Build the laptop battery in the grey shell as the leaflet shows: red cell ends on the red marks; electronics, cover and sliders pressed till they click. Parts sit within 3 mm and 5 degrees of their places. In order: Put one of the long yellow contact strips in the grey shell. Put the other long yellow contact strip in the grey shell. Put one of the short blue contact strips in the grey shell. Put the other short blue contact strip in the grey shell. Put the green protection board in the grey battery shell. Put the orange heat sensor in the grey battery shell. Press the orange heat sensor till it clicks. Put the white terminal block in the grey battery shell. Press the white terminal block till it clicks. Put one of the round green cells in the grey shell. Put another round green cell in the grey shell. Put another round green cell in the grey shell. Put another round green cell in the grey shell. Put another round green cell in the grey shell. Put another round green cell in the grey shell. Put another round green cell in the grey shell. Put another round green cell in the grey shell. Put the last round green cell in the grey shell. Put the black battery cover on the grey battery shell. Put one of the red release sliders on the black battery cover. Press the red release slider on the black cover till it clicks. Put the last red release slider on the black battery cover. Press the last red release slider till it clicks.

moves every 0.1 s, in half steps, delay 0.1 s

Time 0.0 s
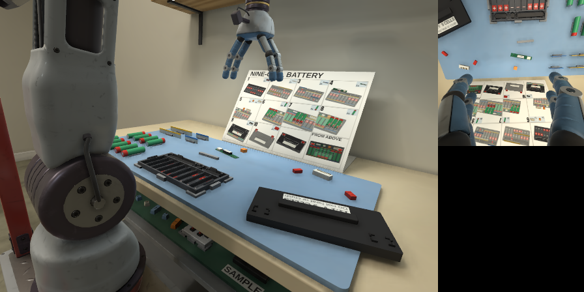C517 R523499409500600500424500565126t518426647i518574647m482574647r482426647e459438338

hold
R500504500
R500516500e500516500
R500532500e500534500
R500546500e498544499
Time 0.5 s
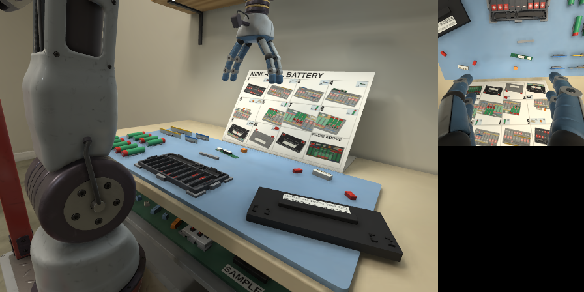C517 R523503409500600500424500565126t518426647i518574647m482574647r482426647e459442338

R498550499e498544499
R498548499e498544499
R500544500e500544500
R500542500e500544500
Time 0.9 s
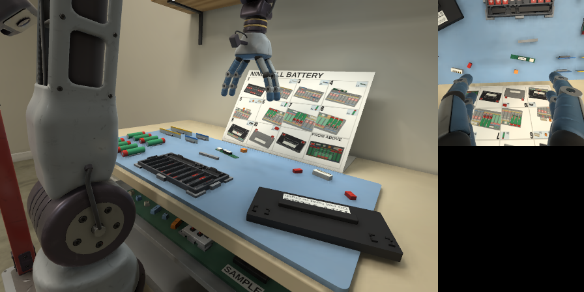C517 R522512409500600500424500565126t518426647i518574647m482574647r482426647e459449338

R500542500e500544500
R500542500e500544500
R500538500e502544501
R502526501e502542501
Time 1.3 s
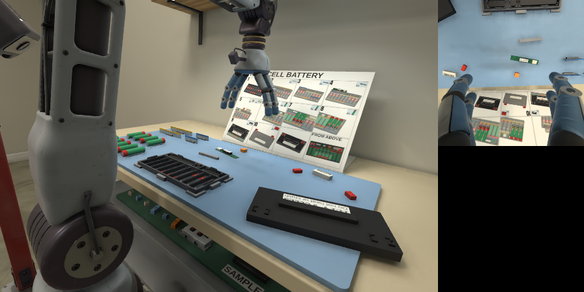C517 R522522409500600500424500565126t518426647i518574647m482574647r482426647e459459338

R502512501
hold
R500500500
hold
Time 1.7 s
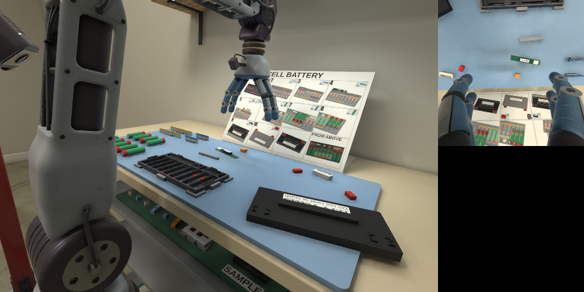C517 R523524409500600500424500565126t518426647i518574647m482574647r482426647e459464338

hold
R479502516500514500500t500503500i500497500m500497500r500503500
R456502532500530500500t500507500i500493500m500493500r500507500
R429504549500548500500t500510500i500490500m500490500r500510500
R409504562500562500500t500510500i500490500m500490500r500510500
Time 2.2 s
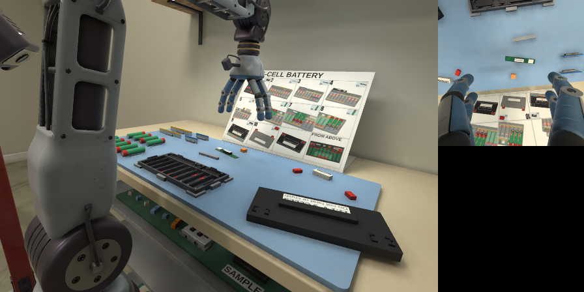C517 R516524414500600500435500576121t518431647i518568647m482568647r482432647e458464339

R399504572502568501500t500509500i500490500m500490500r500510500
R398506574502570501500t500507500i500490500m500490500r500510500
R397506576502572501500t500505500i500489500m500489500r500511500
R397504576502572501500t500505500i500489500m500489500r500511500
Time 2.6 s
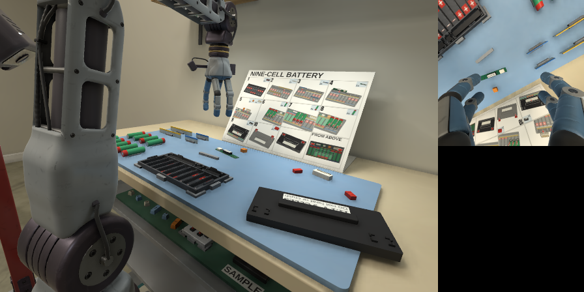C517 R494525429500600499481501598097t518443647i518556647m482556647r482444647e455464343

R397504576502572501500t500506500i500489500m500489500r500511500
R398506574502572501500t500507500i500489500m500489500r500511500
R401512573501572503500t500508500i500489500m500489500r500511500
R406518568502570504500t500509500i500489500m500489500r500511500
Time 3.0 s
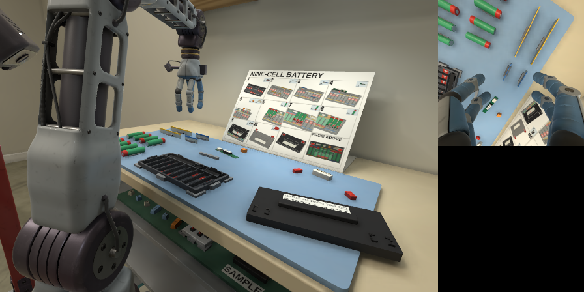C517 R471527445501600499534500594076t518450647i518543647m482543647r482457647e453467354

R427530552502554501500t500509500i500488500m500488500r500512500
R451538536502532501500t500509500i500488500m500488500r500512500
R475546522502514501500t500509500i500488500m500488500r500512500
R489544510t500509500i500488500m500488500r500512500
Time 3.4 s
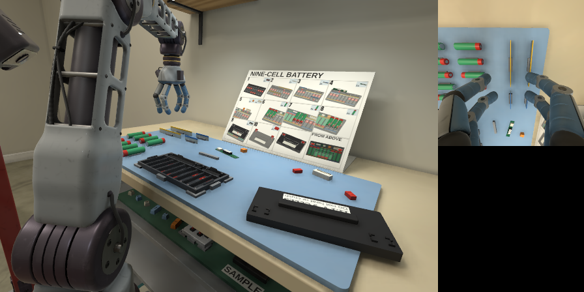C517 R457533455500600500564500577052t518461647i518529647m482529647r482471647e451469361

R496528502t500510500i500488500m500488500r500512500
Rt500511499i500494499m500494499r500506499
Rt500511499i500494499m500494499r500506499
Rt500511500
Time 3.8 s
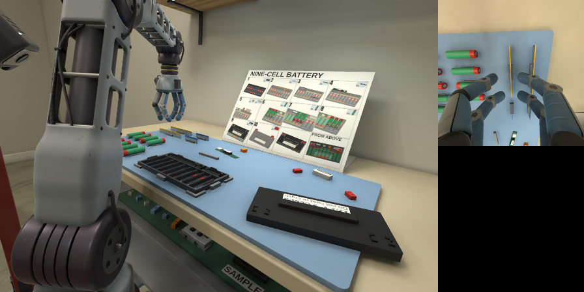C517 R456538456500600500564500577027t518474647i518517647m482517647r482483647e451469361

Rt500503500i500498500m500498500r500502500
Rt500508497i500485495m500485495r500515495
Rt500502500i500499500m500499500r500501500
Rt500503501i500502501m500502501
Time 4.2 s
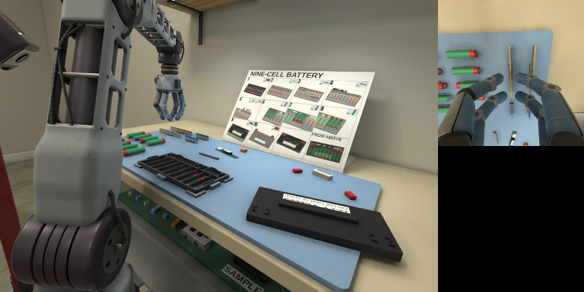C517 R456538456500600500564500577010t518483645i518509645m482509645r482491645e451469361

R499510502t500501501
R495532504t500506498i500492497m500492497r500508497
R494546506t500501500i500501500m500501500r500498501
R495546504t500500501
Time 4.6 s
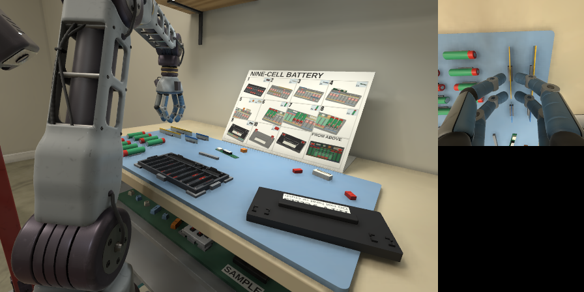C517 R456543456500600500564500577007t518487645i518510645m482510645r482491645e450469362

R497538501499498502500t500499501i500502502m500502502r500498502
R500528500t500504500i500498501m500498501r500504500
R500518500500500500500t500505500r500505500
R500510500i500495500m500495500r500505500
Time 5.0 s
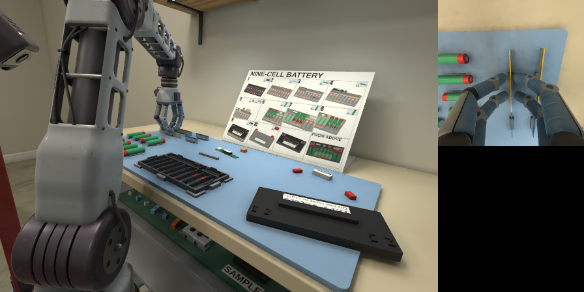C517 R455550457499600500563501577009t518487646i518512647m482512647r482488647e451470363

R500506500t500504500i500495500m500495500r500504500
Rt500505500i500495500m500495500r500505500
Ri500499500m500499500r500501500
Rt500502499i500495498m500495498r500505498
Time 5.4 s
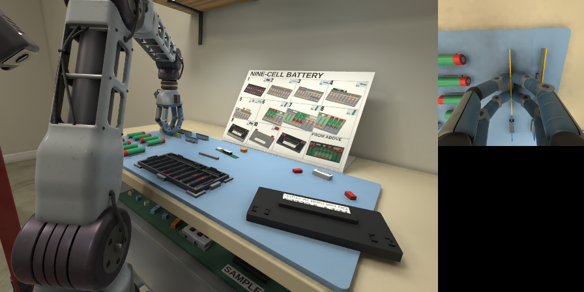C517 R455551457500600500564500577000t518492647i518508647m482508647r482493647e451470364

Rt500506496i500488494m500488494r500511494
R500492500t500510494i500482491m500482491r500517491
R500470500
R506454485i500484492
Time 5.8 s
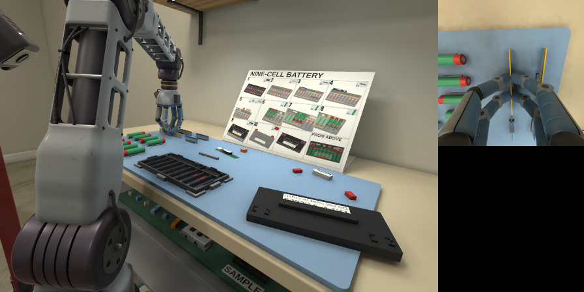C517 R455551457500600500564500577000t518493646i518506646m482507646r482494646e451470364

R521456449499500497500
R535468414498500496500
R542484395496500495500
R547496386496500495500
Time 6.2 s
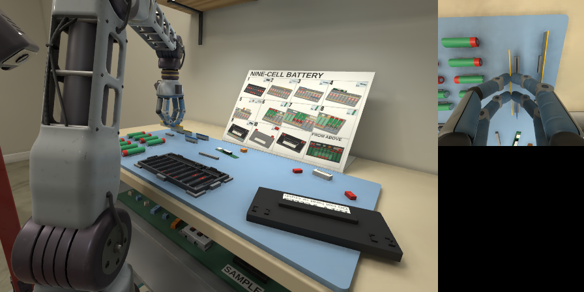C517 R461542443501600499564500577000t518493646i518506646m482506646r482494646e451465348

R548500384496500495500
R548500384494500494500
R548500384494500494500
R549500382495500492500
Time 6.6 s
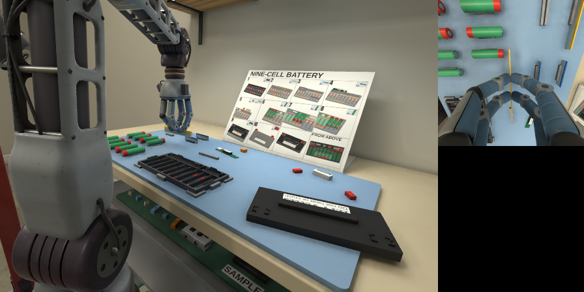C517 R471541418505600496564500577000t518493646i518506646m482506646r482494646e448463326

R546500383495500492500
R548500384494500494500
R548500384494500494500
R545502389494500494500
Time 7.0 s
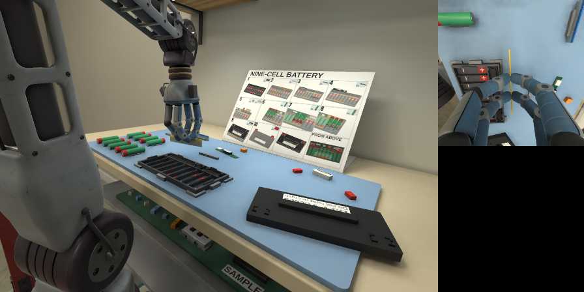C517 R482542393509599494564499577000t518493646i518506646m482506646r482494646e440465307

R537504406494500494500
R530508427496502495500
R522514451
R515516471
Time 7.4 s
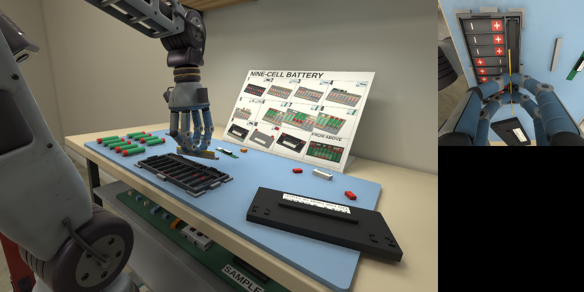C517 R490543374512599492564499577000t518493646i518506646m482506646r482494646e431468300

R507510488
hold
R500500500498498499500
hold
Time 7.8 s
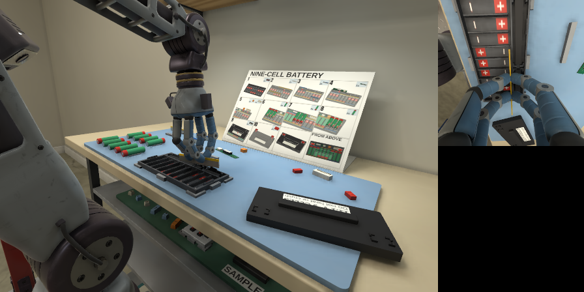C517 R491545371512599491564499577000t518493646i518506646m482506646r482494646e430468300

hold
R500504500499502497500
R501508503
R501508503
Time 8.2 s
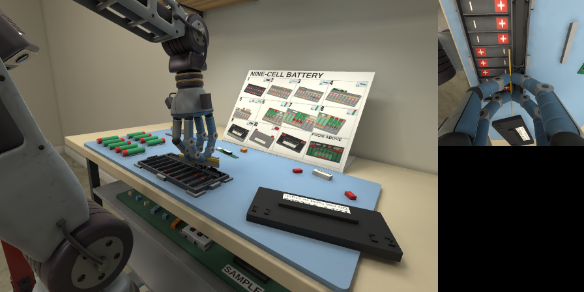C517 R491545371514599490564499577000t518493646i518506646m482506646r482494646e430468300

hold
R499502502
R500502504502500501500
R502506501506500506500
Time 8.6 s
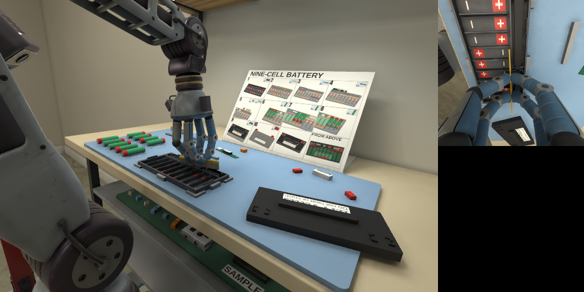C517 R491546372514599490564499577000t518493646i518506646m482506646r482494646e431468300

R504510498511500513500t500507497i500488495m500487494r500512495
R505512496513500517500t500502499i500496498m500496498r500504498
R505512496512500514500t500499500i500501500m500501500r500499500
R502510497507500509500
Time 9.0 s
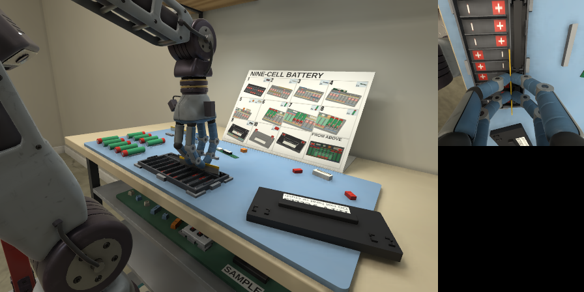C517 R491548372505600497564499577000t518493646i518506646m482507647r482493647e428468302

R501508498502500504500t500499500i500501500m500501500
Rr500499500
Rt500497500i500503500m500503500r500497500
Rt500495500i500507500m500506500r500493500
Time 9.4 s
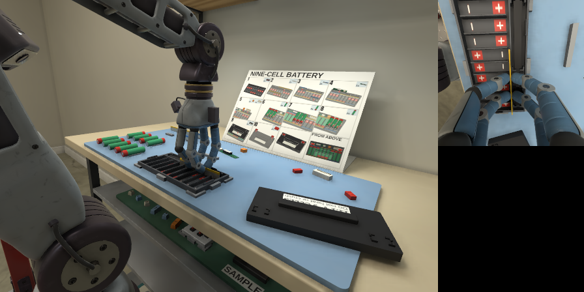C517 R492550371501600500564499576001t518491646i518508647m482509647r482492647e427467304

Rt500495500r500495500
Rt500497500i500504500
R499496502
R497478505
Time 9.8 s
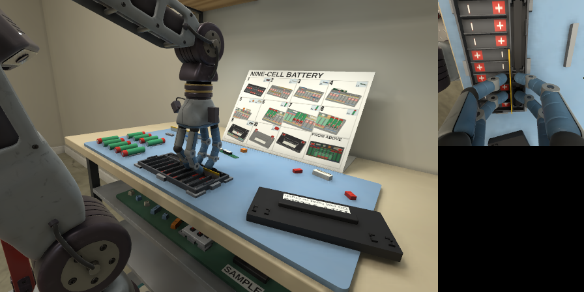C517 R492550371501600500564499576012t518486646i518514647m482514647r482486647e427467304

R495462516
R486468555
R473486596
R467496615
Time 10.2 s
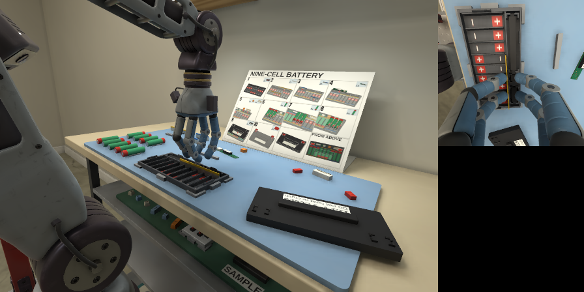C517 R490544377502600500564499576012t518486646i518514647m482515647r482486647e430467304

R465500621
R466500624
R466500624501498503500
R465500621
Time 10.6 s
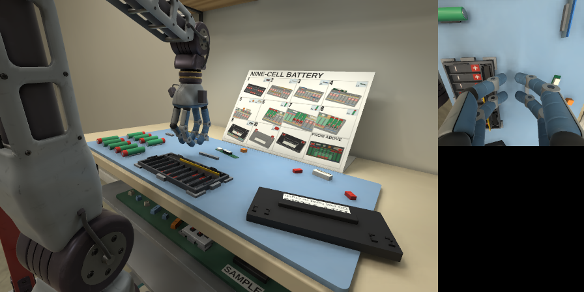C517 R482543406502600499564499577012t518486646i518514647m482515647r482486647e447463322

R465500621
R467500622
R466502624
R466502624503500502500
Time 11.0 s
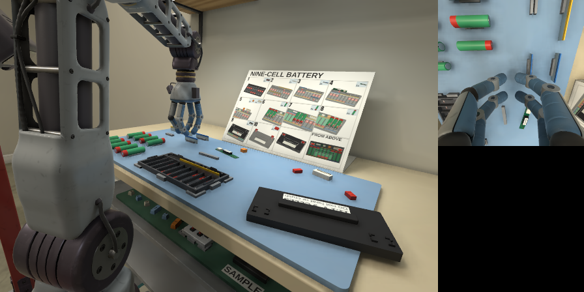C517 R475543429501600499564500577012t518486646i518514647m482515647r482486647e451464339

R467500622
R469502614
R471506604
R477512577
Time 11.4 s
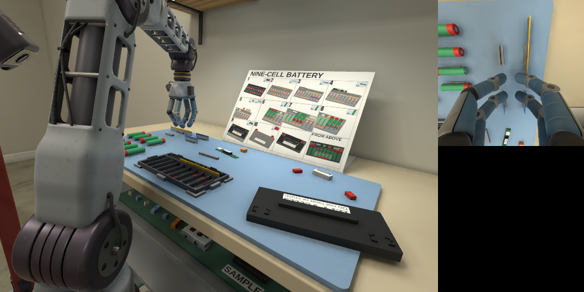C517 R467544455500600500564500577012t518486646i518514647m482515647r482486647e454469362

R487516550
R496510523
R499504506
hold
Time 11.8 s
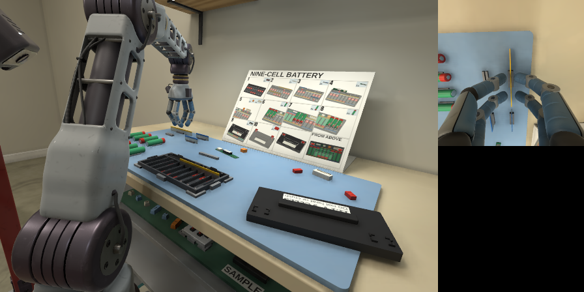C517 R464546467500600500564500577012t518486646i518514647m482515647r482486647e454474373

hold
R500510500499500502500
R500518500t500501500i500498500m500497500r500502500
R500522500t500504500i500495500m500494500r500505500
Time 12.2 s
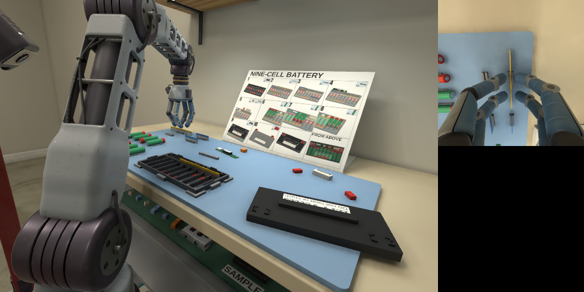C517 R464548467500600500564501577012t518486646i518514647m482514647r482486647e454474374

R498518499r500505500
R498514499t500504501i500495500m500494500r500505500
R500506500t500504501i500495500m500494500r500506500
Rt500505500i500495500r500505500
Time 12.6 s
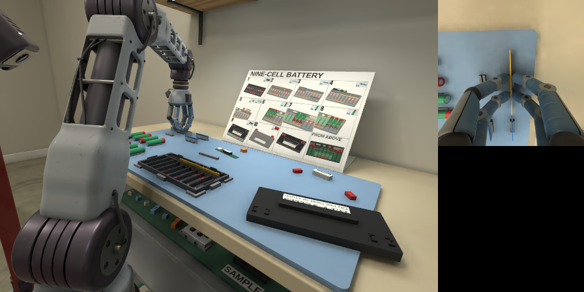C517 R464551467500600500564501577003t518490647i518509647m482508647r482491647e454474374

Rt500502499i500498499m500497499r500502499
Rt500505497i500493496m500491495r500508495
Rt500509495i500487493m500485492r500514492
R500498500t500511494i500484492m500483491r500517491
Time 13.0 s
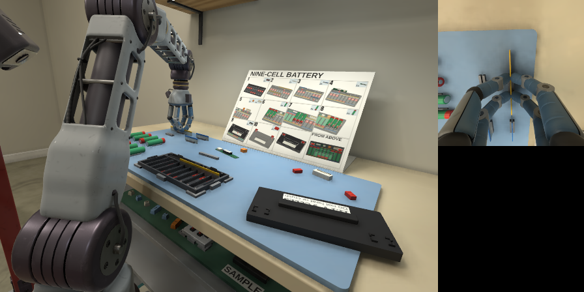C517 R464551467500600500564501577000t518492646i518507646m482506647r482493646e454474374

R500480500t500510495
R500460493
R501452463499500497500
R501456431
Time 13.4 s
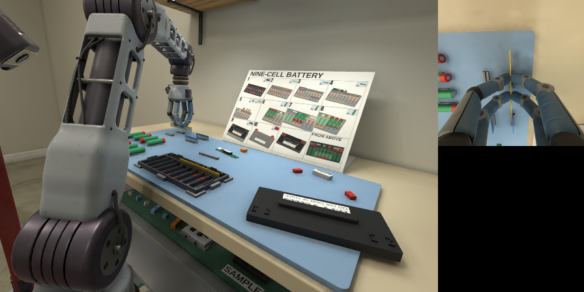C517 R464546466500600500564500577000t518493646i518506646m482506646r482493646e454474373

R502472403498500496500
R505492386496500495500
R505500382496500495500
R503500381496500495500
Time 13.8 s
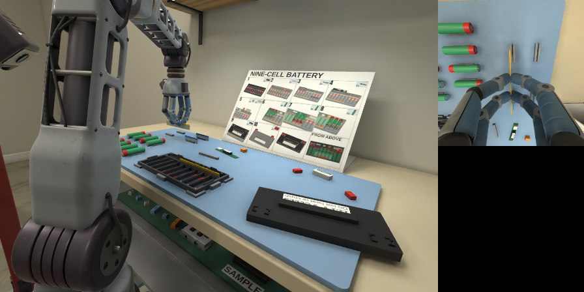C517 R465541441503600498564499577000t518493646i518506646m482506646r482493646e451465348

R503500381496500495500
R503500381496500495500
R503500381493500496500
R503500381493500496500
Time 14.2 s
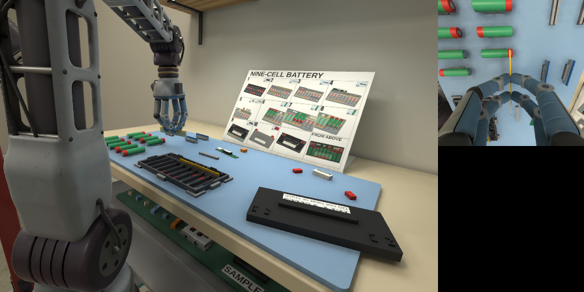C517 R466541418506600496564499577000t518493646i518506646m482506646r482493646e449463330

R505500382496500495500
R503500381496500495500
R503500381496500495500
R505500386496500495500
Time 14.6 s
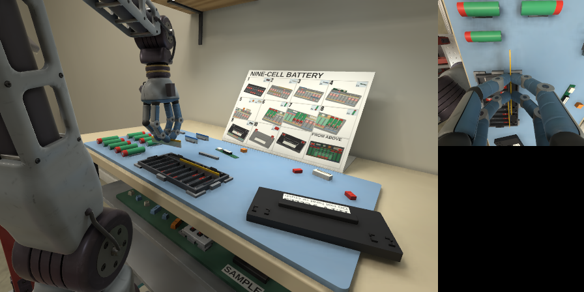C517 R467541391510599494563499577000t518495645i518504645m482504645r482495645e445465306

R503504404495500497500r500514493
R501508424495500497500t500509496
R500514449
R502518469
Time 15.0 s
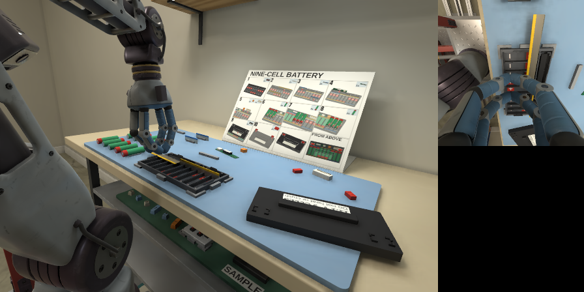C517 R467543371513599492563499578000t518494646i518504645m482505646r482495645e438472284

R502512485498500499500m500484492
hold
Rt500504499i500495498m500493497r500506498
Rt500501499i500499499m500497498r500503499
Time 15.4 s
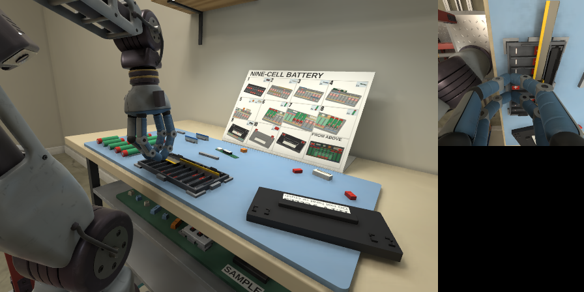C517 R468544369513599491563499578000t518493646i518505645m482505646r482494646e438473282

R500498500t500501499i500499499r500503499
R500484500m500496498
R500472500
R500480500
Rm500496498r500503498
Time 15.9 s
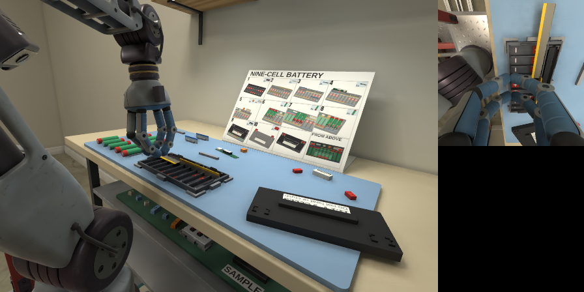C517 R468540369513599491563499578000t518493646i518506645m482506646r482494646e438473282

hold
Ri500497499
Ri500498499r500502499
Rt500493503i500507503m500507503r500493503
Rt500470508i500524506m500526506r500472507
Rt500452506i500549506m500550506r500446505
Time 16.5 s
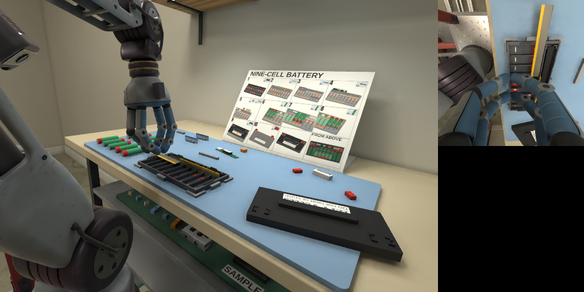C517 R468540369513599491563499578004t518489648i518509647m482509647r482490647e438473282

Rt500446498i500557500m500553501r500444499
Rt500463494i500538498m500538497
Rt500479494i500526494m500526493r500478494
Rt500492497
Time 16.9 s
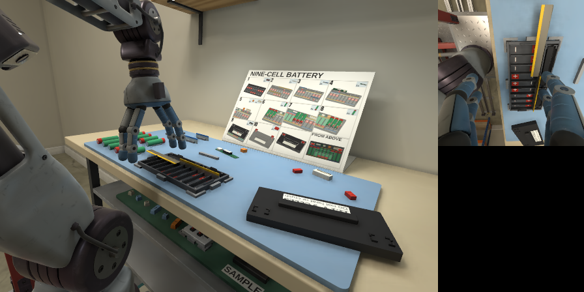C517 R468540369513599491563499578121t518429648i518566650m482566650r482431649e438473282

Rt500496499i500508497
Rm500503499
Ri500501499
R499500502500498500500t500503500i500498500m500498500r500502500
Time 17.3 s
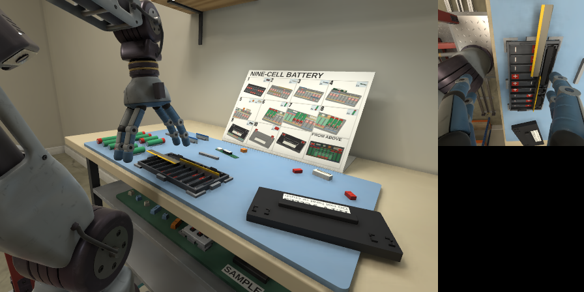C517 R468540369513599491563499578126t518425647i518574647m482575647r482426647e438473282

R497500505499484502500t500507500i500495500m500494500r500505500
R497500510497464505500t500510500i500492500m500491500r500508500
R494500518493442508500t500510499i500490499m500490499r500510499
R493500524492426509500t500509499i500490499m500490499r500510499
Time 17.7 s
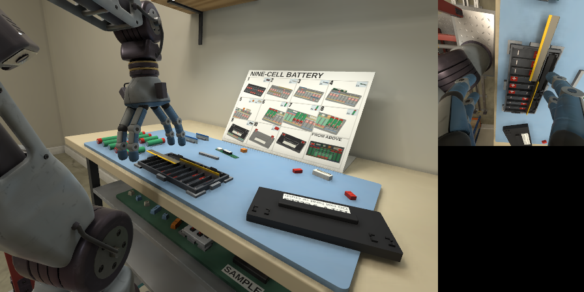C517 R467540371512599491541503591113t518436647i518565647m482565647r482435647e439472284

R492500525494418510500t500507500i500490500m500490500r500510500
R492502525494416510500t500506500i500490500m500490500r500510500
R492502525495414509500t500505500i500489500m500489500r500511500
R492502525495414509500t500506500i500488500m500488500r500511500
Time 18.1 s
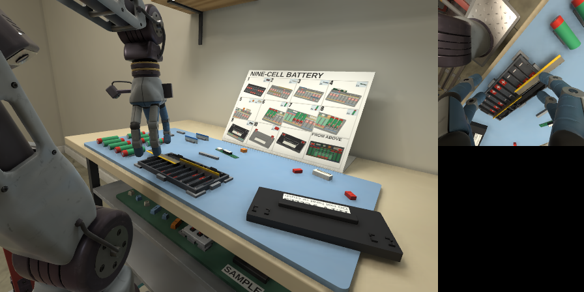C517 R465541376509599493487508599095t518444647i518554647m482554647r482446647e440471287

R492500525495414509500t500507500i500488496m500488496r500511496
R492500525495414509500t500508500i500488491m500488491r500512492
R492500525498414508500t500508500i500489487m500489487r500511488
R492502525498414508500t500508496i500490488m500490488r500510488
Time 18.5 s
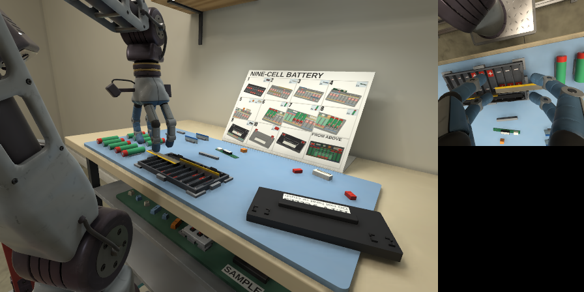C517 R463541382507600495429508570070t518452647i518538641m482538641r482461641e442469291

R492502525499414506500t500509492i500490492m500491492r500510491
R492502525499414506500t500509489i500491496m500491496r500510495
R491500523499414506500t500509488i500497499m500497499r500503499
R491502523500414504500t500509492i500497500m500496500r500503500
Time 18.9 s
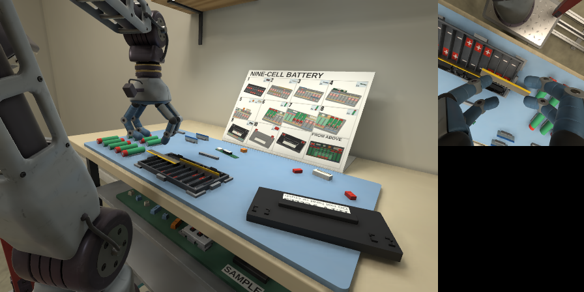C517 R461541388504600497400504504045t518466635i518526631m482526630r482474631e443467297

R492502521500414504500t500509495i500498500r500502500
R495502520500414504500t500507498
R494502518501416505500t500496503i500497499m500497499r500504499
R495504516502424504500t500502500i500499500m500499500r500501500
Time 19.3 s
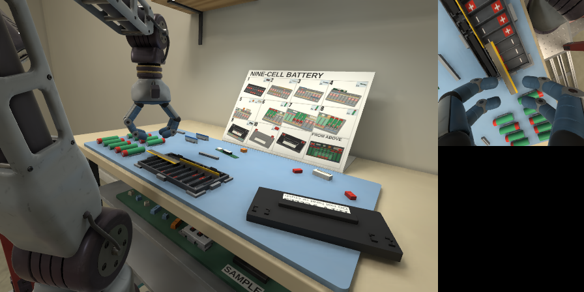C517 R460542392502600499414501450034t518474631i518525631m482524631r482475631e444466299

R495510516502448501500
R493516519502474501500t500505498m500501500
R495512513
R498504503500498500500
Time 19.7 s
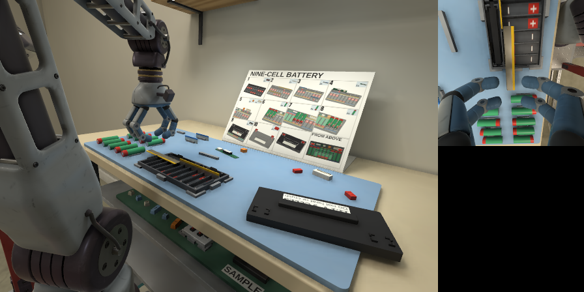C517 R458544396500600500435500424032t518475631i518524631m482524630r482476631e445466302

R500500500
hold
R500504500
R500518500
R500534500
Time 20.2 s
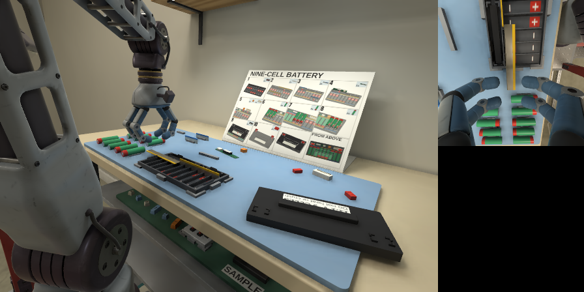C517 R458545396500600500435500424032t518476631i518524631m482524630r482476631e445465303

R500538500
R500534500502500501500
R500526500
R500518500
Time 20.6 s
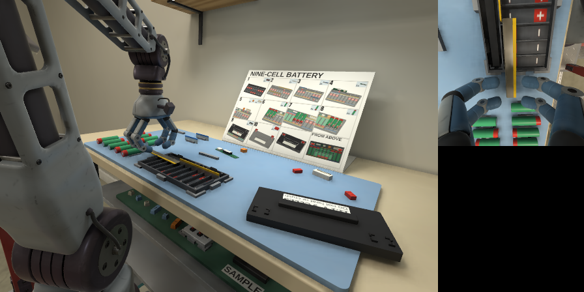C517 R458553396500600501435500424032t518476631i518524631m482524630r482476631e445465305

R500510500
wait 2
Rt500501500i500498500m500499500r500502500
Rt500504500i500495500m500495500r500505500
Rt500504500
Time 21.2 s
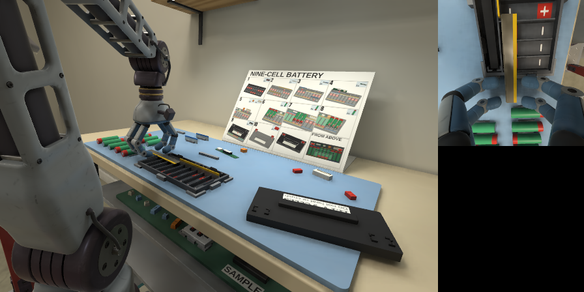C517 R458554396500600501435500424031t518476631i518524631m482524630r482476631e445465305

Rt500504500i500495500m500495500r500505500
Rt500503500i500495500m500495500r500505500
Rt500503500i500495500m500495500r500505500
Rt500503500i500495500m500495500r500505500
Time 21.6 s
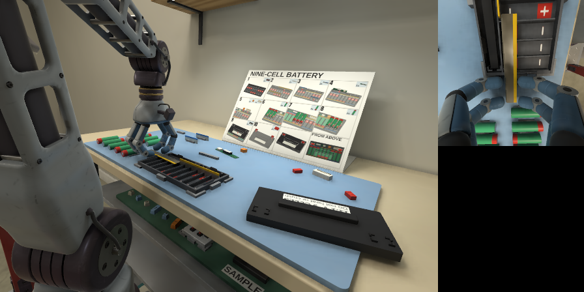C517 R458554396500600501435500424020t518481631i518517631m482518630r482483631e445465305

Rt500504500i500495500m500495500r500505500
Rt500504500i500498500m500495500r500505500
Rt500504500i500501500m500501500r500500499
Rt500499499i500499499m500499499r500502498
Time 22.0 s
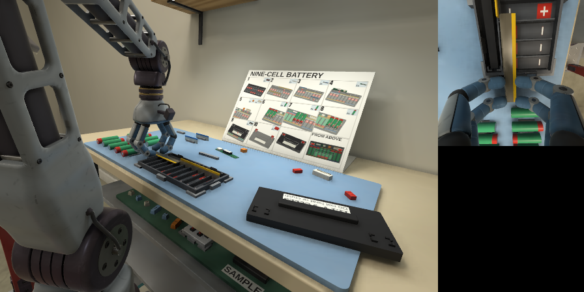C517 R458554396500600501435500424013t518485631i518514631m482514631r482485632e445465305

Rt500501498i500495497m500495497r500505496
Rt500502498i500493497m500493497r500507497
hold
hold
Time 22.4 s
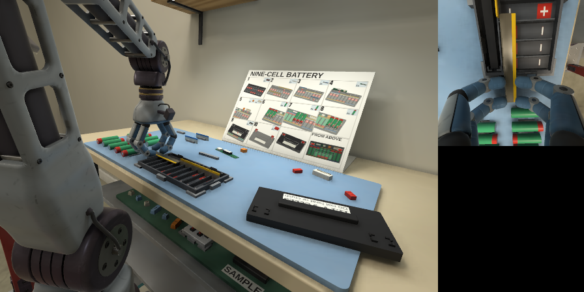C517 R458554396500600501435500424013t518485630i518514630m482514631r482486631e445465305

R500492500
R500484500
R500482500
R500482500
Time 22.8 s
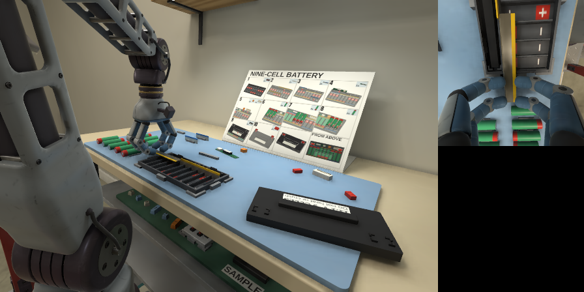C517 R458552396500600501435500424012t518485631i518513630m482514631r482486631e445465304

R500482500
R500484500
R500490500
hold
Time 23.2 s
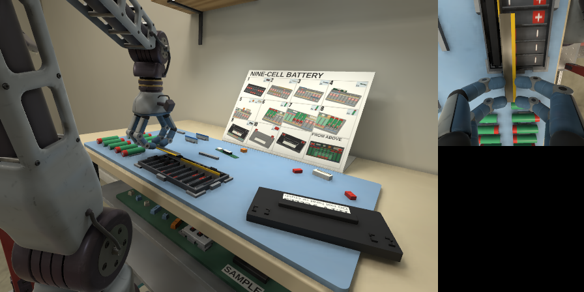C517 R458549396500600501435500424012t518485631i518513630m482514631r482485631e445465304

hold
hold
R497486512499500502500
R496474530
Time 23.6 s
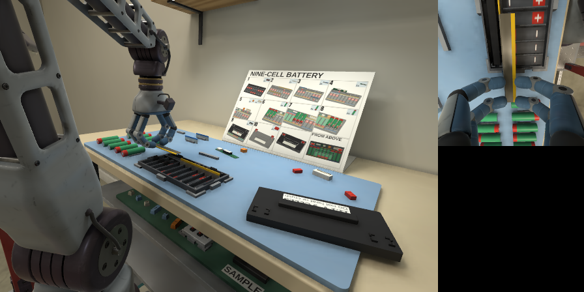C517 R458548396500600501435500424012t518485631i518513630m482514631r482485631e445465304

R493480563496500502500
R489492593495500504500
R486500610494500506500
R485500615494500506500
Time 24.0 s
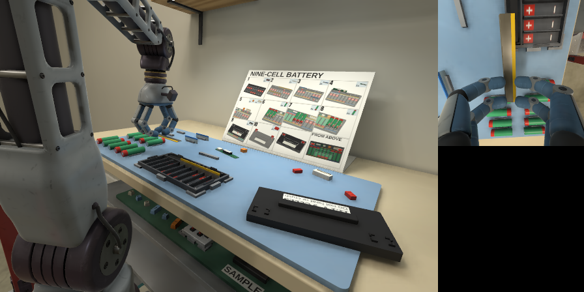C517 R455544415497600497435495424012t518485631i518513630m482514631r482485631e448463324

R485500615494500506500
R485500615494500506500
R487500616496498507500
R485502615496498507500
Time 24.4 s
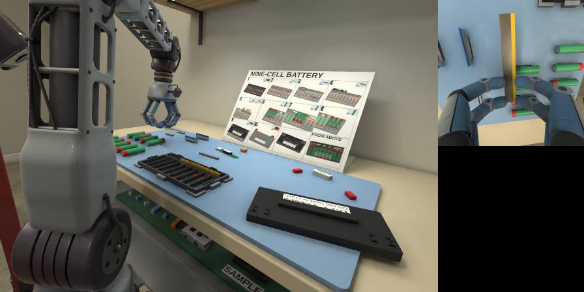C517 R452544440492599492436489424012t518485631i518513630m482514631r482486631e450466352

R486502613496500507500
R487506608494500506500
R490514592497500505500
R490524571498500503500
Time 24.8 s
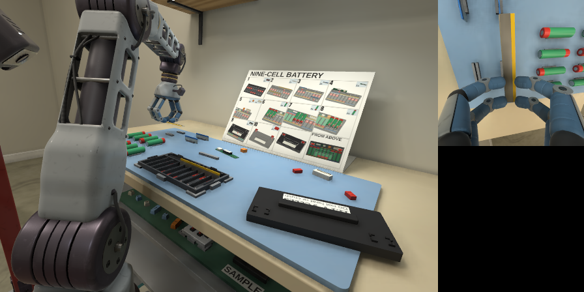C517 R449546463488599488437483425012t518485631i518513630m482514631r482486631e451475376

R495532544
R497536521
R499520506
R500506500
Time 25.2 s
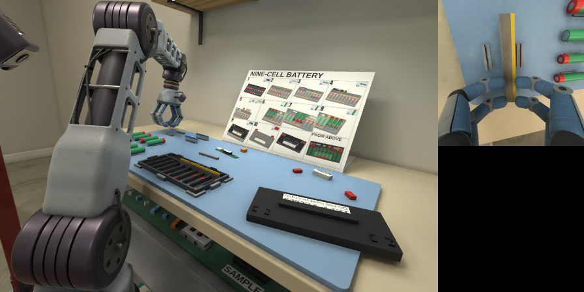C517 R448552469487598487437482425012t518485631i518513630m482514631r482486631e452479383

hold
hold
R493508491
R486514485
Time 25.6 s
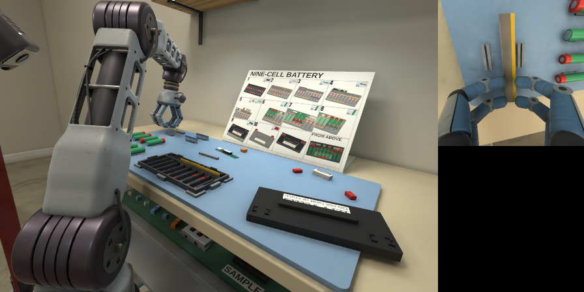C517 R448553469487598487437482425012t518485631i518513630m482514631r482486631e452479383

R488516486
R493514491i500496499m500496499r500506497
R498508496t500501499i500499499m500499499r500502499
Rt500499500i500501500m500501500r500499500
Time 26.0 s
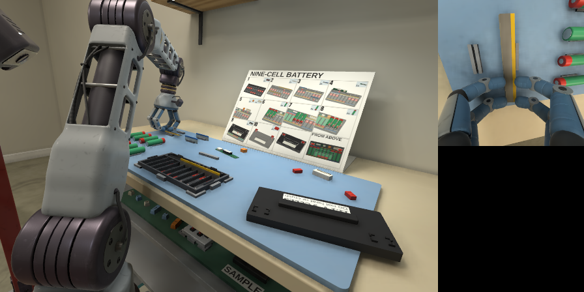C517 R446556466487598487437482425012t518485630i518513631m482514631r482486631e451478380

hold
Rt500498500i500501500m500501500r500498500
Rt500498500i500502500m500502500r500498500
Rt500496500i500505500m500505500r500495500
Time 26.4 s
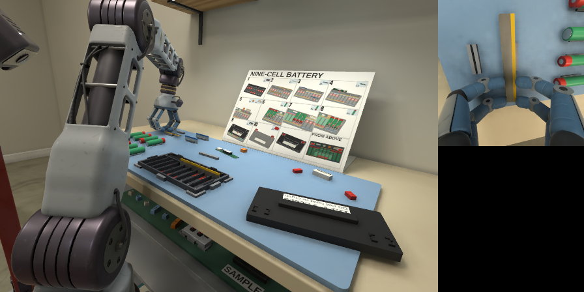C517 R446556466487598487437482425015t518483630i518514631m482515631r482484631e451478380

Rt500493500i500508500m500508500r500493500
Ri500508500m500508500r500493500
Ri500506500
hold
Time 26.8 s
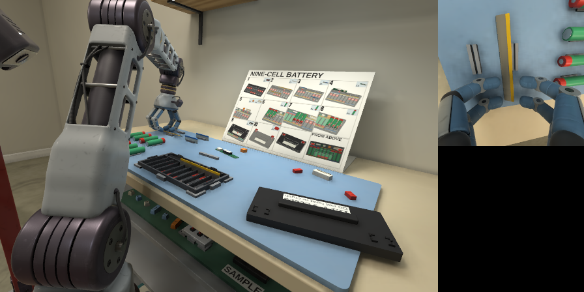C517 R446556466487598487437482425030t518476630i518523631m482523631r482477631e451478380

Rr500499499
hold
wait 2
R500490500
R500480500
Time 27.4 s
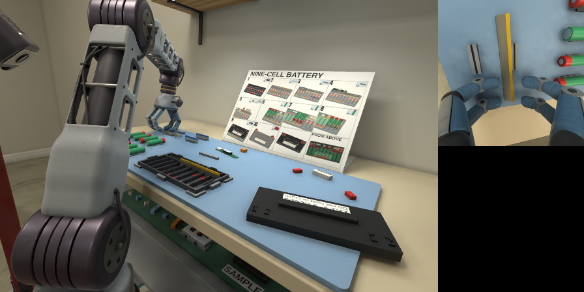C517 R446555466487598487437482425032t518476630i518524631m482524631r482476630e451478380

R500484500
hold
hold
R500482500509500493500
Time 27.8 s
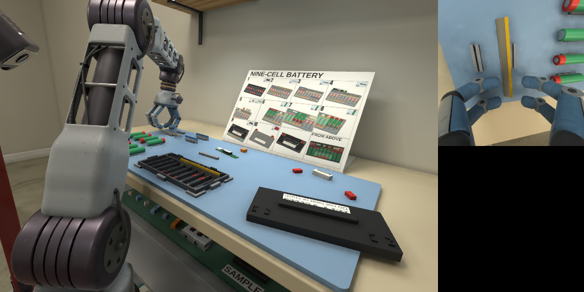C517 R446553466487598487437482425032t518476630i518524631m482524631r482476630e451478380

R501464498515500486500
R502458497517500482500
R504468498515498486500
R501480498510498492500
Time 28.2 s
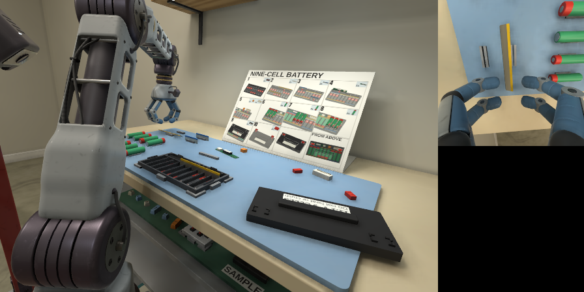C517 R447545466498600499436498423032t518476630i518524631m482524631r482476630e448473372

hold
R500500500
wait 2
Rt500494506i500506506m500506506r500494506
Rt500479515i500521515m500521515r500479515
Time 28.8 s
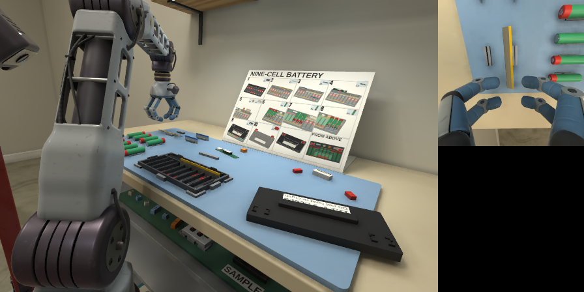C517 R447545466499600500436500423034t518475632i518525632m482525632r482475632e448473371

Rt500465516i500538516m500538516r500461516
Rt500459509i500542509m500542509r500458509
Rr500471502
Rt500485499i500514499r500486499
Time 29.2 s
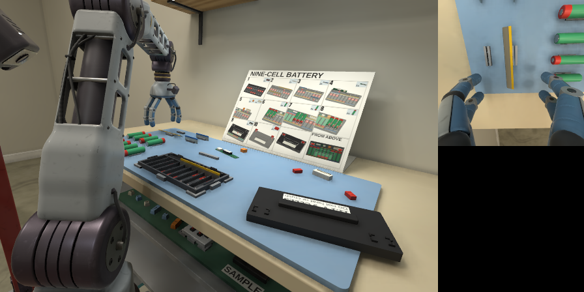C517 R447545466499600500436500423115t518435648i518566648m482566648r482434648e448473371

Rt500495499m500504499
hold
Rt500504500i500498500m500499500r500502500
R500508500t500508500i500495500m500495500r500506500
R500514500499500497500t500510500i500492500m500492500r500509500
R500518500t500510500i500490500m500490500r500510500
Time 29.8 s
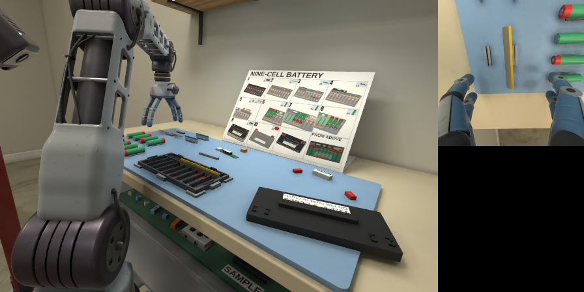C517 R447546466499600500436500423121t518433647i518570647m482570647r482431647e448473372

R500518500t500508500i500489500m500490500r500510500
Rt500506500i500489500m500489500r500510500
Rt500504500i500490500m500490500r500511500
R500500500t500504500i500489500m500489500r500511500
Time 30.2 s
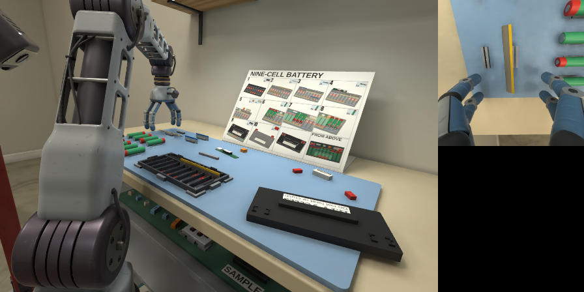C517 R447548466500600500436500423100t518442647i518558647m482559647r482441647e448473372

Rt500506500i500489500m500489500r500511500
Rt500507500i500489500m500489500r500511500
Rt500508500i500489500m500489500r500511500
Rt500508500i500489500m500489500r500511500
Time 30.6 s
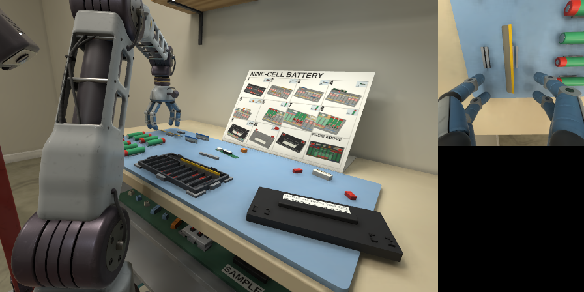C517 R447548466500600500436500423078t518450647i518544647m482544647r482456647e448473372

Rt500508500i500489500m500489500r500512500
Rt500508500i500489500m500488500r500512500
Rt500508500i500488500m500488500r500512500
Rt500509500i500493500m500489500r500506500
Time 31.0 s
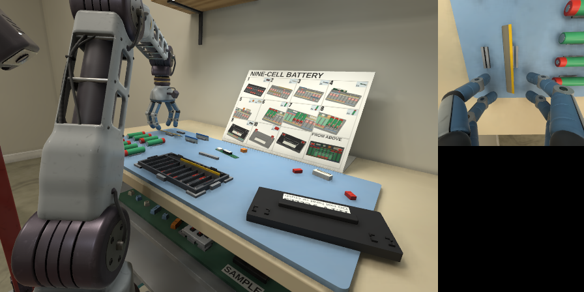C517 R447548466500600500436500423055t518460647i518531647m482531647r482470647e448473372

Rt500510499i500494499m500494499r500506499
Rt500511500i500495500m500496500r500504500
Rt500508500i500498500r500501500
Rt500503499i500493498m500493498r500507498
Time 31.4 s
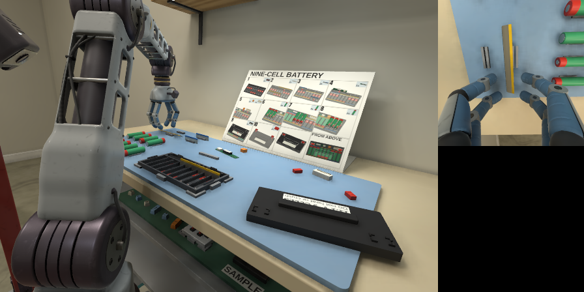C517 R447548466500600500436500423038t518471647i518524647m482523647r482476647e448473372

Rt500501500i500499500m500499500r500501500
Rt500504500
Rt500504499i500497499m500498499r500502499
Rt500501500i500501500m500502500r500499500
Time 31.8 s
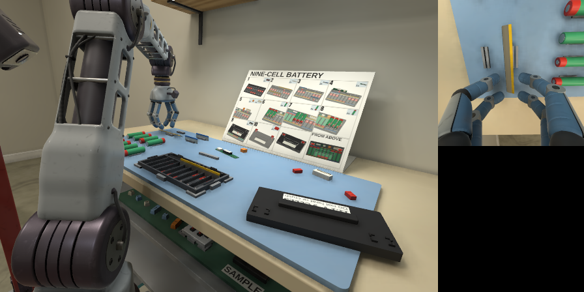C517 R447548466500600500436500423029t518476647i518521647m482521647r482479646e448473372

Rt500501500i500499500m500500499r500501500
Ri500502501m500503501r500498501
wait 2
R500504500i500501500
R500512500
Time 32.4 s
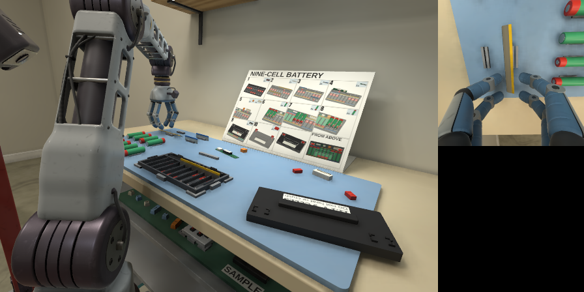C517 R447549466500600500436500423027t518478646i518521647m482522647r482478647e448473372

R500516500
R500516500
R500514500
R500510500
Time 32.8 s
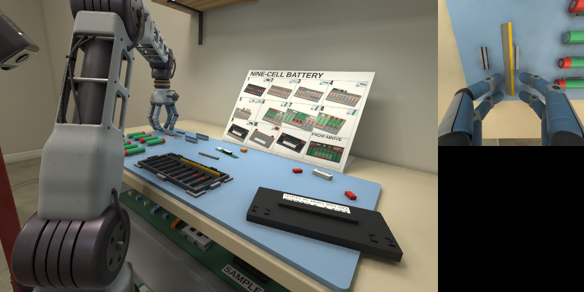C517 R447552466500600500436500423028t518478646i518522647m482522647r482478647e448473372

R500506500
hold
hold
Rt500501500i500498500m500498500r500502500
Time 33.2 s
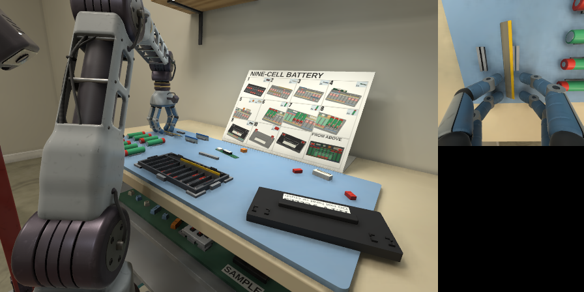C517 R447553466500600500436500423028t518478646i518522647m482522647r482478647e448473372

Rt500504500i500495500m500495500r500505500
Rt500504500i500495500m500495500
Rt500504500i500495500m500495500r500505500
Rt500504500i500495500m500495500r500505500
Rt500504500i500495500m500495500r500505500
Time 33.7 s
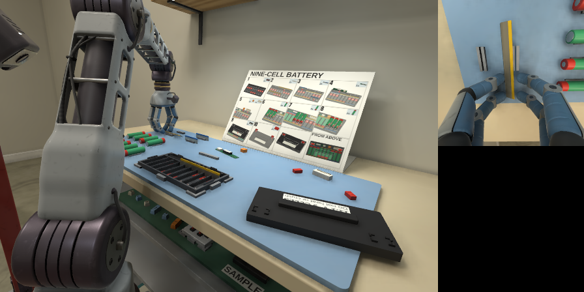C517 R447553466500600500436500423016t518483646i518516647m482516647r482484647e448473372

Rt500504500i500495500m500495500r500505500
Rt500504500i500495500m500494500r500505500
Rt500504500i500495500m500494500r500505500
Rt500504501i500494500m500499500r500500499
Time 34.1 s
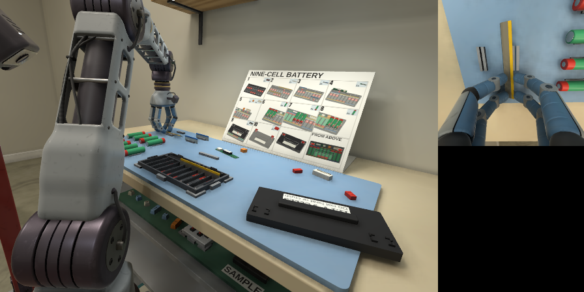C517 R447553466500600500436500423007t518488646i518511647m482511648r482488647e448473372

R499502502499502502500t500504500i500500499m500500499r500500499
Rt500505500
R500502500500500500500t500502499i500496498m500496498r500502499
Rt500505498i500490497m500490497r500507498
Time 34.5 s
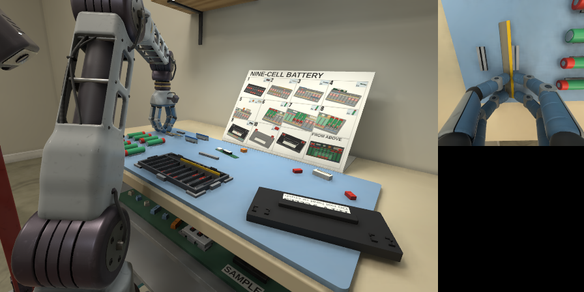C517 R447553466500600500436500423004t519491647i518511647m482512647r482488646e448474373

Rt500506497i500488496m500488496r500509497
hold
Rm500492497
hold
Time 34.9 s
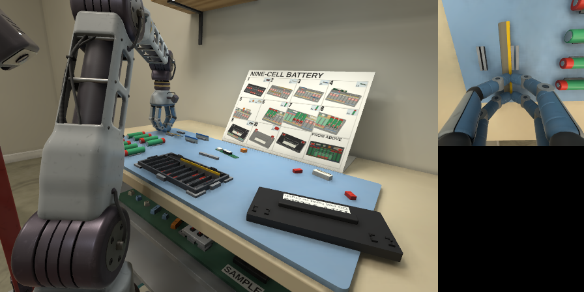C517 R447552466500600500436500423000t519493646i518506645m482506645r482493645e448473372

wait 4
R502502501
R502500501
R500498500t500504498i500492497m500494497r500505498
R500494500t500505498i500491497m500493497r500506498
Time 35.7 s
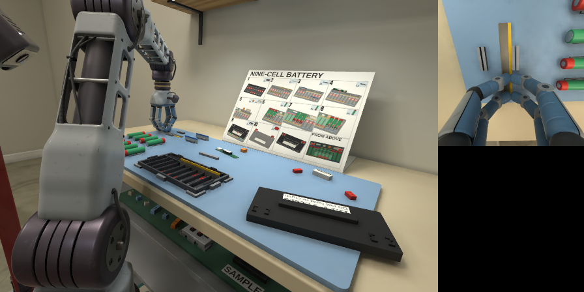C517 R447552466500600500436500423000t519493646i518505645m482506645r482493645e448473372

R502490504
R505490508m500493497
R504494505t500506497
Rm500492497
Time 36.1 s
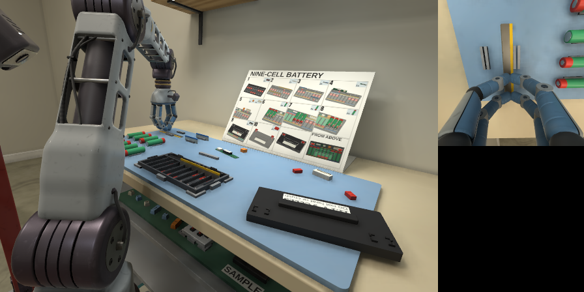C517 R447551467500600500436500423000t519493646i518505646m482506645r482493645e448474373

Rt500503499i500497498m500497499r500501499
Rt500502499m500498499
R500498500i500497499r500501500
R500490504
R498482508t500502499
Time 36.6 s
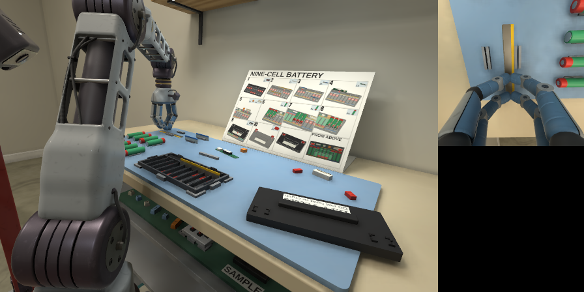C517 R447550467500600500436500423000t519493646i518506646m482506645r482492645e448474373

R497486505
hold
Rm500497499r500503499
hold
Rt500502499m500498499r500502499
Rt500493503i500507503m500507503r500493503
Rt500470507i500525506m500523506r500473507
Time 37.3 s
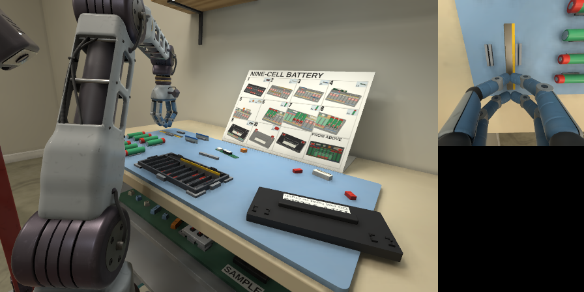C517 R447548468500600500436500423000t519491647i518506647m482507646r482491646e448474374

Rt500452505i500549505m500549505r500448504
Rt500447498i500554500m500553501r500447499
Rt500466495i500538497m500539497
Rt500480494i500527493m500527494r500477494
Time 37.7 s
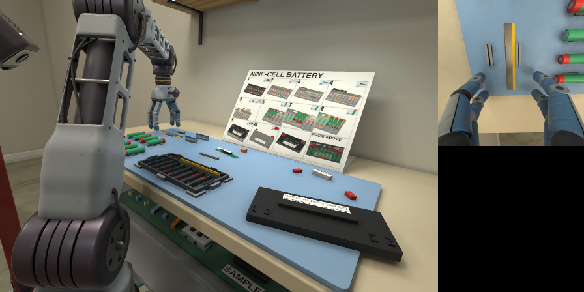C517 R447548468500600500436500423108t519435650i518559651m482559651r482437650e448474374

Rt500493498i500515496
Ri500509497
Rt500499500
Rt500498499r500499500
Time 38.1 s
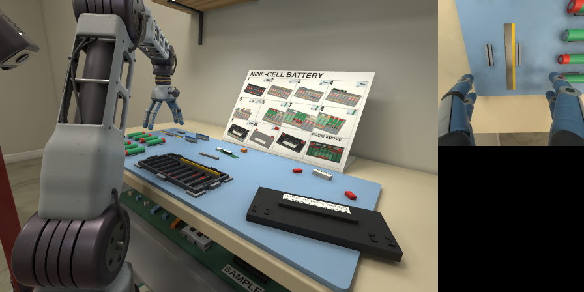C517 R447548468500600500436500423126t519428647i518573647m482573647r482426646e448474374

Rt500504499i500499500m500498500r500502500
Rt500509499i500495500m500495500r500506500
Rt500512500i500492500m500492500r500510500
Rt500510500i500490500m500490500r500510500
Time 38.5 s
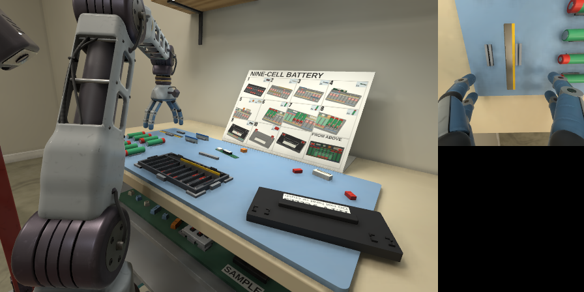C517 R447548468500600500436500423120t519434647i518570647m482569647r482430647e448474374

Rt500507500i500490500m500489500r500511500
Rt500505500i500490500m500489500r500510500
Rt500504500i500489500m500489500r500511500
Rt500504500i500490500m500496500r500505500
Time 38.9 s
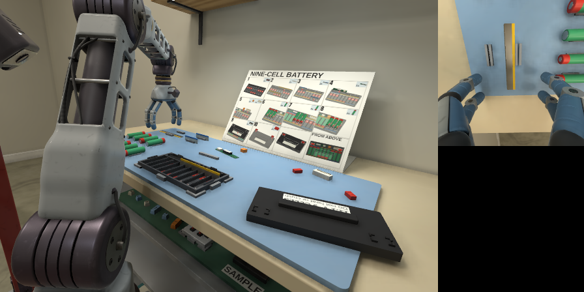C517 R447548468500600500436500423096t519444647i518556647m482555647r482445647e448474374

Rt500506500i500496500m500496500r500505500
Rt500504500i500501500m500500499r500501500
Rt500499500i500495500m500492500r500508500
Ri500499500m500499500r500501500
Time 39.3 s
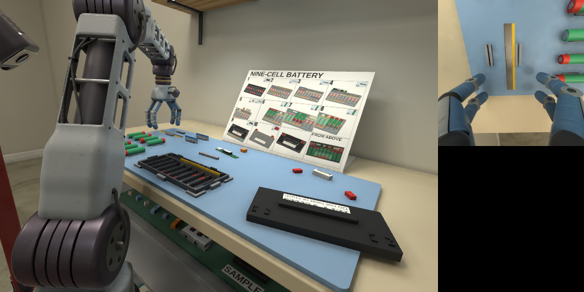C517 R447548468500600500436500423087t519448647i518551647m482551646r482450647e448474374

Rt500501500i500497500m500498500r500501500
Rt500502500i500499500m500498500r500501500
Rt500506500i500493500m500491500r500509500
Rt500503500i500498500m500497500r500503500
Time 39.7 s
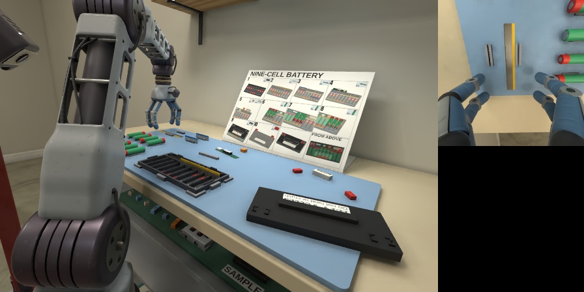C517 R447548468500600500436500423082t519450647i518548647m482546647r482453647e448474374

Rt500505500i500496499m500496498r500504498
Rt500507497i500495494m500495493r500505493
Rt500510492i500491490m500492489r500509489
Rt500510489i500490486m500491486r500510486
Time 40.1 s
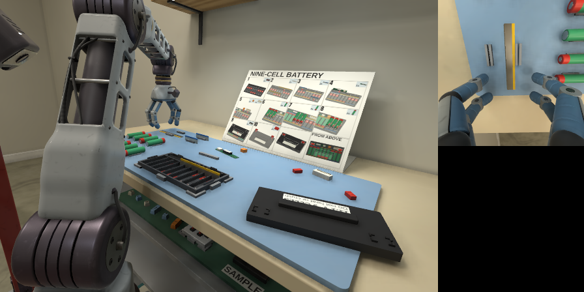C517 R447548468500600500436500423065t519458644i518539642m482538640r482462640e448474374

Rt500509487i500490489m500491490r500510490
Rt500509491i500490493m500490495r500510495
Rt500507495i500495497m500496498r500503498
Rt500505499m500496500r500503500
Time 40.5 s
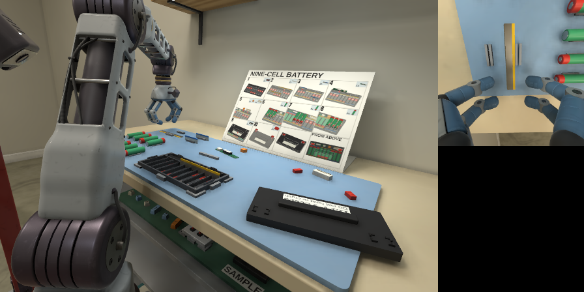C517 R447548468500600500436500423041t519470631i518528631m482527631r482473631e448474374

Rt500504500i500496500m500497500r500503500
Rt500495504i500498500m500498500r500502500
Rt500501499i500492499m500493498r500507498
Rt500504499i500498500m500499500r500501500
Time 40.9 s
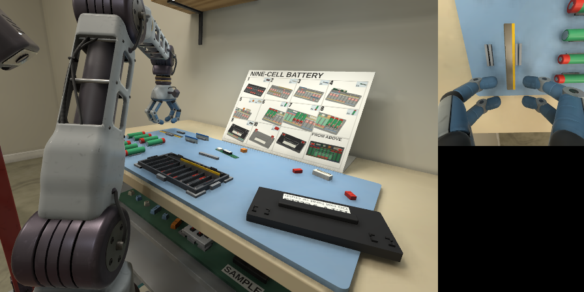C517 R447548468500600500436500423038t519470633i518525630m482524630r482476630e448474374

Rt500505497i500498499m500497499r500503499
Ri500502501m500502501r500498501
Rt500501500
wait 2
R502518501
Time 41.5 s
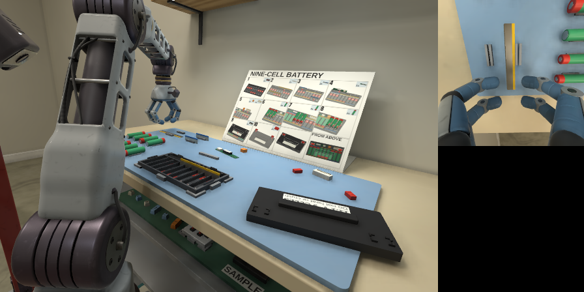C517 R447548468500600500436500423032t519476631i518524631m482524631r482476631e448474374

R502534501
R500538500
R500532500502500501500
R500526500
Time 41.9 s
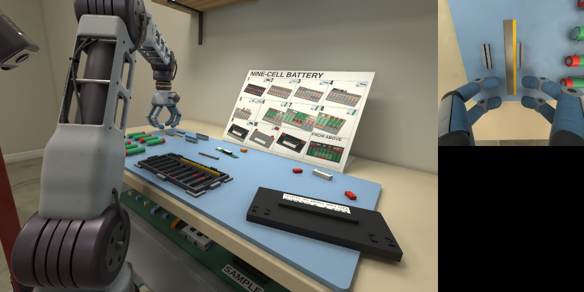C517 R447553468500600500436500423032t519476631i518524631m482524631r482476631e448474375

R501518498
R500510500
hold
Rt500502500i500498500m500498500r500502500
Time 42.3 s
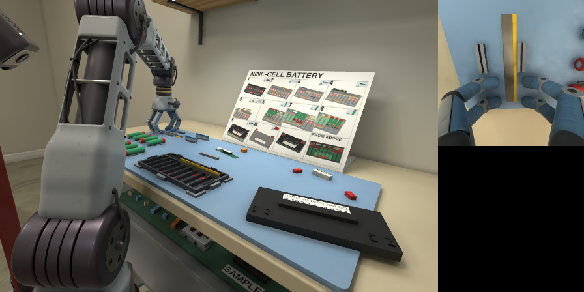C517 R447558468500600500436500423032t519476631i518524631m482524631r482476631e448475375

Rt500506500i500495500m500495500r500505500
hold
Ri500495500m500495500r500505500
Rt500502500i500495500m500495500r500505500
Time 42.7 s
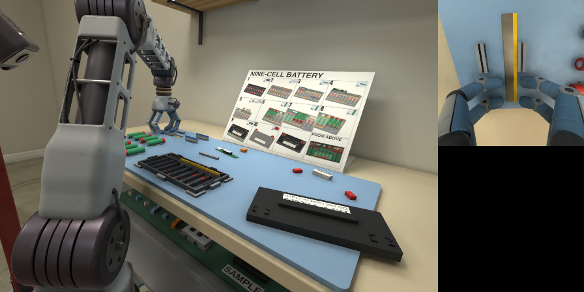C517 R447558468500600500436500423022t519481631i518520630m482519631r482481631e448475375

Rt500502500i500495500m500495500r500505500
Rt500502500i500495500m500495500r500505500
Rt500503500i500495500m500495500r500505500
Rt500504500i500495500m500495500r500505500
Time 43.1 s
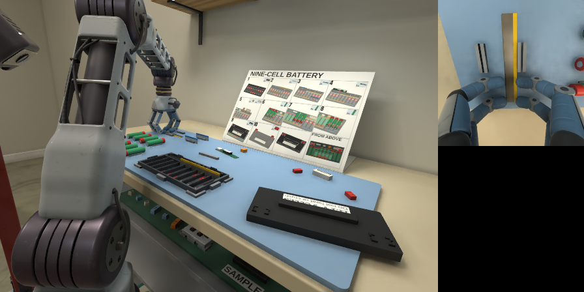C517 R447558468500600500436500423015t519483631i518515631m482515631r482485631e448475375

Rt500504500i500500499m500500499r500501500
Rt500500499i500498499m500497498r500503498
Rt500502498i500495497m500494497r500506496
Ri500493497m500493497r500507496
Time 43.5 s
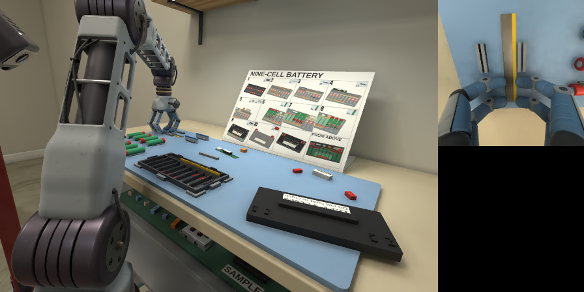C517 R447558468500600500436500423013t519485631i518514631m482514631r482486631e448475375

Rt500502498i500494497
Rr500507497
hold
hold
R500494500
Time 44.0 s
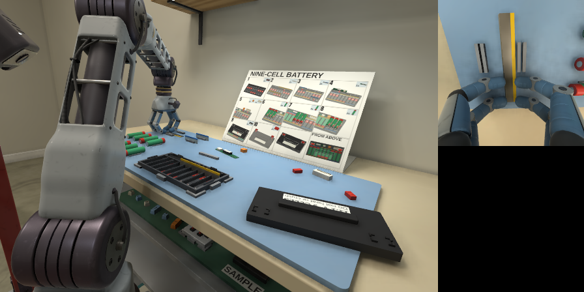C517 R447558468500600500436500423013t519485630i518513630m482514631r482486631e448475375

R501486498
R500484496
R497488493
R495494488
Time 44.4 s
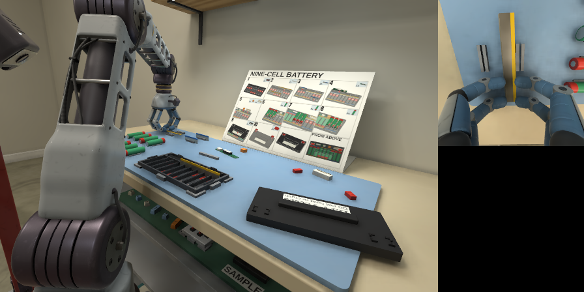C517 R447555467500600501436500423013t519485630i518513630m482514631r482485631e448474374

R494498483
R495500488
hold
hold
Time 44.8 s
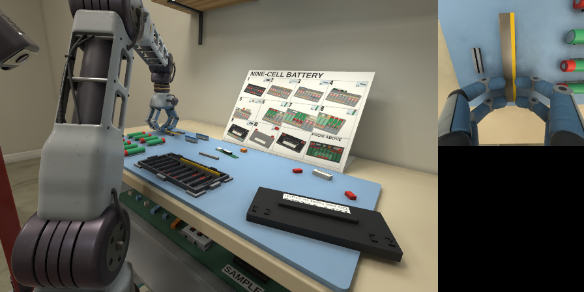C517 R446555465500600500436500423013t519485630i518513630m482514631r482485631e448473371

hold
R500504500503502502500
R499506497505502503500
R499506497503502502500
R500506500t500502499i500496499m500495498r500505498
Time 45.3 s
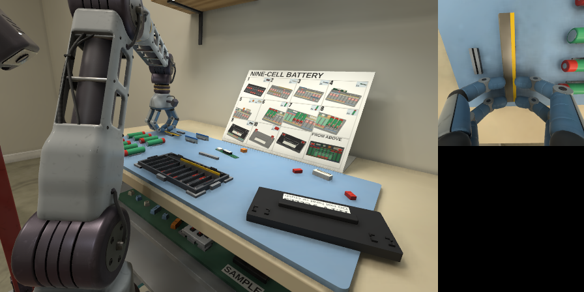C517 R446555465498600502435501424013t519485630i518513630m482514631r482485631e448472370

Rt500501499i500499499m500498499r500502499
Rt500499500i500501500m500501500r500500499
Rr500499500
Rt500498500i500502500m500502500
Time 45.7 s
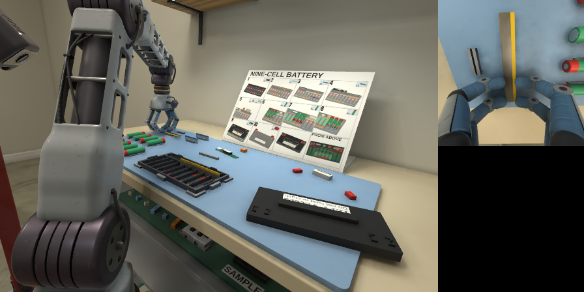C517 R446556465498600503435501424013t519484630i518514630m482514631r482485631e448472370

Rm500502500r500498500
Rt500497500i500504500m500504500r500496500
Rt500494500i500507500m500507499r500493499
Rt500494500i500508500m500507499r500493499
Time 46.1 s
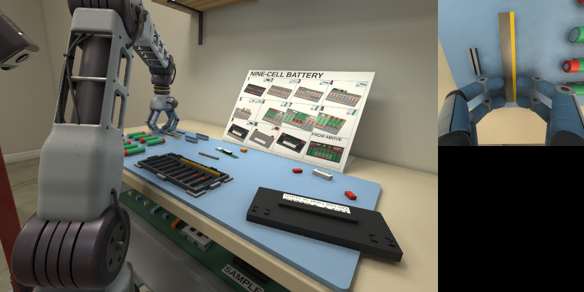C517 R446556465498600503435501424019t519481630i518517630m482517631r482482631e448472370

hold
Rm500503500
hold
R500498500
R500488500
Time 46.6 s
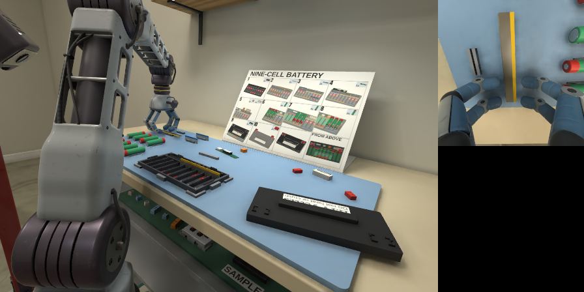C517 R446556465498600503435501424031t519476630i518523630m482523630r482477631e448472370

R500474500498498499500
R498462499497498498500
R497458498495498497500
R497472498497498498500
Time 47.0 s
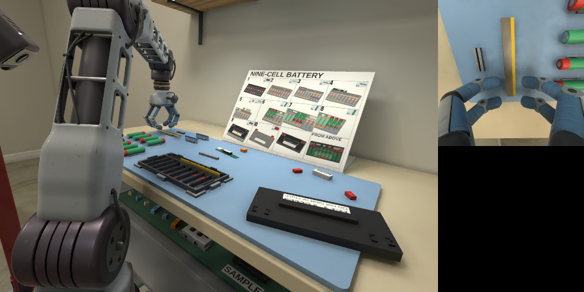C517 R446550465499600501436500423031t519476630i518524630m482523630r482476631e448472370

hold
R500500500
hold
Rt500500501i500500501
Rt500495506i500506506m500506506r500494506
Rt500482514i500521515m500521515r500479515
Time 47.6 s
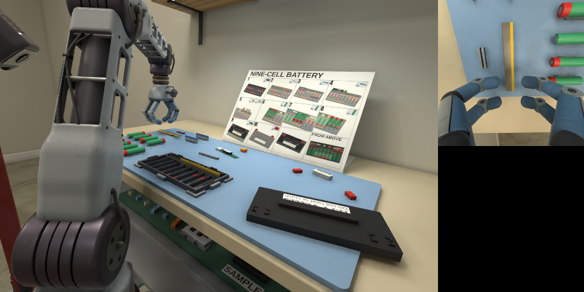C517 R446547464500600500436500423032t519476631i518524631m482524630r482476631e448472370

Rt500466516i500538516m500539516r500461516
Rt500459509i500542509m500542509r500458509
Rt500471503i500529502m500529502
Rt500483499i500515499m500515499r500486499
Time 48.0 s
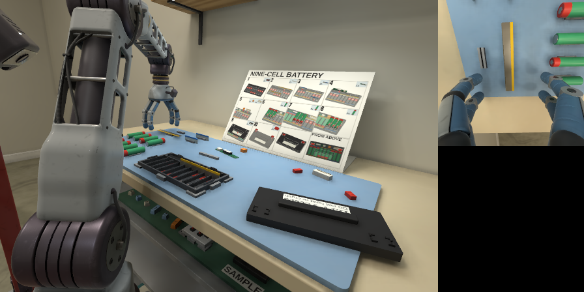C517 R446547464500600500436500423120t519433648i518569647m482569647r482431647e448472370

hold
Rr500498500
Rt500504500i500498500m500498500r500502500
Rt500508500i500494500m500494500r500506500
Rt500510500i500491500m500491500r500509500
Rt500510500i500490500m500490500r500510500
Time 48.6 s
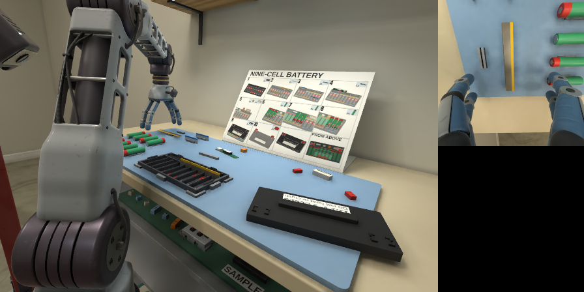C517 R446547464500600500436500423121t519432647i518570647m482570647r482431647e448472370

Rt500508500i500490500m500490500r500510500
Rt500506500i500490500m500490500r500510500
Rt500504499i500490499m500489499r500511499
Rt500504500i500490500m500490500r500510500
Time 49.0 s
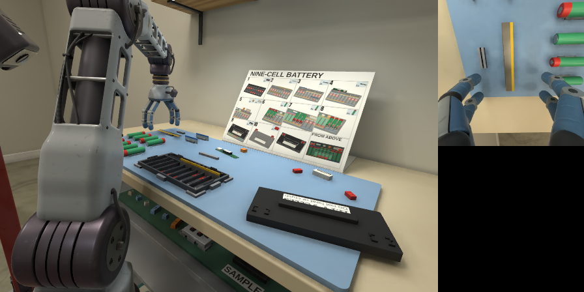C517 R446547464500600500436500423101t519442647i518559647m482559647r482442647e448472370

Rt500506500i500496500m500496500r500504500
Rt500507500i500496500m500497500r500503500
Rt500499500i500494500m500494500r500506500
Ri500499500m500499500r500501500
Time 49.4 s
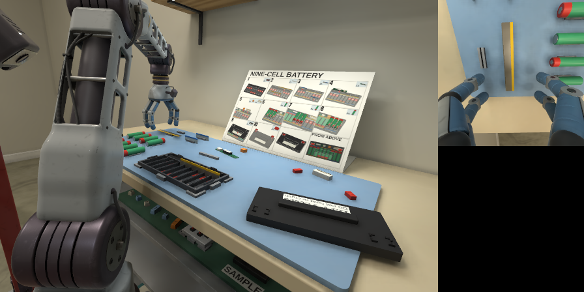C517 R446547464500600500436500423086t519449647i518551647m482551647r482450647e448472370

Rt500499500i500499500m500499500
Rr500499500
Rt500506500i500493500m500492500r500508500
Rt500503500i500499500m500499500r500501500
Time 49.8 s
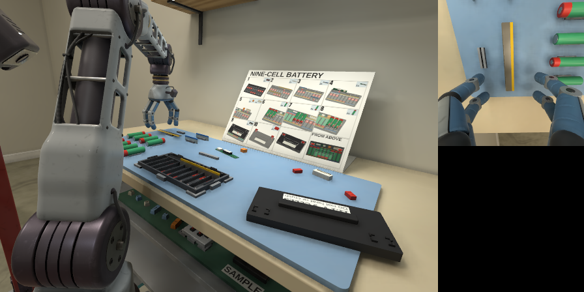C517 R446547464500600500436500423084t519448647i518548647m482548647r482452647e448472370

Rt500505500i500497500m500497500r500503500
Rt500507500i500496500m500496500r500504500
Rt500510500i500492500m500491500r500508500
Rt500510500i500489500m500489500r500511500
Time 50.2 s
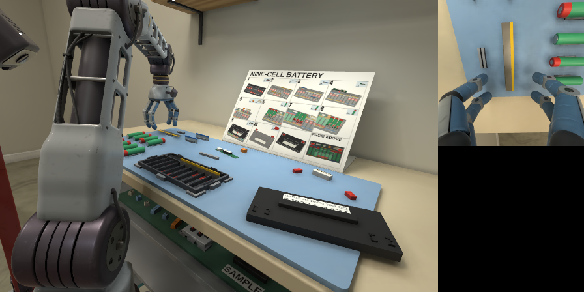C517 R446547464500600500436500423072t519455647i518543647m482543647r482457647e448472370

Rt500510500i500488500m500488500r500511500
Rt500510500i500488500m500488500r500512500
Rt500511500i500495500m500495500r500505500
Rt500506500i500495500m500495500r500505500
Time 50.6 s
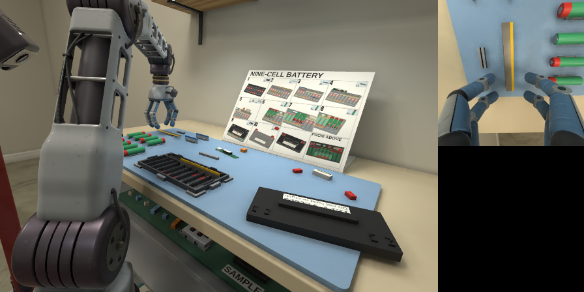C517 R446547464500600500436500423046t519468647i518530647m482529647r482470647e448472370

Rt500505500i500496500m500497500r500504500
Rt500504499i500493499m500493499r500507499
Rt500502500i500498500m500499500r500502500
R500502500t500504500i500497500m500497500r500503500
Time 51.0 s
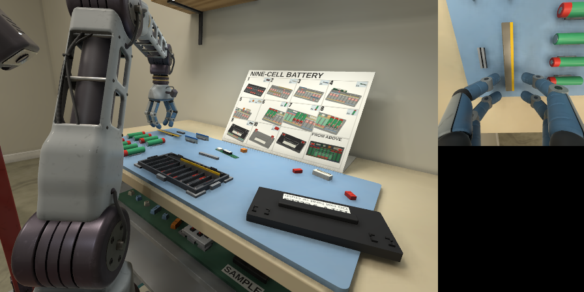C517 R446547464500600500436500423033t519475647i518524646m482524646r482476646e448472370

R500504500t500505500i500495500m500496500r500505500
R500506500t500506500m500495500
R500506500t500505500i500495500m500495500r500505500
R500506500t500505500i500495500m500495500r500505500
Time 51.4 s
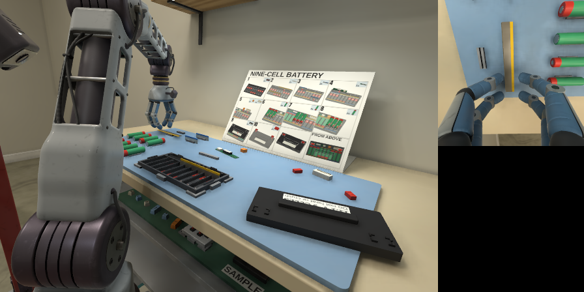C517 R446548464500600500436500423023t519481647i518520647m482520646r482480647e448472370

R500506500t500502499i500498499m500498499r500502499
Rt500505498i500493498m500493498r500507498
Rt500501500i500498500m500498500r500502500
Rt500503499i500496499m500497499r500504499
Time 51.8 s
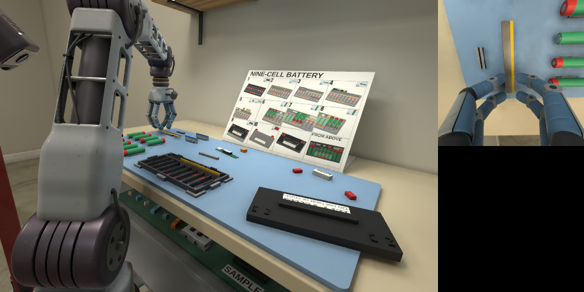C517 R446549464500600500436500423013t519485645i518515645m482515645r482485645e448472370

Rt500504499i500494498m500495498r500506498
R499502497t500497501i500503501m500503501r500497501
R498506496
R498508496498500499500
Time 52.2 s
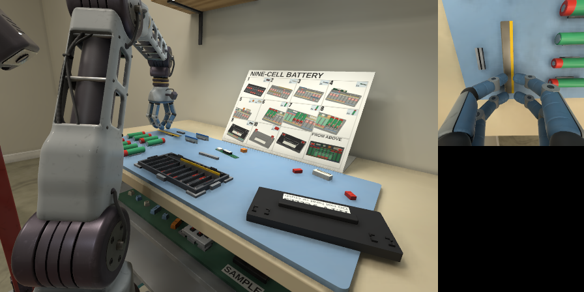C517 R446550464500600500436500423011t519486646i518513645m482514645r482487645e448472370

R498508499
R498508499
R500508500
R500508500
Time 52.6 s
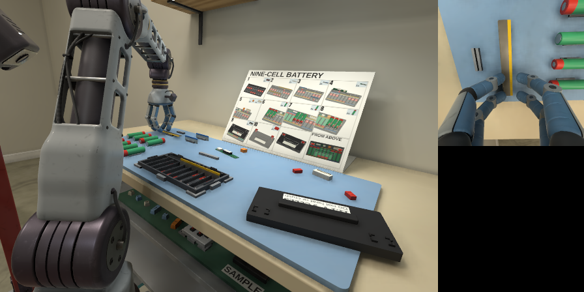C517 R445551464500600500436500423018t519483647i518517647m482517647r482483647e448472370

R502508501
R501506503
R502506504
Rt500502500i500498500m500498500r500502500
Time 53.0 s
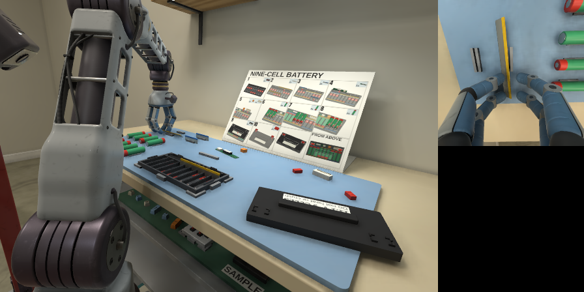C517 R445553464500600500436500423018t519483647i518517647m482517647r482483647e448473371

R503500502t500505500i500495500m500495500r500505500
R502500504t500505500
R502500504t500506500i500495500m500495500r500505500
R502500504t500500499i500495500m500495500r500505500
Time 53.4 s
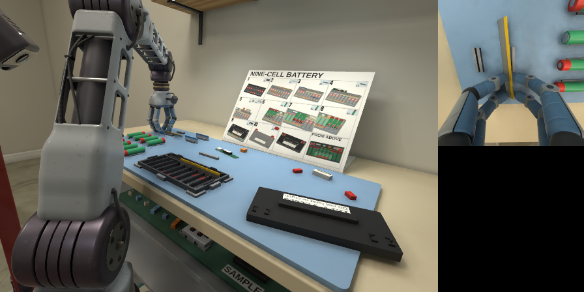C517 R446553465500600500436500423010t519487647i518513647m482513647r482487647e448473371

R502500504t500499500i500495500m500495500r500505500
R502500504i500495500m500494500r500505500
R503500502t500499500i500494500m500494500r500500499
Rt500503499i500497498m500497498r500504498
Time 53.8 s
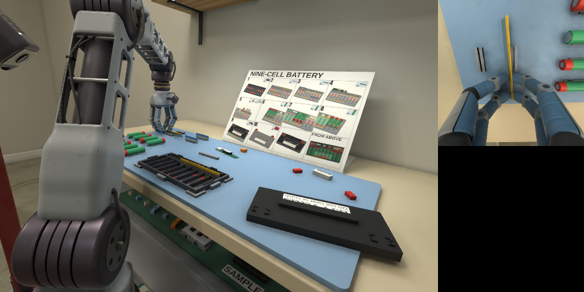C517 R447553465500600500436500423005t519486647i518507647m482508647r482491647e448473372

Rt500506498i500493496m500493496r500509496
Rt500507497i500492495m500492495r500512495
Rr500510496
Ri500494497m500491496
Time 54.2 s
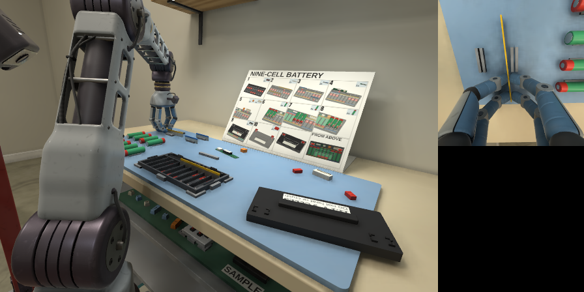C517 R447553465500600500436500423000t519490645i518504645m482506646r482493646e448473372

hold
hold
R500496500
R500492500
R500486500
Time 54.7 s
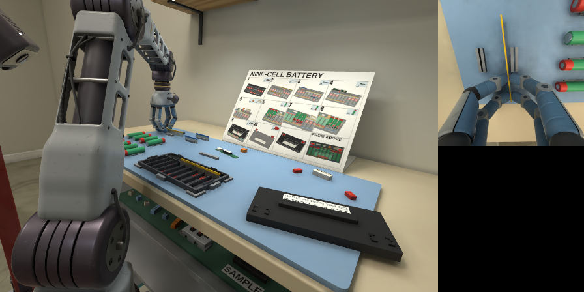C517 R447552465500600500436500423000t519490645i518504645m482506646r482493646e448473372

R500484500
hold
hold
hold
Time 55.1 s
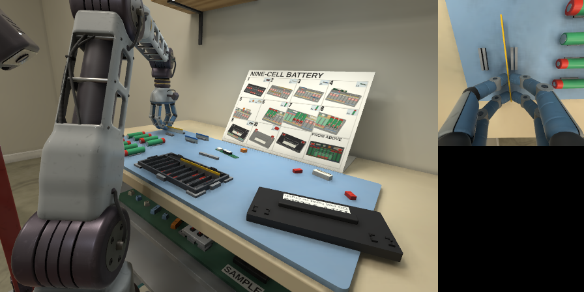C517 R447550465500600500436500423000t519490645i518504645m482506646r482493646e448473372

R493500496500506500500
R491502492501510498500
R491504492501510498500
R493506496500506500500
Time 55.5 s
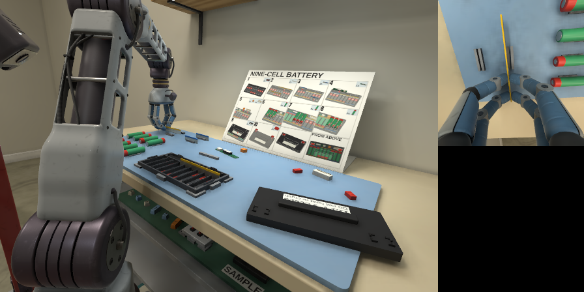C517 R445551464501600500432501427000t519490645i518504645m482506646r482493646e447472370

hold
R500500500500502500500
hold
hold
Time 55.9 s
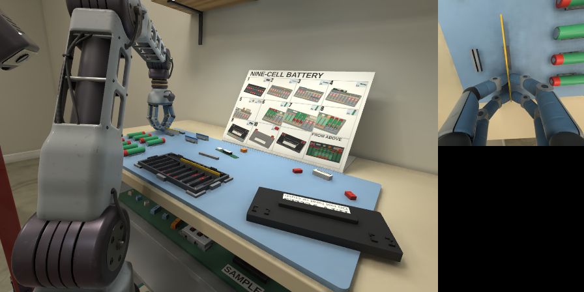C517 R445551464501600500431501428000t519490645i518504645m482506646r482493646e447472370

R500504500
R500508500
R500510500
R500510500
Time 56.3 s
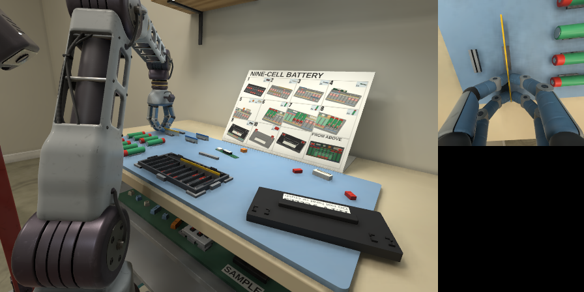C517 R445552464501600500431501428000t519490645i518504645m482506646r482493646e447473370

hold
hold
hold
Rt500502499i500497499m500496498r500505498
Rt500501500i500499500m500499500r500501500
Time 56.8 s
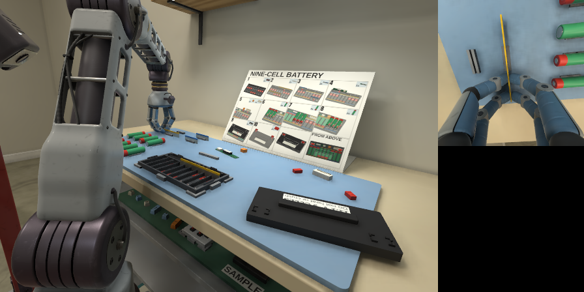C517 R445553464501600500431501428000t519490645i518504645m482506646r482493646e447473371

Rt500499500i500501500m500501500r500499500
hold
Rt500499500i500501500m500501500r500499500
Rt500499500i500501500m500501500r500499500
Rt500498500i500502500m500502500r500498500
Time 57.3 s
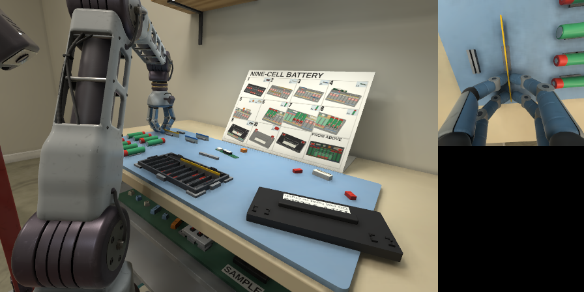C517 R445553464501600500431501428001t519488646i518505645m482508646r482491646e447473371

hold
Ri500506500m500504500r500496500
Ri500506501m500504500
Ri500506501m500504500r500497500
Rt500500501
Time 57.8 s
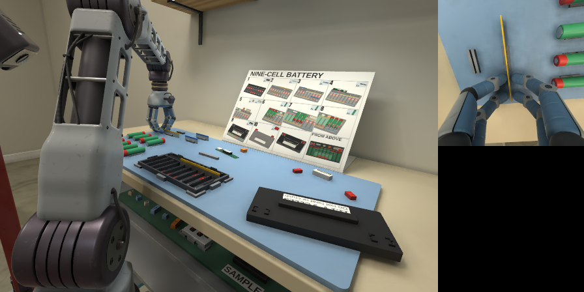C517 R445553464501600500431501428009t519486646i518511646m482512646r482487646e447473371

hold
Rr500499500
hold
R500490500t500499500
R500470500i500501500
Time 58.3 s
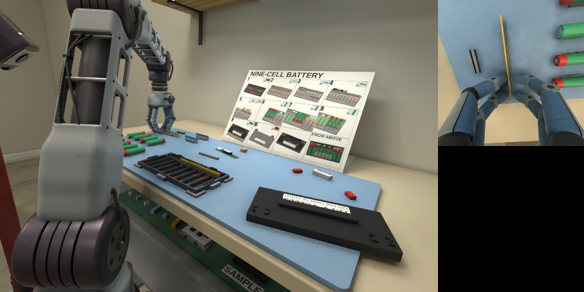C517 R445553464501600500431500428011t519486647i518514646m482514646r482486646e447473371

R512456491500496500500
R531456474500492500500
R540474468499490502500
R534500474499492502500
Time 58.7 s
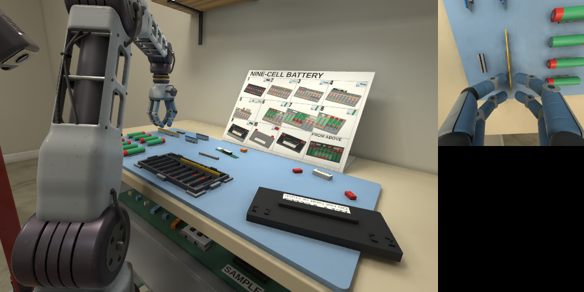C517 R448545462501600500433501426013t519485647i518514646m482514646r482486646e448471367

R520514486500494500500
R509510493
hold
hold
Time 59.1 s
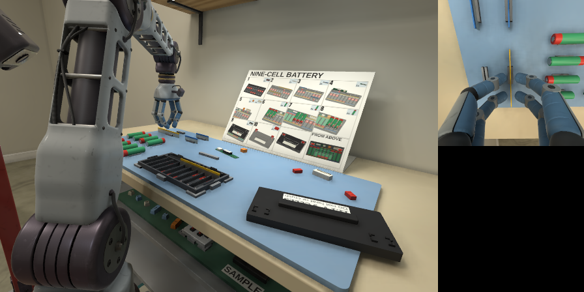C517 R453546458500600500437500423013t519485647i518514646m482514646r482486646e450470364

hold
R499510502
R500520500t500502500i500499500m500499500r500501500
R500522500t500505500i500496500m500496500r500504500
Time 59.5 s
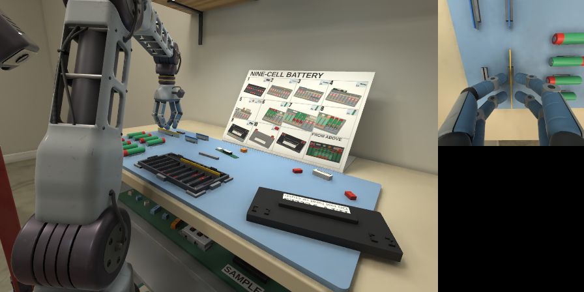C517 R453548458500600500436500423013t519485647i518514646m482514646r482486646e450470364

R500516500t500505500
R500512500t500505500i500496500m500496500r500505500
R500506500t500505500i500496500m500496500r500505500
R500504500t500505500i500496500m500496500r500505500
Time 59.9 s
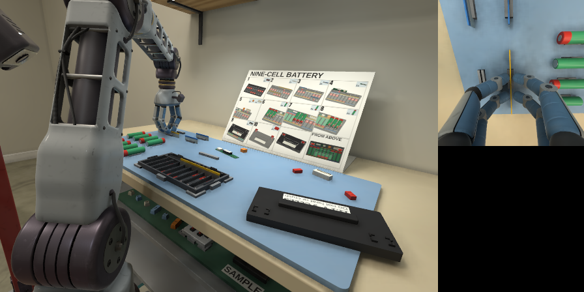C517 R453551458500600500436500423003t519491647i518510646m482510646r482490646e450470365

Rt500504500i500496500m500496500r500505500
R500500500t500501500i500499500m500499500r500501500
Rt500505497i500493497m500493497r500506497
R500498500t500510495i500487494m500487494r500512494
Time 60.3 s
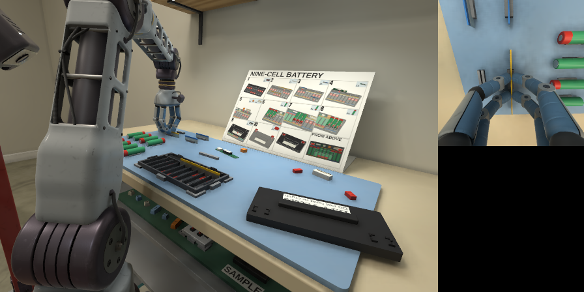C517 R453551458500600500437500423000t519493647i518509647m482508647r482493647e450470365

R500478500t500512494i500484492m500484492r500516492
R500458496500504500500
R503452479500522500500
R507458457498542499500
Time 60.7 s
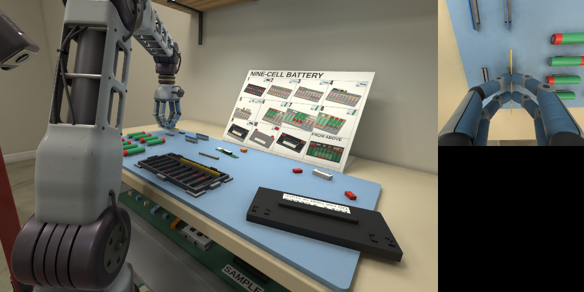C517 R453545457500600500434500425000t519495646i518508646m482507646r482494646e450470364

R509474438499562497500
R511492427499576497500
R512500421499580497500
R513502419498580496500
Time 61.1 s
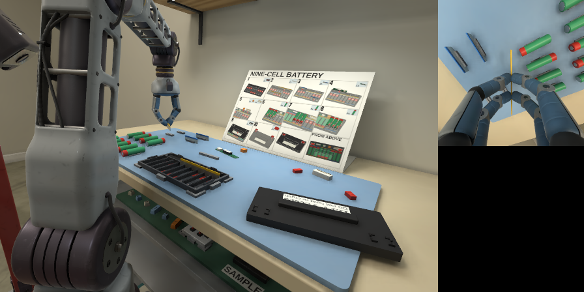C517 R455541443502600499406501465000t519495646i518508646m482507646r482494646e450466351

R513500419499582495500
R512500421500582496500
R512500421501582494500
R512500421501582494500
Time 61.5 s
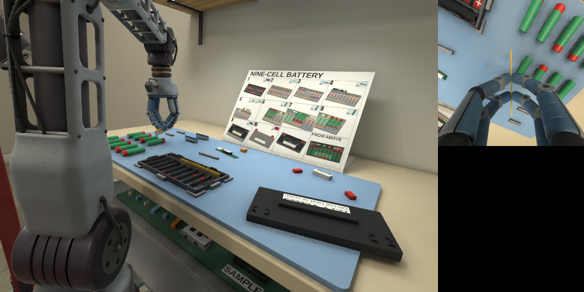C517 R459541423505600498406506533000t519495646i518508646m482507646r482494646e449463331

R512500421501580494500
R512500421501580494500
R512500421501582494500
R512500421503582495500
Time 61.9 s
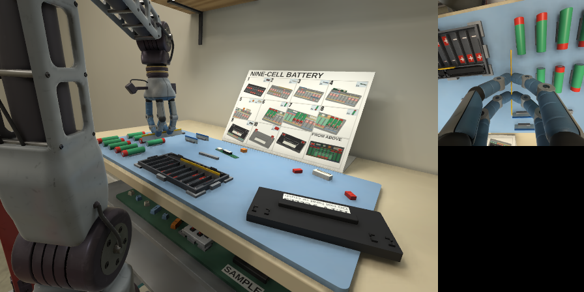C517 R461541408507600496436508577000t519495646i518508646m482507646r482494646e447463319

R512500421504580493500
R512500421502580492500
R512500421505582491500
R512500421505582491500
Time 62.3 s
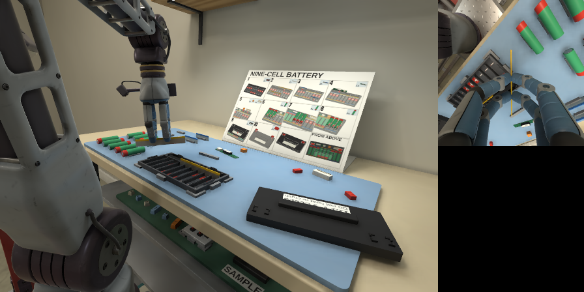C517 R464541391510599494492507599000t519495646i518508646m482507646r482494646e445465303

R511500427505580491500
R510502436505578491500
R507504449505564491500
R506508462504548493500
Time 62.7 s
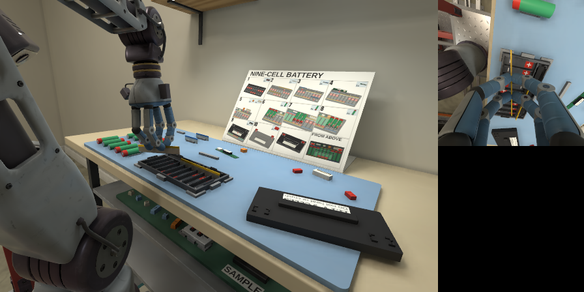C517 R466541375512599492549501587000t519495646i518508646m482507646r482494646e441470289

R506514471502526497500
R504518477
R502512485
hold
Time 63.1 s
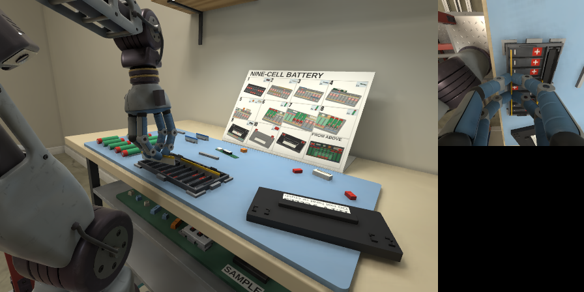C517 R468544369513599492563498578000t519495646i518508646m482507646r482494646e438473282

hold
hold
R499506502
R497512501500498500500
R498510499
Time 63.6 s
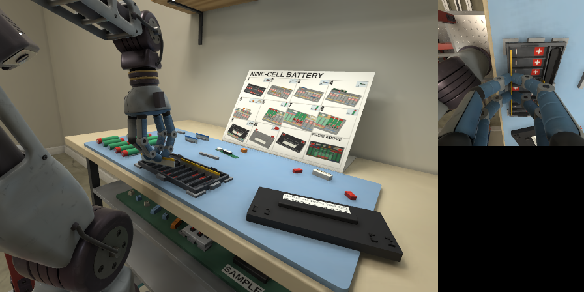C517 R467545369513599492563498578000t519495646i518508646m482507646r482494646e438473282

R498504499
hold
R496500500499500502500
R498506499505500508500
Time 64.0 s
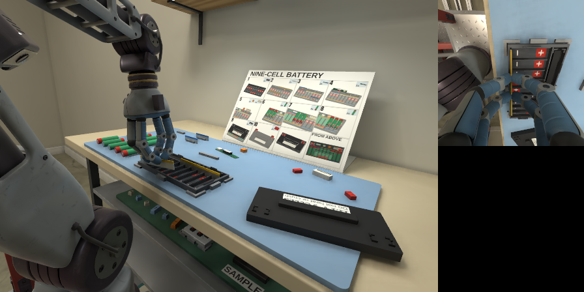C517 R467546369513599492562498578000t519495646i518508646m482507646r482494646e438473282

R502512497511500513500t500508496i500488494m500489495r500511495
R505512496512500514500t500503499i500496499m500496499r500504499
R504512498512500514500t500499500i500501500m500501500r500499500
R503510499508500510500
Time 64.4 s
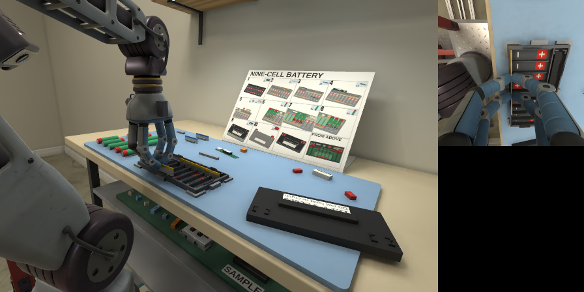C517 R467548369504600499562499578000t519494647i518508646m482508646r482493647e432474281

R503506499t500499499m500501499
Rt500499500i500501500r500499500
R500502500t500497500i500503500m500503500r500497500
Rt500493500i500507500m500506500r500493500
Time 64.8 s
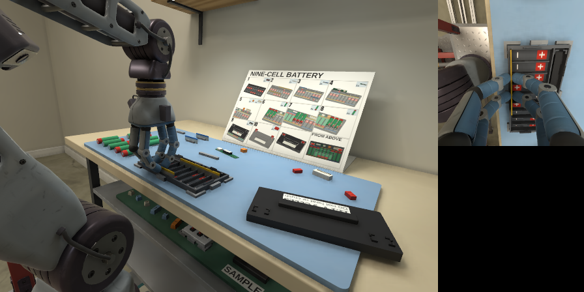C517 R467550369501600501562498578001t519492647i518510647m482509646r482492647e428475282

Ri500505500r500494500
Ri500503500m500503500r500496500
R500496500m500501501
R501478503
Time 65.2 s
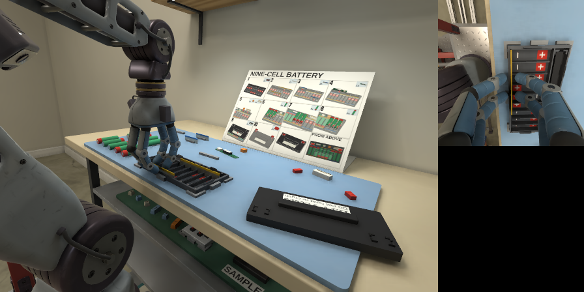C517 R467550369501600501562498578013t519486646i518515647m482514646r482486647e428475282

R501460514
R508468553
R516484595
R521496617499500502500
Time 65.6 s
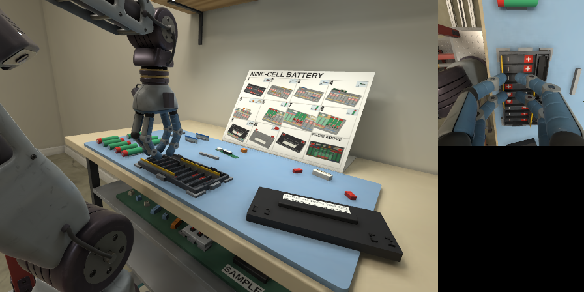C517 R469544377501600501562498578013t519485646i518515646m482515647r482486647e431472286

R521500622
R520500623
R520500623500502500500
R521500622
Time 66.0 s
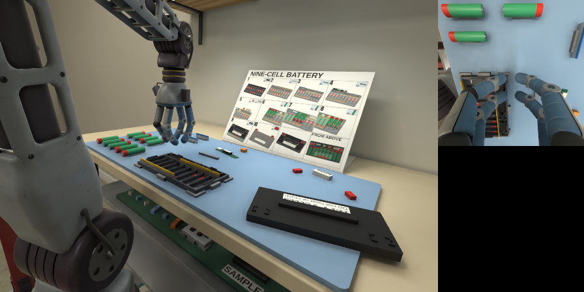C517 R473543407500600500563500578013t519485646i518515646m482514647r482486647e445463317

R519500621
R519502613502500501500
R517506601
R512512574
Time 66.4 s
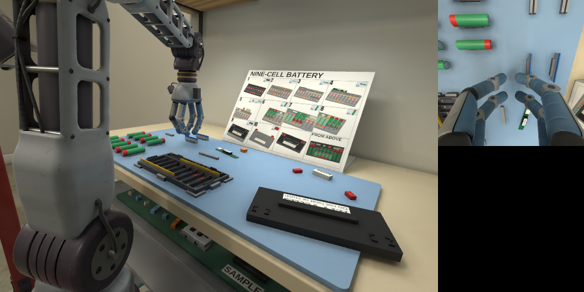C517 R477544431500600499563501578013t519485646i518515646m482514647r482486647e452464341

R506516548
R503510523
R501504505
R500500500500502500500
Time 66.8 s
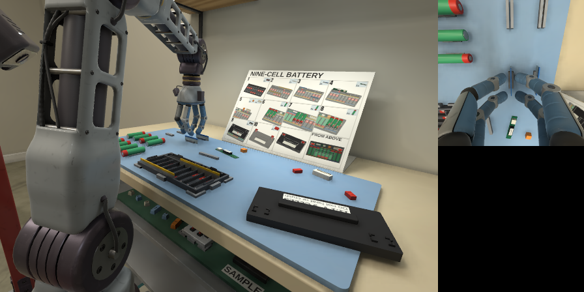C517 R478546438500600500563500578013t519485646i518515646m482514647r482486647e454465348

hold
R500500500500500500500
R501502498
R501510498
R500516500t500501500i500499500m500498500r500502500
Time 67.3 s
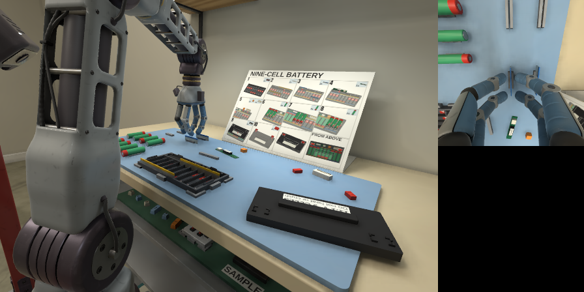C517 R478547437500600500564500577013t519485646i518515646m482514647r482486647e454465348

R500520500500502500500t500505500i500495500m500494500r500505500
R500518500
R500512500t500505500i500495500m500494500r500505500
R500506500t500505500i500495500m500494500r500505500
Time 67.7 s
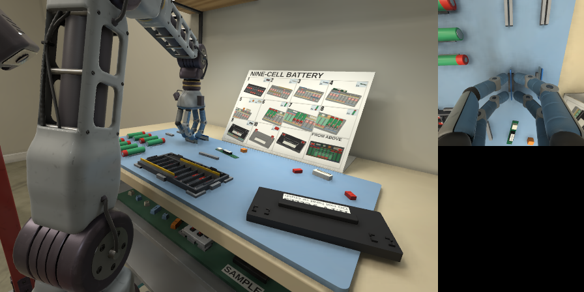C517 R478550437500600499564500577006t519489646i518512647m482510647r482489647e454465348

Rt500505500i500495500r500505500
Rt500504500i500495500m500499499r500505500
Rt500503498i500495497m500492496r500506497
Rt500507496i500489494m500486493r500512494
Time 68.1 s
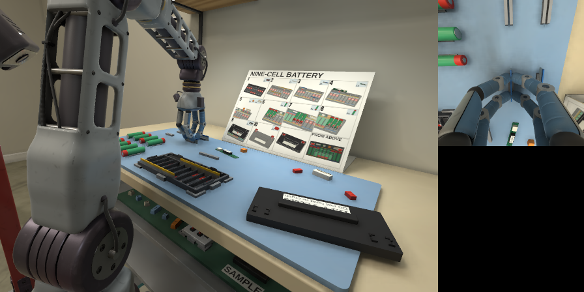C517 R478551437500600500564500577000t519493647i518508648m482508648r482493648e454465348

R502498501t500511494i500484491m500480490r500516491
R500478500m500482491
R500456493t500510495
R493454456499500497500
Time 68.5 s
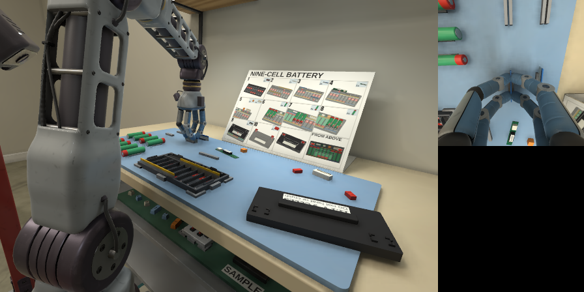C517 R478549438500600500564500577000t519494646i518507646m482506647r482494646e454465348

R487464416497500493500
R485480389493498491500
R484494379492498490500
R482500373492500490500
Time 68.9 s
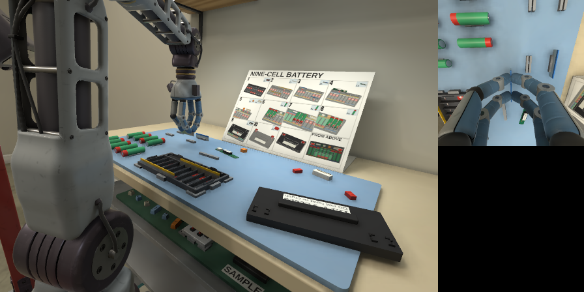C517 R476541418505600497564499577000t519494646i518507646m482506647r482494646e448463326

R483502376492500490500
R485506396492500490500
R488510418492500493500
R492518444495500497500
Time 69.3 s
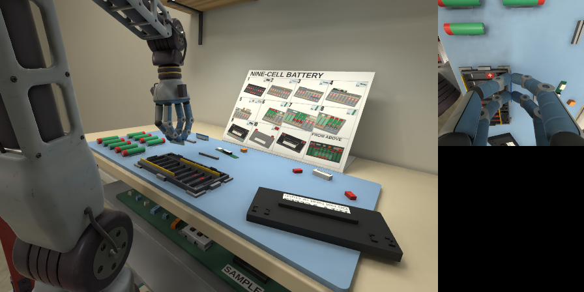C517 R473542396511599493563498577000t519494646i518507646m482506647r482494646e444464309

R497522466
R498516485498500499500
hold
hold
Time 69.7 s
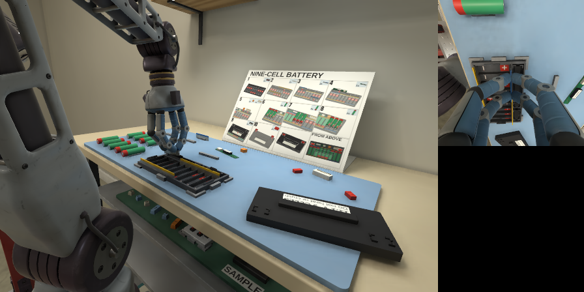C517 R472545387513599491563499577000t519494646i518507646m482506647r482494646e442466302

hold
R500506500498498499500
R499512502
R499510502
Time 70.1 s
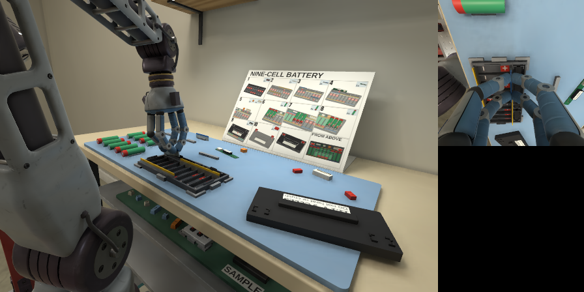C517 R472546387514599490563499578000t519494646i518507646m482506647r482494646e443466302

R500506500
R499502502
R500500504502500501500
R501504503506500506500
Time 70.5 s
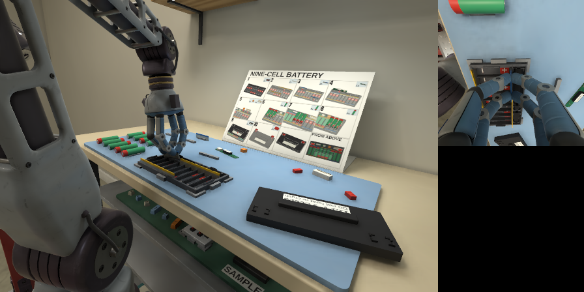C517 R472547388514599490563499578000t519494646i518507646m482506647r482494646e443466303

R503506499512500512500t500507496i500489495m500487494r500512494
R505508496512500514500t500502499i500496499m500495498r500504498
R503508495512498514500t500499500i500501500m500501500r500499500
R502506497508498510500
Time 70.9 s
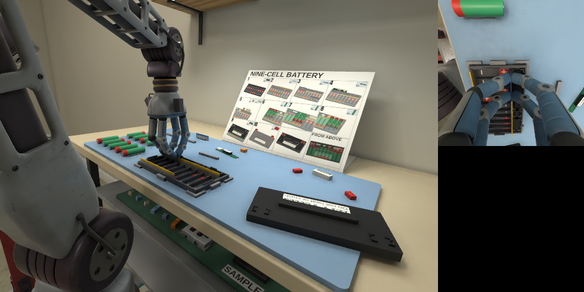C517 R472549387504600499562498578000t519493646i518508646m482507647r482492647e439466300

R501504498m500501500
R500504500t500499500i500501500m500501500r500500499
Rt500497500i500503500m500503500r500497500
Rt500493500i500507500m500507499r500493500
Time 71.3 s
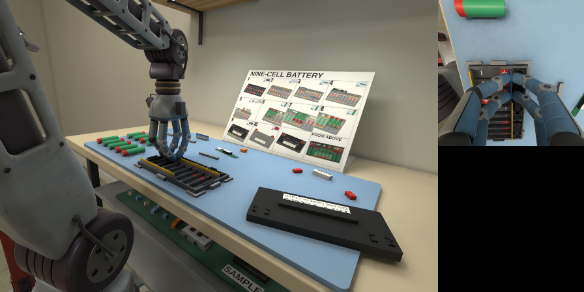C517 R472550387502600500562498578001t519492646i518509646m482509647r482492646e438467300

Rt500495500i500505500m500506499r500494500
Rm500504500
R500496500
R500480500
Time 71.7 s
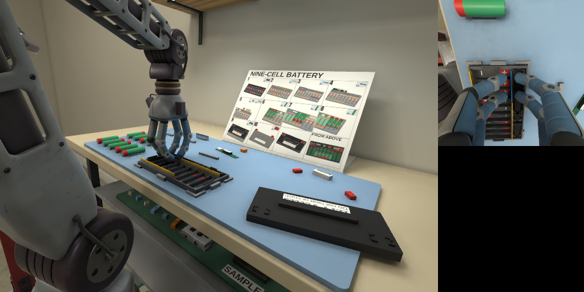C517 R472550387502600500562498578012t519486646i518514646m482515646r482486646e438467300

R502464508
R511468544
R521482582499502502500
R527494604
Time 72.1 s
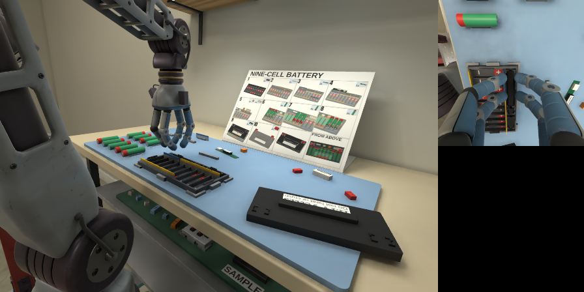C517 R474543397502600500563499578012t519486646i518514646m482515647r482485646e442465308

R528498610
R528500610502500501500
R528500610
R530500611502500501500
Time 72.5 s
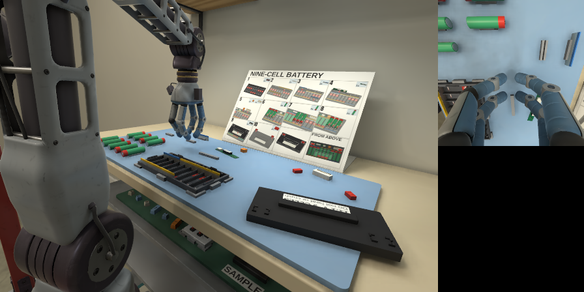C517 R480543418501600500563500578012t519486646i518514646m482515647r482485646e448463326

R528500610
R524502600502502501500
R522506588
R518512564500500500500
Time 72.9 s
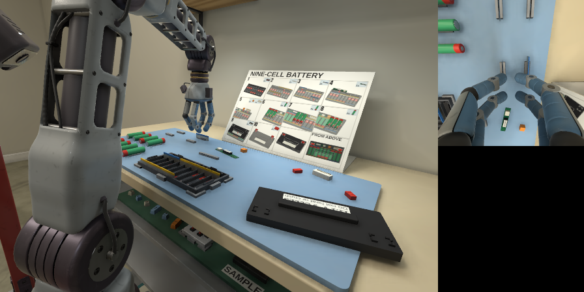C517 R486544443500600500564500577012t519486646i518514646m482515647r482485646e457467353

R509516540
R503510518502500501500
R501504505
hold
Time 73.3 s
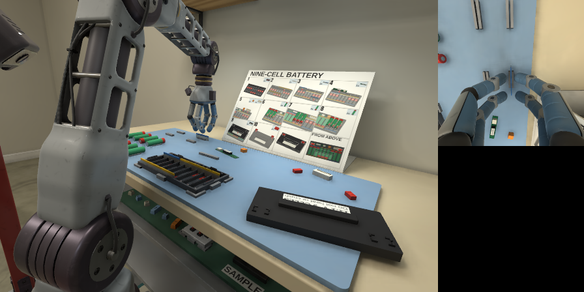C517 R487546448499600500564501577012t519486646i518514646m482515647r482485646e459469359

hold
R500508500
R500518500t500501500i500499500m500498500r500501500
R500522500t500504500i500496500m500495500r500504500
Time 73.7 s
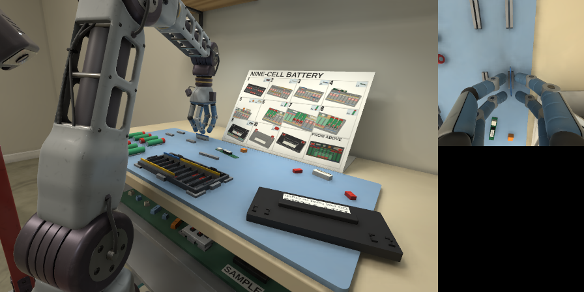C517 R487547448499600500564500577012t519486646i518514646m482515647r482485646e459469359

R500518500m500495500
R500512500t500504500i500495500m500494500r500505500
R500508500t500504500i500495500m500494500r500505500
Rt500504500i500495500m500494500r500505500
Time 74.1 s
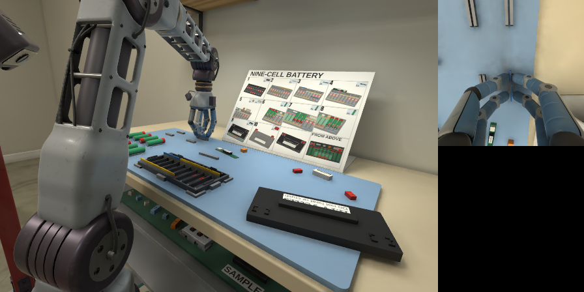C517 R487551448499600500564500577003t519491646i518510646m482509647r482490646e459469359

Rt500504500i500495500r500505500
Rt500501499i500497499m500496498r500503499
Rt500505497i500491495m500490494r500509495
R500498500t500510495i500485492m500484491r500515492
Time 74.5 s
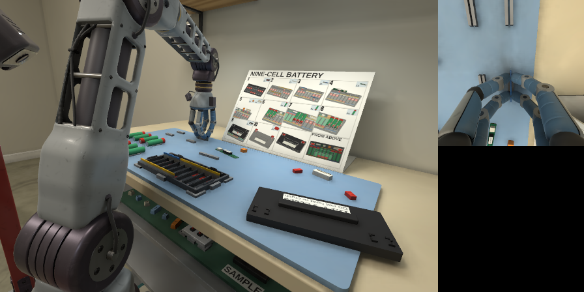C517 R487551448499600500564500577000t519492647i518507647m482507647r482492647e459469359

R500480500t500511495i500485492m500483491r500516492
R501460494i500486493m500484492
R500454465499500497500
R499460432498500496500
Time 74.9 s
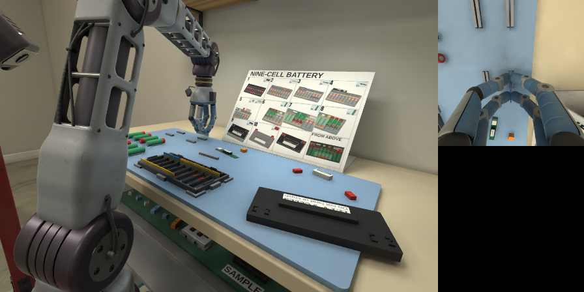C517 R487544445500600500563500577000t519493646i518506646m482506646r482493646e458467356

R497476403498500496500
R499494388496500495500
R499500383496500495500
R499500383496500495500
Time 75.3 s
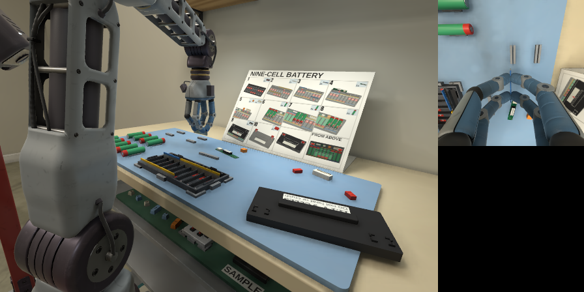C517 R487541422504600498563499577000t519493646i518506646m482506646r482493646e452463335

R498500382496500495500
R498500382496500495500
R498500385495500497500
R499500383493500496500
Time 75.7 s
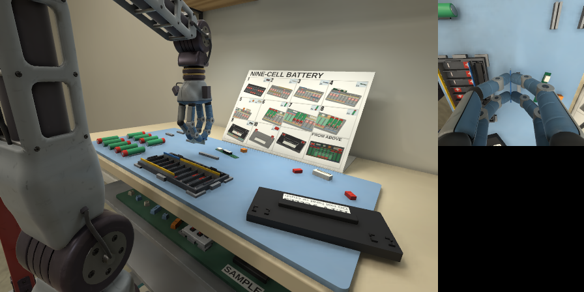C517 R487541396507600496563499577000t519493646i518506646m482506646r482493646e442464314

R499500383494500494500
R499500383496500495500
R498500385496500495500
R498502390494500494500
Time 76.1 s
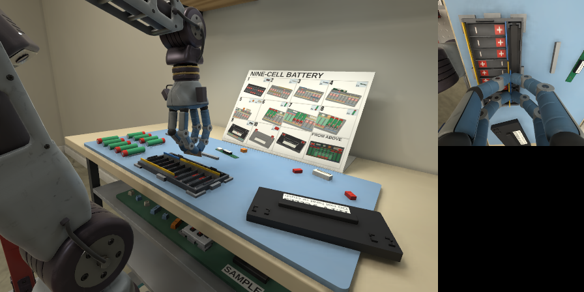C517 R487541374510599494563498578000t519493646i518506646m482506646r482493646e432467300

R499504408
R500508430495500497500
R500516453
R500520472
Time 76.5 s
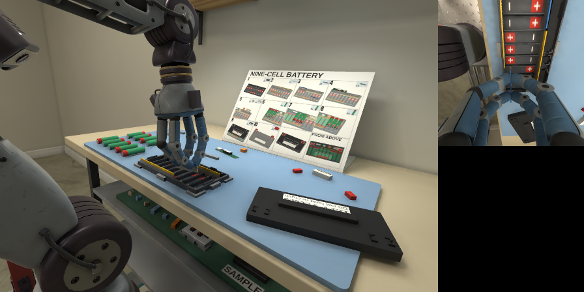C517 R487544355513599492563499578000t519493646i518506646m482506646r482493646e415475290

R501514487
hold
hold
hold
R501508503500498500500
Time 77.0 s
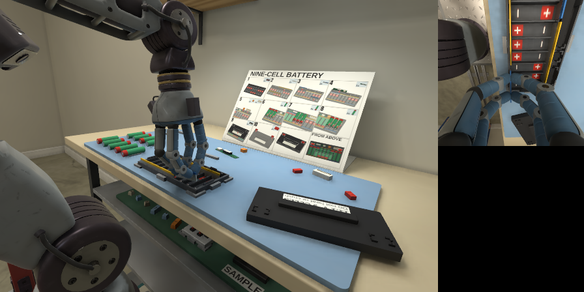C517 R487545353513599491563499578000t519493646i518506646m482506646r482493646e413475290

R501514503t500510495m500485493
R500512500
hold
R497502501
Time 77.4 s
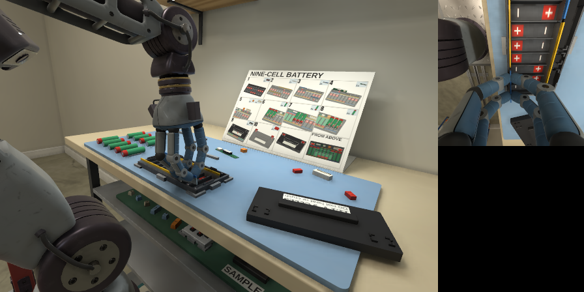C517 R487547353513599491562499578000t519493646i518506646m482506646r482493646e414475290

R496500500
R498502499506500506500
R501506498511500513500t500508496i500489495m500489495r500512494
R504508498511500516500t500503499i500496499m500496499r500504499
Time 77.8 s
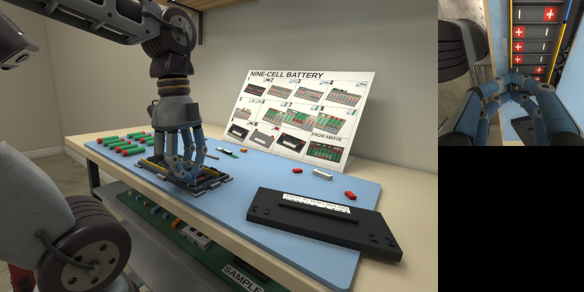C517 R486548353511599493562499578000t519493646i518506646m482506646r482493646e413475291

R505506499511500513500t500499500i500501500m500501500r500499500
R504506498508500510500
R501506498t500499499
Rt500499500i500501500m500501500r500499500
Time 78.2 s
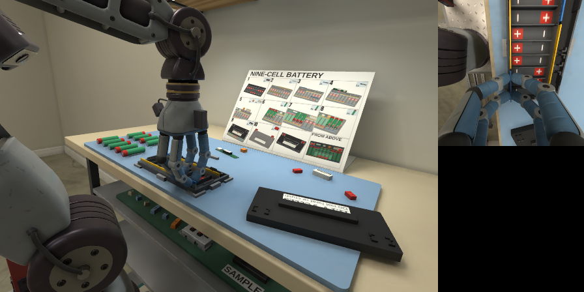C517 R487550353501600501563499578000t519492646i518508646m482507647r482491647e408474300

Rt500497500i500503500m500503500r500497500
Rt500494501i500506500m500507500r500494500
Rt500495500r500496500
Rt500497500r500497500
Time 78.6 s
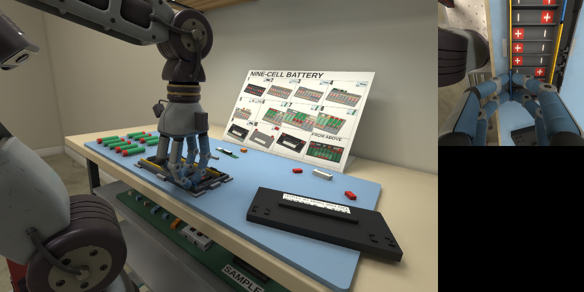C517 R487550353501600501562499578006t519489646i518511646m482510647r482489646e409474300

R502496501
R502478504
R503462511500504500500t500498500i500502500m500502500r500498500
R512468535500532500500t500494500i500506500m500505500r500494500
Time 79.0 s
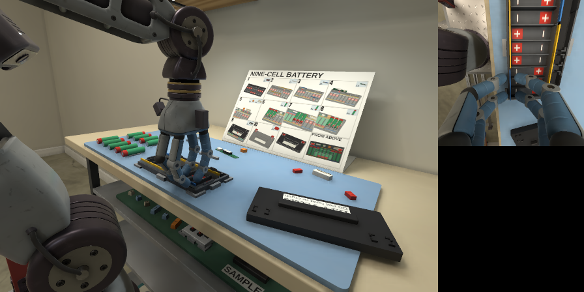C517 R487547353501600501563499578012t519486646i518514646m482515647r482486646e409474299

R523484560499560502500t500491500i500509500m500509500r500491500
R530496578500576504500t500491500i500509500m500509500r500491500
R532500587501582503500
R531500588499584502500
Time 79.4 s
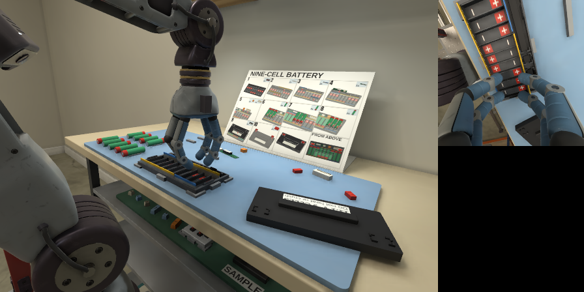C517 R491543365500600500587500549028t519477646i518522646m482522647r482478646e421469302

R532500587499584502500
R532500587499586502500
R532500587499586502500
R531500586498584499500
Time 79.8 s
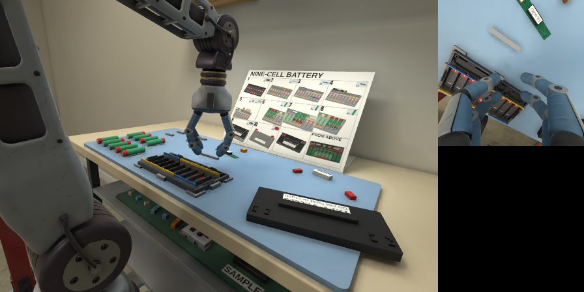C517 R499543386498600498598502479034t519475646i518525646m482525647r482475647e442463318

R527502579498582499500
R524504565498576499500
R519508551498564499500
R514516539500538500500
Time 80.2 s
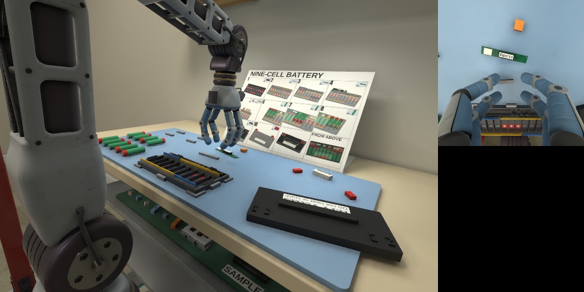C517 R504544401497600497574500433034t519475646i518525646m482525647r482475647e450463328

R510522529
R507516516
hold
R500500500
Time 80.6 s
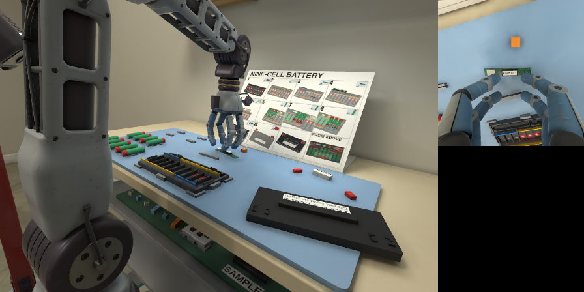C517 R507548408497600497562500421034t519475646i518525646m482525647r482475647e454463334

hold
R500502500
R500510500
R498518499
R500522500
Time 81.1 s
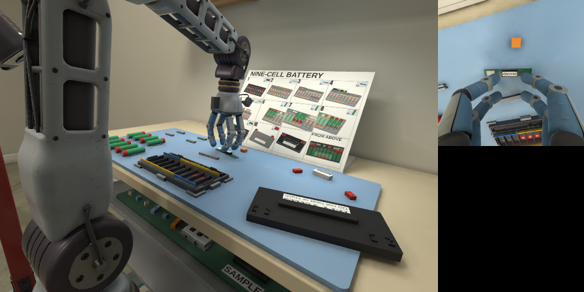C517 R507549408497600498562500421034t519475646i518525646m482525647r482475647e454463334

R500520500t500501500i500499500m500498500r500502500
R500514500t500504500i500496500m500495500r500505500
R500508500
Rt500499500i500499500m500499500r500501500
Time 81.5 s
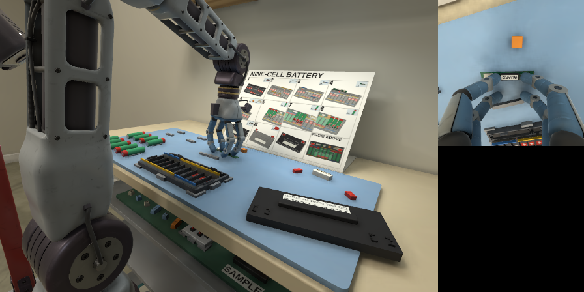C517 R506552408497600498562500422032t519476646i518524646m482523647r482477647e455463335

Rt500501499i500498499m500498499r500502499
Rr500501499
Rt500503499i500496499m500497499r500503499
Rt500503500i500497500r500502500
hold
R500500500
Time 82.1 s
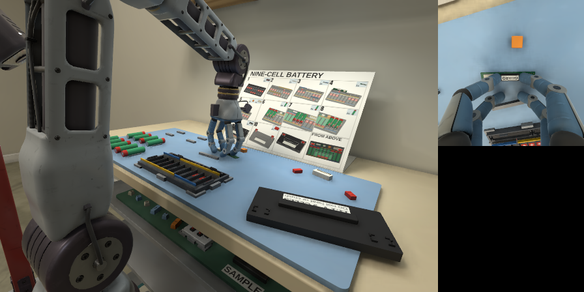C517 R506553408497600498562500422029t519477646i518522646m482518646r482482646e455463335

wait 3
R500496500
R499478497
R496458495500496500500
R488460493502472501500
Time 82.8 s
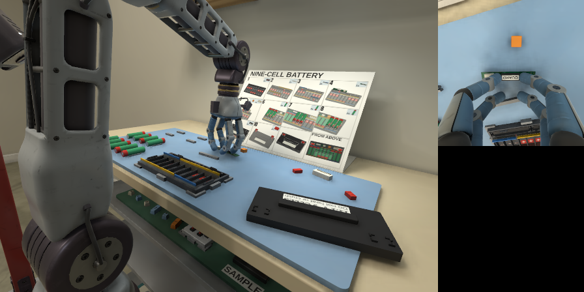C517 R506548407497600498563500422029t519477646i518522646m482518646r482482646e454463334

R483474490502442501500
R481486489503426499500
R481492489503418499500
R479496488503416499500
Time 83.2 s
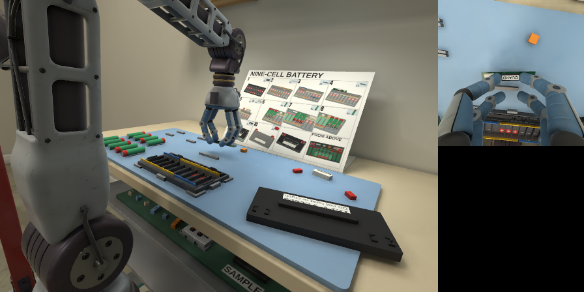C517 R502544405498600498593501463029t519477646i518522646m482518646r482482646e450463329

R478500487502416501500
R478500487502416501500
R479500485503416499500
R477500484503416499500
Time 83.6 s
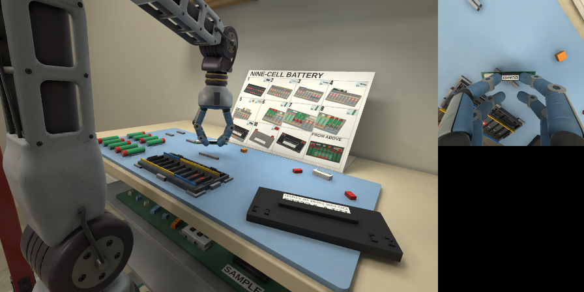C517 R498544402498600499598502518029t519477646i518522646m482518646r482482646e448463326

R476500486503416499500
R476500486501416498500
R479500485501416498500
R479500485500414500500
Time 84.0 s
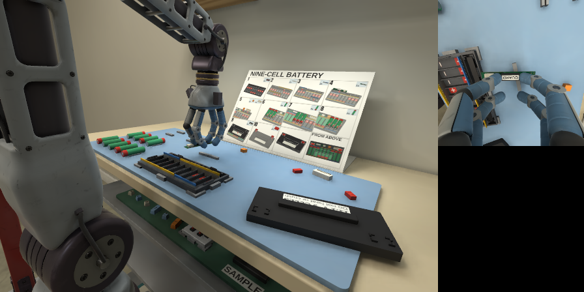C517 R493544399500600500568500573029t519477646i518522646m482518646r482482646e444463320

R478500487501414498500
R476500486501416498500
R479500485501416498500
R480502486499416497500
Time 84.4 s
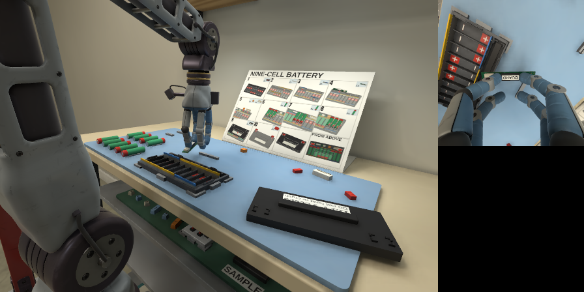C517 R488544395501600501502499600029t519477646i518522646m482518646r482482646e441464313

R481502489499416497500
R483502490499416497500
R486502489499418497500
R487504490499428497500i500496499m500499500
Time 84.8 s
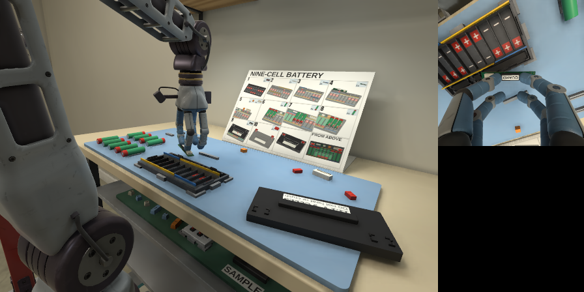C517 R484544393502600502443499582029t519477646i518522646m482518646r482482646e439465309

R488506493501442498500
R486514492500466500500
R485522491
R490516494
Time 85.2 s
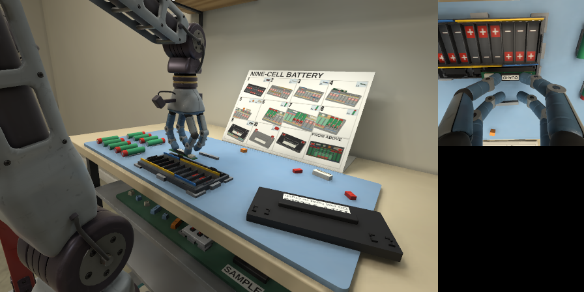C517 R481547391502600503422500563028t519477646i518522646m482518646r482482646e438465307

hold
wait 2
R502504501
R501506503498500499500
R499506502
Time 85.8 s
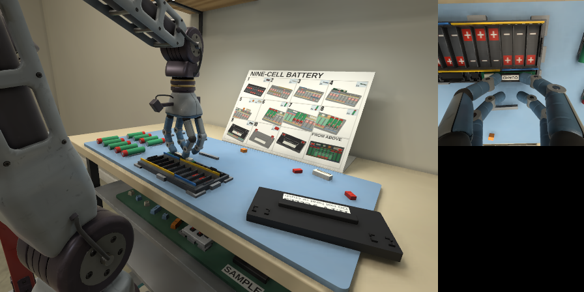C517 R481548391502600503423500563028t519477646i518522646m482518646r482482646e438465306

R500506500
hold
R500502500
hold
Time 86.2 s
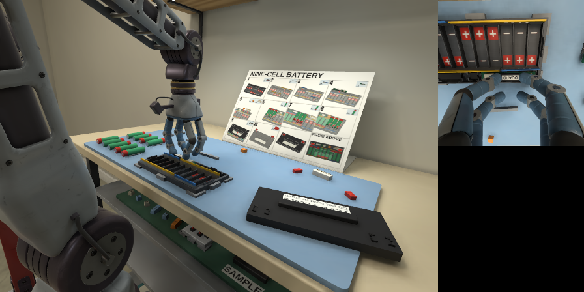C517 R481549391502600502423501563028t519477646i518522646m482517646r482482646e438465306

hold
R500506500
R500510500
R500512500
R502516501
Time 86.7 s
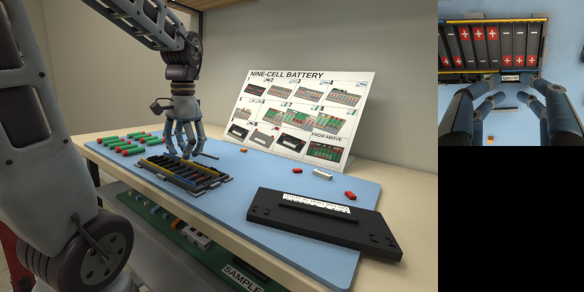C517 R480550391502600502423500563028t519477646i518521646m482517646r482482646e439465307

R502516501
Ri500498500
R500506500t500501500i500499500
R500498500t500499500i500500501
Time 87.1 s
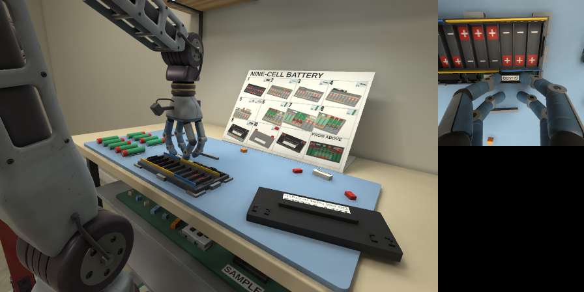C517 R481550391502600501423501563028t519477646i518522645m482517646r482482646e439465307

R498496499i500501500m500501500r500499500
Rt500499500i500501500m500502500r500498500
Rt500498500i500501500
Rm500502500r500498500
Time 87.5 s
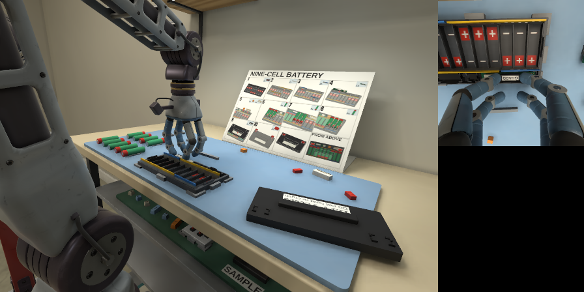C517 R480550391502600502423501563030t519476646i518522646m482518646r482481646e439465307

R502496501i500501500m500503500r500497500
R503478502i500501500m500504500r500496500
R512462507500502500500t500501501i500500501m500500501r500500501
R545466527501508498500t500504501i500496501r500502501
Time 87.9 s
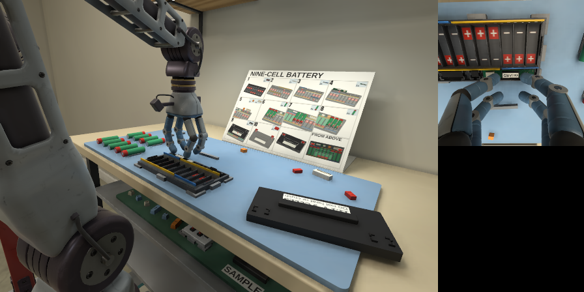C517 R481547391502600502423501563033t519474646i518524646m482522646r482477646e438465306

R580484550502512497500
R599496561503516495500t500502500i500498500r500502500
R602498563505516496500t500503499i500496499m500496499r500505499
R604500564505516496500t500502500i500499500m500499500r500501500
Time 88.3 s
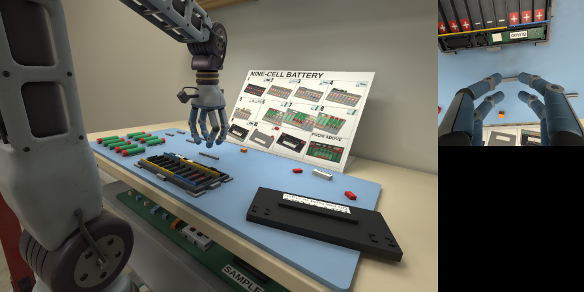C517 R498543402505600503429501571026t519478647i518520647m482520647r482480647e444463319

R602502563505516496500
R595504559506516494500i500501500m500501500r500498500
R583508552506516494500m500501500
R559516537
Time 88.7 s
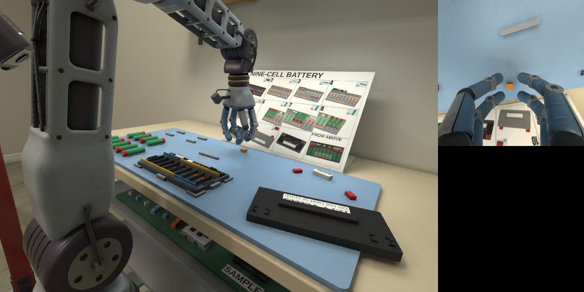C517 R520544415508600506438500578024t519480647i518519647m482519646r482481647e456464336

R535522523501504498500
R514514511
R503506502
hold
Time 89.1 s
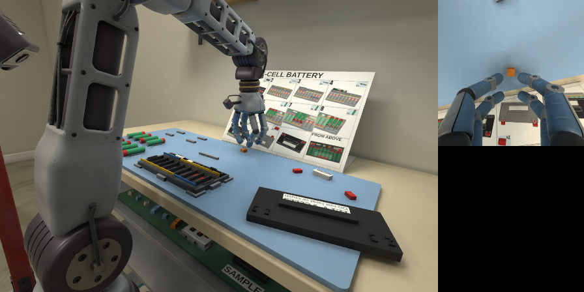C517 R526547420509599506441500581024t519480647i518520646m482520646r482480646e462465343

R500500500
R500502500
R500510500
R498518499t500503500i500499500m500499500r500501500
R497522501t500506500i500495500m500495500r500505500
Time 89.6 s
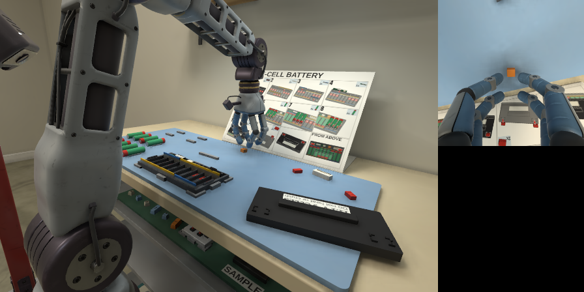C517 R526548420509599506441500581024t519480647i518520646m482520646r482480646e462465343

R499520502
R500514500t500505500i500495500m500495500r500505500
R500506500i500495500m500496500r500505500
R500502500t500503499i500496499m500497499r500503499
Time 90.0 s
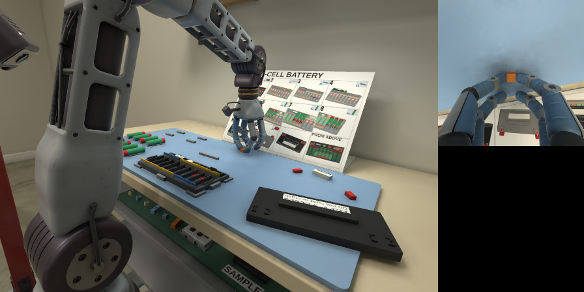C517 R526552420509599506441500581014t519486647i518516647m482515646r482484646e463465344

Rt500505498i500493498m500495498r500505498
Ri500494497
Rt500506497i500492497m500495498r500504498
R500498500t500506498m500497499r500503499
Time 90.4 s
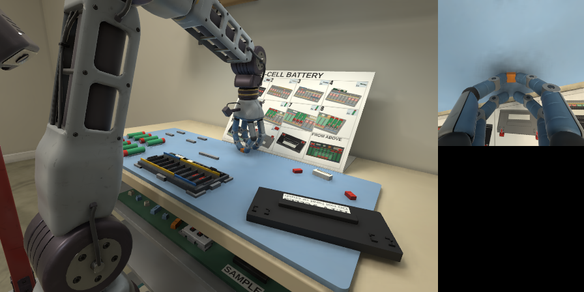C517 R526552420509599506441500581012t519487647i518515646m482510645r482490645e463465344

R499476497
R492456490501498498500
R468456460500492500500
R442470429500486500500
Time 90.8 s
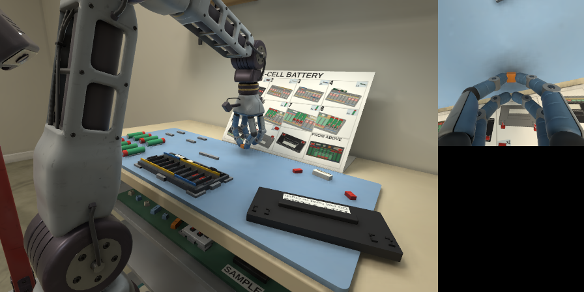C517 R525548419509599507440500580012t519487647i518515646m482508644r482492644e461465342

R428484410500484500500
R423496403500484500500
R421502402497484501500
R423502406497484501500
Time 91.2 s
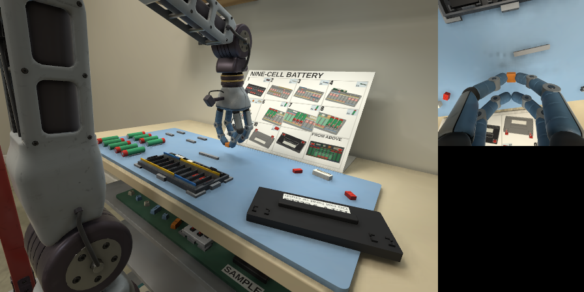C517 R511544401509599508432500573012t519487647i518515646m482508644r482492644e446463323

R434506419499484502500
R450510435499486502500
R467518457
R479522476
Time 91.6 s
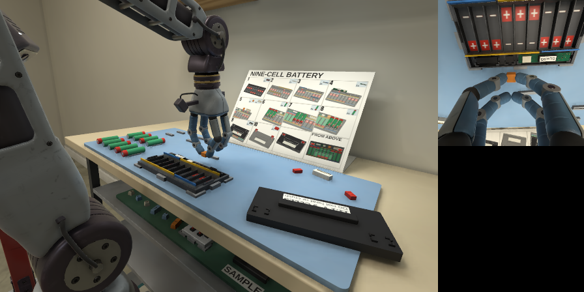C517 R497545383508599509424500565012t519487647i518515646m482508644r482492644e431466306

R490516489
hold
hold
hold
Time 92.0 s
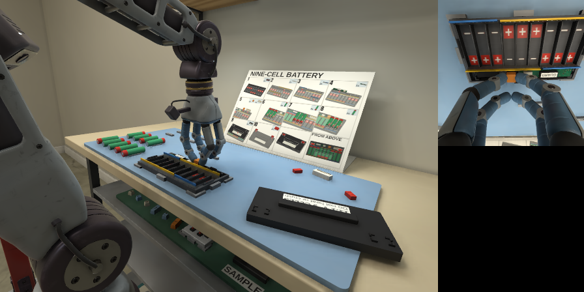C517 R494548379507599509423500564012t519487647i518515646m482508644r482492644e428467304

R499502497501498498500
R499504497503496495500
R501504498
R500504500t500504498i500494498
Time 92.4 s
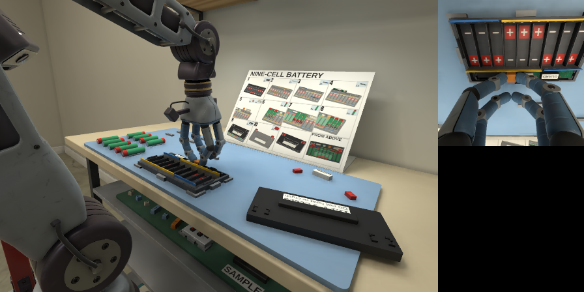C517 R494548379509599510422501563012t519487647i518515646m482508644r482492644e427468302

R500504500t500501499i500498499
R500504500t500499500i500501500
Rm500501500r500499500
Rt500499500i500501500m500502500r500498500
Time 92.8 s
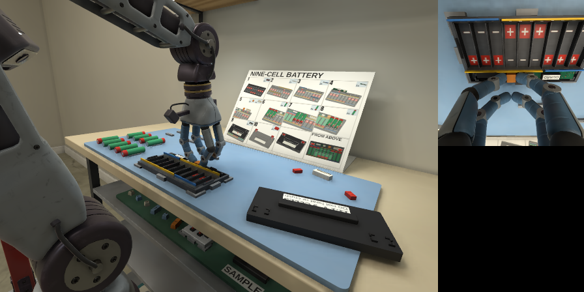C517 R494549379509599510422501563014t519486647i518516647m482508644r482492644e427468302

Rt500499500i500501500
Rt500497500i500503500m500504500r500496500
Rt500497500i500504500
hold
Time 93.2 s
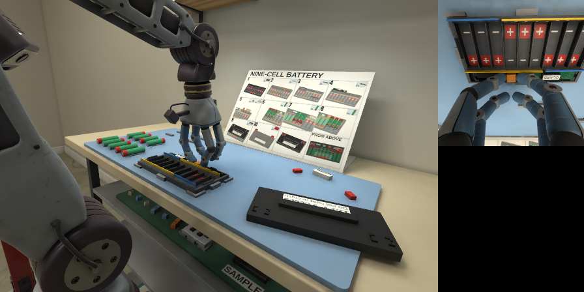C517 R494549379509599510422501563019t519483647i518518646m482511644r482489644e427468302

hold
R500492500i500501500m500501500
R499486502t500503500i500499501m500504503r500496503
R499486502t500506500i500495500m500501503r500499503
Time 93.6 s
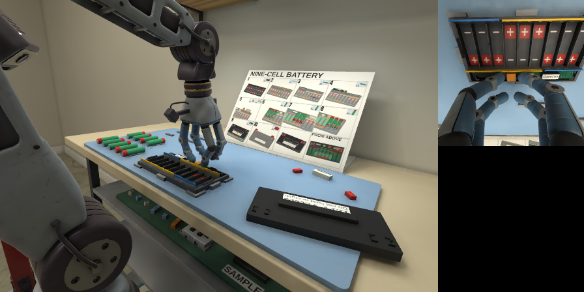C517 R494548379509599510422501563022t519482647i518520646m482512644r482488644e427468302

R499488502m500499502r500500502
Rt500506499i500494499m500496500r500504500
Rt500506500i500495500m500494500r500505500
R500502500t500505500i500495500m500495500r500505500
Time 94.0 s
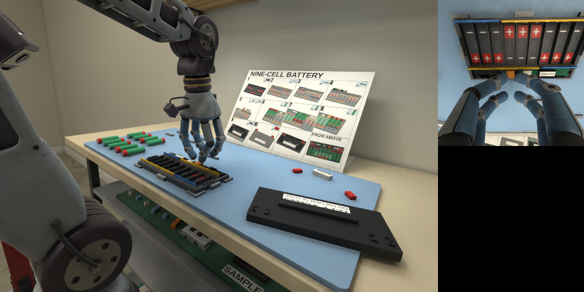C517 R494546379509599510422501563009t519489647i518515646m482512647r482487647e427468302

Rt500505500i500495500m500495500r500505500
R502508501t500504500i500495500m500494500r500505500
R502514501i500495500m500496500r500505500
R502516501i500495500
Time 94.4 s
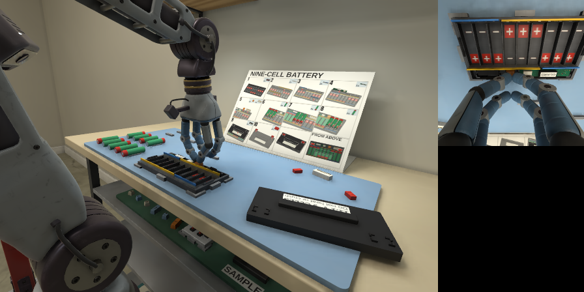C517 R494547379509599510422501563000t519496647i518510647m482506647r482493647e428468302

R502518501t500503498i500494497m500494497r500506497
R501518503t500510495i500484492m500484492r500515492
R501516503t500512494i500480490m500480489r500519490
R500506500503500499500t499507496i500486493m500487493r500512493
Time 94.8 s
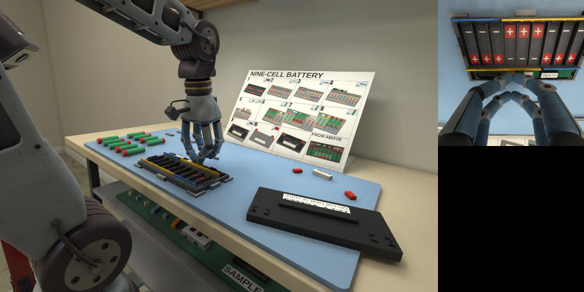C517 R494548380509599509422501563000t519498645i518509646m482505647r482494646e428467303

R499496497t500496500i500496498m500499498r500501498
Rt500489502i500504500m500508500r500493500
R500496500t500490502i500505501m500509501r500492501
Rm500507501
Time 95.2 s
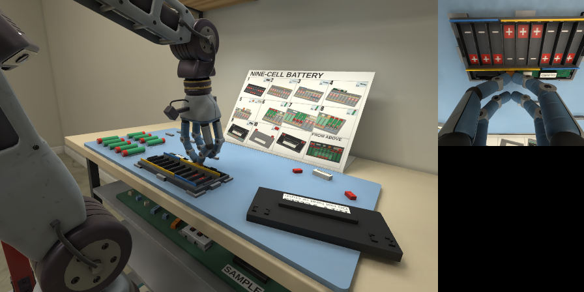C517 R494547379509599510422501563006t519489646i518511646m482510646r482490646e427468302

hold
R503498499t500499500
R514486499t500496500i500504500m500504500r500496500
R535476500500504500500t500492500i500508500m500507500r500493500
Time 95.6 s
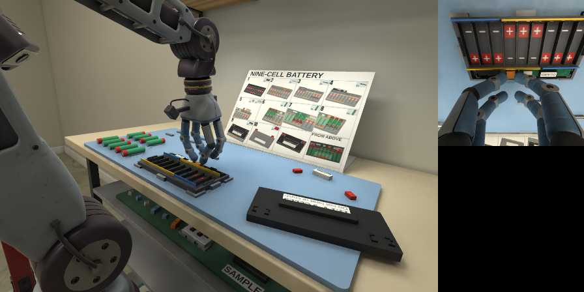C517 R495546379509599511422500563012t519486647i518514647m482514647r482486647e427468303

R573482499499508502500t500490500i500510500m500510500r500490500
R609492500499512502500t500489500i500512500m500512500r500489500
R627498498499514502500t500489500i500512500m500512500r500488500
R629500498498514499500t500490500i500511500m500511500r500489500
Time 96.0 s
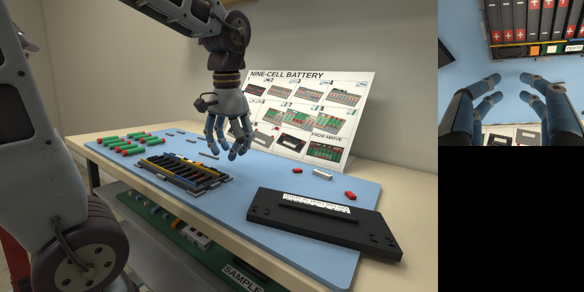C517 R513543379508599510426499568034t519474647i518525647m482525647r482475647e432465313

R631500499498514499500
R631500499498514499500
R631500499498514499500
R631502499498514499500
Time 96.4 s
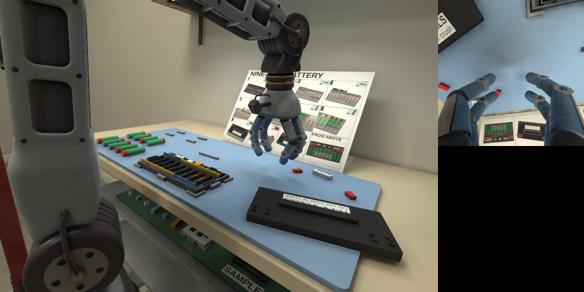C517 R541543379508599508434499575051t519466647i518533647m482533647r482467647e451463328

R624504499498514499500
R609508500500514500500
R579516500501510498500
R548522501
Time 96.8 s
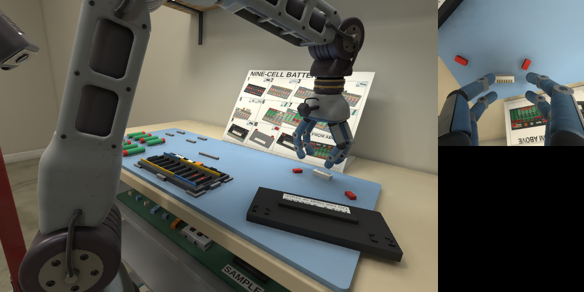C517 R566545379508599507442499581051t519466647i518534647m482534647r482466647e473466337

R521514501
R506506501
R500500500
hold
hold
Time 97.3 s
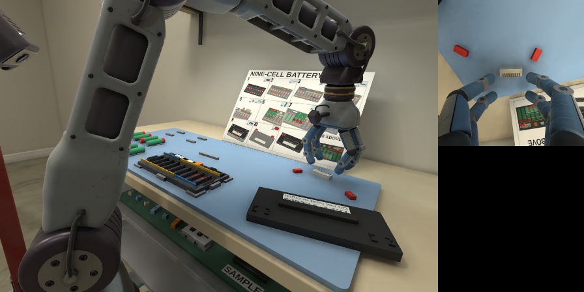C517 R571547379509599507442500582051t519466647i518534647m482534647r482466647e479468338

R499510502
R499518502t500502500i500498500m500498500r500502500
R502522501t500505500i500495500m500494500r500506500
R500520500t500505500
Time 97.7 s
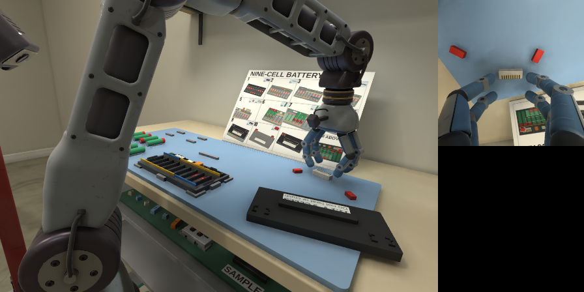C517 R571550379509599507442500582048t519468647i518532647m482532647r482468647e479468339

R500514500t500506500i500494500m500494500r500506500
R500506500t500503499i500495499m500496499r500504499
Rt500505499i500492498m500493498r500507498
hold
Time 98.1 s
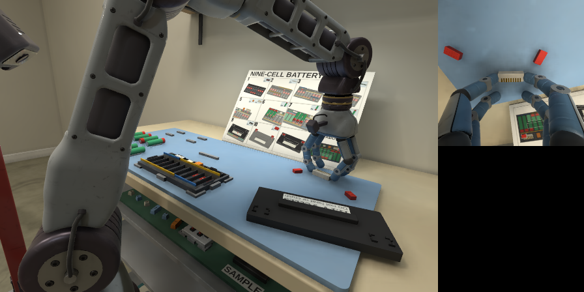C517 R571552379509599507442500582041t519472647i518529647m482526647r482474647e479468339

R500502500t500506499i500492498m500495499r500505499
hold
hold
hold
R497476501
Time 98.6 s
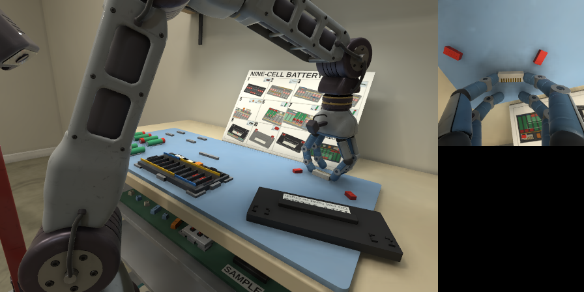C517 R571552379509599507442500582040t519472647i518528646m482521645r482479645e479468339

R487452499t500504499i500494499m500501500r500499500
R446454496500494500500
R403470491500488500500r500498500
R379484489500486500500
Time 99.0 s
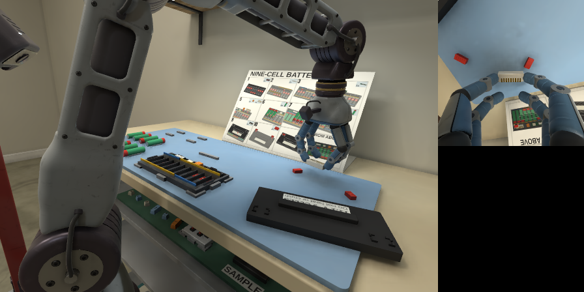C517 R562545378509599507440500580040t519472647i518528647m482521645r482479645e474467337

R373496487500484500500t500505499i500493499r500501500
R373500487499484502500m500499500
R370500488499486502500i500492499
R370502488499484502500i500492498
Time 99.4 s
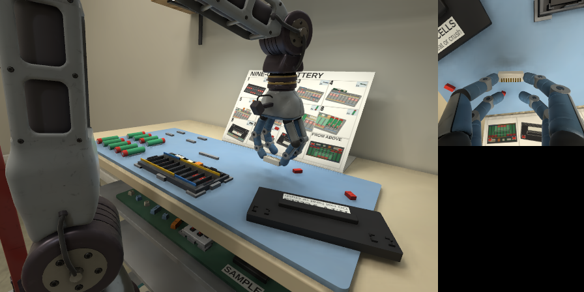C517 R531543375509599508430501572040t519472647i518528647m482521645r482479645e444463324

R374502488502484501500i500493498
R392504489502486501500t500504499i500494498m500501500r500499500
R415508491499488502500i500495499m500502500r500498500
R443518494
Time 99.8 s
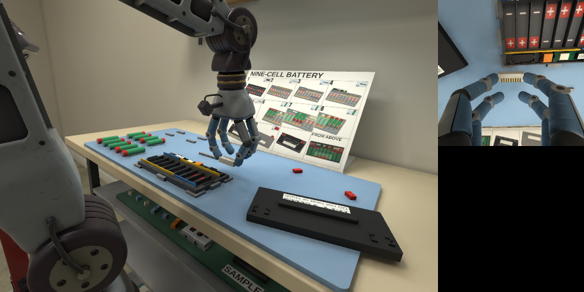C517 R509544373508599509424501565040t519472647i518528646m482521645r482479645e430465313

R465524496i500494499m500501500r500499500
R485516498t500505499i500492499m500499500r500501500
Rm500498500r500502500
hold
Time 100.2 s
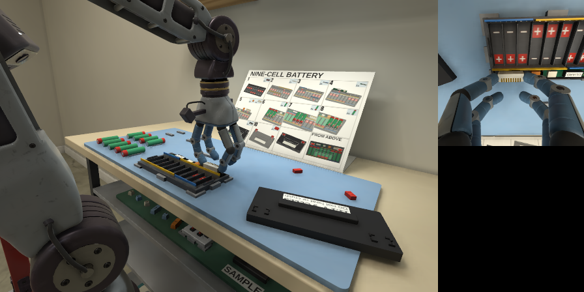C517 R503548372508599509423501563040t519472647i518528647m482522645r482478645e425467308

R500500500i500492498
Ri500494498m500501500r500499500
R500502500t500504499m500502500r500498500
R502504501502500501500t500503499i500496499m500503501r500497501
R502506501t500504499i500495499
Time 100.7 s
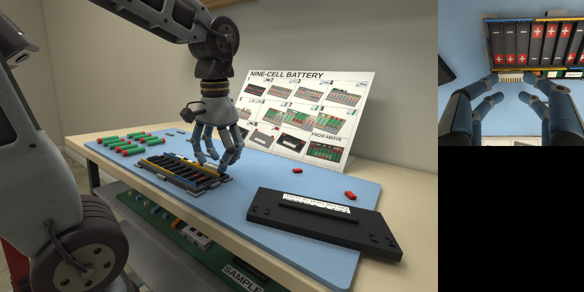C517 R503548372507599509423500563040t519472647i518528647m482521645r482479645e426467308

Rm500499500r500501500
R500504500t500501500i500498500
R500504500t500499500i500501500m500499499r500501499
Rm500501500r500499500
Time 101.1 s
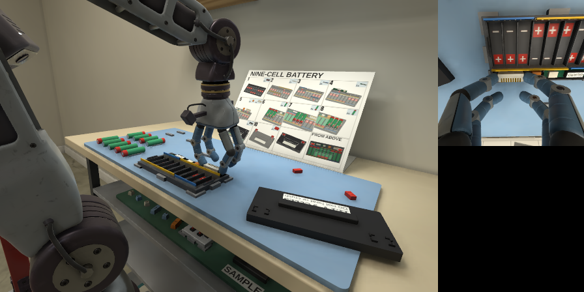C517 R503549372507599509423500563041t519472647i518529647m482522645r482478645e426467309

Rt500499500i500501500m500502500r500498500
Rt500499500i500501500m500502500r500498500
Rt500497500i500504500m500504500r500496500
Rt500497500i500505500m500504500r500496500
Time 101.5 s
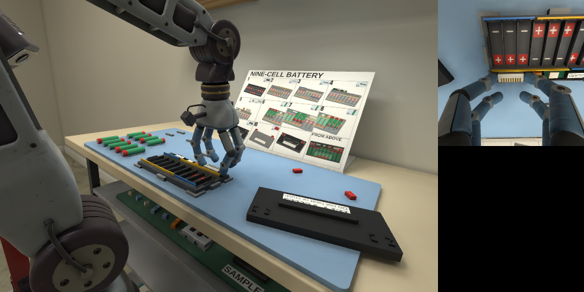C517 R503549372507599509423500563043t519470647i518530647m482523645r482477645e426467309

Ri500506500
hold
R499494502i500505500
R497486501t500502500i500500501m500500501r500500501
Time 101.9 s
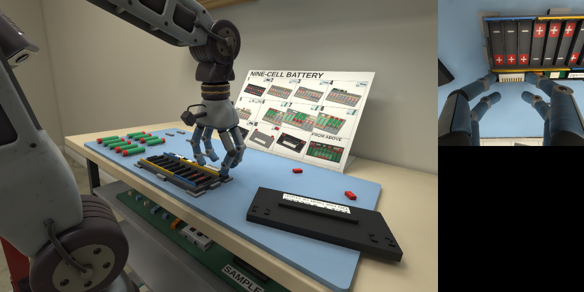C517 R503549372507599509423500563048t519467647i518532646m482527645r482473645e426467309

R498484499t500506500i500495500m500497501r500503501
R500488500t500509500i500489500
Rt500511500i500488500m500496501r500504501
R500500500t500505500i500495500m500496500r500504500
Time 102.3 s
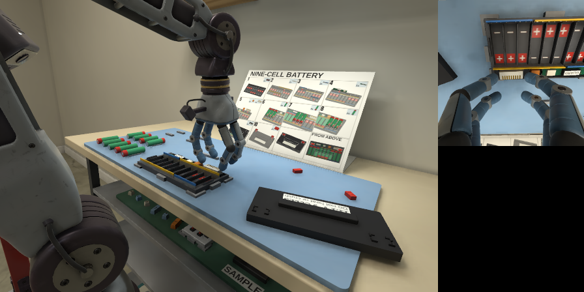C517 R503546372507599509423500563040t519473647i518529647m482525646r482475646e425467308

Rt500504500i500495500m500496500r500504500
Rt500503499i500496499m500495499r500504499
Rt500508498i500488497m500489497r500511497
R500502500t500501500i500499500m500499500r500501500
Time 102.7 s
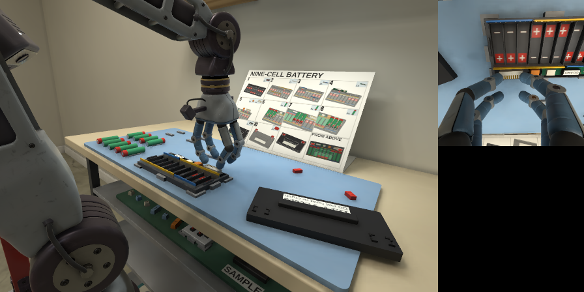C517 R503546372507599509423500563024t519481646i518521646m482520646r482480646e425467308

R500506500t500498501i500501501
R502512501t500496501
R502516501
R501520503
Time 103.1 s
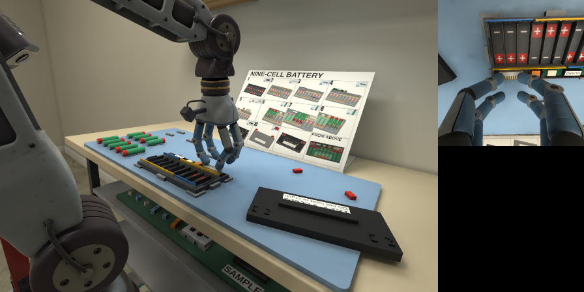C517 R503547372507599509423500563021t519482646i518519646m482519646r482481646e425467308

Ri500502501
R502516501t500496501i500504501m500503500r500497500
R500506500t499491501i500509501m500506500r500494500
R498498499t499489502i500511502m500506500r500494500
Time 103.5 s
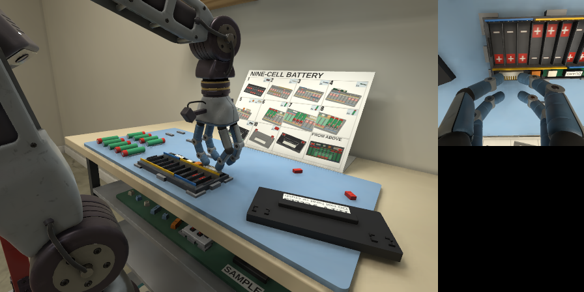C517 R503547372507599508423500564021t519482645i518519645m482521646r482479646e426467309

R498496499t500489502i500512502
Rt500498500i500509502
Rt500502499i500501500
Ri500496499
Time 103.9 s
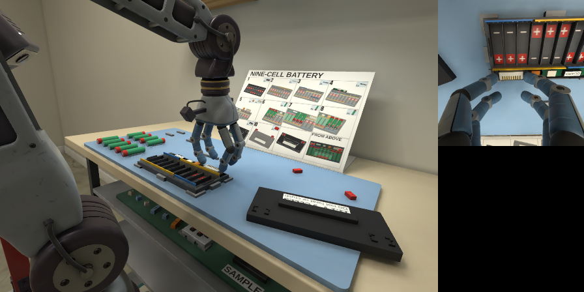C517 R503547372507599509423500563043t518471647i518531647m482526646r482474646e425467308

R499498502t500502500i500497499m500498500r500501500
R490486508t500504500i500495499m500495500r500505500
R478474522t500504500i500495500
R453480549497500501500t500505500
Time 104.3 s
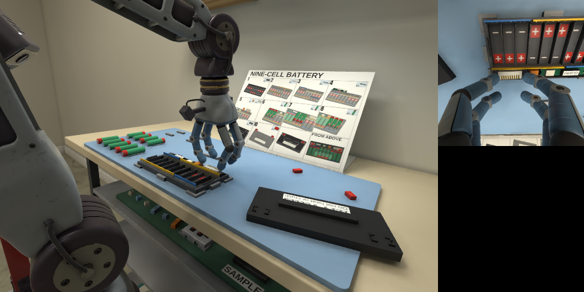C517 R501545374507599509423500563035t518475646i518527646m482523646r482476646e426467306

R427494575495500504500i500496500
R416500587495500504500t500503499i500496499m500496499r500504499
R414500591497500505500t500507498i500490497m500489497r500511497
R411500591497500505500t501500500i500499500m500501500r500500501
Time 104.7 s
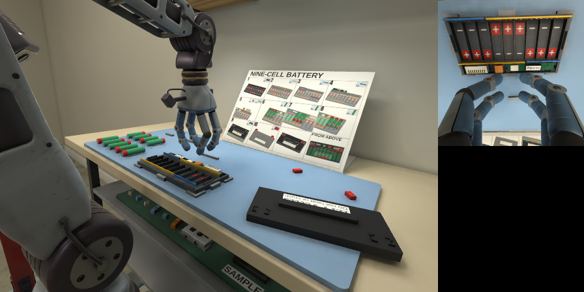C517 R488543387506600506423501564027t518479646i518522646m482521646r482479646e434466304

R411500591497500505500t500498501m500503501r500497501
R411502591496500507500m500506502
R413502592496500507500i500502501
R418504586498500508500
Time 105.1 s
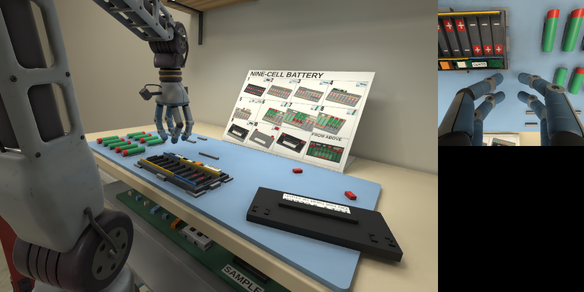C517 R466543409503600502423501564025t518479646i518520646m482520647r482480646e447463318

R427508575499500506500
R448518553
R469524533
R486516515501500503500
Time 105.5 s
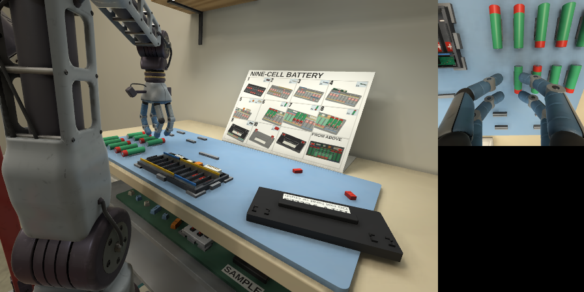C517 R453545422501600500423501564026t518479646i518521647m482521647r482479647e448463329

R497506505
hold
hold
R500510500
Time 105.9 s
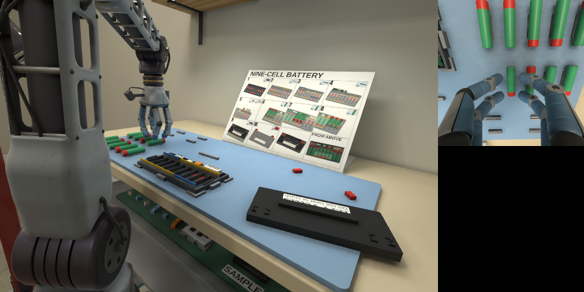C517 R451547424500600500423500564026t518479646i518521647m482521647r482479647e448463331

R500518500t500501500i500498500m500498500r500502500
R499520502t500505500i500495500m500495500r500505500
R500518500m500495500
R500512500t500505500i500495500m500495500r500505500
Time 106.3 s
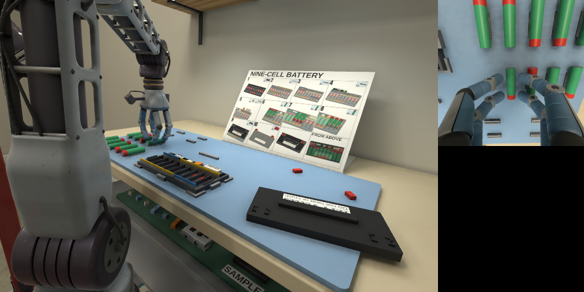C517 R451551424500600500423500564020t518482647i518519647m482518647r482482647e448463332

R500506500t500505500i500495500m500495500r500505500
R500504500i500495500m500496500
Rt500503499i500496498m500495498r500505498
Rt500506497i500491496m500490496r500509496
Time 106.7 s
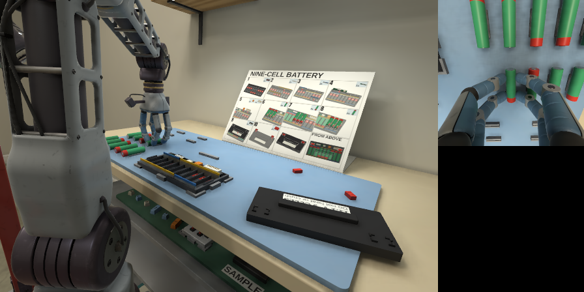C517 R451552424500600500423500564013t518485647i518515647m482515647r482485647e448463333

Rt500508496i500487494m500486494r500513494
R500498500i500488495m500487494
R501476498
R504454489m500488495
R513456450506500501500
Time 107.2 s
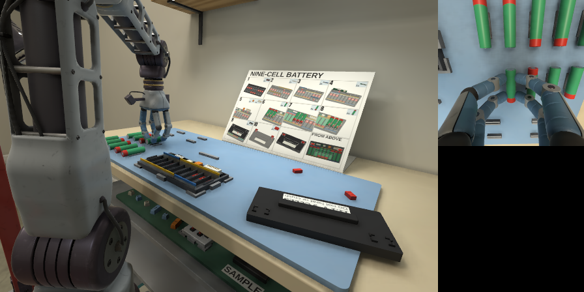C517 R452547423500600500423500564012t518486646i518514646m482514646r482486646e448463330

R525470408513498505500
R532482384516498507500
R533496378516498505500
R531502386516498505500
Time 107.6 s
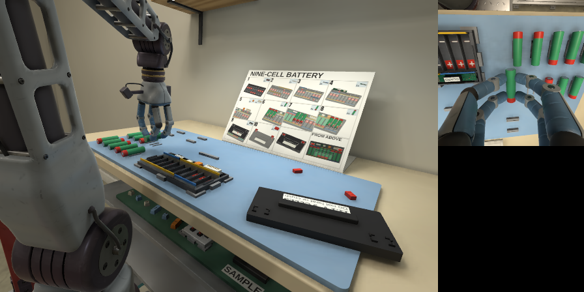C517 R458543401495599512422489562012t518486646i518514646m482514646r482486646e443466301

R526504401515498506500
R520506428
R512508456503500499500
R507506481
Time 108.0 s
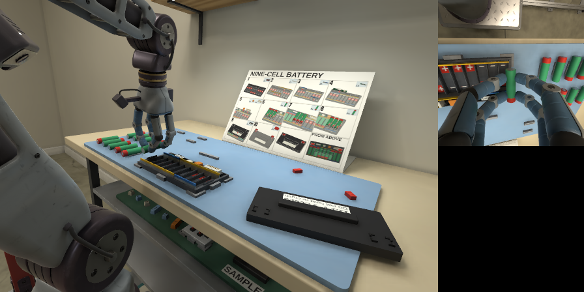C517 R462544385492598519422482560012t518486646i518514646m482514646r482486646e433472286

hold
R500500500
hold
R500500500
R500506500
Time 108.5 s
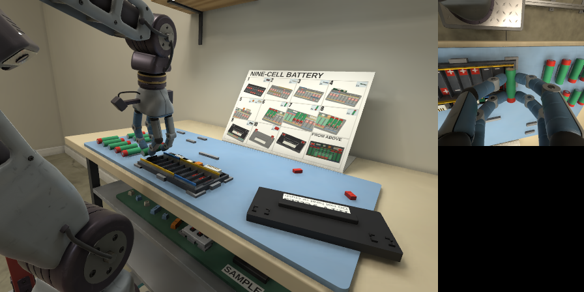C517 R462544384493598519422482560012t518486646i518514646m482514646r482486646e430473284

R502512501
R501510498
R499506497499500502500
R500510500494500506500
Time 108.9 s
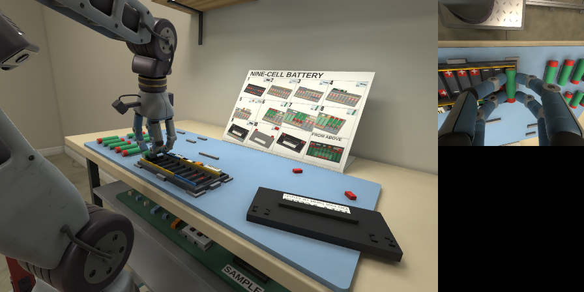C517 R463546383493598519422482560012t518486646i518514646m482514646r482486646e430473285

R501516503489500510500t500506498i500492497m500491497r500509497
R502514504489500510500t500502499i500497499m500497499r500503499
R502508501492500505500t500499500i500501500m500501500r500499500
R500504500496500502500
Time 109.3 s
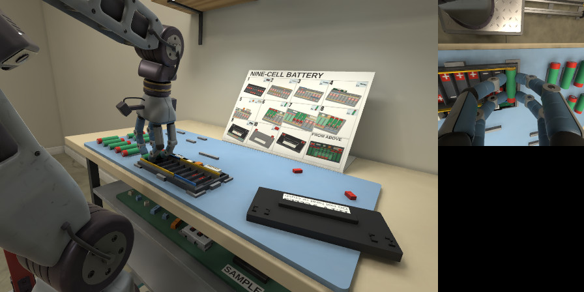C517 R463549384487598514423481561012t518486646i518514646m482514646r482486646e431470290

Rt500499500i500501500m500501500r500499500
Rt500498500i500502500m500502500r500498500
Rt500496500i500504500m500504500r500496500
hold
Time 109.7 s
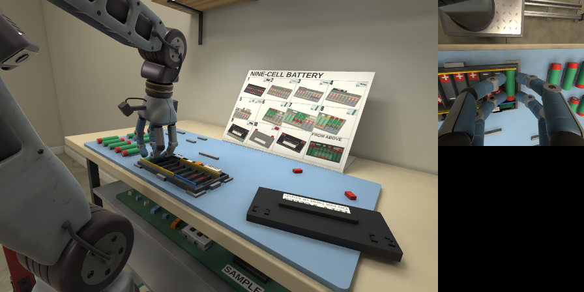C517 R463549384486598512423482562016t518484646i518516646m482516646r482484646e432470292

R500496500r500498500
R495478504t500498500i500503500m500503500r500497500
R486462512498500499500
R461470530496500495500
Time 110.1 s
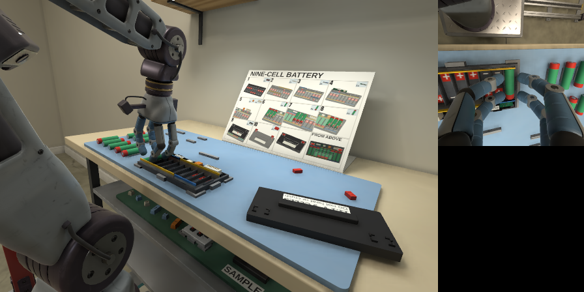C517 R462546384486598512423482562023t518480646i518520646m482519646r482480646e433470291

R438488549494500494500
R421498562492500493500
R410500572492500490500
R406500577490500489500
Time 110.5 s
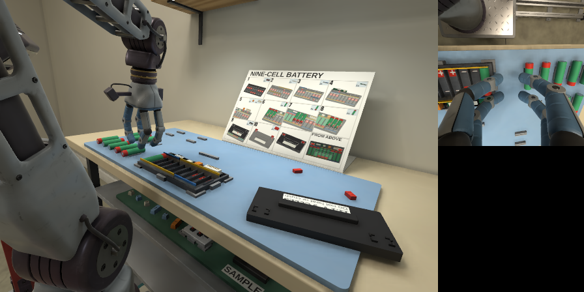C517 R448543395492599507423490563025t518480646i518521646m482521646r482479646e448466300

R408504573490502489500
R425512560493502491500
R450522540498500496500
R472522523
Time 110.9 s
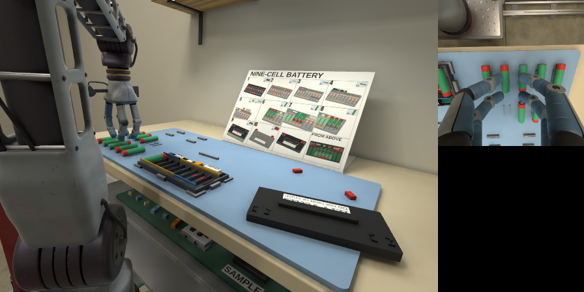C517 R430545409501600500423500563025t518480646i518521646m482521646r482479646e450463319

hold
R497502501
R500500500
hold
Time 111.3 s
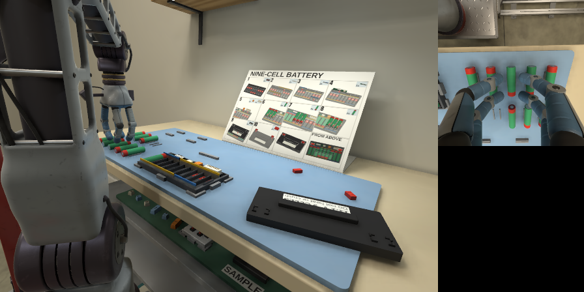C517 R428547411500600500423500563025t518480646i518521646m482521646r482479646e449463321

R500504500
R500514500
R499520502t500502500i500498500m500497500r500502500
R499520502t500504500i500494500m500495500r500506500
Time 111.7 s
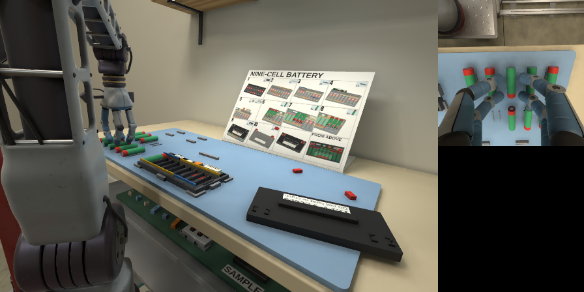C517 R428549411500600500423500563025t518480646i518521646m482521646r482479646e449463321

R500514500500502500500t500504500i500491500r500504500
R500510500t500504500i500496500m500495500r500504500
Rt500504500i500496500m500495500r500504500
Rt500499500i500501500r500504500
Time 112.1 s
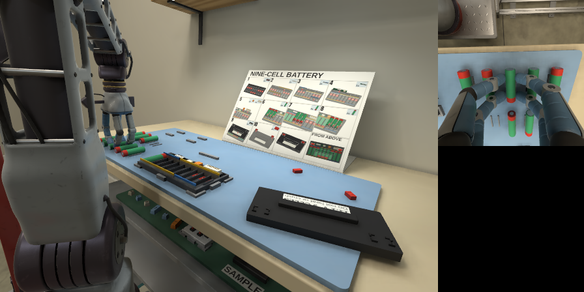C517 R427552411500600500423500564015t518484646i518515646m482515647r482484646e449463322

Rt500501499i500497499m500497499r500502499
Rt500505498i500492497m500493497r500507497
Rt500509497i500487495m500488495r500512495
R501492498t500509497i500487495m500488495
R502470497m500488495r500512495
R518456485502500501500
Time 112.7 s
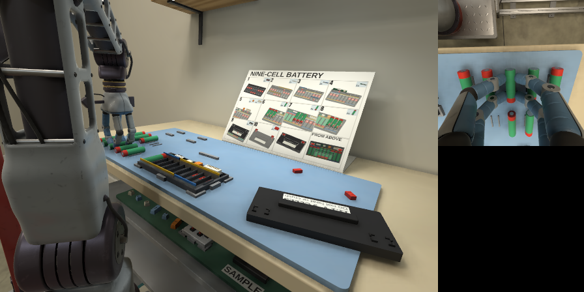C517 R428551411500600500423500564012t518485646i518513646m482514646r482485646e449463322

R548460463507498504500
R574472442512498507500
R589488429515500509500
R590498428516500507500
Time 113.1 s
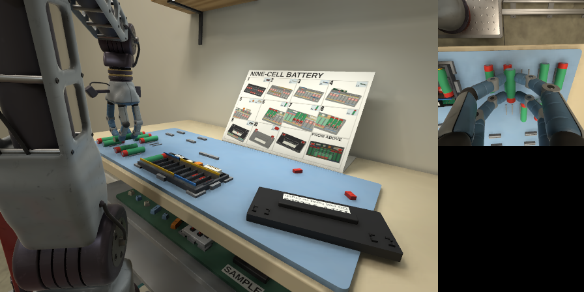C517 R437543404497600505423494563012t518485646i518513646m482514646r482485646e450464308

R585500432515498506500
R580500436513498505500
R571502442513500505500
R562504451513500505500
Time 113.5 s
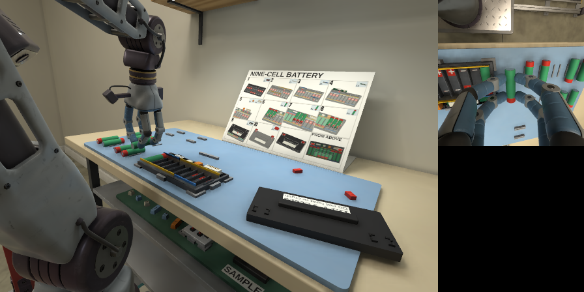C517 R455543389490598517423481561012t518485646i518513646m482514646r482485646e438471287

R549506461508500502500
R534508474
R520506486
R508504495
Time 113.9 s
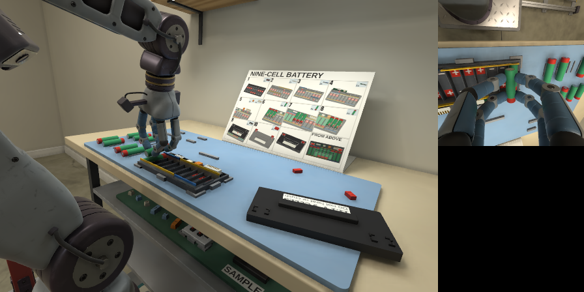C517 R467544381487596524424475560012t518485646i518513646m482514646r482485646e421474288

hold
hold
R500506500
R500512500
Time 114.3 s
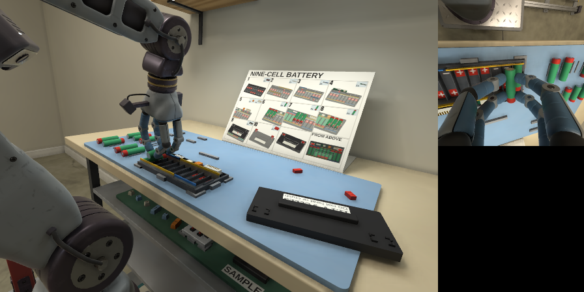C517 R467545380487596523424475560012t518485646i518513646m482514646r482485646e422473288

R498510499
R498506499499500502500
R500508500494500506500
R503512502489500510500t500506498i500491497m500491497r500509497
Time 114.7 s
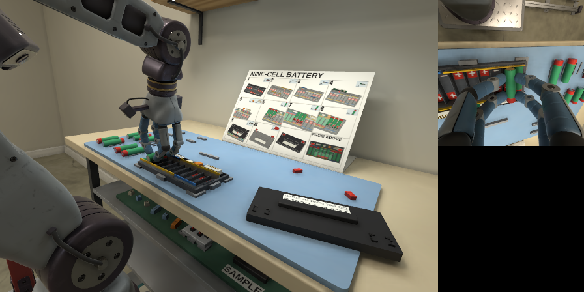C517 R467547380486596523424475560012t518485646i518513646m482514646r482485646e423473289

R503512502490500508500t500502499i500497499m500497499r500503499
R502508501492500505500t500499500i500501500m500501500r500499500
R500504500496500502500
Rt500499500i500501500m500501500r500499500
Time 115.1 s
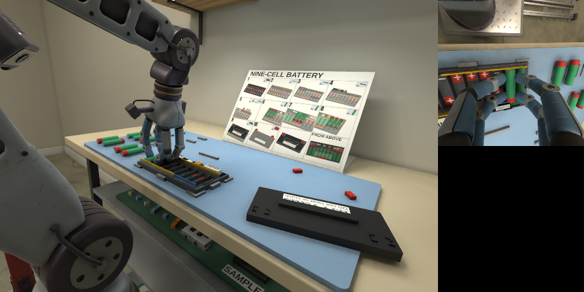C517 R467549380481597517425475562014t518484646i518514646m482514646r482484646e425471294

Rt500498500i500503500m500503500r500498500
Rt500497500i500504500m500504500r500497500
Ri500504500m500504500
R499496502r500498500
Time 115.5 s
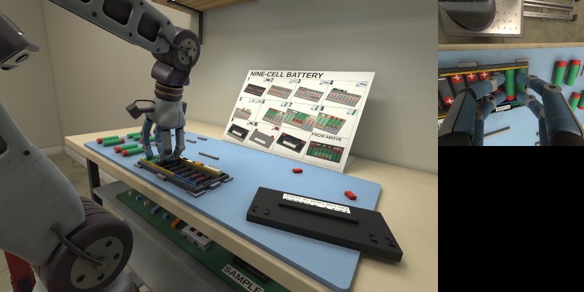C517 R467549380481597516425475562019t518482646i518517646m482517646r482482646e425470294

R492478505t500498500i500503500m500503500r500497500
R483464513498500499500
R461472530496500495500
R441488549494500494500
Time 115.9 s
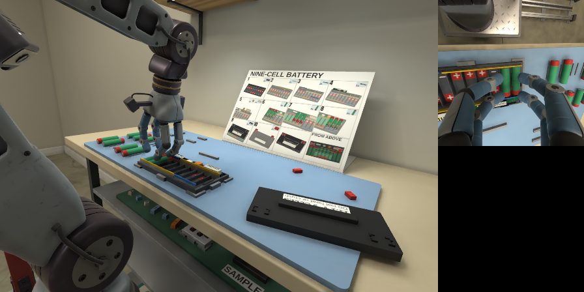C517 R464544382482597515425476562024t518480646i518520646m482520646r482480646e430470291

R429496558493500491500
R421500562493500491500
R416500567493500491500
R409500574491500492500
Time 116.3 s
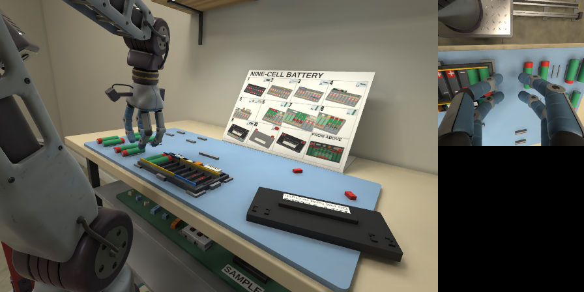C517 R451543393488599511424484563025t518480646i518521646m482521646r482479646e443468294

R402500579489500491500
R402504579490500489500
R410508572490500489500
R432516555494500494500
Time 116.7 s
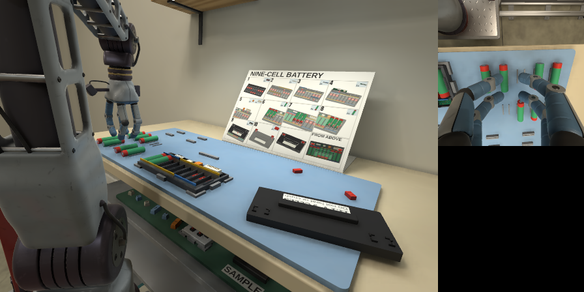C517 R430543409497600503423496564025t518480646i518521646m482521646r482479646e450463316

R458524536
R481518517
R494508506500500500500
hold
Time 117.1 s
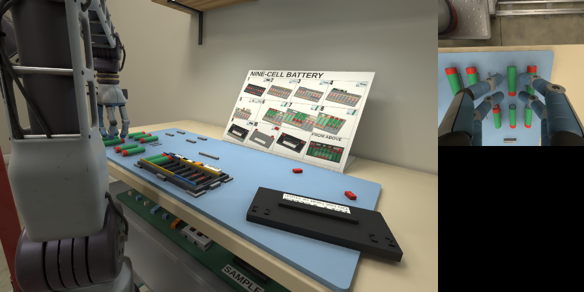C517 R420547417500600500423500564025t518480646i518521646m482521646r482479646e447463329

hold
R500508500
R500516500t500501500i500499500m500499500r500501500
R500520500t500504500i500496500m500496500r500504500
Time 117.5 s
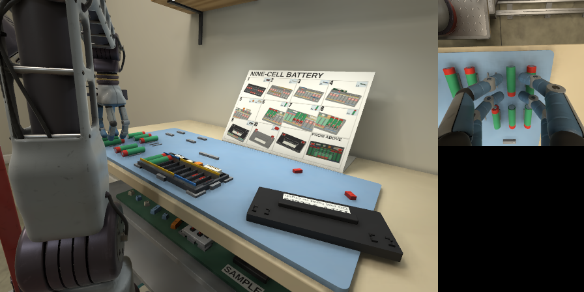C517 R420548418500600500423500564025t518480646i518521646m482521646r482479646e447463329

R500518500i500492500r500508500
R500514500t500504500i500496500m500496500r500504500
Rt500504500i500496500m500496500r500504500
R500502500t500504500i500501500m500496500r500501500
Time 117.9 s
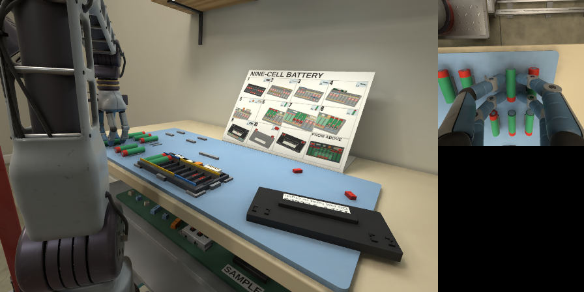C517 R420552418500600500423500564016t518484646i518515646m482517646r482484646e447463330

Rt500499500m500496500r500499500
Rt500502499i500495499m500496499r500504499
Rt500505498i500489497m500492497r500509497
R500498500t500509497i500486495m500488495r500514495
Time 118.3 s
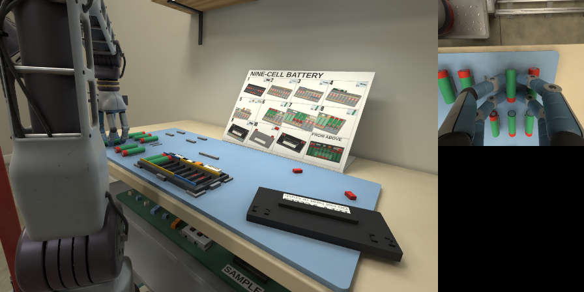C517 R420552418500600500423500564014t518485646i518515646m482515647r482485646e447463330

R501478498i500488495
R509458493502500501500r500512495
R536456470505500503500
R569468443509500505500
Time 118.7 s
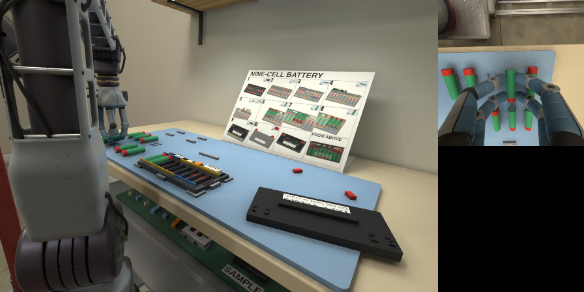C517 R421547417500600500423500564012t518486646i518514646m482514646r482486646e448463328

R589482429512500507500
R594494423512498507500
R595500422511498504500
R595502422511498504500
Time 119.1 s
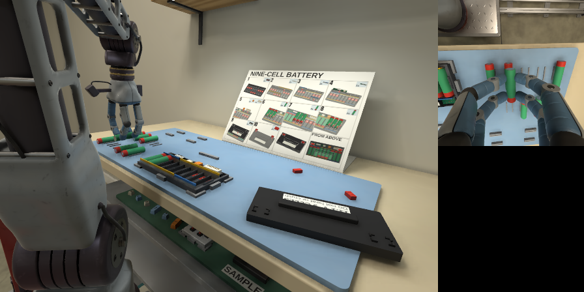C517 R441543401494599510423489562012t518486646i518514646m482514646r482486646e448466298

R587502428511500504500
R579500438510500503500
R571500442508498502500
R567502447508498502500
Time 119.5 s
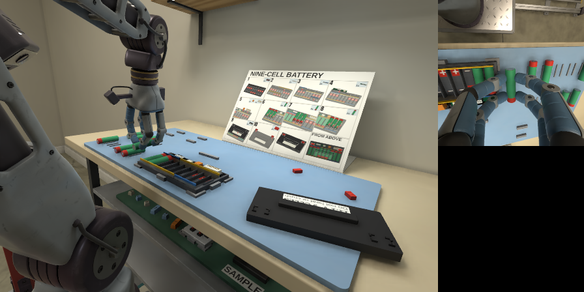C517 R459543387489598518423480561012t518486646i518514646m482514646r482486646e431472286

R560504454508500502500
R545508464503500502500
R530508476
R516506489
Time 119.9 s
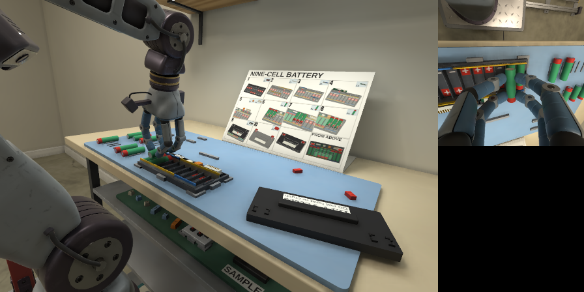C517 R470544378486596523423475559012t518486646i518514646m482514646r482486646e418474291

hold
hold
hold
R503506499501502498500
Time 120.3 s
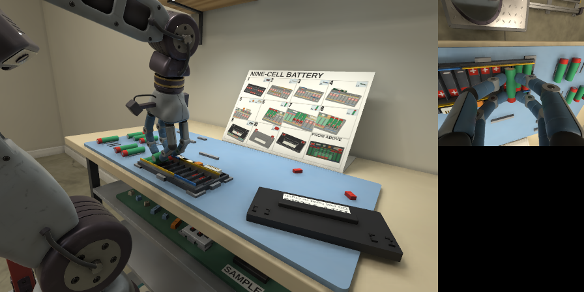C517 R471545377487597523423476559012t518486646i518514646m482514646r482486646e418473291

R503510499503504499500
R501508498
R499506497499502502500
R500510500494500506500
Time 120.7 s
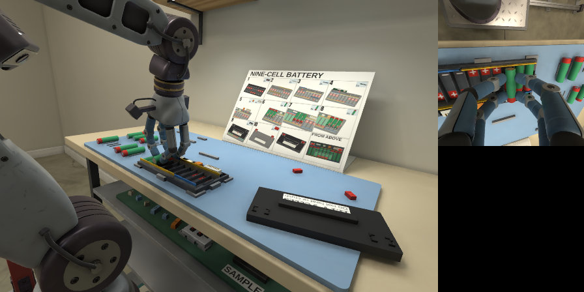C517 R472546377488596524424475560012t518486646i518514646m482514646r482486646e417474291

R501514503489500510500t500506498i500492497m500491497r500508497
R502512504489500507500t500502499i500497499m500497499r500503499
R502508501492500505500t500499500i500501500m500501500r500499500
hold
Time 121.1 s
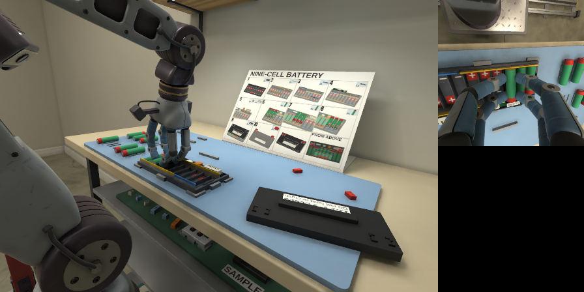C517 R472549377482597517425475562013t518485646i518514646m482515646r482486646e421471296

R500500500499500502500t500499500i500501500m500501500r500499500
Rt500498500i500503500m500503500r500498500
Rt500497500i500504500m500504500r500496500
Rt500497500
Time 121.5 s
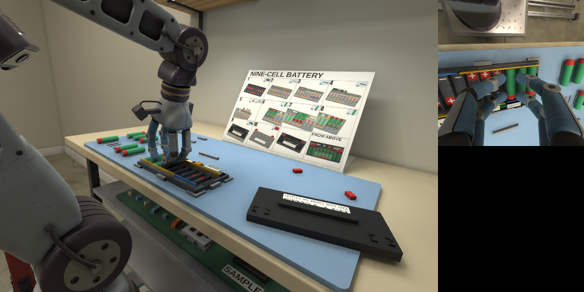C517 R472549377481597516426475562017t518483646i518516646m482517646r482484646e422471296

R500498500
R499482502i500501500
R491466507t500498500i500502500m500502500r500498500
R471472522496500495500
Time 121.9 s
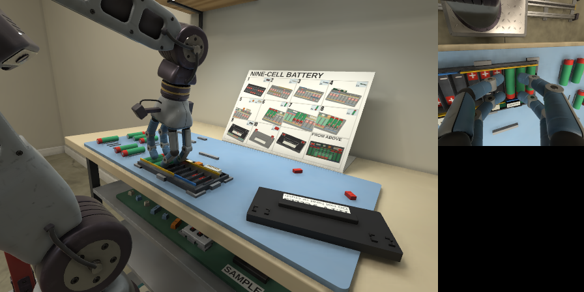C517 R471546377481597517426475562022t518481646i518519646m482519646r482481646e422471295

R449486539492500490500i500502500
R438494549488498488500
R434498552488498488500
R432500552491500488500
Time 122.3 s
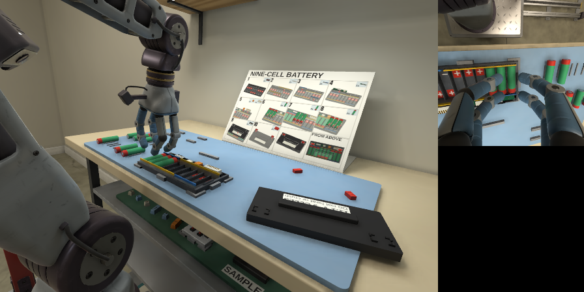C517 R462543384488599511424484563025t518479646i518521646m482521646r482480646e433470291

R431502554489500487500
R432508552487500487500
R448516541491500492500
R470522524
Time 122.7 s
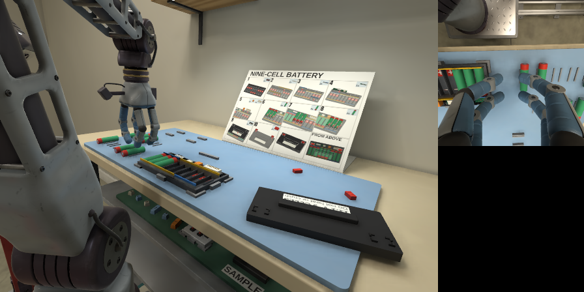C517 R447544395499600501423498564025t518479646i518521646m482521646r482480646e448466301

R487516511
R495508504
hold
hold
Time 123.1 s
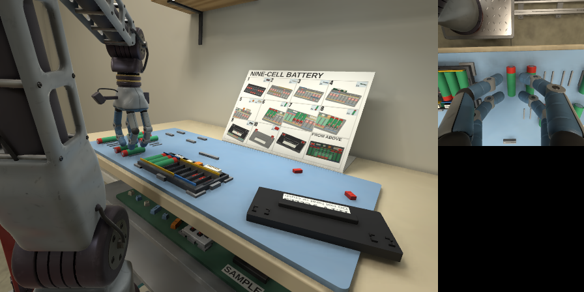C517 R443547399500600500423500564025t518479646i518521646m482521646r482480646e449465306

R500508500
R500516500t500501500i500499500m500499500
R500520500t500504500i500496500m500495500r500504500
R500516500
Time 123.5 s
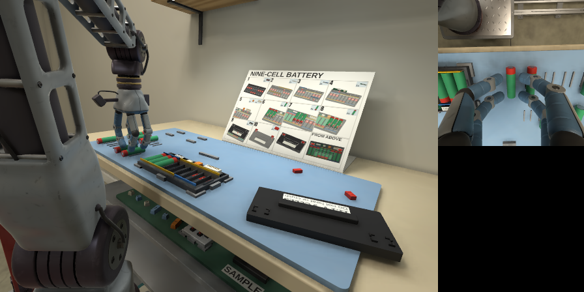C517 R443549398500600500423500564025t518479646i518521646m482521646r482480646e449465306

R500512500t500504500i500496500m500495500
R500508500t500504500i500496500m500495500r500504500
Rt500504500i500496500m500495500r500504500
Rt500499500i500496500m500501500
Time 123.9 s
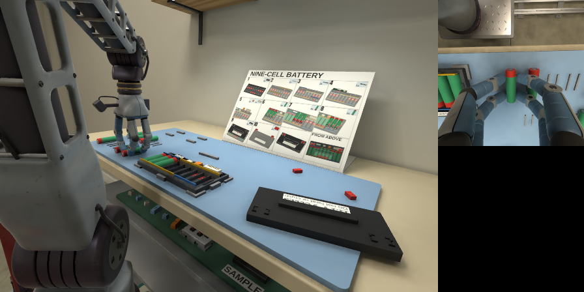C517 R443552398499600500423500564015t518485646i518516646m482515647r482484646e449465307

Rt500502499i500497499m500496498r500502499
Rt500506498i500492497m500491496r500507497
R500498500t500510497i500488495m500486495r500512495
R501476498i500488495m500486495
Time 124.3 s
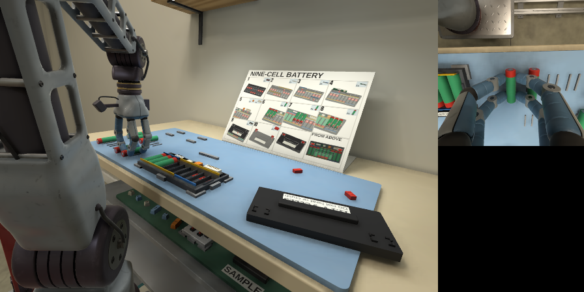C517 R443552398499600500423499564013t518485646i518515646m482514646r482485646e449465307

R510456492m500487495
R541458466508500502500i500488495r500512495
R571470442516498507500
R577484437517498510500
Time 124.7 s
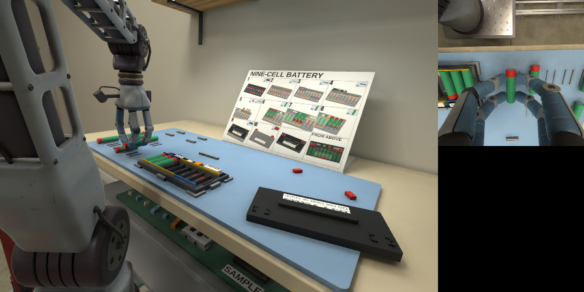C517 R447545395499600502423497564012t518486646i518514646m482513646r482485646e448466300

R571496442514498508500
R568502448513498505500
R562502451513498505500
R557502455513500505500
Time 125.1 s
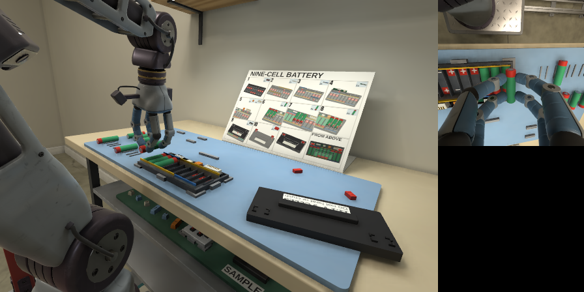C517 R463543383491598515423484561012t518486646i518514646m482513646r482485646e431472287

R552504459511500504500
R543508467507498504500
R529508478
R516506489
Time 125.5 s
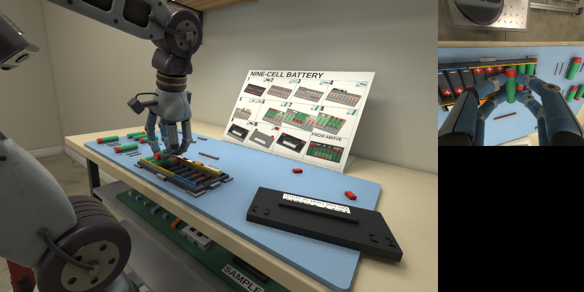C517 R474544375486596523423475559012t518486646i518514646m482513646r482485646e415473294

hold
R500500500
hold
R500502500
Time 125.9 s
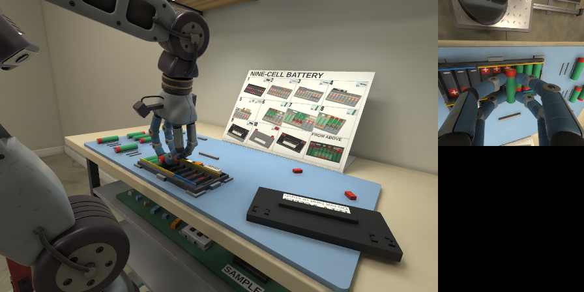C517 R476545373486596523423475559012t518486646i518514646m482513646r482485646e414473296

R500508500
R500512500500498500500
R500508500
R500506500499498502500
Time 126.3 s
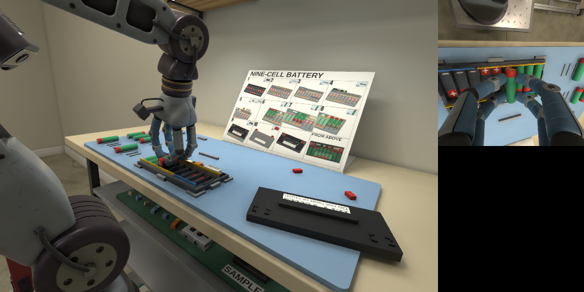C517 R476546373486596523422475558012t518486646i518514646m482513646r482485646e414473296

R500508500492500505500
R502512501488500509500t500505497i500492497m500492497r500508497
R502512504489500510500t500501499i500498499m500498499r500502499
R501508503494500506500t500499500i500501500m500501500r500499500
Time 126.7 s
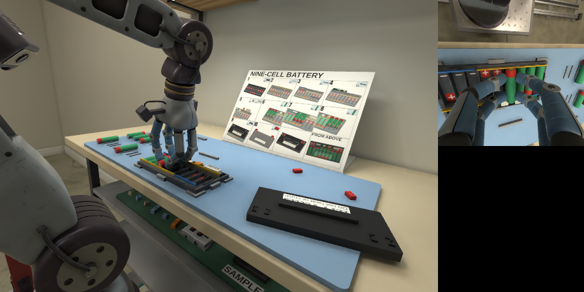C517 R476548373481597517423475559012t518486646i518514646m482514646r482485646e419470300

hold
Rt500499500i500501500m500501500r500499500
Rt500497500i500503500m500503500r500498500
Rt500496500m500504500r500496500
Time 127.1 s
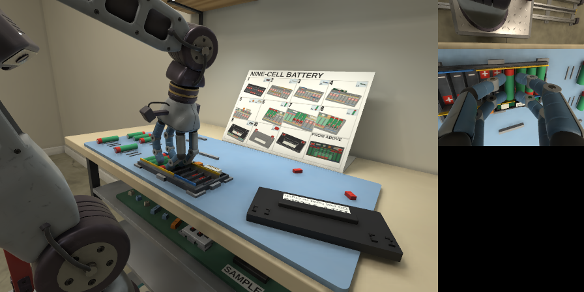C517 R476549373480597516424474560015t518484646i518516646m482515646r482484646e420470300

Ri500503500m500504500r500497500
R500494500
R496478502
R487466511498500499500t500498500i500502500m500502500r500498500
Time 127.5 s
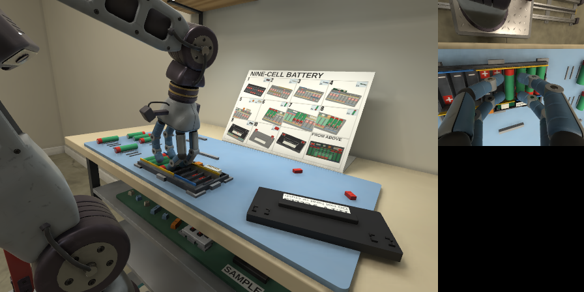C517 R476548373480597516424474560022t518481646i518519646m482519646r482481646e420470300

R463474531496500495500
R439488548493500491500
R431496554492502490500
R430498556492502490500
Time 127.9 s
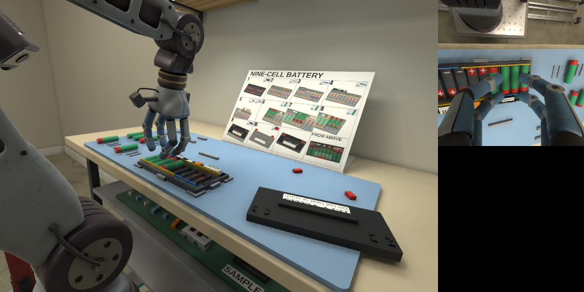C517 R466543381485598512423481561025t518479646i518520646m482521646r482479646e430470291

R427500557493502491500
R421500562493502491500
R417500565492502490500
R420504564490500489500
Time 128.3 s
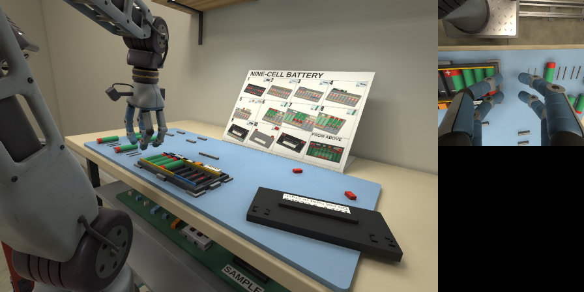C517 R450543393493600505423491563025t518479646i518520646m482521646r482479646e447466298

R428510559492500490500
R447518543495502492500
R469522526
R486516512
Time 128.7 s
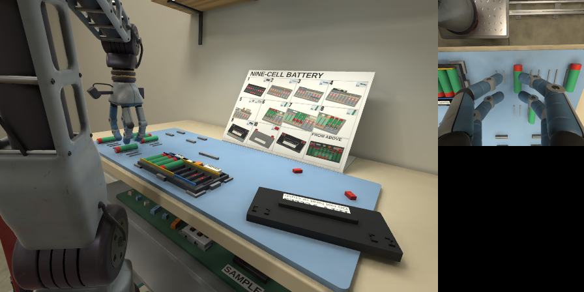C517 R437546404501600500423501564025t518479646i518520646m482521646r482479646e450464313

R495506504
hold
hold
R500508500
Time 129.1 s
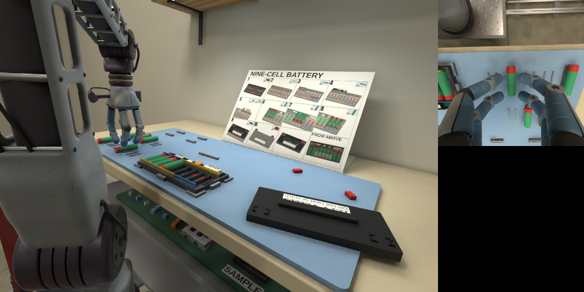C517 R435547405501600500423500564025t518479646i518520646m482521646r482479646e450464313

R498518499t500501500i500499500m500499500
R498520499t500505500i500496500m500496500r500504500
R500518500r500508500
R500512500t500505500i500496500m500496500r500509500
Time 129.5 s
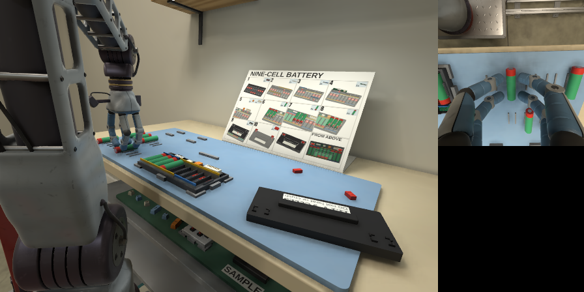C517 R435551405501600500423500564019t518483646i518518646m482518646r482482646e450464314

R500508500t500505500i500496500m500496500r500504500
Rt500504500i500496500m500496500r500503500
Rt501500500i500499500m500499500r500501500
Rt500503498i500495498m500495498r500506498
Rt500507497i500490496m500490496r500511496
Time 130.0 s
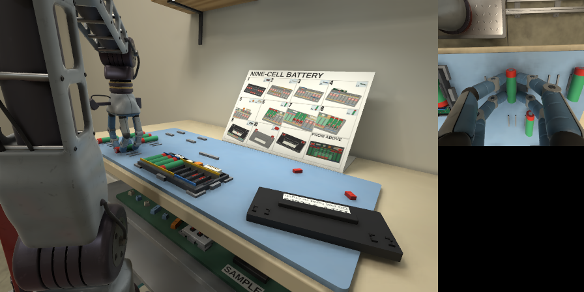C517 R435552405500600500423500564014t518486646i518515646m482515646r482486646e450463314

R500498500t500509496i500487495m500487495r500514494
R503476499
R511454493501500503500
R542456464507500504500
R573470439513500505500r500512495
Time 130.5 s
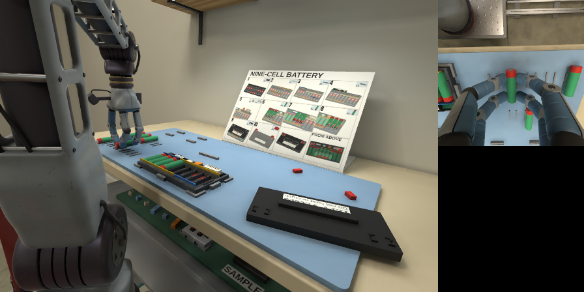C517 R436547404500600500423500564012t518487646i518515646m482515646r482487646e450464312

R587486428515498506500
R589496429512498507500
R581500434511500504500
R571500442510500503500
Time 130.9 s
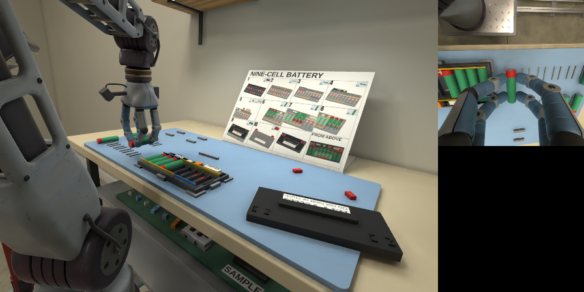C517 R456543389493599511423487562012t518487646i518515646m482515646r482487646e438471288

R567502447510498503500
R566502448510498503500
R563502449510500503500
R559504451510500503500
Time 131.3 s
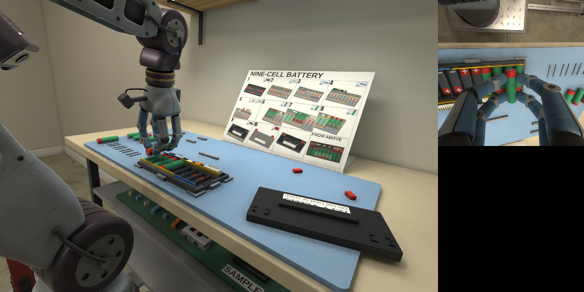C517 R470543377489597520423479560012t518487646i518515646m482515646r482487646e418474291

R549506461
R537508473502500501500
R521508484
hold
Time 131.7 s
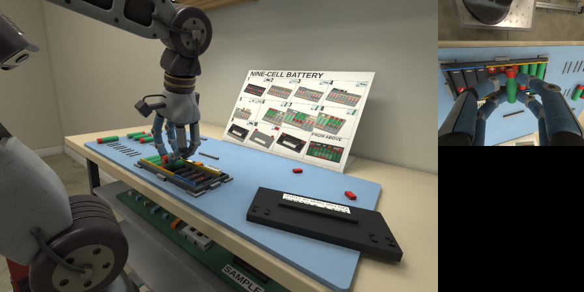C517 R480544370487596524424475559012t518487646i518515646m482515646r482487646e411473300

hold
hold
R503506499
R503512499
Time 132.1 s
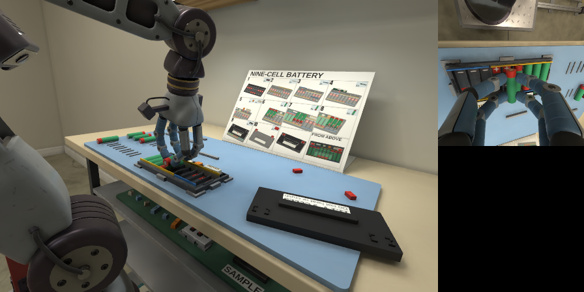C517 R480545370487596524423475559012t518487646i518515646m482515646r482487646e411473300

R501510498
R498506499497500501500
R500508500492500505500
R503512502490500508500t500505498i500491496m500491496r500509496
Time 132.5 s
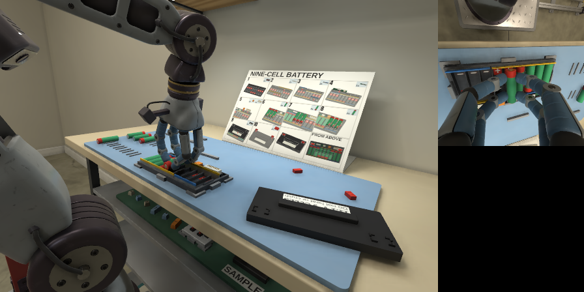C517 R480547369487596523423475560012t518487646i518515646m482515646r482487646e412473300

R503512502490500508500t500502499i500497499m500497499r500503499
R502508501491500507500t500499500i500501500m500501500r500499500
hold
R500502500t500499500i500501500m500501500r500499500
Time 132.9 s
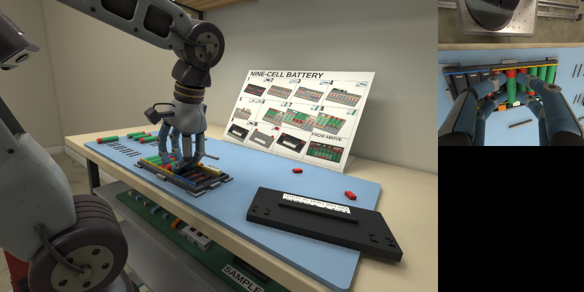C517 R480549369482597516425475561014t518486646i518516646m482516646r482486646e417470303

Rt500498500i500502500m500502500r500497500
Rt500496500i500503500m500503500r500496500
R499496502t500497500i500502500m500502500
R496478507t500496500i500503500m500503500r500496500
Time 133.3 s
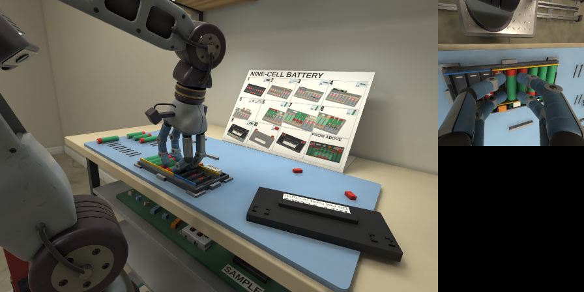C517 R480549369481597516425475561018t518483646i518517646m482517646r482484646e418470303

R490464517
R474472543498500496500
R459488569494500494500
R450496584492500493500
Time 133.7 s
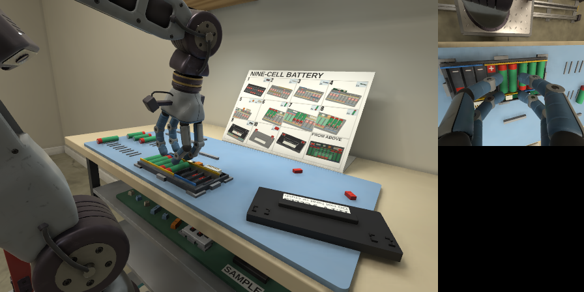C517 R478544374483597515425477562024t518480646i518520646m482520646r482480646e420470300

R446498591495500492500
R443500596495500492500i500501500
R439500603493502491500
R436500608493502491500
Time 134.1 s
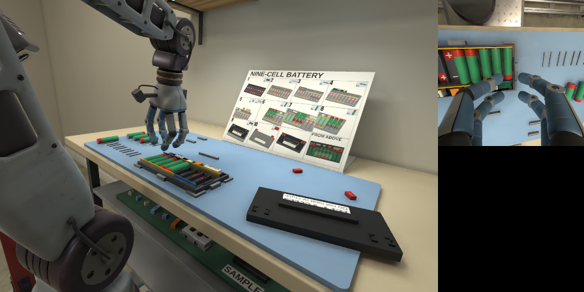C517 R466543393489599509423486562025t518479646i518520646m482520646r482480646e438466300

R435500610493500491500
R436502608492500493500
R440504601492500493500
R449510586495500492500
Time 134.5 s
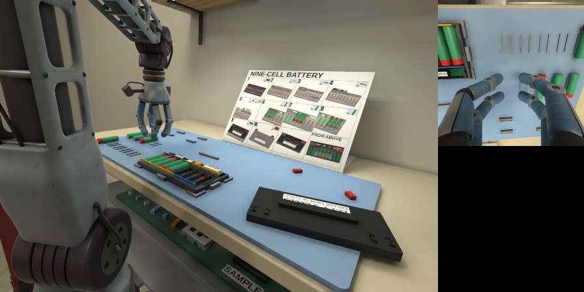C517 R450543419497600502423497564025t518480646i518521646m482520646r482480646e448463328

R465520558498500496500
R480522534
R493514516
hold
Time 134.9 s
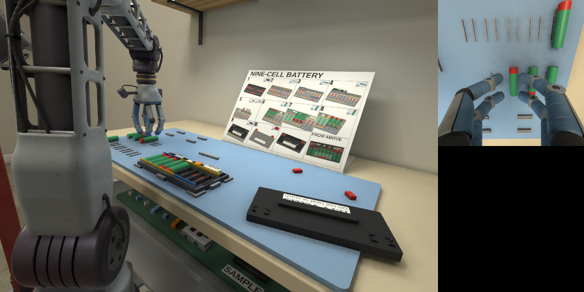C517 R444547430500600499423501564025t518480646i518521646m482520646r482480646e448463337

hold
R501508498
R500518500i500499500m500499500r500501500
R499522502t500504500i500496500m500496500r500504500
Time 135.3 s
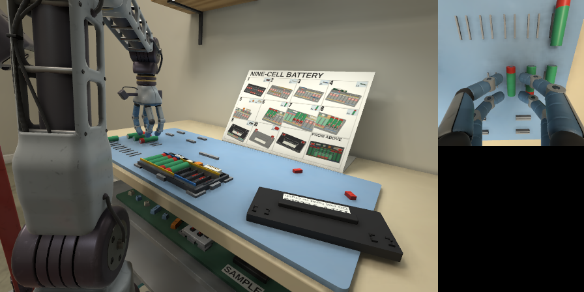C517 R444548430500600500423500564025t518480646i518521646m482520646r482480646e448463338

R500518500t500507500i500492500
R500512500t500503500i500496500m500496500r500504500
R500506500t500504500i500496500m500496500r500504500
Rt500503500i500496500m500496500r500504500
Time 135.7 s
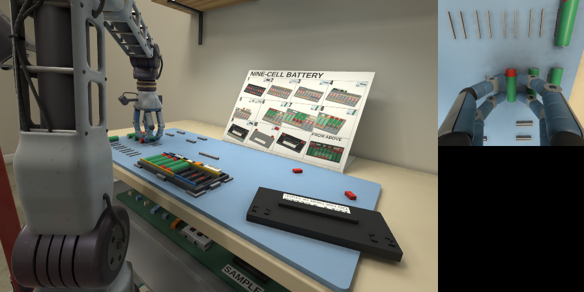C517 R444552431500600500423500564015t518485646i518516646m482517646r482483646e448464339

Rt500499500i500501500m500496500r500501500
R500502500t500501499i500495498m500496498r500504498
Rt500505498i500490496m500491496r500509496
R500498500t500509497i500487495m500488495r500513495
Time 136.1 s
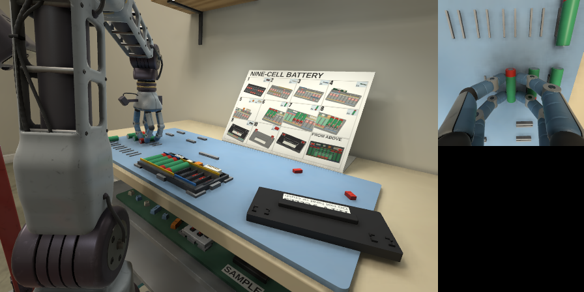C517 R443552431500600500423500564015t518484646i518515646m482515647r482485646e448464339

R501478498
R505458491
R522456462504500500500t500507497r500511496
R544466431508500502500
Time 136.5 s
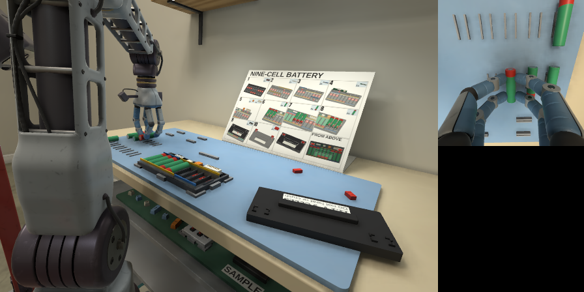C517 R444548430500600500423500563012t518486646i518514646m482514646r482486646e448463337

R557480408510500506500
R564494401510498506500
R563500398509498505500
R563502398509500505500
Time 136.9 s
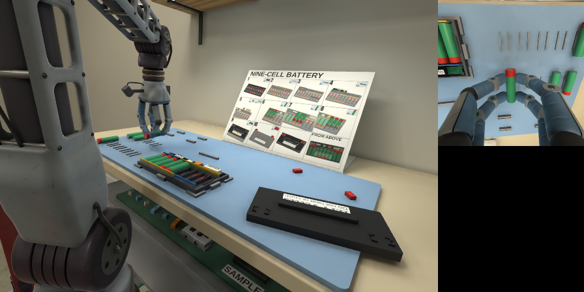C517 R457543409495600508422491562012t518486646i518514646m482514646r482486646e445464309

R563500398509500505500
R562500400510498503500
R558500406508498502500
R556500414507500504500
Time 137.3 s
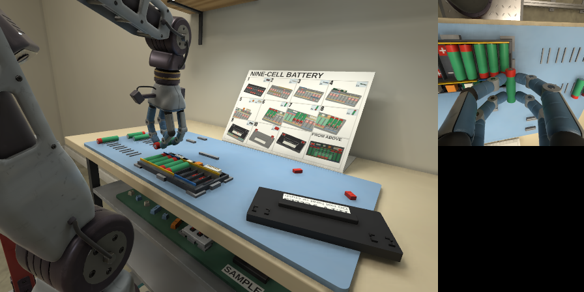C517 R471543387491598517423482561012t518486646i518514646m482514646r482486646e428470294

R551502421507500504500
R547502425507498504500
R540504437505498503500
R528508456
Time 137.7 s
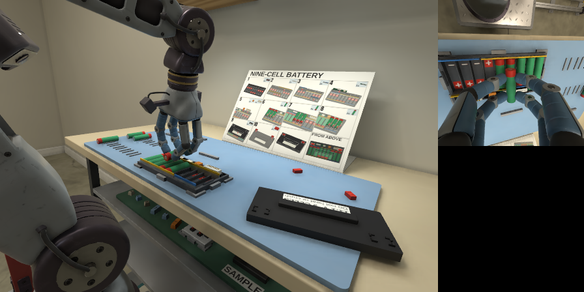C517 R480543373487597522423476559012t518486646i518514646m482514646r482486646e415472299

R517508475
hold
hold
hold
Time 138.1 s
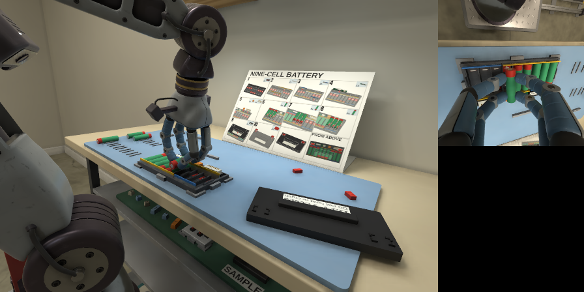C517 R484544366486596523423475559012t518486646i518514646m482514646r482486646e411472305

R503506499
R504514498499502502500
R501512498
R500506500497500501500
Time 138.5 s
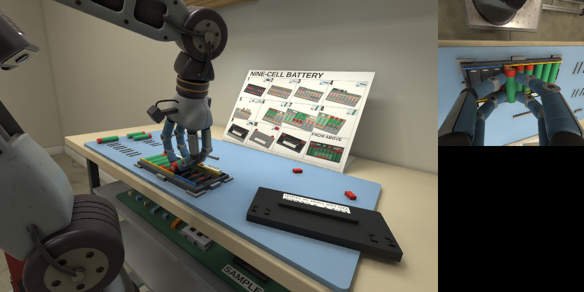C517 R485546366486596523424475559012t518486646i518514646m482514646r482486646e411471306

R500508500492500505500
R502512501489500510500t500505498i500492497m500492497r500509497
R503512502490500508500t500502499i500497499m500497499r500503499
R502508501492500505500t500499500i500501500m500501500r500499500
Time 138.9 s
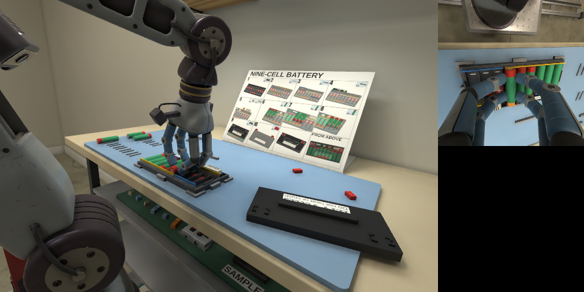C517 R484548366482597518424475560012t518486646i518514646m482514646r482486646e415470307

R502504501
R500502500499500502500t500499500i500501500m500501500r500499500
R500500500t500498500i500503500m500502500r500498500
Rt500497500i500504500m500504500r500497500
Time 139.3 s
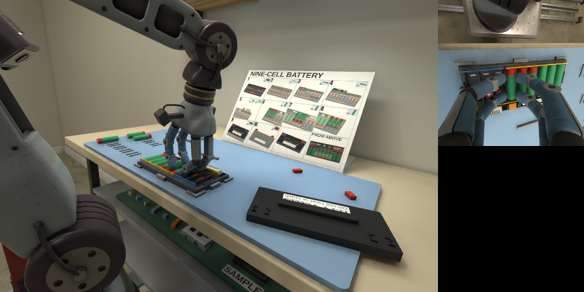C517 R485549366480597515425475561015t518484646i518515646m482515646r482485646e418469308

R499496502m500503500
R496480507t500496501i500504501m500504501r500496501
R488464516
R470470543498500496500
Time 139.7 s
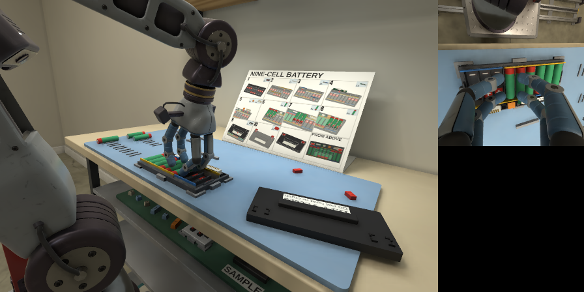C517 R484547367480597515425475561021t518481646i518519646m482519646r482482646e418469307

R452486569495500492500i500501500m500501500r500499500
R443496585495500492500
R439500592496500495500
R435500594496500495500
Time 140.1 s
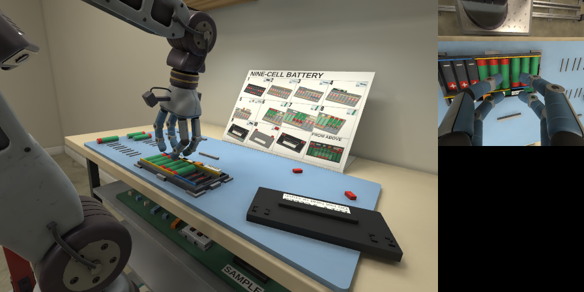C517 R474543382485598511424482562026t518479647i518521647m482520647r482480647e431468299

R432500599497500493500
R429500604495500492500
R427500608495502492500
R427500608495502492500
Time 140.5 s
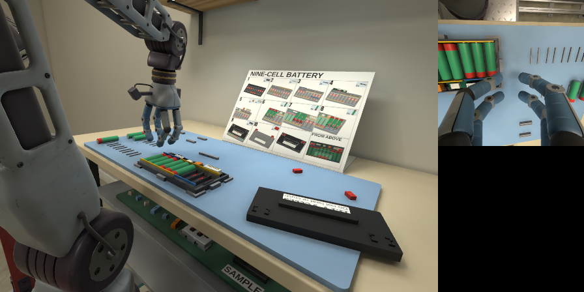C517 R461543401491599507423488563026t518479647i518521647m482521647r482479647e443465306

R428500606494500494500
R429504604494500494500
R433506597495500492500
R445512581497500493500
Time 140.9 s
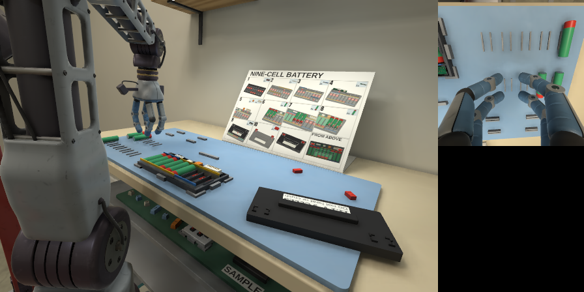C517 R445543424497600502423497563026t518479647i518521647m482521647r482480647e448463329

R463520555
R479522532500500500500
R492512514
hold
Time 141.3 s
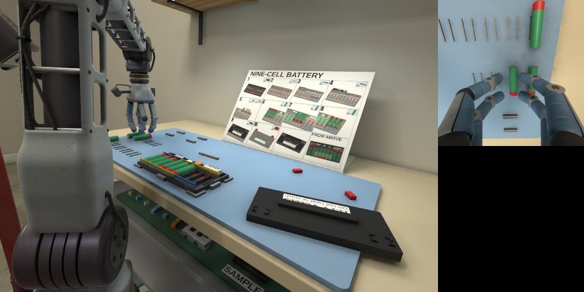C517 R436547437501600499423501563026t518479647i518521647m482521647r482480647e446464345

hold
R500510500
R499520502t500502500i500498500m500498500r500502500
R499522502t500506500i500495500m500495500r500505500
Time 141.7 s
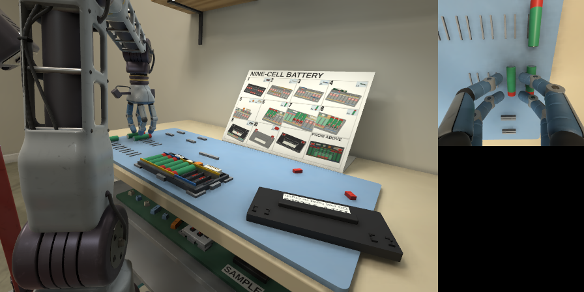C517 R436549437500600500423500563026t518479647i518521647m482521647r482480647e446465345

R499518502i500495500m500495500r500505500
R498512499t500506500i500495500m500495500r500505500
R498506499t500505500i500495500m500495500r500505500
R500502500t500503499i500497499m500497499r500504499
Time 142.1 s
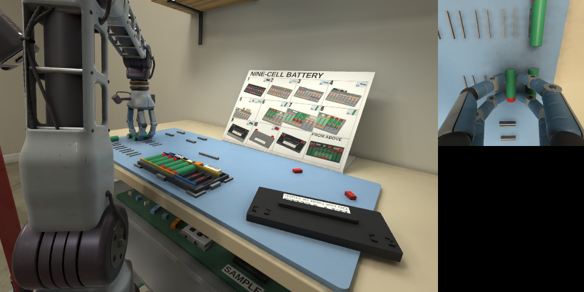C517 R436552437500600500423500563016t518485647i518516647m482516647r482484647e446465346

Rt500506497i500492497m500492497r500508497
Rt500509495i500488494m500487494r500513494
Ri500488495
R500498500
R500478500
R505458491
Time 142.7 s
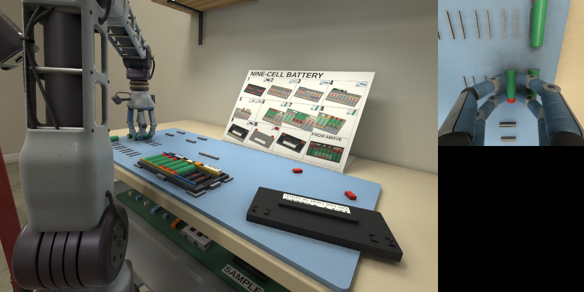C517 R436552437500600500423500563012t518486646i518514646m482514646r482486646e446465346

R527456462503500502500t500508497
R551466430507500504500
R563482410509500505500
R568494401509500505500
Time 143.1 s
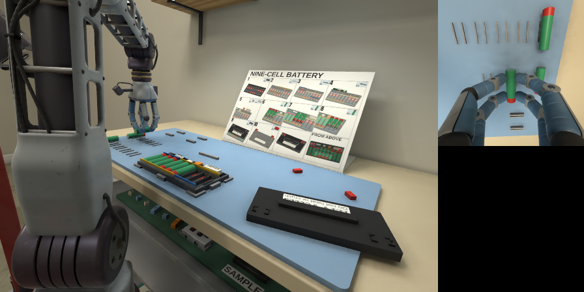C517 R443543427498600504423496563007t518489645i518511645m482511645r482489645e448463328

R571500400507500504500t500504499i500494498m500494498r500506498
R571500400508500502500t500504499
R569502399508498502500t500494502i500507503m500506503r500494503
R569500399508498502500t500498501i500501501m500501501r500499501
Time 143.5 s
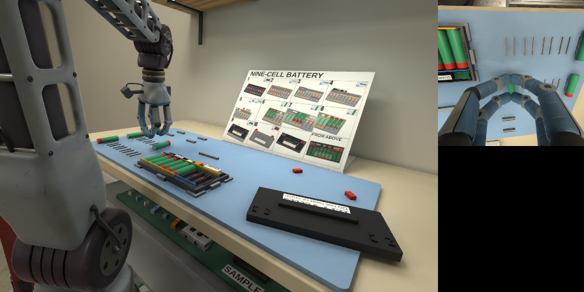C517 R458543405494599511423488563000t518493644i518506643m482506643r482494643e443465304

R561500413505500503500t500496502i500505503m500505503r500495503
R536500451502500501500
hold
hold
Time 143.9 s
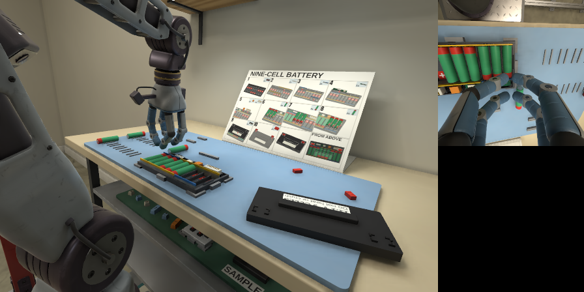C517 R468543391492598515423484562005t518489646i518510646m482510646r482489646e434468296

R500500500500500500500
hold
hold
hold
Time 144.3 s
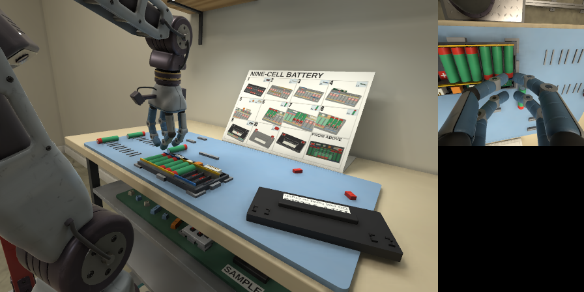C517 R468543391492599515423484561007t518488646i518511646m482511647r482488647e434468296

hold
R504500521495502497500t500497500i500504500m500503500r500497500
R509500547490502494500t500493500i500507500m500507500r500493500
R513504573482504492500t500491500i500509500m500509500r500491500
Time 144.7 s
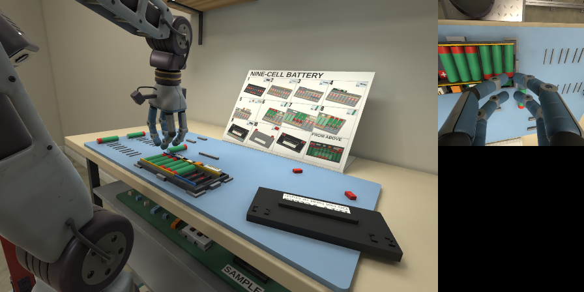C517 R469543394493599512423487562010t518487646i518513646m482513647r482487647e438466301

R514506583481506489500
R511518564486504492500
R506524536493502496500
R502516515
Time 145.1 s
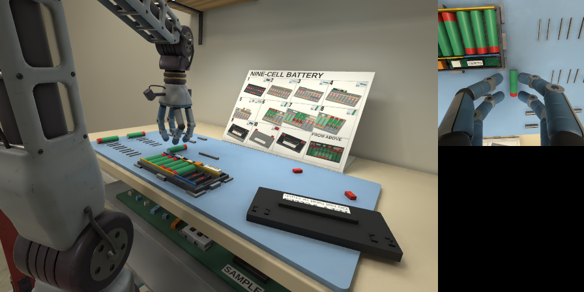C517 R472546408500600500424500565025t518479646i518520647m482521647r482479647e446463319

hold
R500500500
hold
R500502500
R500510500
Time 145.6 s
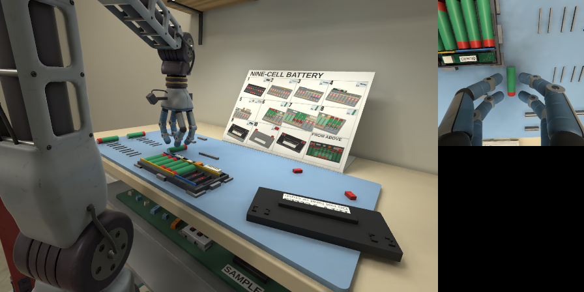C517 R472547409500600500425500566026t518479646i518521647m482521647r482479647e446463320

R500518500t500501500i500498500m500498500r500502500
R500520500t500504500i500495500m500495500r500506500
R500518500t500508500m500495500
R502514501t500504500i500495500m500495500r500506500
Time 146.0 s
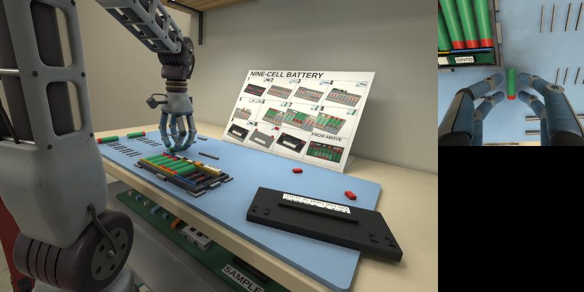C517 R472550409500600500425500566023t518480646i518519647m482519647r482481647e447463320

R500508500t500504500i500495500m500495500r500505500
Rt500501500i500498499m500497499r500503499
Rt500505498i500493497m500493497r500507497
Rt500508497i500489495m500488495r500512495
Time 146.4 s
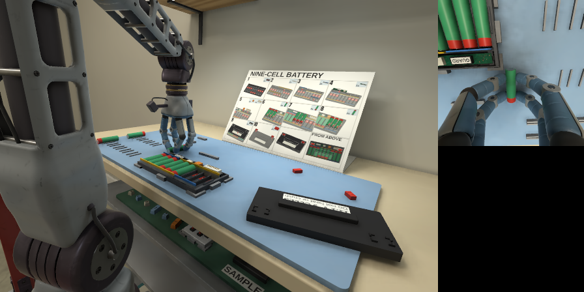C517 R472552409500600500425500566014t518485647i518515647m482515647r482485647e447463321

Rt500509496i500488495m500488495r500514494
R500498500t500508497
R500480500r500513495
R503460490
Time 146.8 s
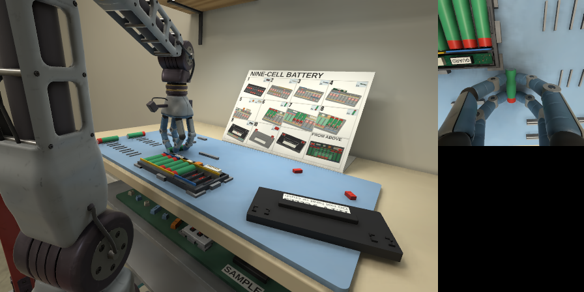C517 R472550409500600500425500566012t518486646i518514646m482514646r482486646e447463321

R516458458505498503500r500512495
R527466423512498507500
R534482399514498508500
R537494391514496508500
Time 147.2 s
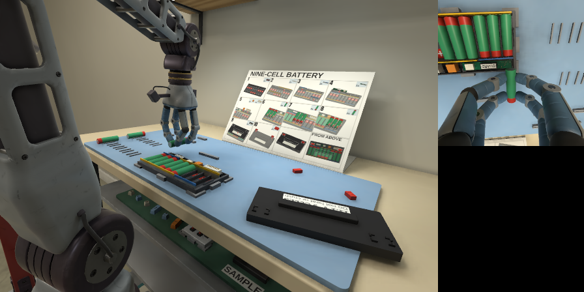C517 R476543398497600506424493565012t518486646i518514646m482514646r482486646e442464311

R536500396515496506500
R534502404513496505500
R532502412512496507500
R529504420512496507500
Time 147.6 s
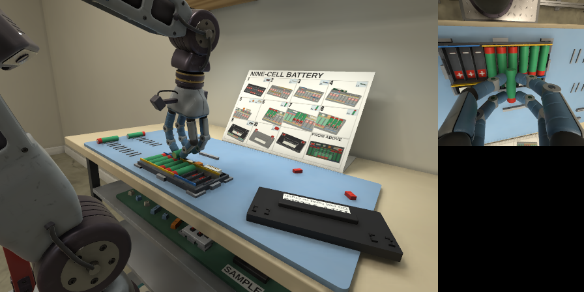C517 R484543374489598519423480560012t518486646i518514646m482514646r482486646e419470302

R525506434510498503500
R517508452
R510508471
hold
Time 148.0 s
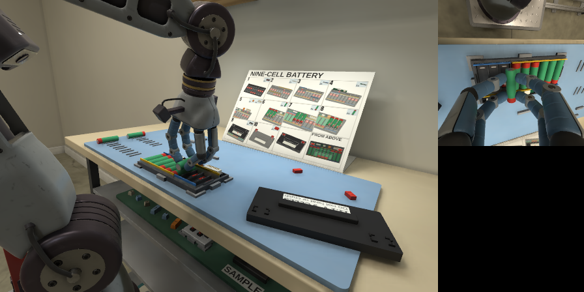C517 R488545363487596524423475559012t518486646i518514646m482514646r482486646e410471309

hold
hold
R501506498502500501500
R501512498502502501500
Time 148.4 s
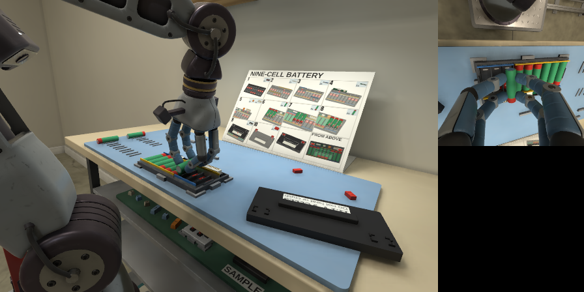C517 R489545363487596524423475559012t518486646i518514646m482514646r482486646e411471310

R499510497
R499506497
R502508501495500504500
R502512504490500508500t500506498i500491497m500491497r500509497
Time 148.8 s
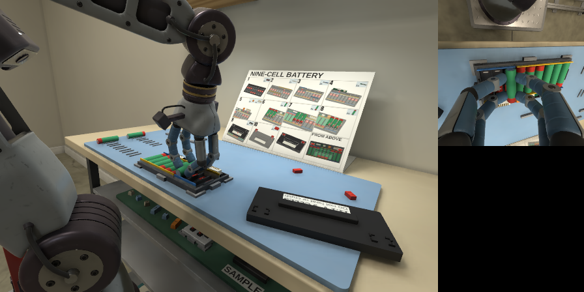C517 R489547362486596523424475560012t518486646i518514646m482514646r482486646e412471310

R502512504489500510500t500502499i500497499m500497499r500503499
R502508501491500507500t500499500i500501500m500501500r500499500
hold
Rt500499500i500501500m500501500r500499500
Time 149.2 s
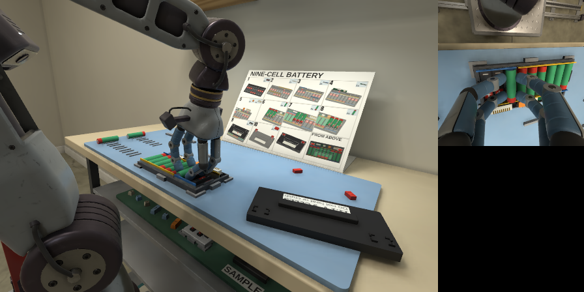C517 R489549363481597517425475561014t518485646i518516646m482516646r482485647e417469311

Rt500498500i500502500m500502500r500497500
Rt500497500i500503500m500504500r500496500
Rt500497500
R499498502m500502500
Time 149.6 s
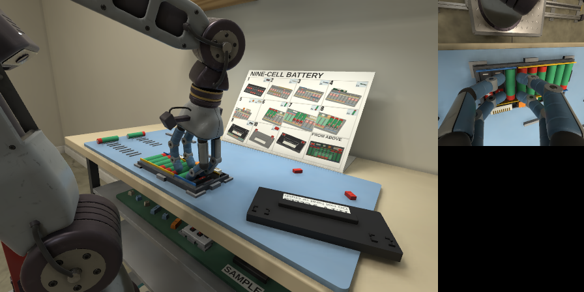C517 R489549363481597517425475561020t518482646i518518646m482518646r482482646e417469311

R494480506t500497500i500503500m500502500r500497500
R488462516m500502500
R468470542497500498500
R447488569496500495500
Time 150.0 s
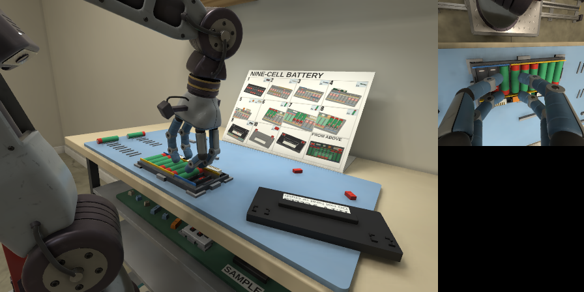C517 R485544367482597516425476561025t518479646i518520646m482520646r482479646e417469306

R439496583496500495500
R437498586496500495500
R434500588496500495500
R430500594496500495500
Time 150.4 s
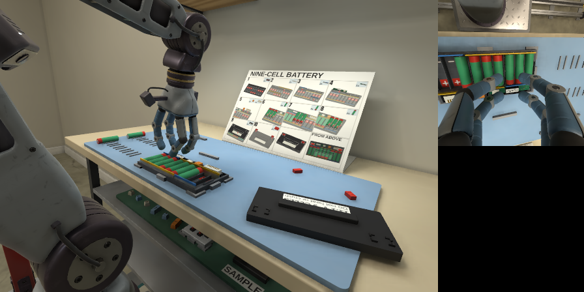C517 R472543385487599511424483562025t518479646i518521646m482521646r482479647e431468298

R427500599496500495500
R424500601496500495500
R423500603496500495500
R423502606496502495500
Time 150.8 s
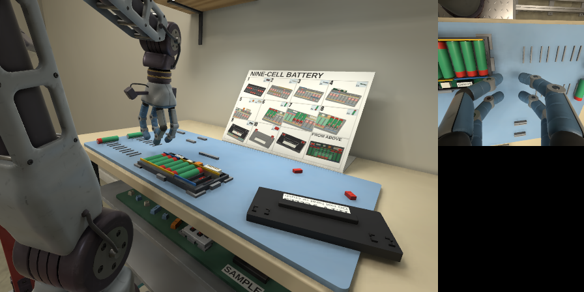C517 R457543404492599507423489563025t518479646i518521646m482521646r482479647e443465305

R423502606496502495500
R423500606496500495500
R424502604496500495500
R428506597494500494500
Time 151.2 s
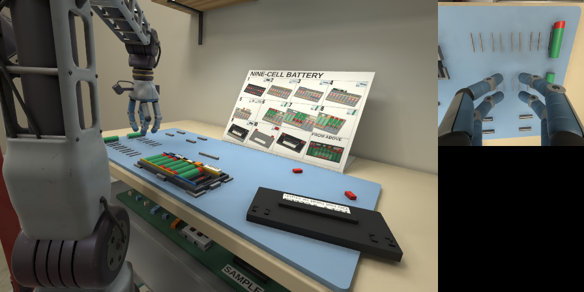C517 R439543429497600503423496563025t518479646i518521646m482521646r482479647e448463334

R437510583494500494500
R455518560
R474522536
R490514517
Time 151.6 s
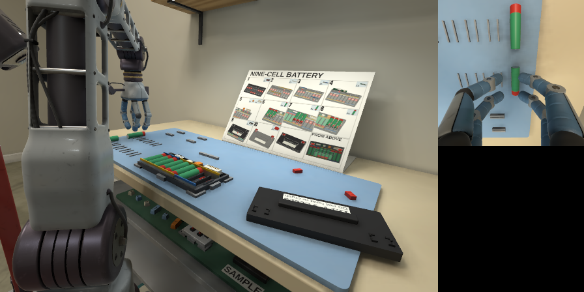C517 R429546442501600499423501563025t518479646i518521646m482521646r482479647e444465349

hold
hold
R501502498
R500510500
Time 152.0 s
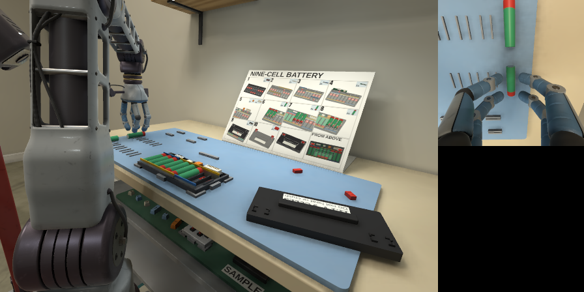C517 R428547443500600500423500563025t518479646i518521646m482521646r482479647e444466351

R500518500m500499500r500502500
R500522500t500504500i500496500m500495500r500505500
R500518500t500508500i500493500
R500512500t500504500i500494500m500495500r500505500
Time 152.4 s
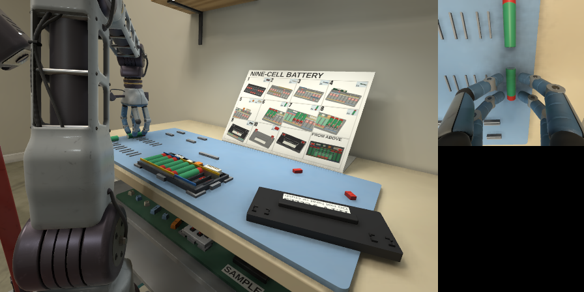C517 R428552443500600500423500563019t518483646i518518646m482518646r482482647e444466352

R500506500t500504500m500495500r500505500
Rt500499500i500501500m500495500r500505500
R500502500t500503499i500497499m500497498r500504498
Rt500506498i500491497m500492496r500508496
Rt500509496i500487495m500488494r500512494
R500498500t500508497r500512495
R501478498m500489496
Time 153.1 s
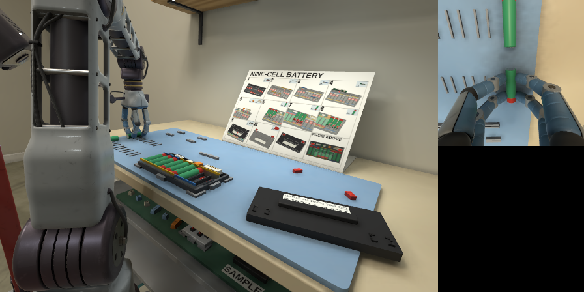C517 R428552443500600500423500563012t518486646i518514646m482514646r482486646e444466352

R505458491r500511496
R529456464503500502500
R554468429505500503500
R569480411507500504500
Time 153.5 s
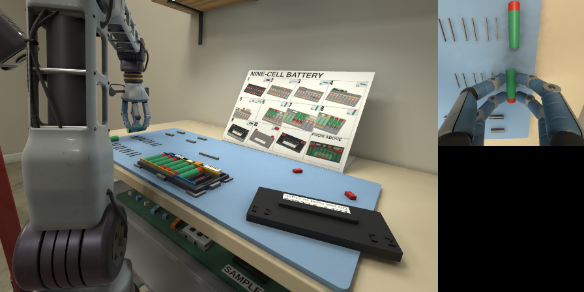C517 R431546440499600501423499563012t518486646i518514646m482514646r482486646e445465347

R573494404507500504500
R574500402507500504500
R574500402507500504500
R575500401508498502500
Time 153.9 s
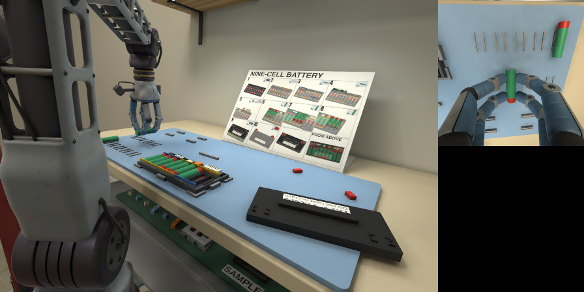C517 R448543417495600508423491563012t518486646i518514646m482514646r482486646e447463316

R574500402508498502500
R574500402506500501500
R574500402505500503500
R571500407505500503500
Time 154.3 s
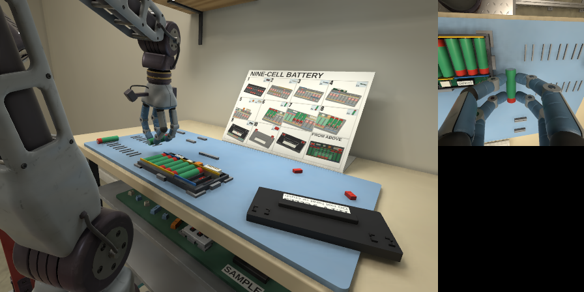C517 R463543398492599513423486562012t518486646i518514646m482514646r482486646e440466300

R568500413505500503500
R563500417504498500500
R561500420504498500500
R560500422503500502500
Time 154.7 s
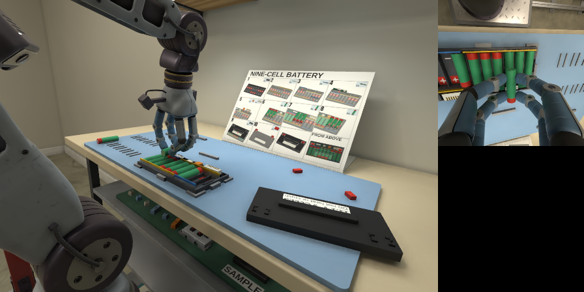C517 R477543379489598519423480560012t518486646i518514646m482514646r482486646e422470296

R560500426503500502500
R553502434503500502500
R539506451502500501500
R526508469
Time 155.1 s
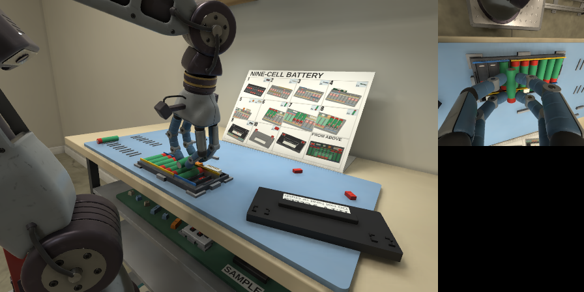C517 R490544362487596524423475559012t518486646i518514646m482514646r482486646e412470312

hold
hold
R502500501
hold
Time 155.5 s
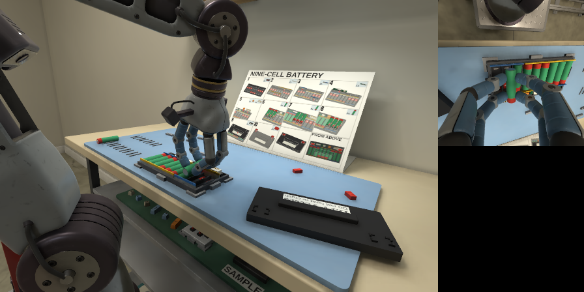C517 R493545359487596524423475559012t518486646i518514646m482514646r482486646e412470314

hold
R501506498
R501512498
R501510498
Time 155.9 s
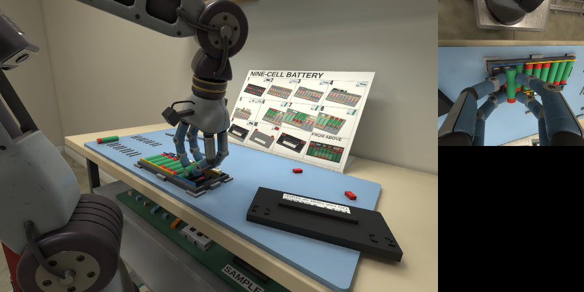C517 R493546359487596523423475559012t518486646i518514646m482514646r482486646e412470314

R500506500
R500508500494500506500
R501512503489500510500t500506498i500491497m500492497r500508497
R502512504490500508500t500502499i500497499m500497499r500503499
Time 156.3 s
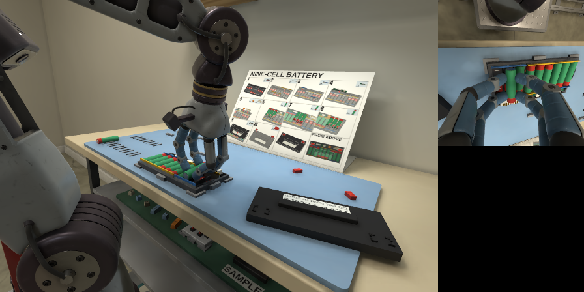C517 R493547359485597522424475560012t518486646i518514646m482514646r482486646e414469314

R502508501492500505500t500499500i500501500m500501500r500499500
R500504500496500502500
Rt500499500i500501500m500501500r500499500
Rt500498500i500502500m500502500r500498500
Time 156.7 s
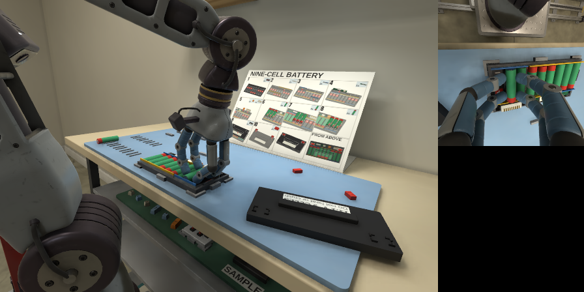C517 R493549359481597516425475561014t518485646i518515646m482515646r482485646e419468314

Rt500497500i500503500m500503500r500497500
R500496500t500497501m500503501r500497501
R496480502i500502501
R488466509t500497501i500503501m500503501r500497501
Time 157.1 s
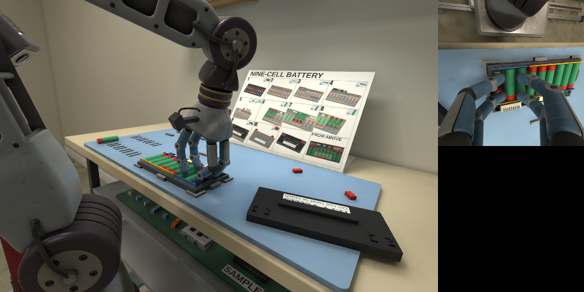C517 R493548359481597516425475561020t518482646i518518646m482518646r482482646e418468314

R461472530497500498500
R433486553495500497500t500498500m500502500r500498500
R423494563496500495500
R421498562498500496500i500501500
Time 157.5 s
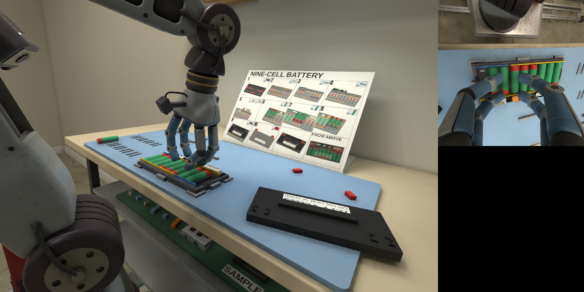C517 R483543368483598513424479562025t518479647i518520647m482520647r482480647e418470301

R421500562498500496500
R423500563498500496500
R423500563498500496500
R420500564498502496500
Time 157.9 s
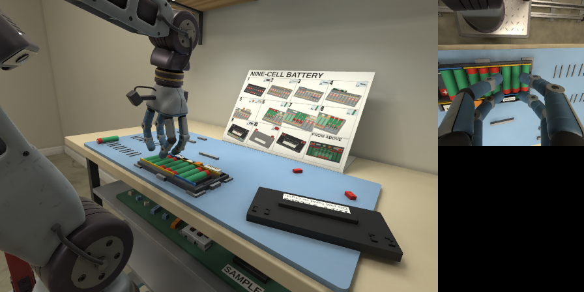C517 R468543379487599510423484562026t518479647i518521647m482521647r482479647e427471292

R416500567498502496500
R413500572497500498500
R409502574495500497500
R407502578496500495500
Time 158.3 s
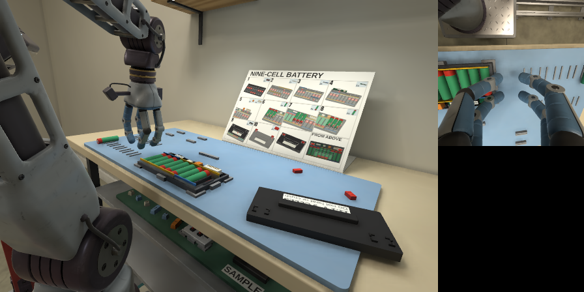C517 R450543394492599507423489563026t518479647i518521647m482521647r482479647e445467296

R406500577496500495500
R407500575495500497500
R408502576495500497500
R414506570496500495500
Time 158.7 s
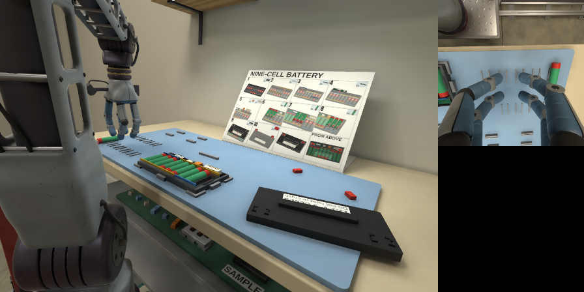C517 R427543412497600502423496563026t518479647i518521647m482521647r482479647e449463322

R425510560496500495500
R446516544
R468522527
R486516512
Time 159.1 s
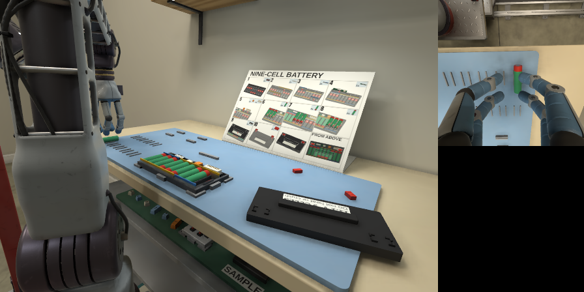C517 R414545422500600500423501563026t518479647i518521647m482521647r482479647e445463335

hold
hold
hold
R500510500
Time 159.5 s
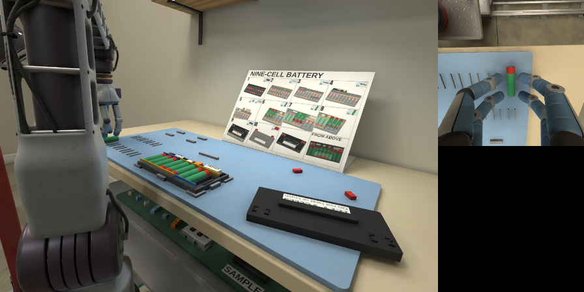C517 R412547424500600500423500563026t518479647i518521647m482521647r482479647e444463337

R500520500t500502500i500498500m500498500r500502500
R500522500t500506500i500495500m500495500r500506500
R500518500i500495500m500495500
R499512502t500506500i500494500m500495500r500506500
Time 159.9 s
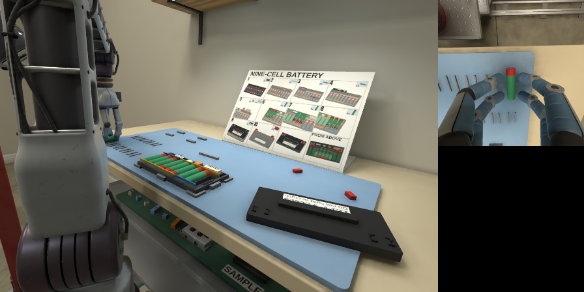C517 R412551424500600500423500563019t518483647i518518647m482518647r482482647e444464338

R500506500t500505500i500494500m500495500r500505500
R500502500t500503498i500496498m500496498r500505498
Rt500506497i500492496m500491496r500509496
Rt500509496i500487494m500487494r500514494
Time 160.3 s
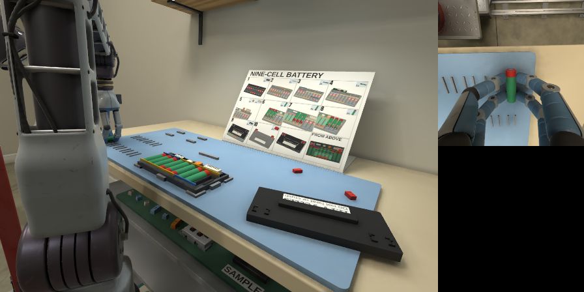C517 R412552424500600500423500563014t518485647i518515647m482515647r482485647e444464338

R500502500
R500498500
R501476498m500489496
R509456493500506500500
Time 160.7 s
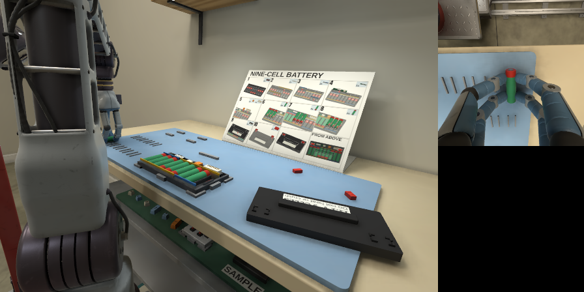C517 R412552424500600500423500563012t518486646i518514646m482514646r482486646e444464338

R530456476500532500500
R553470457499560502500
R569484443498576503500
R579494438498582503500
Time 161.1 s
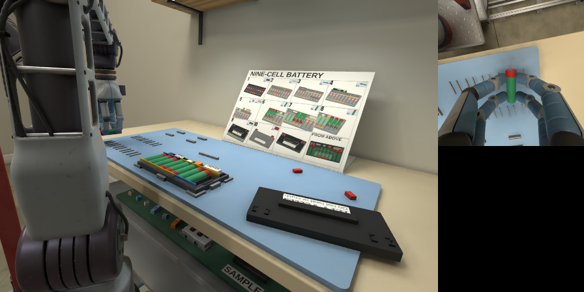C517 R420543417498600500446499584012t518486646i518514646m482514646r482486646e448463326

R580500436496584502500
R580500436496586502500
R580500436495586501500
R581500434495586501500
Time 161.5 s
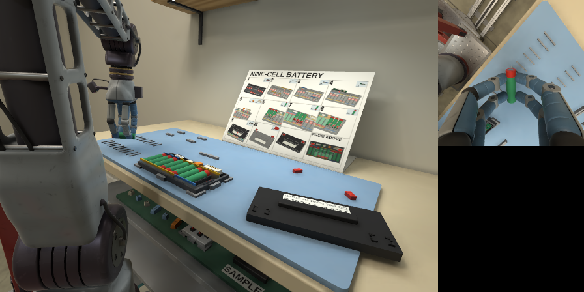C517 R436543405496600500499500600012t518486646i518514646m482514646r482486646e450464312

R580500436495586501500
R580500436495584501500
R580500436493584500500
R580500436493586500500
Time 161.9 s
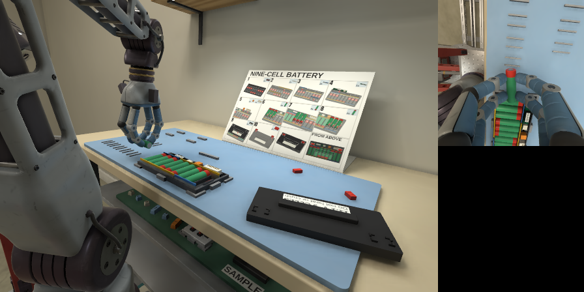C517 R453543391493600499560505580012t518486646i518514646m482514646r482486646e444467298

R581500434490586501500
R583500435490584501500
R582500437490584501500
R580500436489584498500
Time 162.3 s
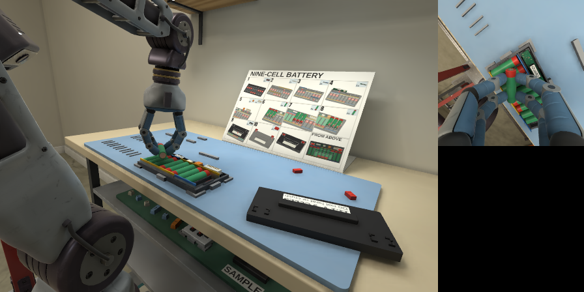C517 R473543375490599499598510519012t518486646i518514646m482514646r482486646e427469297

R580500436488584500500
R577500441488584500500
R563500453488576500500
R546502465489562498500
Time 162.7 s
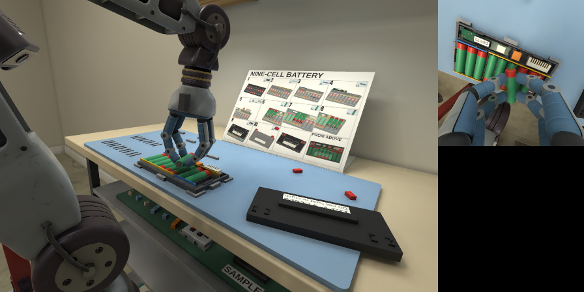C517 R489543362487599499589511457012t518486646i518514646m482514646r482486646e422468308

R537506473494536499500
R529508478496514500500
R517506487
hold
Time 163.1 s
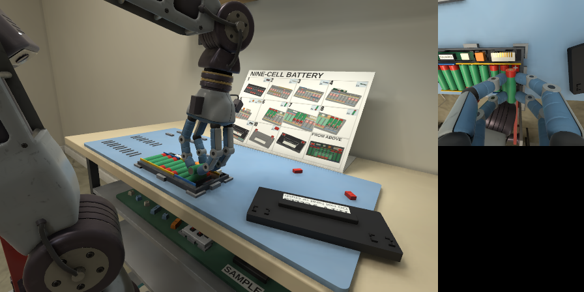C517 R497545356487599498577509436012t518486646i518514646m482514646r482486646e423467312

hold
hold
R500506500501500498500
R502512501
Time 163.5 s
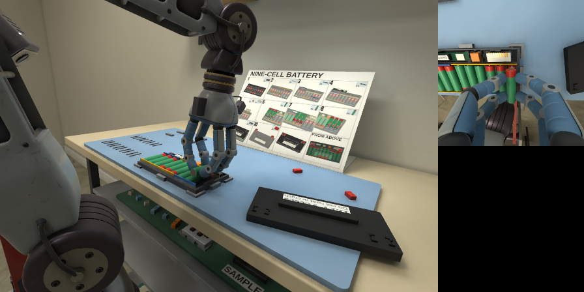C517 R497545356487599497577508437012t518486646i518514646m482514646r482486646e423467312

R502510501499500497500
R502504501
R500504500506500494500
R498508499512500491500t500506497i500491497m500491497r500510496
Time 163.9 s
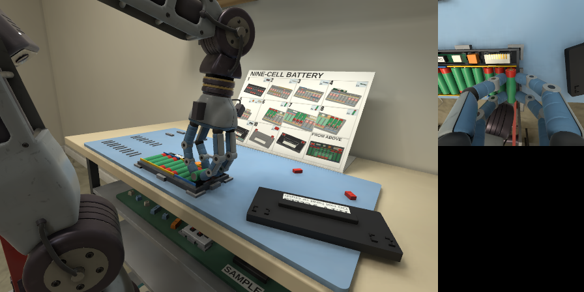C517 R497547356489599497577507436012t518486646i518514646m482514646r482486646e423467312

R497508498511500493500t500502499i500497499m500497499r500503499
R498508499508500495500t500499500i500501500m500501500r500499500
R500504500505500496500
Rt500499500i500501500m500501500r500499500
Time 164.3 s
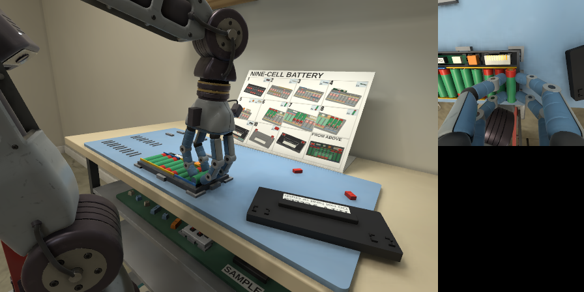C517 R497549356494600505577508437014t518485646i518516646m482516646r482485647e417469311

Rt500497500i500502500m500502500r500497500
Rt500496500i500504500m500504500r500496500
Ri500503500m500503500r500496500
Rt500497500
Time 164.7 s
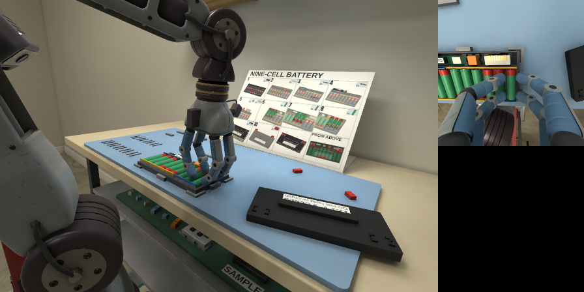C517 R497548356495600506577508437018t518483646i518517646m482517646r482483647e417469310

R497498501t500496501i500501500m500501500r500498500
R490490506498500499500t500495501i500502500m500502500r500498500
R480482514r500498500
R459486529496500495500t500499500
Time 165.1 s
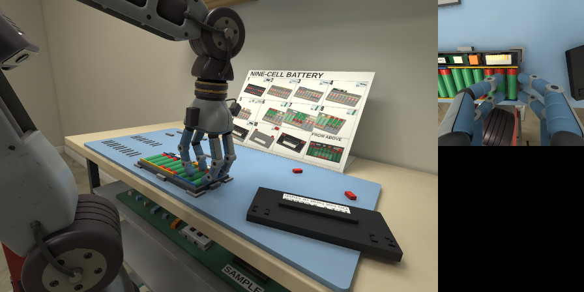C517 R496548357495600505577507437024t518479647i518519646m482519646r482480647e417469309

R442494542492500493500t500501500
R446504540494500494500
R462510529498500496500
R480514514
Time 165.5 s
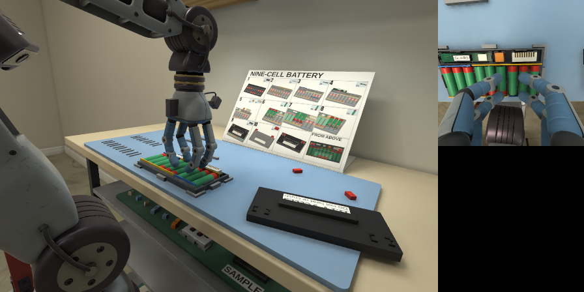C517 R485546365500600500578500437026t518479647i518521646m482521646r482479647e420471296

R494516506
R501510503
R502508504
R504508505i500501501
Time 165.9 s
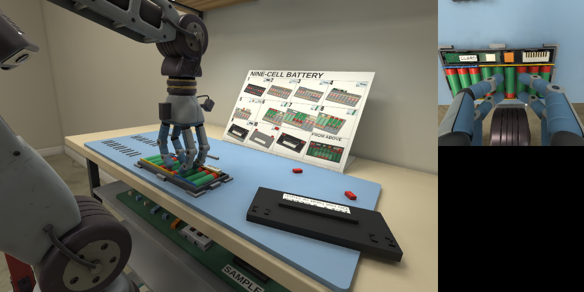C517 R484548366500600500578500437024t518480646i518520646m482520646r482480646e421471296

R504508505t500498501m500502502
R504506505t500497501r500498501
R504506505i500502501m500503501
R502502504t501496501
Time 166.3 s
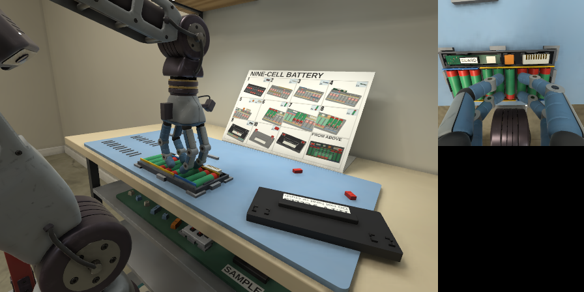C517 R484548367500600501578500437023t518481646i518520646m482519646r482480646e422470297

R502496501m500504501
Ri500502501
Rt500499500m500501500
Rt500501500i500500499m500499500r500501500
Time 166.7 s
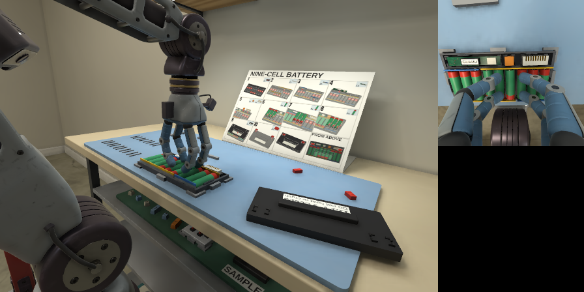C517 R484547367500600500578500437028t519478647i518521647m482522647r482479647e422470297

hold
R500498500t500502500
R506496506496500502500
R513492510492500505500
R516496512491500507500
R513500510491500507500
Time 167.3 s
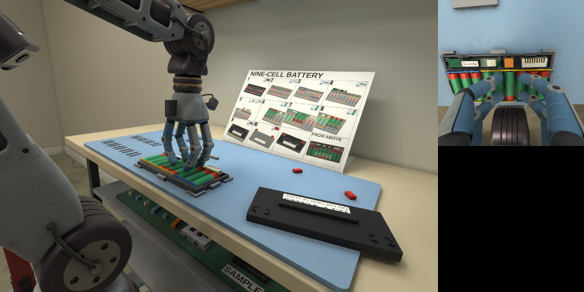C517 R486546368498600498578500437026t519479647i518521646m482521647r482479647e424469300

R508504507
R502508504499500502500
R500506500
hold
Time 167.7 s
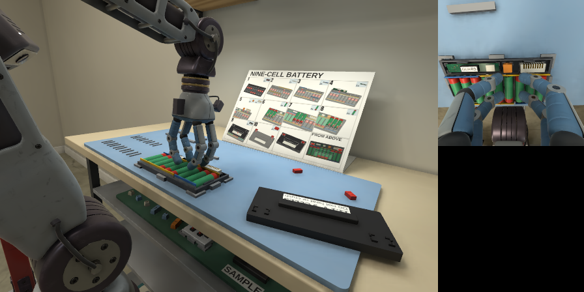C517 R487547370495600494578500437025t519480647i518521646m482521647r482479647e428467304

R499502497
Rt499499500
R498502499
hold
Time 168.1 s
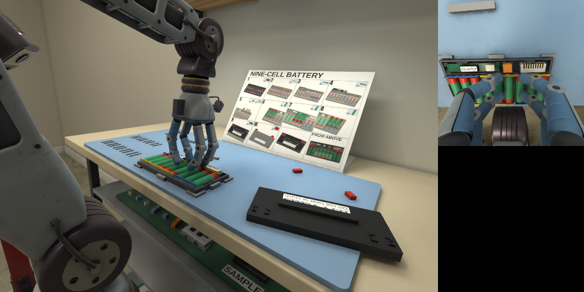C517 R487547369495600494578500437026t518479647i518521646m482521647r482479647e428467304

R498498499
R498492499i500500501
R500492500
hold
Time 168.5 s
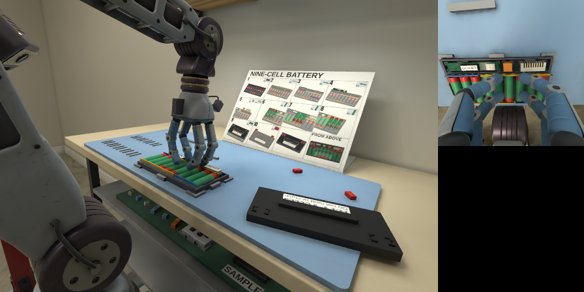C517 R487547369495600494578500437027t518479647i518521646m482521647r482479647e428467303

Rt501500500
hold
R501500498
R509492493500506500500
R523482485498512499500
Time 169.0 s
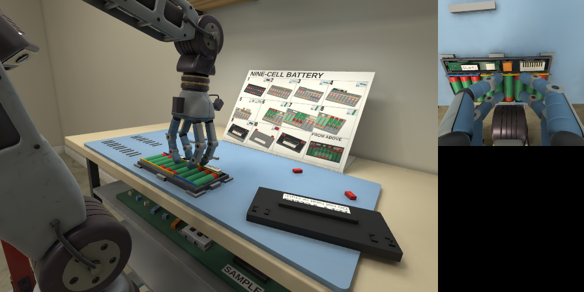C517 R488545369495600494577500436027t519479647i518521647m482521647r482479647e427467304

R550484467499530497500
R576494450500550496500
R592500439501560494500
R599500435500562493500
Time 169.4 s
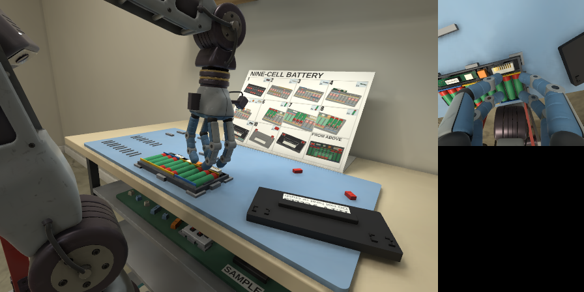C517 R503543359495600496552499415026t519479647i518521647m482521647r482479647e425466312

R600500434499562495500
R600500434499562495500
R598500433500562493500
R597500434500562493500
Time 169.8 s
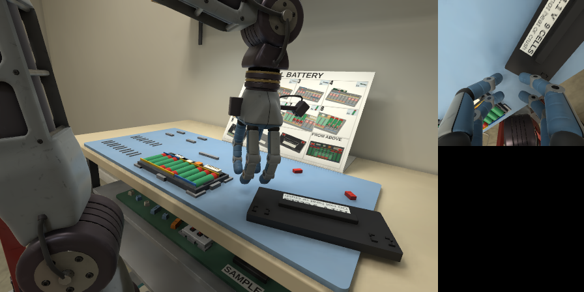C517 R522543347497600498513499401026t519479647i518521647m482521647r482479647e432464321

R591502440500562496500
R581504446502560497500
R561506460500542496500
R541506473499518497500
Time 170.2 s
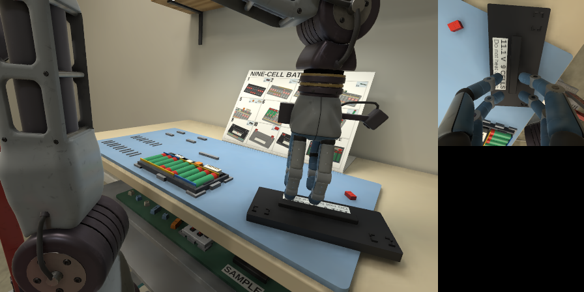C517 R542544333499600501467500405026t519479647i518521647m482521647r482479647e449463326

R522504487
hold
R500500500498500499500
hold
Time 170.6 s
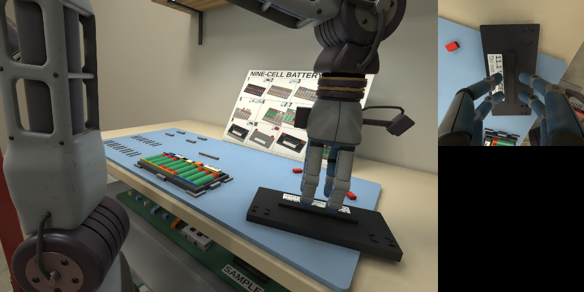C517 R544545332500600500466500406026t519479647i518521647m482521647r482479647e451463326

R500502500
R502510501
R502518501500502500500
R500522500
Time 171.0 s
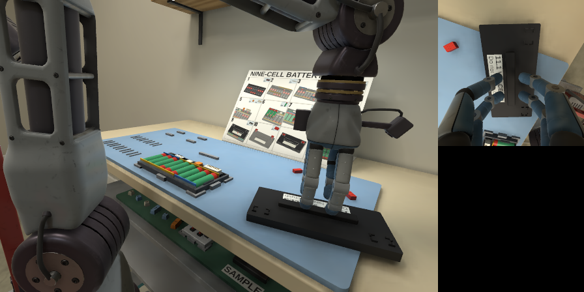C517 R545547332500600500465500406026t519479647i518521647m482521647r482479647e452463326

R500522500t500502500i500498500m500498500r500502500
R501516498t500505500i500494500m500494500r500506500
R500508500
R500504500t500505500i500494500m500494500r500506500
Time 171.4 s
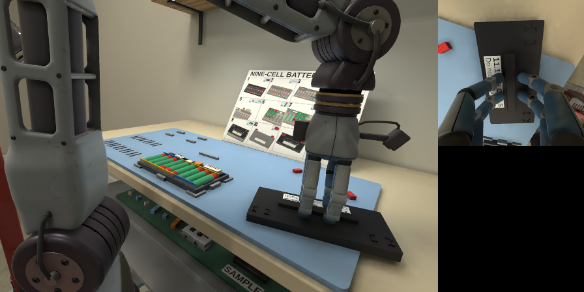C517 R545550332500600500465500406020t519482647i518518647m482519647r482482647e453463326

Rt500502500i500496499m500496499r500504499
Rt500505498i500492497m500491497r500509497
Rt500509497i500487495m500487495r500513495
R500502500t500509496i500486494m500487494r500514494
R499482502m500487495
R496458502500496500500i500487495m500488495r500513495
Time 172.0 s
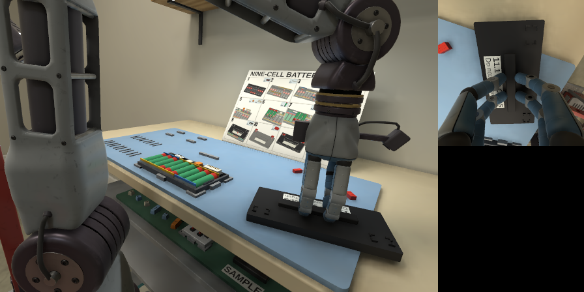C517 R545550332500600500465500406013t519485646i518514646m482515646r482485646e453463326

R478452513500474500500
R459462527500446500500
R443478538500426500500
R435494543500416500500
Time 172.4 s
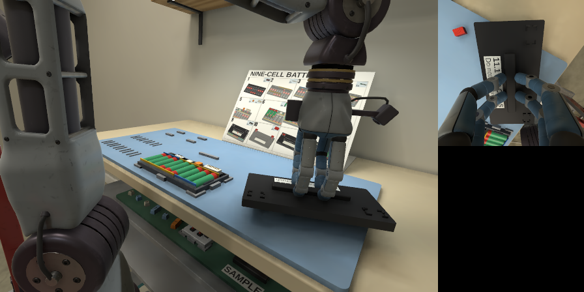C517 R540541335500600500485500401013t519485646i518514646m482514646r482485646e447463326

R432500544500414500500
R432500544500414500500
R432500544501412503500
R432500544501412503500
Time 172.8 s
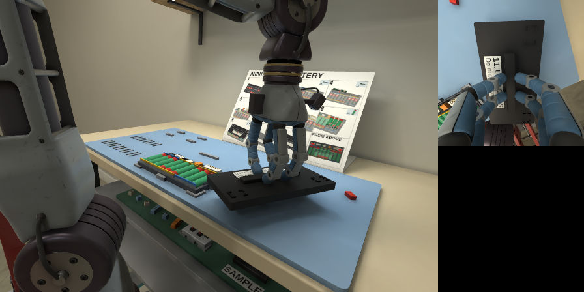C517 R523541345501600499554499416013t519485646i518514646m482514646r482485646e431464321

R432500544502412501500
R432498544502414501500
R432500544500414500500
R431500545500412500500
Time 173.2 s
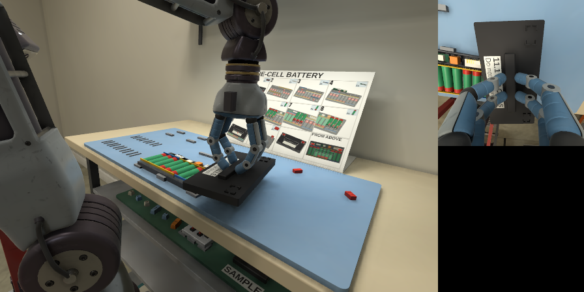C517 R510540354500600500592500460013t519485646i518514646m482514646r482485646e424466315

R433500546501412503500
R434500545501414503500
R438500542502414501500
R443500538502414501500
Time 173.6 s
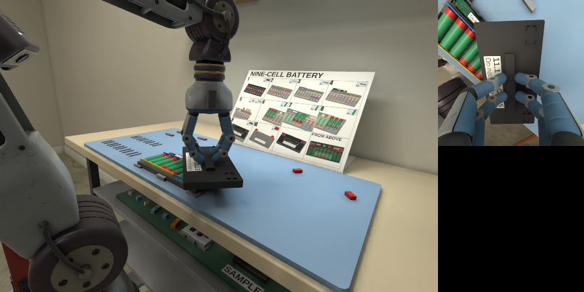C517 R495541363500600499597500525013t519485646i518514646m482514646r482485646e421469305

R454502531502424501500
R466502522502438501500
R473508519499462502500
R474514517
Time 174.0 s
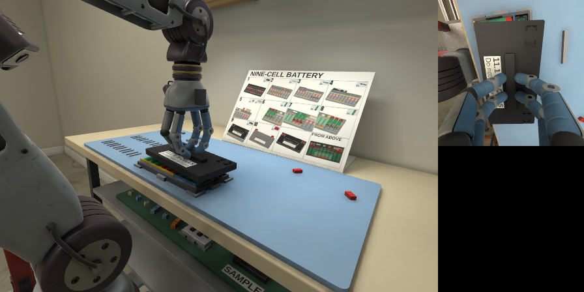C517 R484541370501600500565499576013t519485646i518514646m482514646r482485646e425470297

R484510511
hold
R499500502
R500500500502500501500
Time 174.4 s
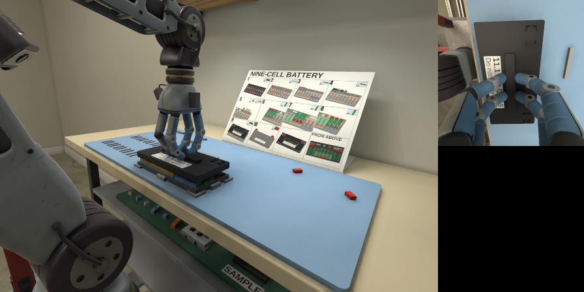C517 R481543372500600500563500578013t519485646i518514646m482514646r482485646e426470296

R500500500
hold
hold
R500502500
R500504500499502502500
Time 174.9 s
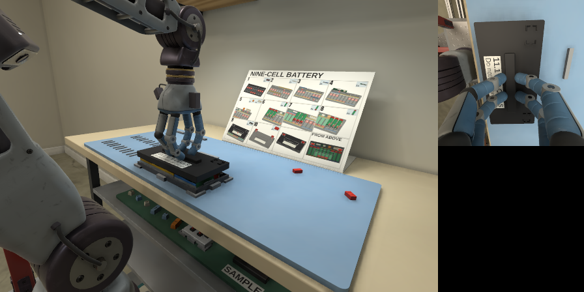C517 R481543372500600500563500578013t519485646i518514646m482514646r482485646e426470296

R500508500
R500510500
R500510500
R500510500
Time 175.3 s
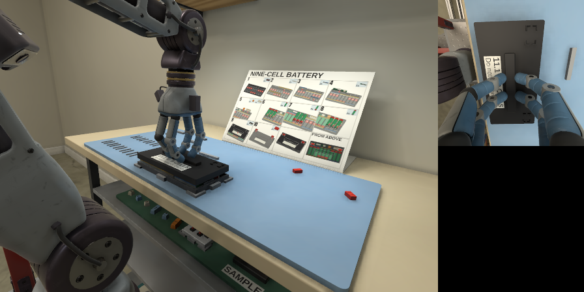C517 R481545372499600500564501577013t519485646i518514646m482514646r482485646e426469297

hold
R500502500
hold
hold
R500506500
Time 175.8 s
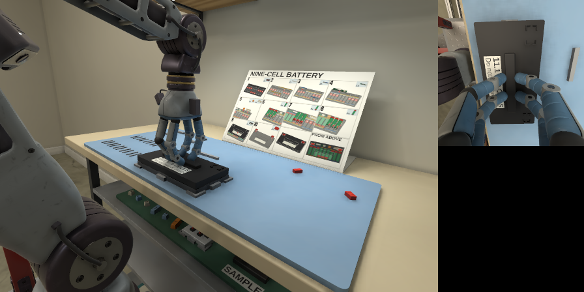C517 R481546372499600500564501577013t519485646i518514646m482514646r482485646e426469297

R500512500
R500516500
R500522500
hold
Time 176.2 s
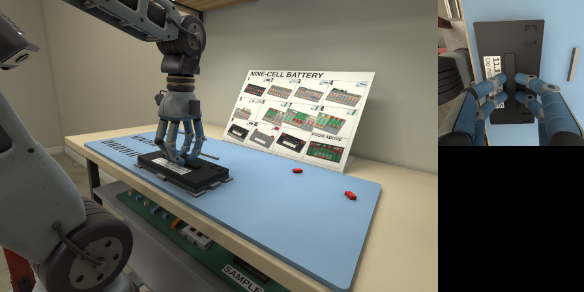C517 R481547373499600500564500577013t519485646i518514646m482514646r482485646e426469297

Rt500506498i500491497m500491497r500510497
R500508500t500502499i500497499m500497499r500504499
R500498500t500499500i500500501m500500501r500500501
R500496500i500501500m500501500r500499500
Rt500499500m500501500
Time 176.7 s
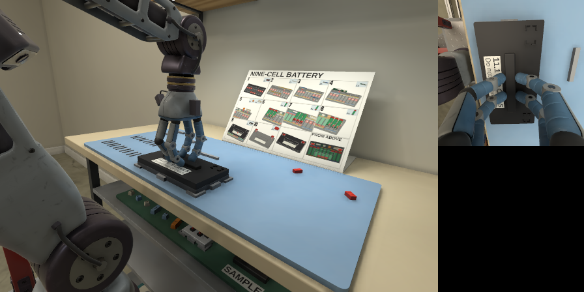C517 R481546373499600500564501577016t519483646i518516647m482516647r482484647e427469297

Ri500501499r500499499
hold
R500496500
R504480500
R516464500500496500500
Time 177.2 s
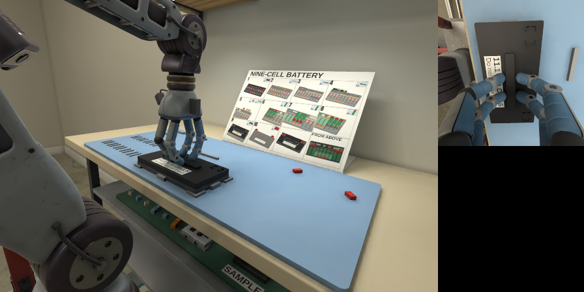C517 R482545373499600500564501577017t519483646i518516646m482516646r482483646e426469297

R554470507501482498500i500501500m500501500
R592486513500466496500i500501501r500499501
R613496514500458493500t500499501
R619498515500456493500
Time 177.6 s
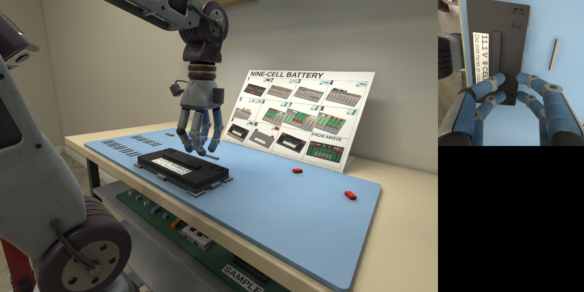C517 R499540375501600501546499589019t519483646i518518647m482517646r482482646e430466309

R621500516500458493500m500501500
R621502516500458493500
R619500515498458492500
R620500513498458492500
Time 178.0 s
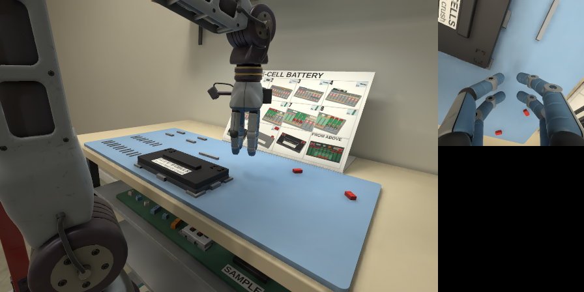C517 R525540378505600501516498599020t519482647i518518647m482518646r482482647e445463324

R622502514498458492500
R619504515498458492500
R601512514498460492500
R582520511497468493500
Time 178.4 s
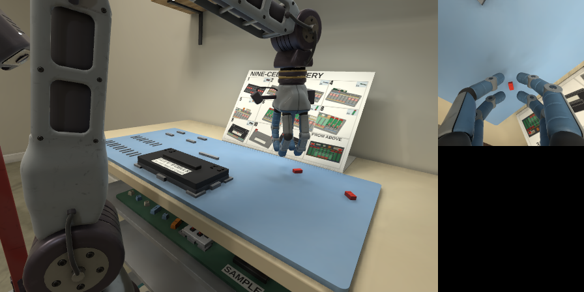C517 R548541381508600502488499599020t519482647i518518647m482518646r482482647e458463332

R553530508499482495500
R527534505
R509522501
R502508501
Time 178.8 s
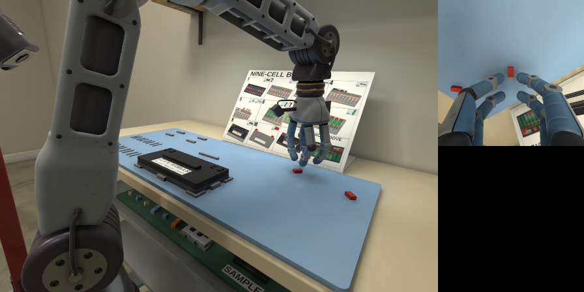C517 R557547382510599503477500597020t519482647i518518647m482518646r482482647e468465337

hold
hold
R502510501
R502520501t500503500i500498500m500499500r500502500
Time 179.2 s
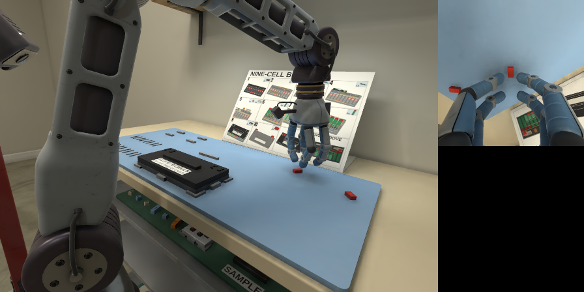C517 R558548382511599503477500597020t519482647i518518647m482518646r482482647e469465337

R500524500t500506500i500495500m500496500r500505500
R499522502i500495500r500505500
R499516502t500505500i500494500m500496500r500505500
R500508500m500496500r500505500
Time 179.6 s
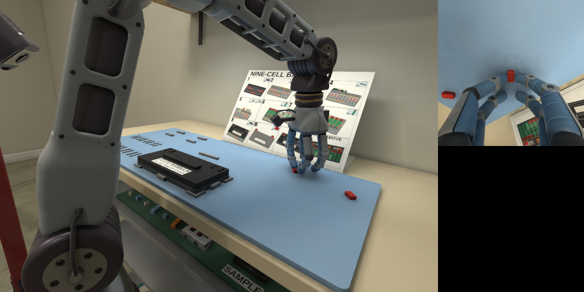C517 R558552382511599503477500597010t519487647i518514647m482515646r482486647e470466337

Rt500501499i500499499m500498500r500501499
Rt500505498i500494497m500496498r500504498
hold
R500504500i500494498r500503499
R500500500m500499500
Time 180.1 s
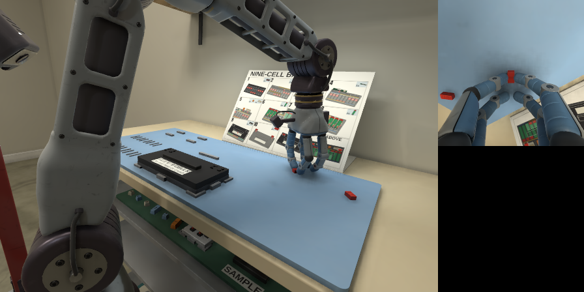C517 R558553382511599503477500597008t519488647i518513646m482510645r482491645e470466337

R500482500
R496460500500502500500
R473444491500512500500
R447442480499526502500
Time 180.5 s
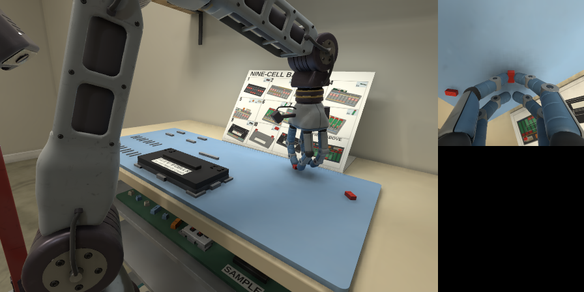C517 R557548382511599503478500597008t519489647i518513647m482510645r482492645e469465337

R419462468499542502500
R400490461501552503500
R392500459502556501500
R391500461499556502500
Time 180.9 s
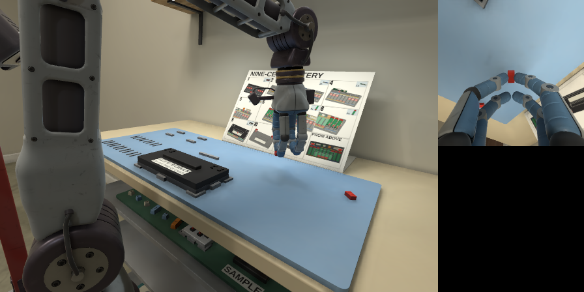C517 R541540376510599500506500600008t519489647i518513647m482510645r482492645e453463329

R391500461499558502500
R397502462500556500500
R414504468500550500500
R437506477500542500500
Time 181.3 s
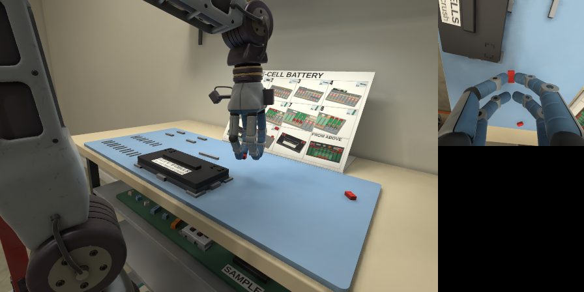C517 R515541366510599495551499586008t519489647i518513647m482510645r482492645e431465314

R456512483499524502500
R471516490
R486512496
hold
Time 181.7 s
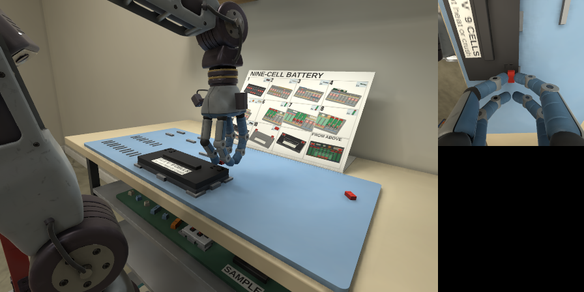C517 R506543363509599493563500577008t519489647i518513647m482510645r482492645e427466309

hold
hold
R500502500497498498500
R500504500495496497500
R500506500
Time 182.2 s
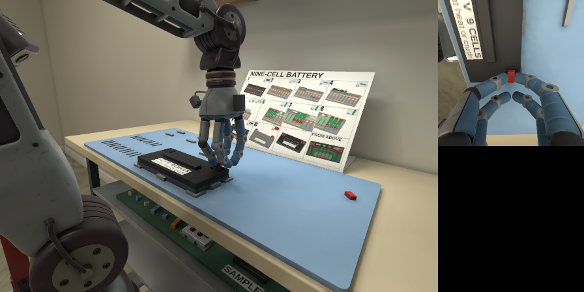C517 R506544363510599492563501578008t519489647i518513647m482510645r482492645e427466309

R500508500t500503499i500495499
R500506500t500501500i500498500
R500504500t500499500i500501500
Rm500501500r500499500
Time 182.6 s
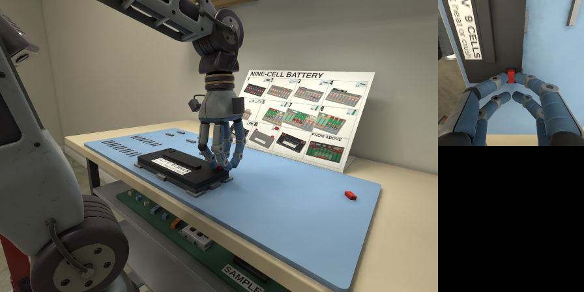C517 R506545363510599491562501578009t519488647i518513647m482510645r482492645e427466309

R500502500i500501499m500502500r500498500
Rt500499500i500501500
Rt500497500i500503500m500503500r500497500
Rm500502500
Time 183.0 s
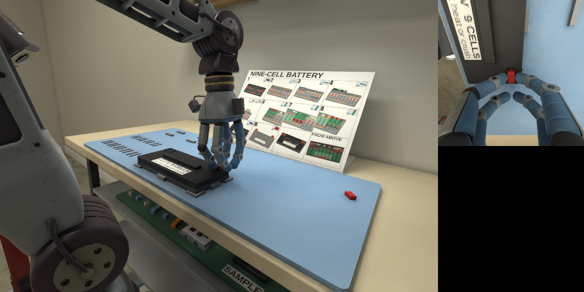C517 R506545363510599491562501578012t519487647i518515647m482511645r482490645e427466309

R500498500i500501500m500502501r500497501
R500492500m500502501r500496501
R499488502t500503500i500498500r500498502
R499488502t500506500i500495500m500497501r500502501
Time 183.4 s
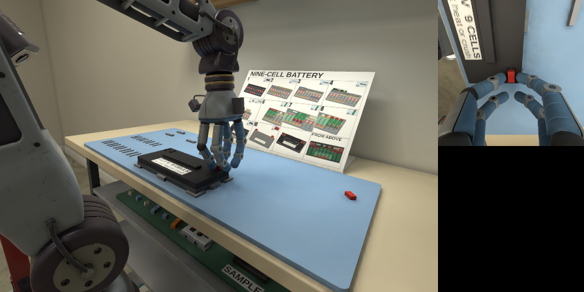C517 R506544363510599491562501578016t519484647i518516647m482514646r482487646e427466309

R500490500i500495500
Rt500506500i500495500r500505500
Rt500506500i500494500m500495500r500505500
R502508501t500505500i500495500m500495500r500505500
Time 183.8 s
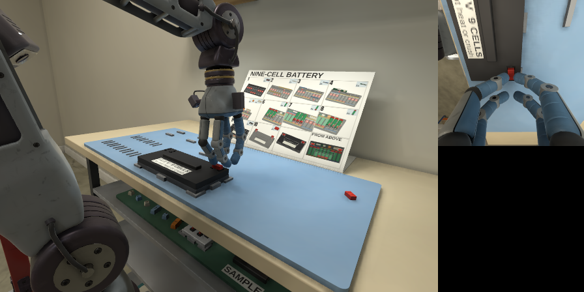C517 R506543363510599491562501578005t519491647i518512647m482511647r482489647e427466309

R503514499i500494500m500495500r500505500
R501516498t500503499i500497499m500498499r500502499
R501516498t499508496i500488494m500490495r500510495
R501516498t499514493i500479489m500481490r500519490
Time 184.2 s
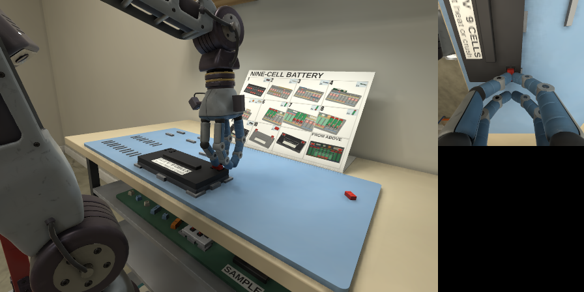C517 R506544363510599491562501578000t519495647i518508647m482507647r482493647e427466309

R503514499498500499500t500516492i500475487m500478488r500522488
R500504500t500510494i500482491m500485492r500515492
R500496500t500499498i500495497m500498498r500501498
R500494500t500492500i500505500m500507501r500492501
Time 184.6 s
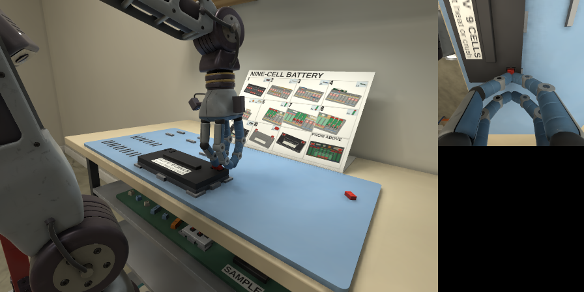C517 R506544363510599491562501579000t519496646i518508646m482506646r482495646e427466309

Rt500491501i500506500m500508501r500491501
Rr500493501
hold
R502498501i500502500m500502500r500498500
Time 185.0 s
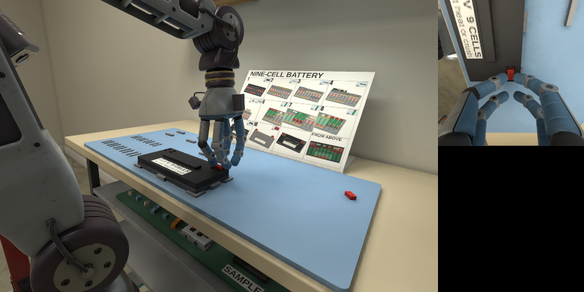C517 R506544363510599491562501578009t519487647i518512646m482513647r482487646e427466309

R511488497500504500500t500496500i500505500m500505500r500496500
R530478492500512500500r500496500
R565484485502526501500
R597494478502538501500
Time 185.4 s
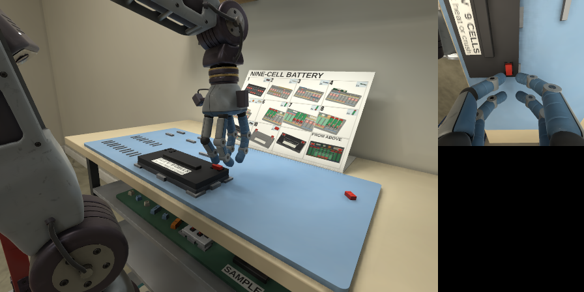C517 R509541362510599491565501576017t519483647i518517646m482517647r482484646e428466311

R613500474503544499500
R619500473503546499500
R621500472503546499500
R621500472500546500500
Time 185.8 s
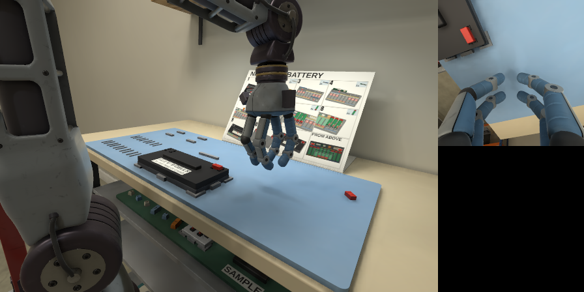C517 R536540356505599490588500548019t519482647i518518646m482518647r482482646e449463326

R621500472498548499500
R616504473499548497500
R600512476499542497500
R581520481498534499500
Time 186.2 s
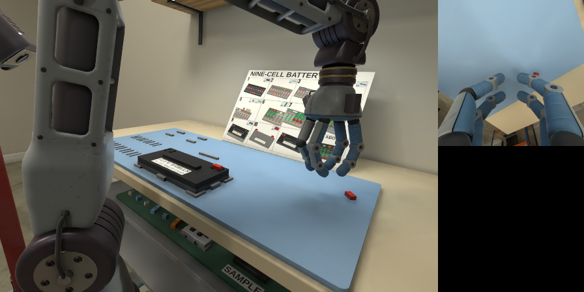C517 R558540351502599489598500519019t519482647i518518646m482518647r482482646e467465331

R553530489498520499500
R526534495
R508522498501500498500
R503508499
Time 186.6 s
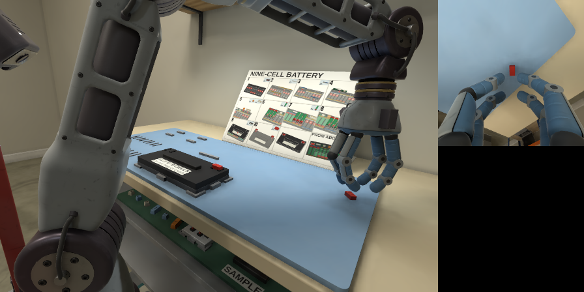C517 R571547348500599489600501502019t519482647i518518646m482518647r482482646e480468333

hold
hold
R500510500
R500520500t500502500i500499500m500498500r500501500
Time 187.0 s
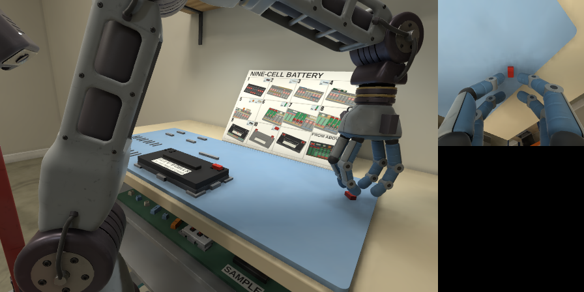C517 R571548348500599489600500503019t519482647i518518646m482518647r482482646e480468333

R502524501t500505500i500496500m500495500r500505500
R502522501m500495500
R500516500t500505500i500496500m500495500r500505500
R500508500i500496500m500495500r500505500
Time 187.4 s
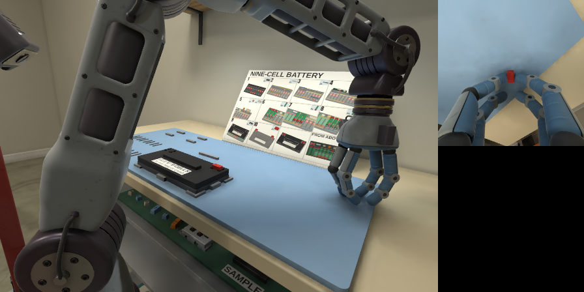C517 R571553348500599489600500503011t519487647i518515646m482514647r482487647e481468334

Ri500496500r500503500
Rt500503499i500497499m500496499r500503499
Rt500504498i500496498m500497498r500503498
Rt500505498i500495498m500496498r500504498
R500500500
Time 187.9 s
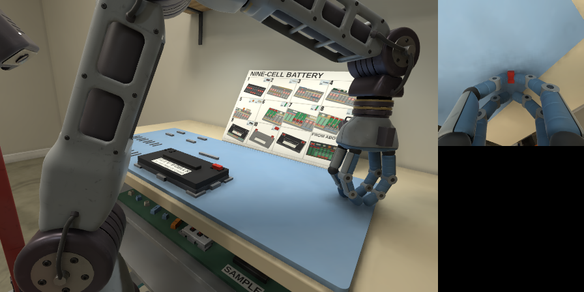C517 R571553348500599489600500503009t519488647i518513646m482508645r482491645e481468333

R500478500
R495454501
R466442515500492500500
R432448529500482500500
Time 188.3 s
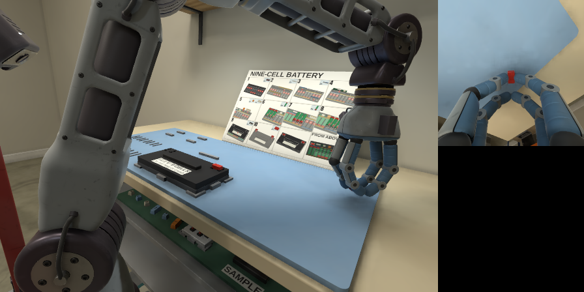C517 R570546348500599489600500503008t519489646i518513646m482507645r482493645e480468333

R404468541500476500500
R391490547502472501500
R384500550502470501500
R383500549501470503500
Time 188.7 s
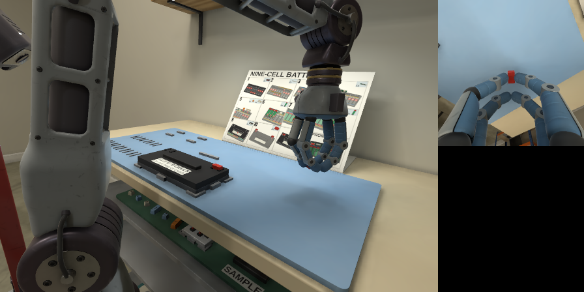C517 R545541359503599490597500525008t519489646i518513646m482507645r482493645e457463329

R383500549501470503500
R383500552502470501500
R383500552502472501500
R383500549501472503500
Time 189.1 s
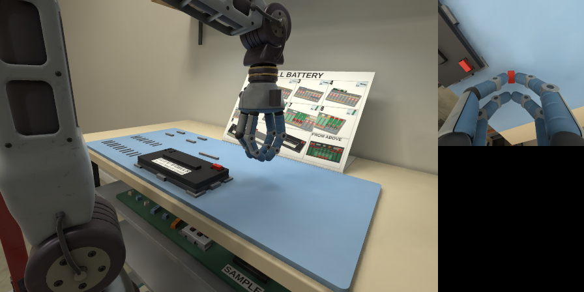C517 R520541370505599491589499546008t519489646i518513646m482507645r482493645e440463320

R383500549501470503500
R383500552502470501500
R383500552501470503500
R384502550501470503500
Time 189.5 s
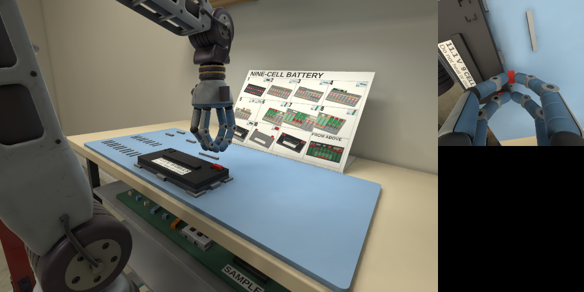C517 R497541379507599492578499563008t519489646i518513646m482507645r482493645e435465311

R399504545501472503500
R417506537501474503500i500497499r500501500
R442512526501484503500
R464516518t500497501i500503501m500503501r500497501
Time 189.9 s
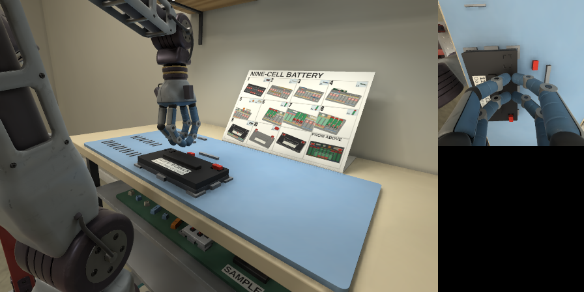C517 R477542388509599493563500577000t519492645i518509645m482507645r482493645e439466304

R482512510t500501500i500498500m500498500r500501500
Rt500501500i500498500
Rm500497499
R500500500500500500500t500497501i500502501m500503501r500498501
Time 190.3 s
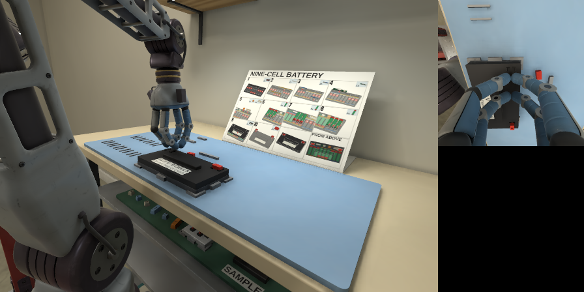C517 R474544389508599493563500578000t519493645i518508645m482507645r482492645e441465304

Rt500497501
R503500502t500496501i500504501m500505501r500496501
R516500512500498500500t500494501i500506501m500507501r500493501
R532500524500496500500t500493500i500507500m500507500r500493500
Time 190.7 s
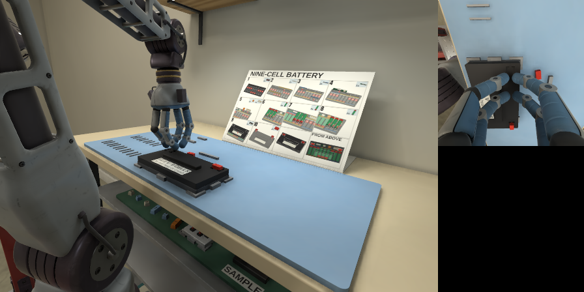C517 R475544390508599493563500578007t519488647i518512646m482511646r482488646e441465305

R550500537500494500500i500506500
R560504545500492500500i500503500m500503500r500497500
R545516534
R525524517499498497500
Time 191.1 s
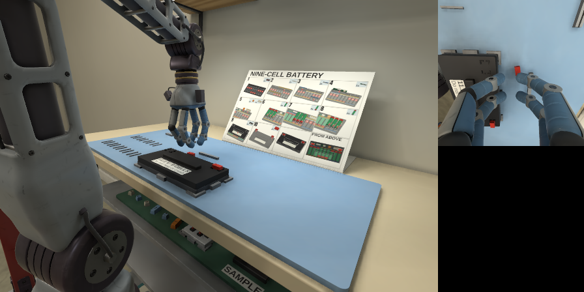C517 R486545398508599493559501581018t519483646i518517646m482516646r482484646e444463317

R509516508
R503506502
hold
R500500500
R500502500
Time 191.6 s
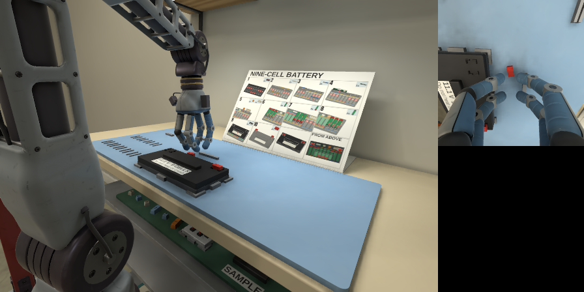C517 R487547399509599493559500581018t519483646i518517646m482517646r482483646e445463318

R500510500
R498518499t500501500i500499500m500499500r500501500
R498522499t500504500i500496500m500495500r500505500
R500522500
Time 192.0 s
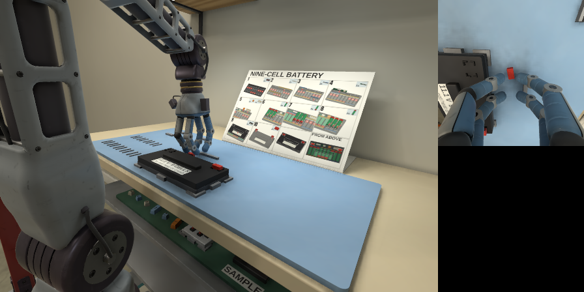C517 R487550399509599493559500581017t519483646i518516646m482516646r482484646e445463319

R500516500502500501500t500504500i500496500m500495500r500505500
R500508500t500504500i500496500
Rt500503499i500495498m500496498r500504498
hold
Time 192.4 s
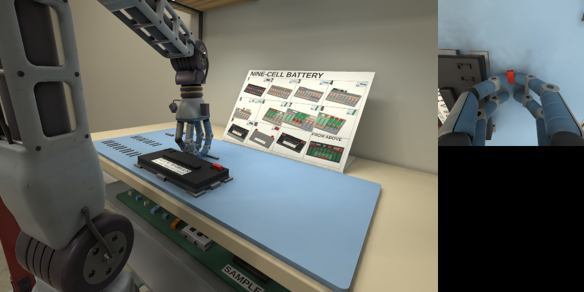C517 R487552399509599494559500581010t519487647i518513647m482510646r482489646e445463319

Rt500504498i500494498m500496498r500504498
Rt500504499i500495499
R501498503m500498500r500502500
R500482500
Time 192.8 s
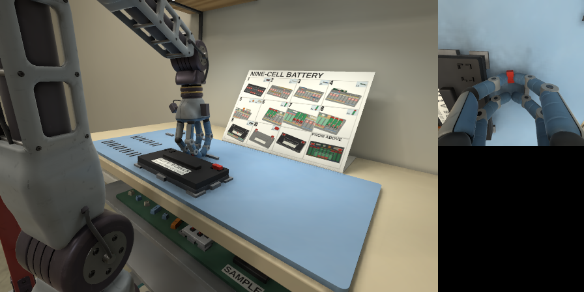C517 R487552399508599494559500581009t519487646i518512646m482507645r482492645e445463319

R497464498
R481448484500506500500
R465444472500512500500
R449464460500518500500
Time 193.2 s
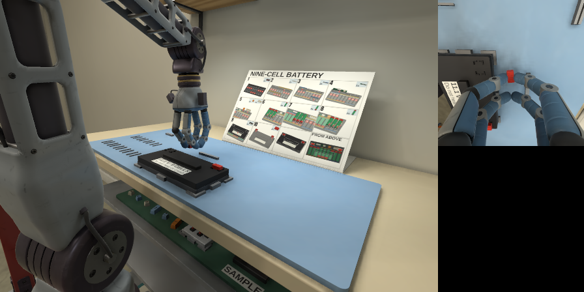C517 R484544397508599494561500579008t519488646i518512647m482507645r482493645e444463316

R444492457498520499500
R457510467498514499500
R475518483500508500500
R491514492
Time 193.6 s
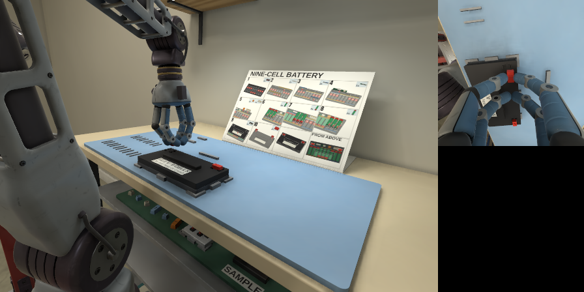C517 R474543389509599493570499571008t519488646i518512647m482507645r482493645e441465304

hold
R500500500
hold
R500500500500498500500
R500502500498494499500
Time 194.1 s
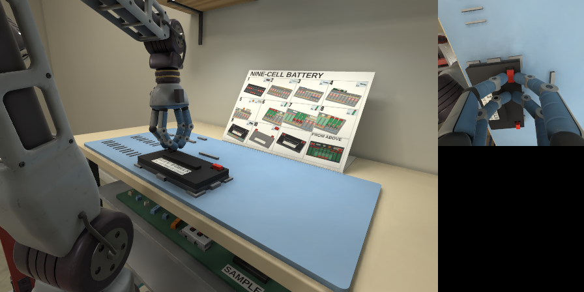C517 R473544389509599492570499571008t519488646i518512647m482507645r482493645e441465304

R502504501498490496500
R502506501498492496500
R500506500t500502499i500496499
R500506500t500501500i500499500
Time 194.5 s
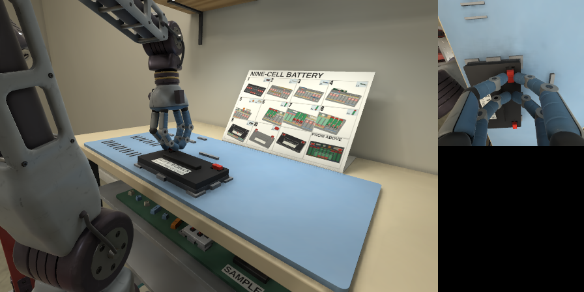C517 R474545389511599491567499575008t519488646i518512647m482507645r482493645e442465304

R500504500t500499500i500501500m500501500r500499500
hold
R500502500t500498500i500501500m500502500r500498500
Ri500501500
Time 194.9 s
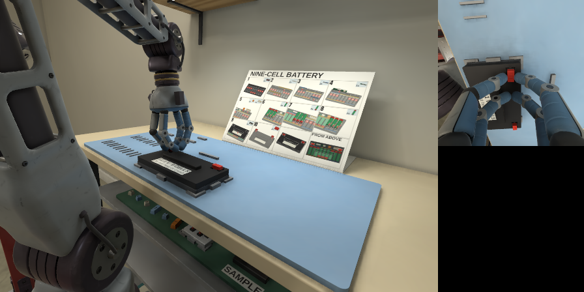C517 R474545389511599491567499575011t519487646i518514647m482508645r482492645e442465304

Rt500497500i500503500m500503500r500497500
Rt500498500
R499494502t500499500m500505501r500496501
R499486502t500502500i500497500m500502502r500498502
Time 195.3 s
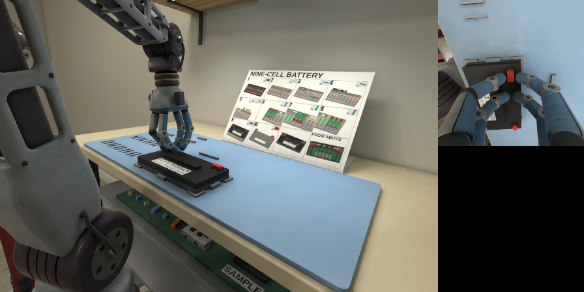C517 R474545389511599491567499575016t519484647i518516647m482511645r482489645e442465304

R499486502t500505500i500494500m500498502r500502502
R500490500m500497501r500503501
Rt500505500i500494500m500495500r500505500
R500500500t500505500i500494499m500494499r500506499
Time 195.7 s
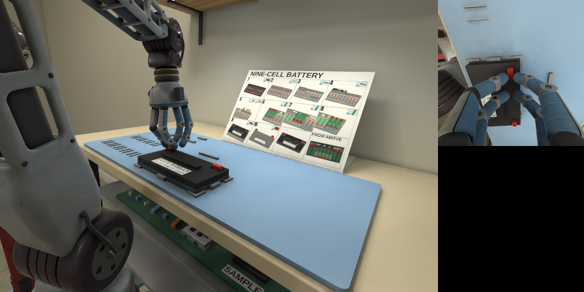C517 R474543389511599492567499575006t519489647i518511647m482510647r482490647e442465304

R500506500t500505500i500494500m500494500r500506500
R501512498t500505500m500496500r500504500
R501516498t500503499i500495498m500495498r500505498
R501516498t500509496i500487494m500486493r500514493
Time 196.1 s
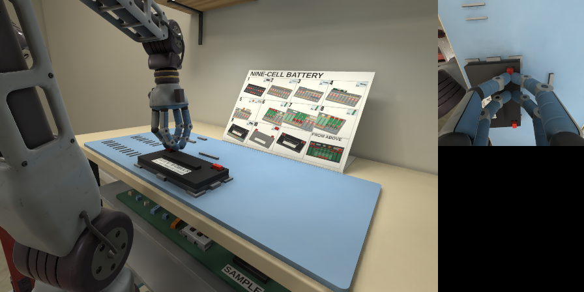C517 R474544389511599492567499575000t519493647i518507647m482507648r482493648e442465304

R501518498t500514492i500478488m500478487r500522487
R501514498498500499500t500516491i500475486m500475485r500525485
R498504499t500511494i500482490m500483490r500517490
R498496499t500500498i500496497m500497497r500503497
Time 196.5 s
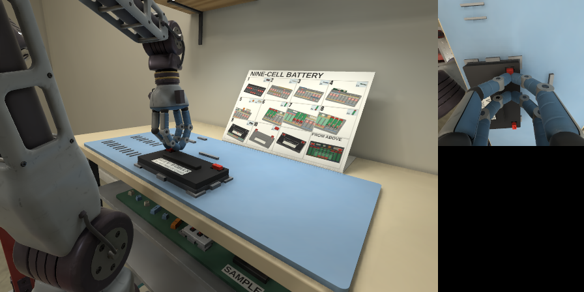C517 R474544389511599492567498575000t519494646i518507646m482505646r482495646e442465304

R498494499t500493501i500506500m500507500r500492500
Rt500491501i500508500m500508501r500492501
Rt500493501i500507501m500507501r500493501
hold
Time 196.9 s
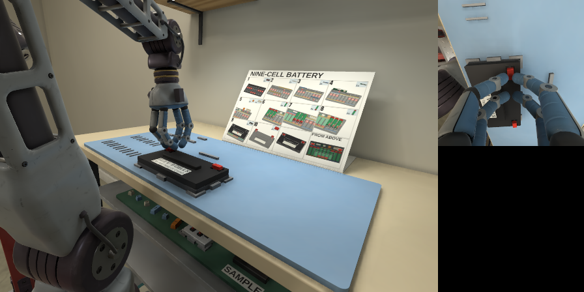C517 R474544389511599492567499575009t519487646i518512646m482511646r482489646e442465304

R499496502
R500478500
R499458502t500498500i500503500m500503500r500497500
R490436508t500495500i500506500m500506500r500494500
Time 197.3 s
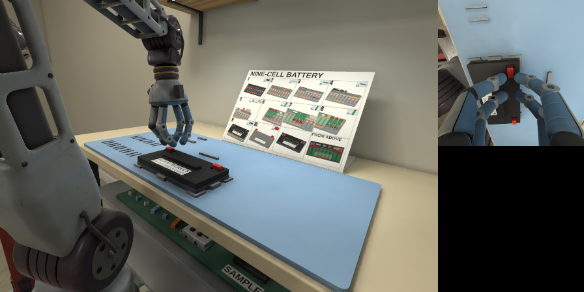C517 R474540389511599492567499575012t519485646i518514646m482514647r482486647e442465304

R478426517t500492500i500509500m500509500r500491500
R473442521t500490500i500511500m500511500r500489500
R476466521t500489500i500512500m500512500r500488500
R485484514t500489500i500512500m500512500r500488500
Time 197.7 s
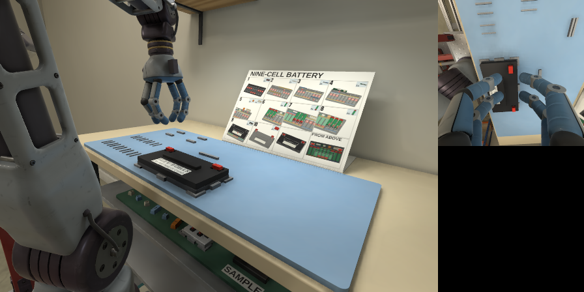C517 R469527393511599492567499575032t519476646i518524646m482524647r482476647e444465304

Rt500489500i500512500m500512500r500488500
Rt500489500i500512500m500512500r500488500
Rt500490500i500510500m500511500r500490500
Ri500507500m500507500r500493500
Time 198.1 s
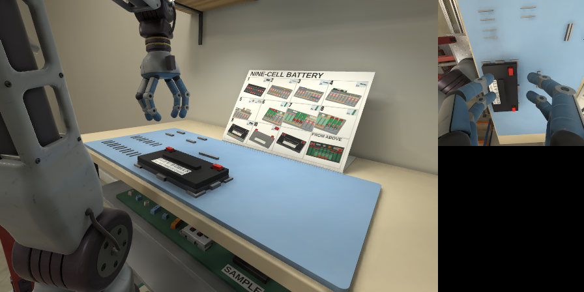C517 R468526394511599491567499575060t519462646i518538647m482538647r482462647e445465306

hold
hold
hold
hold
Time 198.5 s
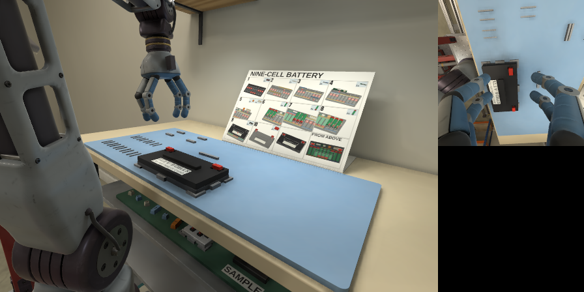C517 R468526394511599491567499575069t519457646i518543647m482542647r482458647e445465306

hold
hold
hold
hold
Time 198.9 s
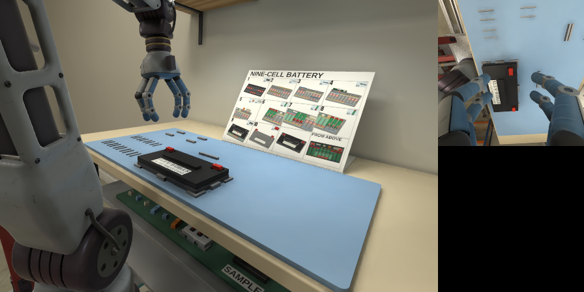C517 R468526394511599491567499575069t519457646i518543647m482543647r482457647e445465306

done
